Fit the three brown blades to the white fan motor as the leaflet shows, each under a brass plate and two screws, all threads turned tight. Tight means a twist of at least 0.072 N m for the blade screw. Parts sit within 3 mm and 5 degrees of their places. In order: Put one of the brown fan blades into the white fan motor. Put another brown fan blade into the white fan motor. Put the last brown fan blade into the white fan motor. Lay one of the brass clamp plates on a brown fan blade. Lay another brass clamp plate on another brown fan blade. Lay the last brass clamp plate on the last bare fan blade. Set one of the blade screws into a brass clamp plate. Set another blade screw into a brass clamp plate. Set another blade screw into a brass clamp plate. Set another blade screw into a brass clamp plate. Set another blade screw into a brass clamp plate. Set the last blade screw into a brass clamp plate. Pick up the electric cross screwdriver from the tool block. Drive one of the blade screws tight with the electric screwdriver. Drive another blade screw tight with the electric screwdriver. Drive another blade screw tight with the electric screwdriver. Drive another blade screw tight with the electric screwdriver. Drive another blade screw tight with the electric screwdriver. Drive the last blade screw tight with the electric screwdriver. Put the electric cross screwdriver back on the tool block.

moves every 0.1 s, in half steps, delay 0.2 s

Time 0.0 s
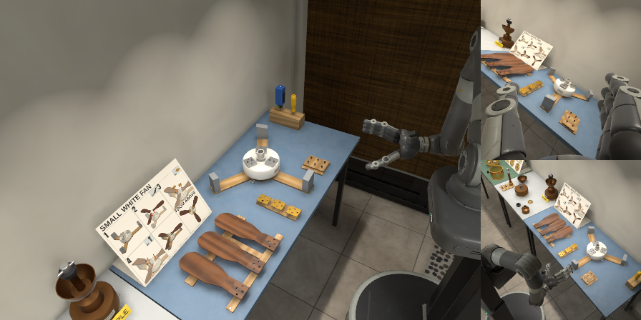C542 R612727514402508518514464592152t500408676i530590678m500590678r470590678e682622502

hold
B500500496
B500500486
B500500473
R502500501 B500500460
B500500449
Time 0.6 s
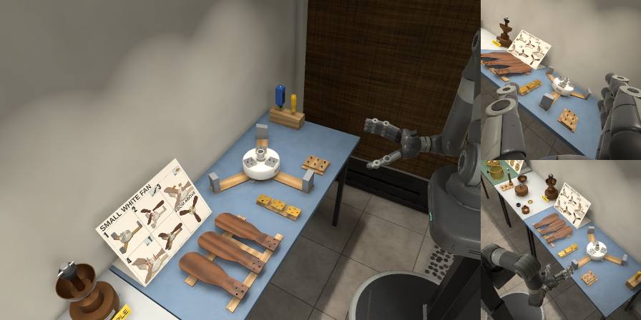C542 R614727516402508520516464592152t500408676i530590678m500590678r470590678e683622502

R502500501 B500500440
B500500433
B500500429
B500500427
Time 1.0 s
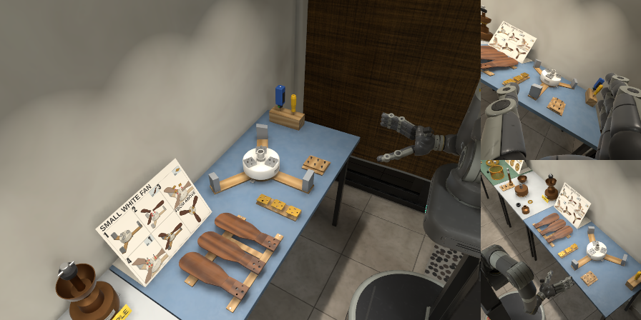C542 R632727524407508536531464588152t500408676i530590678m500590678r470590678e696622499

B500500428
B500500432
B500500439
B500500447
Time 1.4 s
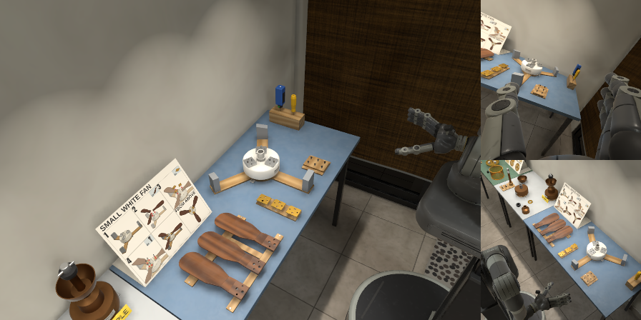C542 R656727530418508556550464579152t500408676i530590678m500590678r470590678e713622491

B500500457
B500500469
R498500499 B500500483
B502500494
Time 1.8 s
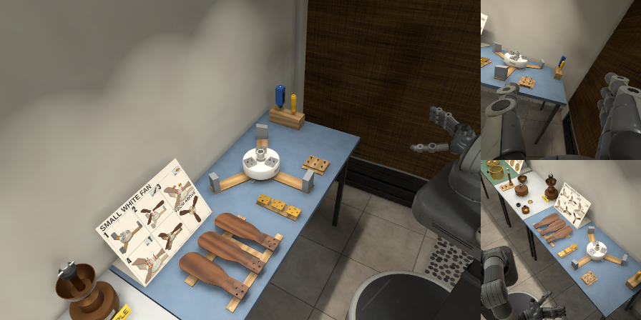C542 R674727531427508568561464570152t500408676i530590678m500590678r470590678e725622483

B510500500
R497500501 B521500501
B534500501
B544500500
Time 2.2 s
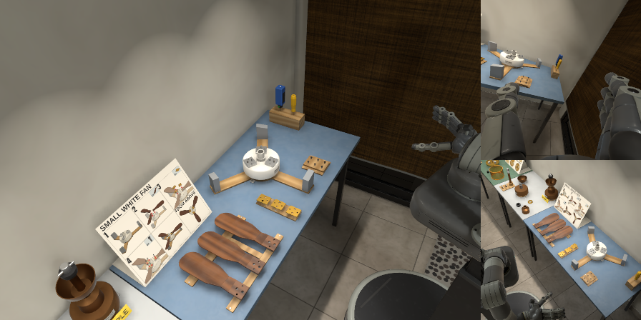C542 R674726532428508569563464569152t500408676i530590678m500590678r470590678e726622483

B552500500
B559500500
B562500500
B562500500
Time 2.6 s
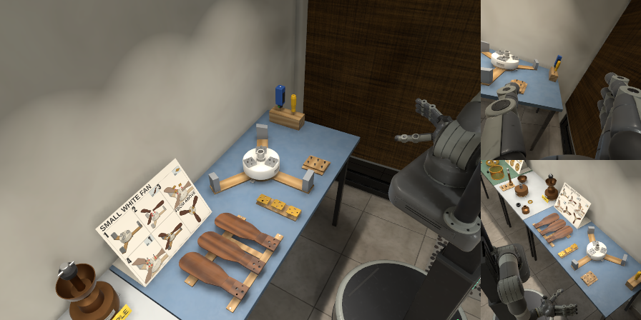C542 R661727549428508569563464569152t500408676i530590678m500590678r470590678e715622498

B559500500
B554500500
B547500500
B537500500
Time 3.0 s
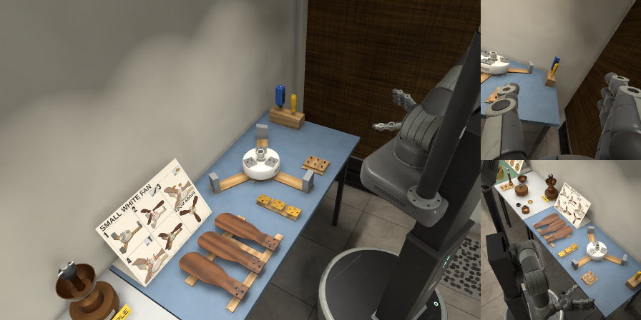C542 R645727571428508569563464569152t500408676i530590678m500590678r470590678e698622520

B525500500
B513500500
hold
hold
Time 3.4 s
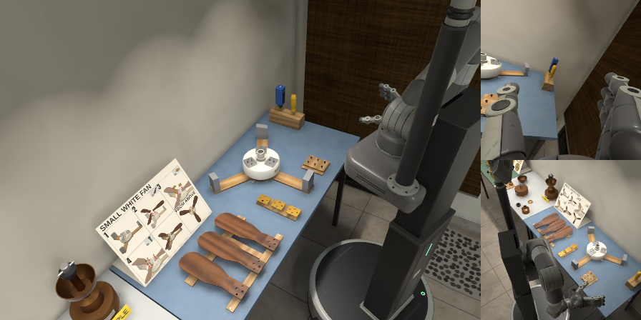C542 R636727583428508569563464569152t500408676i530590678m500590678r470590678e688622533

hold
hold
hold
hold
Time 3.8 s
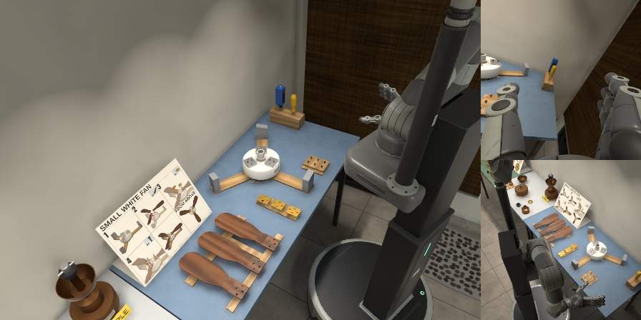C542 R636727583428508569563464569152t500408676i530590678m500590678r470590678e688622534

Ri500501500r500501500
Ri500507497r500507497
Ri500517491r500517491
Ri500523487r500523487
Ri500522487r500522487
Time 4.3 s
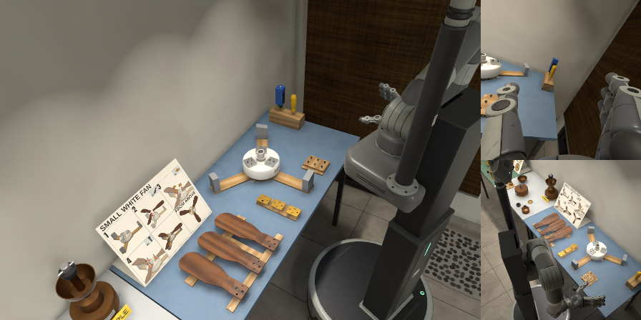C542 R636727583428508569563464569152t500408676i530592678m500590678r470592678e688622534

Ri500519487r500519487
Ri500512491r500512491
hold
hold
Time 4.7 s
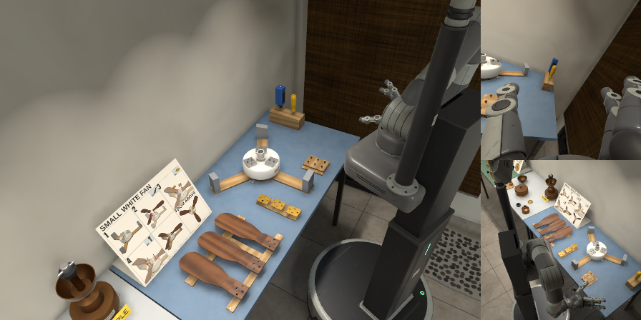C542 R636727583428508569563464569152t500407676i530619662m500590678r470619662e688622534

R498484499t500505500m500495500
R495470496498498499500t500512500m500488500
R484476486490490499500t500511500m500489500
R473490475482482498500t500510499m500490499
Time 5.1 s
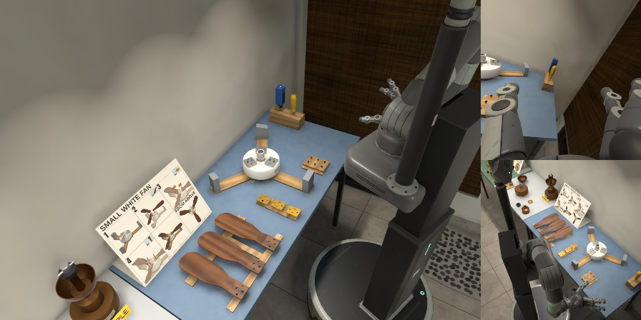C542 R636725583428508569563464569152t500408676i530624657m500589678r470624657e687621533

R464502470477478498500t500508499m500490499
R458510468475474500500t500507500m500489500
R457514466473472499500t500507500m500488500
R457514466473474497500t500507500m500487500
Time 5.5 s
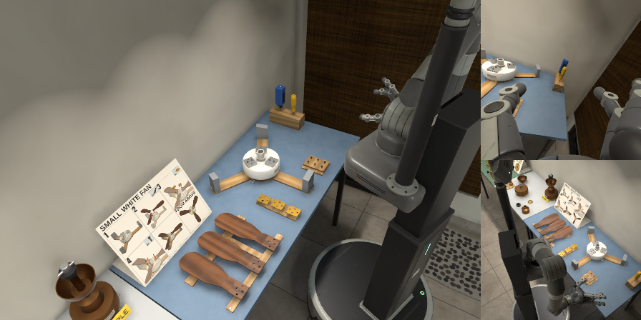C542 R630723578421517559554472580128t500422676i530625657m500574678r470625657e678612534

R457514466473474497500t500507500m500488500
R457514466473474497500t500508499m500488500
R455514465474474495500t500508499m500488500
R452516462475474493500t500509500m500495500
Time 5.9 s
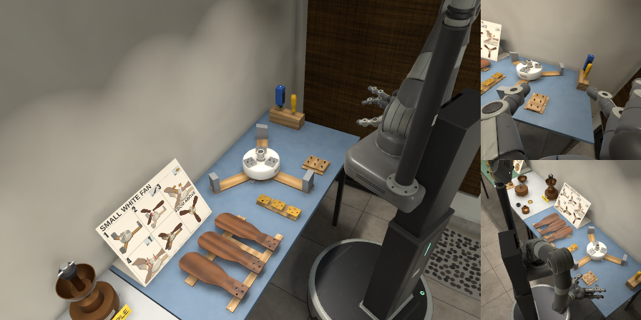C542 R621726569412528538536490593106t500430676i530625657m500559678r470625657e669609539

R449518459474474491500t500509500m500495500
R447518458474476489500t500510500m500496500
R445518457476478485500t500510500
R443518457474478482500t500510500
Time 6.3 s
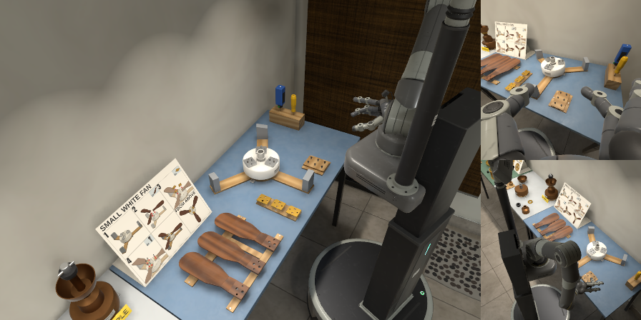C542 R610730560408538513517509598087t500439676i530625657m500549678r470625657e658607544

R444520461476480479500t500501500m500495500
R444524465478480477500t500507500i500495504m500485498r500495504
R443526469479480476500t500501500i500500501m500498500r500500501
R437528473480482474500t500504500i500501499m500504500r500501499
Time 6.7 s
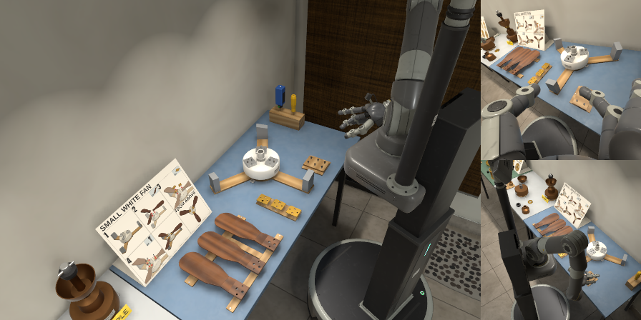C542 R598735550414550490504526596073t500449676i530625657m500545678r470625657e643603547

R426530476483486471500
R418534475485488469500
R411534470490490469500
R405534468494492468500
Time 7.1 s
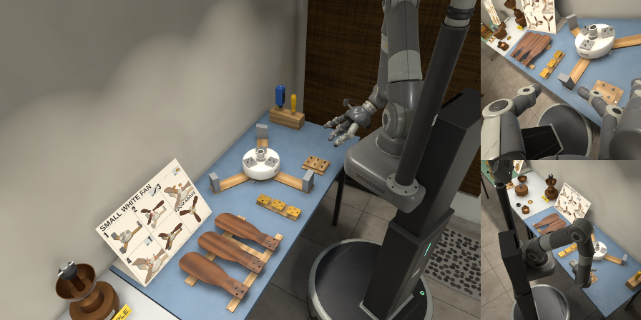C542 R584742543428562470498541591069t500451676i530624657m500543678r470624657e623602548

R403530463498496470500e393492460
R405526458501498473500e400492452
R408522448504500476500
R413520441505502479500
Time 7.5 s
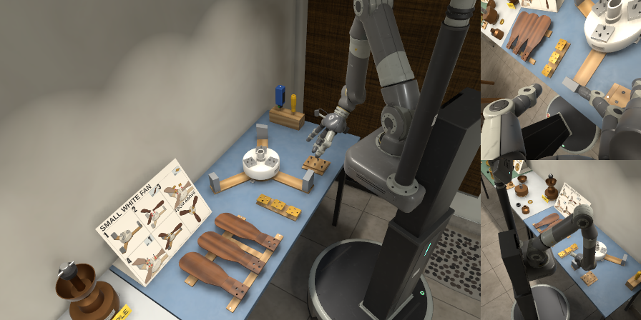C542 R563750536446575462504547588069t500452676i530624657m500545678r470624657e599601543

R417518434505504480500
R421518430506506483500
R427518423510506484500
R433516419512508485500
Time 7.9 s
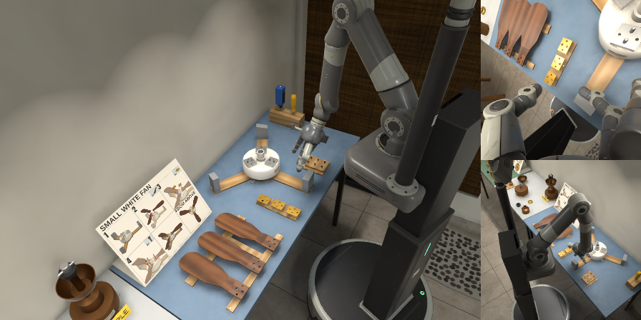C542 R543755523460584464512544589069t500452676i530624657m500545678r470624657e581600532

R440514413513510488500
R447514411514512490500
R460512420513512494500
R473508433510512497500
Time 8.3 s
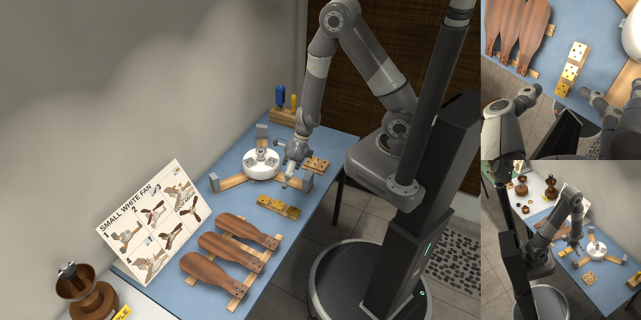C542 R528759505468591473523535591069t500452676i530624657m500545678r470624657e569600517

R478508441510512497500
R476508447509512499500
R475510451510512501500
R474510453510512501500
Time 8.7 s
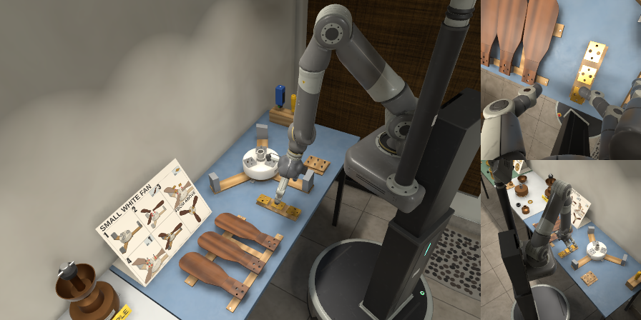C542 R521762489470594483533527591069t500452676i530624657m500545678r470624657e560600498

R474510455509512503500
R465514454509514505500
R452518451511516506500
R446520449511516506500
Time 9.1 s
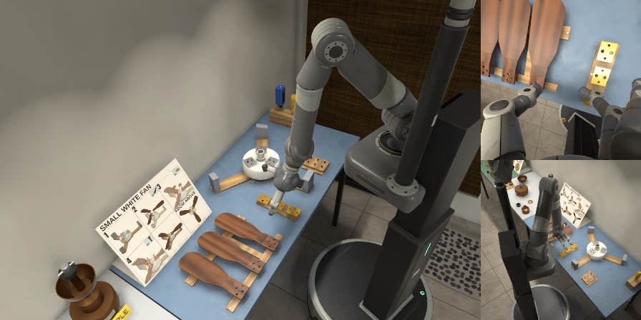C542 R516764478469595492541521589069t500452676i530624657m500545678r470624657e556602477

R445524451510516508500
R447528453510516508500
R456534461510514508500
R473542475506508506500
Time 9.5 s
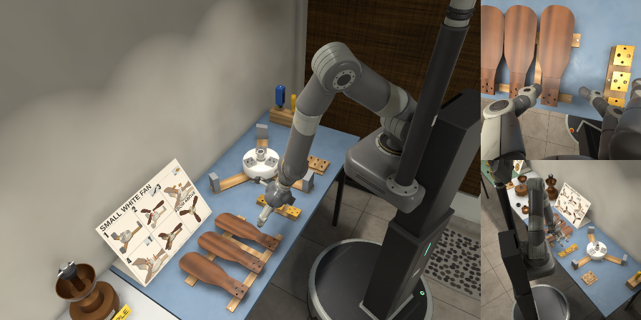C542 R505769467464593502551517584069t500452676i530624657m500545678r470624657e554610454

R486540486502504505500
R494528498501502503500e496538463
R499514502
hold
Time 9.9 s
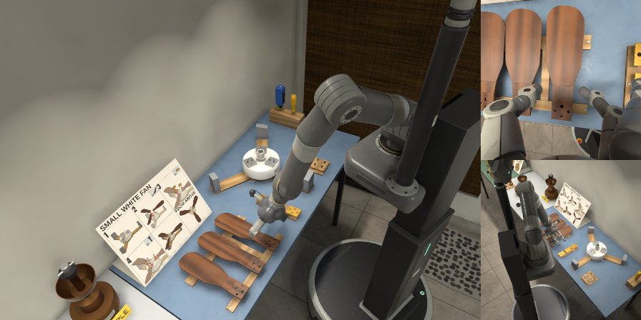C542 R498778461461592509556516581069t500452676i530624657m500545678r470624657e554621437

hold
hold
hold
R500512500
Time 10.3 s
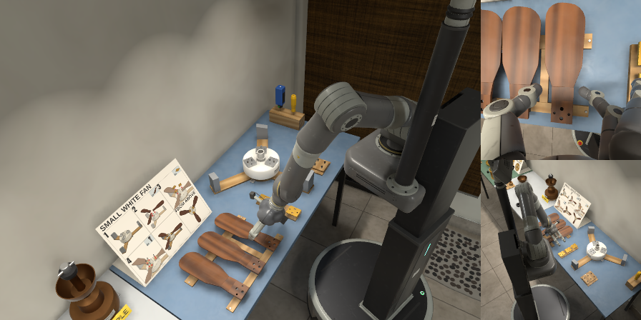C542 R498779461461592509556516581069t500452676i530624657m500545678r470624657e554624434

R500524500
R498530499500498500500e494536476
R498532499e499540468
R500532500e497540471
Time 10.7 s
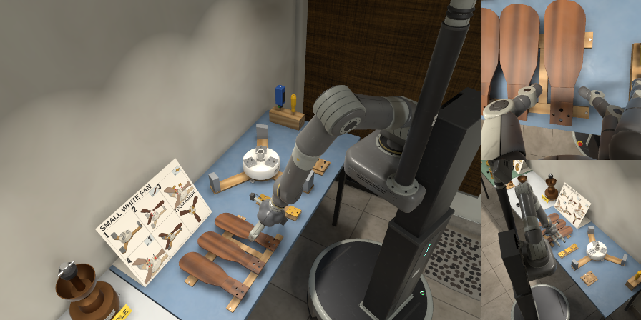C542 R498782461461592509556516581069t500452676i530624657m500545678r470624657e553626433

R500528500e498536476
R500520500e501526479
R500510500e503518484
R502504501e503508492
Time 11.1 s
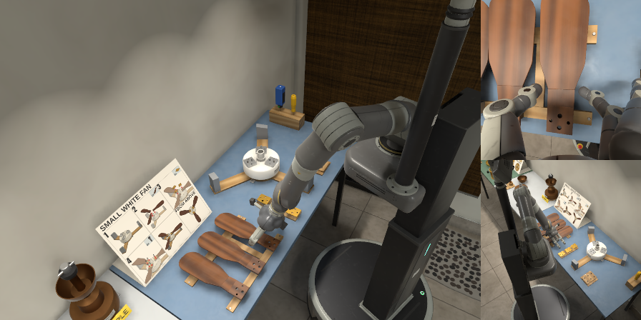C542 R497789461461592509555516582069t500452676i530624657m500545678r470624657e552635427

hold
R500500500
hold
Rt500504500m500496500
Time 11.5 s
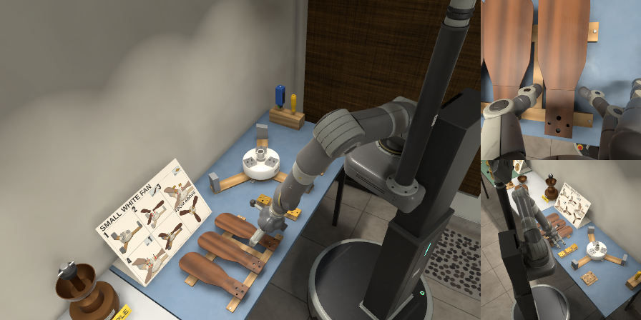C542 R497791461461592509555516582069t500452676i530624657m500545678r470624657e552637425

Rt500512500m500488500
Rt500512500
Rt500512500m500489500
Rt500506499i500498502m500492499r500498502
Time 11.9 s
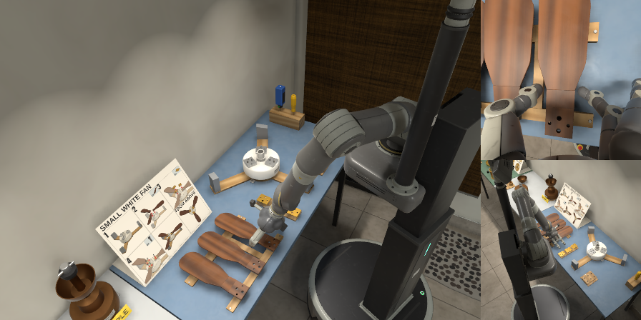C542 R497791461461592509555516582062t500455676i530624657m500541678r470624657e552637425

Rt500513496i500494505m500479494r500494505
Rt500521493i500493506m500467488r500493506
Rt500522493i500492506m500466487r500492506
Rt500523493i500492506m500464487r500492506
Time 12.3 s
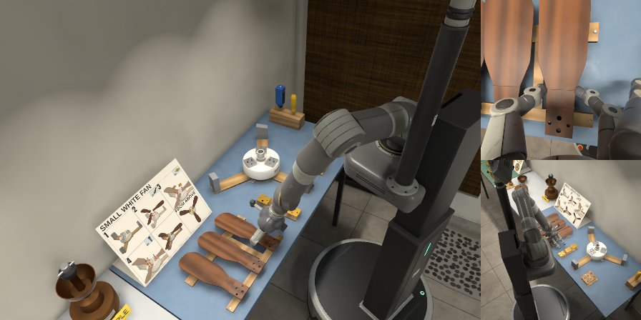C542 R497791461461592509555516582049t500463676i530623659m500535678r470623659e552637425

Ri500492506r500492506
Ri500492505r500492505
Ri500492505r500492505
Ri500492505r500492505
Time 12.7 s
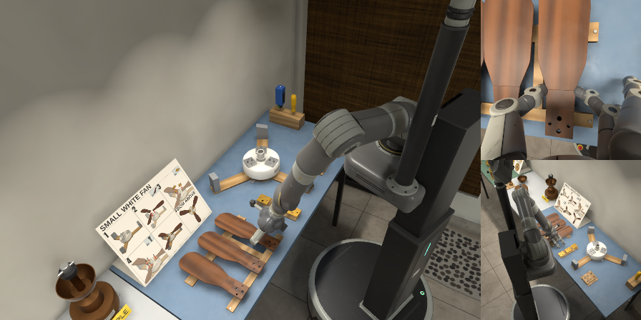C542 R497791461461592509555516582047t500464675i530613666m500534677r470613666e552637425

R500496500i500492505r500492505
R500482500i500492505r500492505
R501466503e518470496
R501442504e525450507
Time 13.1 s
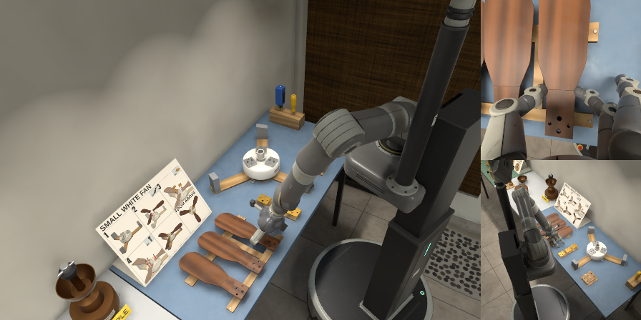C542 R497790461461592509555516582047t500464675i530603672m500534677r470603672e552637425

R501422509500502500500e525424530
R503410527502506501500e525410549
R504410548502510501500e525412560
R506424568502516501500e519430560
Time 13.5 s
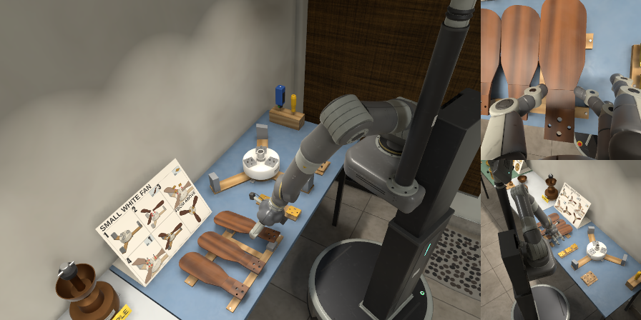C542 R497778462461592509556516581047t500464675i530598675m500534677r470598675e557626428

R507444587502520501500e510452550
R508464598502524501500e497474544
R508480603502524501500e487488542
R509490605502524501500
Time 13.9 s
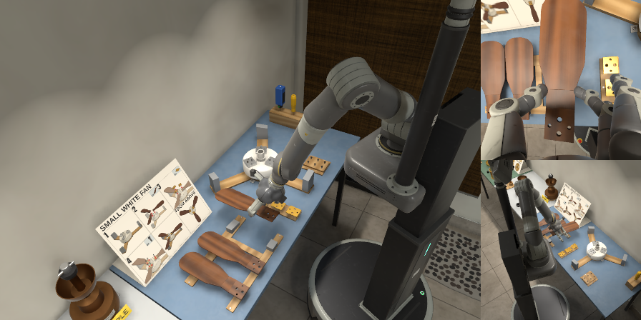C542 R499761476461591515565515575047t500464675i530598676m500534677r470598676e561610441

R509492607504526501500
R509492607504526501500
R509492605502524501500
R509492607502524501500
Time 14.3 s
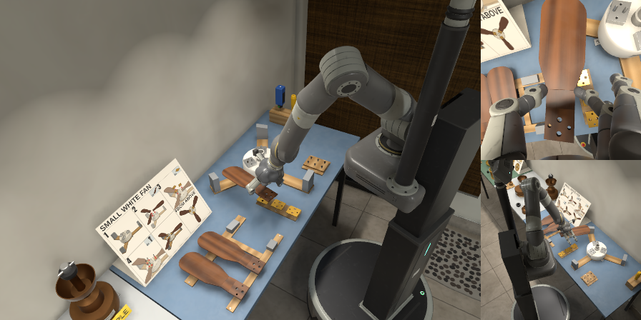C542 R500758500465591523578515561047t500464675i530598676m500534677r470598676e557608451

R509492607504524501500
R507492605504524501500
R509492605504524501500
R509492607504526501500
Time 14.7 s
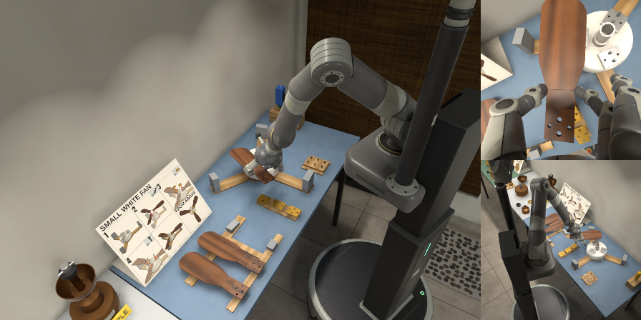C542 R502757525469590531588515546047t500464675i530598676m500534677r470598676e552608464

R509492607502526501500
R507492606502524501500
R508492609504524501500
R509492605504524501500
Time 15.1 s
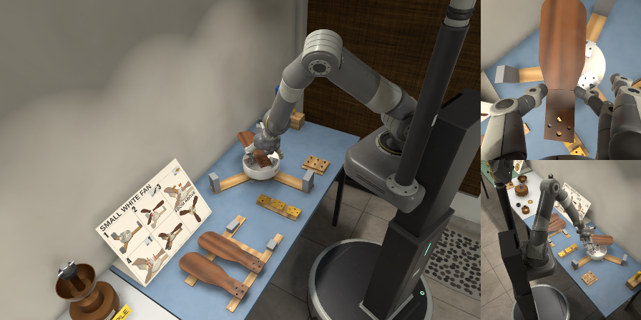C542 R504755548475589537595515528047t500464675i530598676m500534677r470598676e550609481

R509492605504524501500
R509496607502524501500
R507506605502524501500
R506530589503520503500
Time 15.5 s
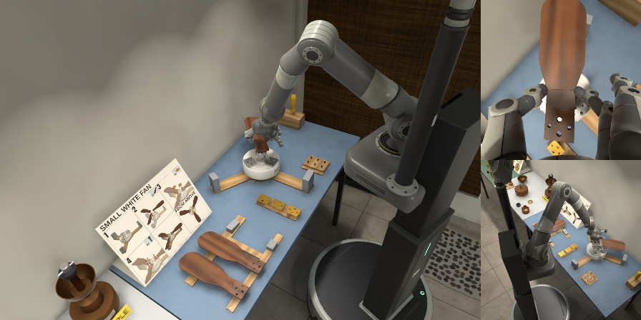C542 R506754573482588543598515510047t500464675i530598676m500534677r470598676e550610499

R506554568503516503500
R503560539502510501500
R500554517
R501536504
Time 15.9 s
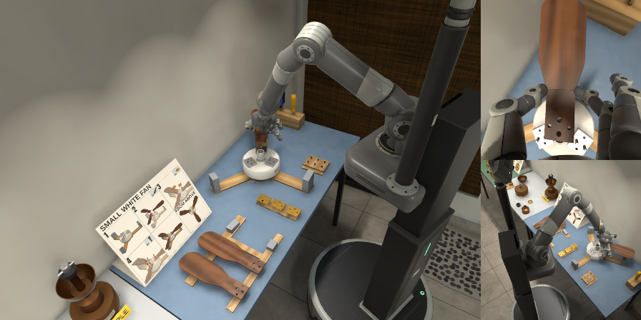C542 R508760593489588547599516494047t500464675i530598676m500534677r470598676e548619515

R499520497
R499510497
R500502500
hold
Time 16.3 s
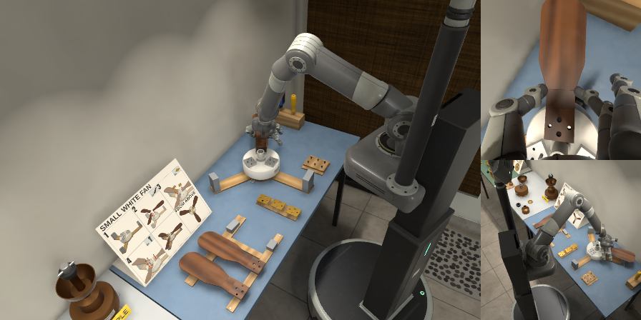C542 R508769595490588547599515493047t500464675i530598676m500534677r470598676e544627516

hold
R503506499504502499500
R502510501509502499500
R500514500
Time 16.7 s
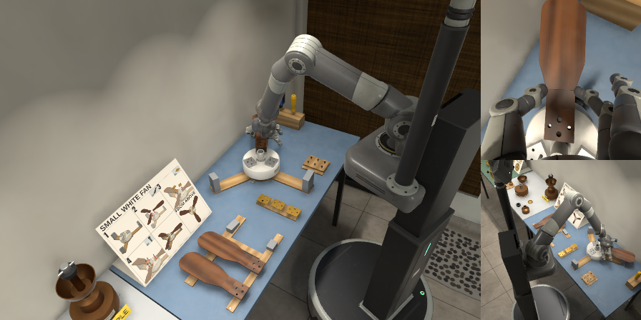C542 R508770595489588547599516493047t500464675i530598676m500534677r470598676e543627515

R500514500504500499500
R503516503504500499500
R500516500
R501514498
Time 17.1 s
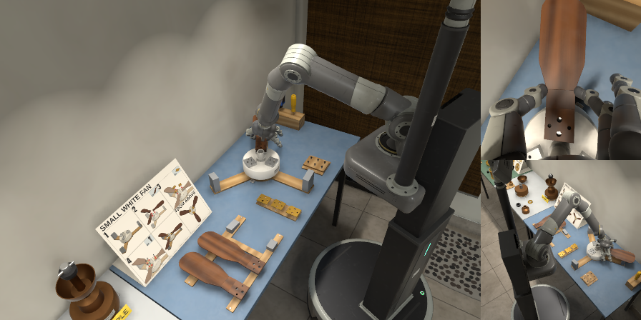C542 R508773595491586551599515493047t500464675i530598676m500534677r470598676e538632509

R500510500
hold
hold
R501500498
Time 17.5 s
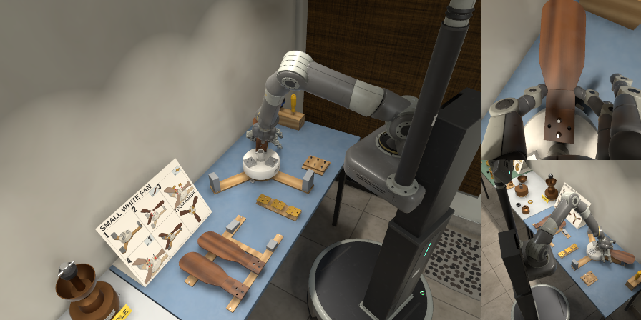C542 R508776595491585552599515493047t500464675i530598676m500534677r470598676e536636507

hold
Rt500517496m500473492
Rt500506499m500491498
Rt500499500m500501500
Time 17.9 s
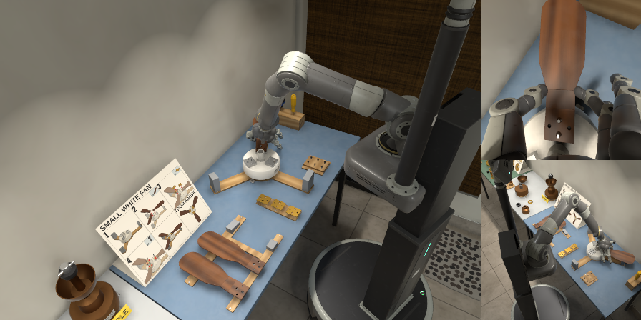C542 R508776595490585552599515493048t500463676i530598676m500534678r470598676e536636507

Rt500498500m500502500
Rt500497500m500502500
Rt500496500m500503500
Rt500490500i500513492m500509500r500513492
Ri500516490m500508500r500516490
Rt500494500i500516490r500516490
Ri500515489r500515489
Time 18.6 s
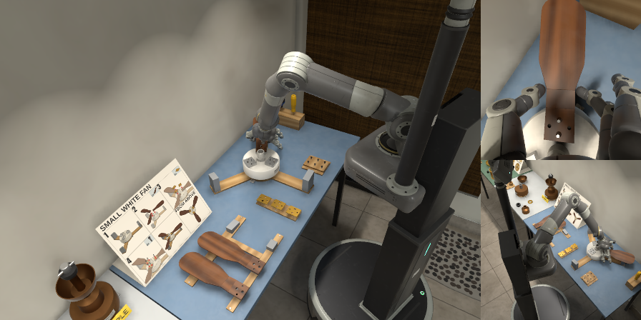C542 R508776595490585552599515493062t500456676i530604672m500542678r470604672e536636507

Ri500511491r500511491
Ri500508493r500508493
hold
Ri500503498r500503498
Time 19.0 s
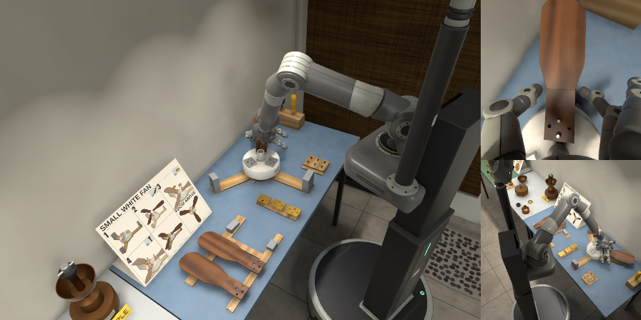C542 R508776595491585552599515493069t500453676i530621660m500545678r470621660e536636507

hold
R500498500
R500484500
R500468500
R501448492
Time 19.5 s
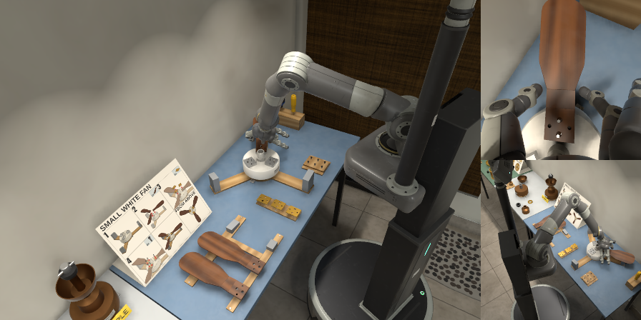C542 R508776595490585552599515493069t500453676i530625657m500545678r470625657e536636507

R498432480498496499500
R491432452498490499500
R488444428498486499500
R483470409496484499500
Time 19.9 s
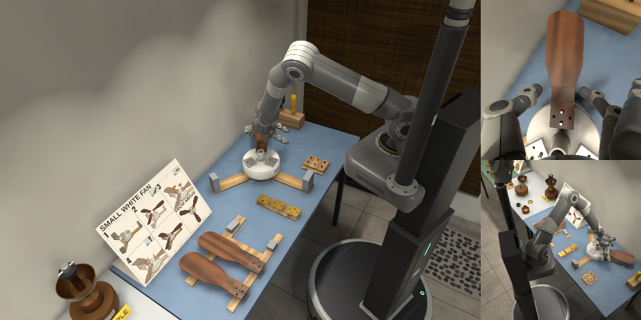C542 R507765593490585551599515494069t500453676i530625657m500545678r470625657e541626506

R484492401497482497500
R484504401499480497500
R481506398498480499500
R482508396496480499500
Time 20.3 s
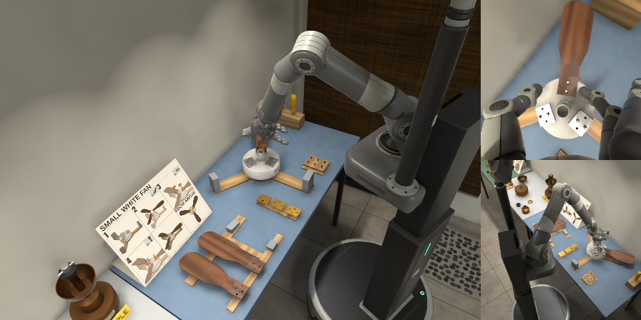C542 R504757574484586548599515506069t500453676i530625657m500545678r470625657e544616493

R485508399496480499500
R484508401496480499500
R483506398497480497500
R481506398498482499500
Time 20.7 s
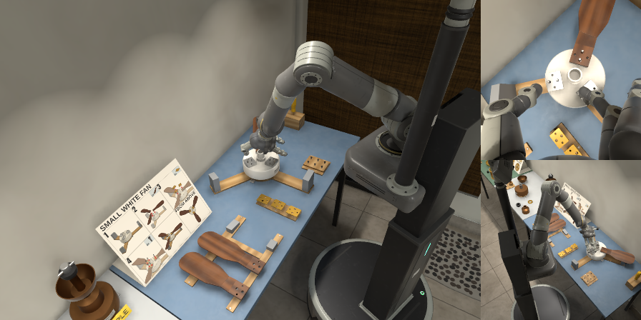C542 R500759551477587543597514522069t500453676i530625657m500545678r470625657e544616475

R482506400498482499500e514498441
R482506400496480499500
R484508401496480499500
R485508399496480499500
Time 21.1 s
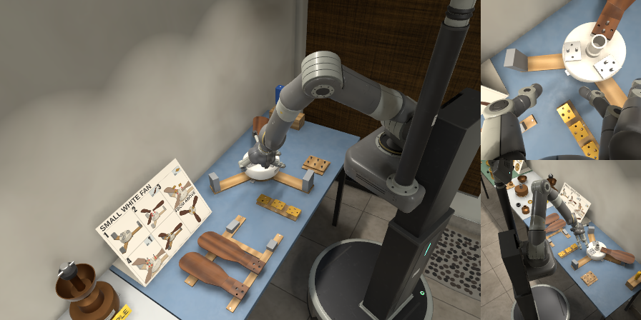C542 R496760528472588538593514535069t500453676i530625657m500545678r470625657e547615460

R484506397496480499500
R483506398498480499500
R482508400498480499500
R482508400496480499500
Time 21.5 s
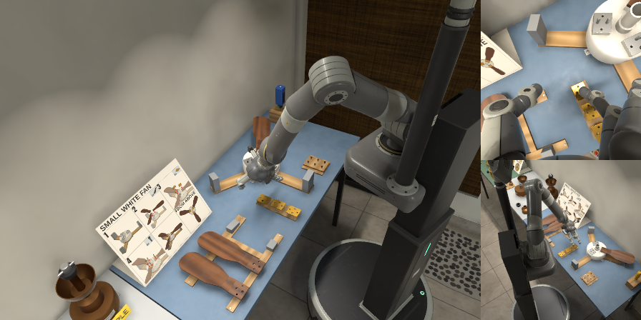C542 R493762505468589531586514549069t500453676i530625657m500545678r470625657e552614450

R482506400496480499500
R480504400496480499500
R483506398496480499500
R483508398496480499500
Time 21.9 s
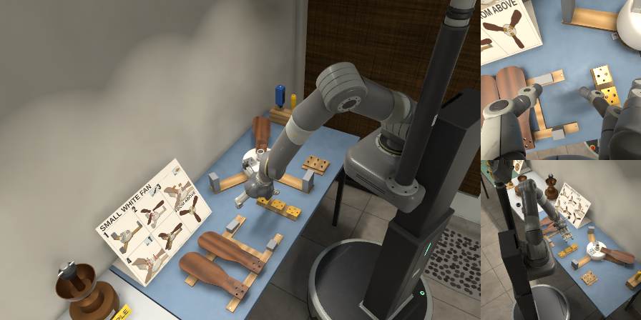C542 R489763482464590525578514561069t500453676i530625657m500545678r470625657e556615442

R482508400496480499500
R480506400496480499500
R484510403498480499500
R486528414498482499500
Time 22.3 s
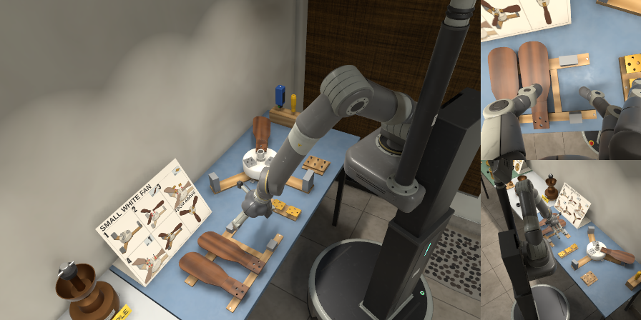C542 R485765459462591517567514573069t500453676i530625657m500545678r470625657e558615438

R489546428496486499500
R491552459497492501500
R495548483497496501500
R502534494
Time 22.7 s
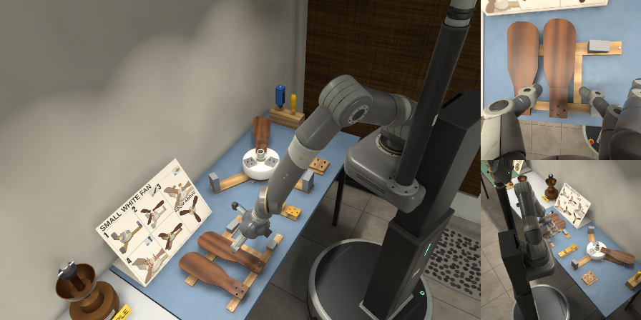C542 R482771440462592511557515581069t500453676i530625657m500545678r470625657e556621434

R501520503
hold
R500502500
hold
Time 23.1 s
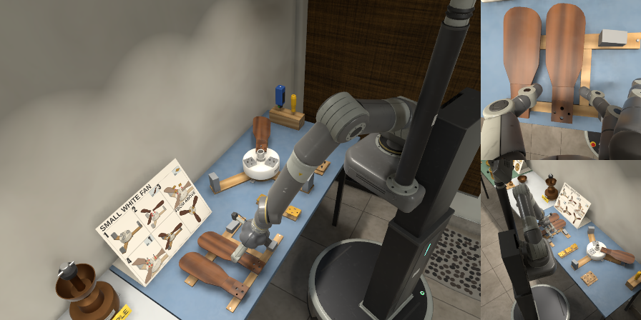C542 R481779437461592509556516581070t500453676i530625657m500545678r470625657e554628429

hold
R500510500
R500522500
R500532500
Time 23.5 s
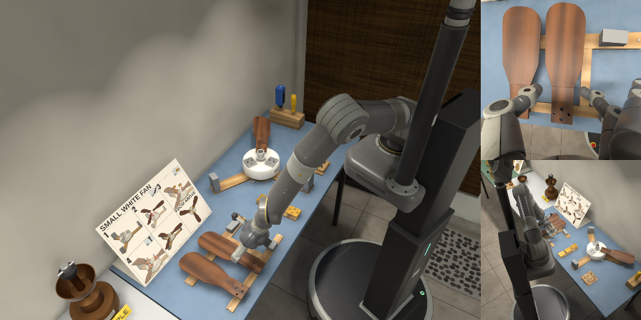C542 R481780437461592509556516581070t500453676i530625657m500545678r470625657e554629429

R499534502502498501500
R499532502
R500526500
R500518500
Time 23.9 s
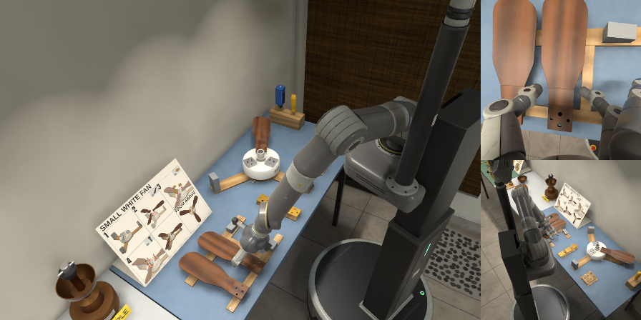C542 R481787437461592509555515582070t500453676i530625657m500545678r470625657e554635425

R500512500
hold
hold
hold
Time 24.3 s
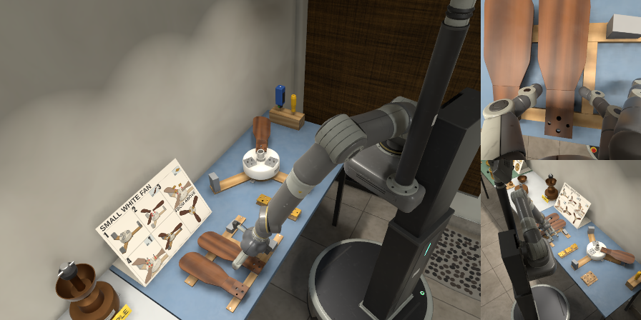C542 R481791437461592509555515582070t500453676i530625657m500545678r470625657e553640423

hold
Rt500508500m500492500
Rt500512500m500488500
Rt500512500m500488500
Rt500502500m500497500
Rt500508498i500497502m500487497r500497502
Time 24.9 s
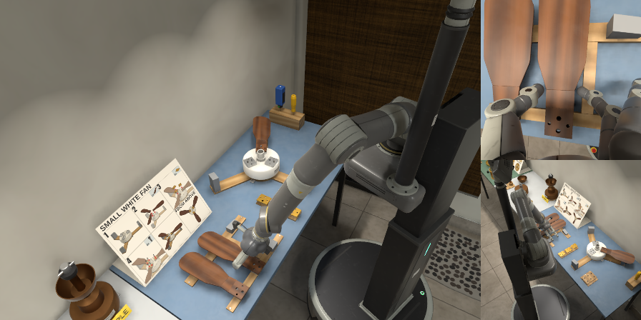C542 R481791437461591509555515582059t500458676i530625657m500540678r470625657e553640422

Rt500517496i500494505m500473492r500494505
Rt500523493i500493506m500466488r500493506
Ri500492506r500492506
Rt500525493i500492506m500466488r500492506
Rt500524493i500492506m500465488r500492506
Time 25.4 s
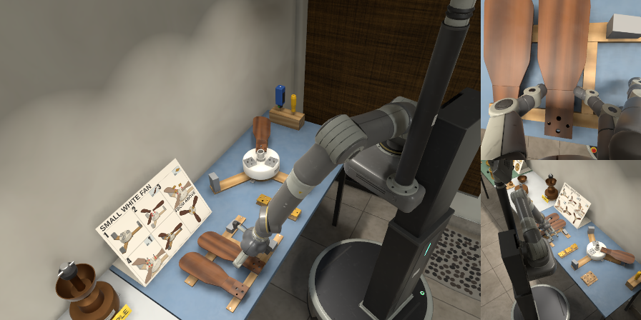C542 R481791437461592509555515582048t500463676i530620661m500534677r470620661e553640422

Ri500492505r500492505
Ri500492505r500492505
Ri500492505r500492505
R500490500i500492505r500492505
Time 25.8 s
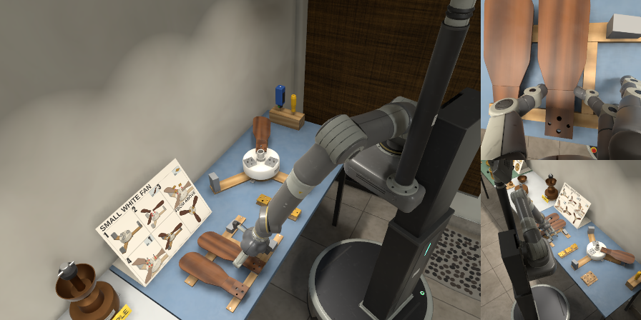C542 R481791437461592509555515582047t500463675i530610668m500534677r470610668e553640422

R500476500i500492504r500492504
R503456510500498500500
R508440524500494500500
R517440548500486500500i500497501r500496501e514442526
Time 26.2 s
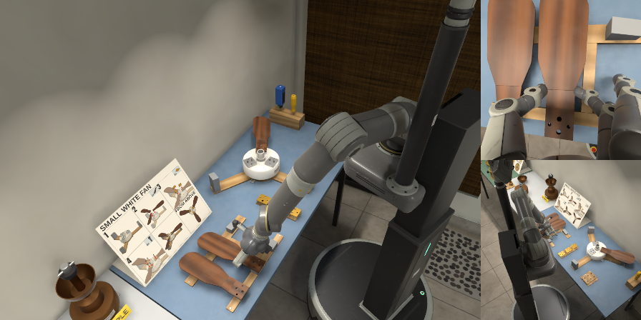C542 R481788437461591509555515582047t500463675i530600674m500534677r470600674e554637423

R526454577501476503500e514460515
R532466596501470503500e510478508
R532470601501468503500e500488513
R530472602501468503500e487492525
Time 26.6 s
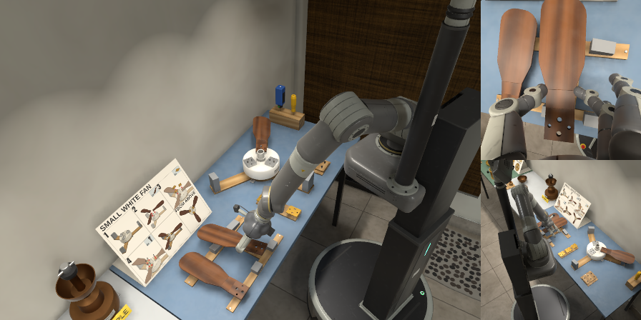C542 R484776448459591505545515588047t500463675i530596676m500534677r470595676e557626428

R526472605501470503500e476490543
R520472605501470503500
R514472605499472502500
R507474606499472502500
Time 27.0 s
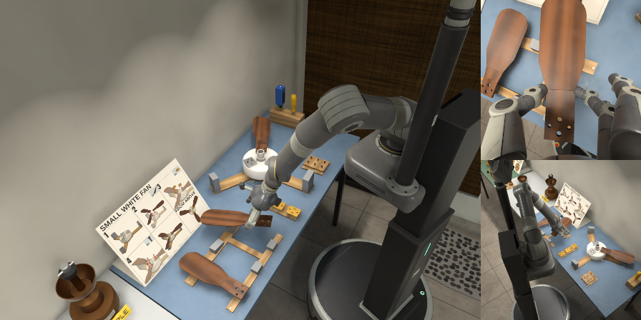C542 R491770470457590496522515596047t500463675i530595676m500534677r470594676e554624434

R498476607501474503500
R490476607499476502500
R483476607499476502500
R479478607499476502500e472508592
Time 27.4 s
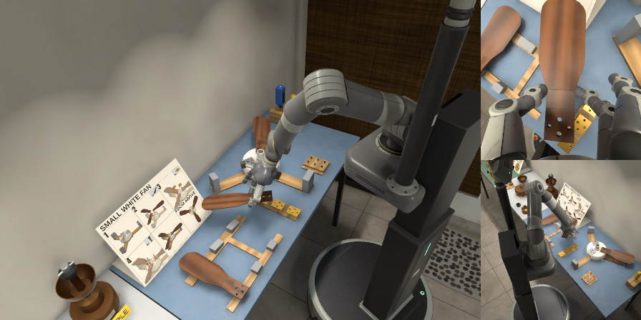C542 R492764494457589487500515599047t500463675i530595676m500534677r470594676e546621452

R476480604499478502500e476516587
R474480603499478502500e479518588
R473478605499478502500e484520588
R473480605499480504500e486526586
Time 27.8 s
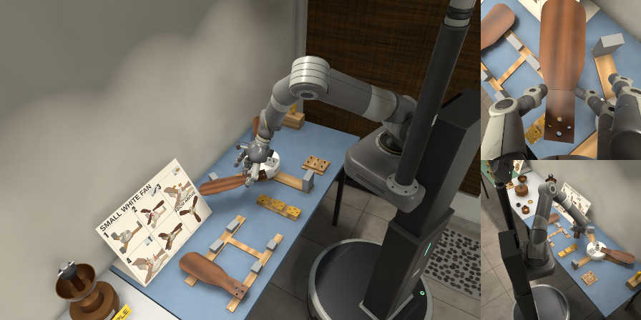C542 R488759517459589478482515597047t500463675i530595676m500534677r470594676e540623472

R473484605499480504500e488532587
R477504596501480503500
R479534582501484503500
R484554556499488504500
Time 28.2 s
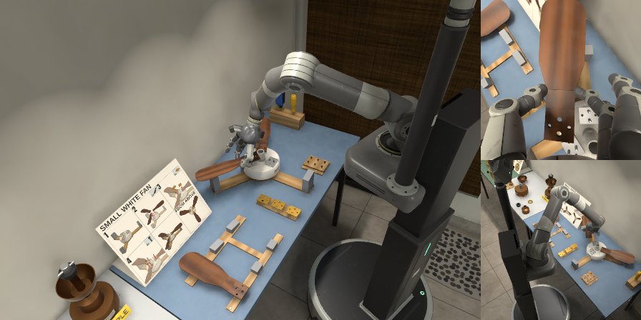C542 R481755540462588471465516592047t500463675i530595676m500534677r470594676e536629492

R492556529
R497546508501500503500
R500528500
R501514498
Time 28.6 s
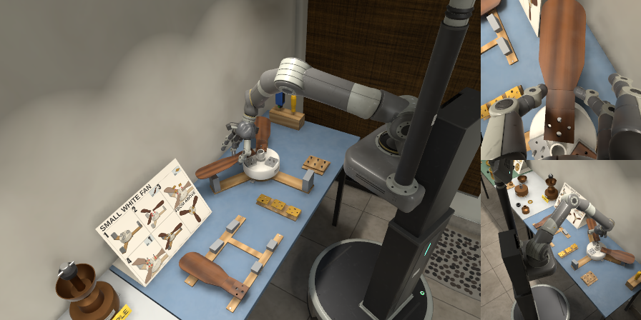C542 R478765554465587467456516588047t500463675i530595676m500534677r470594676e534641507

hold
hold
hold
R500500500
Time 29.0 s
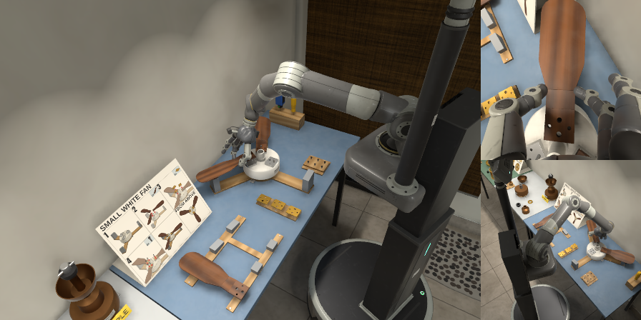C542 R478769554464587467456515589047t500463675i530595676m500534677r470594676e533644508

R500502500e497506497
R501508498499500504500e498508499
R501512496498502506500
R503516499498504506500
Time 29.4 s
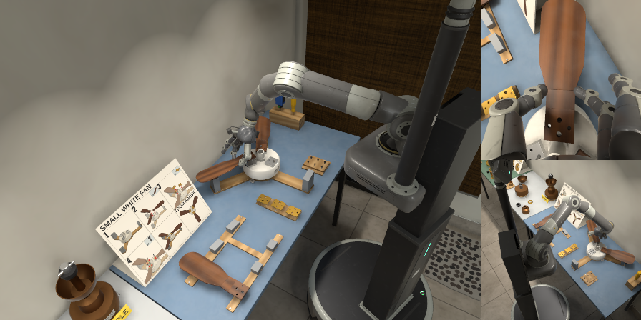C542 R478769554464588468456515589047t500463675i530595676m500534677r470594676e533644507

R503518499
R501518498499500502500
R500516500
R500512500
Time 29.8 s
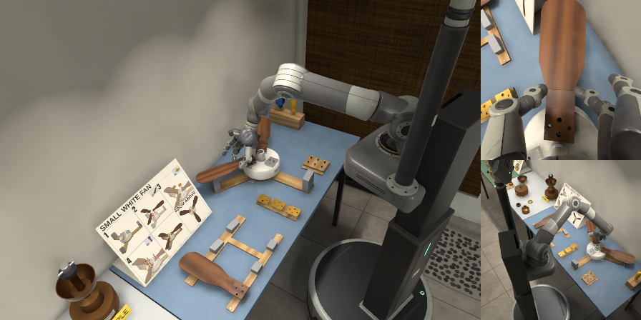C542 R478773553461586467457515589047t500463675i530595676m500534677r470594676e533646508

R500510500
hold
R500502500
hold
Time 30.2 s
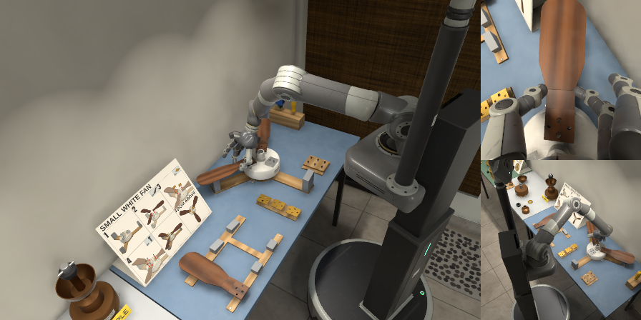C542 R478776553460586467457514589047t500463675i530595676m500534677r470594676e532648509

hold
Rt500518496m500473492
Rt500506499m500490498
Rt500499500m500501500
Rt500498500m500502500
Rt500497500m500503500
Rt500496500m500503500
Rt500490500i500514493m500509500r500514493
Rt500492500i500520489m500508500r500517491
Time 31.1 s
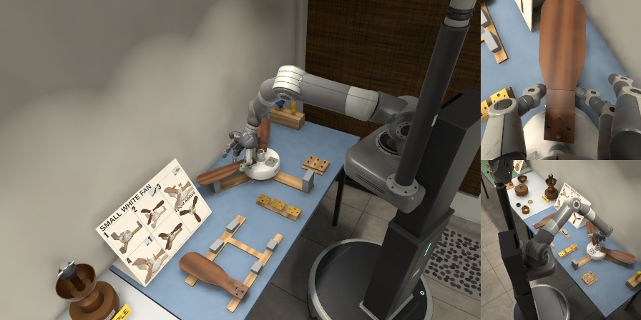C542 R478776553460586467457514589053t500461675i530595676m500537678r470594676e532649510

Ri500522486r500521488
Ri500515489m500502500r500515490
Ri500510492r500512491
Ri500506495r500509493
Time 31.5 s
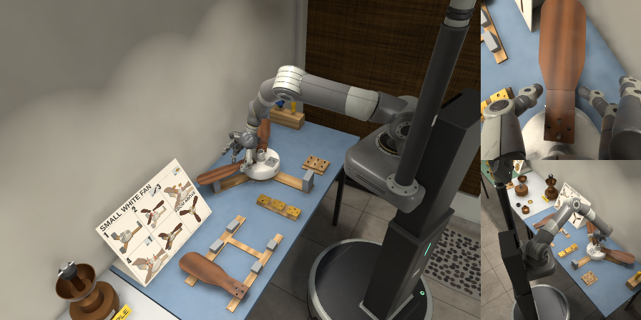C542 R478776553460586467457514589068t500453675i530613666m500545678r470610668e532649509

Ri500504497
hold
Ri500501499
R500498500
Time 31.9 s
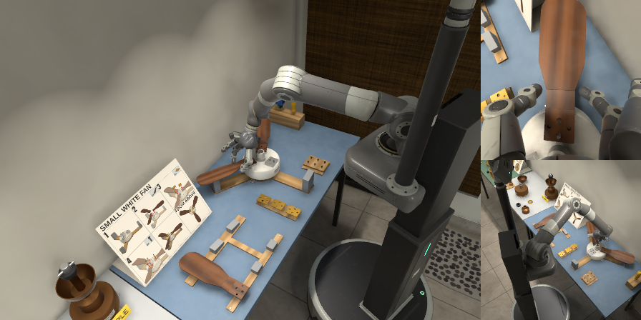C542 R478776553460586467457514589069t500452675i530625657m500545678r470625657e532649509

R500484500
R501466498
R499444491498502499500
R497432478499504497500e506450464
R495434449500508494500
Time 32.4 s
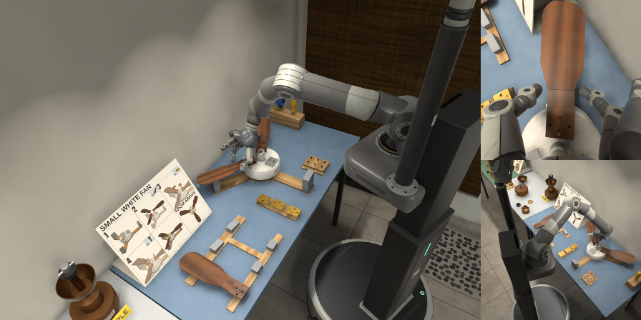C542 R478772553460586467457514589069t500452675i530624657m500545678r470624657e533646509

R491446423499514491500
R489472405500518489500
R488494396498520487500
R489504394498520487500e503490401
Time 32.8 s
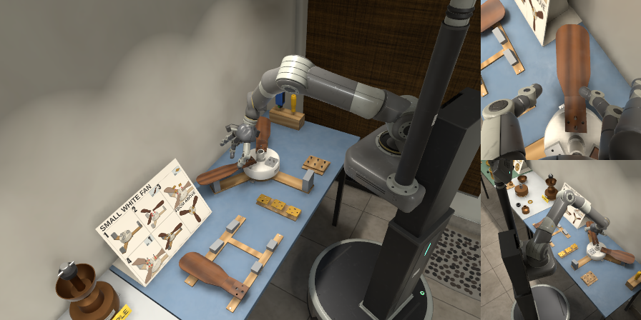C542 R477759542461587469464516592070t500452675i530624657m500545678r470624657e535633496

R488506396498520489500e507494403
R489508394500518489500e510496406
R489508394500518487500e516498408
R489508394498520487500e519502411
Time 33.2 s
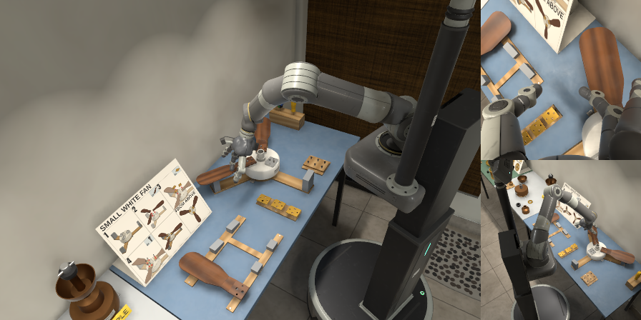C542 R475759519465590474481520596070t500452675i530624657m500545678r470624657e536629474

R488506396498520489500e522504414
R488506396500520489500
R489508394500520489500
R489506394500520489500
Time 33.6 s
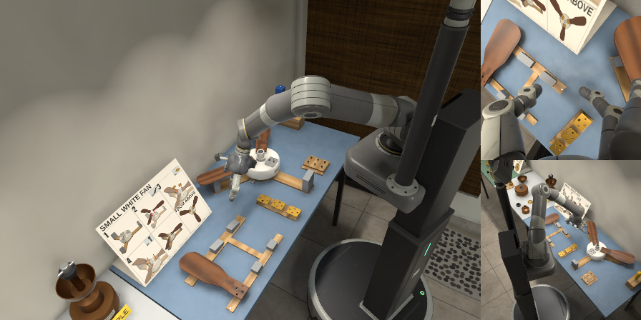C542 R472760496470593479499522598070t500452675i530624657m500545678r470624657e540629454

R488506396498520489500e529520425
R488508396498520489500e528528427
R489508394500520489500e530528432
R489508394500520489500e530530439
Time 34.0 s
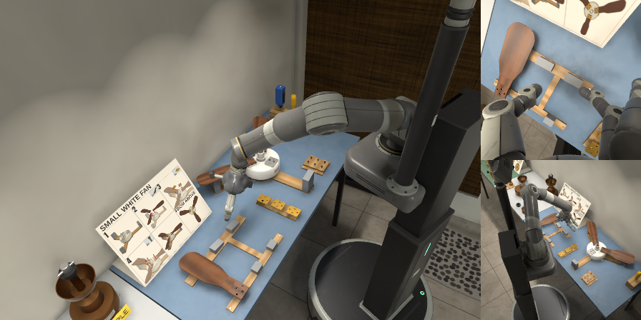C542 R470762472475595482516522596070t500452675i530624657m500545678r470624657e547632437

R488506396498520489500e528534444
R488506396498520489500
R488508396498520489500
R489510394498520489500e515532469
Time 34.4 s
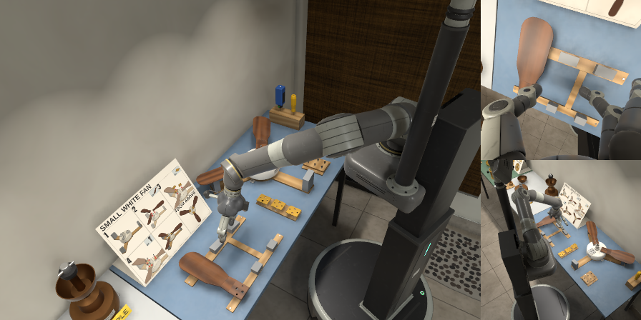C542 R468764448481597485533520592070t500452675i530624657m500545678r470624657e553640423

R489512399500520489500e507528481
R490528409499518491500e502542482
R492544427498514493500
R495552456498508495500
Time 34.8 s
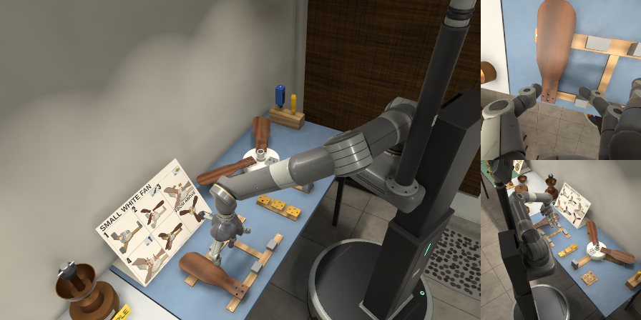C542 R466766425488598487549517585070t500452675i530624657m500545678r470624657e557647416

R496548482
R499534497
R500520500
hold
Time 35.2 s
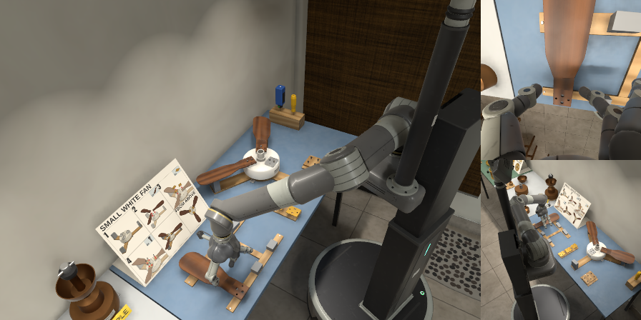C542 R464777414492599488556515582070t500452675i530624657m500545678r470624657e555658414

R502502501
hold
hold
R499510502
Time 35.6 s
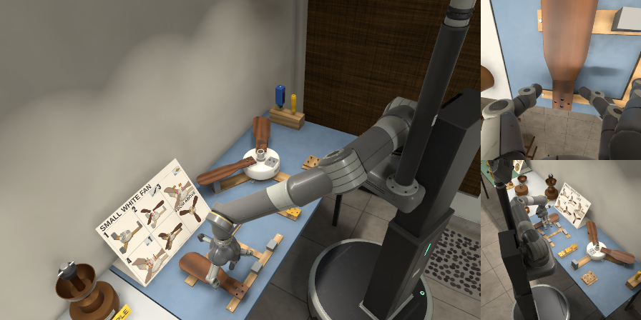C542 R464779414491599487556516582070t500452675i530624657m500545678r470624657e554660414

R499524502
R499532502
R497532501
R499532502
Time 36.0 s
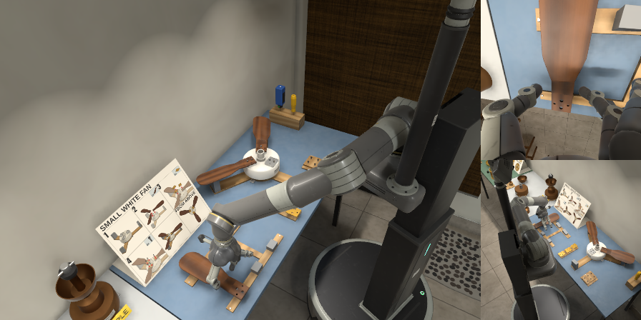C542 R464782414491599487556516582070t500452675i530624657m500545678r470624657e554661414

R501528503
R500520500
R500512500
hold
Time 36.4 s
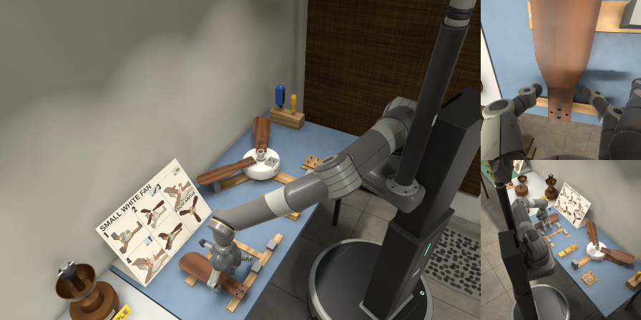C542 R464789414491599487556516582070t500452675i530624657m500545678r470624657e552666415

hold
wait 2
Rt500504500m500496500
Rt500512500m500488500
hold
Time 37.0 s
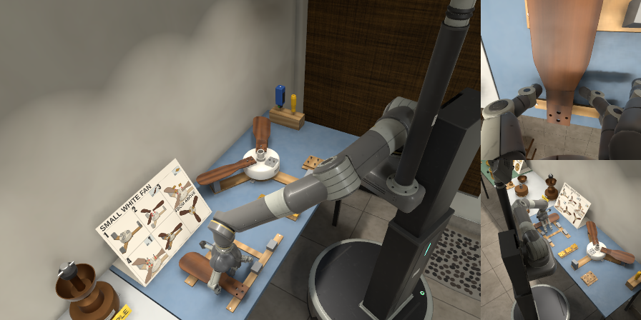C542 R464791414491599487556516582070t500452675i530624657m500545678r470624657e552667416

Rt500512500m500489500
Rt500505499i500499501m500492498r500499500
Rt500512497i500493506m500480494r500496503
Rt500520494m500467488r500493506
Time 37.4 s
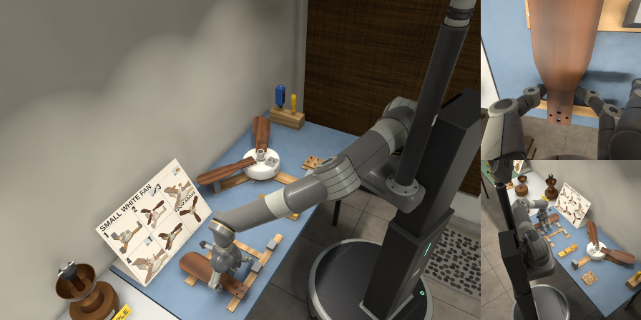C542 R464791414491599487556516582051t500462676i530624657m500536678r470624657e552667416

Rt500522494i500492506m500466488r500492506
Rt500523493i500492506m500465488r500492506
Ri500492506r500492506
Ri500492505r500492505
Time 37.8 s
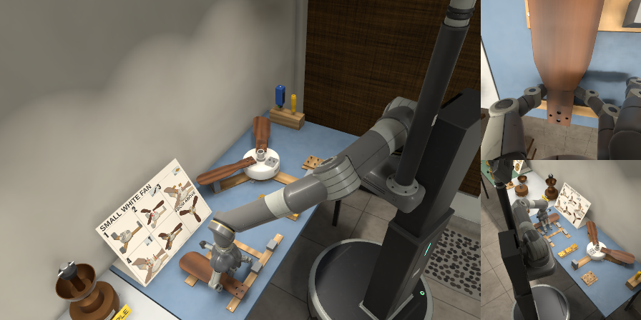C542 R464791414491599487556516582048t500463675i530618663m500534677r470618662e552667416

Rt500523493i500492505r500492505
Ri500492505r500492505
R500496500i500492505r500492505
R500484500i500492504r500492505
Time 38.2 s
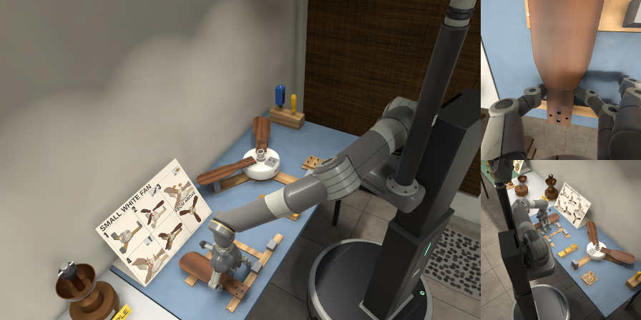C542 R464791414491599487556516582047t500463675i530608670m500534677r470608669e552667416

R502466501e510484491
R507448509502494501500e514464490
R512442521502486501500i500496502e509450499
R516458538500476500500
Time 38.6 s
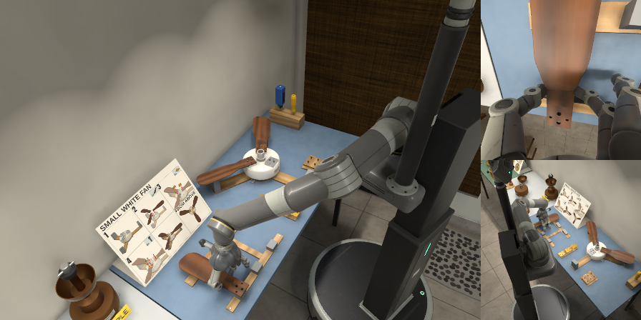C542 R464787414491599487556516582047t500463675i530598675m500534677r470599675e553665415

R524482551500466500500
R527492556500462500500
R529492557500464500500
R529492555500464500500
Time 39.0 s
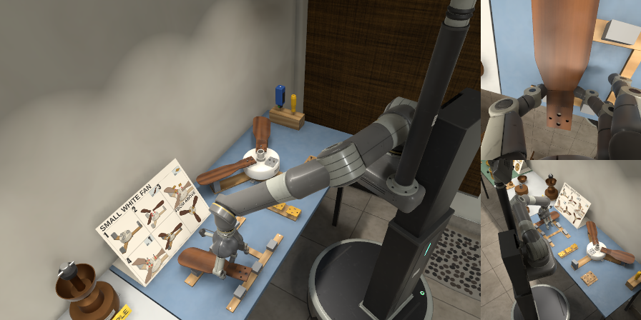C542 R468778422493599486540516590047t500463675i530595676m500534677r470598675e553654417

R527492554500464500500
R527492556500464500500
R527492556500462500500e487474531
R527492556500462500500
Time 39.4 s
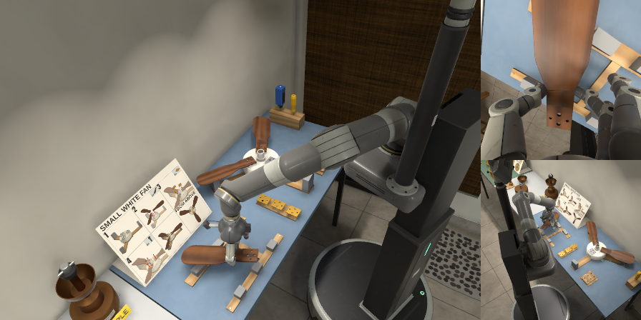C542 R474777434496599484512516598047t500463675i530594677m500534677r470598675e550646424

R527494554500464500500
R527492554499464502500
R527492554500464500500
R527492554500464500500
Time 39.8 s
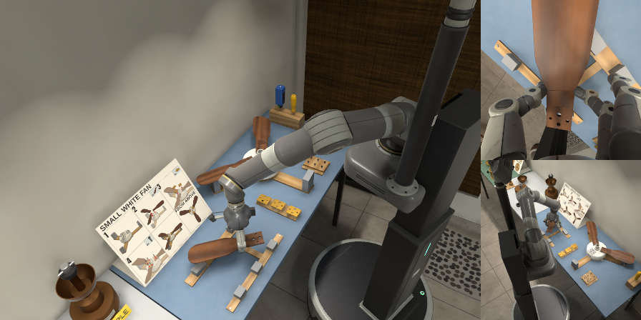C542 R480775447500599483483517597047t500463675i530594677m500534677r470598675e547639432

R527494554500464500500
R527492556500464500500e491482533
R529492555500464500500e493482531
R528492552500464500500e494482536
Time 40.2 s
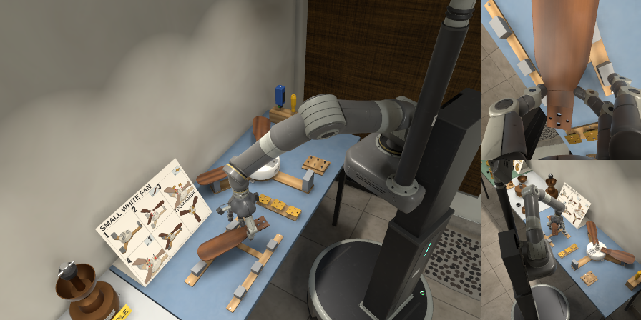C542 R486774459504599484456517588047t500463675i530594677m500534677r470598675e544634441

R527494554500464500500e493484538
R525492556500464500500e493482538
R527492554498464499500e493484538
R527492554498464499500
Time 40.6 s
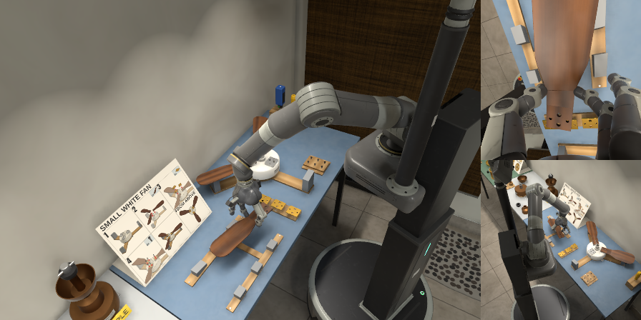C542 R492772471508599485433516572047t500463675i530594677m500534677r470598675e542629449

R529492557500464500500
R527492554500464500500
R528492552500464500500
R527494554498464499500
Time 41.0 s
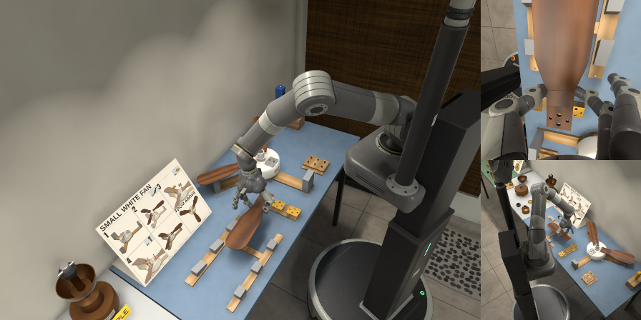C542 R499771484512599488415517550047t500463675i530594677m500534677r470598675e541626457

R527494554498464499500
R527492554500464500500
R527492554500464500500e502488530
R527492554498464499500e502490530
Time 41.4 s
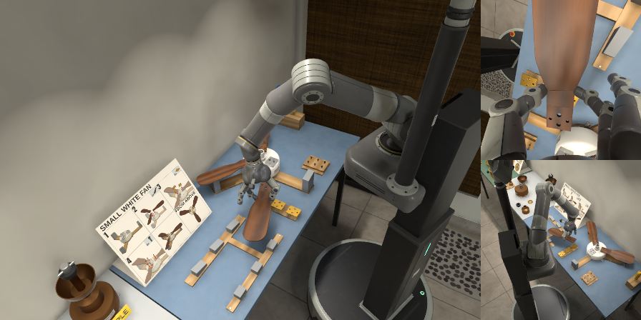C542 R505769496515598490404517524047t500463675i530594677m500534677r470598675e541622466

R527492554498464499500
R527492554498464499500
R528492552500464500500
R527492554500464500500
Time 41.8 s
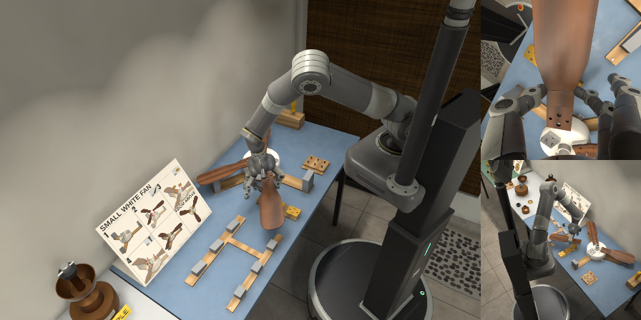C542 R511768508517598494401516495047t500463675i530594677m500534677r470598675e542619474

R527492554498464499500
R527494554499464497500
R527494554501464498500
R528492552500464500500
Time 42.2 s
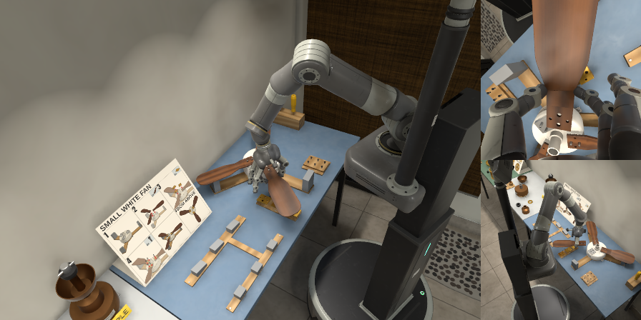C542 R517766521518598498407516467047t500463675i530594677m500534677r470598675e543616483

R528492552498464499500e512488532
R529492555498464499500e512490532
R527492554500464500500
R526492552500466500500
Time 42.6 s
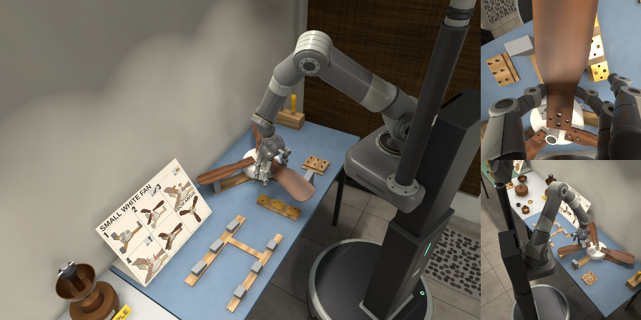C542 R523765533518598503420516442047t500463675i530594677m500534677r470598675e546614491

R526498545498468499500
R520512535498476499500
R511526523501486498500
R505526510501494498500
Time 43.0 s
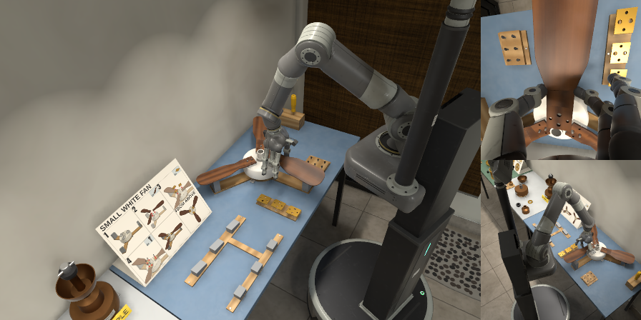C542 R529764544517598507439516422047t500463675i530594677m500534677r470598675e549611499

R501518503500498500500
hold
hold
hold
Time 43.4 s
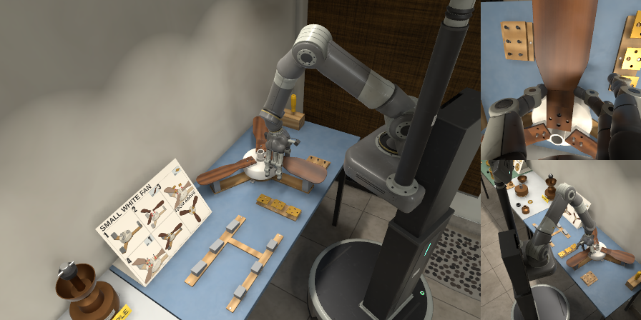C542 R530769548517598508445516418047t500463675i530594677m500534677r470598675e547615503

R500500500
hold
R500504500497500497500
R499510502496500492500
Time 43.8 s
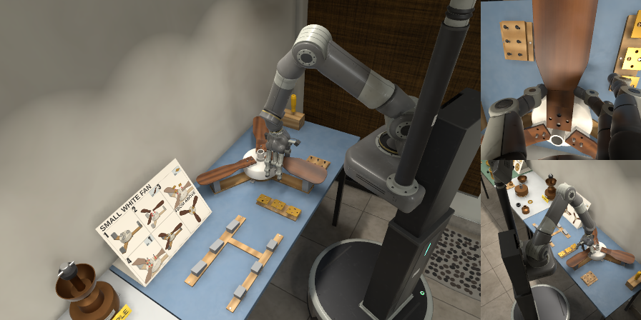C542 R530769548517598508444516418047t500463675i530594677m500534677r470598675e547615503

R499516502496502492500
R500516500498502495500
R502516501
R500516500498500499500
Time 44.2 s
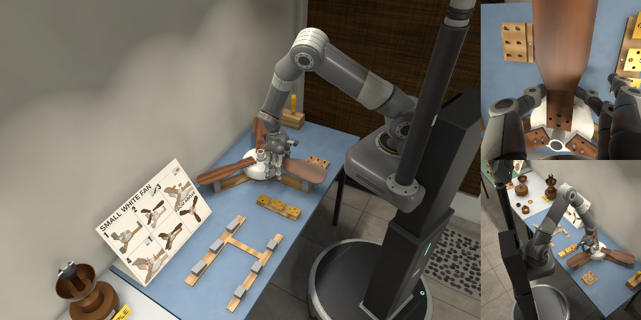C542 R530771548521598506445516418047t500463675i530594677m500534677r470598675e545618504

R500514500
R500512500
hold
hold
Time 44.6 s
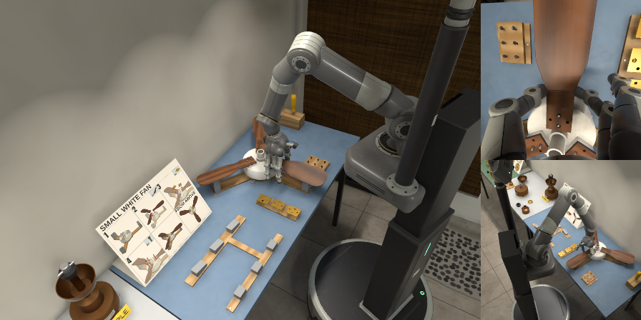C542 R530775548522597504444516418047t500463675i530594677m500534677r470598675e544621506

hold
R500500500t500512497m500482495
Rt500499500m500499500
Rt500498500m500501500
Rt500497500m500502500
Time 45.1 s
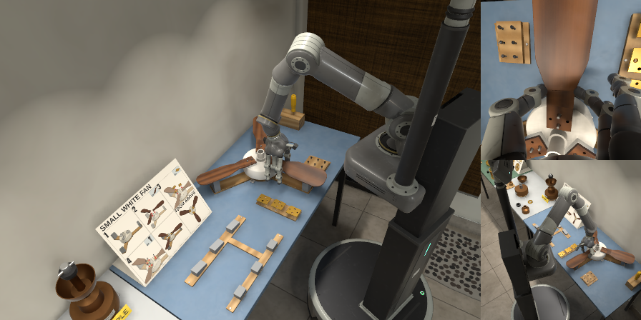C542 R530776548522598504444516418048t500463675i530594677m500534677r470598675e543622506

Rt500497500m500503500
Rt500492500i500509496m500508500r500508496
Rt500492500i500517491m500509500r500515491
Ri500517490r500514491
Ri500515490r500511492
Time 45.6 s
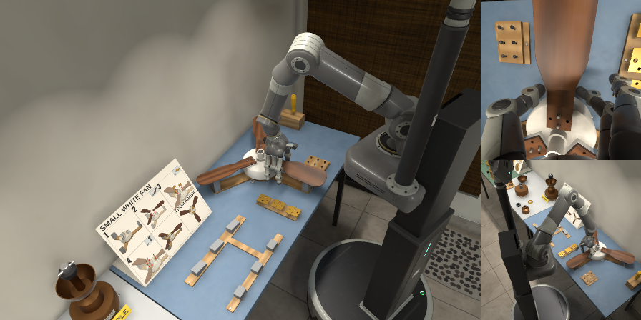C542 R530776548522598504445516418060t500457675i530599675m500540678r470602673e543622506

Ri500513490r500511491
Ri500512491r500511491
hold
Rr500505496
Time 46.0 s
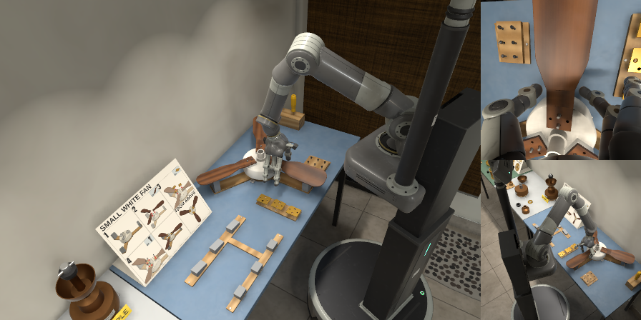C542 R530776548522598504445516418070t500452675i530618662m500545678r470618663e543622506

Ri500502498
hold
R502492501t500501500m500499500
R502476501t500507500i500498502m500490499r500497502e505486485
R497462497500504500500t500503501i500501500m500497501r500500499e511476481
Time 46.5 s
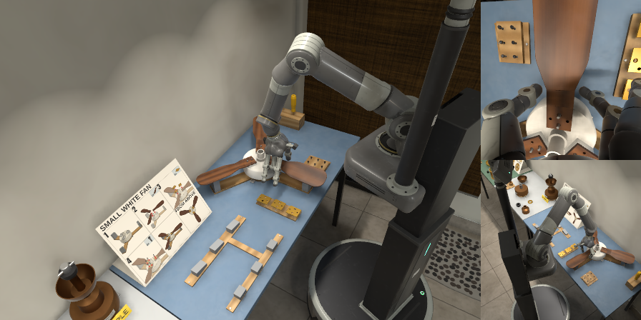C542 R530776548522598504445516418070t500452675i530624657m500545678r470625657e543622506

R491454488497512501500t500506500i500499501m500491500r500499501
R489462483497522501500t500515498i500496503m500480496r500496504
R484482479495530502500t500501500i500501499m500501500r500501499
R479498476494536504500i500504496
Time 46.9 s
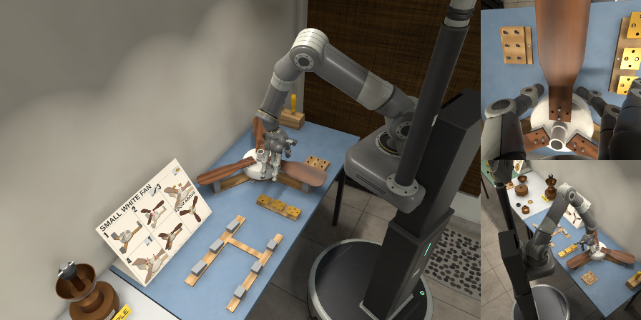C542 R529768547521598503441515421060t500456676i530624657m500540678r470623658e546617503

R479502476495536502500i500503497m500512502
R482500474493536502500i500505496
R480500474492536504500
R479500476494536506500i500505496e499500502
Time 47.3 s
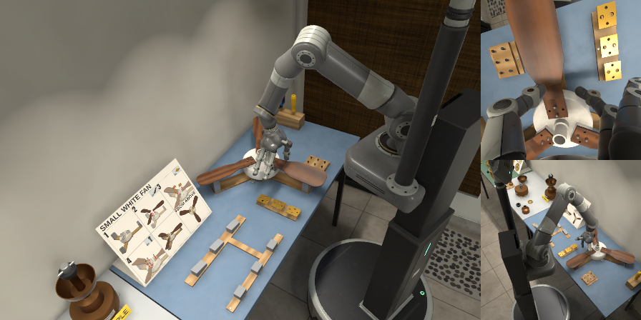C542 R525766541519598494422511438057t500459676i530621660m500539678r470624657e547616503

R481500476494536506500i500504496
R482500474494536504500i500502498
R482500474494534504500i500501499
R480500474494534504500
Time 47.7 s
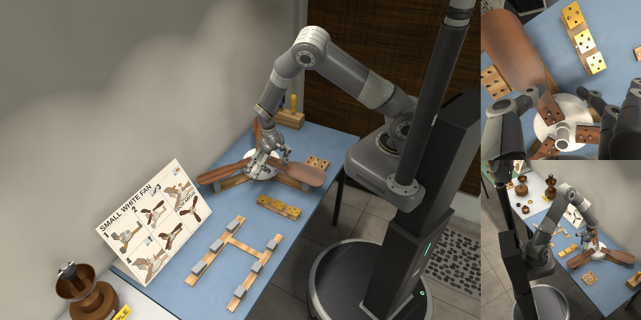C542 R521766535513598485408506462059t500458676i530624658m500540678r470624657e547616504

R480500474494536504500
R482500474494536504500
R482500474494536504500
R482500472494534506500
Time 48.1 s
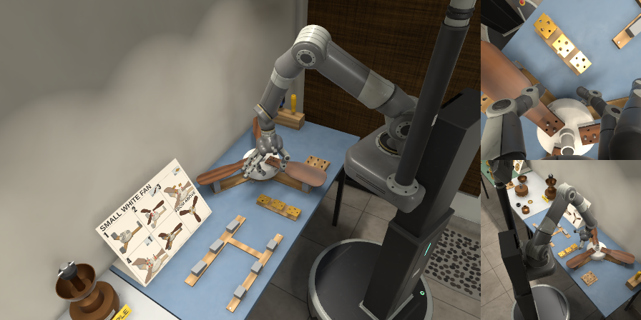C542 R516766529505598479401502489059t500458676i530625657m500540678r470624657e547615504

R482500472494534506500e503496497
R482500474494536504500
R480500472494536504500
R480504474494536504500
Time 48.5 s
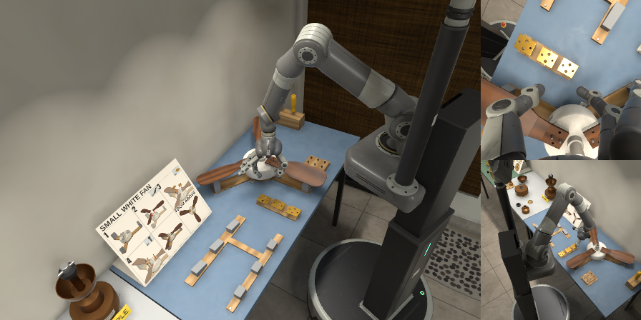C542 R512766523495596474401499517059t500458676i530625657m500540678r470624657e548614503

R482510474494536504500
R483530475494532504500
R487562478494526504500
R492574487497518503500
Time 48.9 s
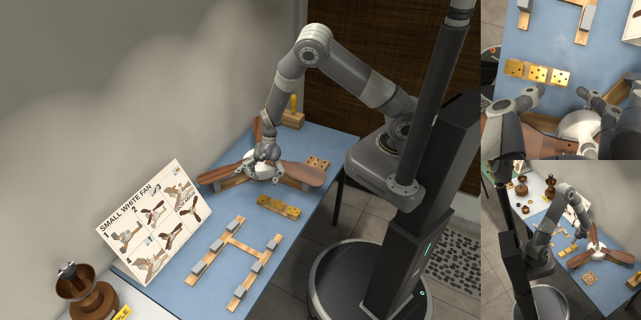C542 R507767517485595473410498544059t500458676i530625657m500540678r470624657e548614503

R497566497e475548527
R500546500e483538519
R501528498e491522514
R500514500e497512508
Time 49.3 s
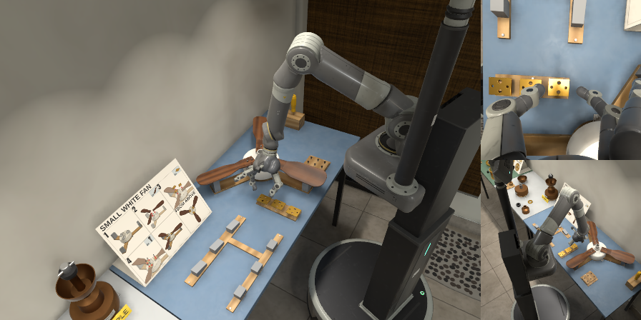C542 R505781514480594473417498556059t500458676i530625657m500540678r470624657e543623509

R500506500e499504504
hold
hold
hold
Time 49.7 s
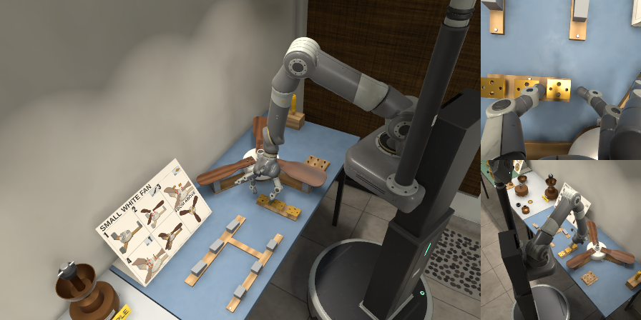C542 R505786514479594473417498556059t500458676i530625657m500540678r470624657e541627510

R499512502500502500500
R499522504
R499524504
R499518502
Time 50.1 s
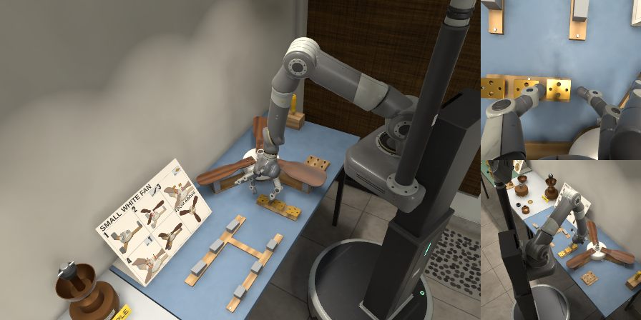C542 R504787514479594473417497556059t500458676i530625657m500540678r470624657e541628511

R500510500
R499504502
R494500504
R492498506
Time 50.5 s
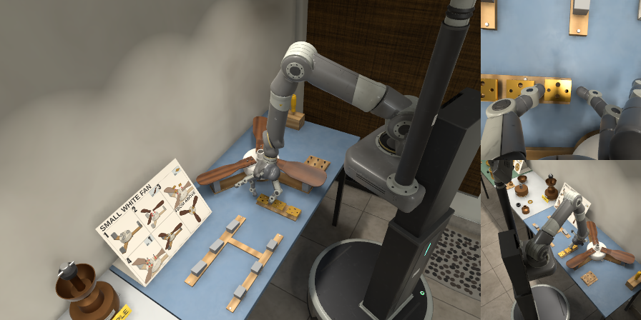C542 R504791514479594473418498556059t500458676i530625657m500540678r470624657e540631513

R492500506
R494500504
hold
hold
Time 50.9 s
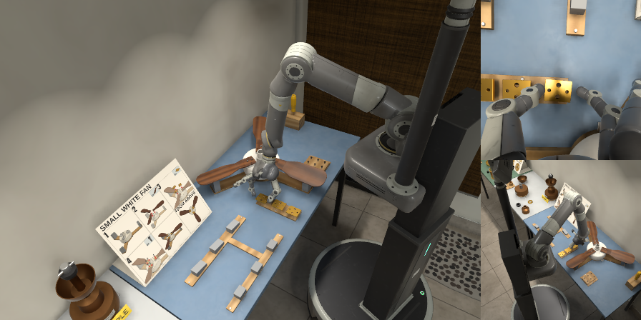C542 R503791515479594473418498556060t500457676i530625657m500540678r470624657e539632512

hold
R503500499499504502500
R504500499499506502500
R506504500500506500500
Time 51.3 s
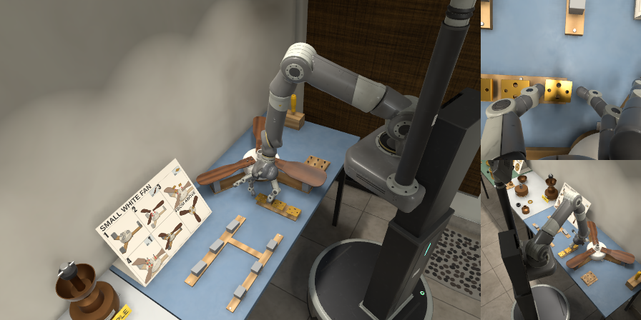C542 R502791515479594473418497557060t500457676i530625657m500540678r470624657e539632512

R504510499500504500500
R501510498
R500506500
R500504500
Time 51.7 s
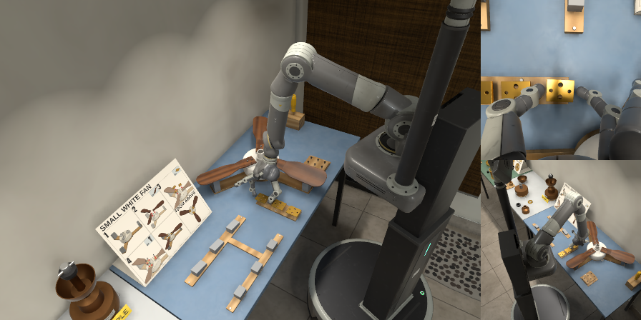C542 R503792515477594474420497560060t500457676i530625657m500540678r470624657e540632514

hold
hold
Rt500505500m500495500
hold
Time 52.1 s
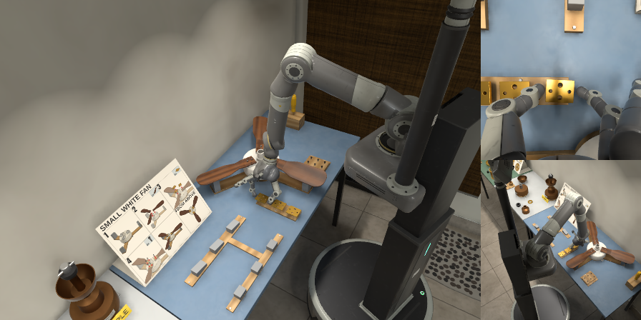C542 R503793515477594474420497560060t500457676i530625657m500540678r470624657e540633515

hold
Rt500505500m500495500
Rt500505500m500495500
Rt500501500m500499500
Rt500504499i500497503m500495499r500499502
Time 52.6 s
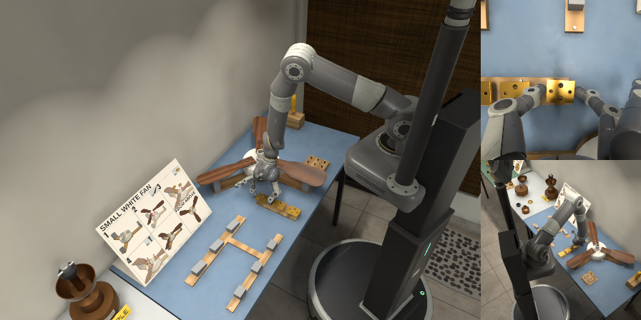C542 R503793515477594474420498560051t500461676i530625657m500535678r470624657e540633514

Rt500507498i500493506m500490497r500496504
Rt500508498i500493506m500488497r500493506
Rt500509498i500492506m500488497r500493506
Ri500492506r500492506
Rt500508499i500492506r500492506
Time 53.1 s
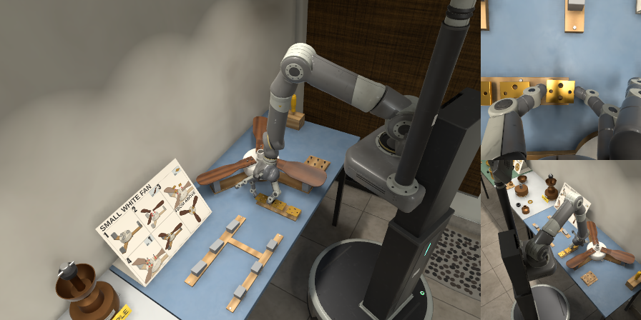C542 R503793515477594474420498560049t500462676i530619662m500534678r470621660e540633514

Ri500492505r500492506
R500492500i500492505r500492505
R500480500i500492505r500492505
R499460502i500492505r500492505
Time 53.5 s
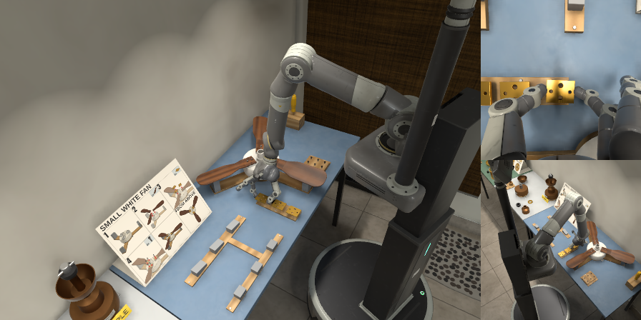C542 R503793515477594474420498560049t500462676i530610668m500534678r470612667e540633514

R499440502i500493504r500492505e516452472
R499426508500504500500
R495416520500506500500
R492418540500512500500
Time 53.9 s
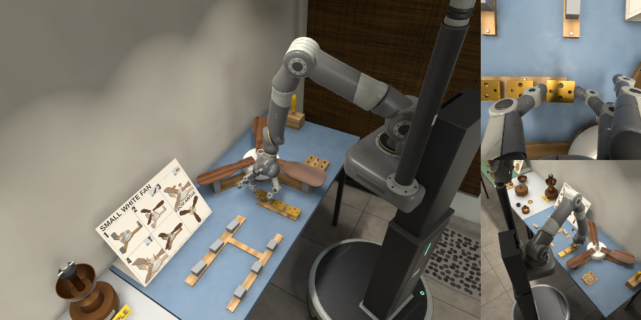C542 R503784516477594474420497560049t500462676i530601674m500534678r470602673e542626511

R486430559498518499500
R482450574498522499500
R477470587500526500500e500504506
R477486594500528500500
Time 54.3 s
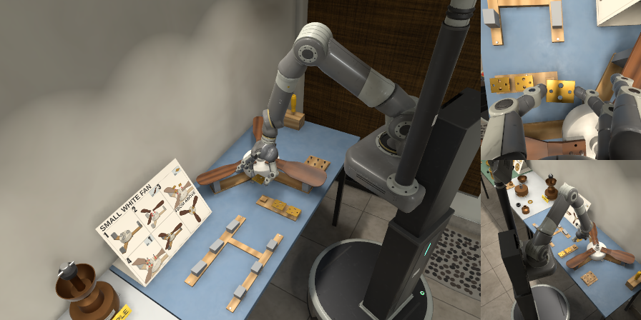C542 R501767524474594476426497567049t500462676i530599675m500534678r470599675e549614507

R477496594500528500500
R478500592500528500500
R481502584500526500500
R485510565502520501500
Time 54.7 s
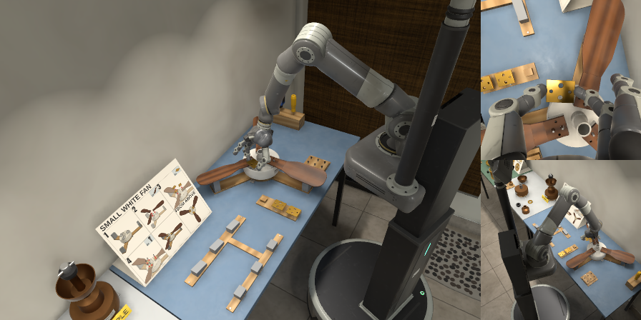C542 R496763544470594482442497581049t500462676i530599675m500534678r470599675e548617510

R490522541502514501500
R495524521
R497520508
R500510500
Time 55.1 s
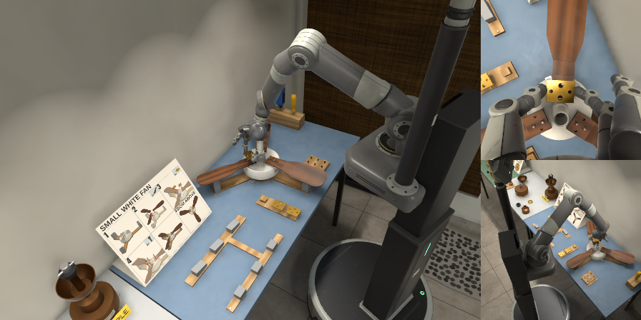C542 R493765559468594487455498590049t500462676i530599675m500534678r470599675e546623515

hold
hold
hold
R498504499501502496500
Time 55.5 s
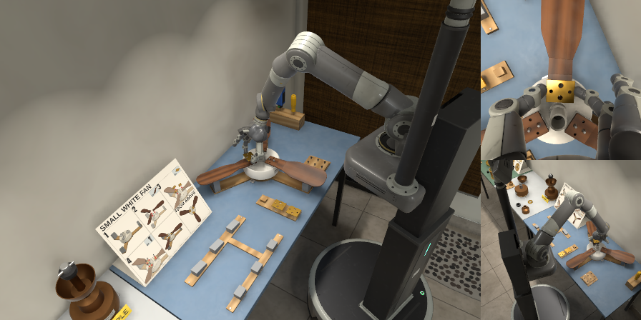C542 R492768560468594487456497590049t500462676i530599675m500534678r470599675e545625517

R498510499503502492500
R499514497503500491500
R498512499505502491500
R499514497
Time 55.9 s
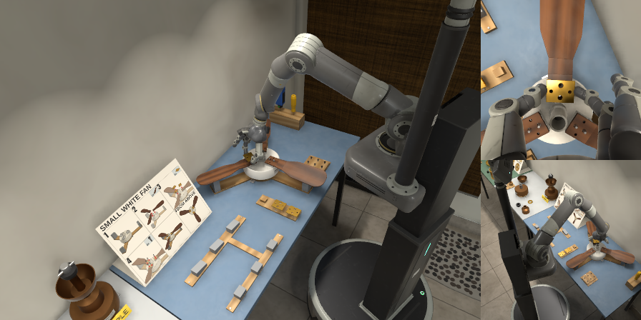C542 R492770560471595488457498590049t500462676i530599675m500534678r470599675e543627515

R501514498501500498500
R502512501
R501508503
R500504500
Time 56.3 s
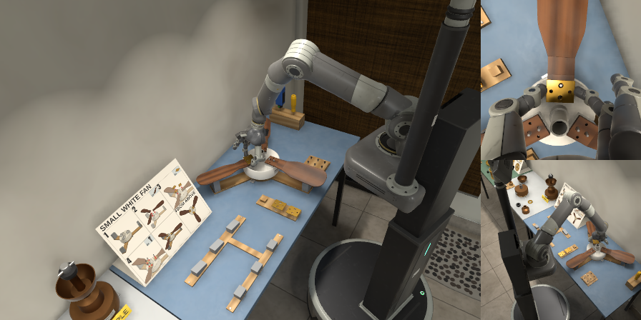C542 R492773559475596490457498590049t500462676i530599675m500534678r470599675e541629512

hold
hold
Rt500506499i500499500m500491499
Rt500502500m500497500
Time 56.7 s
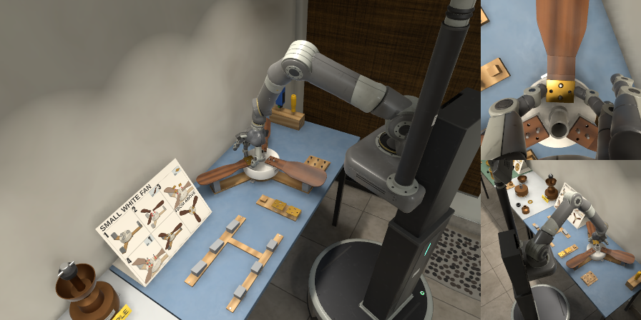C542 R492774560475596490457498590049t500462676i530599675m500534678r470599675e540630513

Rt500499500i500501500m500501500
Rt500498500i500501500m500502500
Rt500496500m500503500
Rm500503500
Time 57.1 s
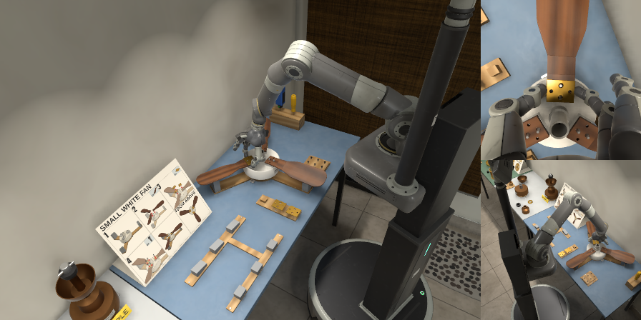C542 R492774559475596490457498590051t500462676i530598675m500536678r470599675e540630513

hold
Ri500512492m500502500r500512492
Ri500519488r500515491
Ri500519487m500501500r500516490
Ri500514489m500501500r500514490
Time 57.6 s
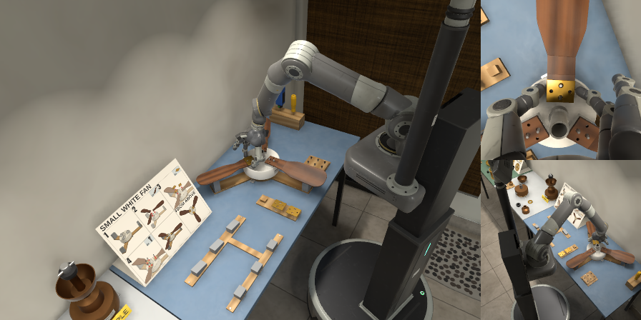C542 R492774559475596490457498590058t500458676i530604672m500539678r470604672e540630513

Ri500506495r500508494
Ri500503497r500506495
R500498500i500504497r500505495
R500486500i500505496e500494489
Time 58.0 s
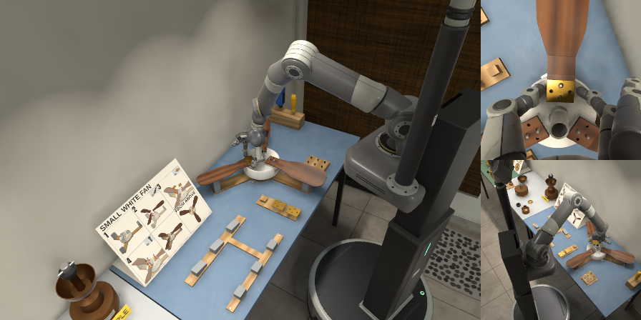C542 R492774559475596490457498590059t500458676i530619662m500540678r470620661e540630513

R501472498
R508460484500496500500r500505496
R518456468499490502500i500502498r500505496
R531472443497484501500
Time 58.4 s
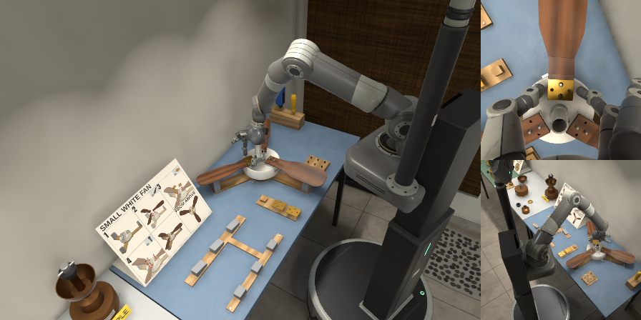C542 R492770559475596490457498590059t500458676i530623658m500540678r470620661e541628511

R540492423497478501500
R545502414497476501500e521464488
R547502415497476501500e521468488
R545502414497476501500e522470493
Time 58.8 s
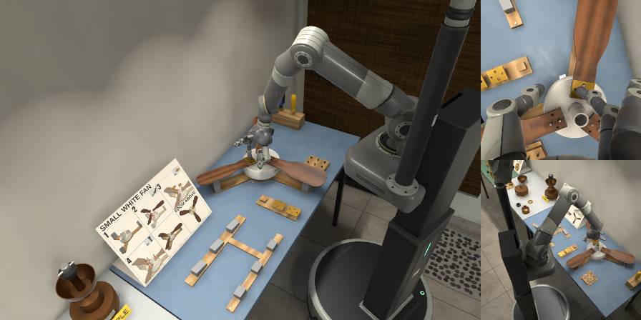C542 R500765545474596486445497583059t500458676i530623659m500540678r470625657e546618508

R545502414495476502500e519474494
R545504414495476502500e517478495
R545508414497474501500
R544520418497476501500
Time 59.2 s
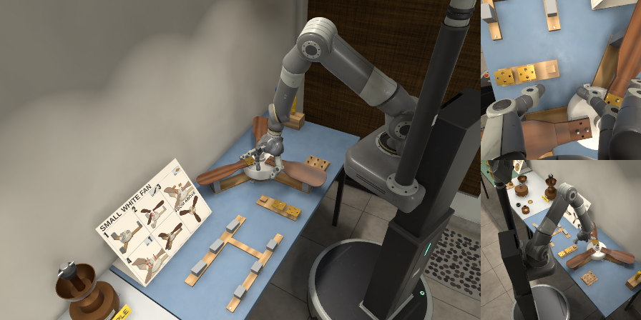C542 R510765526476595480430497572059t500458676i530623659m500540678r470625657e551611506

R539536425497480501500
R531556443497484501500
R520568462497490501500
R511562481498494499500
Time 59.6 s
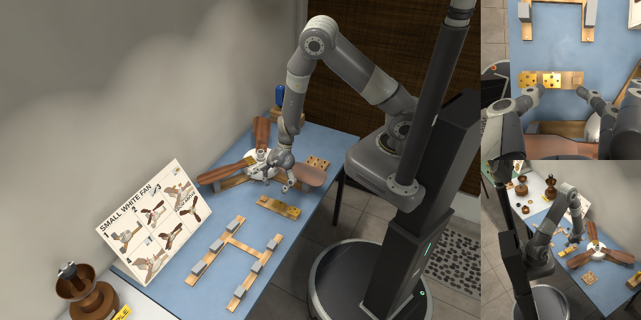C542 R519771508478594475419497559059t500458676i530623659m500540678r470625657e553610507

R504548495
R503530499
R502516501
R499506502
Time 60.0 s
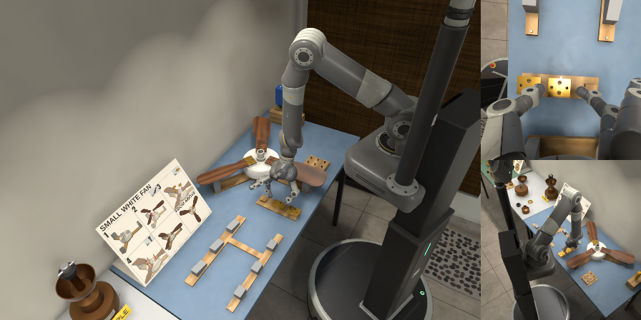C542 R521784504480594473417498555059t500458676i530623659m500540678r470625657e546620512

R500502500
hold
hold
R497512501
R495524502499500502500
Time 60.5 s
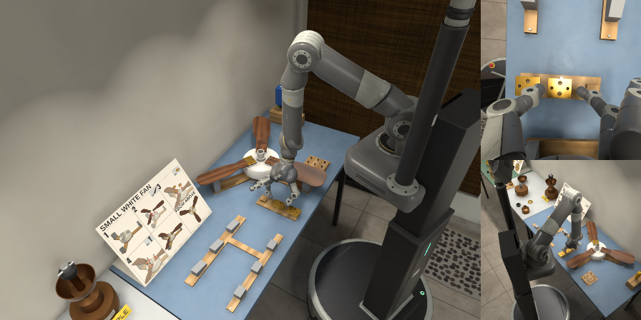C542 R521786504479594473417498555059t500458676i530623659m500540678r470625657e545623513

R495524502
R497518501
hold
R497502501t500499500
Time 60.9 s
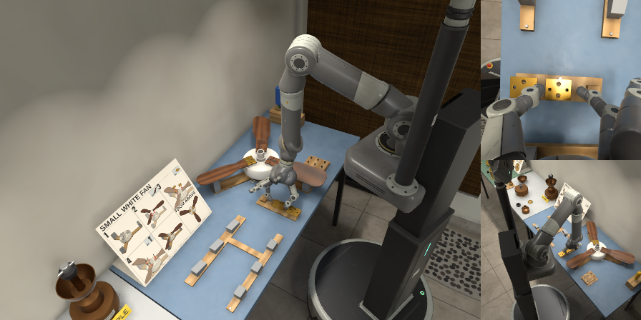C542 R520790505479594473417497555059t500458676i530623659m500540678r470625657e543627514

R494500504
R492500506
R494500504
R497500503
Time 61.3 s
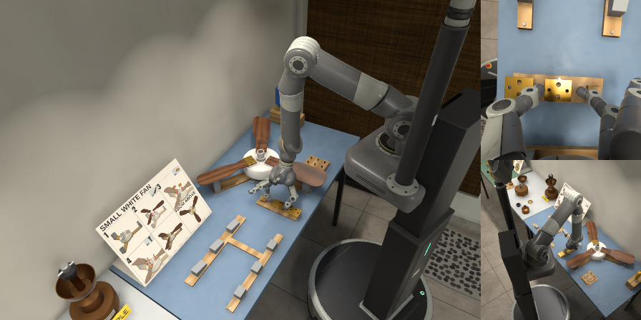C542 R520791505479594473417497555059t500457676i530623659m500540678r470625657e542628514

hold
hold
hold
R503504497
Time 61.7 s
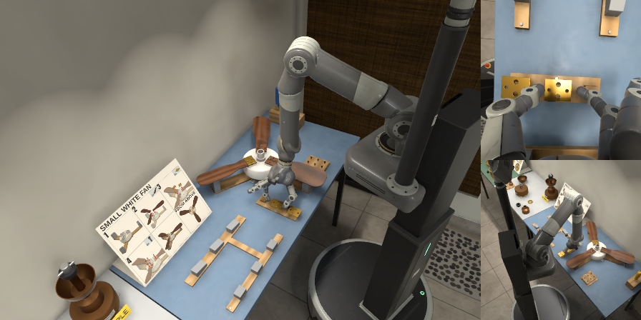C542 R519791506479594473417497555060t500457676i530623659m500540678r470625657e542628514

R506508496501502498500
R505510498
R503508499
R500504500
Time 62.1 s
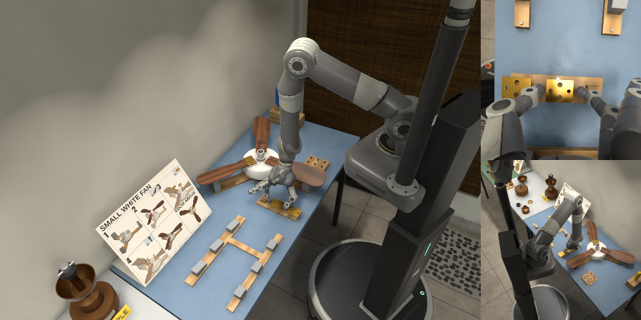C542 R520792505479594473417498556060t500457676i530623659m500540678r470625657e542629514

hold
hold
Rt500505500i500502498m500495500
hold
Rt500505500m500495500
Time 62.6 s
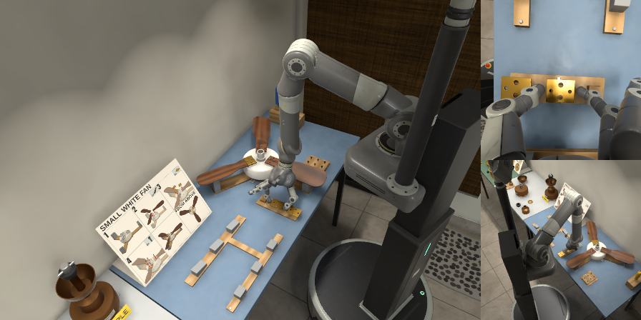C542 R520793505479594473417498556060t500457676i530623659m500540678r470625657e541630514

Rt500505500m500495500
Rt500501500m500499500
Rt500503499i500502498m500496499r500499501
Rt500506499i500499501m500491498r500496503
Rt500508498i500494505m500488497r500492506
Ri500492507r500493506
Rt500509498i500491507m500488497r500492506
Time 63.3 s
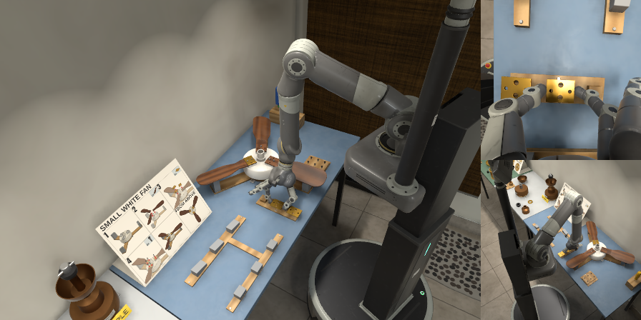C542 R520793505479594473417498556050t500461676i530621660m500535678r470624658e541630514

Ri500492506r500492506
Rr500492506
Ri500497502r500492505
R500492500r500492505
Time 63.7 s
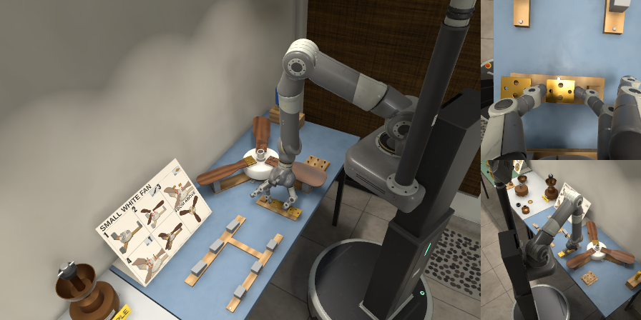C542 R520793505479594473417498556049t500462676i530611668m500534678r470614666e541630514

R500476500
R500454500r500493504
R502432501i500499500r500494503
R501414509498506499500
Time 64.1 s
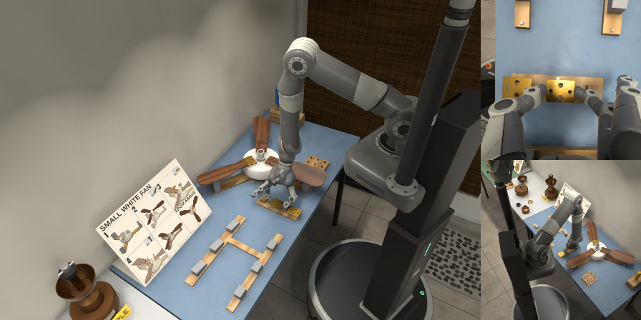C542 R519790505479594473417498556049t500462676i530608670m500534678r470605672e542627514

R500404517498516499500i500498501r500496502e553418470
R501414526500524500500i500495503r500496501
R501438534500530500500i500494503
R500464540498534499500
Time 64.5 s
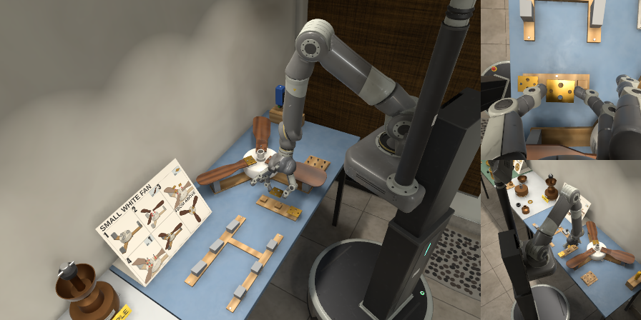C542 R520772507477594474421497561049t500462676i530606671m500534678r470599675e552611510

R499484544498536499500i500497502r500499501
R500496542500538500500i500496502
R500500540500538500500
R500500540500536500500i500499500
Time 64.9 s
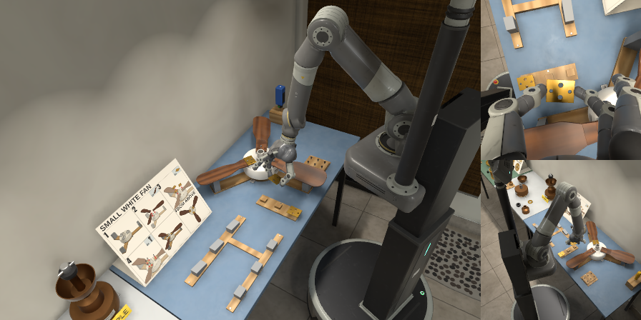C542 R519763516471594481439498579049t500462676i530601674m500534678r470595676e559603508

R500500542501536498500i500499500
R500500542503536499500i500498500
R500498540502536501500
R500498540500536500500
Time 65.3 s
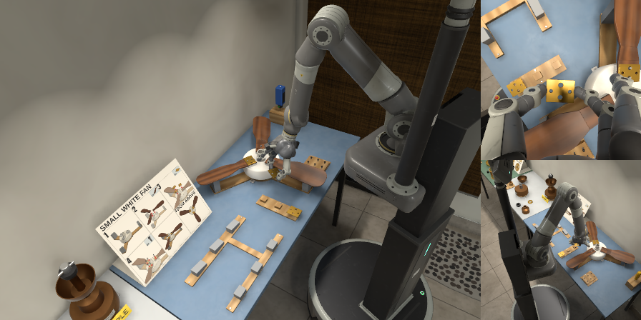C542 R519763525468594489465499593049t500462676i530598675m500534678r470595677e560604509

R500498542500538500500
R500500542502538501500
R498500542502536501500
R496498541500536500500
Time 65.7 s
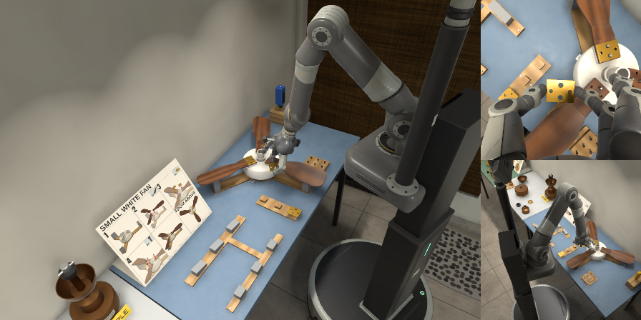C542 R519763535466594499493499600049t500462676i530595676m500534678r470594677e559604509

R498498542500536500500
R500498542502536501500
R498498542502536501500
R499500540501536498500
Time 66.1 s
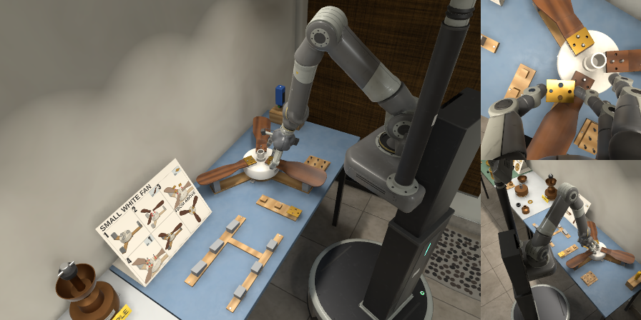C542 R519763544467594508521499598049t500462676i530595676m500534678r470594677e558605510

R499500538501534498500
R499506534502528501500
R500522523502520501500
R498528512500512500500
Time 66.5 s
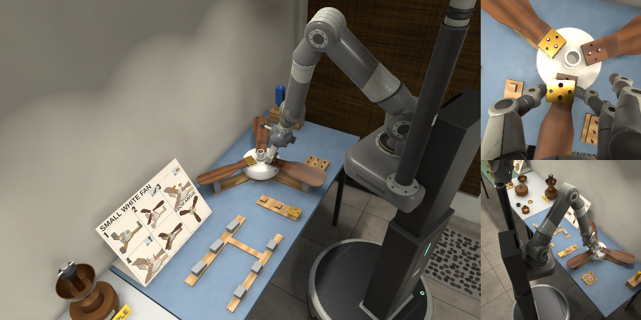C542 R518763554471594517547498588049t500462676i530595676m500534678r470594677e558606511

R498522506
R501510503
R503502499502500501500
R501500498
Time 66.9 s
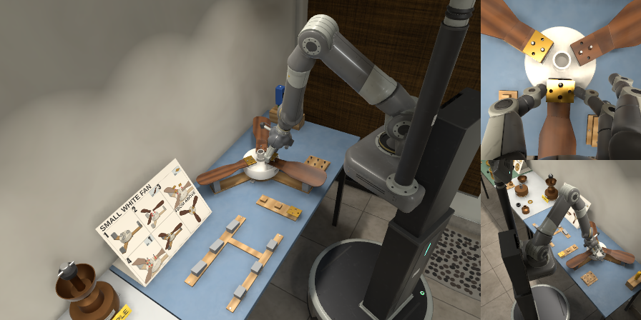C542 R518768557473594520556498583049t500462676i530595676m500534678r470594677e553611511

hold
hold
hold
R498506499498500495500
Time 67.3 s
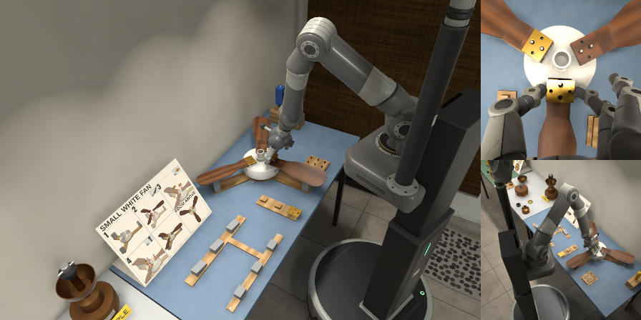C542 R518769557473594521556498583049t500462676i530595676m500534678r470594677e552612509

R498512499496500492500
R499514502496502494500
R498514499496502494500
R498514499
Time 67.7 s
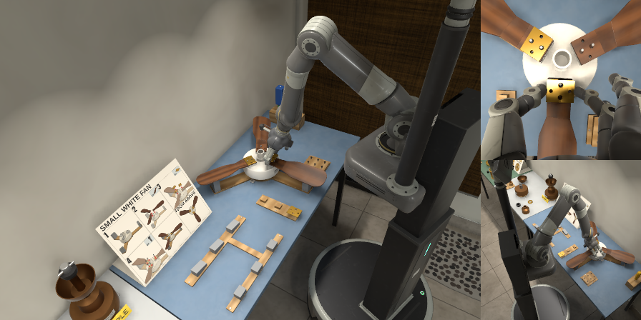C542 R518770557476595520556497583049t500462676i530595676m500534678r470594677e553612513

R500514500
R501510498
R500506500
hold
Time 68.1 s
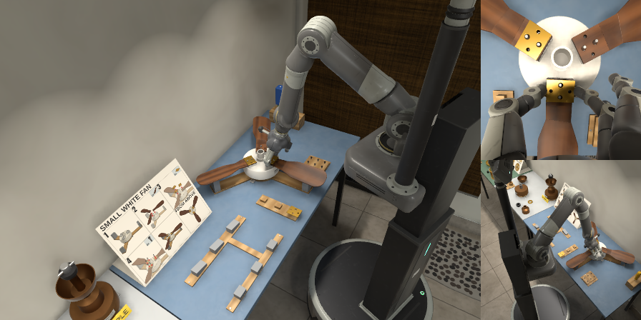C542 R518773557479596518557497582049t500462676i530595676m500534678r470594677e553614517

R500502500
R500502500
hold
Rt500506499m500491498
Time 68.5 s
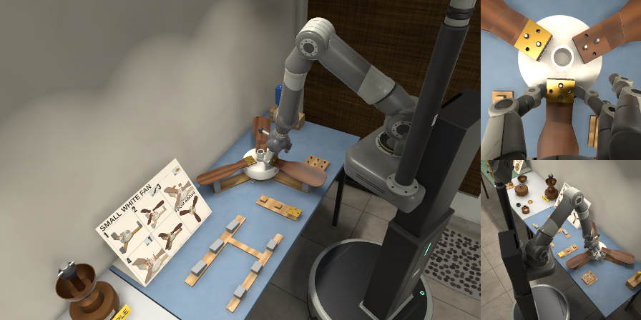C542 R518774557479596518557497582049t500462676i530595676m500534678r470594677e552615517

Rt500502500m500497500
Rt500499500m500501500
Rt500498500m500502500
Rt500497500m500503500
Rt500497500m500503500
Rt500497500
Rt500498500i500510495m500503500r500510495
Ri500519489r500517491
Ri500520488r500521487
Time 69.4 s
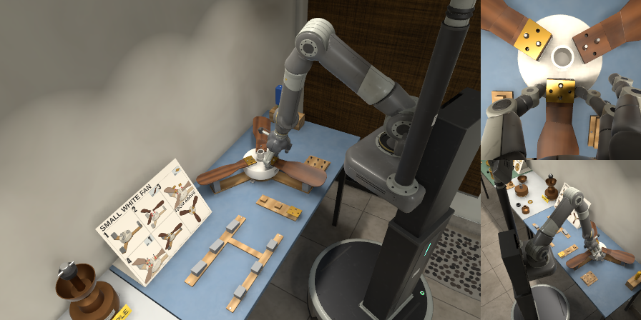C542 R518774557479596518557497582057t500458676i530595676m500538678r470595677e552615517

Ri500518488r500519487
Ri500512491r500513490
Ri500508494r500508493
R500498500r500503497
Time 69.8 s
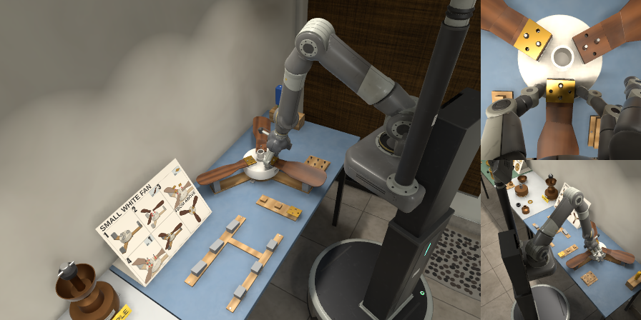C542 R518774557479596518557497582059t500458676i530618662m500540678r470618662e552615517

R500486500i500502498r500505496
R501468498500498500500r500503497
R505448493500494500500r500505496
R508438484498490499500i500501499r500502498
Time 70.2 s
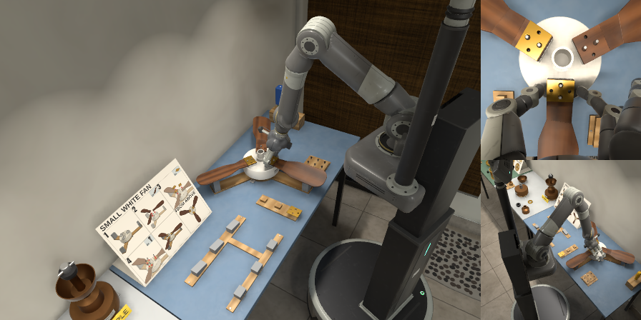C542 R518772557479596518557497582059t500458676i530624658m500540678r470622660e553614517

R511454470498478499500
R515480459499468502500
R514502448499464502500e482492455
R513510445499464502500e476500460
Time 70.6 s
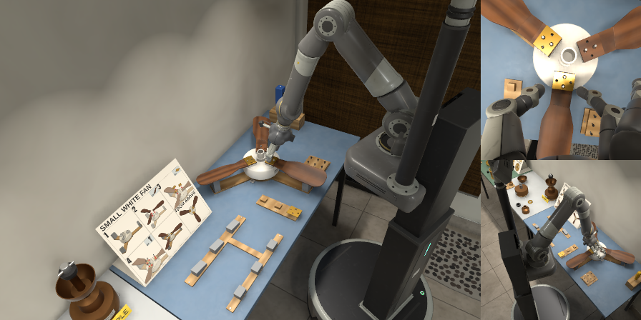C542 R520761552476596515546497589059t500458676i530624657m500540678r470624657e566604522

R517512453499466502500e477504464
R517510453499466502500e481504470
R516510450499464502500e485504476
R516512448499464502500e486506480
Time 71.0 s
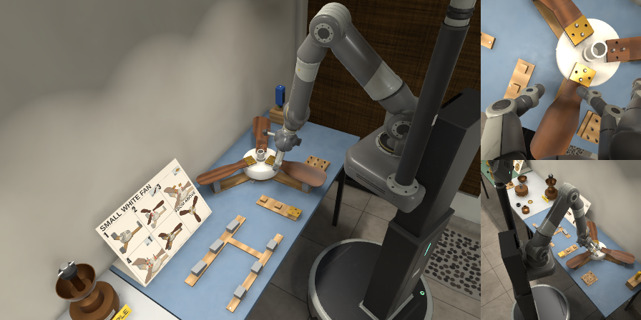C542 R523763541472596508520498598059t500458676i530625657m500540678r470624657e562603512

R516512450497464501500e486506485
R517510453497466501500e488506487
R516510450499466502500e489506490
R516510450499464502500
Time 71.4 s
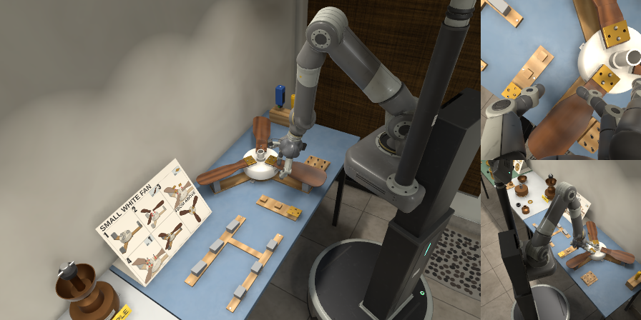C542 R526765529469595499491499600059t500458676i530625657m500540678r470624657e558604507

R514510450499464502500
R516512450499466502500
R513512452497466501500
R510512453497464501500
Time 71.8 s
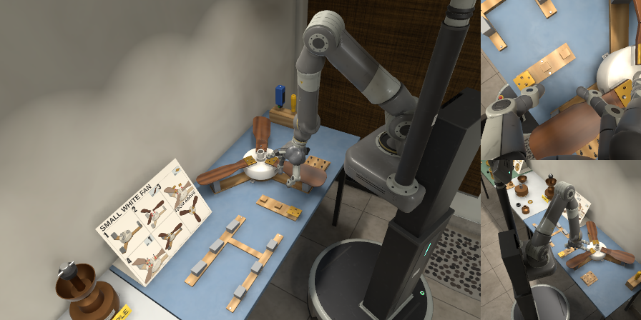C542 R530768518469595490465498593059t500458676i530625657m500540678r470624657e556606504

R510514455499464502500
R508514454499464502500
R509514452500464500500
R510516453499466502500
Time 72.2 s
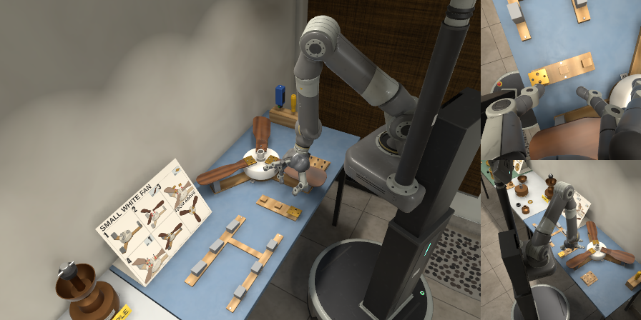C542 R532771507472594482440498580059t500458676i530625657m500540678r470624657e552608501

R517530453497470501500
R522546457498474499500
R516550474500482500500
R508546490
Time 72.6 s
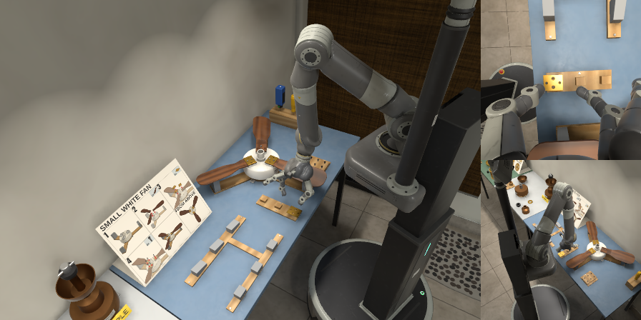C542 R535776496477594475422498562059t500458676i530625657m500540678r470624657e548613498

R503534497
R500520500
R500508500
hold
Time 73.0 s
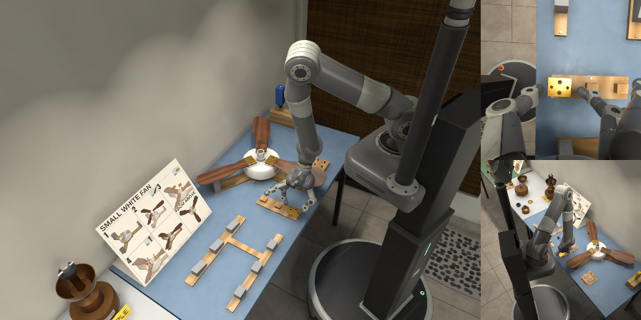C542 R537785494479594474419498558059t500458676i530625657m500540678r470624657e540623496

hold
hold
R501512498
R501524496e486526504
R501526496
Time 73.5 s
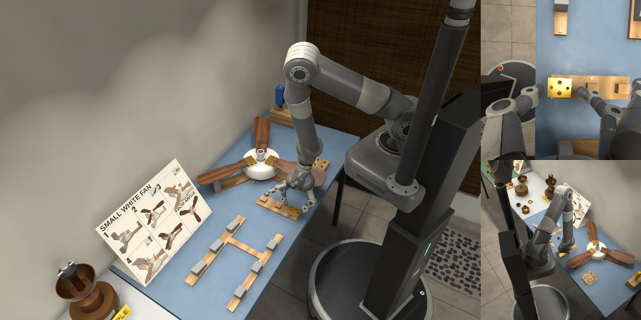C542 R537786494478594474419498558059t500458676i530625657m500540678r470624657e539624496

R500522500
R502518501
R500512500
R500506500
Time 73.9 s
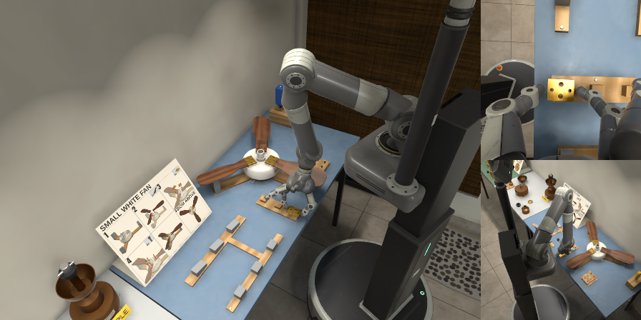C542 R537791493479594474419498558059t500458676i530625657m500540678r470624657e536630496

R500502500
hold
hold
Rt500505500m500495500
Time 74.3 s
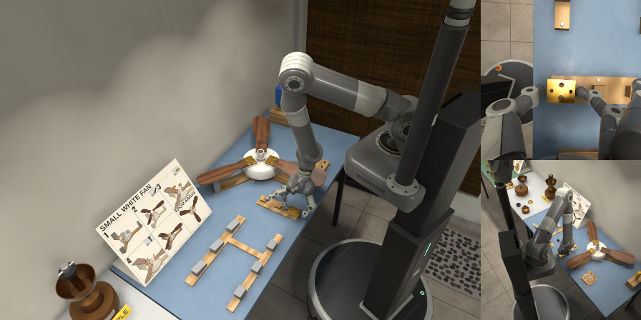C542 R537793493478594474419498558059t500458676i530625657m500540678r470624657e535632496

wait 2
Rt500505500m500495500
Rt500501500m500498500
Rt500503500i500497503m500494499r500497502
Rt500506499i500494505m500489498r500493506
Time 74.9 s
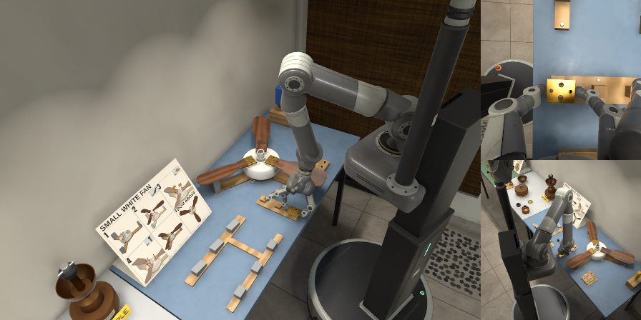C542 R537793493478594474419498558051t500462676i530625657m500536678r470624657e535632496

Rt500507498i500493506m500488497r500493506
Rt500509498i500492506m500487497r500492506
Ri500492506r500492506
Ri500492506r500492506
Ri500492505r500492505
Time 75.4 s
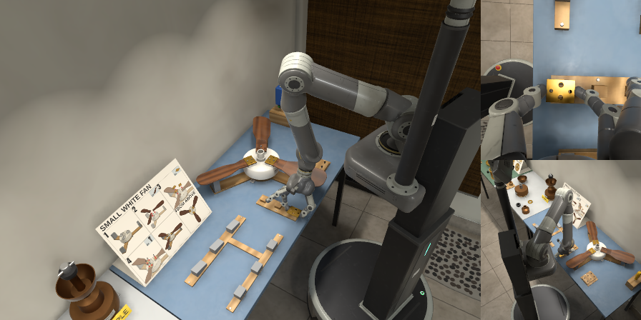C542 R537793493478594474419498558049t500462676i530618663m500535678r470617663e535632496

Ri500492505r500492505
R500490500i500492505r500492505
R500476500i500492505r500492505
R499454502i500492504r500492504
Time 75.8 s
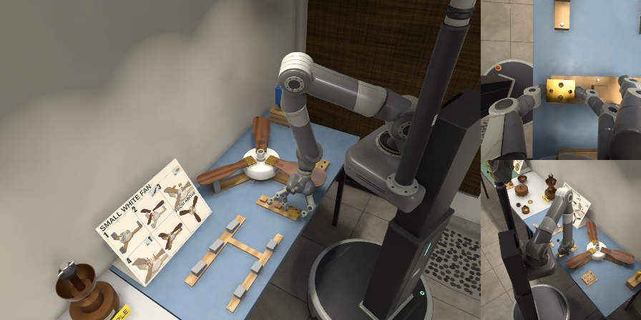C542 R537793493478594474419498558049t500462676i530608669m500535678r470607670e535632496

R499430502500502500500i500493503r500496502
R487416512500506500500i500495502r500497501
R471412528500514500500i500496502r500497501
R464424540498524499500
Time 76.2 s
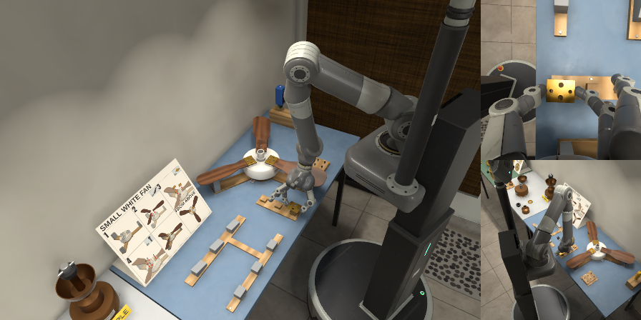C542 R537783493478594474419497559049t500462676i530598675m500535678r470598675e541621496

R468444548498532499500e555448524
R477464547500536500500
R485482543500538500500
R490492541500538500500
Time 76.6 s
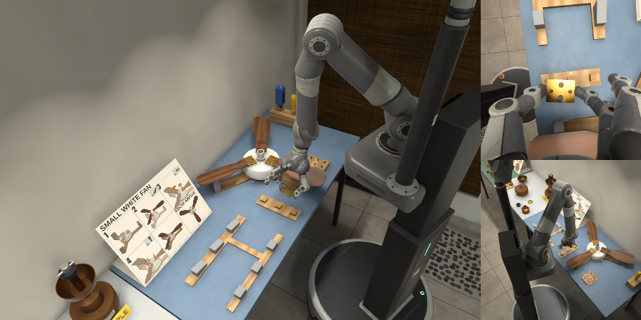C542 R530767502474594478431498572049t500462676i530594676m500535678r470595676e555605500

R492494542500536500500
R494494540500536500500
R495494538502536501500
R495492537502538501500
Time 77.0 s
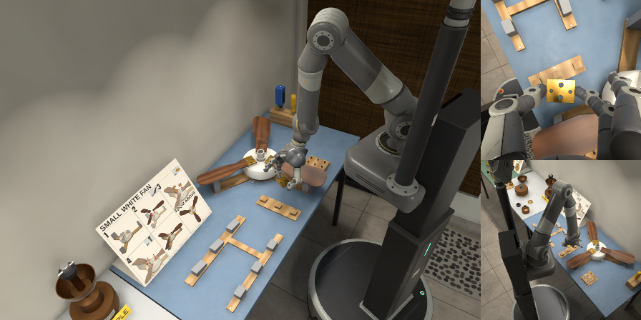C542 R527764511469594486454498589049t500462676i530594677m500535678r470595676e558603501

R496492535500538500500
R498492535500536500500
R500492536502536501500
R495494537502538501500
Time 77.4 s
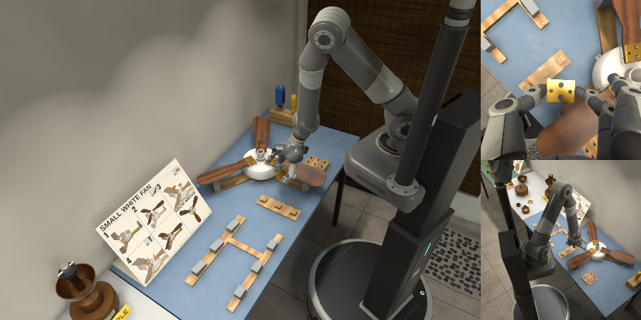C542 R526762520466594496482498598049t500462676i530594677m500535678r470595676e559602500

R490496539500538500500
R487496542500536500500
R485496543502536501500e499502504
R483498543502538501500e499504504
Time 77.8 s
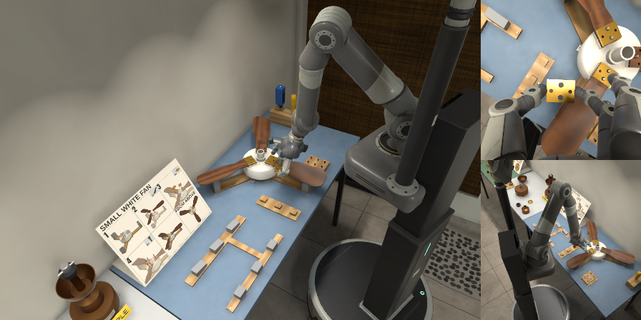C542 R525761528466594506511498599049t500462676i530594677m500535678r470595676e559601500

R483498543500538500500e497504503
R485496543501536498500e495504502
R485496543503536499500e493504502
R485496541502538501500e493508502
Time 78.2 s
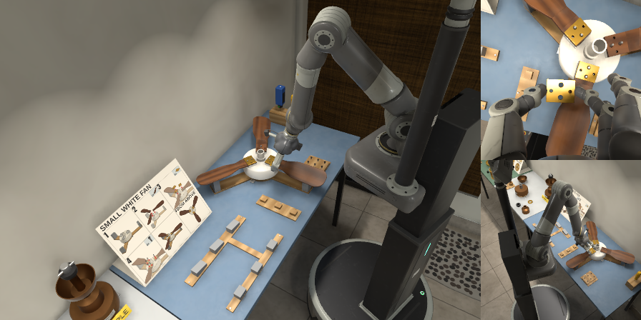C542 R521761538469594515540498592049t500462676i530594677m500535678r470595676e559602501

R485496541500536500500e491508501
R483496543500536500500e489510500
R483496543502538501500
R483496543502536501500
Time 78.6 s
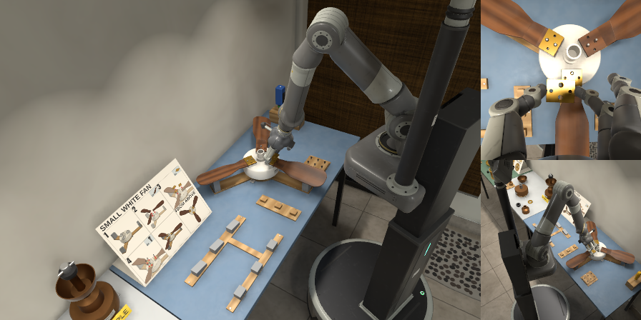C542 R518760548475594523564498577049t500462676i530594677m500535678r470595676e557603503

R483496543500536500500
R485498543500536500500e499512532
R485498543500536500500
R484496545502538501500
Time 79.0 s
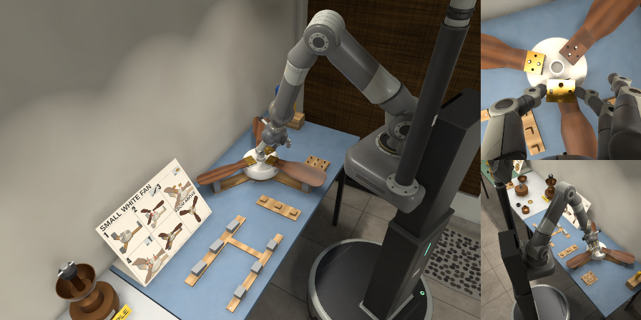C542 R514759558483594529583498555049t500462676i530594677m500535678r470595676e556606506

R483496543502538501500e502518537
R483498543500536500500e507518551
R483496547500536500500e506522549
R485502543500536500500e501528545
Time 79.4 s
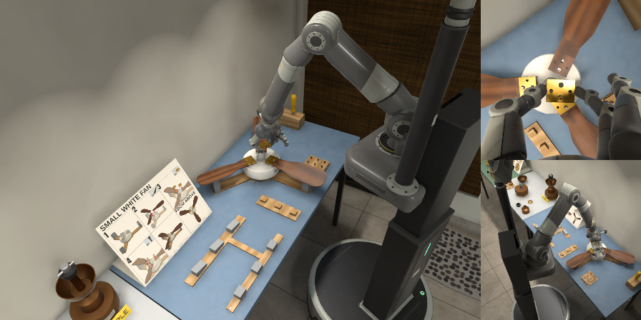C542 R511759567492594533596498529049t500462676i530594677m500535678r470595676e556609514

R483512541500534500500e493536542
R486526533500528500500e487542538
R493544519502516501500e482542527
R499544508502506501500e481534512
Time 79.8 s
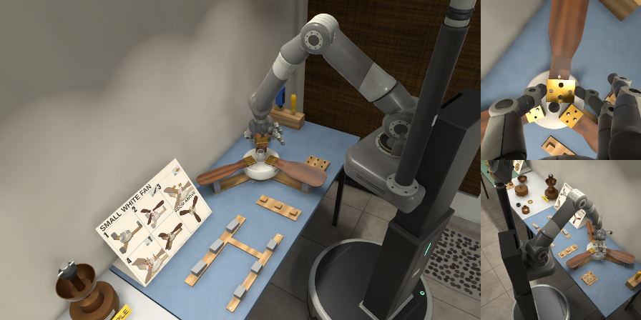C542 R507760578502594534600497501049t500462676i530594677m500535678r470595676e556615525

R499528502e487522502
R500512500e494510500
R501504498e496502499
Re499500497
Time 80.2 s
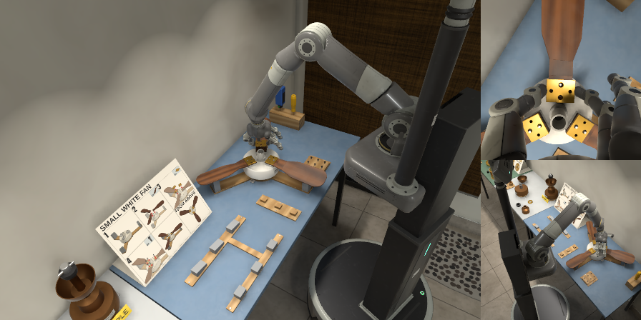C542 R506768580505594534600497493049t500462676i530594677m500535678r470595676e553623529

hold
hold
R501510498497502501500
R499520496
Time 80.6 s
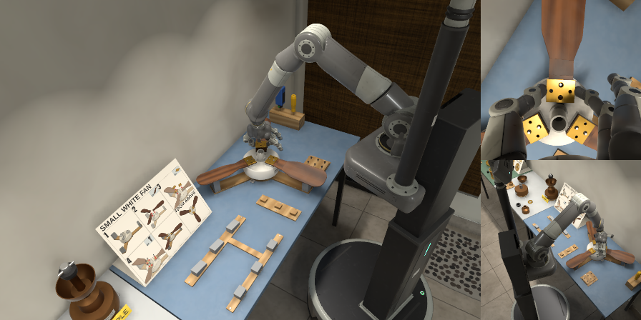C542 R506769580505594534600497493049t500462676i530594677m500535678r470595676e553623528

R499522497
R498516499
R500512500
R502510501
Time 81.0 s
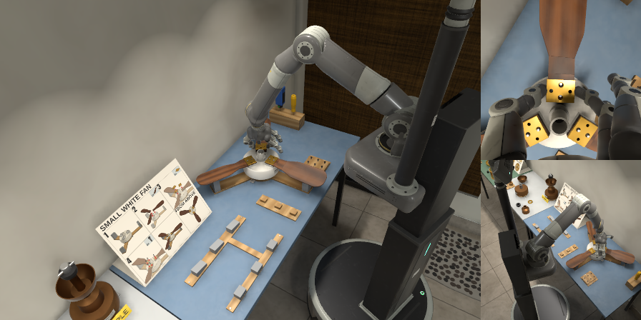C542 R506772580505594533600498492049t500462676i530594677m500535678r470595676e552626529

R500506500
hold
hold
Rt500504499m500494499
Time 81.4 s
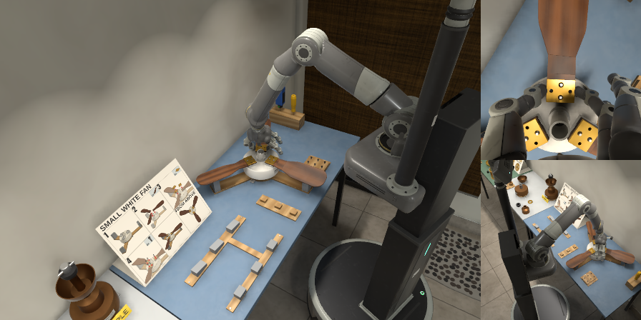C542 R506775580505594533600498492049t500463676i530594677m500535678r470595676e551627529

Rt500501500m500499500
Rt500498500m500501500
Rt500497500m500502500
Rt500496500m500504500
hold
Ri500507497r500507497
Ri500517491r500516491
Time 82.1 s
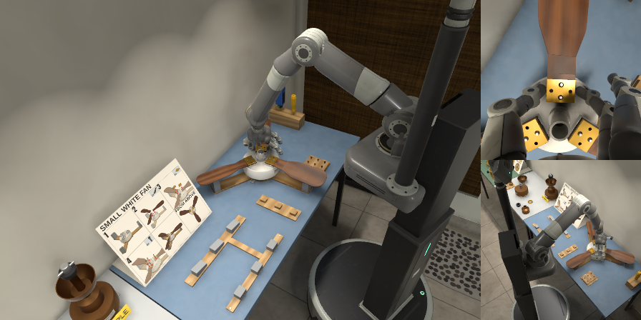C542 R506775580505594533600498492056t500459676i530594677m500538678r470595676e551627529

Ri500520488m500501500r500517490
Rt500499500i500519487r500516490
Ri500515489r500514490
Ri500510492r500511491
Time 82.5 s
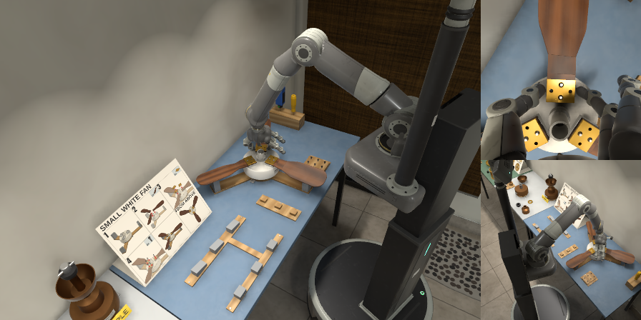C542 R506775580505594533600498492059t500458676i530611668m500540678r470610668e551627529

Ri500506495r500507494
R500494500r500504496
R500482500
R500470500
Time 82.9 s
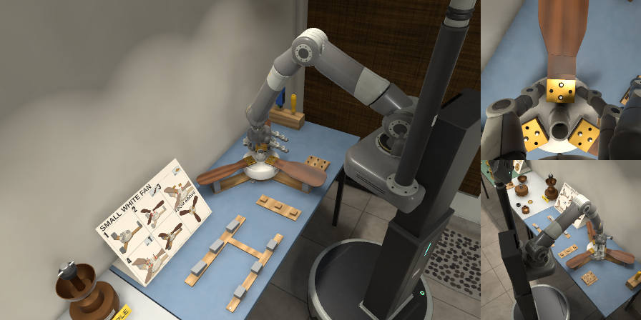C542 R506775580505594533600498492059t500458676i530623658m500540678r470623658e551627529

R500464500r500501499
R501470498
R502480501
R502490501
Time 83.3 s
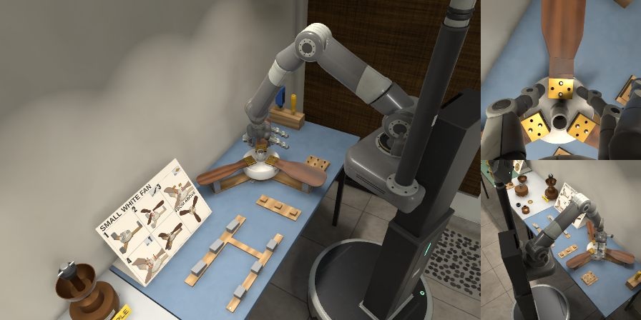C542 R506768580504594533600498492059t500458676i530624657m500540678r470624657e553623529

hold
hold
hold
Rt500497501m500503501
Rt500485504m500515503
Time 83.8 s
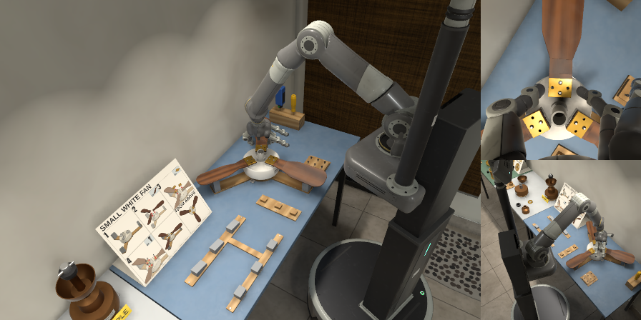C542 R506766580505594533600498492059t500458676i530624657m500540678r470624657e555621529

Rt500467504m500532503
Rt500456500m500537501
Rt500463497m500535497
Rt500478496
Rt500490497m500511497
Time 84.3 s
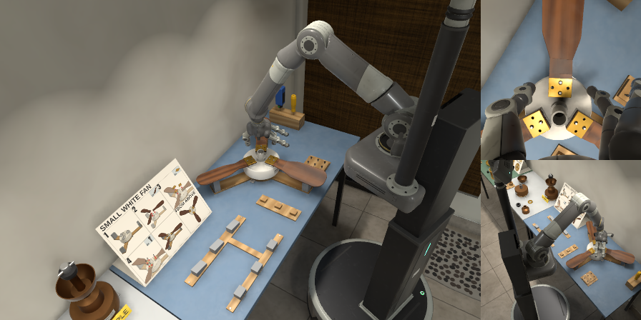C542 R506766580505594533600498492115t500430681i530624657m500569682r470624657e555621529

hold
hold
R500494500t500507499m500492500
R500490500t500511500m500488500
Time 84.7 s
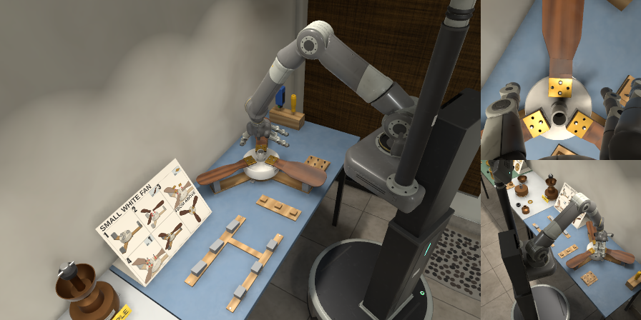C542 R506766580505594533600498492152t500409677i530624657m500590678r470624657e555621529

R502486501t500510499m500489499
R502484501t500509499m500490499
R503478499t500508499m500489499
R507474498498498499500t500507499m500488500e511480493
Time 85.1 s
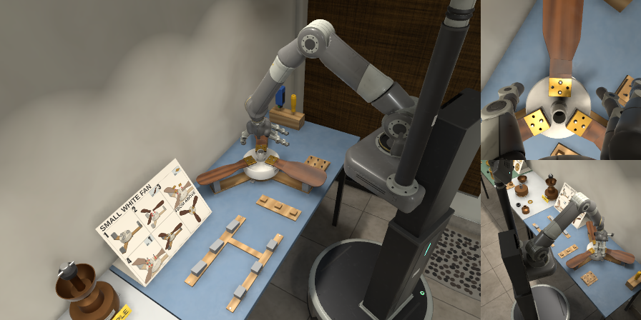C542 R506764580504594533600498492137t500418677i530624657m500579678r470624657e556620529

R517474495t500507499m500487500e516476497
R524480494496496499500t500507500m500487501e523476502
R532488492494494498500t500508500m500487500
R542498489494494498500t500508500m500488500
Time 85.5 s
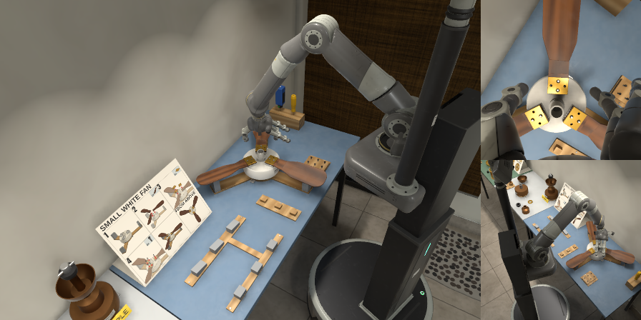C542 R508759579504594533600498493115t500427676i530624657m500565678r470624657e558615528

R542504489494494500500t500509500m500488498
R542510489494492500500t500509500m500488492
R542512489494492500500t500510500m500488487
R543514488494494500500t500510500m500488485
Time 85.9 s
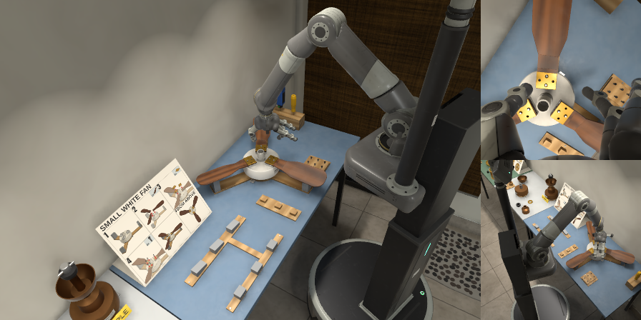C542 R516758577504596529600497498092t500435676i530624657m500550678r470624657e564611529

R543514488494494500500t500510500m500489490
R542512489494492500500t500510498m500489494
R542512489494492500500t500512491m500490498
R543512488494494500500t500512487m500494499
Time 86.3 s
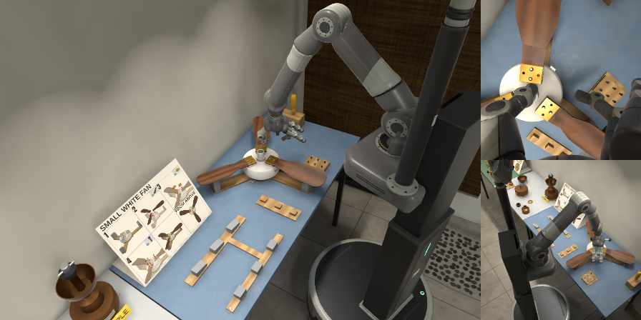C542 R526761574502597525600497504064t500446676i530624657m500533662r470624657e568609532

R543512488494494500500t500512484m500495500
R543514488494492498500t500511489m500495500
R543514488494492498500t500509494
R542512489494494500500t500507498
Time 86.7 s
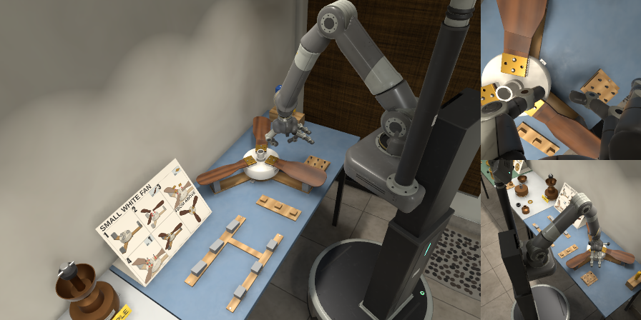C542 R535764572501598521599497510040t500461664i530624657m500524660r470624657e572608534

R542512489494494500500t500505500
R543514488494492500500t500506501
R543512488494492500500t500506501
R542512489494494500500
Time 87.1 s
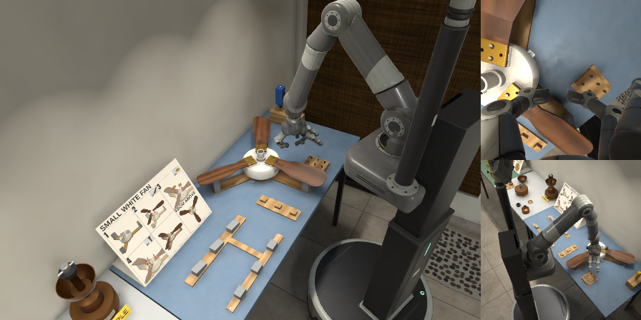C542 R545767569500599516599497516026t500471657i530624657m500520660r470624657e576607537

R542512489494494500500t500500499m500499500
R543514488494494500500t500501499i500498502m500496499r500499502
R543514488494492498500t500500499i500501500m500499500r500501500
R542512489494492498500t500503500i500498502m500497499r500497503
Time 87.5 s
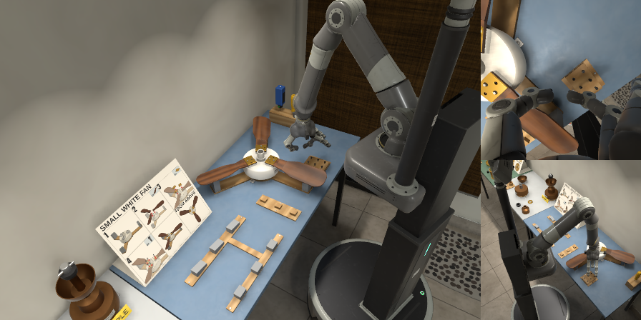C542 R554770566499599512598498521021t500476658i530624657m500520660r470624657e581607541

R543512488494492500500t500502501i500501499m500502501r500499500
R543514488494494500500r500500499
R543514488494494500500r500502498
R540514489494492500500i500503497
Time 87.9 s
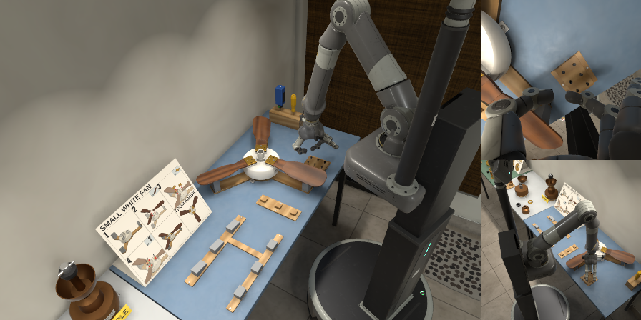C542 R563772564499600507596499528017t500477657i530623659m500518659r470622659e585608544

R538514490494494500500
R535518491494496498500
R528522493496496499500
R519524494498496499500
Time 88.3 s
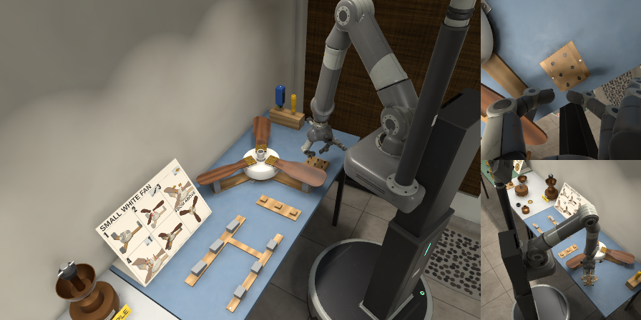C542 R573776561499600503595500533019t500477658i530623659m500520660r470625657e590610549

R514522496
R509520499
R504516499500500500500
R502514501
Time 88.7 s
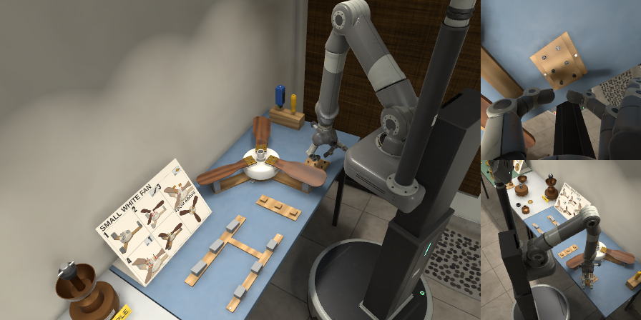C542 R577781560500600501594500535019t500477658i530622659m500520660r470625657e586614551

R500512500
R500508500
R500504500
R500504500
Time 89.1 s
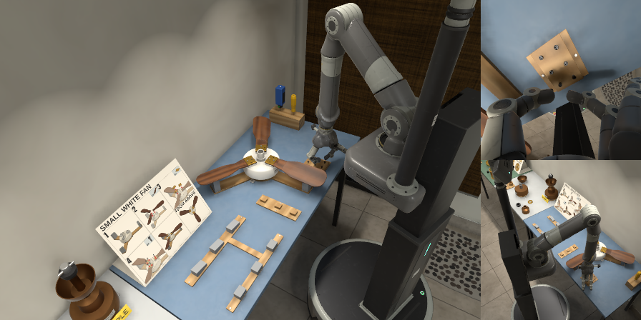C542 R578784560500600500594500535019t500477658i530622659m500520660r470625657e581617551

hold
hold
hold
R501510498
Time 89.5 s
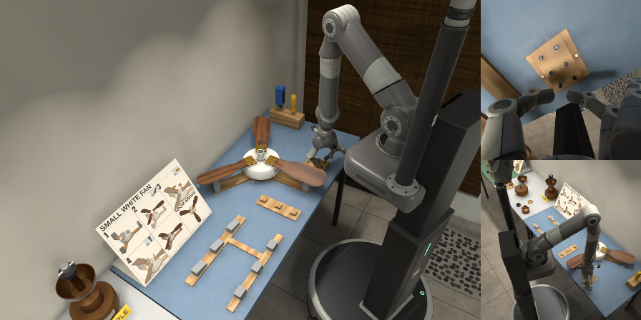C542 R578785560500600500594500535019t500477658i530622659m500520660r470625657e580618550

R501522498498500499500
R501532498e476532508
R503534499e461536501
R503530499e463532497
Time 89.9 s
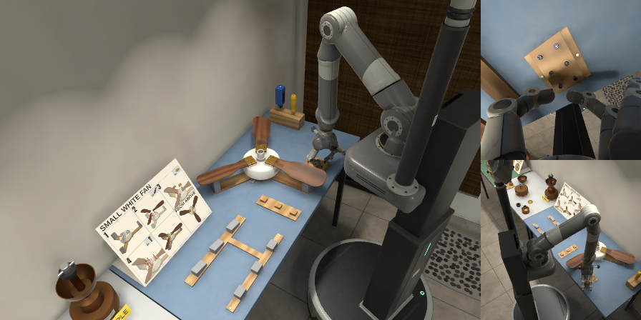C542 R578788559500600500594500535019t500477658i530622659m500520660r470625657e578620551

R500522500e472524496
R500516500e482516498
R500510500
hold
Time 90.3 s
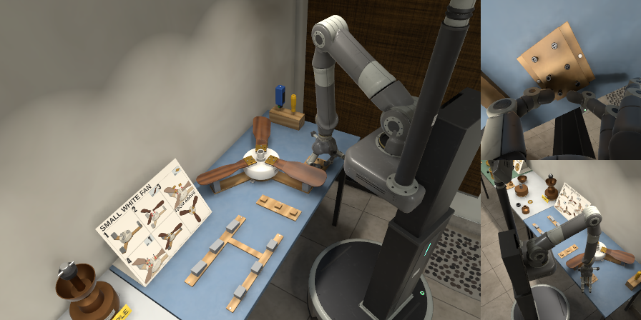C542 R578795559500600499594500535019t500477658i530622659m500520660r470625657e571627551

hold
hold
Rt500504500i500502498m500496500
Rt500505500m500495500
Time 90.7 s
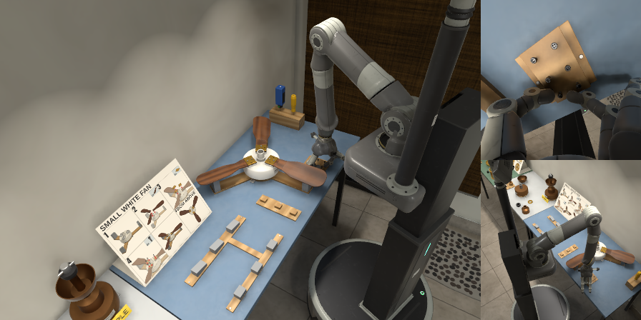C542 R578796559500600500594500535019t500478658i530622659m500520660r470625657e570629551

Rt500505500m500495500
Rt500504500i500503497m500495500
Rt500503500m500495500
Rt500503500m500495500
Rt500499500m500499500
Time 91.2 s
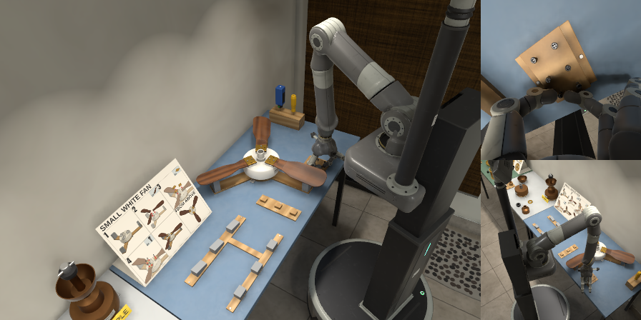C542 R578796559500600500594500535009t500482658i530621660m500514660r470625657e569629551

Rt500501499i500502498m500497498r500497503
Rt500502498i500498502m500496497r500493506
Rt500503498i500495504m500495497r500493506
Ri500494504r500492506
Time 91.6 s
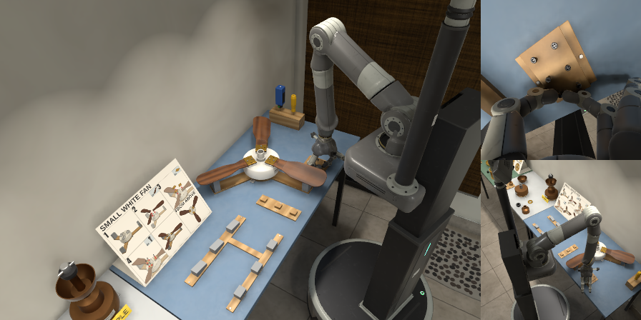C542 R578796559500600500594500535006t500483658i530620661m500512660r470624657e570628551

Ri500494504r500492506
Ri500494504r500492506
R500498500i500492505r500492505
R500490500i500492505r500492505
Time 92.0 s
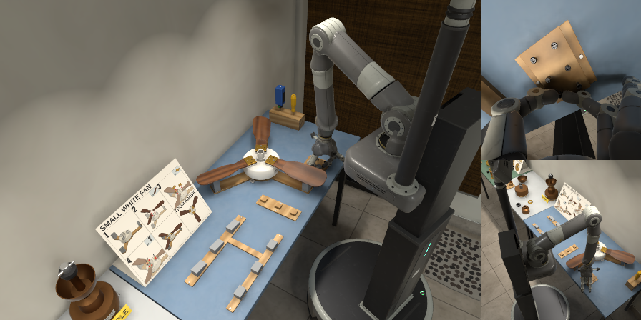C542 R578796559500600500594500535005t500483657i530613666m500512659r470615665e569629551

R500480500i500493504r500493504
R500474500i500494503r500493504
R497468501
R481462506500504500500
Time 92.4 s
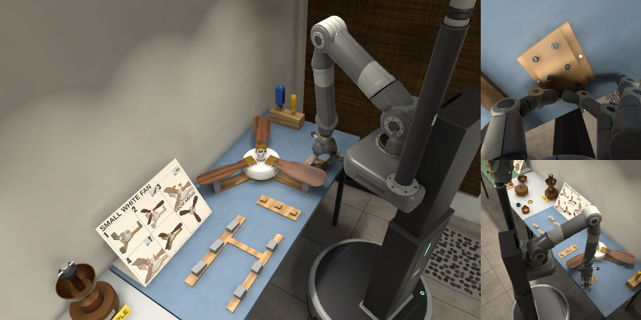C542 R578794559500600500594500535005t500484657i530605671m500512659r470606671e571626551

R462458512500508500500
R439462521500512500500
R420468529500514500500
R408470531497516501500
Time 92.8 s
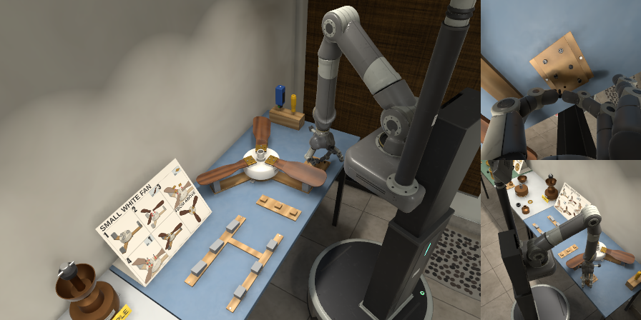C542 R574785560500600500595500532005t500484657i530601673m500512659r470601673e582618552

R409470529497516501500e515506512
R411470530499516502500e493506502
R408470527500516500500
R409470529500516500500
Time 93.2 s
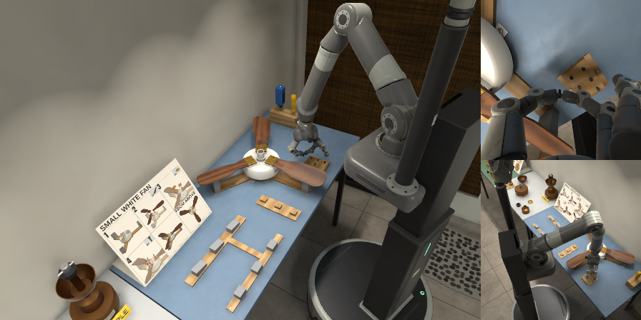C542 R555778567500600500598500521005t500484657i530601673m500512659r470601673e591617556

R409470529499516502500e490520509
R409470529501516503500e496528518
R411470530502516501500e492532516
R415472529500516500500e488536517
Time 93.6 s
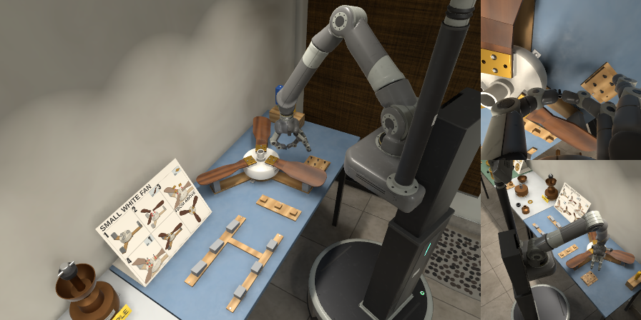C542 R534771573500600499600500508005t500484657i530601673m500512659r470601674e588620557

R423480526500514500500e483534513
R446500519502510501500e483536513
R467520509501506503500e490538516
R485522505e496528511
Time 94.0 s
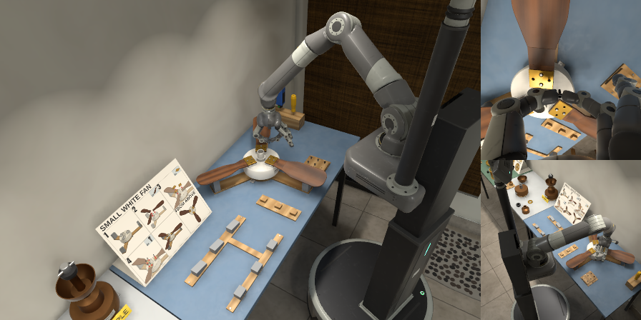C542 R516765580501600500600499496005t500484657i530601673m500512659r470601674e585628560

R497516501e498512506
Re497504501
R500502500
hold
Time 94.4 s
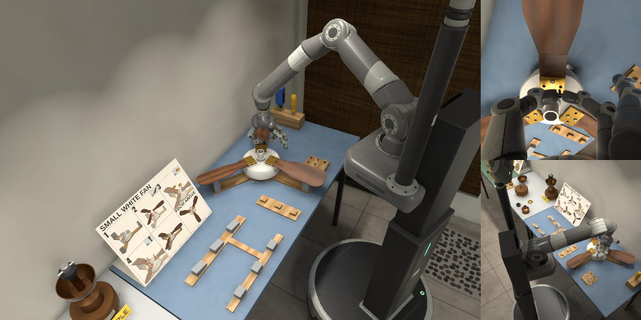C542 R511769581500600500600500493005t500484657i530601673m500512659r470601674e583634563

R500500500
R501500498501500498500
R501504498500500494500
R500510500499500491500
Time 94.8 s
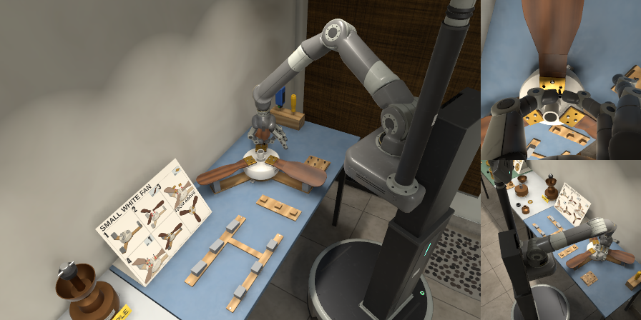C542 R511769581500600500600500493005t500484657i530601673m500512659r470601674e583634563

R500514500499500491500
R500512500500500494500
R501512498
R502512501
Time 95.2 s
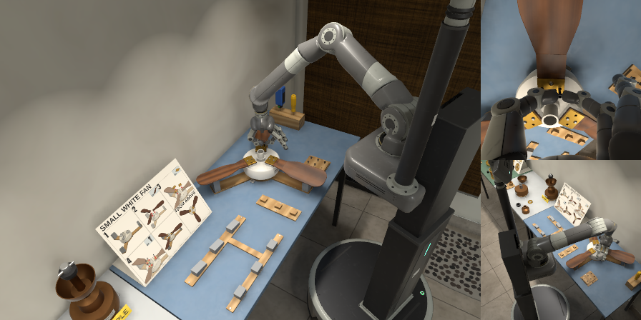C542 R511771581506600500600494493005t500484657i530601673m500512659r470601674e580637562

R502512501
R500510500
hold
hold
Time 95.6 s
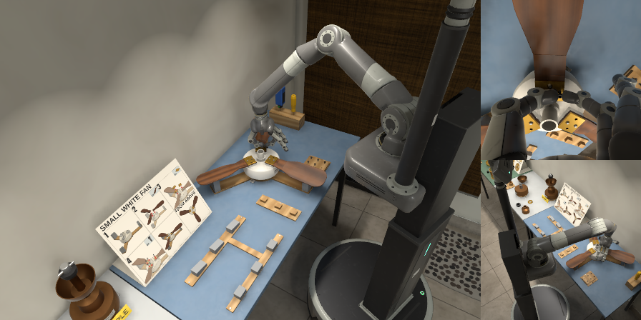C542 R511774581507600500600493493005t500484657i530601673m500512659r470601674e578639562

hold
Rt500501499m500498499
Rt500499500m500499500
Rt500498500m500502500
Rt500497500m500503500
Rt500496500m500504500
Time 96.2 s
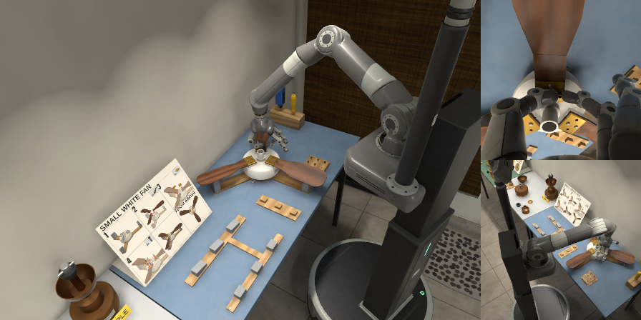C542 R511774581506600500600494493005t500483657i530601673m500512660r470601674e578639562

Rt500495500i500507496m500506500r500507496
Rt500497500i500514491r500515491
Ri500516490m500504500r500516490
Ri500513491r500515489
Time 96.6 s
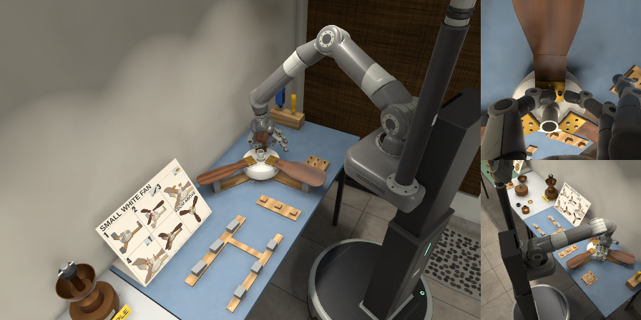C542 R511774581506600500600494493013t500479657i530602673m500516660r470602673e578639562

Ri500510492r500510492
Ri500507494r500507494
Ri500505496
Rr500502498
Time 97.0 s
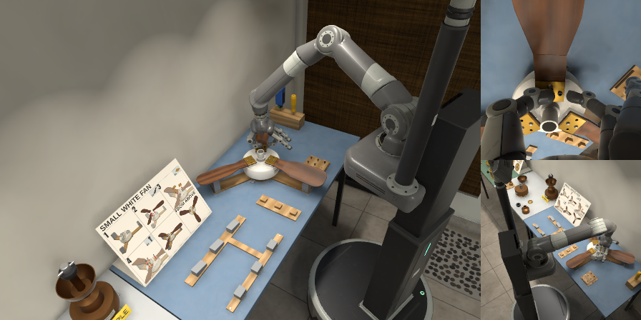C542 R511774581506600500600494493019t500478657i530619661m500520660r470620661e578639562

Ri500501499
Rr500501499
R500492500
R500480500
R511468500
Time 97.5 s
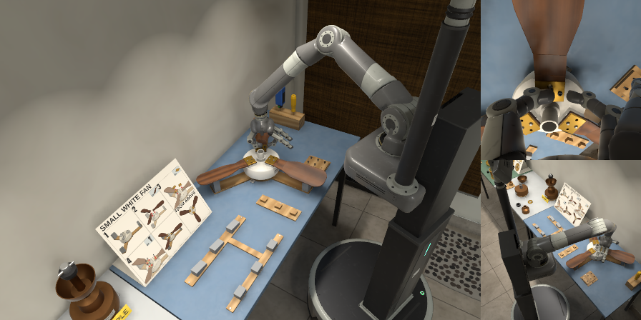C542 R511774581506600500600494493019t500477657i530624657m500520660r470624657e578639562

R532464499500496500500
R558478497499490502500
R579504494499486504500
R591522494497484503500
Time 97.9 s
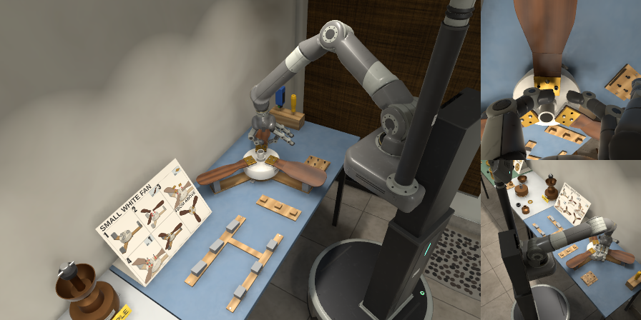C542 R514768581506600500600494494019t500477657i530624657m500520660r470624657e582634562

R596526494499482502500
R596524494499484502500
R596524494499484502500
R596526494499484502500
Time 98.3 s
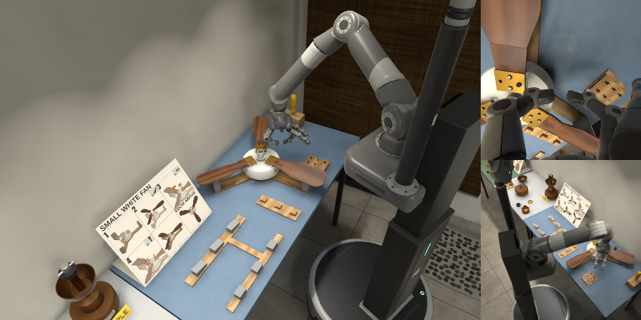C542 R534771579504600500600496507019t500477657i530624657m500520660r470624657e595628564

R594526493499484504500
R589528494499484504500
R580534495499486502500
R557540495499490502500
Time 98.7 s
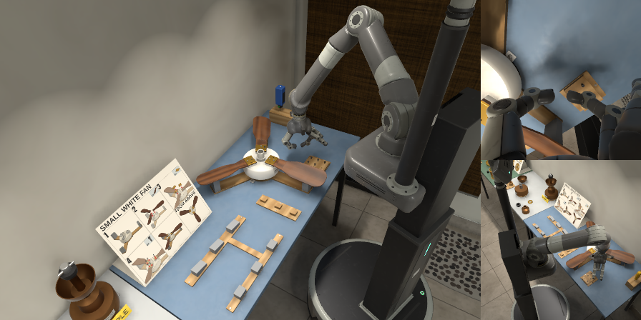C542 R555777578501600500598499520019t500477657i530624657m500520660r470624657e607626566

R530542498
R513534500
R502522501
R503512499501500498500
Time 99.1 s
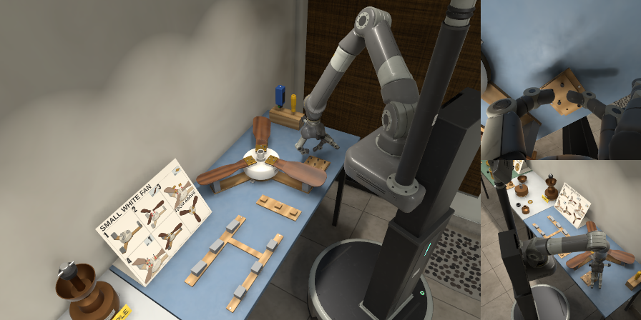C542 R568786577499600500596501528019t500478657i530624657m500520660r470624657e613629569

hold
hold
R501510498
R501522498
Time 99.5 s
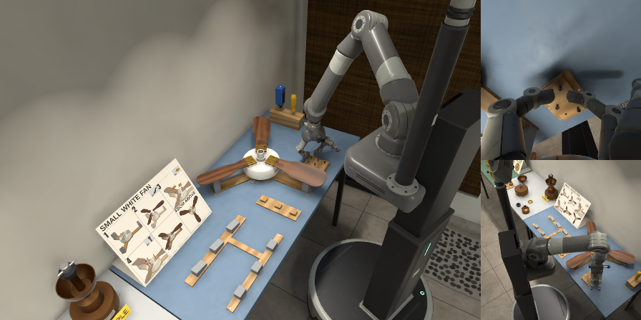C542 R568789577500600500596500528019t500478657i530624657m500520660r470624657e612631570

R501526498
R501524498
R500518500
R500512500
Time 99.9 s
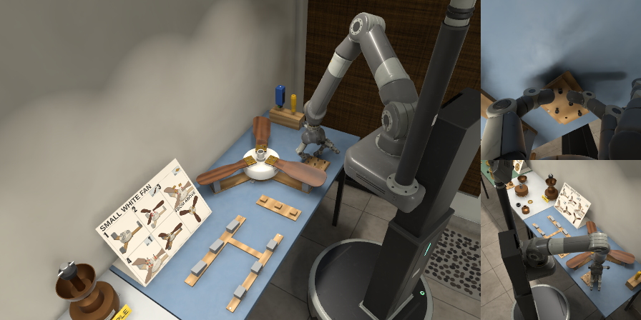C542 R569793577500600500596500528019t500478657i530624657m500520660r470624657e610634571

hold
hold
Rt500504501m500497501
Rt500505501m500496501
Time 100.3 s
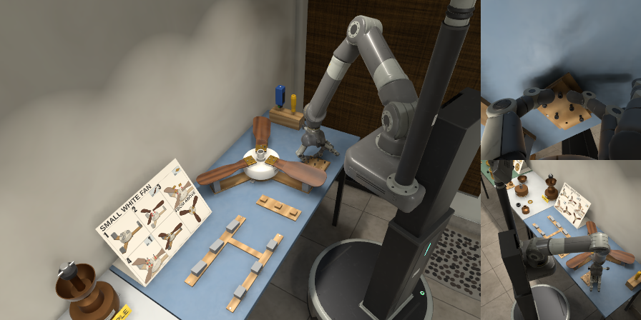C542 R569796577500600500596500528019t500478657i530624657m500520660r470624657e608636571

Rm500495500
Rt500504500m500495500
Rt500504500m500495500
Rm500495500
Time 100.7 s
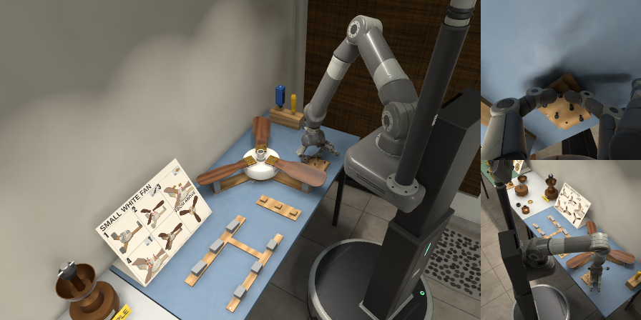C542 R569796577500600500596500528011t500482658i530624657m500516660r470624657e608636571

Rt500499500m500499500
Rt500500499i500498502m500497498r500498502
Rt500501498i500494505m500496497r500493506
R500502500i500493506
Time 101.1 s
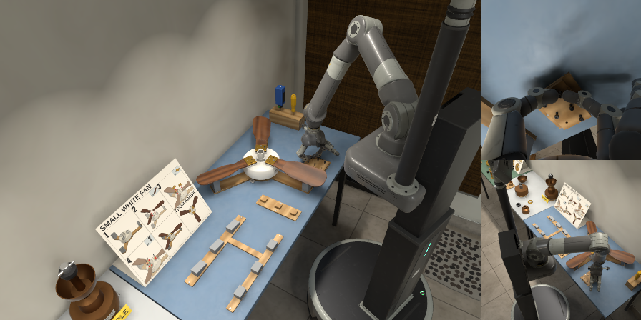C542 R569796577500600500596500528006t500483658i530624657m500513660r470624657e608636571

Rt500503499i500492506m500496498r500492506
Ri500492506r500492506
Ri500492506r500492506
R500498500i500492505r500492505
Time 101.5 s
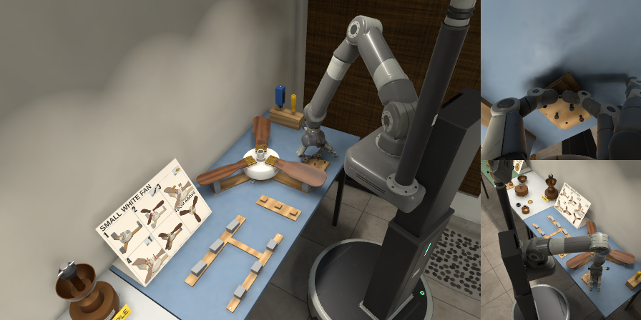C542 R569796577500600500596500528005t500484657i530616663m500512659r470616664e608636571

R500490500i500492505r500492505
R500480500i500492505r500493504
R500472500i500493504r500493504
R497468501
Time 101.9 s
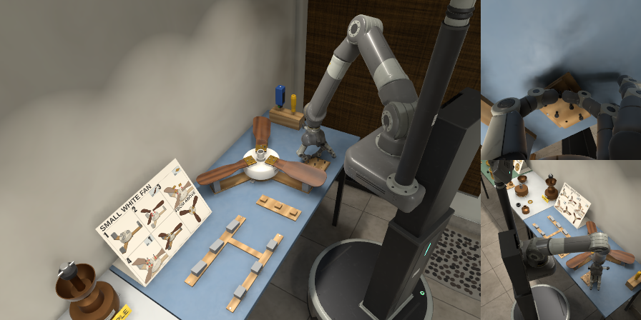C542 R569794577500600500596500528005t500484657i530607670m500512659r470607670e608635571

R482460502500502500500
R461454503500506500500
R435456504500510500500
R417460507498512499500
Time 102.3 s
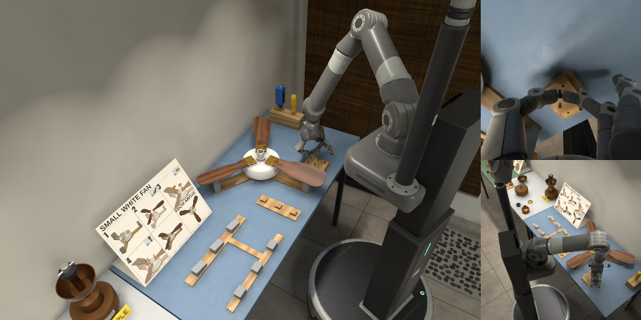C542 R566786577500600500597500526005t500484657i530601673m500512659r470601673e610630569

R407462510498514499500
R406462509500514500500
R406462507500514500500
R408462508500512500500
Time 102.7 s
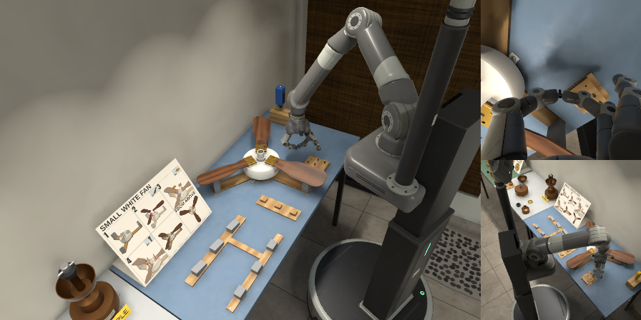C542 R547777579500600500599500516005t500484657i530601673m500512659r470601673e605627567

R410462508500512500500
R408462508502514501500
R408462508502514501500
R408464508500514500500
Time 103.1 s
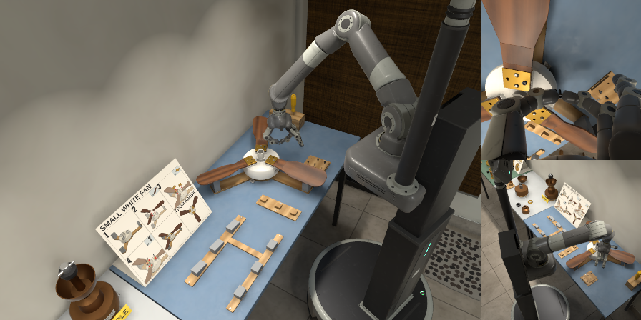C542 R527768580500600500600500506005t500484657i530601673m500512659r470601673e595628564

R414480508499512502500
R423498507501510503500e461540501
R450520503502506501500e476552513
R478534503500504500500
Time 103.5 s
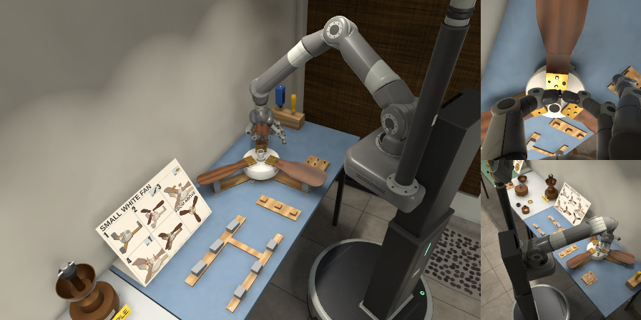C542 R507762582500600500600500496005t500484657i530601673m500512659r470601673e583632561

R495530502
R500518500501500503500
R503508499
R502502501
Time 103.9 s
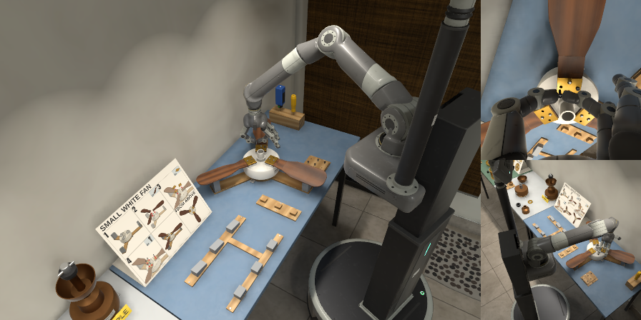C542 R502768582500600500600500493005t500484657i530601673m500512659r470601673e579641563

hold
hold
R501506498499500496500
R501512496501500492500
R499514496501500492500
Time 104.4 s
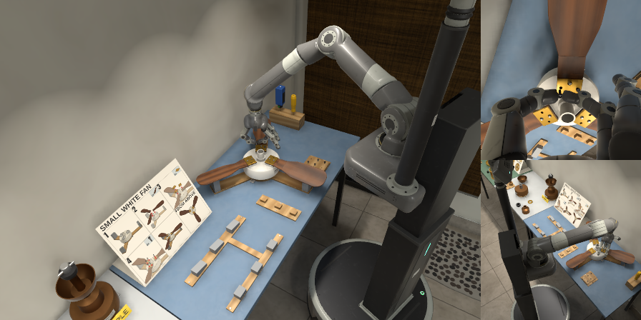C542 R502769582500600500600500493005t500484657i530601673m500512659r470601673e579641564

R499512497500500494500
R502512501499500496500
R502512501
R500510500
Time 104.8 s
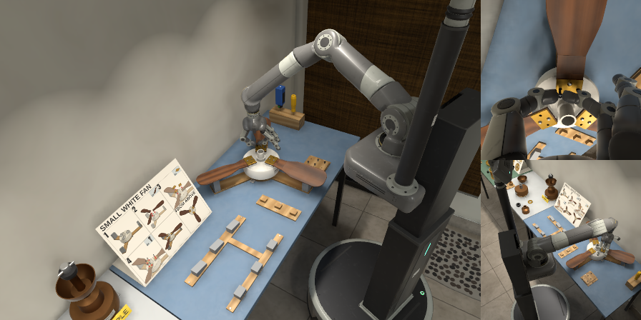C542 R502771581505600500600495493005t500484657i530601673m500512659r470601673e576644563

R500508500
R500506500
hold
hold
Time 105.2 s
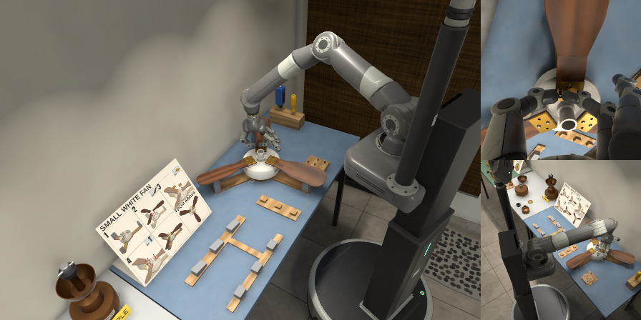C542 R502774582506600500600494493005t500484657i530601673m500512659r470601673e575646563

hold
Rt500501499m500498499
Rt500499500m500499500
Rt500498500m500502500
Rt500497500m500503500
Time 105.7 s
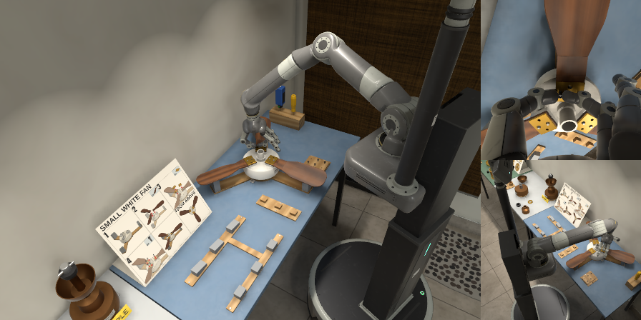C542 R502774581506600500600494493005t500484657i530601673m500512659r470601673e575646563

Rt500496500m500504500
Rt500495500i500507496m500506500r500507496
Rt500497500i500514492r500515491
Ri500518488r500516489
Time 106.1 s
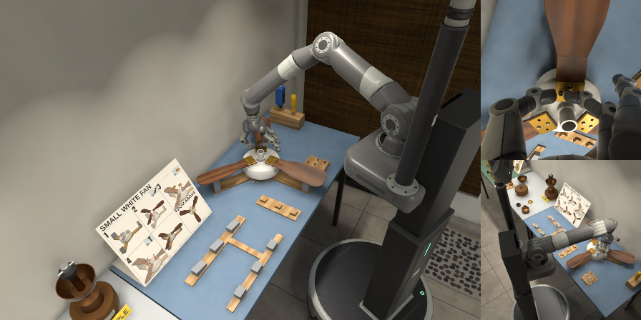C542 R502774581506600500600494493012t500480657i530601673m500516660r470601673e575646563

Ri500514490r500515489
Ri500510492r500510492
Ri500506495r500507494
Rr500504497
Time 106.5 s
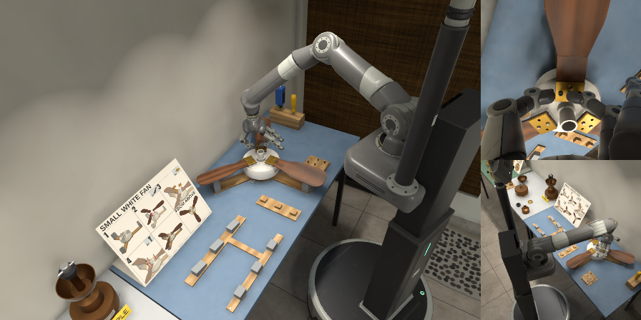C542 R502774581506600500600494493018t500478657i530619661m500520660r470619662e575646563

Ri500502498
hold
hold
R500486500
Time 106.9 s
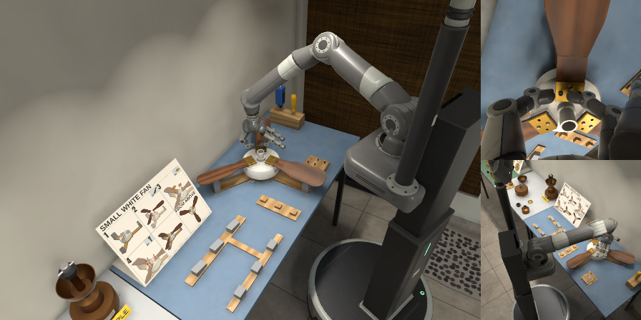C542 R502774581506600500600494493018t500478657i530624658m500520660r470625657e575646563

R504470499500498500500
R520460497500494500500
R541460493500486500500
R566476487499476502500
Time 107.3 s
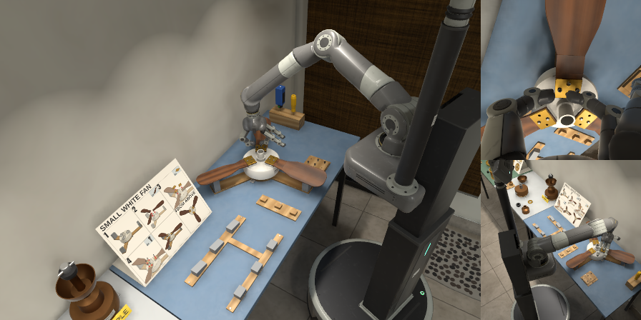C542 R503770581506600500600494494018t500478657i530624657m500520660r470625657e576643562

R586496484499470504500
R596506481497466503500
R596508481497466501500
R596508481497466501500
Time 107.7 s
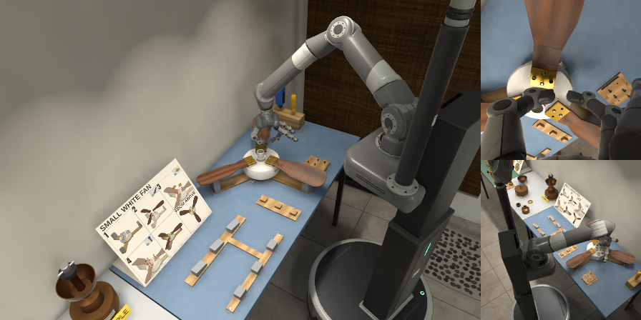C542 R519766579504600501599496514018t500478657i530624657m500520660r470625657e588633564

R596508481497466501500
R595508483497468501500
R595510483497468501500
R591522483499468502500
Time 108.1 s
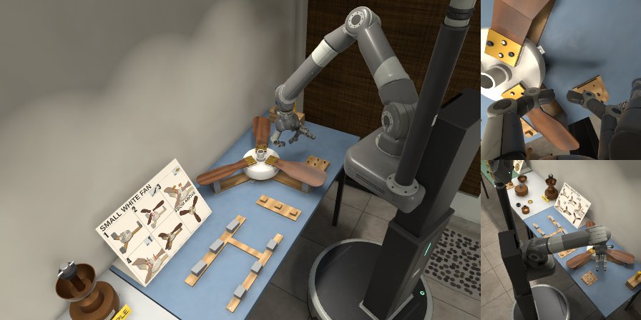C542 R540768574502600501592498540018t500478657i530624657m500520660r470625657e604627566

R582540485499472502500e559514513
R563558489497478501500
R543570492498486499500
R521562495500494500500
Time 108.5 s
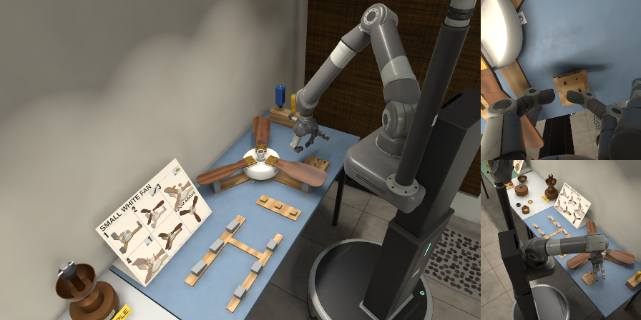C542 R559775571500600501580500560018t500478657i530624657m500520660r470625657e619627568

R505548498500498500500
R503530499
R502518501
hold
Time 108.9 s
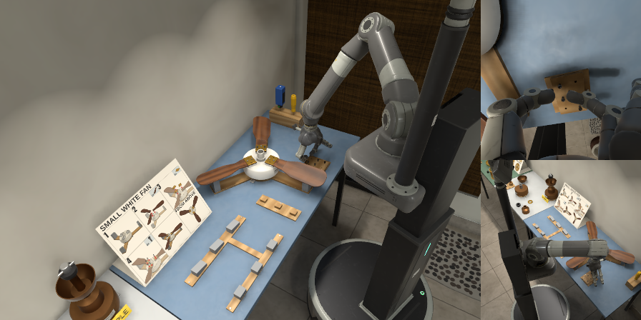C542 R564788570500600499577500564018t500478657i530624657m500520660r470625657e619636572

hold
hold
hold
R499512497
R498524495
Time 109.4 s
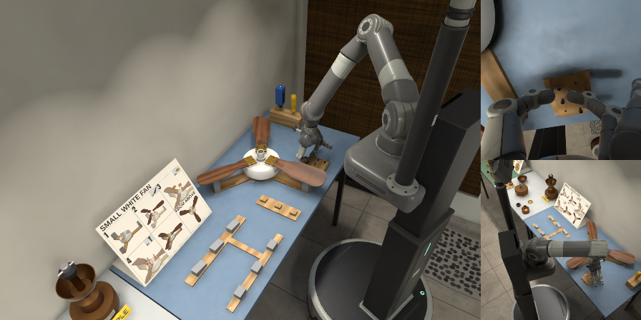C542 R564789570500600500577500564018t500478657i530624657m500520660r470625657e618637573

R497526497
R500522500e497520508
R500516500e500516506
R500510500502500501500e497512503
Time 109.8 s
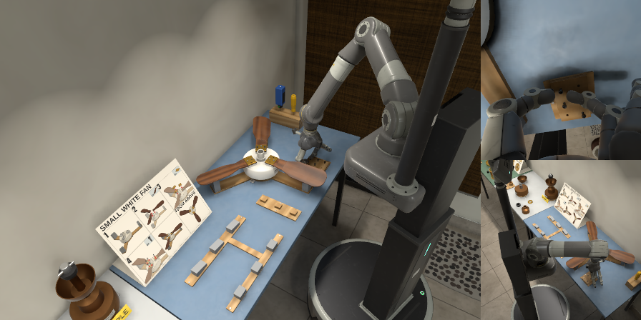C542 R563793570500600500577500564018t500478657i530624657m500520660r470625657e616641574

hold
hold
R500500500
hold
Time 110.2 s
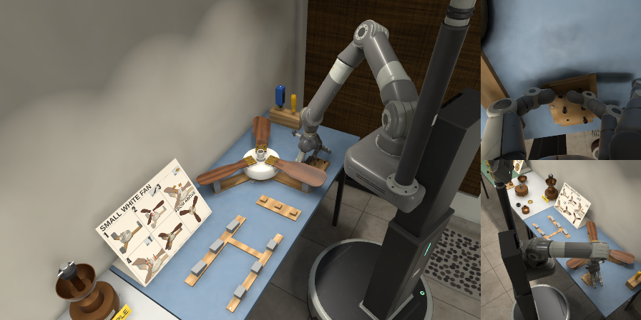C542 R563796569500600500577500564018t500478657i530624657m500520660r470625657e616643575

Rt500504500m500496500
Rt500505501
Rm500496500
Rt500504500m500496500
Rt500504500m500496501
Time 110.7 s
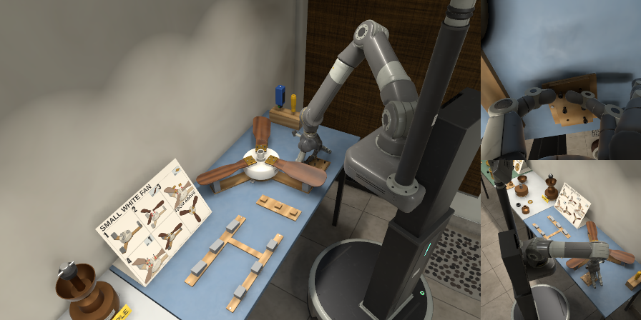C542 R563796569500600500577500564013t500480658i530624657m500517660r470625657e616643575

Rm500496501
Rt500499500m500499500
Rt500500499i500498502m500497498r500499501
Rt500501498i500493506m500496497r500495504
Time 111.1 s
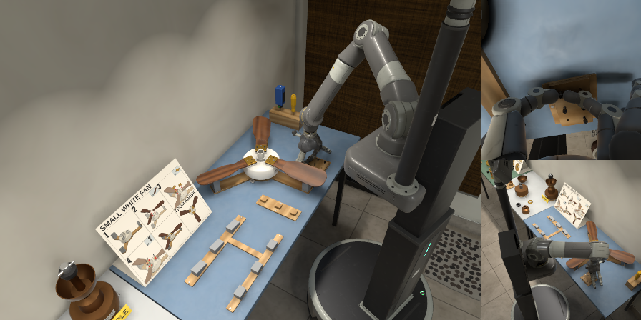C542 R563796569500600500577500564006t500484658i530624657m500514660r470625657e616643575

Ri500493506r500492507
Rt500503499i500492506m500496498r500492507
Ri500492506r500492506
Ri500492506
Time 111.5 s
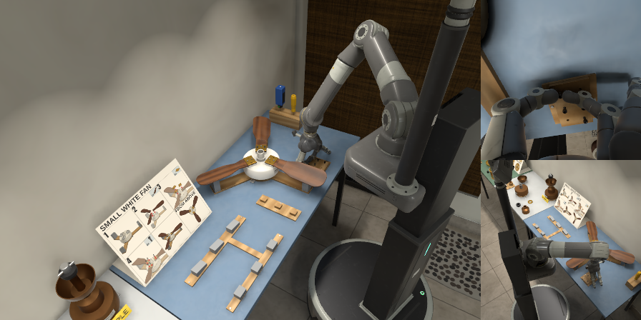C542 R563796569500600500577500564005t500484657i530619661m500512659r470620661e616643575

R500498500i500492505r500495503
R500490500i500492505r500494504
R500480500i500493504r500493504
R502470501i500493504r500493504
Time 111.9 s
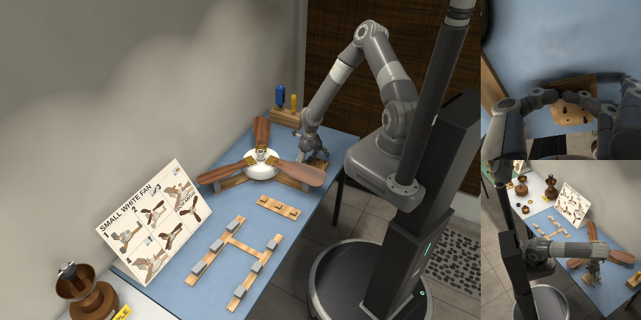C542 R563796569500600500577500564005t500484657i530610668m500512659r470612667e616643575

R502462501
R498446499i500496502r500495502
R492432499
R470428496498494499500e505456479
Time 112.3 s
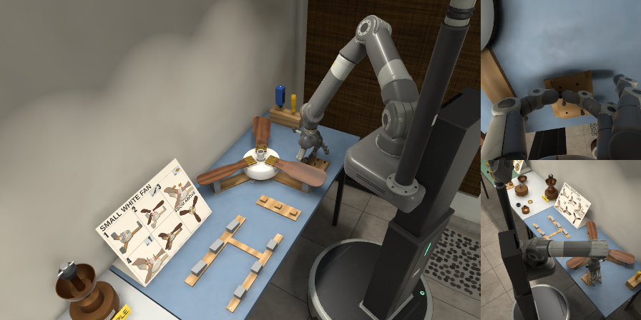C542 R563789570500600501577500564005t500484657i530602673m500512659r470604672e618637573

R442432490498488499500e491470484
R417450488498484499500e467488492
R404466485500482500500e448504498
R400474483500482500500e443510499
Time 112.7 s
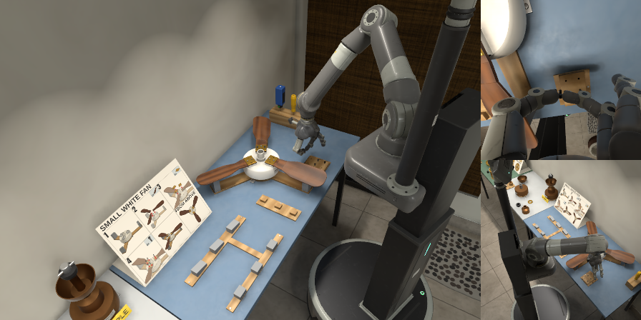C542 R557774568500600500574500567005t500484657i530600674m500512659r470600673e618627568

R402474484500482500500e443516499
R407476486498482499500
R415482487500484500500
R438500491499488502500
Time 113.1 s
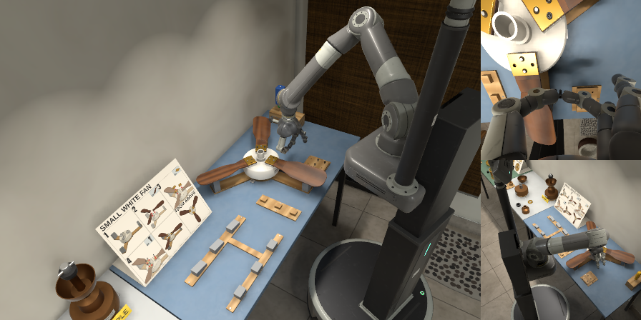C542 R535767565500600500564500577005t500484657i530600674m500512659r470600673e606629568

R462520493499494502500
R484522498
R496516501
R502508501
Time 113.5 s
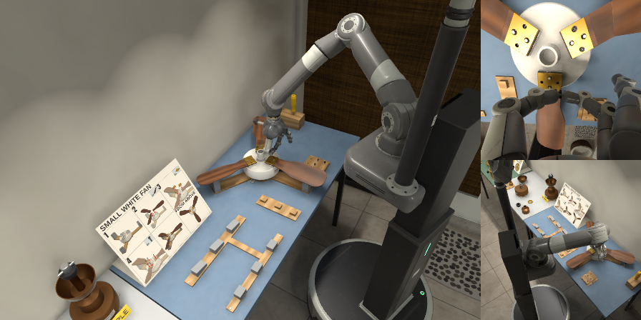C542 R521767562500600499556500583005t500484657i530600674m500512659r470600673e596634568

hold
hold
hold
R499508497501498496500
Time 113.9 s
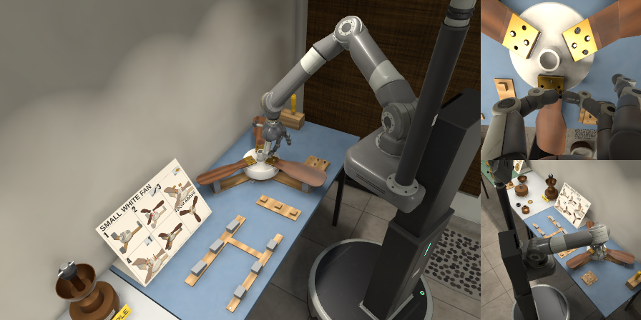C542 R520769562500600500556500583005t500484657i530600674m500512659r470600673e595636568

R498516495502498494500
R496516492502500494500
R499512497
R500510500
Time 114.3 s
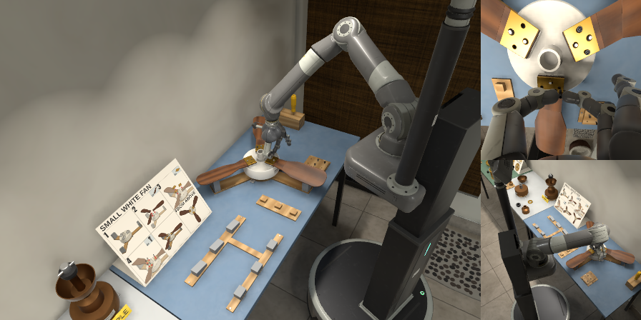C542 R520771562502600500556499583005t500484657i530600674m500512659r470600673e593637568

R502510501
R500510500
R500508500
R500504500
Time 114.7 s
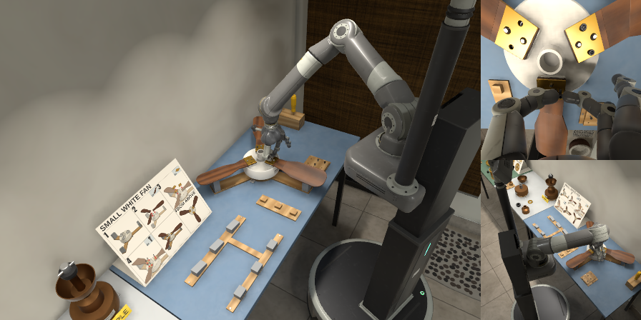C542 R520773562503600501556498583005t500484657i530600674m500512659r470600673e591638568

hold
hold
Rt500501499m500498499
Rt500500499m500499500
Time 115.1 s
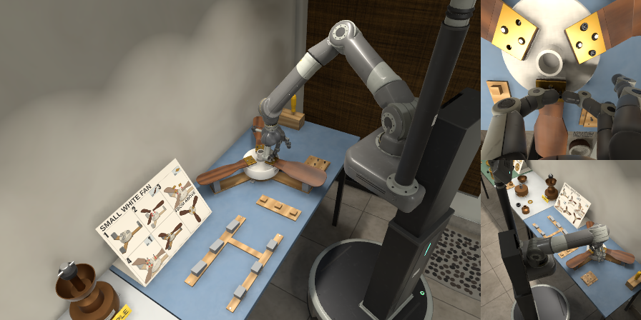C542 R520775562503600501556497583005t500484657i530600674m500512659r470600673e591639568

Rt500498500m500502500
Rt500497500m500503500
Rt500496500m500504499
Rt500495500i500507496m500505500r500507496
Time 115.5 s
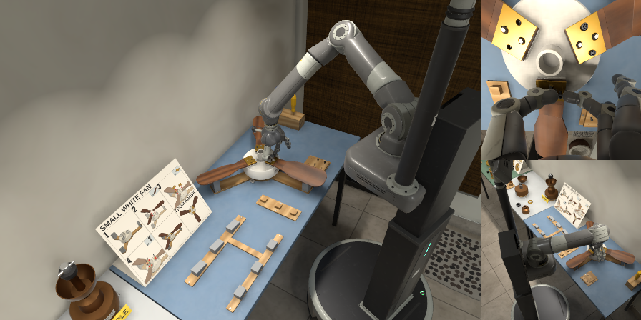C542 R520775562503600501556497583007t500483657i530600674m500514660r470600673e591639568

Ri500515491r500515491
Ri500519488m500503501r500518489
Ri500516489r500516489
Ri500510492r500510492
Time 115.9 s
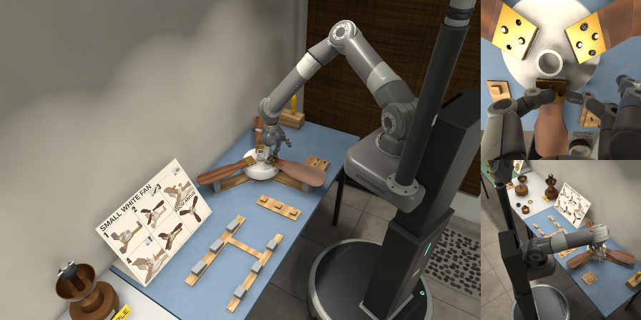C542 R520775562503600501556497583017t500478657i530610668m500518659r470610668e591639568

Ri500505495r500506495
Rt500500501i500502498m500501500
hold
Ri500503497
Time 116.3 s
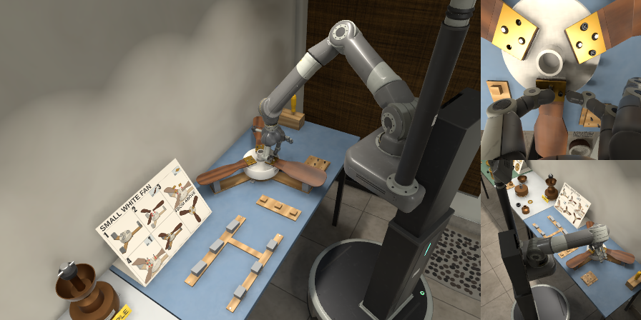C542 R520775562503600501556497583018t500478657i530620661m500519660r470623658e591639568

Ri500505496
R500492500
R500476500i500503497
R515464501500502500500i500504496
R541462504500506500500
R568476505499508502500
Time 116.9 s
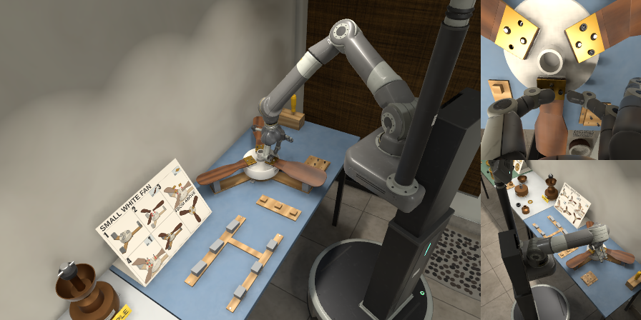C542 R520772561503600501556498583019t500478658i530622660m500520660r470624657e591637567

R592498509499510502500e569472503
R603514509499514502500e572482506
R605518510499514502500
R605518510498512499500
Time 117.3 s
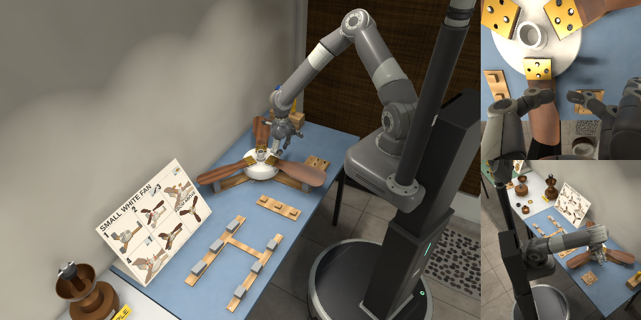C542 R534767563502600501561498579019t500478658i530621660m500520660r470624657e603629567

R605516510498512499500
R605516510499514502500
R605518508499514502500e570490493
R597528507500512500500e562504499
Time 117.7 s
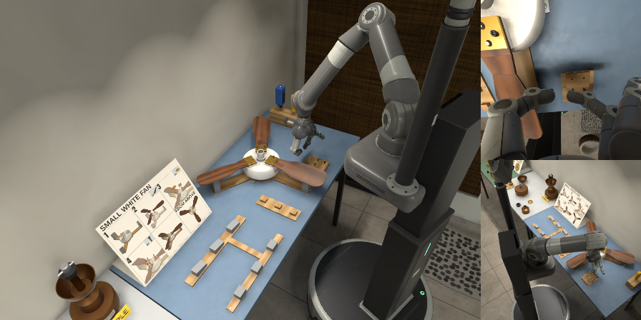C542 R558771565501600500569499573019t500478658i530621660m500520660r470624657e618625567

R584546509500510500500e546522508
R559556506500508500500e528536516
R531556503
R511544500
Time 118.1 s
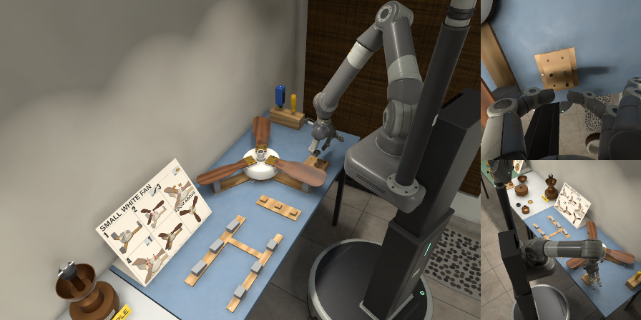C542 R579778567500600500575500566019t500478658i530621660m500520660r470624657e632626567

R502526501
R500514500
R500504500500502500500
hold
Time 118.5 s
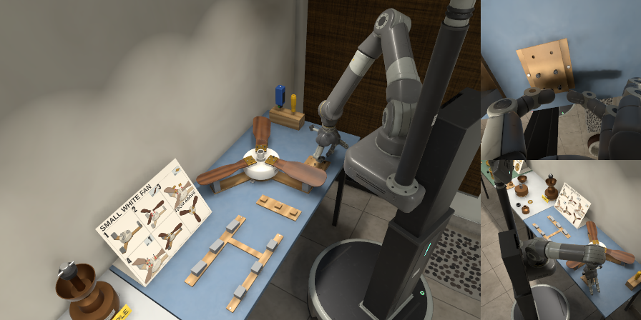C542 R583788568500600500576500565019t500478658i530621660m500520660r470624657e633633571

hold
hold
R499512497
R499524496
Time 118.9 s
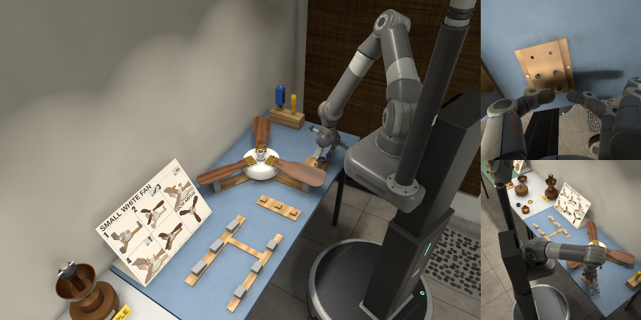C542 R583789568500600500577500564019t500478658i530621660m500520660r470624657e633634571

R499526497
R501522498e501524509
R501518498e504520508
R500512500e501514504
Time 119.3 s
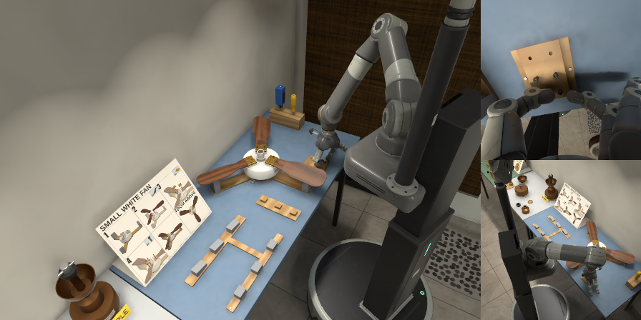C542 R583793567500600500577500564019t500478658i530621660m500520660r470624657e631637572

Re499506502
hold
R500500500
hold
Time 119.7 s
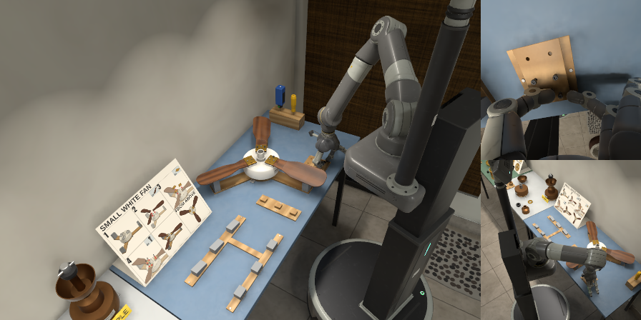C542 R583795567500600500577500564019t500478658i530621660m500520660r470624657e632640574

Rt500504500i500504497m500496500
Rt500505500m500495500
Rm500495500
Rt500504500m500495500
Rt500503500m500495500
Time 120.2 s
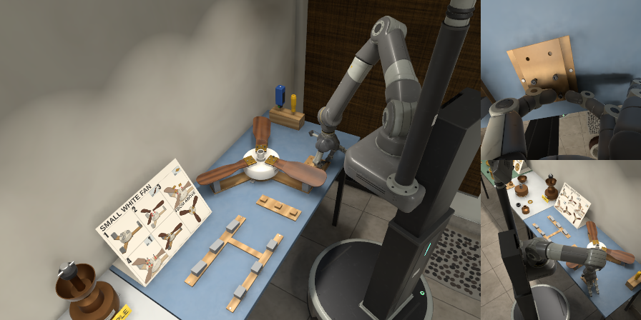C542 R583796567500600500577500564012t500481658i530624658m500517660r470624657e632641574

Rt500503500m500495500
Rt500499500m500499500
Rt500501498i500498502m500497498r500498502
Rt500502498i500493506m500496497r500493506
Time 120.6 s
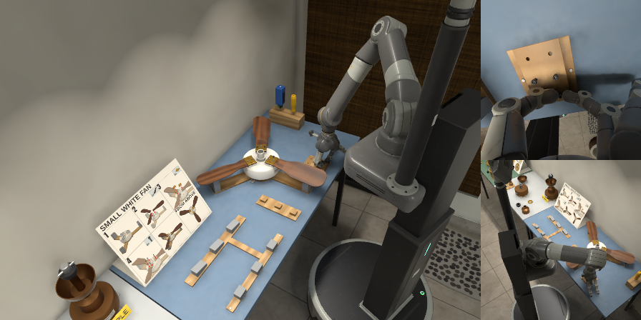C542 R583795567500600500577500564006t500484659i530625657m500513661r470624657e632641574

hold
Rt500503499i500492506m500496498r500492506
Ri500492506r500492506
Ri500492506r500492506
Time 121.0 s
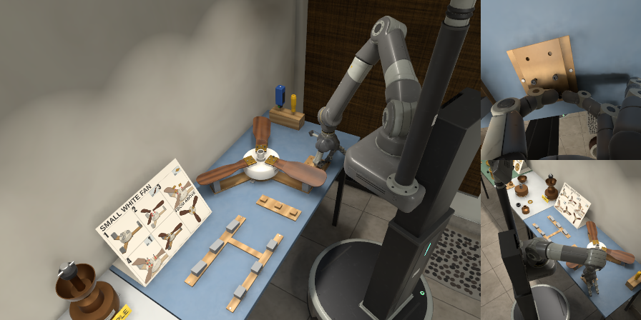C542 R583796567500600500577500564005t500484657i530619662m500512659r470618662e632641574

R500498500i500492505r500492505
R500490500i500493504r500494504
R500480500
R500470500i500494503r500495503
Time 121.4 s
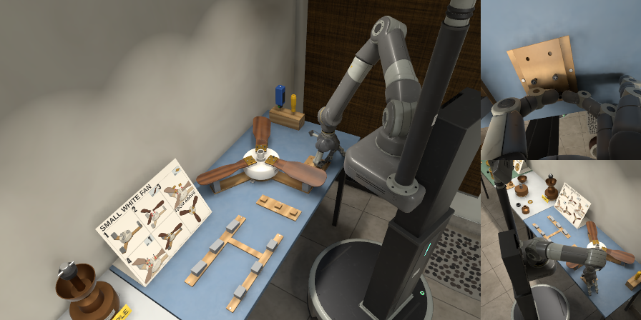C542 R583795567500600500577500564005t500484658i530609669m500512659r470608669e632640574

R500462500i500494503r500496502
R498446499e511448476
R492430499500498500500r500498501e509440469
R465430492500494500500r500497501e487444472
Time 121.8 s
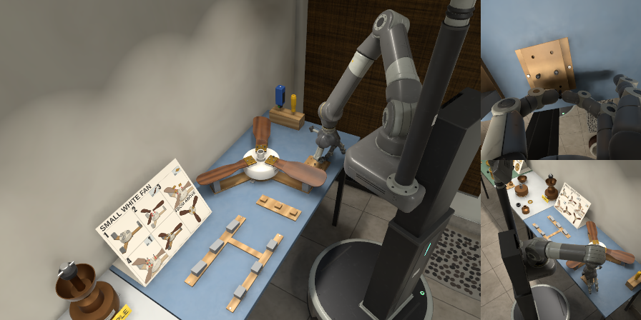C542 R583788567500600500577500564005t500484658i530602673m500512659r470603672e632634571

R434440487498492499500e466460482
R412460486499490497500e449484495
R402476484500488500500
R398482483500488500500
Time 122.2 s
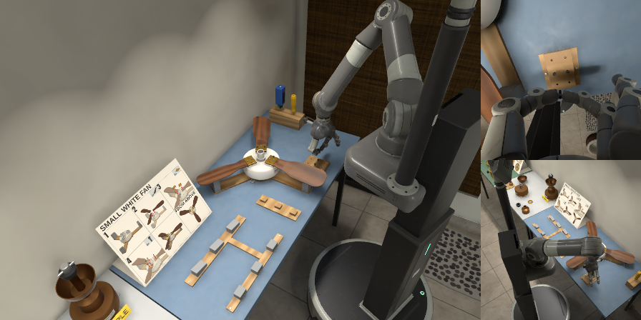C542 R573773565500600500574500567004t500484658i530601673m500512659r470600674e629622565

R398482483498488499500
R396482482500488500500
R399484481499488502500e440520502
R399482481499488502500e444522503
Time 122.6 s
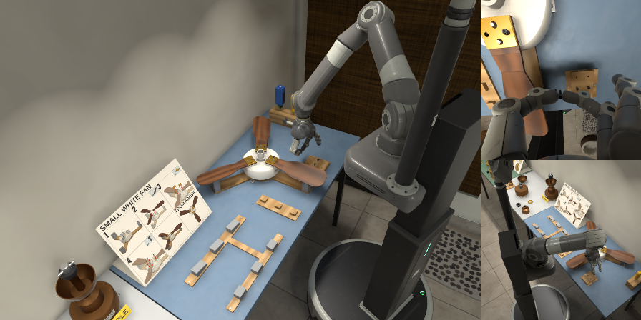C542 R550769561501600500567500574004t500484658i530600673m500512659r470600674e615623566

R402482484500488500500e441522500
R404484485500488500500
R410490485499490502500
R436508488501494503500
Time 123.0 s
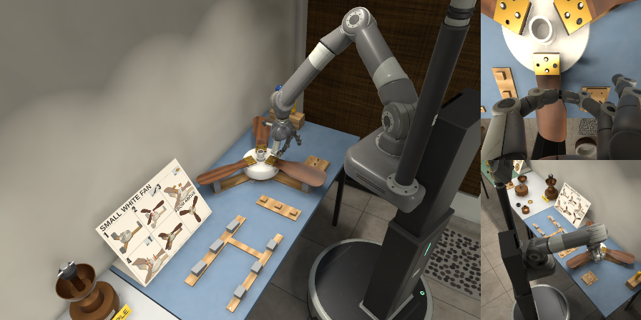C542 R528765557500600500560500580004t500484658i530600673m500512659r470600674e601628566

R462524493501496503500
R484524498
R497516501
hold
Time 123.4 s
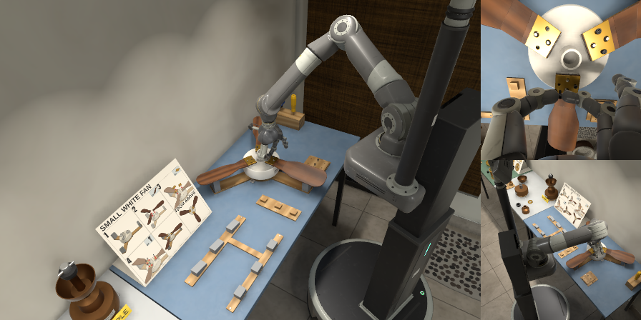C542 R515767555500600500556500583004t500484658i530600673m500512659r470600674e590633565

R501502498
hold
R500500500
R500500500501500498500
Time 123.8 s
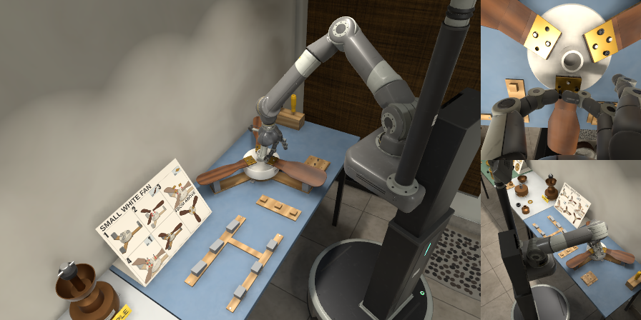C542 R515769555499600500556500583004t500484658i530600673m500512659r470600674e589635565

R500506500501500496500
R496514499502500494500
R497514497502500494500
R501512498
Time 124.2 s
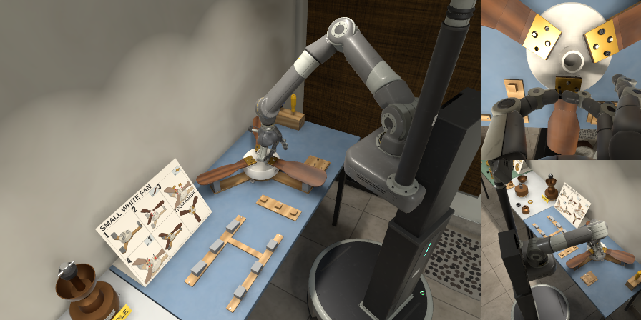C542 R515770555501600501556499583004t500484658i530600673m500512659r470600674e588635565

R502512501501500498500
R500512500
R498510499
R500506500
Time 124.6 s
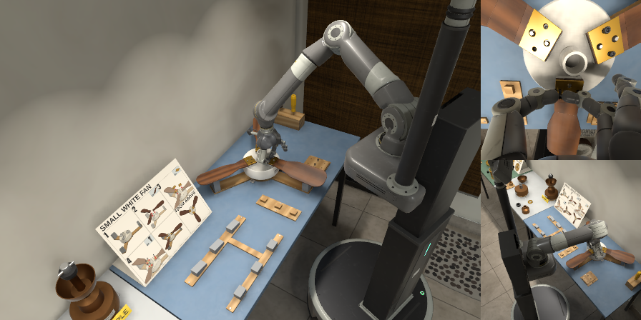C542 R515773555504600501556497583004t500484658i530600673m500512659r470600674e585637565

hold
hold
hold
Rt500501499m500498499
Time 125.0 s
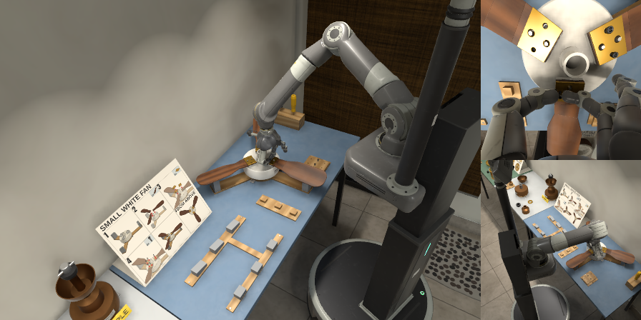C542 R515774555504600501556497583004t500484658i530600673m500512659r470600674e584638565

R500500500t500500499m500499500
Rt500498500m500502500
Rt500497500m500503500
Rt500496500m500504499
Rt500495500i500507496m500506500r500507496
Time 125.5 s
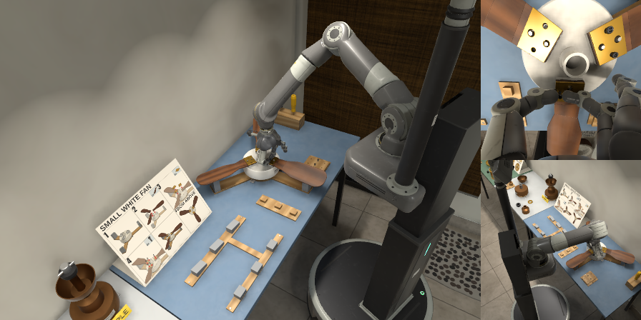C542 R515774555504600501556497583006t500483657i530600673m500513660r470600674e584638565

Ri500514492r500514492
Ri500519488r500519488
Ri500516489r500516489
Ri500510492m500502501r500511492
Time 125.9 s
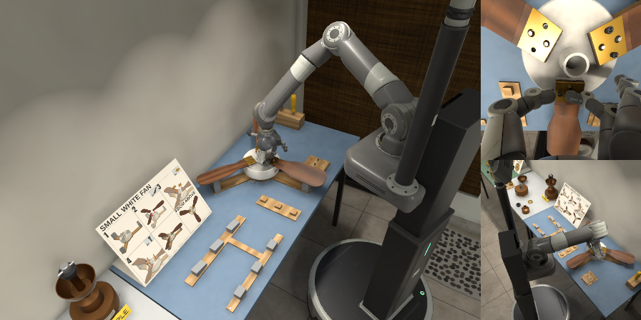C542 R515774555504600501556497583016t500479657i530607670m500518659r470606670e584638565

Ri500505495r500506495
Ri500502498m500502501
Ri500505496r500502498
Ri500505496m500502501
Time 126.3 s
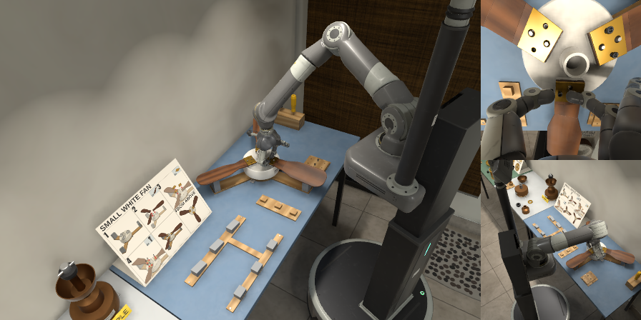C542 R515774554504600501556497583018t500478657i530621660m500519660r470623658e584638565

hold
R500494500m500502501
R500478500
R512464502500496500500
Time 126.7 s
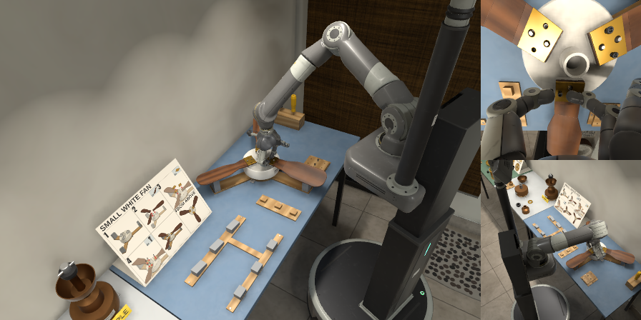C542 R515774554504600501556497583019t500477657i530624658m500519660r470623659e584638565

R534458506499488502500m500499500
R562468511497480501500i500502498
R586490516497474501500e581484518
R597506520497470501500e590494521
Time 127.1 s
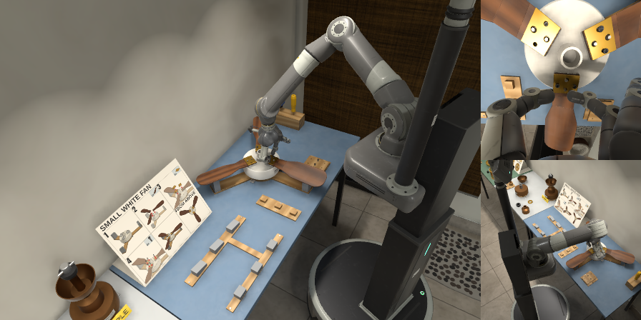C542 R518767555503600502553497585020t500477657i530623658m500521661r470623659e589633564

R601508519497470501500e591494518
R601508519497470501500e593494512
R603508520497468501500e595498506
R601516519499468502500e594504504
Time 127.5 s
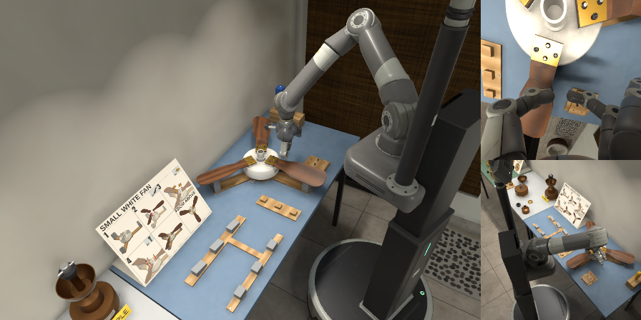C542 R539767559502600501533499595019t500477657i530623659m500520660r470623659e608629568

R595528519499470502500e585514505
R582546514498476499500e566530511
R560564511498484499500e541548517
R536570506500490500500e519554519
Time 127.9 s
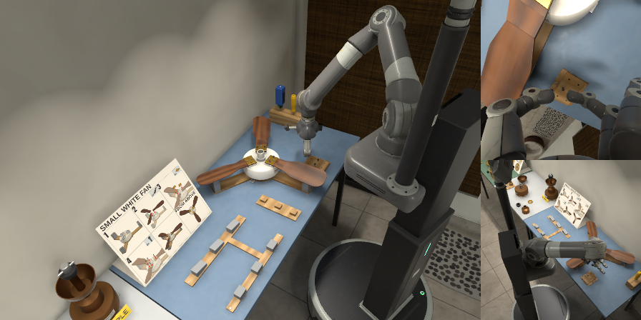C542 R561771564500600501508499600019t500477657i530623659m500520660r470623659e629630570

R516560503500494500500e502550518
R506544500e495536513
R502526501e493522508
R500512500
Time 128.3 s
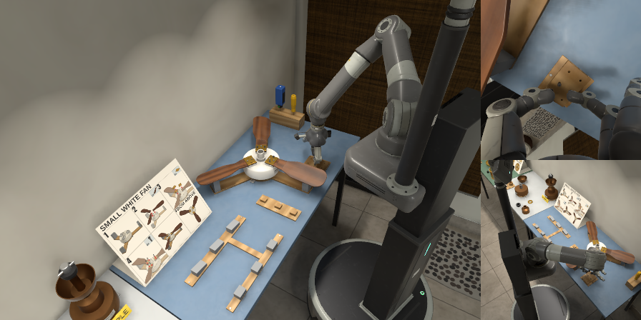C542 R570785565500600499498501600019t500477657i530623659m500520660r470623659e635642574

R500504500
hold
hold
R501512496
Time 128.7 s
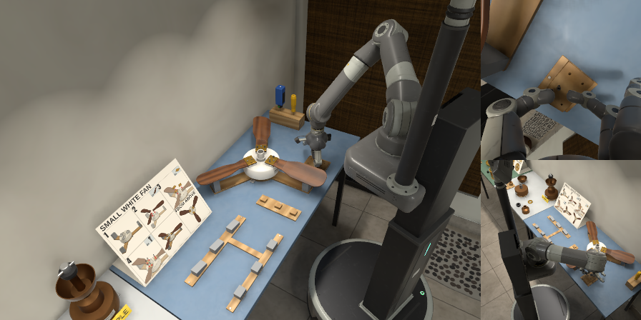C542 R570789565500600499498501600019t500477657i530623659m500520660r470623659e634645575

R500524494
R499526496502500501500
R501522498
R501516498
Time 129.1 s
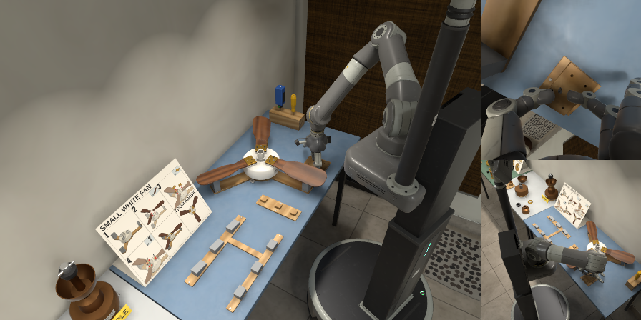C542 R570792565500600500498500600019t500477657i530623659m500520660r470623659e634647575

R500512500
hold
hold
hold
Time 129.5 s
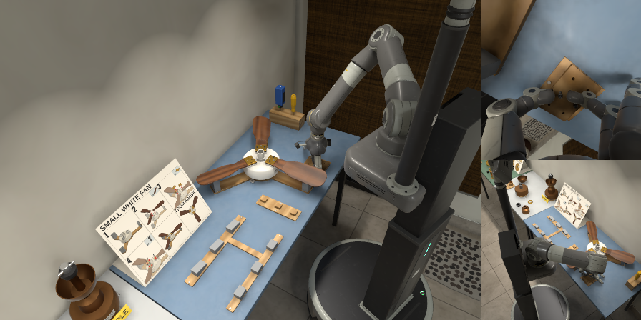C542 R571796565500600500498500600019t500477657i530623659m500520660r470623659e632650576

Rt500504500i500502498m500496500r500502498
Rt500505500m500495500
Rm500495500
Rt500504500m500495500
Rt500503500m500495500
Rt500503500m500495500
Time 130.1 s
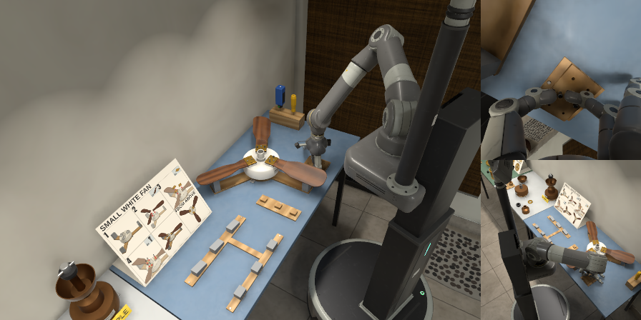C542 R571796565500600500498500600011t500481657i530622659m500516660r470622660e632650576

Rt500499500m500499500
Rt500501499i500501499m500498498r500502498
Rt500502498i500497502m500496497r500498502
Ri500494505r500494505
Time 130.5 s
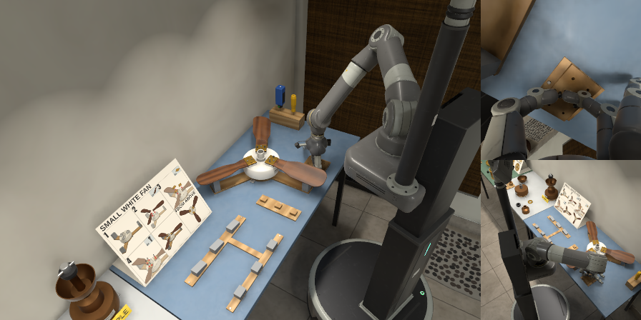C542 R571795565500600500498500600006t500483658i530622659m500512661r470622660e632650576

Rt500503499i500494505m500496498r500493505
Ri500496503r500494505
Rr500496503
R500498500i500498501
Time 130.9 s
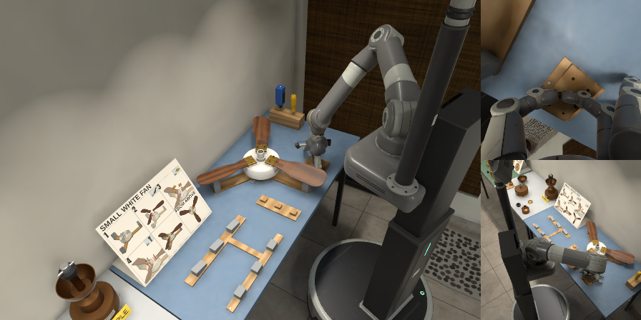C542 R571796564500600500498500600005t500483657i530615666m500512659r470616665e632650576

R500490500i500498501e505496498
R500480500i500497502e504486495
R500472500i500495503e505476493
R500464500e508468490
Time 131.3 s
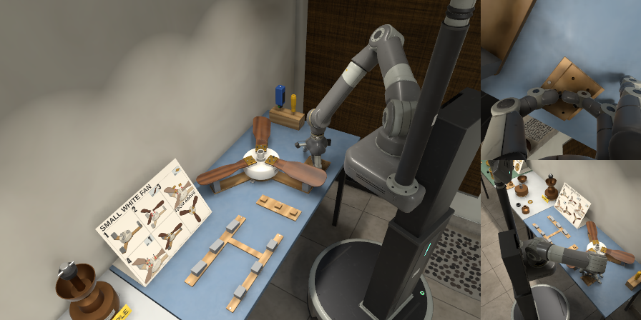C542 R571795564500600500498500600005t500484657i530611668m500512659r470611669e633650576

R500446500e508454484
R498430499i500496502m500496499e512440477
R487416500e506432472
R472412501499496497500i500496502e497432471
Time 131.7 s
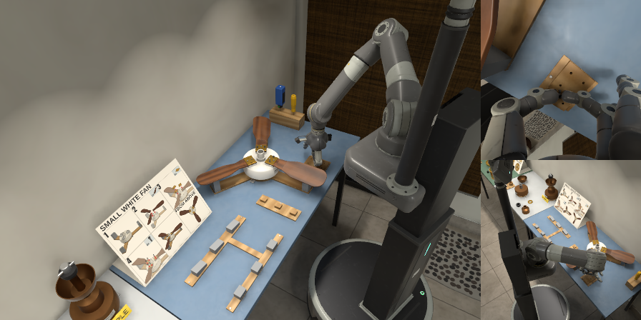C542 R571786565499600501498499600005t500484657i530606671m500512659r470610669e635642574

R442430501499490497500t500503499i500496502m500495498e471462486
R415456500498488499500
R402474501498486499500
R397484502500484500500
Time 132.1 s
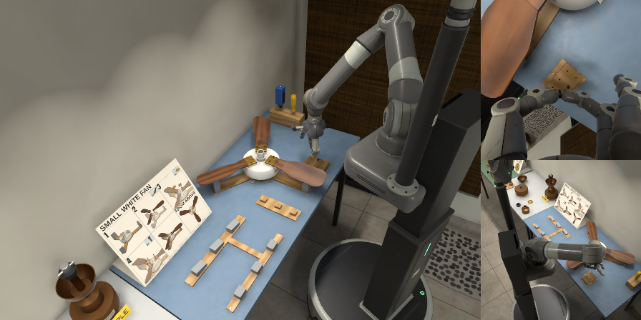C542 R564768564500600501495499600005t500484657i530602673m500512660r470610669e633629568

R396488499500484500500
R398490500500484500500
R397490502500484500500e432532508
R398488500499484502500
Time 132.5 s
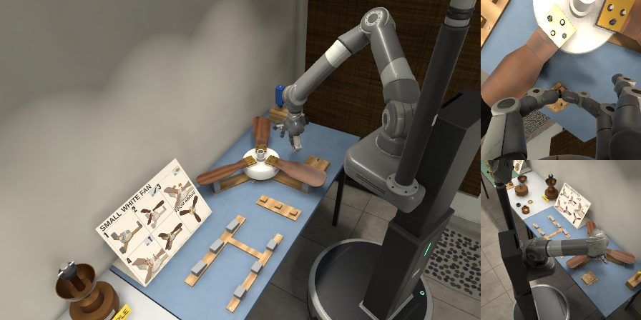C542 R541764564500600500484500599004t500484657i530600674m500511660r470610669e617632570

R398488500499484502500
R398488500502484501500
R398488500502484501500
R400490501501484503500
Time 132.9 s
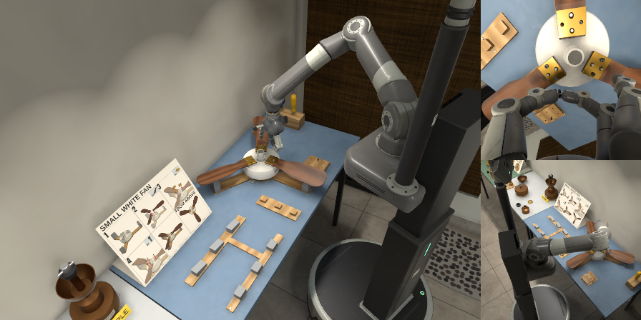C542 R519761565500600499471501596004t500484657i530600674m500511660r470610669e601639571

R408506501501486503500
R419522501500488500500
R449536501502492501500
R478542501
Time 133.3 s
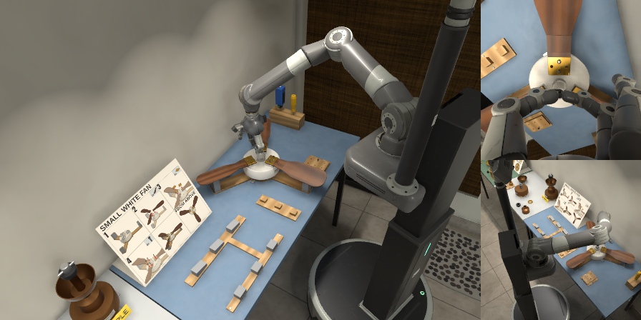C542 R496760564500600499460501592004t500484657i530600674m500511660r470610669e584647568

R496532501
R502518501
R500508500499500502500
hold
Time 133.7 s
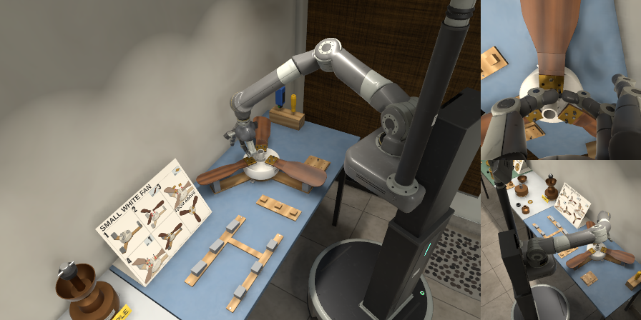C542 R489768564501600500457501590004t500484657i530600674m500512660r470610669e577655566

hold
R503502499500500506500
R503506499500500511500
R504508499501500515500e536502517
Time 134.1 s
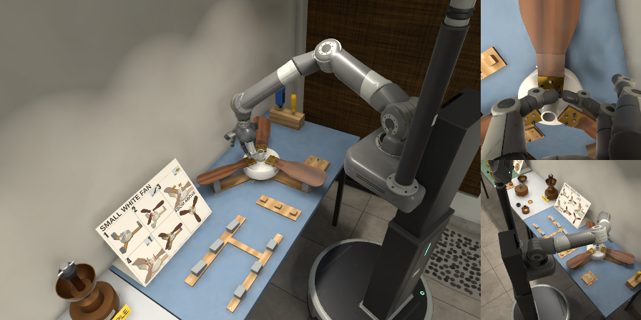C542 R489769564500600500457500590004t500484657i530600674m500512660r470610669e577655567

R503508497500500519500e539508520
R501508496499500515500
R501510498499500510500
R500512500
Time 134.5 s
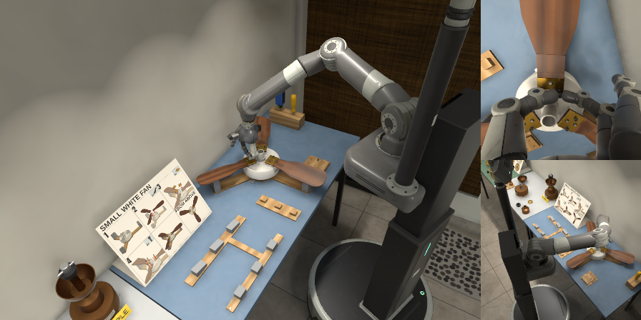C542 R489771564489599500457495590004t500484657i530600674m500512660r470610669e584656570

R502512501
R500510500
R500510500
R500506500t500502499
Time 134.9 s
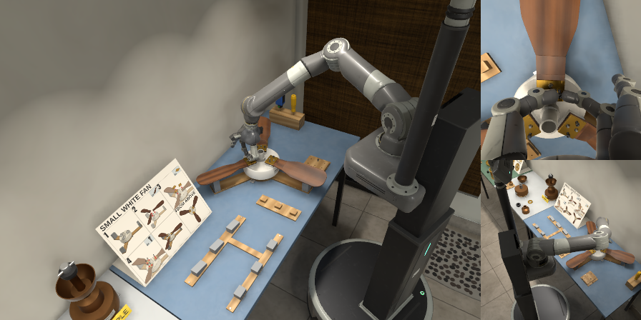C542 R489773564485599499457494590004t500484657i530600674m500511660r470610669e586657571

Rt500501499i500503498m500497498r500502498
R500500500i500506497r500504497
Ri500507496r500505496
Rt500502500i500506496r500507495
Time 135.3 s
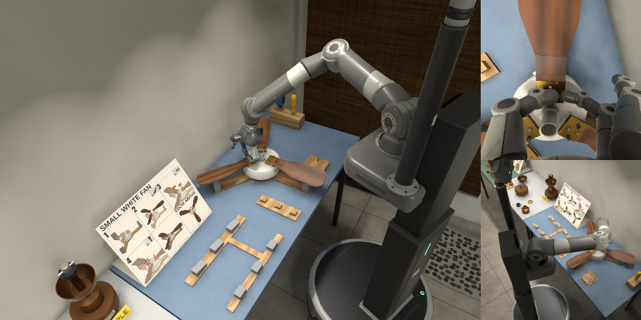C542 R489774564485599499457494590004t500484657i530601673m500511660r470610669e586658571

hold
hold
R498500499
R496500499t500502499i500502499
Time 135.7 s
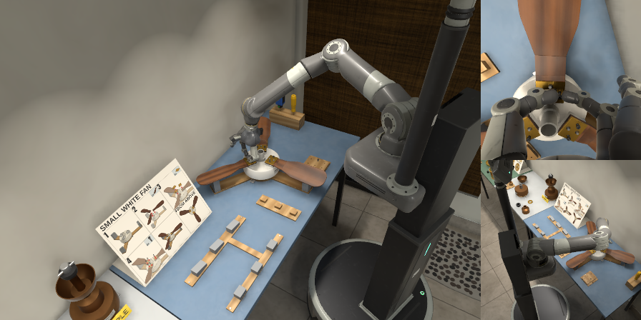C542 R489774564485599499457494590005t500483658i530608669m500511660r470614666e586658571

hold
hold
hold
Rt500501499m500498499
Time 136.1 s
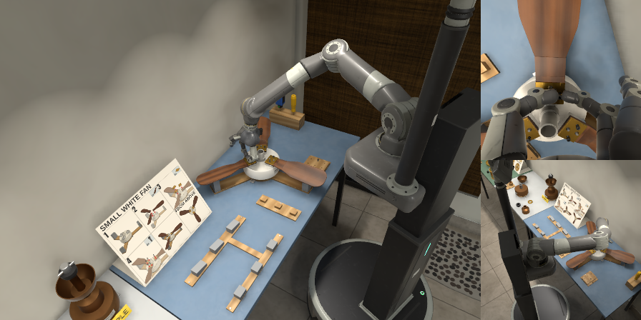C542 R489774564485599499457494590005t500483658i530610668m500511660r470616665e586658571

Rt500500501m500499500
Rt500498500m500502500
Rt500497500m500503500
Rt500495500m500504500
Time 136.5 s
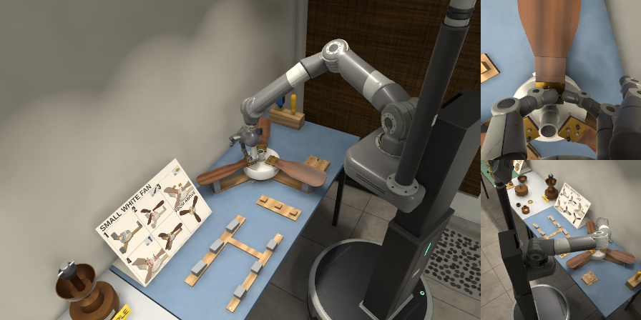C542 R489774564485599499457494590005t500483658i530610668m500512660r470616665e586658571

Rt500494500i500504498m500507500r500502498
Ri500509494r500505495
Rt500496500i500510492
Rt500497500i500508493r500505496
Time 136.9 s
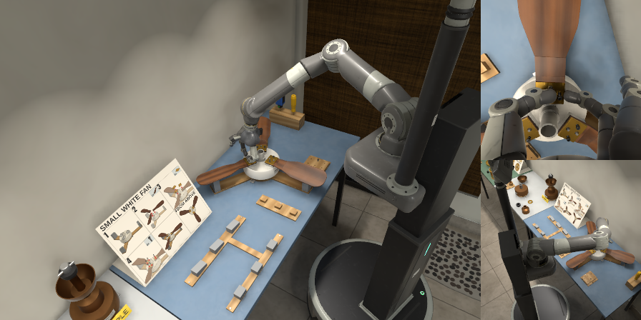C542 R489774564485599499457494590013t500479658i530612667m500516660r470616665e586658571

Ri500506495r500505496
Rt500499500r500505496
Rt500501500i500502498r500505496
Rr500505496
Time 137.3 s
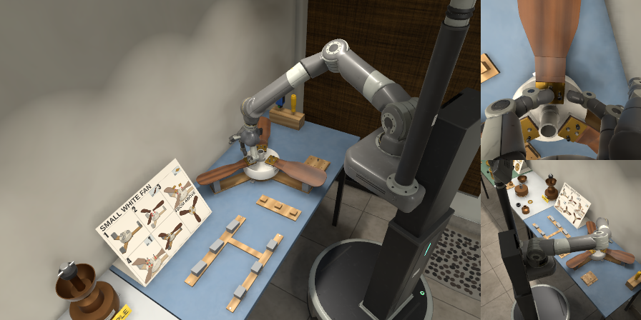C542 R489774564485599499457494590021t500476658i530622659m500520660r470617664e586658571

Rr500505495
Rt500501500
R504498501t500501500
R508496503
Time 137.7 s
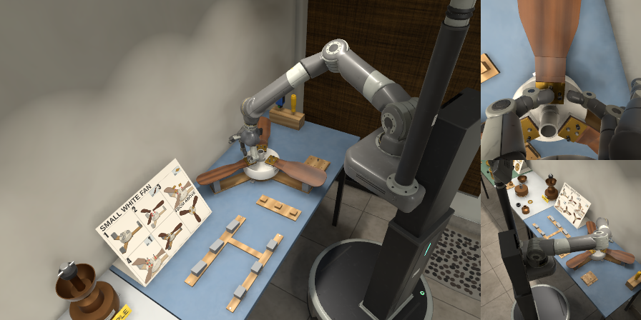C542 R489774564485599499457494590020t500476658i530624657m500520660r470622659e586658571

R509494503
R508494503
hold
hold
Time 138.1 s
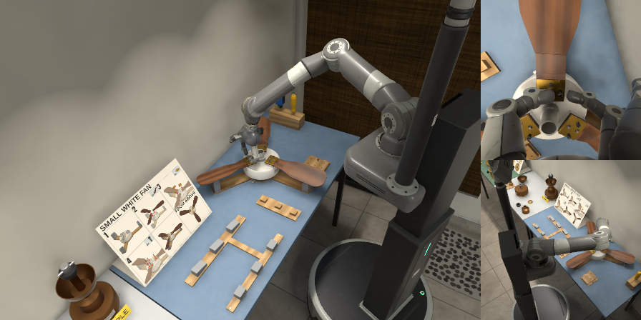C542 R490774564485599499457494590020t500477658i530624657m500520660r470625657e587657572

R502500501
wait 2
Rt500505501m500495500
hold
Rt500505500m500495500
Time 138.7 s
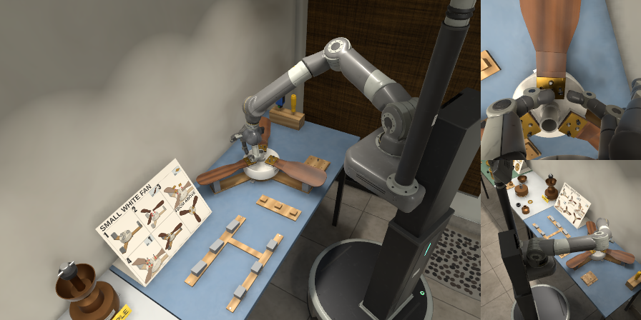C542 R491773564485599499457494590019t500477658i530624657m500520660r470625657e587657572

Rt500504500m500495500
Rt500504500m500495500
Rm500495500
Rt500504500m500495500
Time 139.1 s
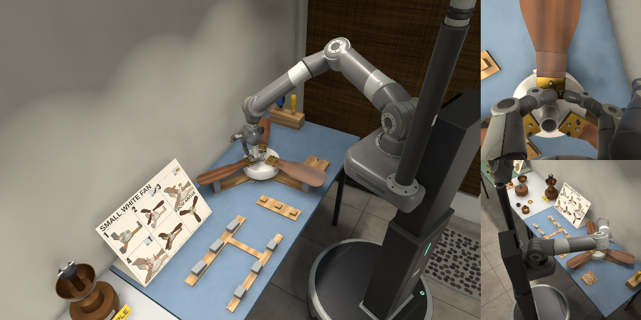C542 R491773564485599499457494590008t500483658i530624657m500514660r470625657e587657572

Rt500505499m500495499
Rt500500499i500499501m500498499r500499501
Ri500497503r500497503
Rr500496504
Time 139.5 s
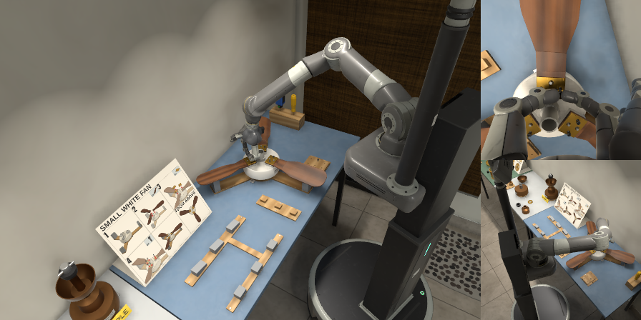C542 R491773564485599499457494590001t500486659i530624657m500510661r470625657e587657572

Rt500500499i500496504r500495504
Ri500496503r500496503
R496500499r500497502
R493500495
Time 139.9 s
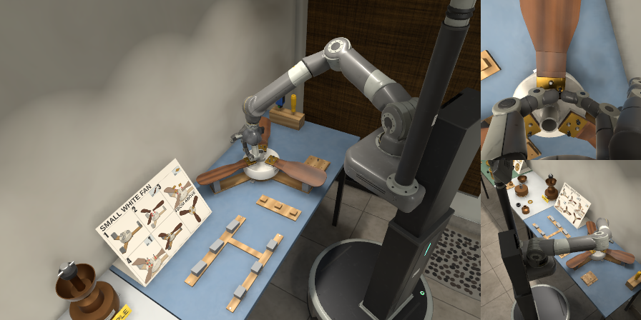C542 R491773564485599499457494590002t500484658i530621660m500510660r470620661e587657572

R492500493
R492500493
R495502496i500500501
R500504500
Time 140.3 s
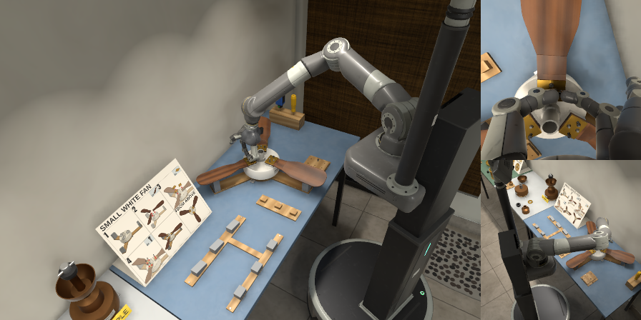C542 R489773563485599499457494590002t500484658i530618662m500510660r470618662e586657571

R501504503t500501500
R503504503i500500499
Ri500502498
R502502501i500501499
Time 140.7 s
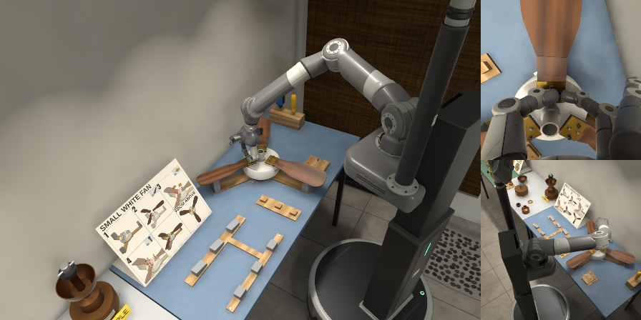C542 R489774563485599499457494590002t500484658i530618663m500510660r470618662e586657571

Ri500499500
hold
Ri500499501
Ri500501500
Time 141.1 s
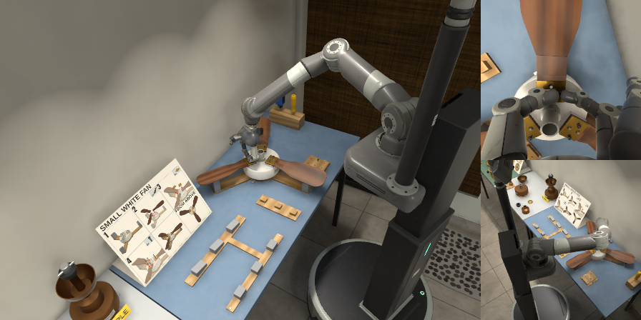C542 R490774563485599499457494590002t500484658i530618662m500510660r470618662e586658571

Rt500500501i500501500m500499500
Rt500498500m500502500
Rt500497500m500503500
Rt500495500m500505500
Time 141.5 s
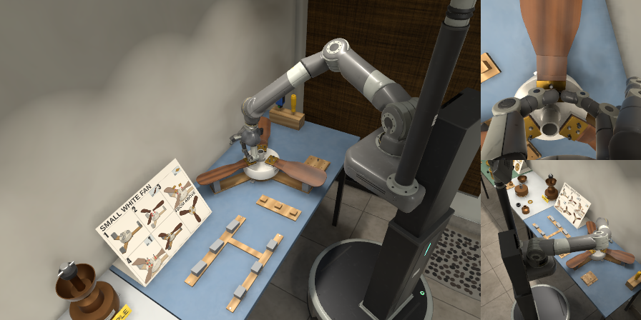C542 R490774563485599499457494590002t500484658i530619662m500510660r470618662e586658571

Rt500493500i500502498m500509500r500502499
Rt500496500i500504497r500504497
Ri500505496r500505496
hold
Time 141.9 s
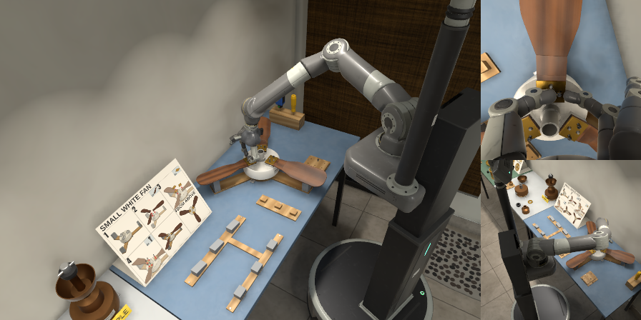C542 R490774564485599499457494590014t500479658i530619662m500516660r470620661e586658571

Ri500502498
Rr500502498
Ri500501499
Ri500503497
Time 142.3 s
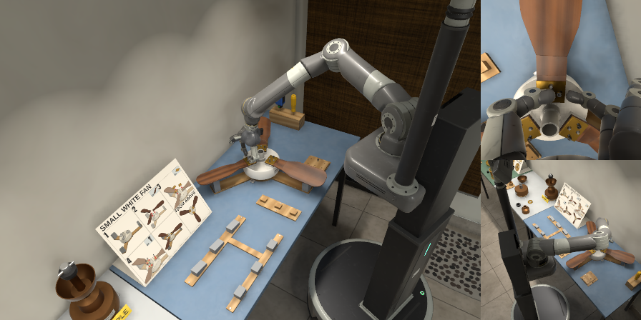C542 R490774563485599499457494590018t500478658i530623658m500520660r470623658e586658571

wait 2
R503496499
R503492499
R503494499
hold
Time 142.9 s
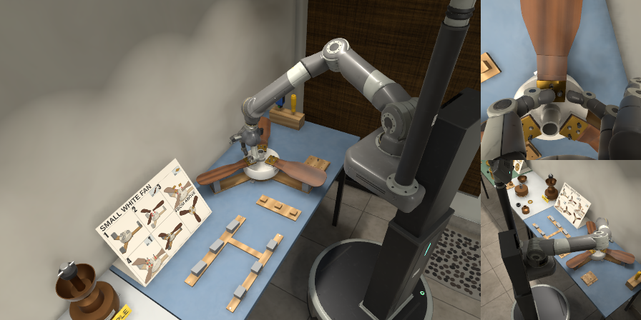C542 R490774563485599499457494590019t500478658i530622659m500520660r470625657e586657571

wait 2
Rt500505500i500502498m500495500
hold
Rt500505500m500495500
Rt500504500i500503497m500495500
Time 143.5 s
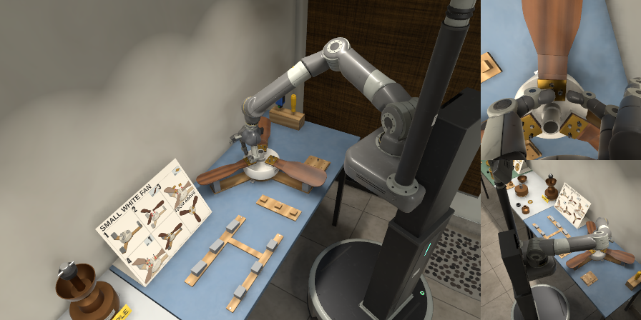C542 R490773563485599499457494590017t500479658i530622659m500519660r470625657e587657571

Rt500503500m500495500
Rt500504500m500495500
Rt500504500m500495500
Rt500504500m500495500
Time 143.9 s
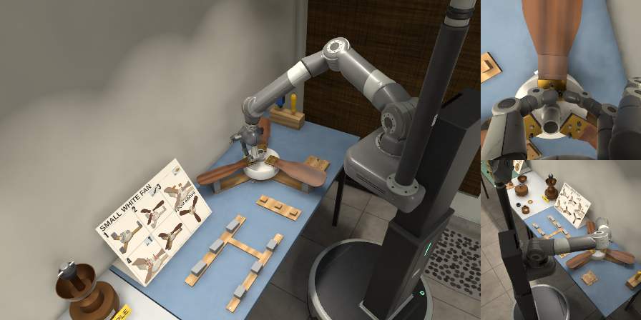C542 R490773563485599499457494590005t500484658i530621660m500513660r470625657e587657571

Rt500500499m500499499
Ri500502498m500498498r500497503
Ri500501499r500495504
Rr500495504
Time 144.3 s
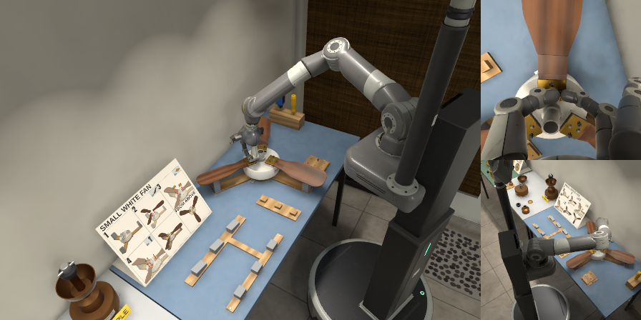C542 R490773563485599499457494590001t500486659i530621661m500510661r470625657e587657571

Rm500499499r500496503
R499500502i500502498r500498502
R496500505
R495500507t500501499
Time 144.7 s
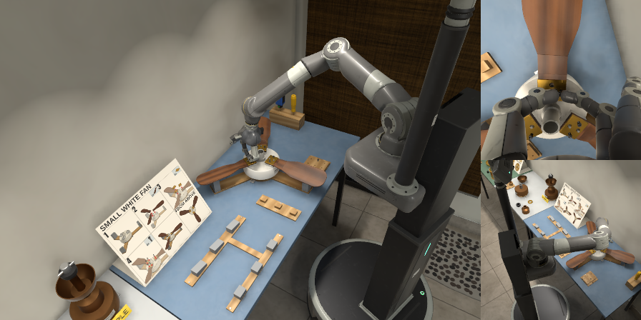C542 R490773563485599499457494590001t500485658i530619662m500510660r470619661e587657571

hold
R499500502
R499502502m500499500
R500504500
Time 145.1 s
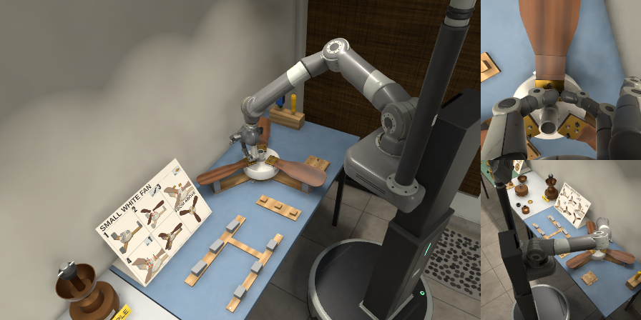C542 R489773564485599499457494590002t500485658i530617664m500509659r470618662e586657571

R501504498
hold
R503502499
Rt500501500
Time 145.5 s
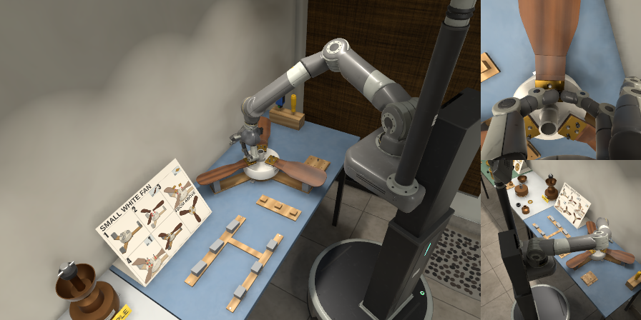C542 R489774564485599499457494590002t500485658i530617664m500510660r470618662e586658571

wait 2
Ri500502498m500499500
Ri500501500m500499500
Rt500498500m500501500
Rt500496500m500503500
Rt500495500i500500501m500505500
Rt500493500i500503498m500510500r500502499
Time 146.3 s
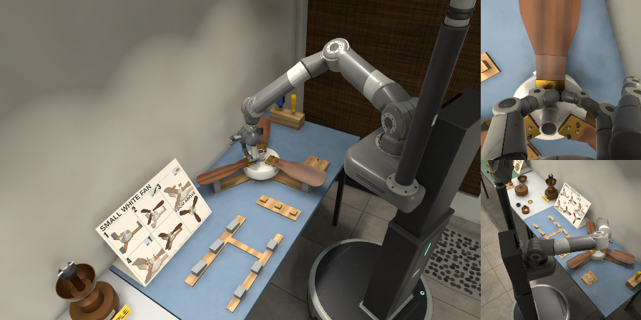C542 R490774564485599499457494590002t500485657i530616664m500510660r470618662e586657571

Rt500495500i500505496m500508500r500504497
Ri500506495m500505500r500505496
hold
Ri500504497r500502498
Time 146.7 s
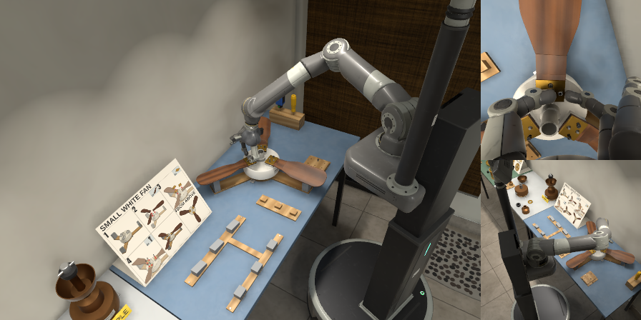C542 R490774564485599499457494590016t500479657i530619662m500519660r470620661e586658571

hold
Rr500501499
Rr500503497
Ri500502498
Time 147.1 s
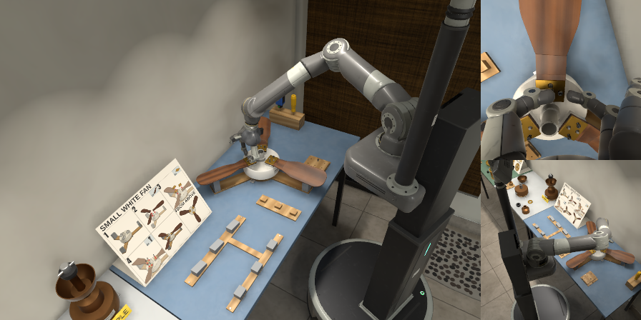C542 R490774564485599499457494590019t500477657i530623658m500520660r470622660e586658571

hold
R500492500
R500476500
R510456501500502500500r500504496
R527440501501504498500
R554450504499508496500
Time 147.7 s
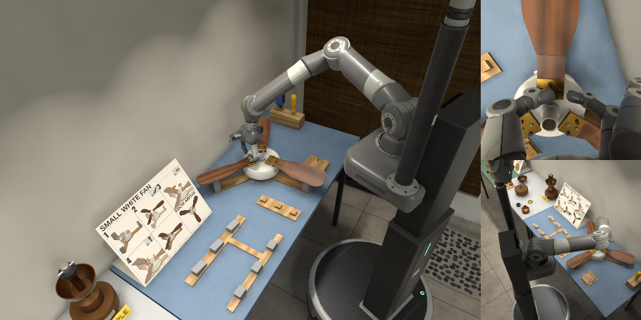C542 R490770564485599499457494590019t500477657i530623659m500520660r470622659e587656571

R584480509498514495500
R604506512498518495500e571470510
R609516511498520495500e569480510
R607520510498518493500
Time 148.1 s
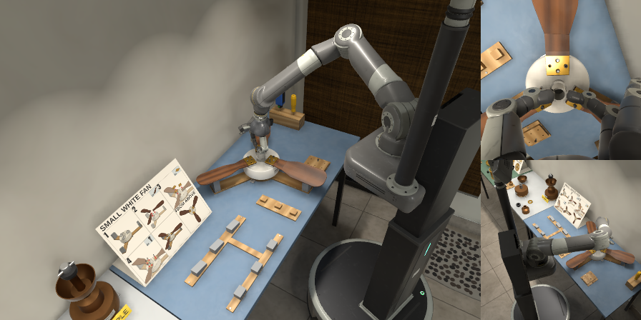C542 R504763565487599501465495593019t500477657i530623659m500520660r470622659e596645572

R605520510498518493500
R605520510498518493500
R607520510498518493500
R607520510498518495500e567486496
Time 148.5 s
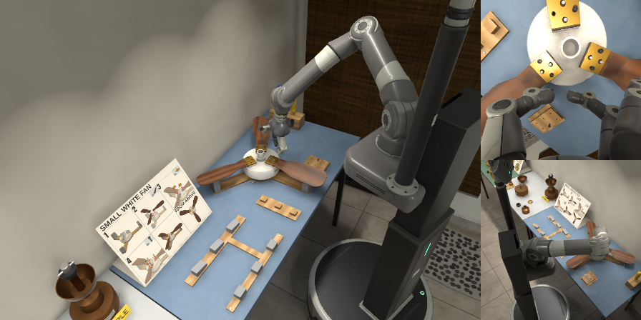C542 R528767568491600501479497598019t500477657i530623659m500520660r470622659e611639573

R604520512498518495500e567492496
R607520510496518492500e562490492
R605520510498518493500e559490489
R597530509498518493500e553500493
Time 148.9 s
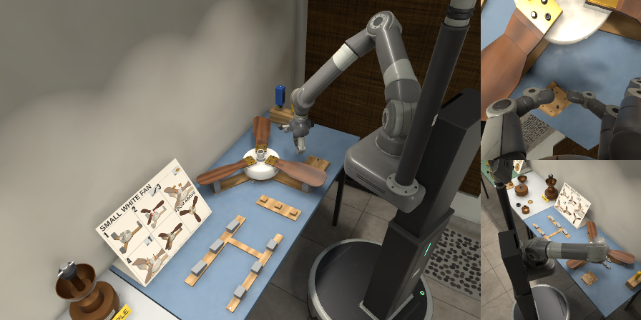C542 R552771570495600501493499600019t500477657i530623659m500520660r470622659e626635572

R586546509498514495500e540518501
R563556508499510496500e524530509
R533556503501506498500e508538513
R511546500501502498500e495534513
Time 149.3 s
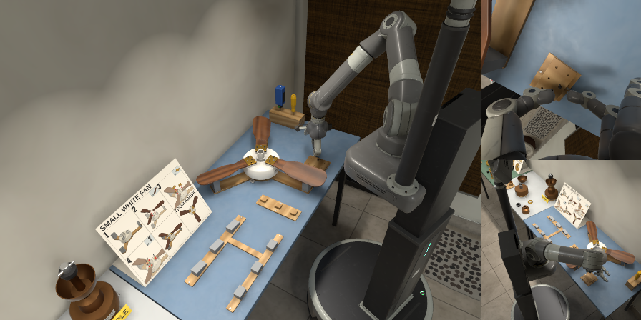C542 R573780573499600500505500600019t500477657i530623659m500520660r470622659e638636571

R503530499
R500514500
hold
hold
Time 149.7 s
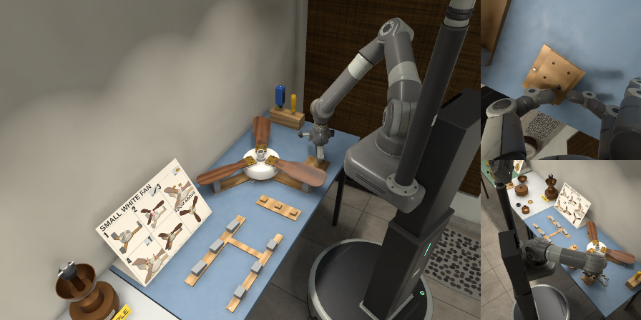C542 R576789573500600500506500600019t500477657i530623659m500520660r470622659e639643573

R501512498
R501522496
R499526496500502500500
R499522497
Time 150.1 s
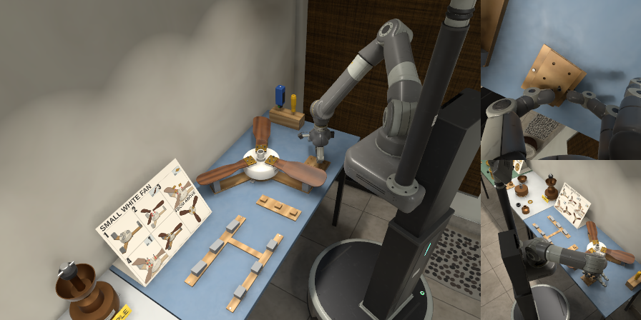C542 R576791572500600500506500600019t500477657i530623659m500520660r470622659e638644574

R499516497
R501512498
hold
hold
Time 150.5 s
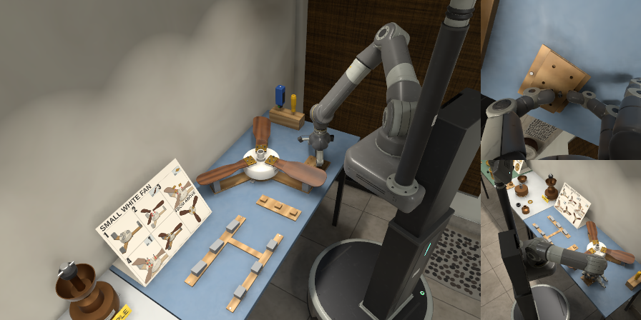C542 R576795572500600500507500600019t500477657i530623659m500520660r470622659e637648575

hold
Rt500504500i500502498m500496500r500503498
Rt500505500m500495500
hold
Rt500504500m500495500
Rm500495500
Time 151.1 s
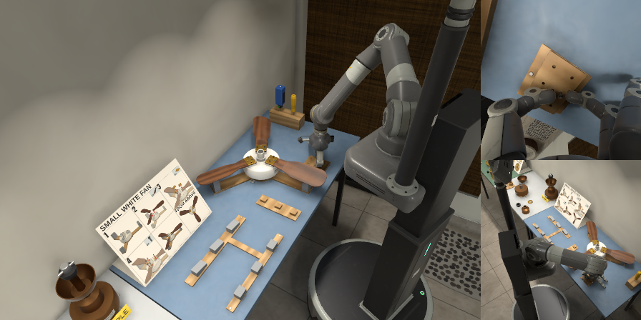C542 R576796572500600500507500600014t500480657i530622659m500517660r470623658e637649575

Rt500503500m500495500
Rt500501500m500499500
Rt500500499i500502498m500498499r500499501
Rt500502498i500498502m500496497r500493506
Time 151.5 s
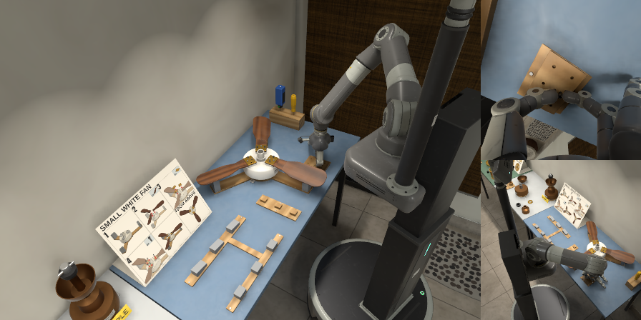C542 R576796572500600500507500600006t500483658i530622660m500513660r470625657e637649575

Ri500495504
Rt500503499i500493505m500495498r500492506
Ri500494505r500492506
Ri500497502m500496499r500492506
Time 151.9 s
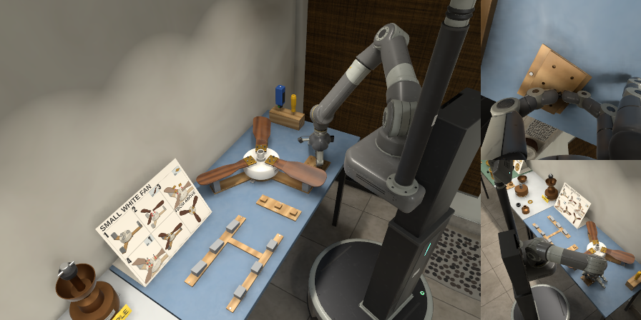C542 R576796572500600500507500600005t500483657i530619662m500512659r470620661e637649575

R500498500r500492505
R500490500i500501499m500496498r500492505
R500480500r500492505e510486495
R500472500t500503499i500503498m500495498r500492504
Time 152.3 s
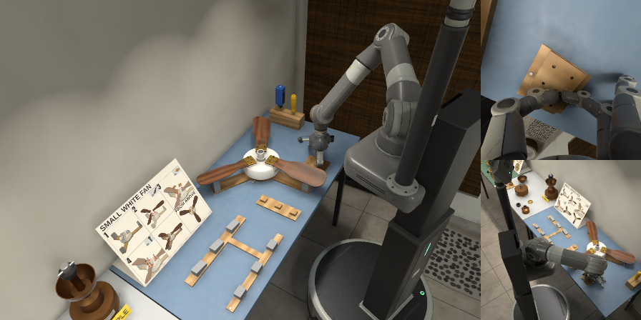C542 R576795572500600500507500600005t500484657i530609670m500512660r470611668e637649575

R500466500
R497450501
R494434500500498500500e509446480
R474428495500494500500e497450480
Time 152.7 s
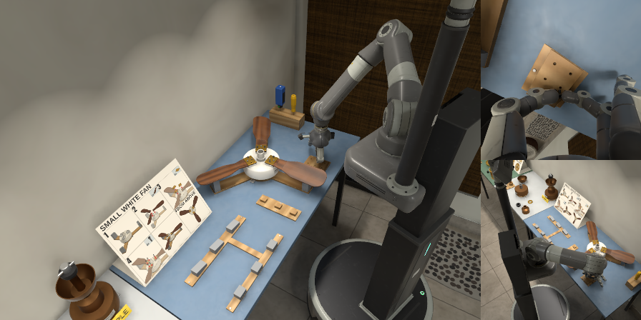C542 R576790572500600500507500600004t500484657i530608670m500512660r470601673e638644574

R448434490498490499500e475458487
R421454485498486499500e449480499
R406472484500484500500e433502508
R402480482500482500500e429510509
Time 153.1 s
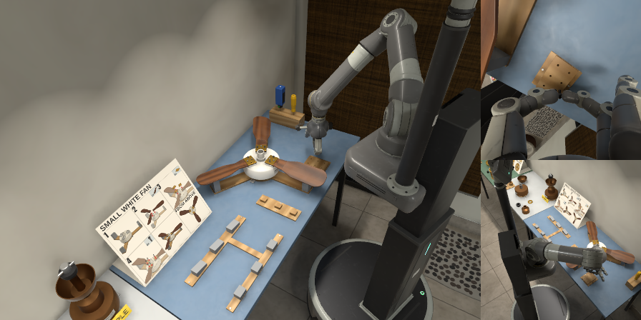C542 R570774571500600500503500600004t500484657i530609669m500512660r470600673e637633570

R402480482500482500500e430512507
R403480480500482500500
R402480482500482500500
R402482482500482500500
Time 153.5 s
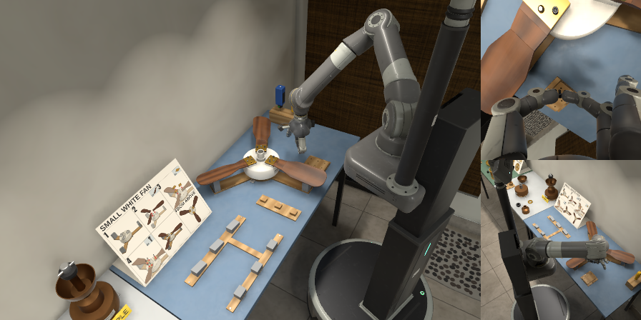C542 R549769567500600500490500599004t500484657i530610669m500512660r470600673e622633571

R402480482499482502500
R404480483499482502500
R404480483500482500500e432526495
R402480482502482501500
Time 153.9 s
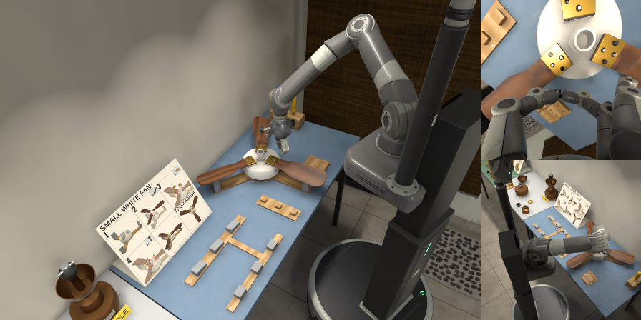C542 R526765563500600500476500597004t500484657i530610669m500512660r470600673e605637571

R405484481502482501500
R411498481499484502500
R424516486499486502500
R452532491
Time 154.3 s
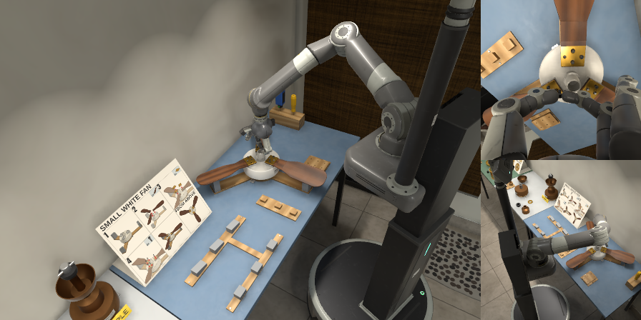C542 R505760559500600500462500593004t500484657i530610669m500512660r470600673e590642569

R480538497502496501500
R496530501
R500518500
R502508501
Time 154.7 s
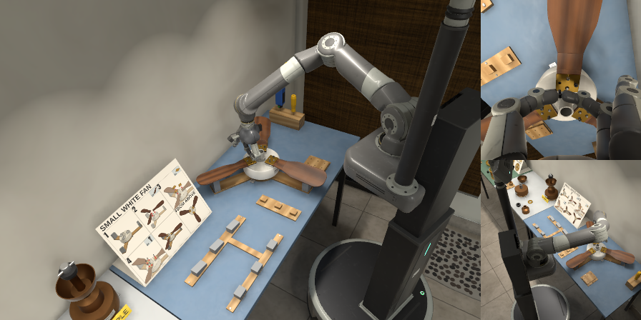C542 R493766556501600500456501590004t500484657i530610669m500512660r470600673e579650566

hold
hold
R500500500
hold
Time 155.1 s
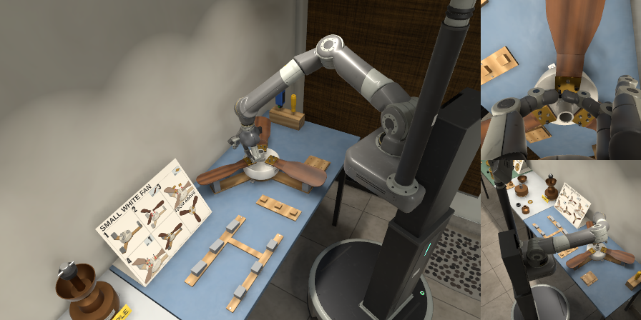C542 R493769556500600500456500590004t500484657i530610669m500512660r470600673e579651567

R501506498503500503500
R501512498506500506500
R503512499509500505500
R501512496507500505500
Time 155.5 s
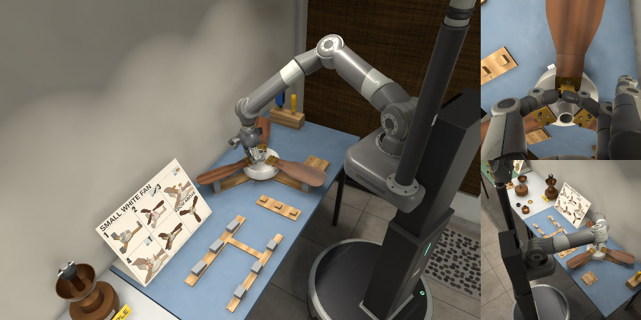C542 R493770556499600501456498590004t500484657i530610669m500512660r470600673e579651567

R499512497
R502512501
R502510501
R500508500
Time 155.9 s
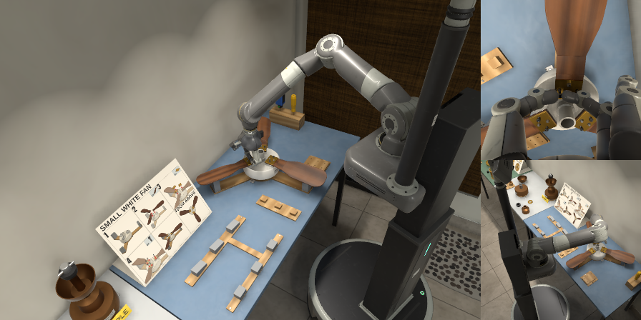C542 R493773556496600505456493589004t500484657i530610669m500512660r470600673e578651566

R500506500
hold
hold
hold
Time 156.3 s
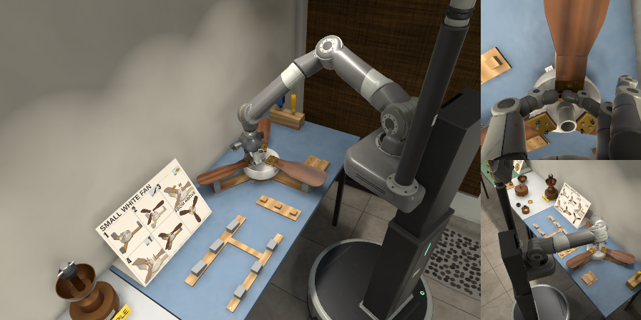C542 R493774556496600505456494589004t500484657i530610669m500512660r470600673e578652566

Rt500501500i500501500m500497499
Rt500501500m500499500
Rt500498500m500501500
Rt500497500i500500501m500503500
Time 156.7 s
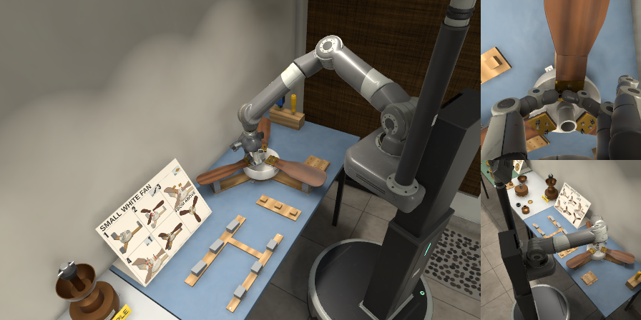C542 R493774556496600505456494589005t500484658i530609669m500512660r470600673e578652566

Rt500496499i500498502m500504499
Rt500494499i500503498m500507499r500507496
Rt500496500i500507495r500513492
Rm500504500r500515491
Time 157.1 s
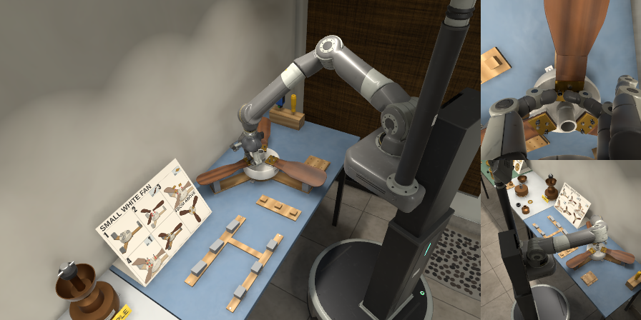C542 R493774556496600505456494589011t500481657i530609670m500515660r470600673e578652566

Ri500506495r500512492
Ri500506495m500502501r500509494
Rr500508494
Ri500506495r500507495
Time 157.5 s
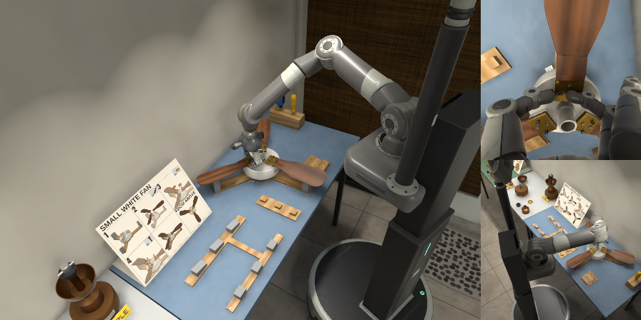C542 R493774556496600505456493589019t500477658i530615665m500519660r470616664e578652566

Rr500505496
Ri500505496
Ri500505496m500502501
R500494500i500505496
R500482500i500504496
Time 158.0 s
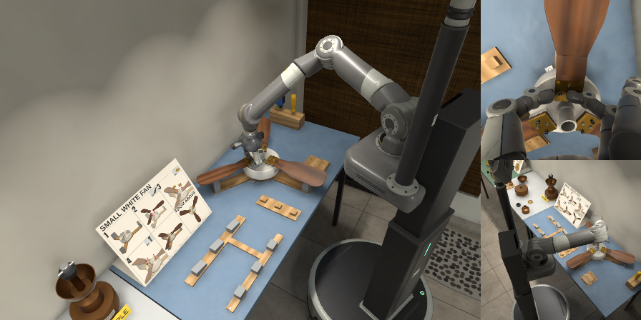C542 R493774556496600505456493589019t500477658i530619662m500520660r470624658e578652566

R500470500
R500464500i500502498m500499499
R500470500e508488501
R500480500
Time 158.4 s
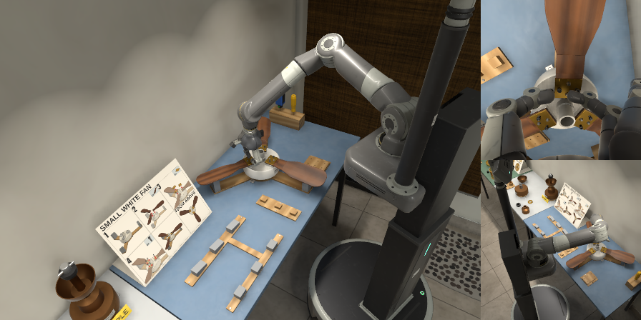C542 R493770556496600505456493589021t500477658i530624658m500521661r470624657e579649566

R500490500
hold
hold
hold
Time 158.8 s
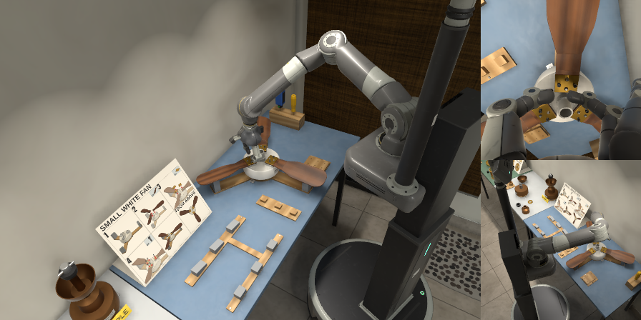C542 R493766556496600505456493589020t500477658i530625656m500520660r470624657e581647566

Rt500498503i500498502m500502503r500499501
Rt500484513i500490508m500517513r500491507
Rt500459522i500478516m500543521r500479515
Rt500442517i500471518m500557516r500474517
Rt500447506i500475514m500551505r500475514
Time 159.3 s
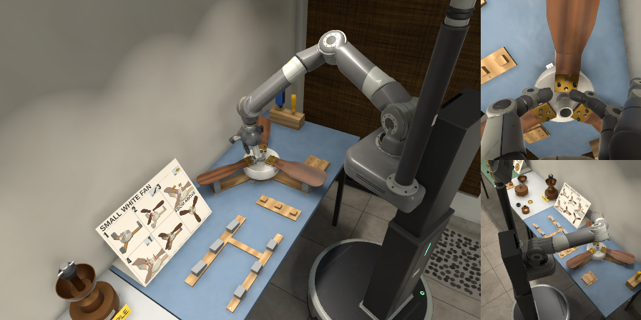C542 R493766556496600505456494589037t500470666i530619661m500530669r470619661e580647566

hold
Rt500483496m500514497
Rm500505498
Rt500496498
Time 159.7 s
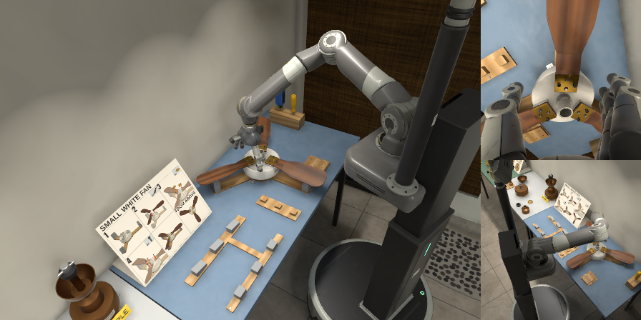C542 R493766556496600505456494589152t500412678i530592678m500587679r470592677e580647566

R502490501500502500500t500507499i500491500m500492499r500491500
R501474503t500511499i500487500m500488500r500487500
R505468510501508504500t500511500m500489500r500489500
R509472522503518510500t500509499i500490499m500489499r500489499
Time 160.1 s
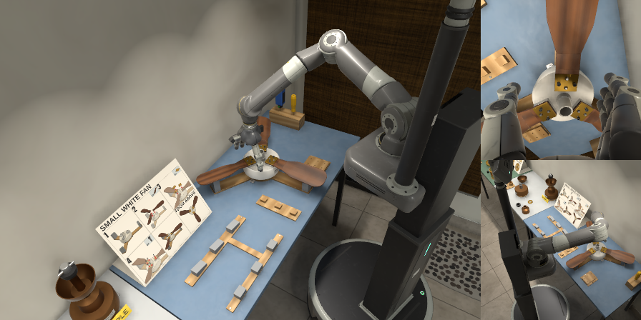C542 R494764556496600505457494590149t500413677i530585679m500585678r470585679e581646566

R514480533502524513500t500507500i500489500m500489500r500489500
R518490540502530518500t500507500i500488500m500489500r500489500
R518496545502532518500t500506500i500488500m500488500r500488500
R518496545502532518500t500507500i500488500m500488500r500488500
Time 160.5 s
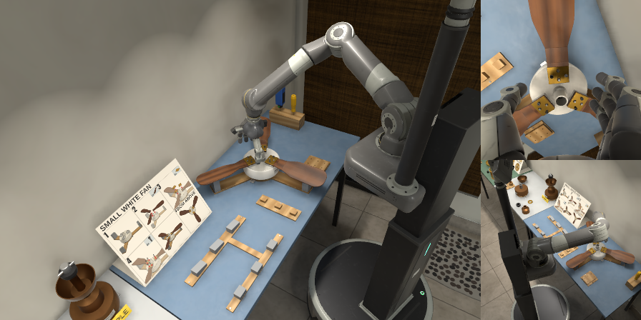C542 R496759562489599508471489595123t500424676i530571678m500570678r470571678e586640567

R519496543504532518500t500508499i500488500m500488500r500488500
R517494542504532518500t500509499i500488500m500488500r500488500e534480501
R517496542502532518500t500509499i500488500m500488500r500488500
R518496545502532518500t500510500i500488500m500488500r500488500
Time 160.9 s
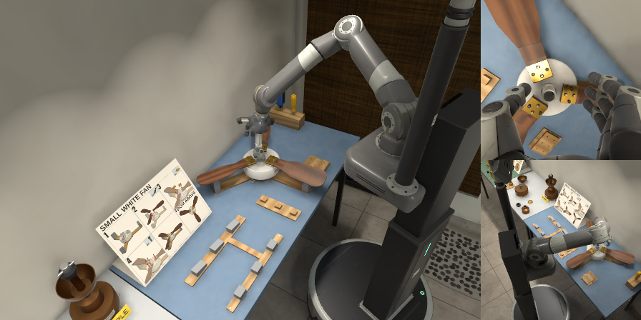C542 R499758572478596515498485599101t500432676i530556678m500556678r470556678e595635567

R517496542504532518500t500510500i500488500m500488500r500488500
R519498541504532518500t500511500i500495500m500495500r500495500
R517496542505534517500t500511500i500495500m500495500r500495500e519492500
R516496544507534517500t500512500i500497500r500497500
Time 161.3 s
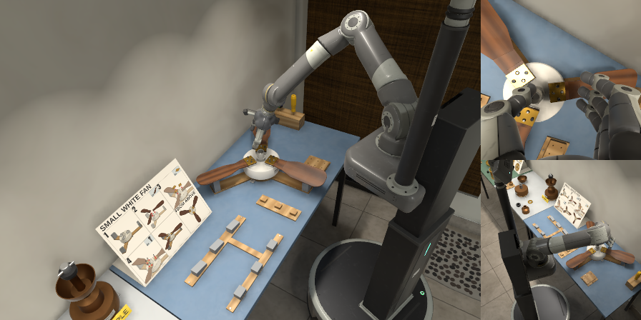C542 R503757582469592523525484596076t500442676i530542678m500542678r470542678e600631567

R516496544507532517500t500512500
R517496542507532515500t500502500i500498500m500498500r500498500
R518496545510534514500t500503499i500496499m500497499r500497499e513514511
R516496546510534514500t500501500i500499500m500499500r500499500e511520512
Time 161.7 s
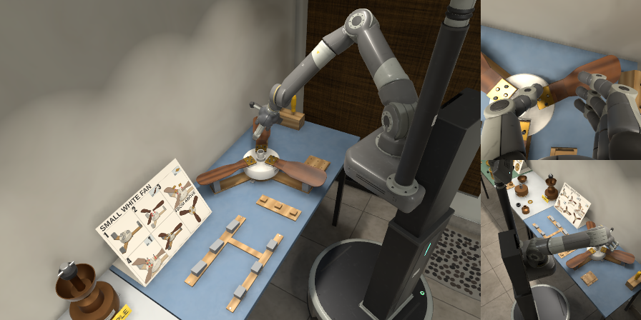C542 R507756592465587535550486585061t500455676i530539678m500539678r470539678e604630568

R516498544511534512500t500504500i500499500m500499500r500499500e505520510
R517496542513534511500i500501500m500501500r500501500
R514496543515534512500t500502500i500499500m500499500r500499500
R514498543515534512500t500502500i500501500m500501500r500501500
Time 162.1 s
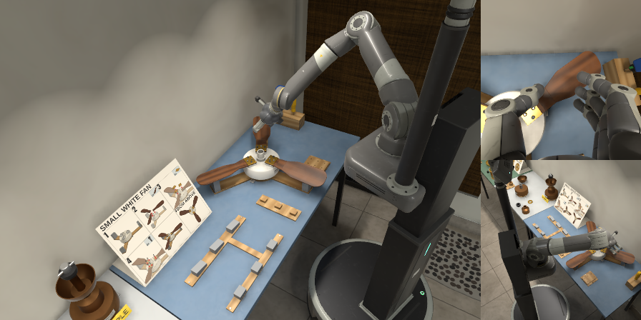C542 R510755602468580550572486568057t500457676i530538678m500538678r470538678e606633570

R516498544516534510500t500501500
R514496543516534508500e477522505
R514496543516532508500
R514498543517532506500
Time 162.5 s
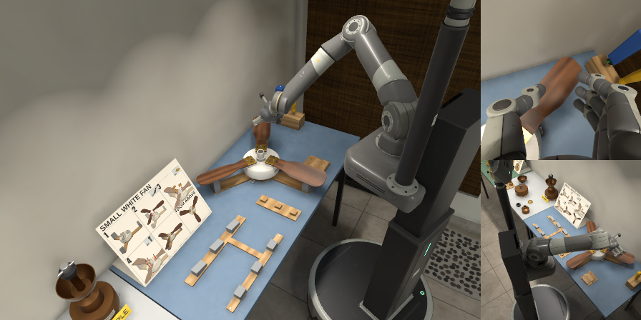C542 R514754612476571566588487546056t500459676i530538678m500538678r470538678e603637571

R514498543518534504500
R511496542520534503500
R512498543520534503500
R512498543518532502500e453536494
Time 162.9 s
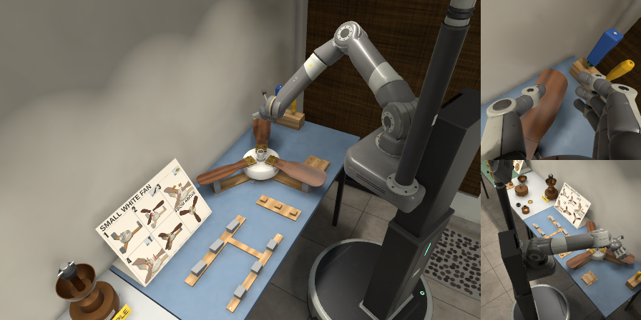C542 R517753623491561578597487521056t500459676i530538678m500538678r470538678e596642571

R512496543519532500500e453542494
R512498543519534500500
R512498543519534500500
R512498543519534500500
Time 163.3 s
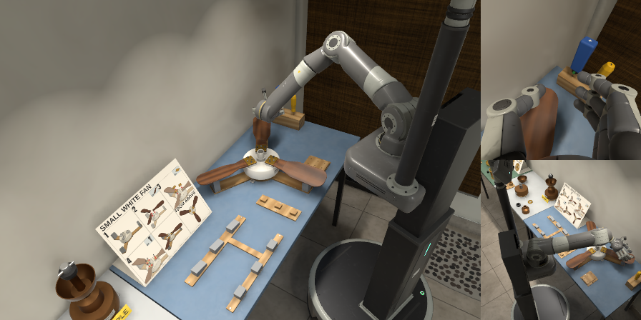C542 R521752632511550586599488494056t500459676i530538678m500538678r470538678e586649569

R512498543519534500500
R512498545519532500500
R512498545519532500500
R511498542518530502500
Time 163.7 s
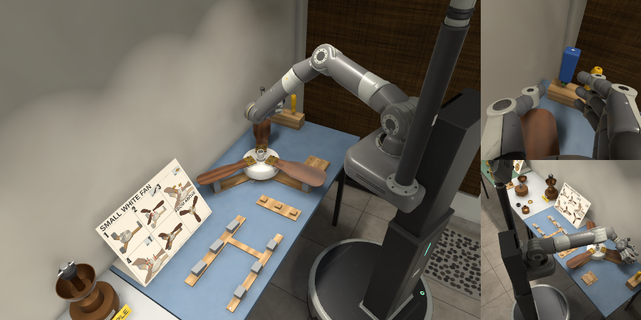C542 R524751642533538586594492467056t500459676i530538678m500538678r470538678e575659566

R508502537515526501500
R507506528513520500500
R505512517508512501500
R502514505
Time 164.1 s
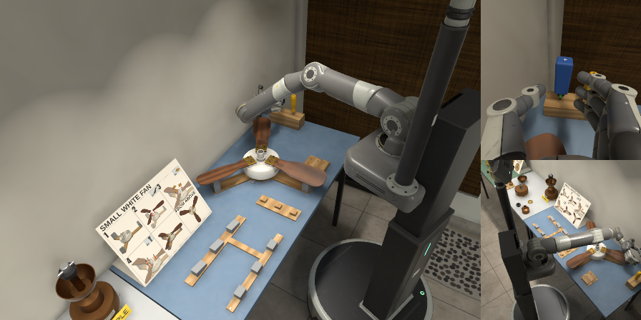C542 R527751651552528581584498447056t500459676i530538678m500538678r470538678e566674561

R502510501
R500504500
hold
hold
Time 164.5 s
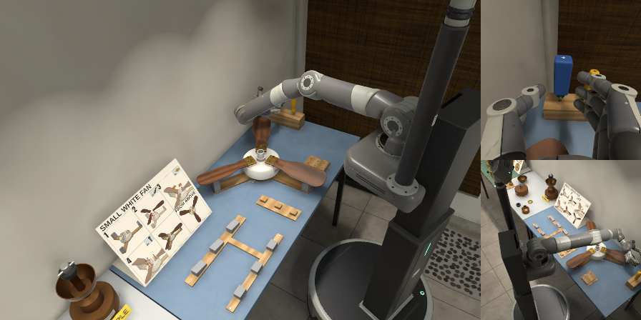C542 R527753653555526580582500443056t500459676i530538678m500538678r470538678e563682559

hold
R511504512
R520508526
R531510539
R535510546
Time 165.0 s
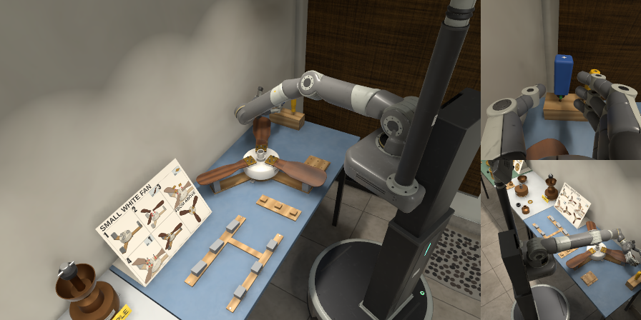C542 R528754653554526580583500444056t500459676i530538678m500538678r470538678e563682559

R533508546
R527504537
R520500526
R511498517
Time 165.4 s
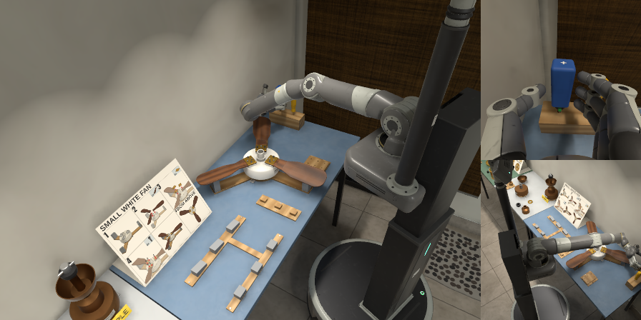C542 R535756663555526580582500443056t500459676i530538678m500538678r470538678e566685561

R504500508
hold
hold
Rt500504500i500496500m500496500r500496500
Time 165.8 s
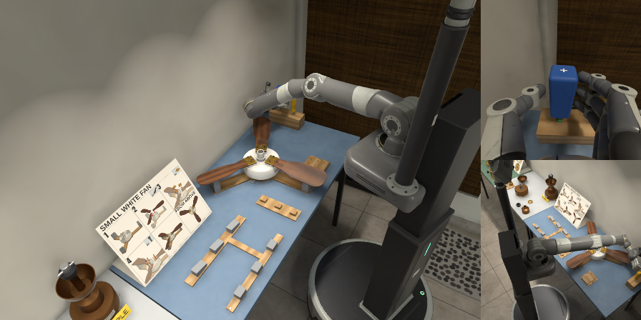C542 R538756667555526580583500444056t500459676i530538678m500538678r470538678e568686562

Rt500505500i500495500m500495500r500495500
hold
Rt500505500i500495500m500495500r500495500
Rt500505500i500495500m500495500r500495500
Rt500505500i500495500
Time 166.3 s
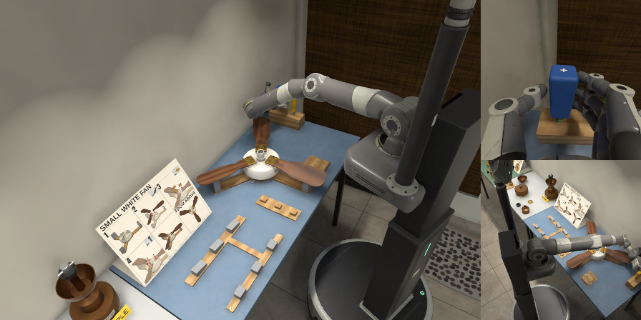C542 R538756667554526580583500444049t500462676i530534678m500534678r470534678e568686562

Rt500505500i500495500m500495500r500496500
Rt500501500i500495500m500495500r500495500
Rt500504499i500498500m500499500r500498500
Rt500513496i500495498m500495498r500495498
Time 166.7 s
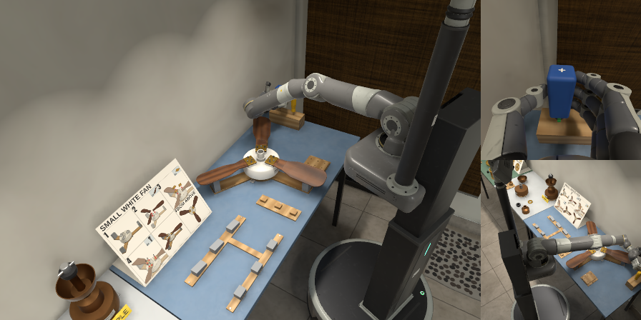C542 R538756667554526580583500444040t500467676i530530678m500530678r470530678e568686562

Rt500522493i500491497m500491497r500491497
Rt500524492i500489497m500489497r500489497
Ri500488497m500488497r500488497
hold
hold
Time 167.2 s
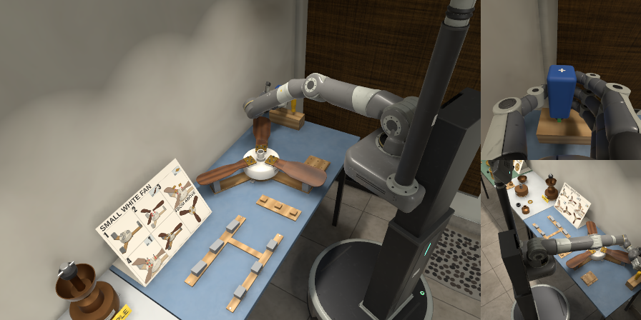C542 R538756667554526580583500444036t500469675i530528678m500529678r470529678e568686562

R501484498
R500468500e515470512
R502446501
R502436501
R500430500
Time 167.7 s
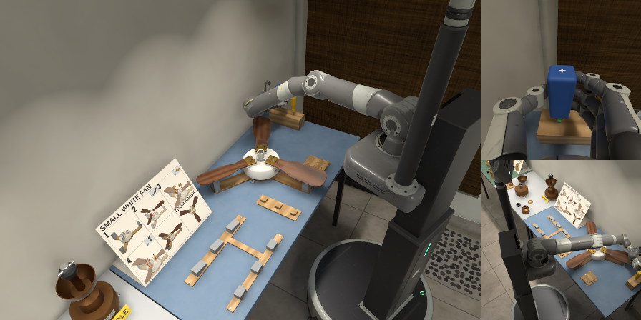C542 R538753667554526580583500444036t500469675i530528678m500529678r470529678e569683563

R499434496500500500500
R494440476500494500500
R486450450500490500500
R478464424500484500500
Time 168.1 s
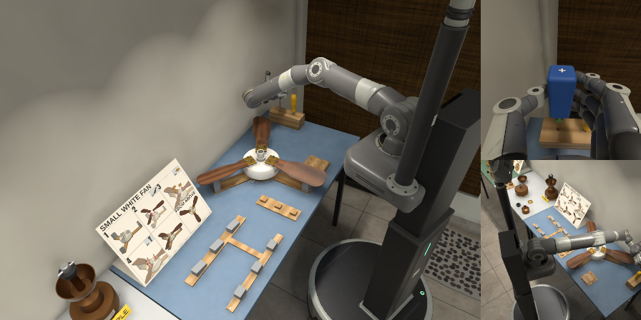C542 R538739667554526580583500444036t500469675i530528678m500529678r470529678e572670566

R473478408500480500500e515428495
R472486401501478498500e508440490
R470488400501478498500e500444483
R470488398500480500500e493448478
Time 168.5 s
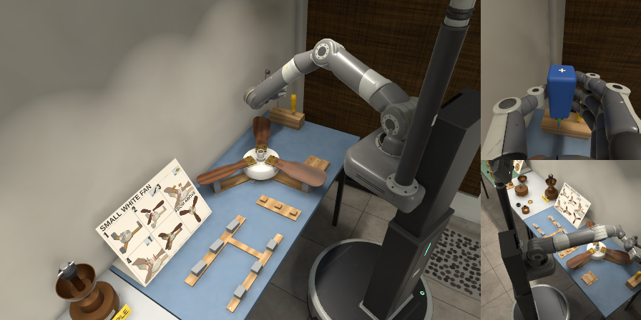C542 R533731651543526587590500456036t500469675i530528678m500529678r470529678e577652566

R470488398500480500500e489454477
R470488400500478500500e487460476
R470488400501478498500e484464473
R470488400501478498500e480468472
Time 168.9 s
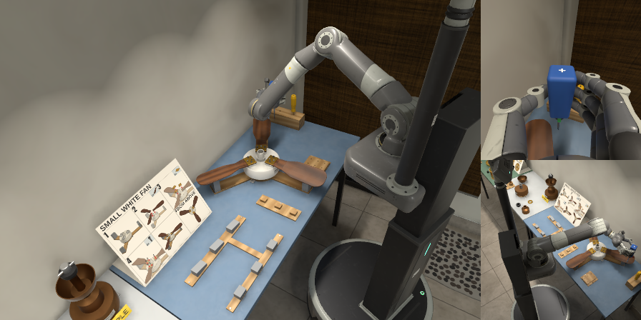C542 R526728629527525593596500473036t500469675i530528678m500529678r470529678e576639561

R468488399500478500500e479470469
R470488400498478499500e479472469
R469488402498478499500e477476469
R470488406500480500500e473480467
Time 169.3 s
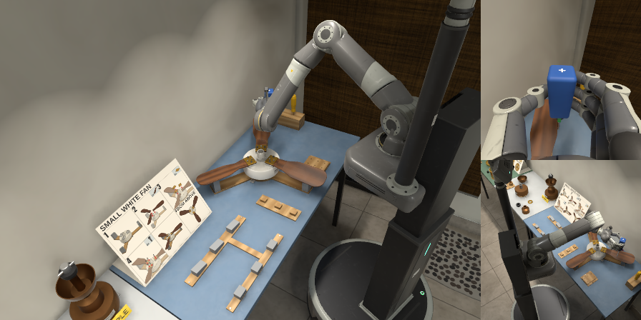C542 R519725607509525596600500491036t500469675i530528678m500529678r470529678e573631555

R471492413501482498500e473486469
R479504435501486498500e474500478
R487520459500490500500
R494524481
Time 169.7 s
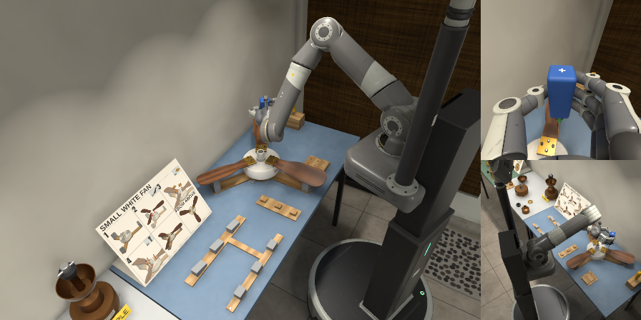C542 R513723586493525597600499507036t500469675i530528678m500529678r470529678e568626548

R498514495
R500506500
hold
hold
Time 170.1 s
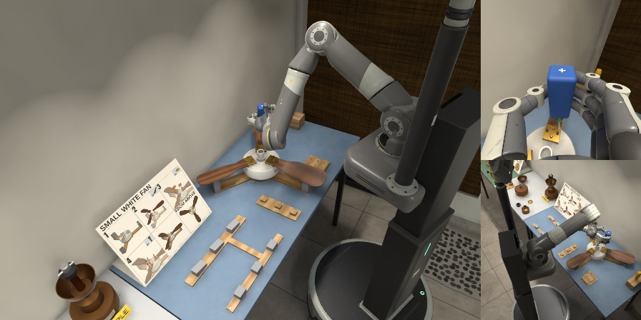C542 R511727580489525596599499511036t500469675i530528678m500529678r470529678e564629547

hold
R501506496499500502500
R505514493
R504516495499500502500
R501512498
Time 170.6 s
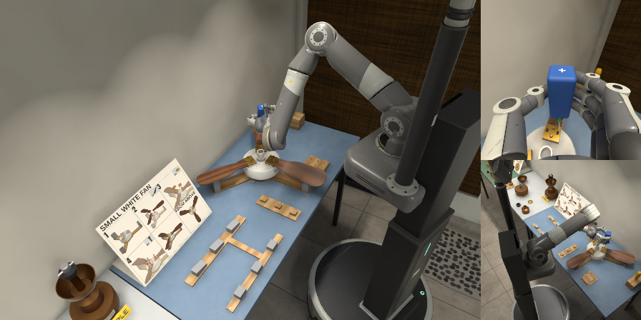C542 R511728580489525596599500511036t500469675i530528678m500529678r470529678e564630547

R500510500
R501510498
R501514498e497514508
R503518499
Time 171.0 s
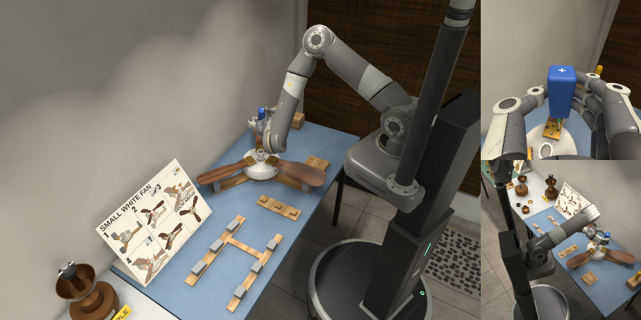C542 R511731580489525596599501511036t500469675i530528678m500529678r470529678e562632547

R504518501
hold
hold
R504518499
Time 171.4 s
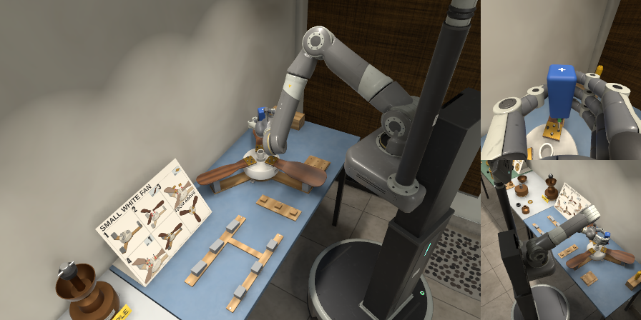C542 R511731579489524596599501512036t500469675i530528678m500529678r470529678e562633547

hold
hold
R504520501
hold
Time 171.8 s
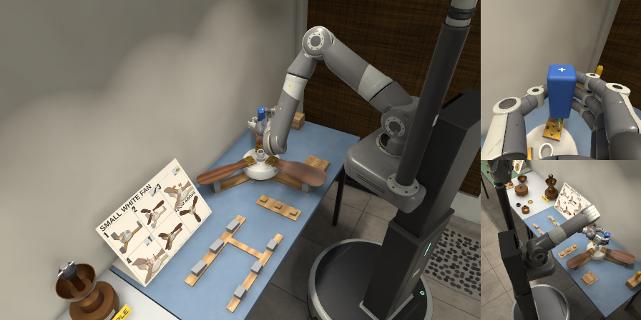C542 R511732579488524596599501512036t500469675i530528678m500529678r470529678e562633547

hold
hold
R503520499
hold
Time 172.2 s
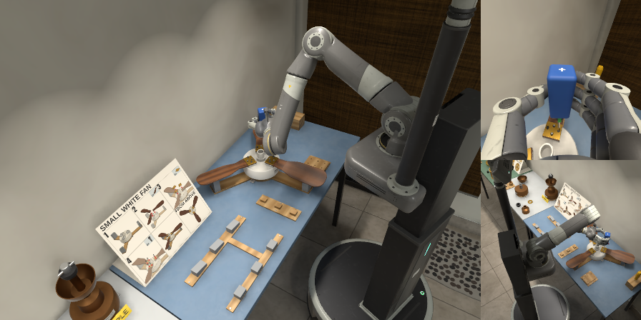C542 R511732579488524596599501512036t500469675i530528678m500529678r470529678e562633547

R504520499
hold
hold
R504520499
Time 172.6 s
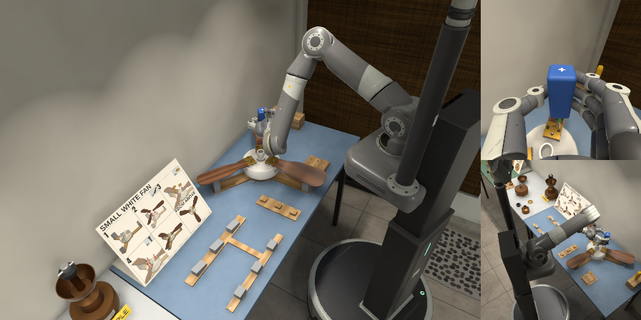C542 R511732579488524596599500512036t500469675i530528678m500529678r470529678e562633547

hold
hold
hold
hold
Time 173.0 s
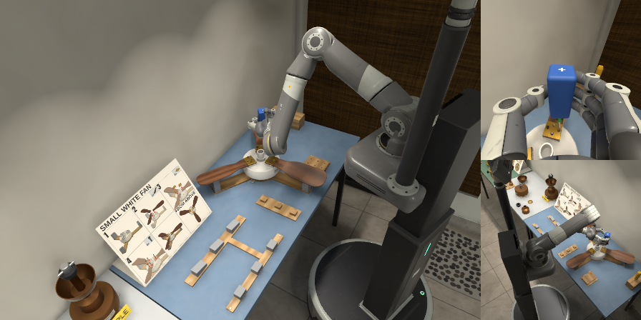C542 R511732579488524596599501512036t500469675i530528678m500529678r470529678e561634547

hold
hold
hold
hold
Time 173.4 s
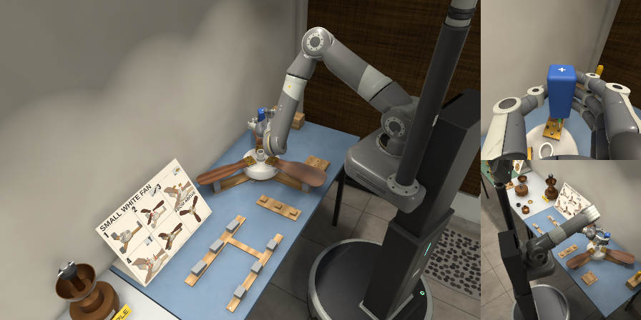C542 R511732579488524596599501512036t500469675i530528678m500529678r470529678e561634547

hold
hold
hold
hold
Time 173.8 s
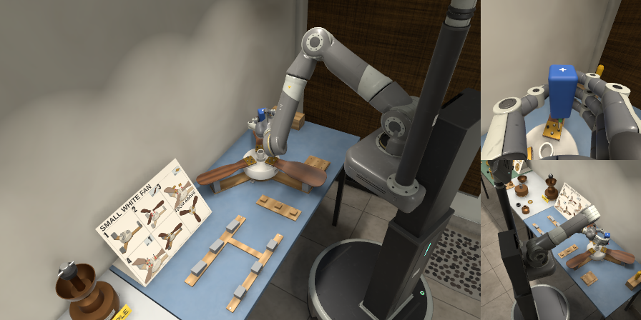C542 R511733579488524596599500512036t500470675i530529678m500530678r470530678e561634547

R506516500
R506516500
hold
hold
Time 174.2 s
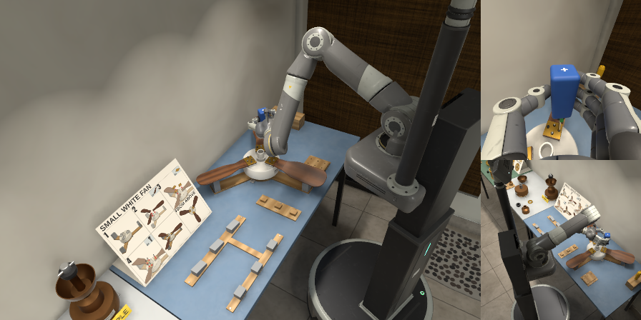C542 R510733579487524596599500514036t500472674i530530679m500531679r470532679e562634548

R506506500496492501500
R508496501496480501500
R506484502498486499500
R498470499e519478500
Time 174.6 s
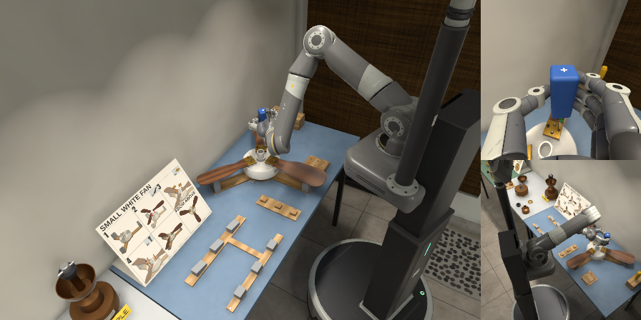C542 R511732579481525595598501519036t500471674i530530679m500530679r470531679e563633549

R479460499500508500500e503480491
R463462502500516500500e485490482
R455482501502516501500
R460504500503514499500
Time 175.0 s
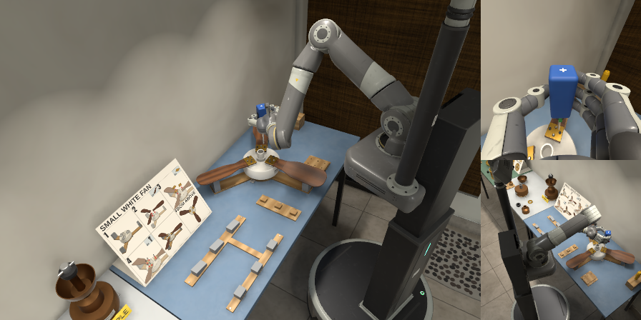C542 R508726580481525595598501520036t500470675i530529678m500530678r470530679e568628549

R477514500
R491512501500502500500
R500506500
hold
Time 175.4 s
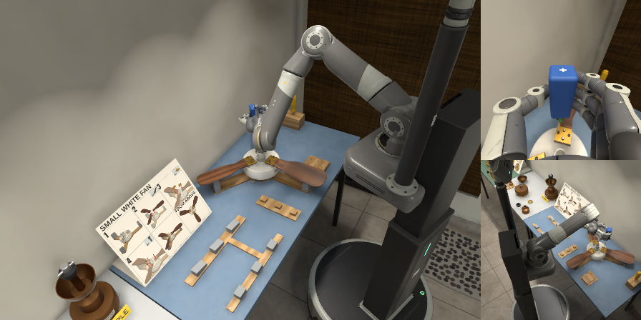C542 R501727580489525596599500511036t500470675i530529678m500530678r470530678e561631545

hold
hold
R504508501499500502500t500522493i500488497m500488497r500488497
R506518502
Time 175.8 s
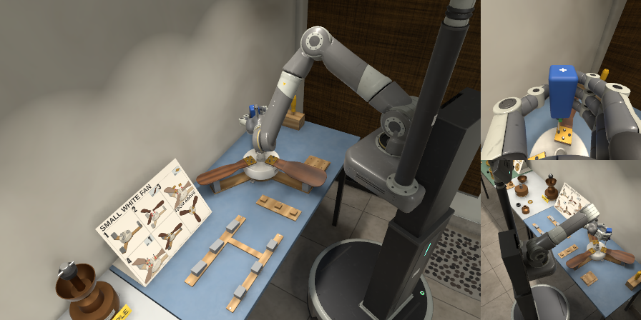C542 R501727580489525596599500511036t500470675i530529678m500530678r470530678e560632545

R504518501
R500512500
R501512498e500512506
R500512500
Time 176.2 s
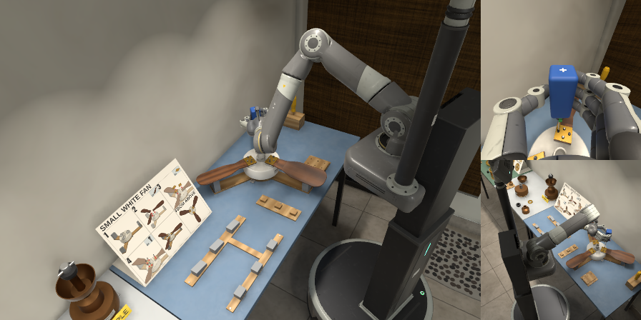C542 R502731580489525596599501511036t500470675i530529678m500530678r470530679e560634546

R502514501
R502518501
R503518499
R503520499t500521493i500487496m500487496r500486496
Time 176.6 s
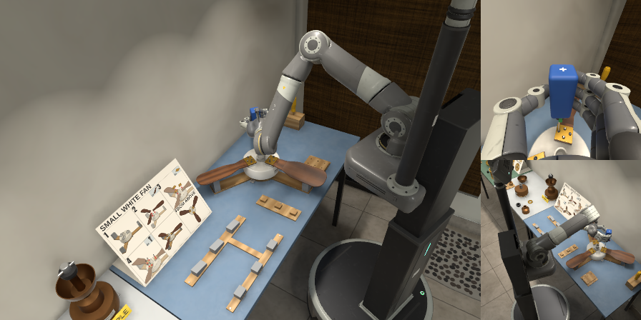C542 R502731580489524596599501512036t500470675i530529678m500530678r470530679e559636546

hold
R504520501
hold
hold
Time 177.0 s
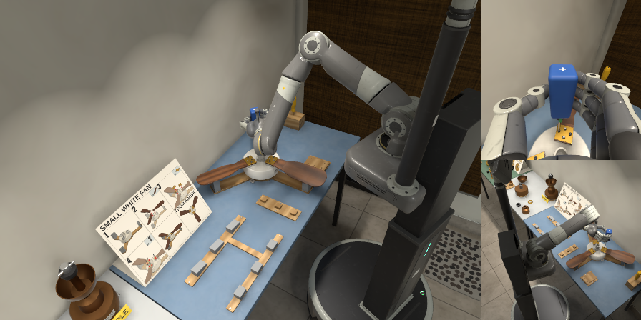C542 R501732580488524596599501512036t500470675i530529678m500530678r470530678e559636546

R504520499
hold
hold
hold
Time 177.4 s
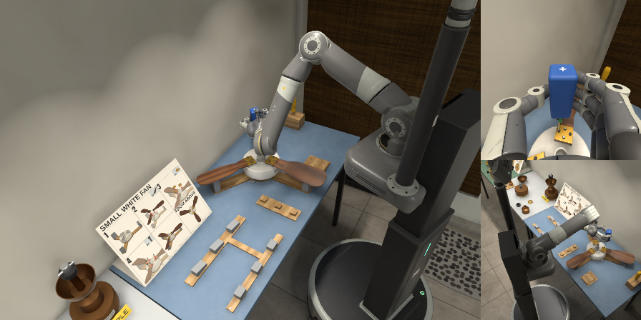C542 R501732580488524596599501512036t500470675i530529678m500530678r470530678e559636546

R504520501
hold
R504520499
R503520499
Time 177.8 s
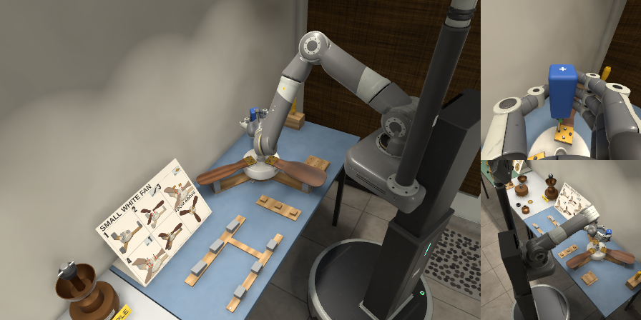C542 R501732580488524596599501512036t500470675i530529678m500530678r470530678e559637546

hold
R504522501
hold
hold
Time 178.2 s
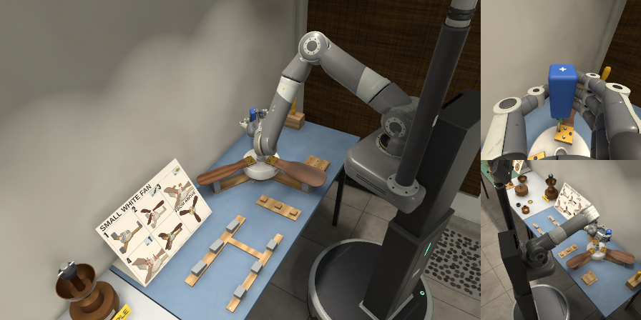C542 R501732580488524596599501512036t500470675i530529678m500530678r470530678e558637546

hold
hold
R504520499
hold
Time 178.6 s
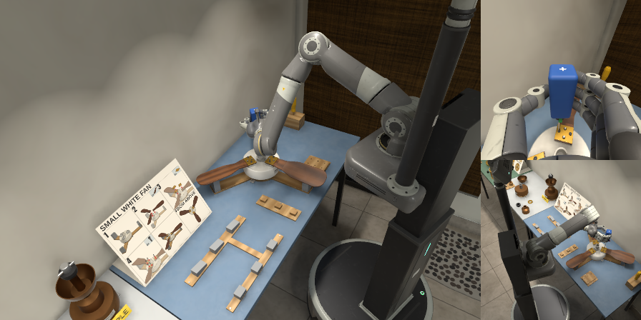C542 R501732580488524596599501512036t500470675i530529678m500530678r470530678e558637546

hold
hold
hold
hold
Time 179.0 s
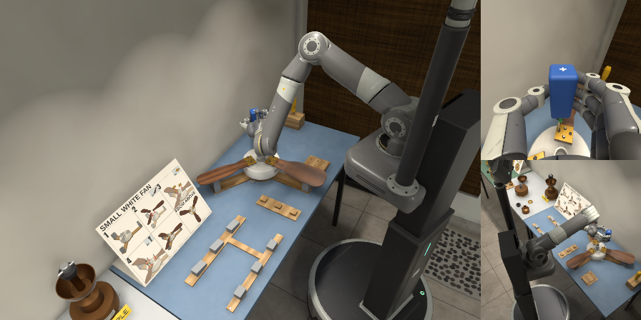C542 R501733580488524596599501512036t500471675i530529678m500530678r470531678e558637546

hold
R504518499496504501500
hold
hold
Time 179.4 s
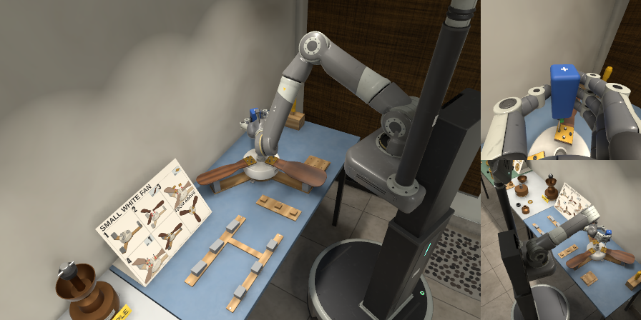C542 R501733580487524596599501514036t500472674i530530679m500531679r470532679e559637546

hold
R506508500498492499500
R506498500496480499500
R504484499496486501500e532480518
R499470496r500487496
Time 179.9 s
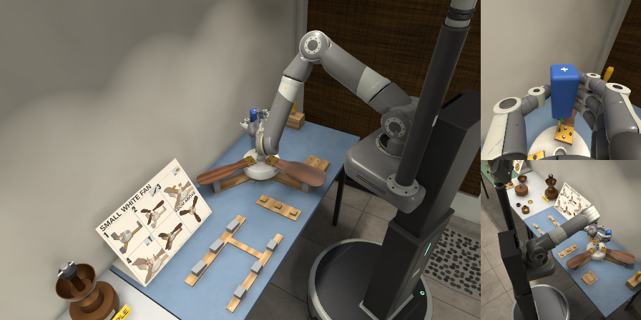C542 R501733580483524596598500517036t500472674i530530679m500531679r470532679e560636547

R483466475500506500500
R466472452502510501500
R453478436502514501500e446504449
R449486433500514500500e443514446
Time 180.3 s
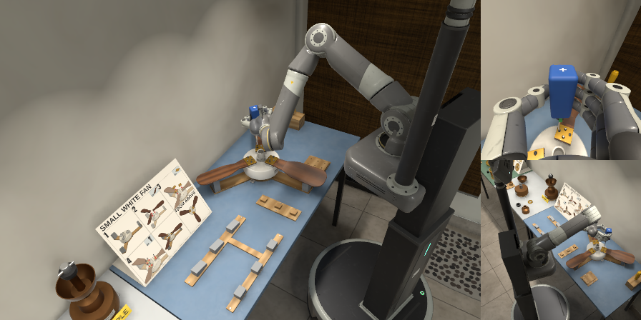C542 R501728578478526594598501522036t500470675i530529678m500530678r470530678e564631548

R460498445500512500500e449518452
R475508463502508501500
R487512483t500522492i500488497m500488497r500488497
R498512495
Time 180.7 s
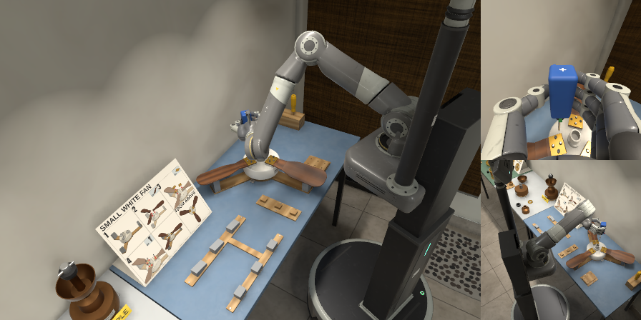C542 R491725565488525596599501513036t500470675i530529678m500530678r470530678e552633537

R503508499
hold
hold
R500498500
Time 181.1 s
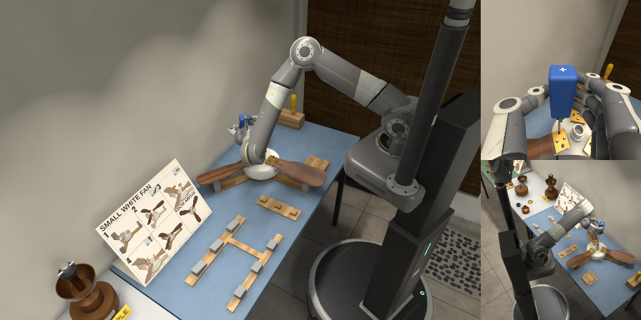C542 R489728562489525596599501511036t500470675i530529678m500530678r470530678e549636534

hold
R500506500
R500514500
R500516500
R503514499
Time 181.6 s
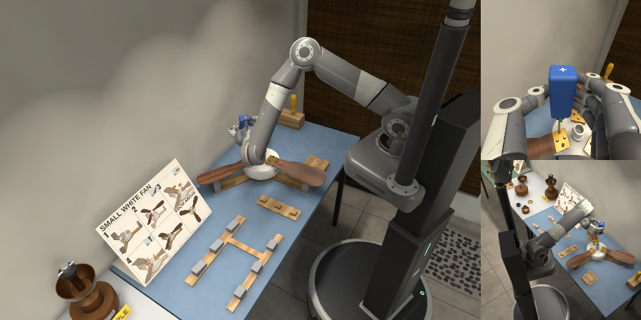C542 R489729562489525596599501511036t500470675i530529678m500530678r470530678e549636534

R503512499
R502512501e498514506
R500512500
R502516501498500499500
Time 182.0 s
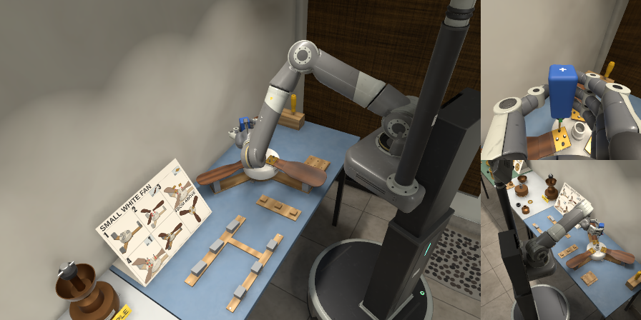C542 R489731562489524596599501511036t500470675i530529678m500530678r470531678e547638533

R503518499
R503518499m500487496r500486496
hold
hold
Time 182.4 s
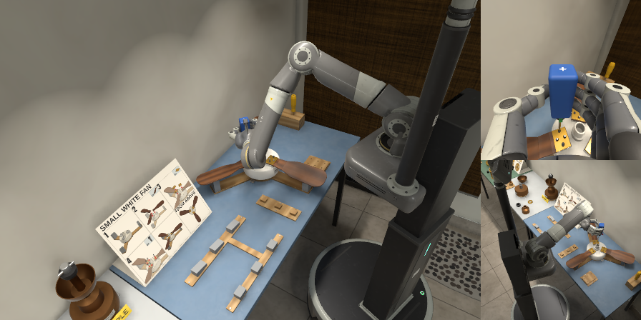C542 R489732562488524596599501512036t500470675i530529678m500530678r470531678e547639534

hold
R503518499
hold
R504520501
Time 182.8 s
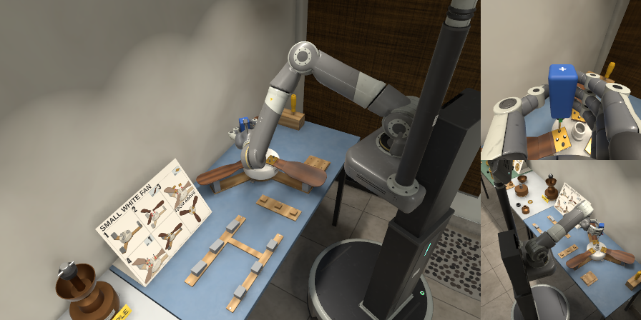C542 R489732562488524596599501512036t500470675i530529678m500530678r470531678e547640534

hold
hold
hold
R503520499
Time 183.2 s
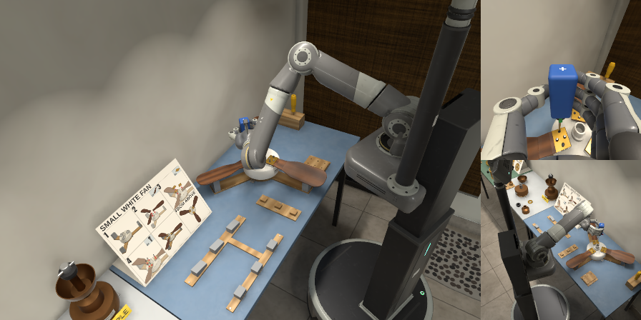C542 R489732562488523597599501512036t500470675i530529678m500530678r470530678e547640534

hold
hold
hold
R503520499
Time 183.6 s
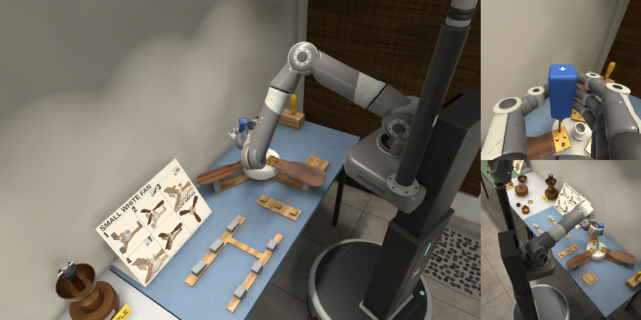C542 R489732562488523597599501512036t500470675i530529678m500530678r470531678e547640534

hold
hold
hold
hold
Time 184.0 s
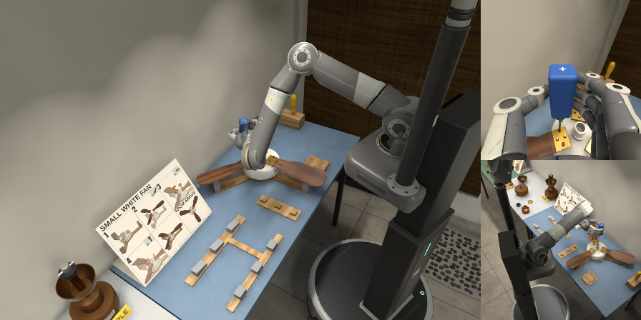C542 R489732562488523597599501512036t500470675i530529678m500530678r470531678e547640534

hold
hold
hold
hold
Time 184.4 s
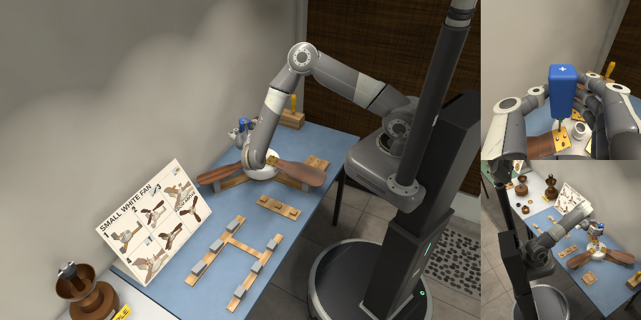C542 R489733562488523596599501512036t500470675i530529678m500530678r470531678e547640534

hold
hold
hold
Rt500519494i500486496m500485496
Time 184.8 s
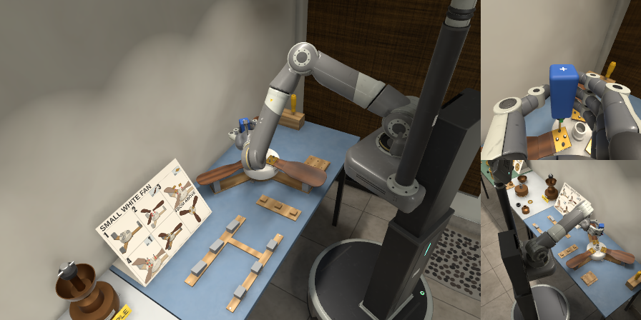C542 R489733562488523596599501513036t500471674i530529679m500531678r470532679e547640534

R505516498
hold
hold
R506506500496492501500
R506496500496480499500
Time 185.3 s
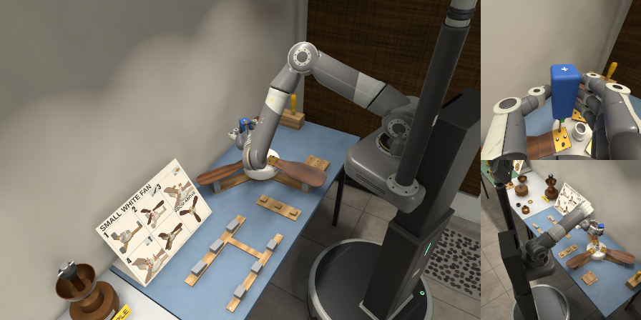C542 R489733562487523596599501514036t500473674i530530679m500532679r470533679e547640534

R504484499498486499500e524482521
R503468497t500521493i500487496m500487496r500487496
R507460481500508500500
R511462468502516501500
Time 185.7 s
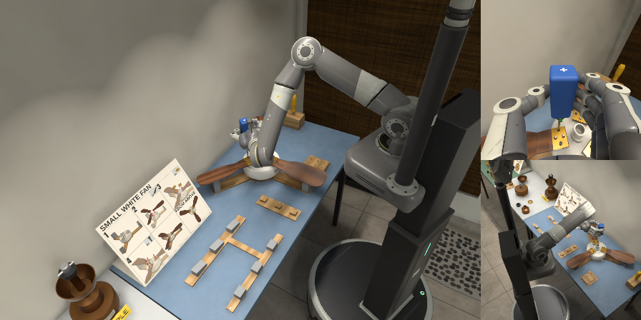C542 R489732562477525594597500524036t500471675i530529678m500530678r470531678e551637538

R511482464502516501500
R509502467502514501500e473506463
R509512482503510499500
R505512493
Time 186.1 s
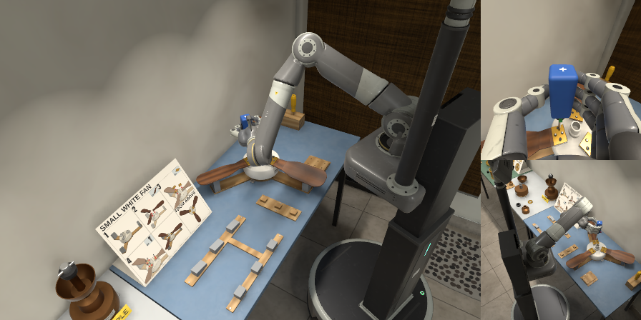C542 R492725557484524596599501516036t500470675i530529678m500530678r470531678e549631531

R500506500500502500500
hold
hold
Rt500522492i500489497m500489497r500488497
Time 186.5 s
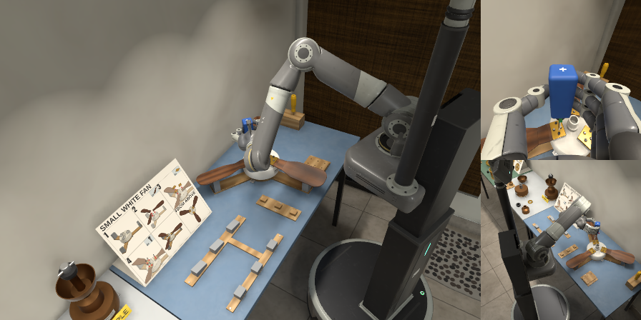C542 R493727554489523597599500511036t500470675i530529678m500530678r470531678e546634528

R503500499
R505508498499500502500
R508516496
R505516498
R503512499
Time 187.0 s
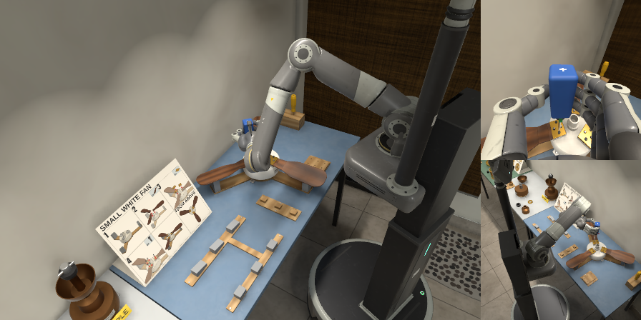C542 R493729554489524596599501511036t500470675i530529678m500530678r470531678e546634528

R500512500
R500512500
R503516499
R502518501e496514505
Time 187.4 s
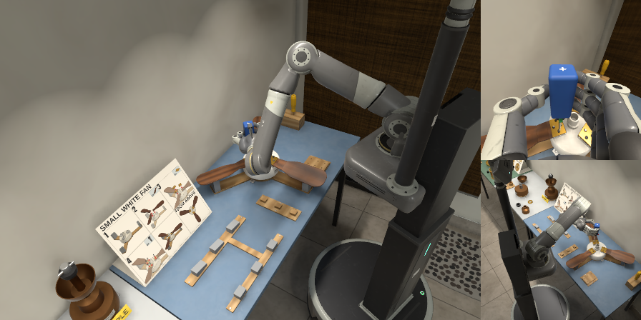C542 R493731554489523597599501511036t500470675i530529678m500530678r470531678e545636527

R502520501t500521492i500487496m500487496r500486496e497516508
hold
R504520499
hold
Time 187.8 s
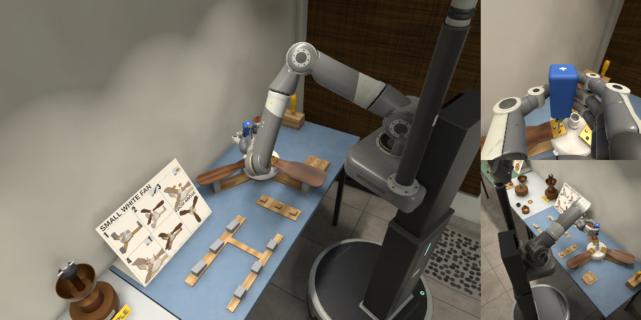C542 R493731554488523597599501512036t500470675i530529678m500530678r470530678e544637528

R504520499
hold
hold
R504522501
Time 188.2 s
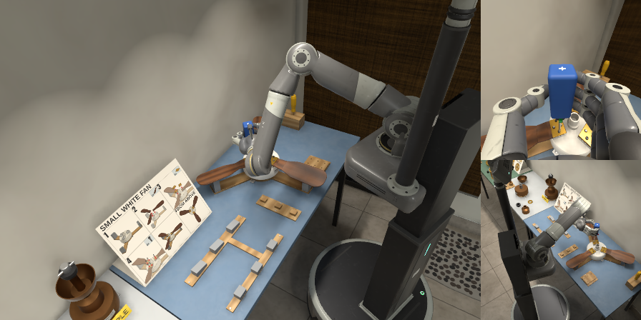C542 R493731554488522597599501512036t500470675i530528678m500529678r470530678e544637528

hold
hold
hold
hold
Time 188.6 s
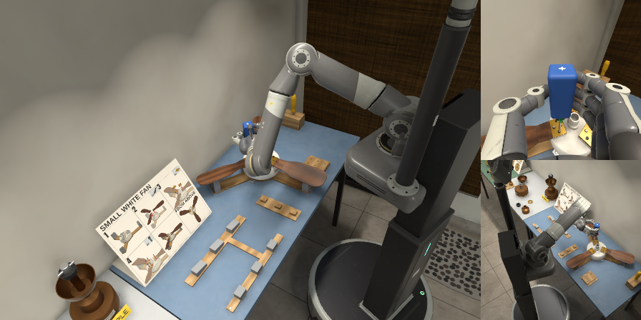C542 R493732554488522597599501512036t500470675i530528678m500529678r470530678e544637528

R504522499
hold
R504522499
hold
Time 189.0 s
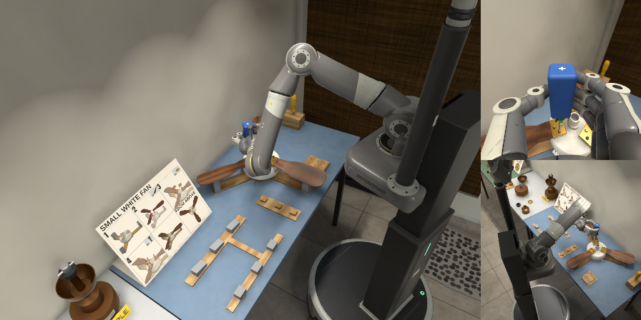C542 R493732554488522597599501512036t500470675i530528678m500529678r470530678e544638528

hold
hold
hold
hold
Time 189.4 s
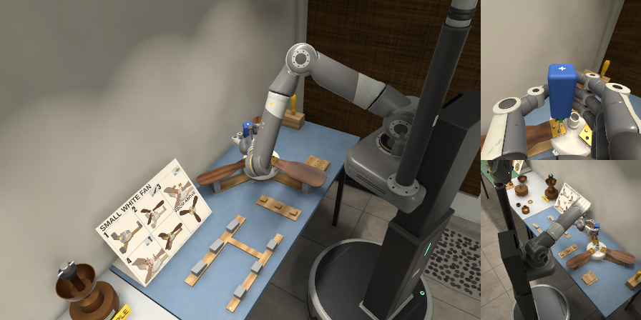C542 R493732554488522597599501512036t500470675i530528678m500529678r470530678e544638528

hold
hold
hold
hold
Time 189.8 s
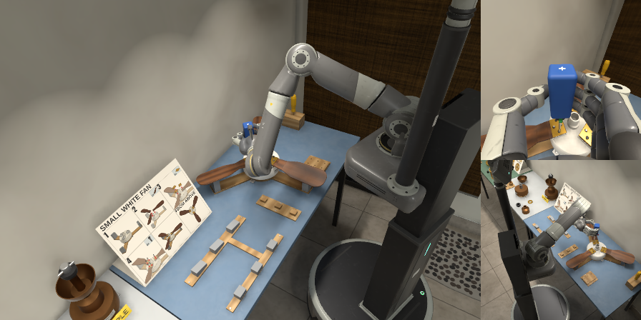C542 R493732554488522597599501512036t500470675i530528678m500529678r470530678e544638528

hold
hold
hold
R504520501
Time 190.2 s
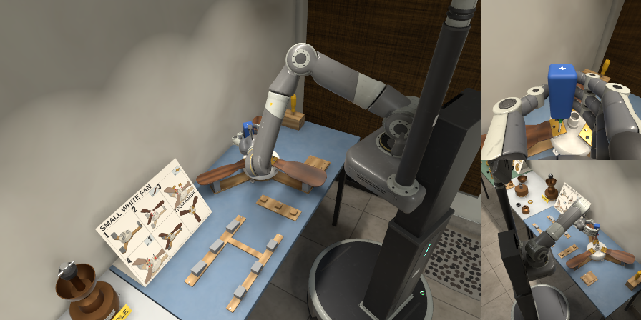C542 R493732554488523597599501512036t500470675i530528678m500529678r470530678e544638528

hold
hold
hold
hold
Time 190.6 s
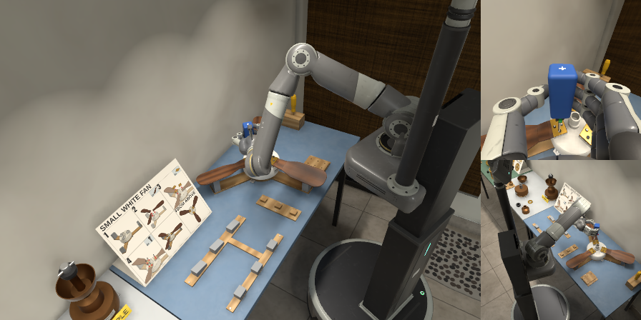C542 R493732554488523597599502512036t500470675i530528678m500529678r470530678e544638528

hold
hold
hold
hold
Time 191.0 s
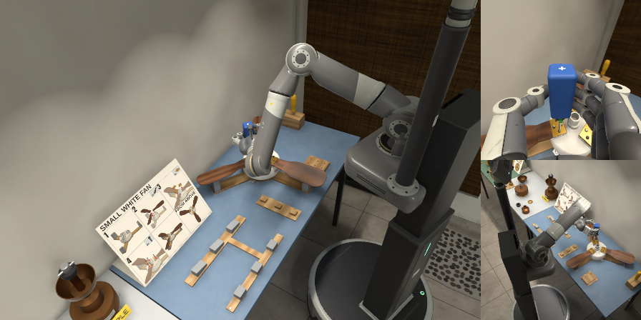C542 R493732554488523597599501512036t500470675i530528678m500529678r470530678e544638528

hold
hold
hold
hold
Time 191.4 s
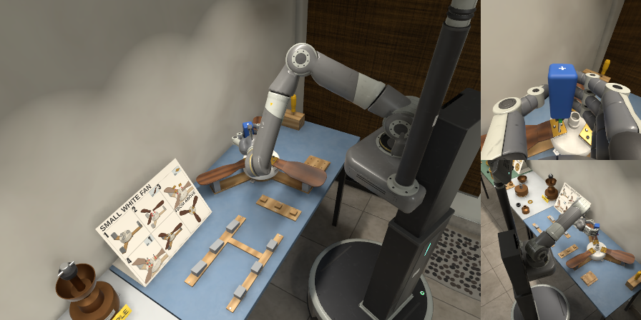C542 R493732554488523597599501512036t500470675i530528678m500529678r470530678e544638528

hold
hold
hold
hold
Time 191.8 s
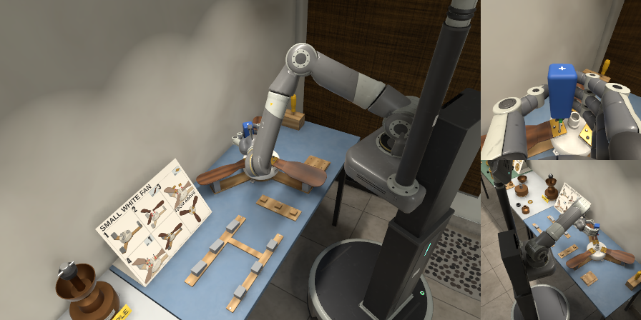C542 R493732554488523597599501512036t500470675i530528678m500529678r470530678e544638528

hold
hold
hold
hold
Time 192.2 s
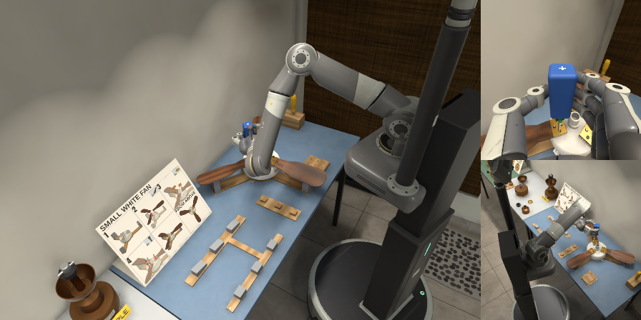C542 R493732554488523597599502512036t500470675i530528678m500529678r470530678e544638528

hold
hold
hold
hold
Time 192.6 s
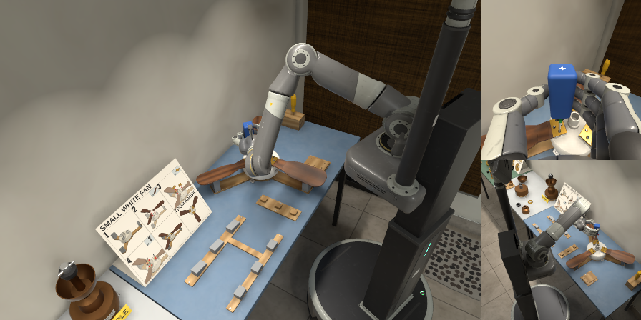C542 R493732554488523597599501512036t500470675i530528678m500529678r470530678e544638528

hold
hold
hold
hold
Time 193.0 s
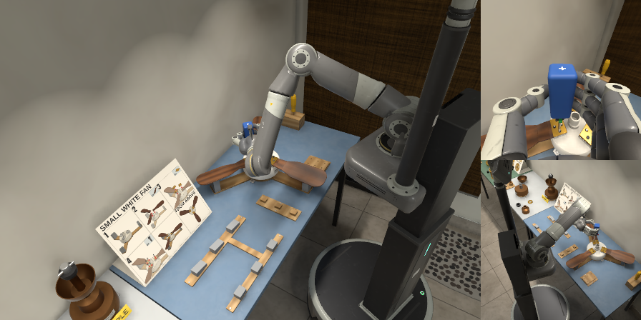C542 R493732554488523597599502512036t500470675i530528678m500529678r470530678e544638528

hold
hold
hold
hold
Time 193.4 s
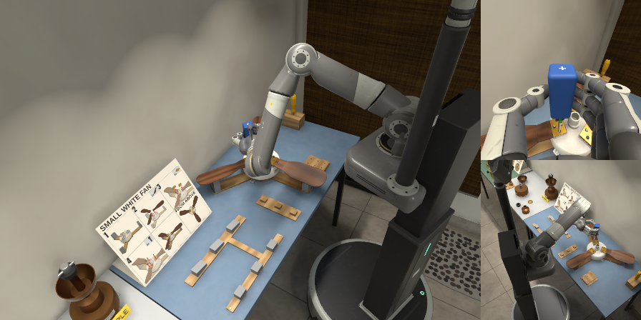C542 R493732554488523597599501512036t500470675i530528678m500529678r470530678e544638528

hold
hold
hold
hold
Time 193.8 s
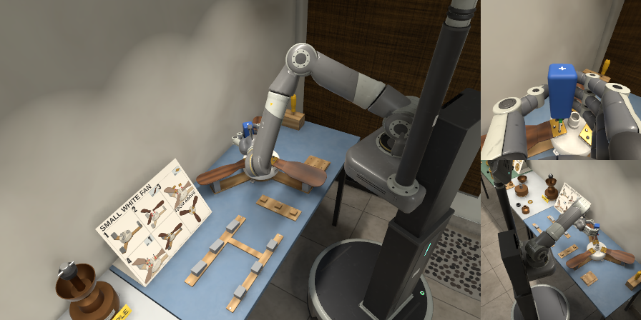C542 R493732554488523597599501512036t500470675i530528678m500529678r470530678e544638528

hold
hold
hold
hold
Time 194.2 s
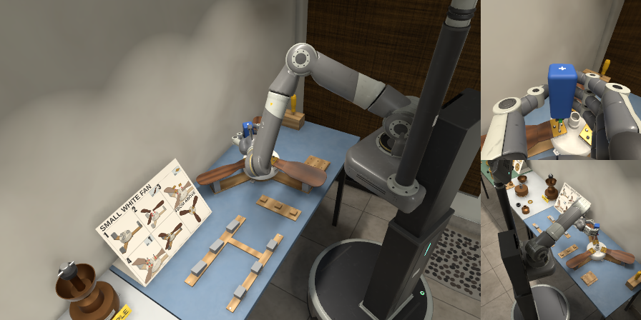C542 R493732554488523597599502512036t500470675i530528678m500529678r470530678e544638528

hold
hold
hold
hold
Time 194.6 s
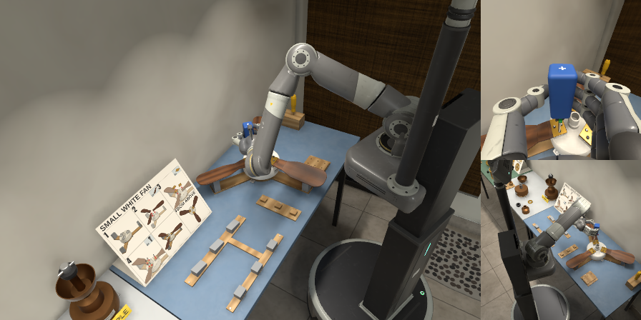C542 R493732554488523597599501512036t500470675i530528678m500529678r470530678e544638528

hold
hold
hold
hold
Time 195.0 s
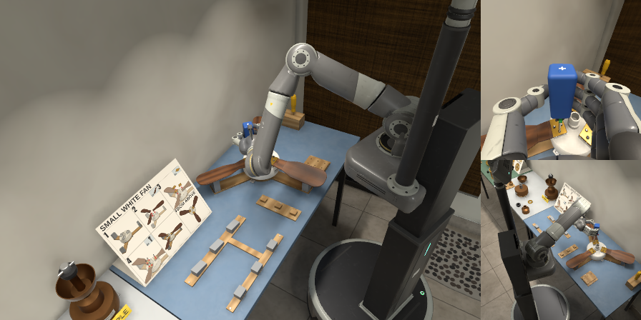C542 R493732554488523597599501512036t500470675i530528678m500529678r470530678e544638528

R504522499
hold
hold
hold
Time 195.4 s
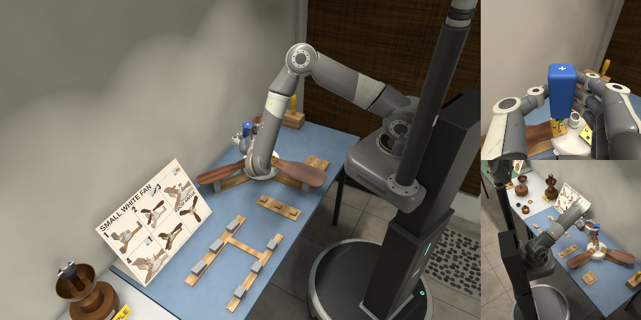C542 R493732554488523597599502512036t500470675i530528678m500529678r470530678e544638528

hold
hold
hold
hold
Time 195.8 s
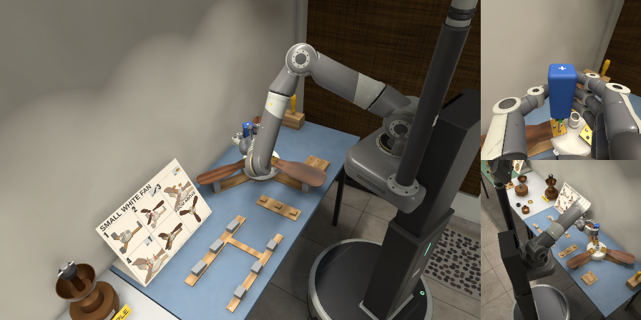C542 R493732554488523597599501512036t500470675i530528678m500529678r470530678e544638528

hold
hold
hold
hold
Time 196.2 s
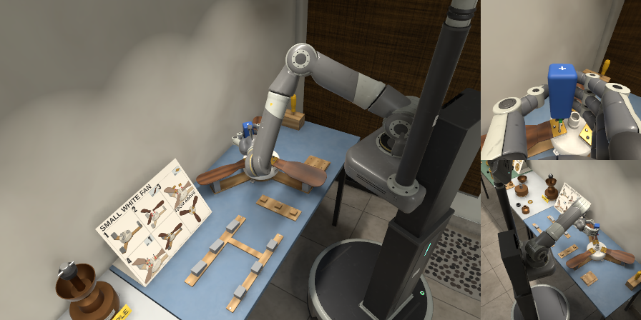C542 R493732554488523597599501512036t500470675i530528678m500529678r470530678e544638528

hold
hold
hold
hold
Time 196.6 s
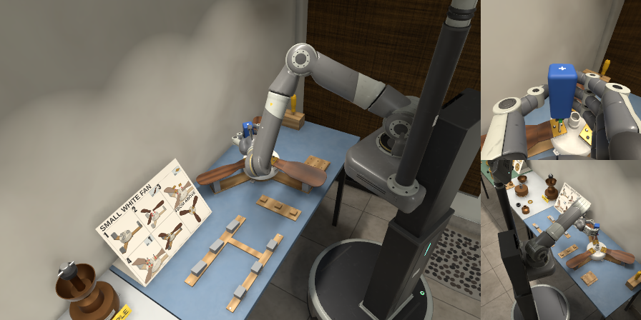C542 R493732554488523597599501512036t500470675i530528678m500529678r470530678e544638528

hold
hold
hold
hold
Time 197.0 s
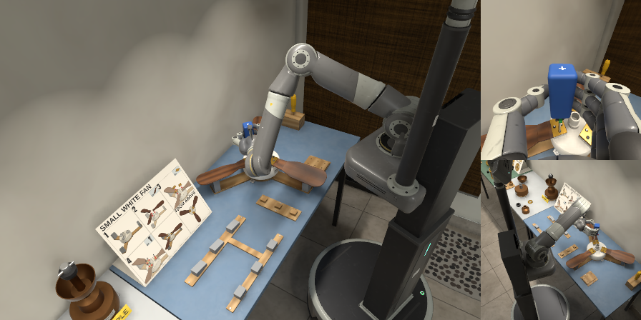C542 R493732554488523597599501512036t500470675i530528678m500529678r470530678e544638528

hold
hold
hold
hold
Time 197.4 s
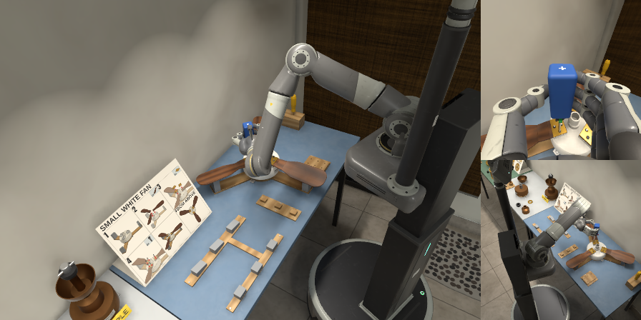C542 R493732554488523597599501512036t500470675i530528678m500529678r470530678e544638528

hold
hold
hold
hold
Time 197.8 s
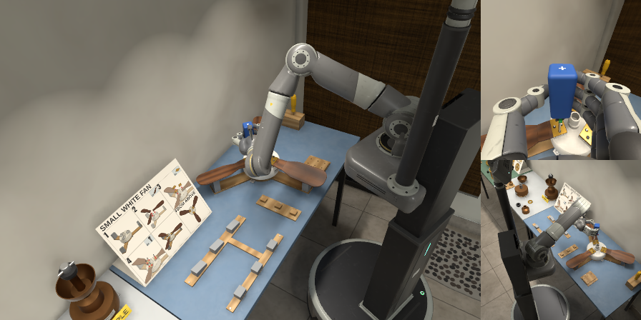C542 R493732554488523597599501512036t500470675i530528678m500529678r470530678e544638528

hold
hold
hold
hold
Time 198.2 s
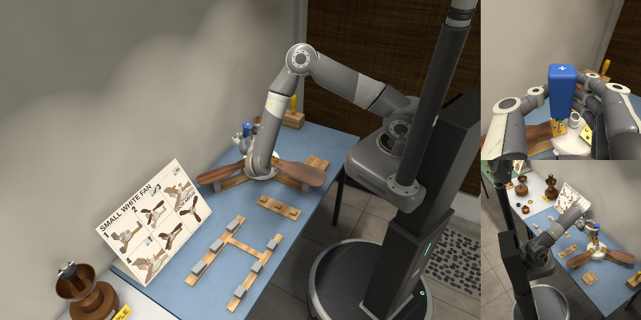C542 R493732554488523597599501512036t500470675i530528678m500529678r470530678e544638528

R504520501
R504508501
R504498499
R504490501
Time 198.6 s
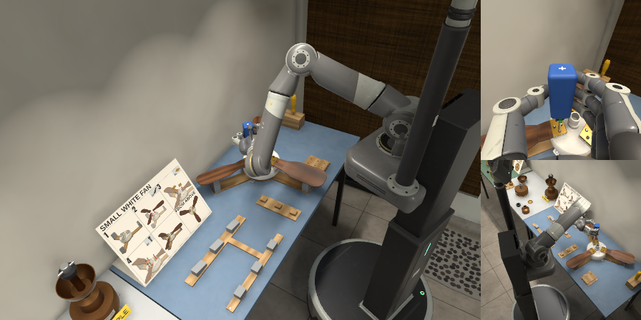C542 R493732554488523597599501512036t500470675i530528678m500529678r470530678e544638528

R502486501500500500500
hold
R501496498
hold
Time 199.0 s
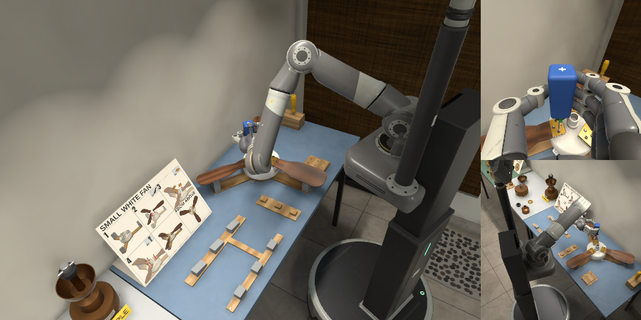C542 R494730554489524596599501511036t500470675i530528678m500529678r470530678e545635527

hold
R501504503499500502500e501508509
R501508504
R501508503
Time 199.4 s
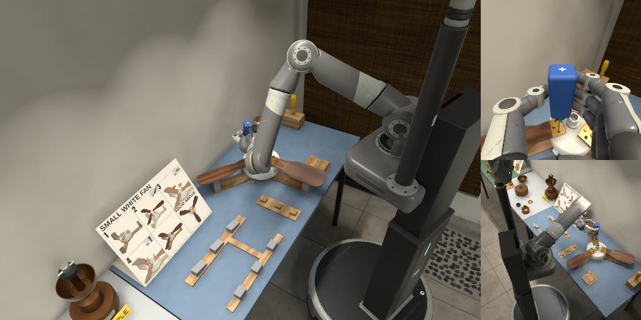C542 R494730554489524596599501511036t500470675i530528678m500529678r470530678e545635527

R500504500502500501500
R501504498
R500506500
R500508500
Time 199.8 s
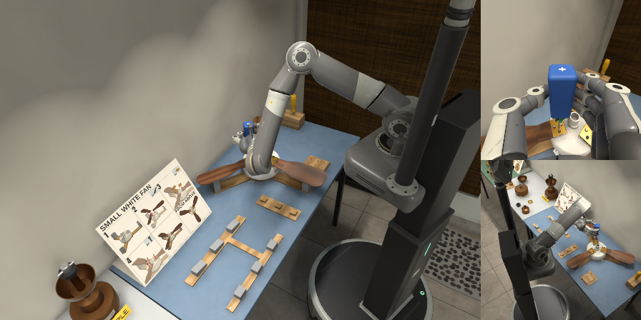C542 R493732554489523597599502511036t500470675i530528678m500529678r470530678e545637528

R501508498
R503510499
R502512501
R502514501
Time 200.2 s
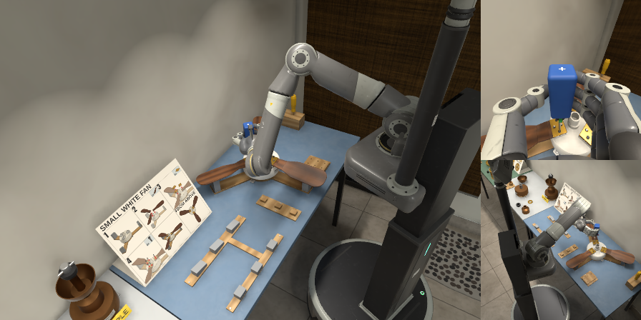C542 R493733554488523597599502511036t500470675i530528678m500529678r470530678e544637528

hold
hold
R503514499
hold
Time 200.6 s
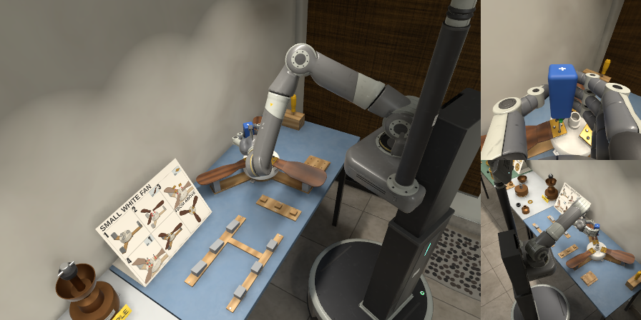C542 R493733554488522597599502512036t500470675i530528678m500529678r470530678e544638528

hold
hold
hold
Rt500520494m500486496r500485496
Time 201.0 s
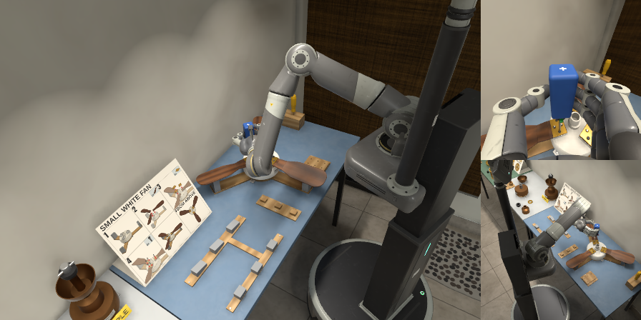C542 R493733554487522597599502513036t500471674i530529678m500530678r470531678e544638528

hold
hold
hold
hold
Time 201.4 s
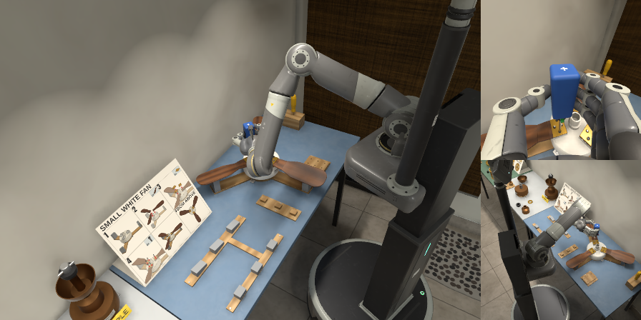C542 R493733554486522597599502514036t500472674i530529679m500531679r470532679e544638528

Rt500518495r500483495
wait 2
R504506501497492501500
R506498502497480501500e525490532
R506486502498486499500
R506472500
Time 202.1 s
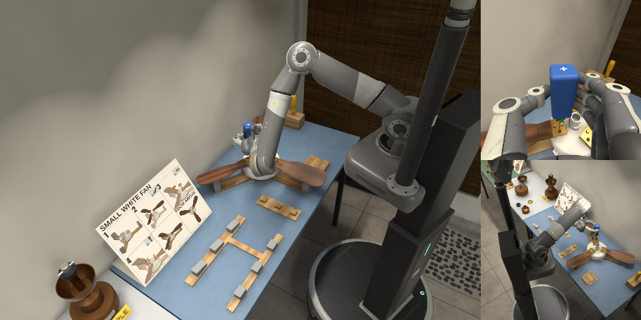C542 R493733554481523595598502519036t500471674i530529678m500530678r470531678e545637529

R525462494500504500500t500521493r500487496
R553470493500510500500
R572476496500514500500e510464482
R576484495500516500500e507470481
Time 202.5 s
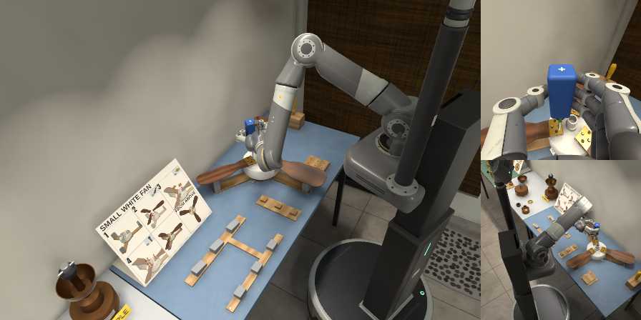C542 R498727553479524595598502522036t500469675i530528678m500529678r470530678e550631531

R563496495502512501500e498482480
R544508496503510499500
R522512499
R508512501
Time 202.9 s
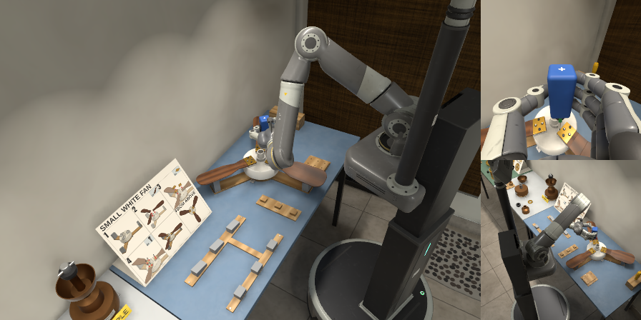C542 R513725553487523596599502513036t500469675i530528678m500529678r470530678e551624528

hold
hold
hold
R501510498499500502500
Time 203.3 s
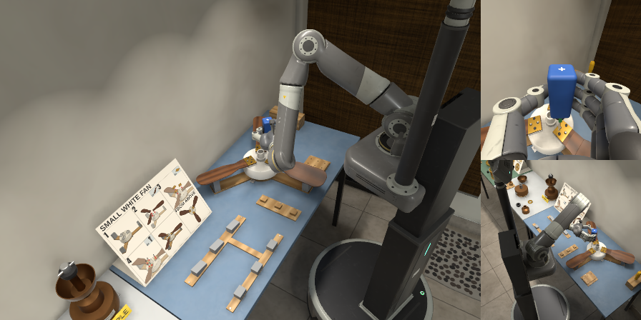C542 R514727553489523597599502511036t500469675i530528678m500529678r470530678e550626526

R503518497497500501500
R503516497
R503512499
R503512499e496512505
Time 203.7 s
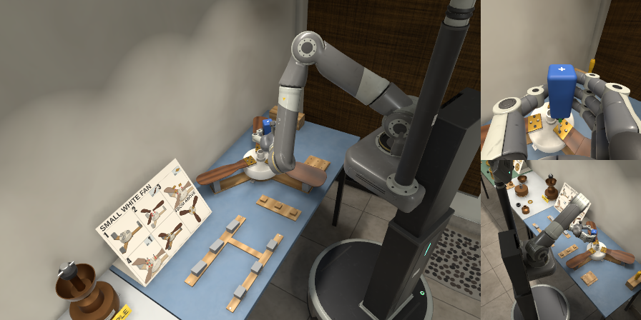C542 R515730552489524596599502511036t500469675i530528678m500529678r470530678e549627526

R503512499
R502512501
R500514500
R501516498
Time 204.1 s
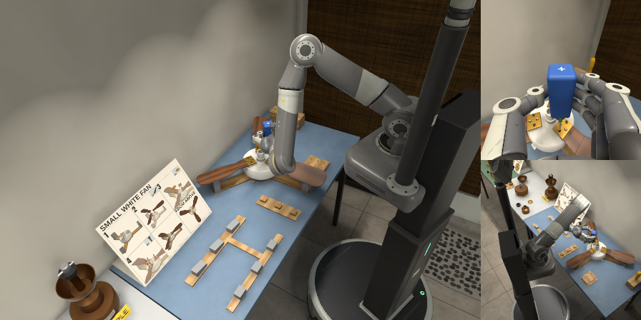C542 R515732552489523597599502511036t500469675i530528678m500529678r470530678e547629526

R503516499
hold
hold
R502516501
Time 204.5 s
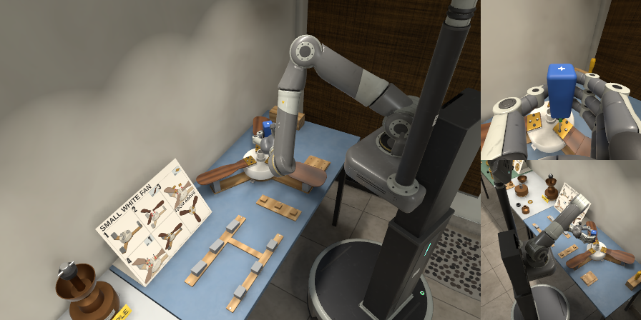C542 R515732552488523597599502511036t500469675i530527678m500529678r470530678e547630526

hold
R503516499
hold
R503516499
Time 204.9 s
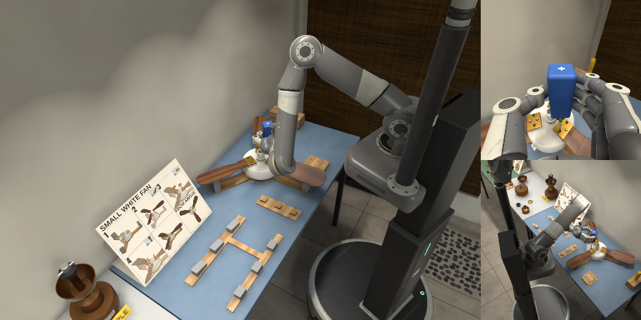C542 R515732552488523597599502511036t500469675i530527678m500529678r470530678e547630526

hold
R504518499
hold
hold
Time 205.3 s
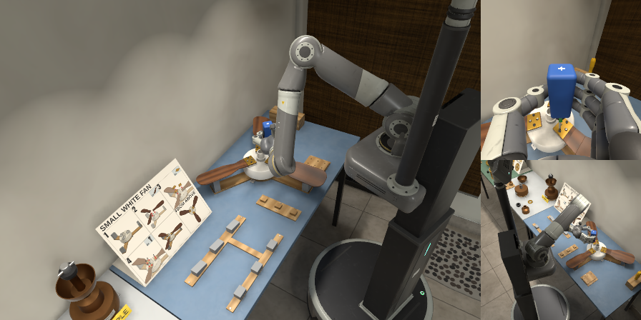C542 R515732552488523597599502512036t500469675i530527678m500529678r470530678e547630526

R502518501
hold
hold
hold
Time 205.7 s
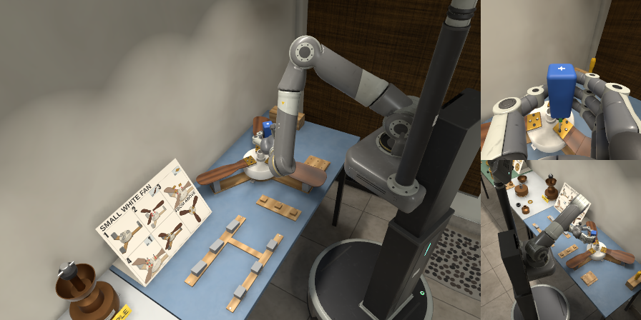C542 R515733552488523597599502512036t500469675i530527678m500529678r470530678e547630526

R503518499
hold
hold
hold
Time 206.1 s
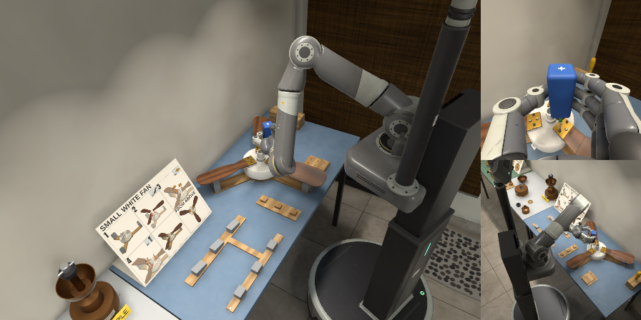C542 R515733552488523597599502512036t500469675i530527678m500529678r470530678e547630526

hold
hold
hold
hold
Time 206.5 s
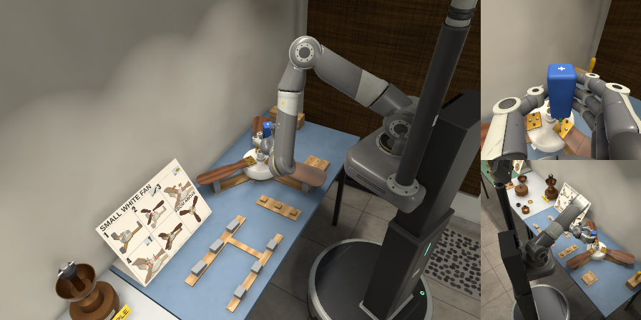C542 R515733552488523597599502512036t500469675i530527678m500529678r470530678e546631526

hold
hold
hold
hold
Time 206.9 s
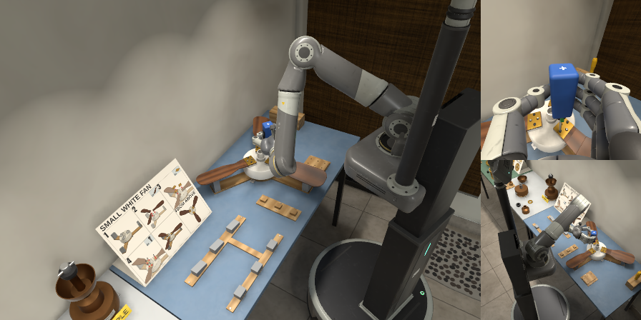C542 R514733552487523597599502513036t500471674i530528678m500530678r470532679e547631526

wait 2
R506506500497492501500
R508498501497480501500e519492524
R506486500498486499500
R503470503t500522493i500489497m500488497r500487497
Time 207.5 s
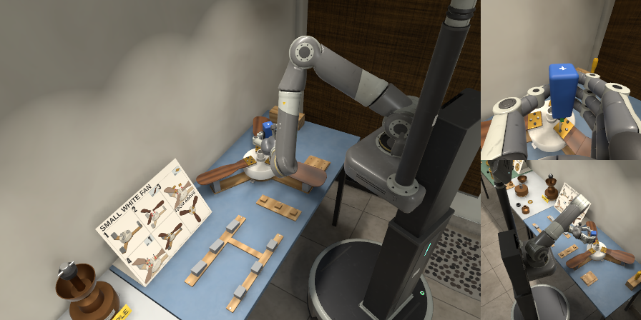C542 R515733552483523596599502517036t500470674i530528678m500530678r470531678e547630527

R509460512498506499500
R517460525500514500500e528468510
R520480535500516500500
R516502531500514500500
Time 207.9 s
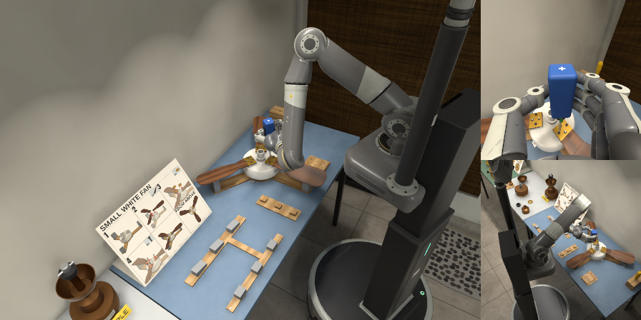C542 R516728553479524595598502522036t500470675i530528678m500529678r470531678e553624530

R509512516502510501500
R503512503
hold
hold
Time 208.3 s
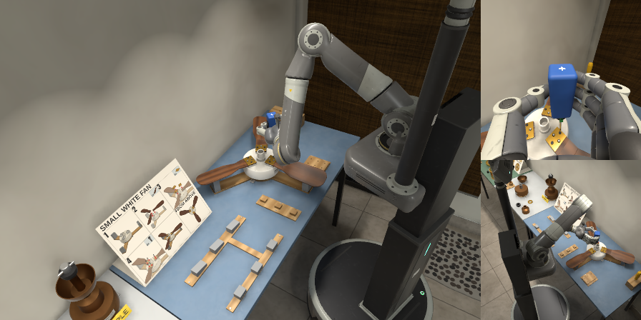C542 R519726559488524596599502511036t500470675i530528678m500529678r470531678e554623532

hold
R502510501499500502500
R504520501
R504518501
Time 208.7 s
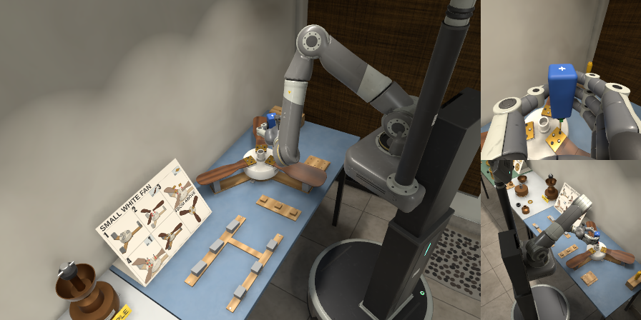C542 R520727559489523597599503511036t500470675i530528678m500529678r470531678e554624531

R502512501e497514508
R500512500
R500512500
R501512498
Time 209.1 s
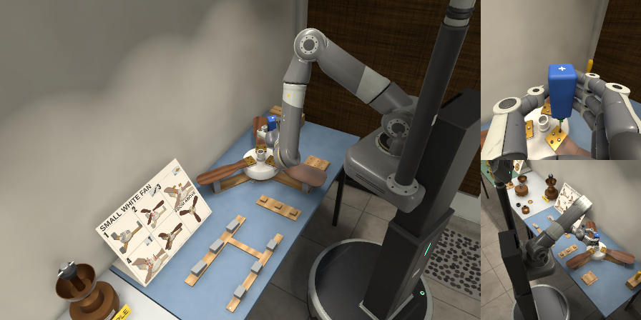C542 R520731560488523597599503511036t500470675i530528678m500529678r470531678e552627532

R503516499
R502516501
hold
R504518501
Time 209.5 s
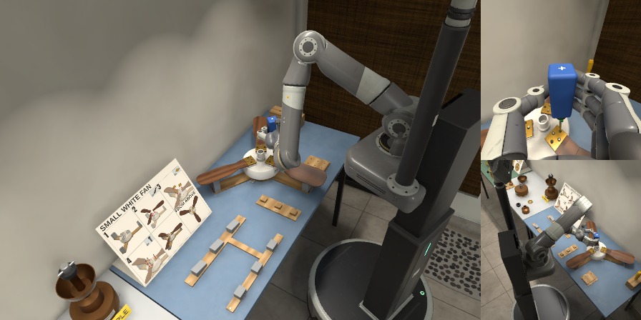C542 R520732560488522597599503512036t500470675i530528678m500529678r470531678e551629532

hold
hold
hold
hold
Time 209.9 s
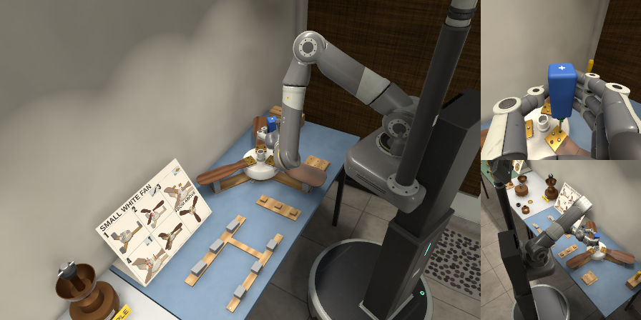C542 R520732560488522597599503512036t500470675i530528678m500529678r470531678e551629532

R503518499
hold
R504518501
R504518501
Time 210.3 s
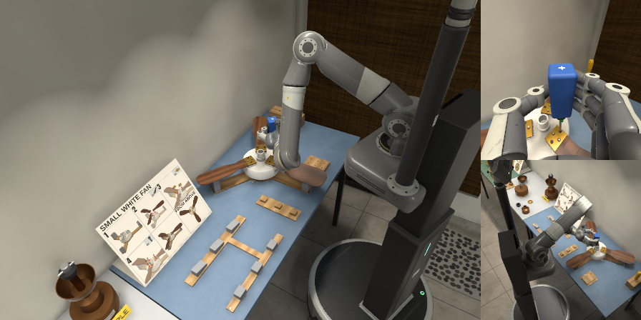C542 R520732560488522597599503512036t500470675i530528678m500529678r470531678e551629532

hold
hold
R504518501
R504518501
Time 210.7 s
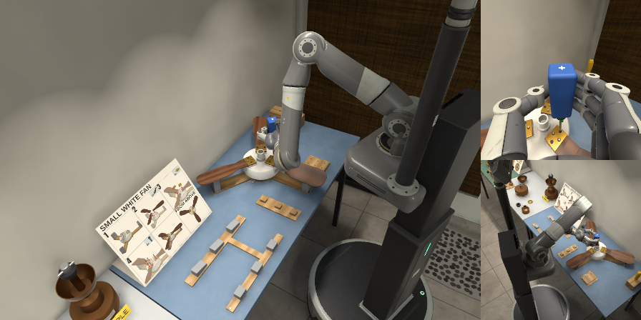C542 R520733560488522597599503512036t500470675i530528678m500529678r470531678e551629532

hold
R503518499
hold
R504518501
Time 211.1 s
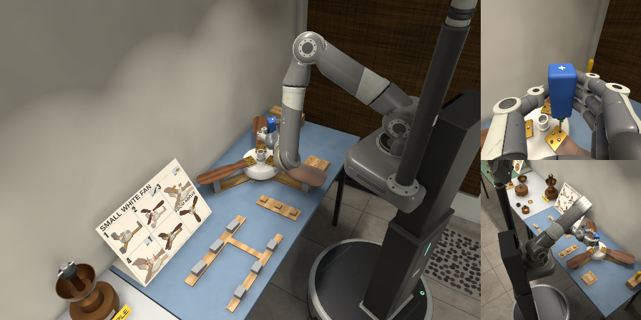C542 R520733560488522597599503512036t500470675i530528678m500529678r470531678e551629532

R504518501
hold
hold
hold
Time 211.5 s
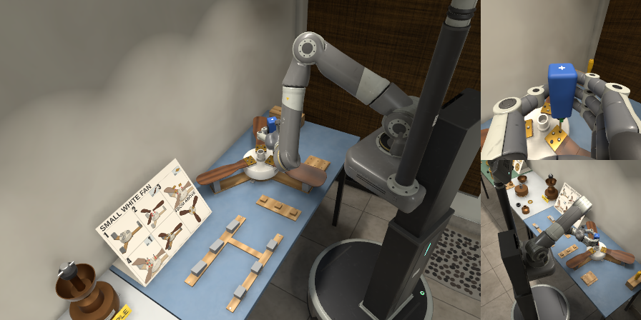C542 R520733560488522597599503512036t500470675i530528678m500529678r470531678e550630532

hold
hold
hold
hold
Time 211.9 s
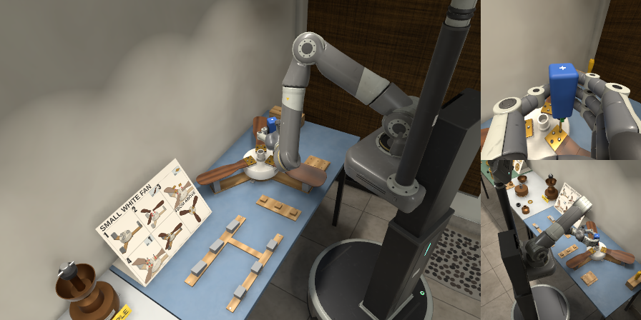C542 R519733560487522597599503513036t500471674i530529678m500530679r470532679e550630532

hold
hold
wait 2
R506508502497492501500
R506498500496480501500e524494523
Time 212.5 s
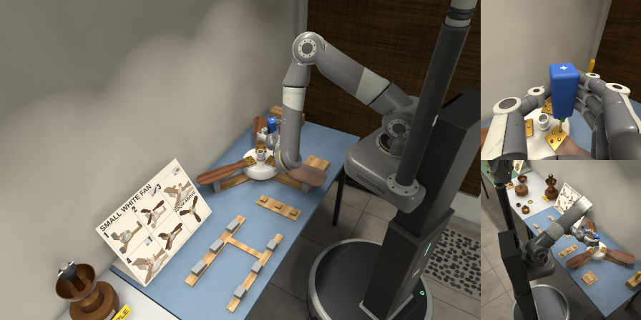C542 R520733560486522597599503513036t500472674i530529679m500531679r470533679e551630532

R506486502497486501500
R504472506
R503460520500504500500
R506460543500512500500e543468524
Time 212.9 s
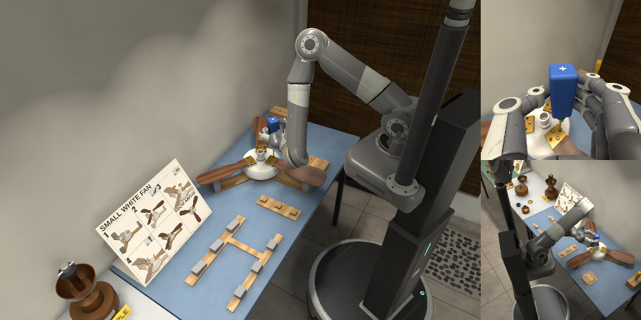C542 R520732560477523594597504523036t500470675i530528678m500530679r470532679e554628535

R511478572500518500500
R514498592500520500500
R514506598500522500500e533514544
R514506598500522500500e531518543
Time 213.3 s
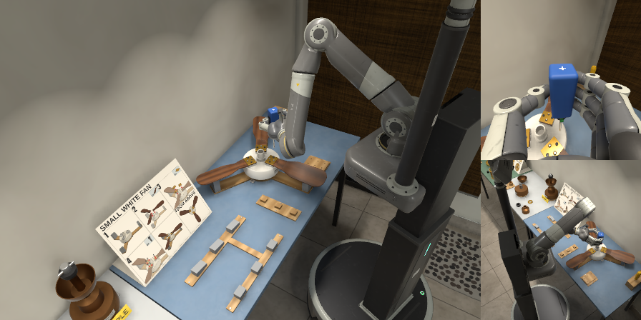C542 R522725569484523596599504515036t500470675i530528678m500530679r470532679e562622539

R516506599500522500500e529518538
R516506597500522500500e526522535
R514504598500522500500e524524534
R514504598500522500500e520526533
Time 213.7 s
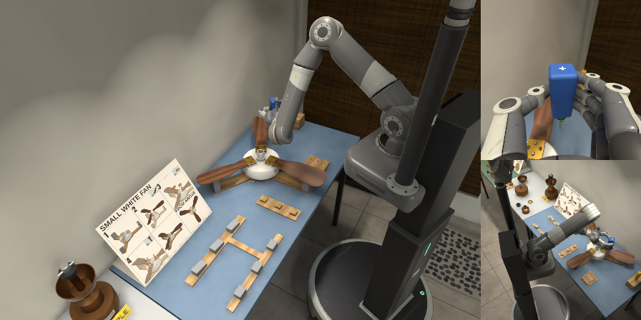C542 R525726592501523597600503498036t500470675i530528678m500530679r470532679e569626548

R516504599500522500500e517528529
R516506597500520500500e515534529
R514506598500520500500e513538528
R514504598500522500500e508544526
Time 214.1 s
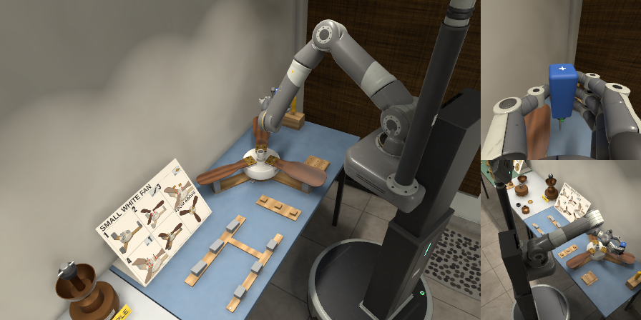C542 R529728614519523595598503480036t500470675i530528678m500530679r470532679e573632555

R514504598500522500500e506546524
R514506598502520501500e501554522
R512506598502520501500e498560518
R512506598500520500500e493568514
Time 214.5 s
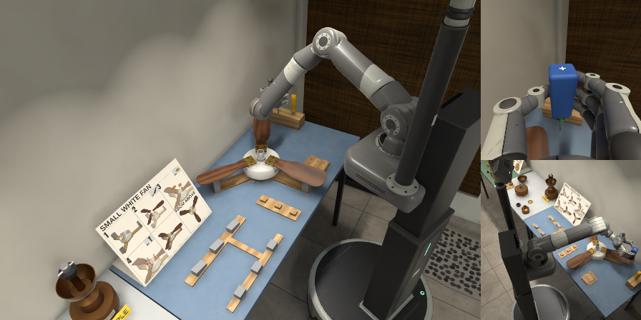C542 R533729637536523590593503462036t500470675i530528678m500530679r470532679e575642561

R511504589500518500500e487568508
R509506577502516501500e484574503
R505516557502510501500
R502528535500504500500
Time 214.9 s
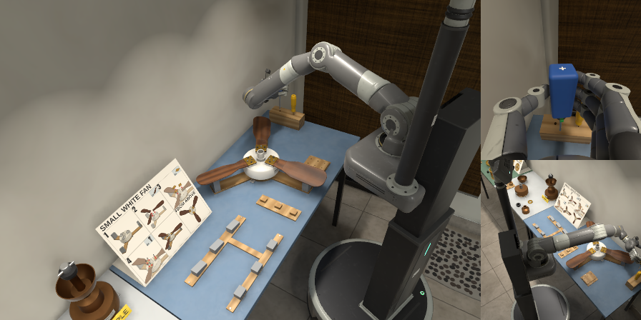C542 R536731658551523583585502447036t500470675i530528678m500530679r470532679e573657564

R499524515t500522492i500489497
R497516501502498501500
R496508499
hold
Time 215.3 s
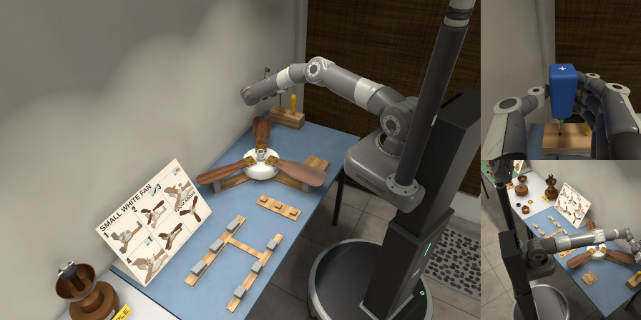C542 R538736667556523579581502442036t500470675i530528678m500530678r470532679e569671564

hold
hold
R501508496
R504518495497500501500
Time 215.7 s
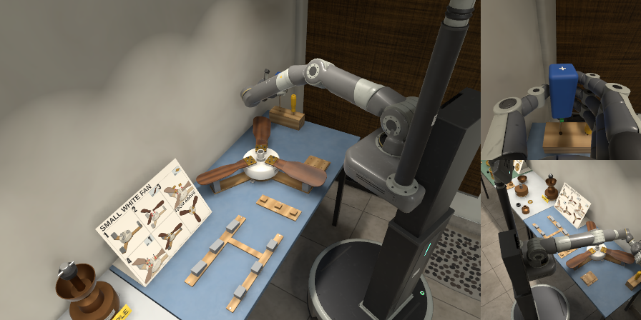C542 R537737667556522580581503442036t500470675i530528678m500530679r470532679e569672564

R503522497
R502518501
R499522497
R499526497
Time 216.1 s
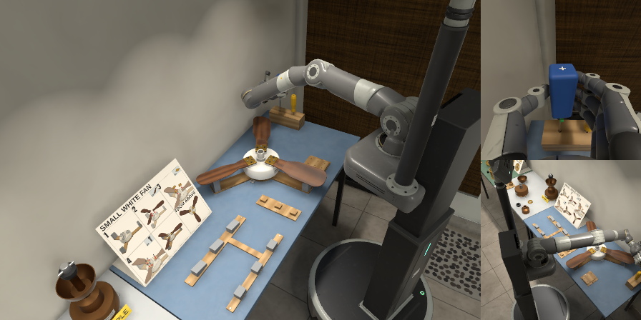C542 R538740667556524580581503442036t500470675i530528678m500530678r470532679e569673564

R500534500
R500542500
R499544497
R499538497
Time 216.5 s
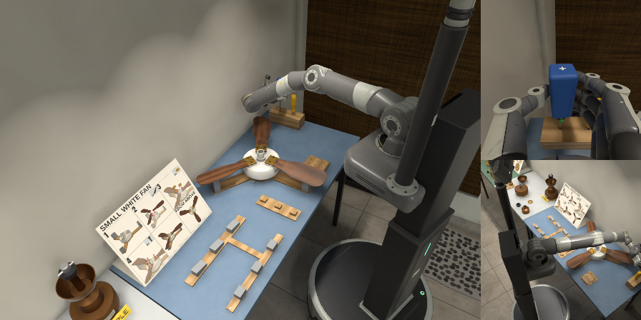C542 R538746667556523579581503442036t500470675i530528678m500530678r470532679e568679563

R500528500
R500516500
R501506498
hold
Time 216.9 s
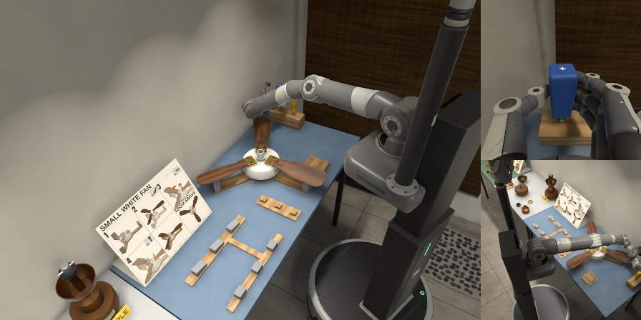C542 R538755667556523580581503442036t500470675i530528678m500530678r470532679e566688560

R500498500
hold
hold
Rt500518494i500492498m500491498r500490498
Rt500506498i500497499m500497499r500497499
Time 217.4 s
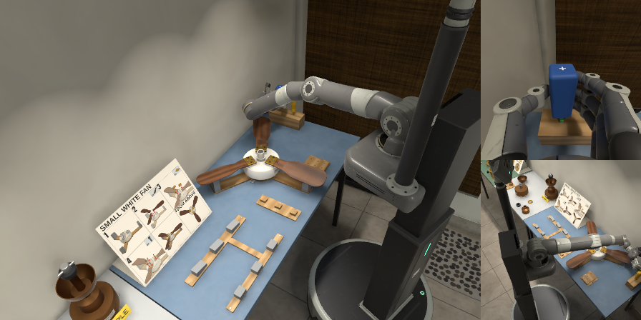C542 R538756667556523580581503442036t500470675i530528678m500530678r470532679e566689560

Rt500499500i500501500m500501500r500501500
Rt500498500i500502500m500502500r500502500
Rt500497500i500503500m500503500r500503500
Rt500496500i500504500m500504500r500504500
R501502498t500487501i500512500m500511500r500510500
Rr500509500
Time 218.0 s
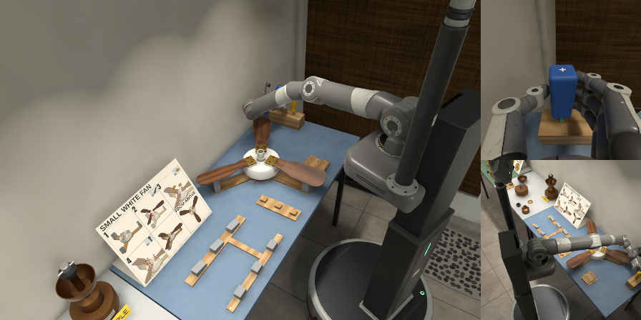C542 R538756667556523580582503442041t500468675i530531678m500533679r470534679e566688560

Ri500509500r500506499
Rt500495500m500503499
hold
hold
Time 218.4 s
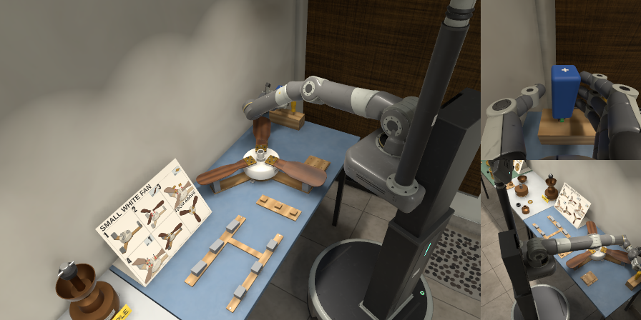C542 R538756667556523580582503442062t500457676i530542678m500542679r470543679e566688560

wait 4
R498500499
R493500491
R486500480
R476498466
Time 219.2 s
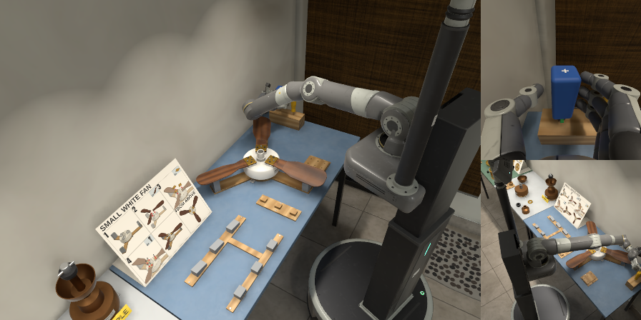C542 R538756667556523580581503442065t500455676i530543678m500543678r470543678e566689560

R469494455
R464484447
R461478444
R465472449
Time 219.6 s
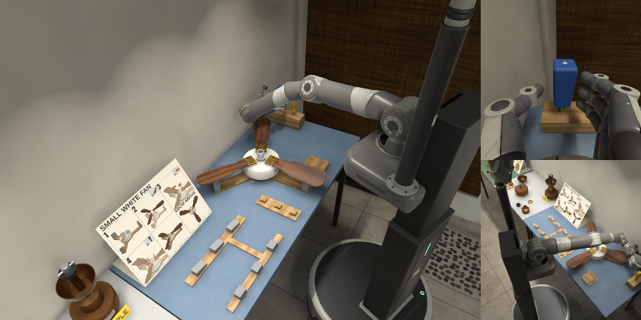C542 R532756660555524580582503442065t500455676i530543678m500543678r470543678e563686559

R474474461
R482480474
R489488483
R494494492
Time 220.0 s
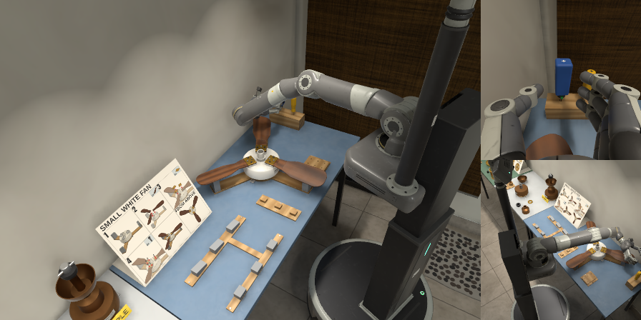C542 R525750648555524580582503443065t500455676i530543678m500543678r470543678e560678557

hold
hold
hold
hold
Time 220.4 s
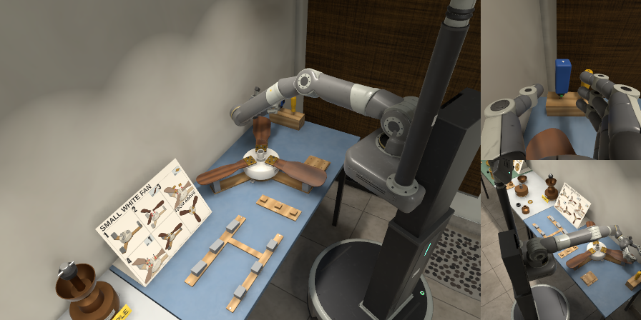C542 R523749646556524580582503442065t500455676i530543678m500543678r470543678e559677556

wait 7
R500498500
hold
hold
hold
hold
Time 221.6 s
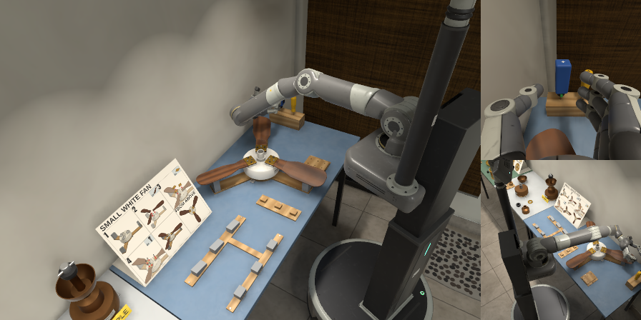C542 R523749646556524580582503442065t500455676i530543678m500543678r470543678e559677556

done
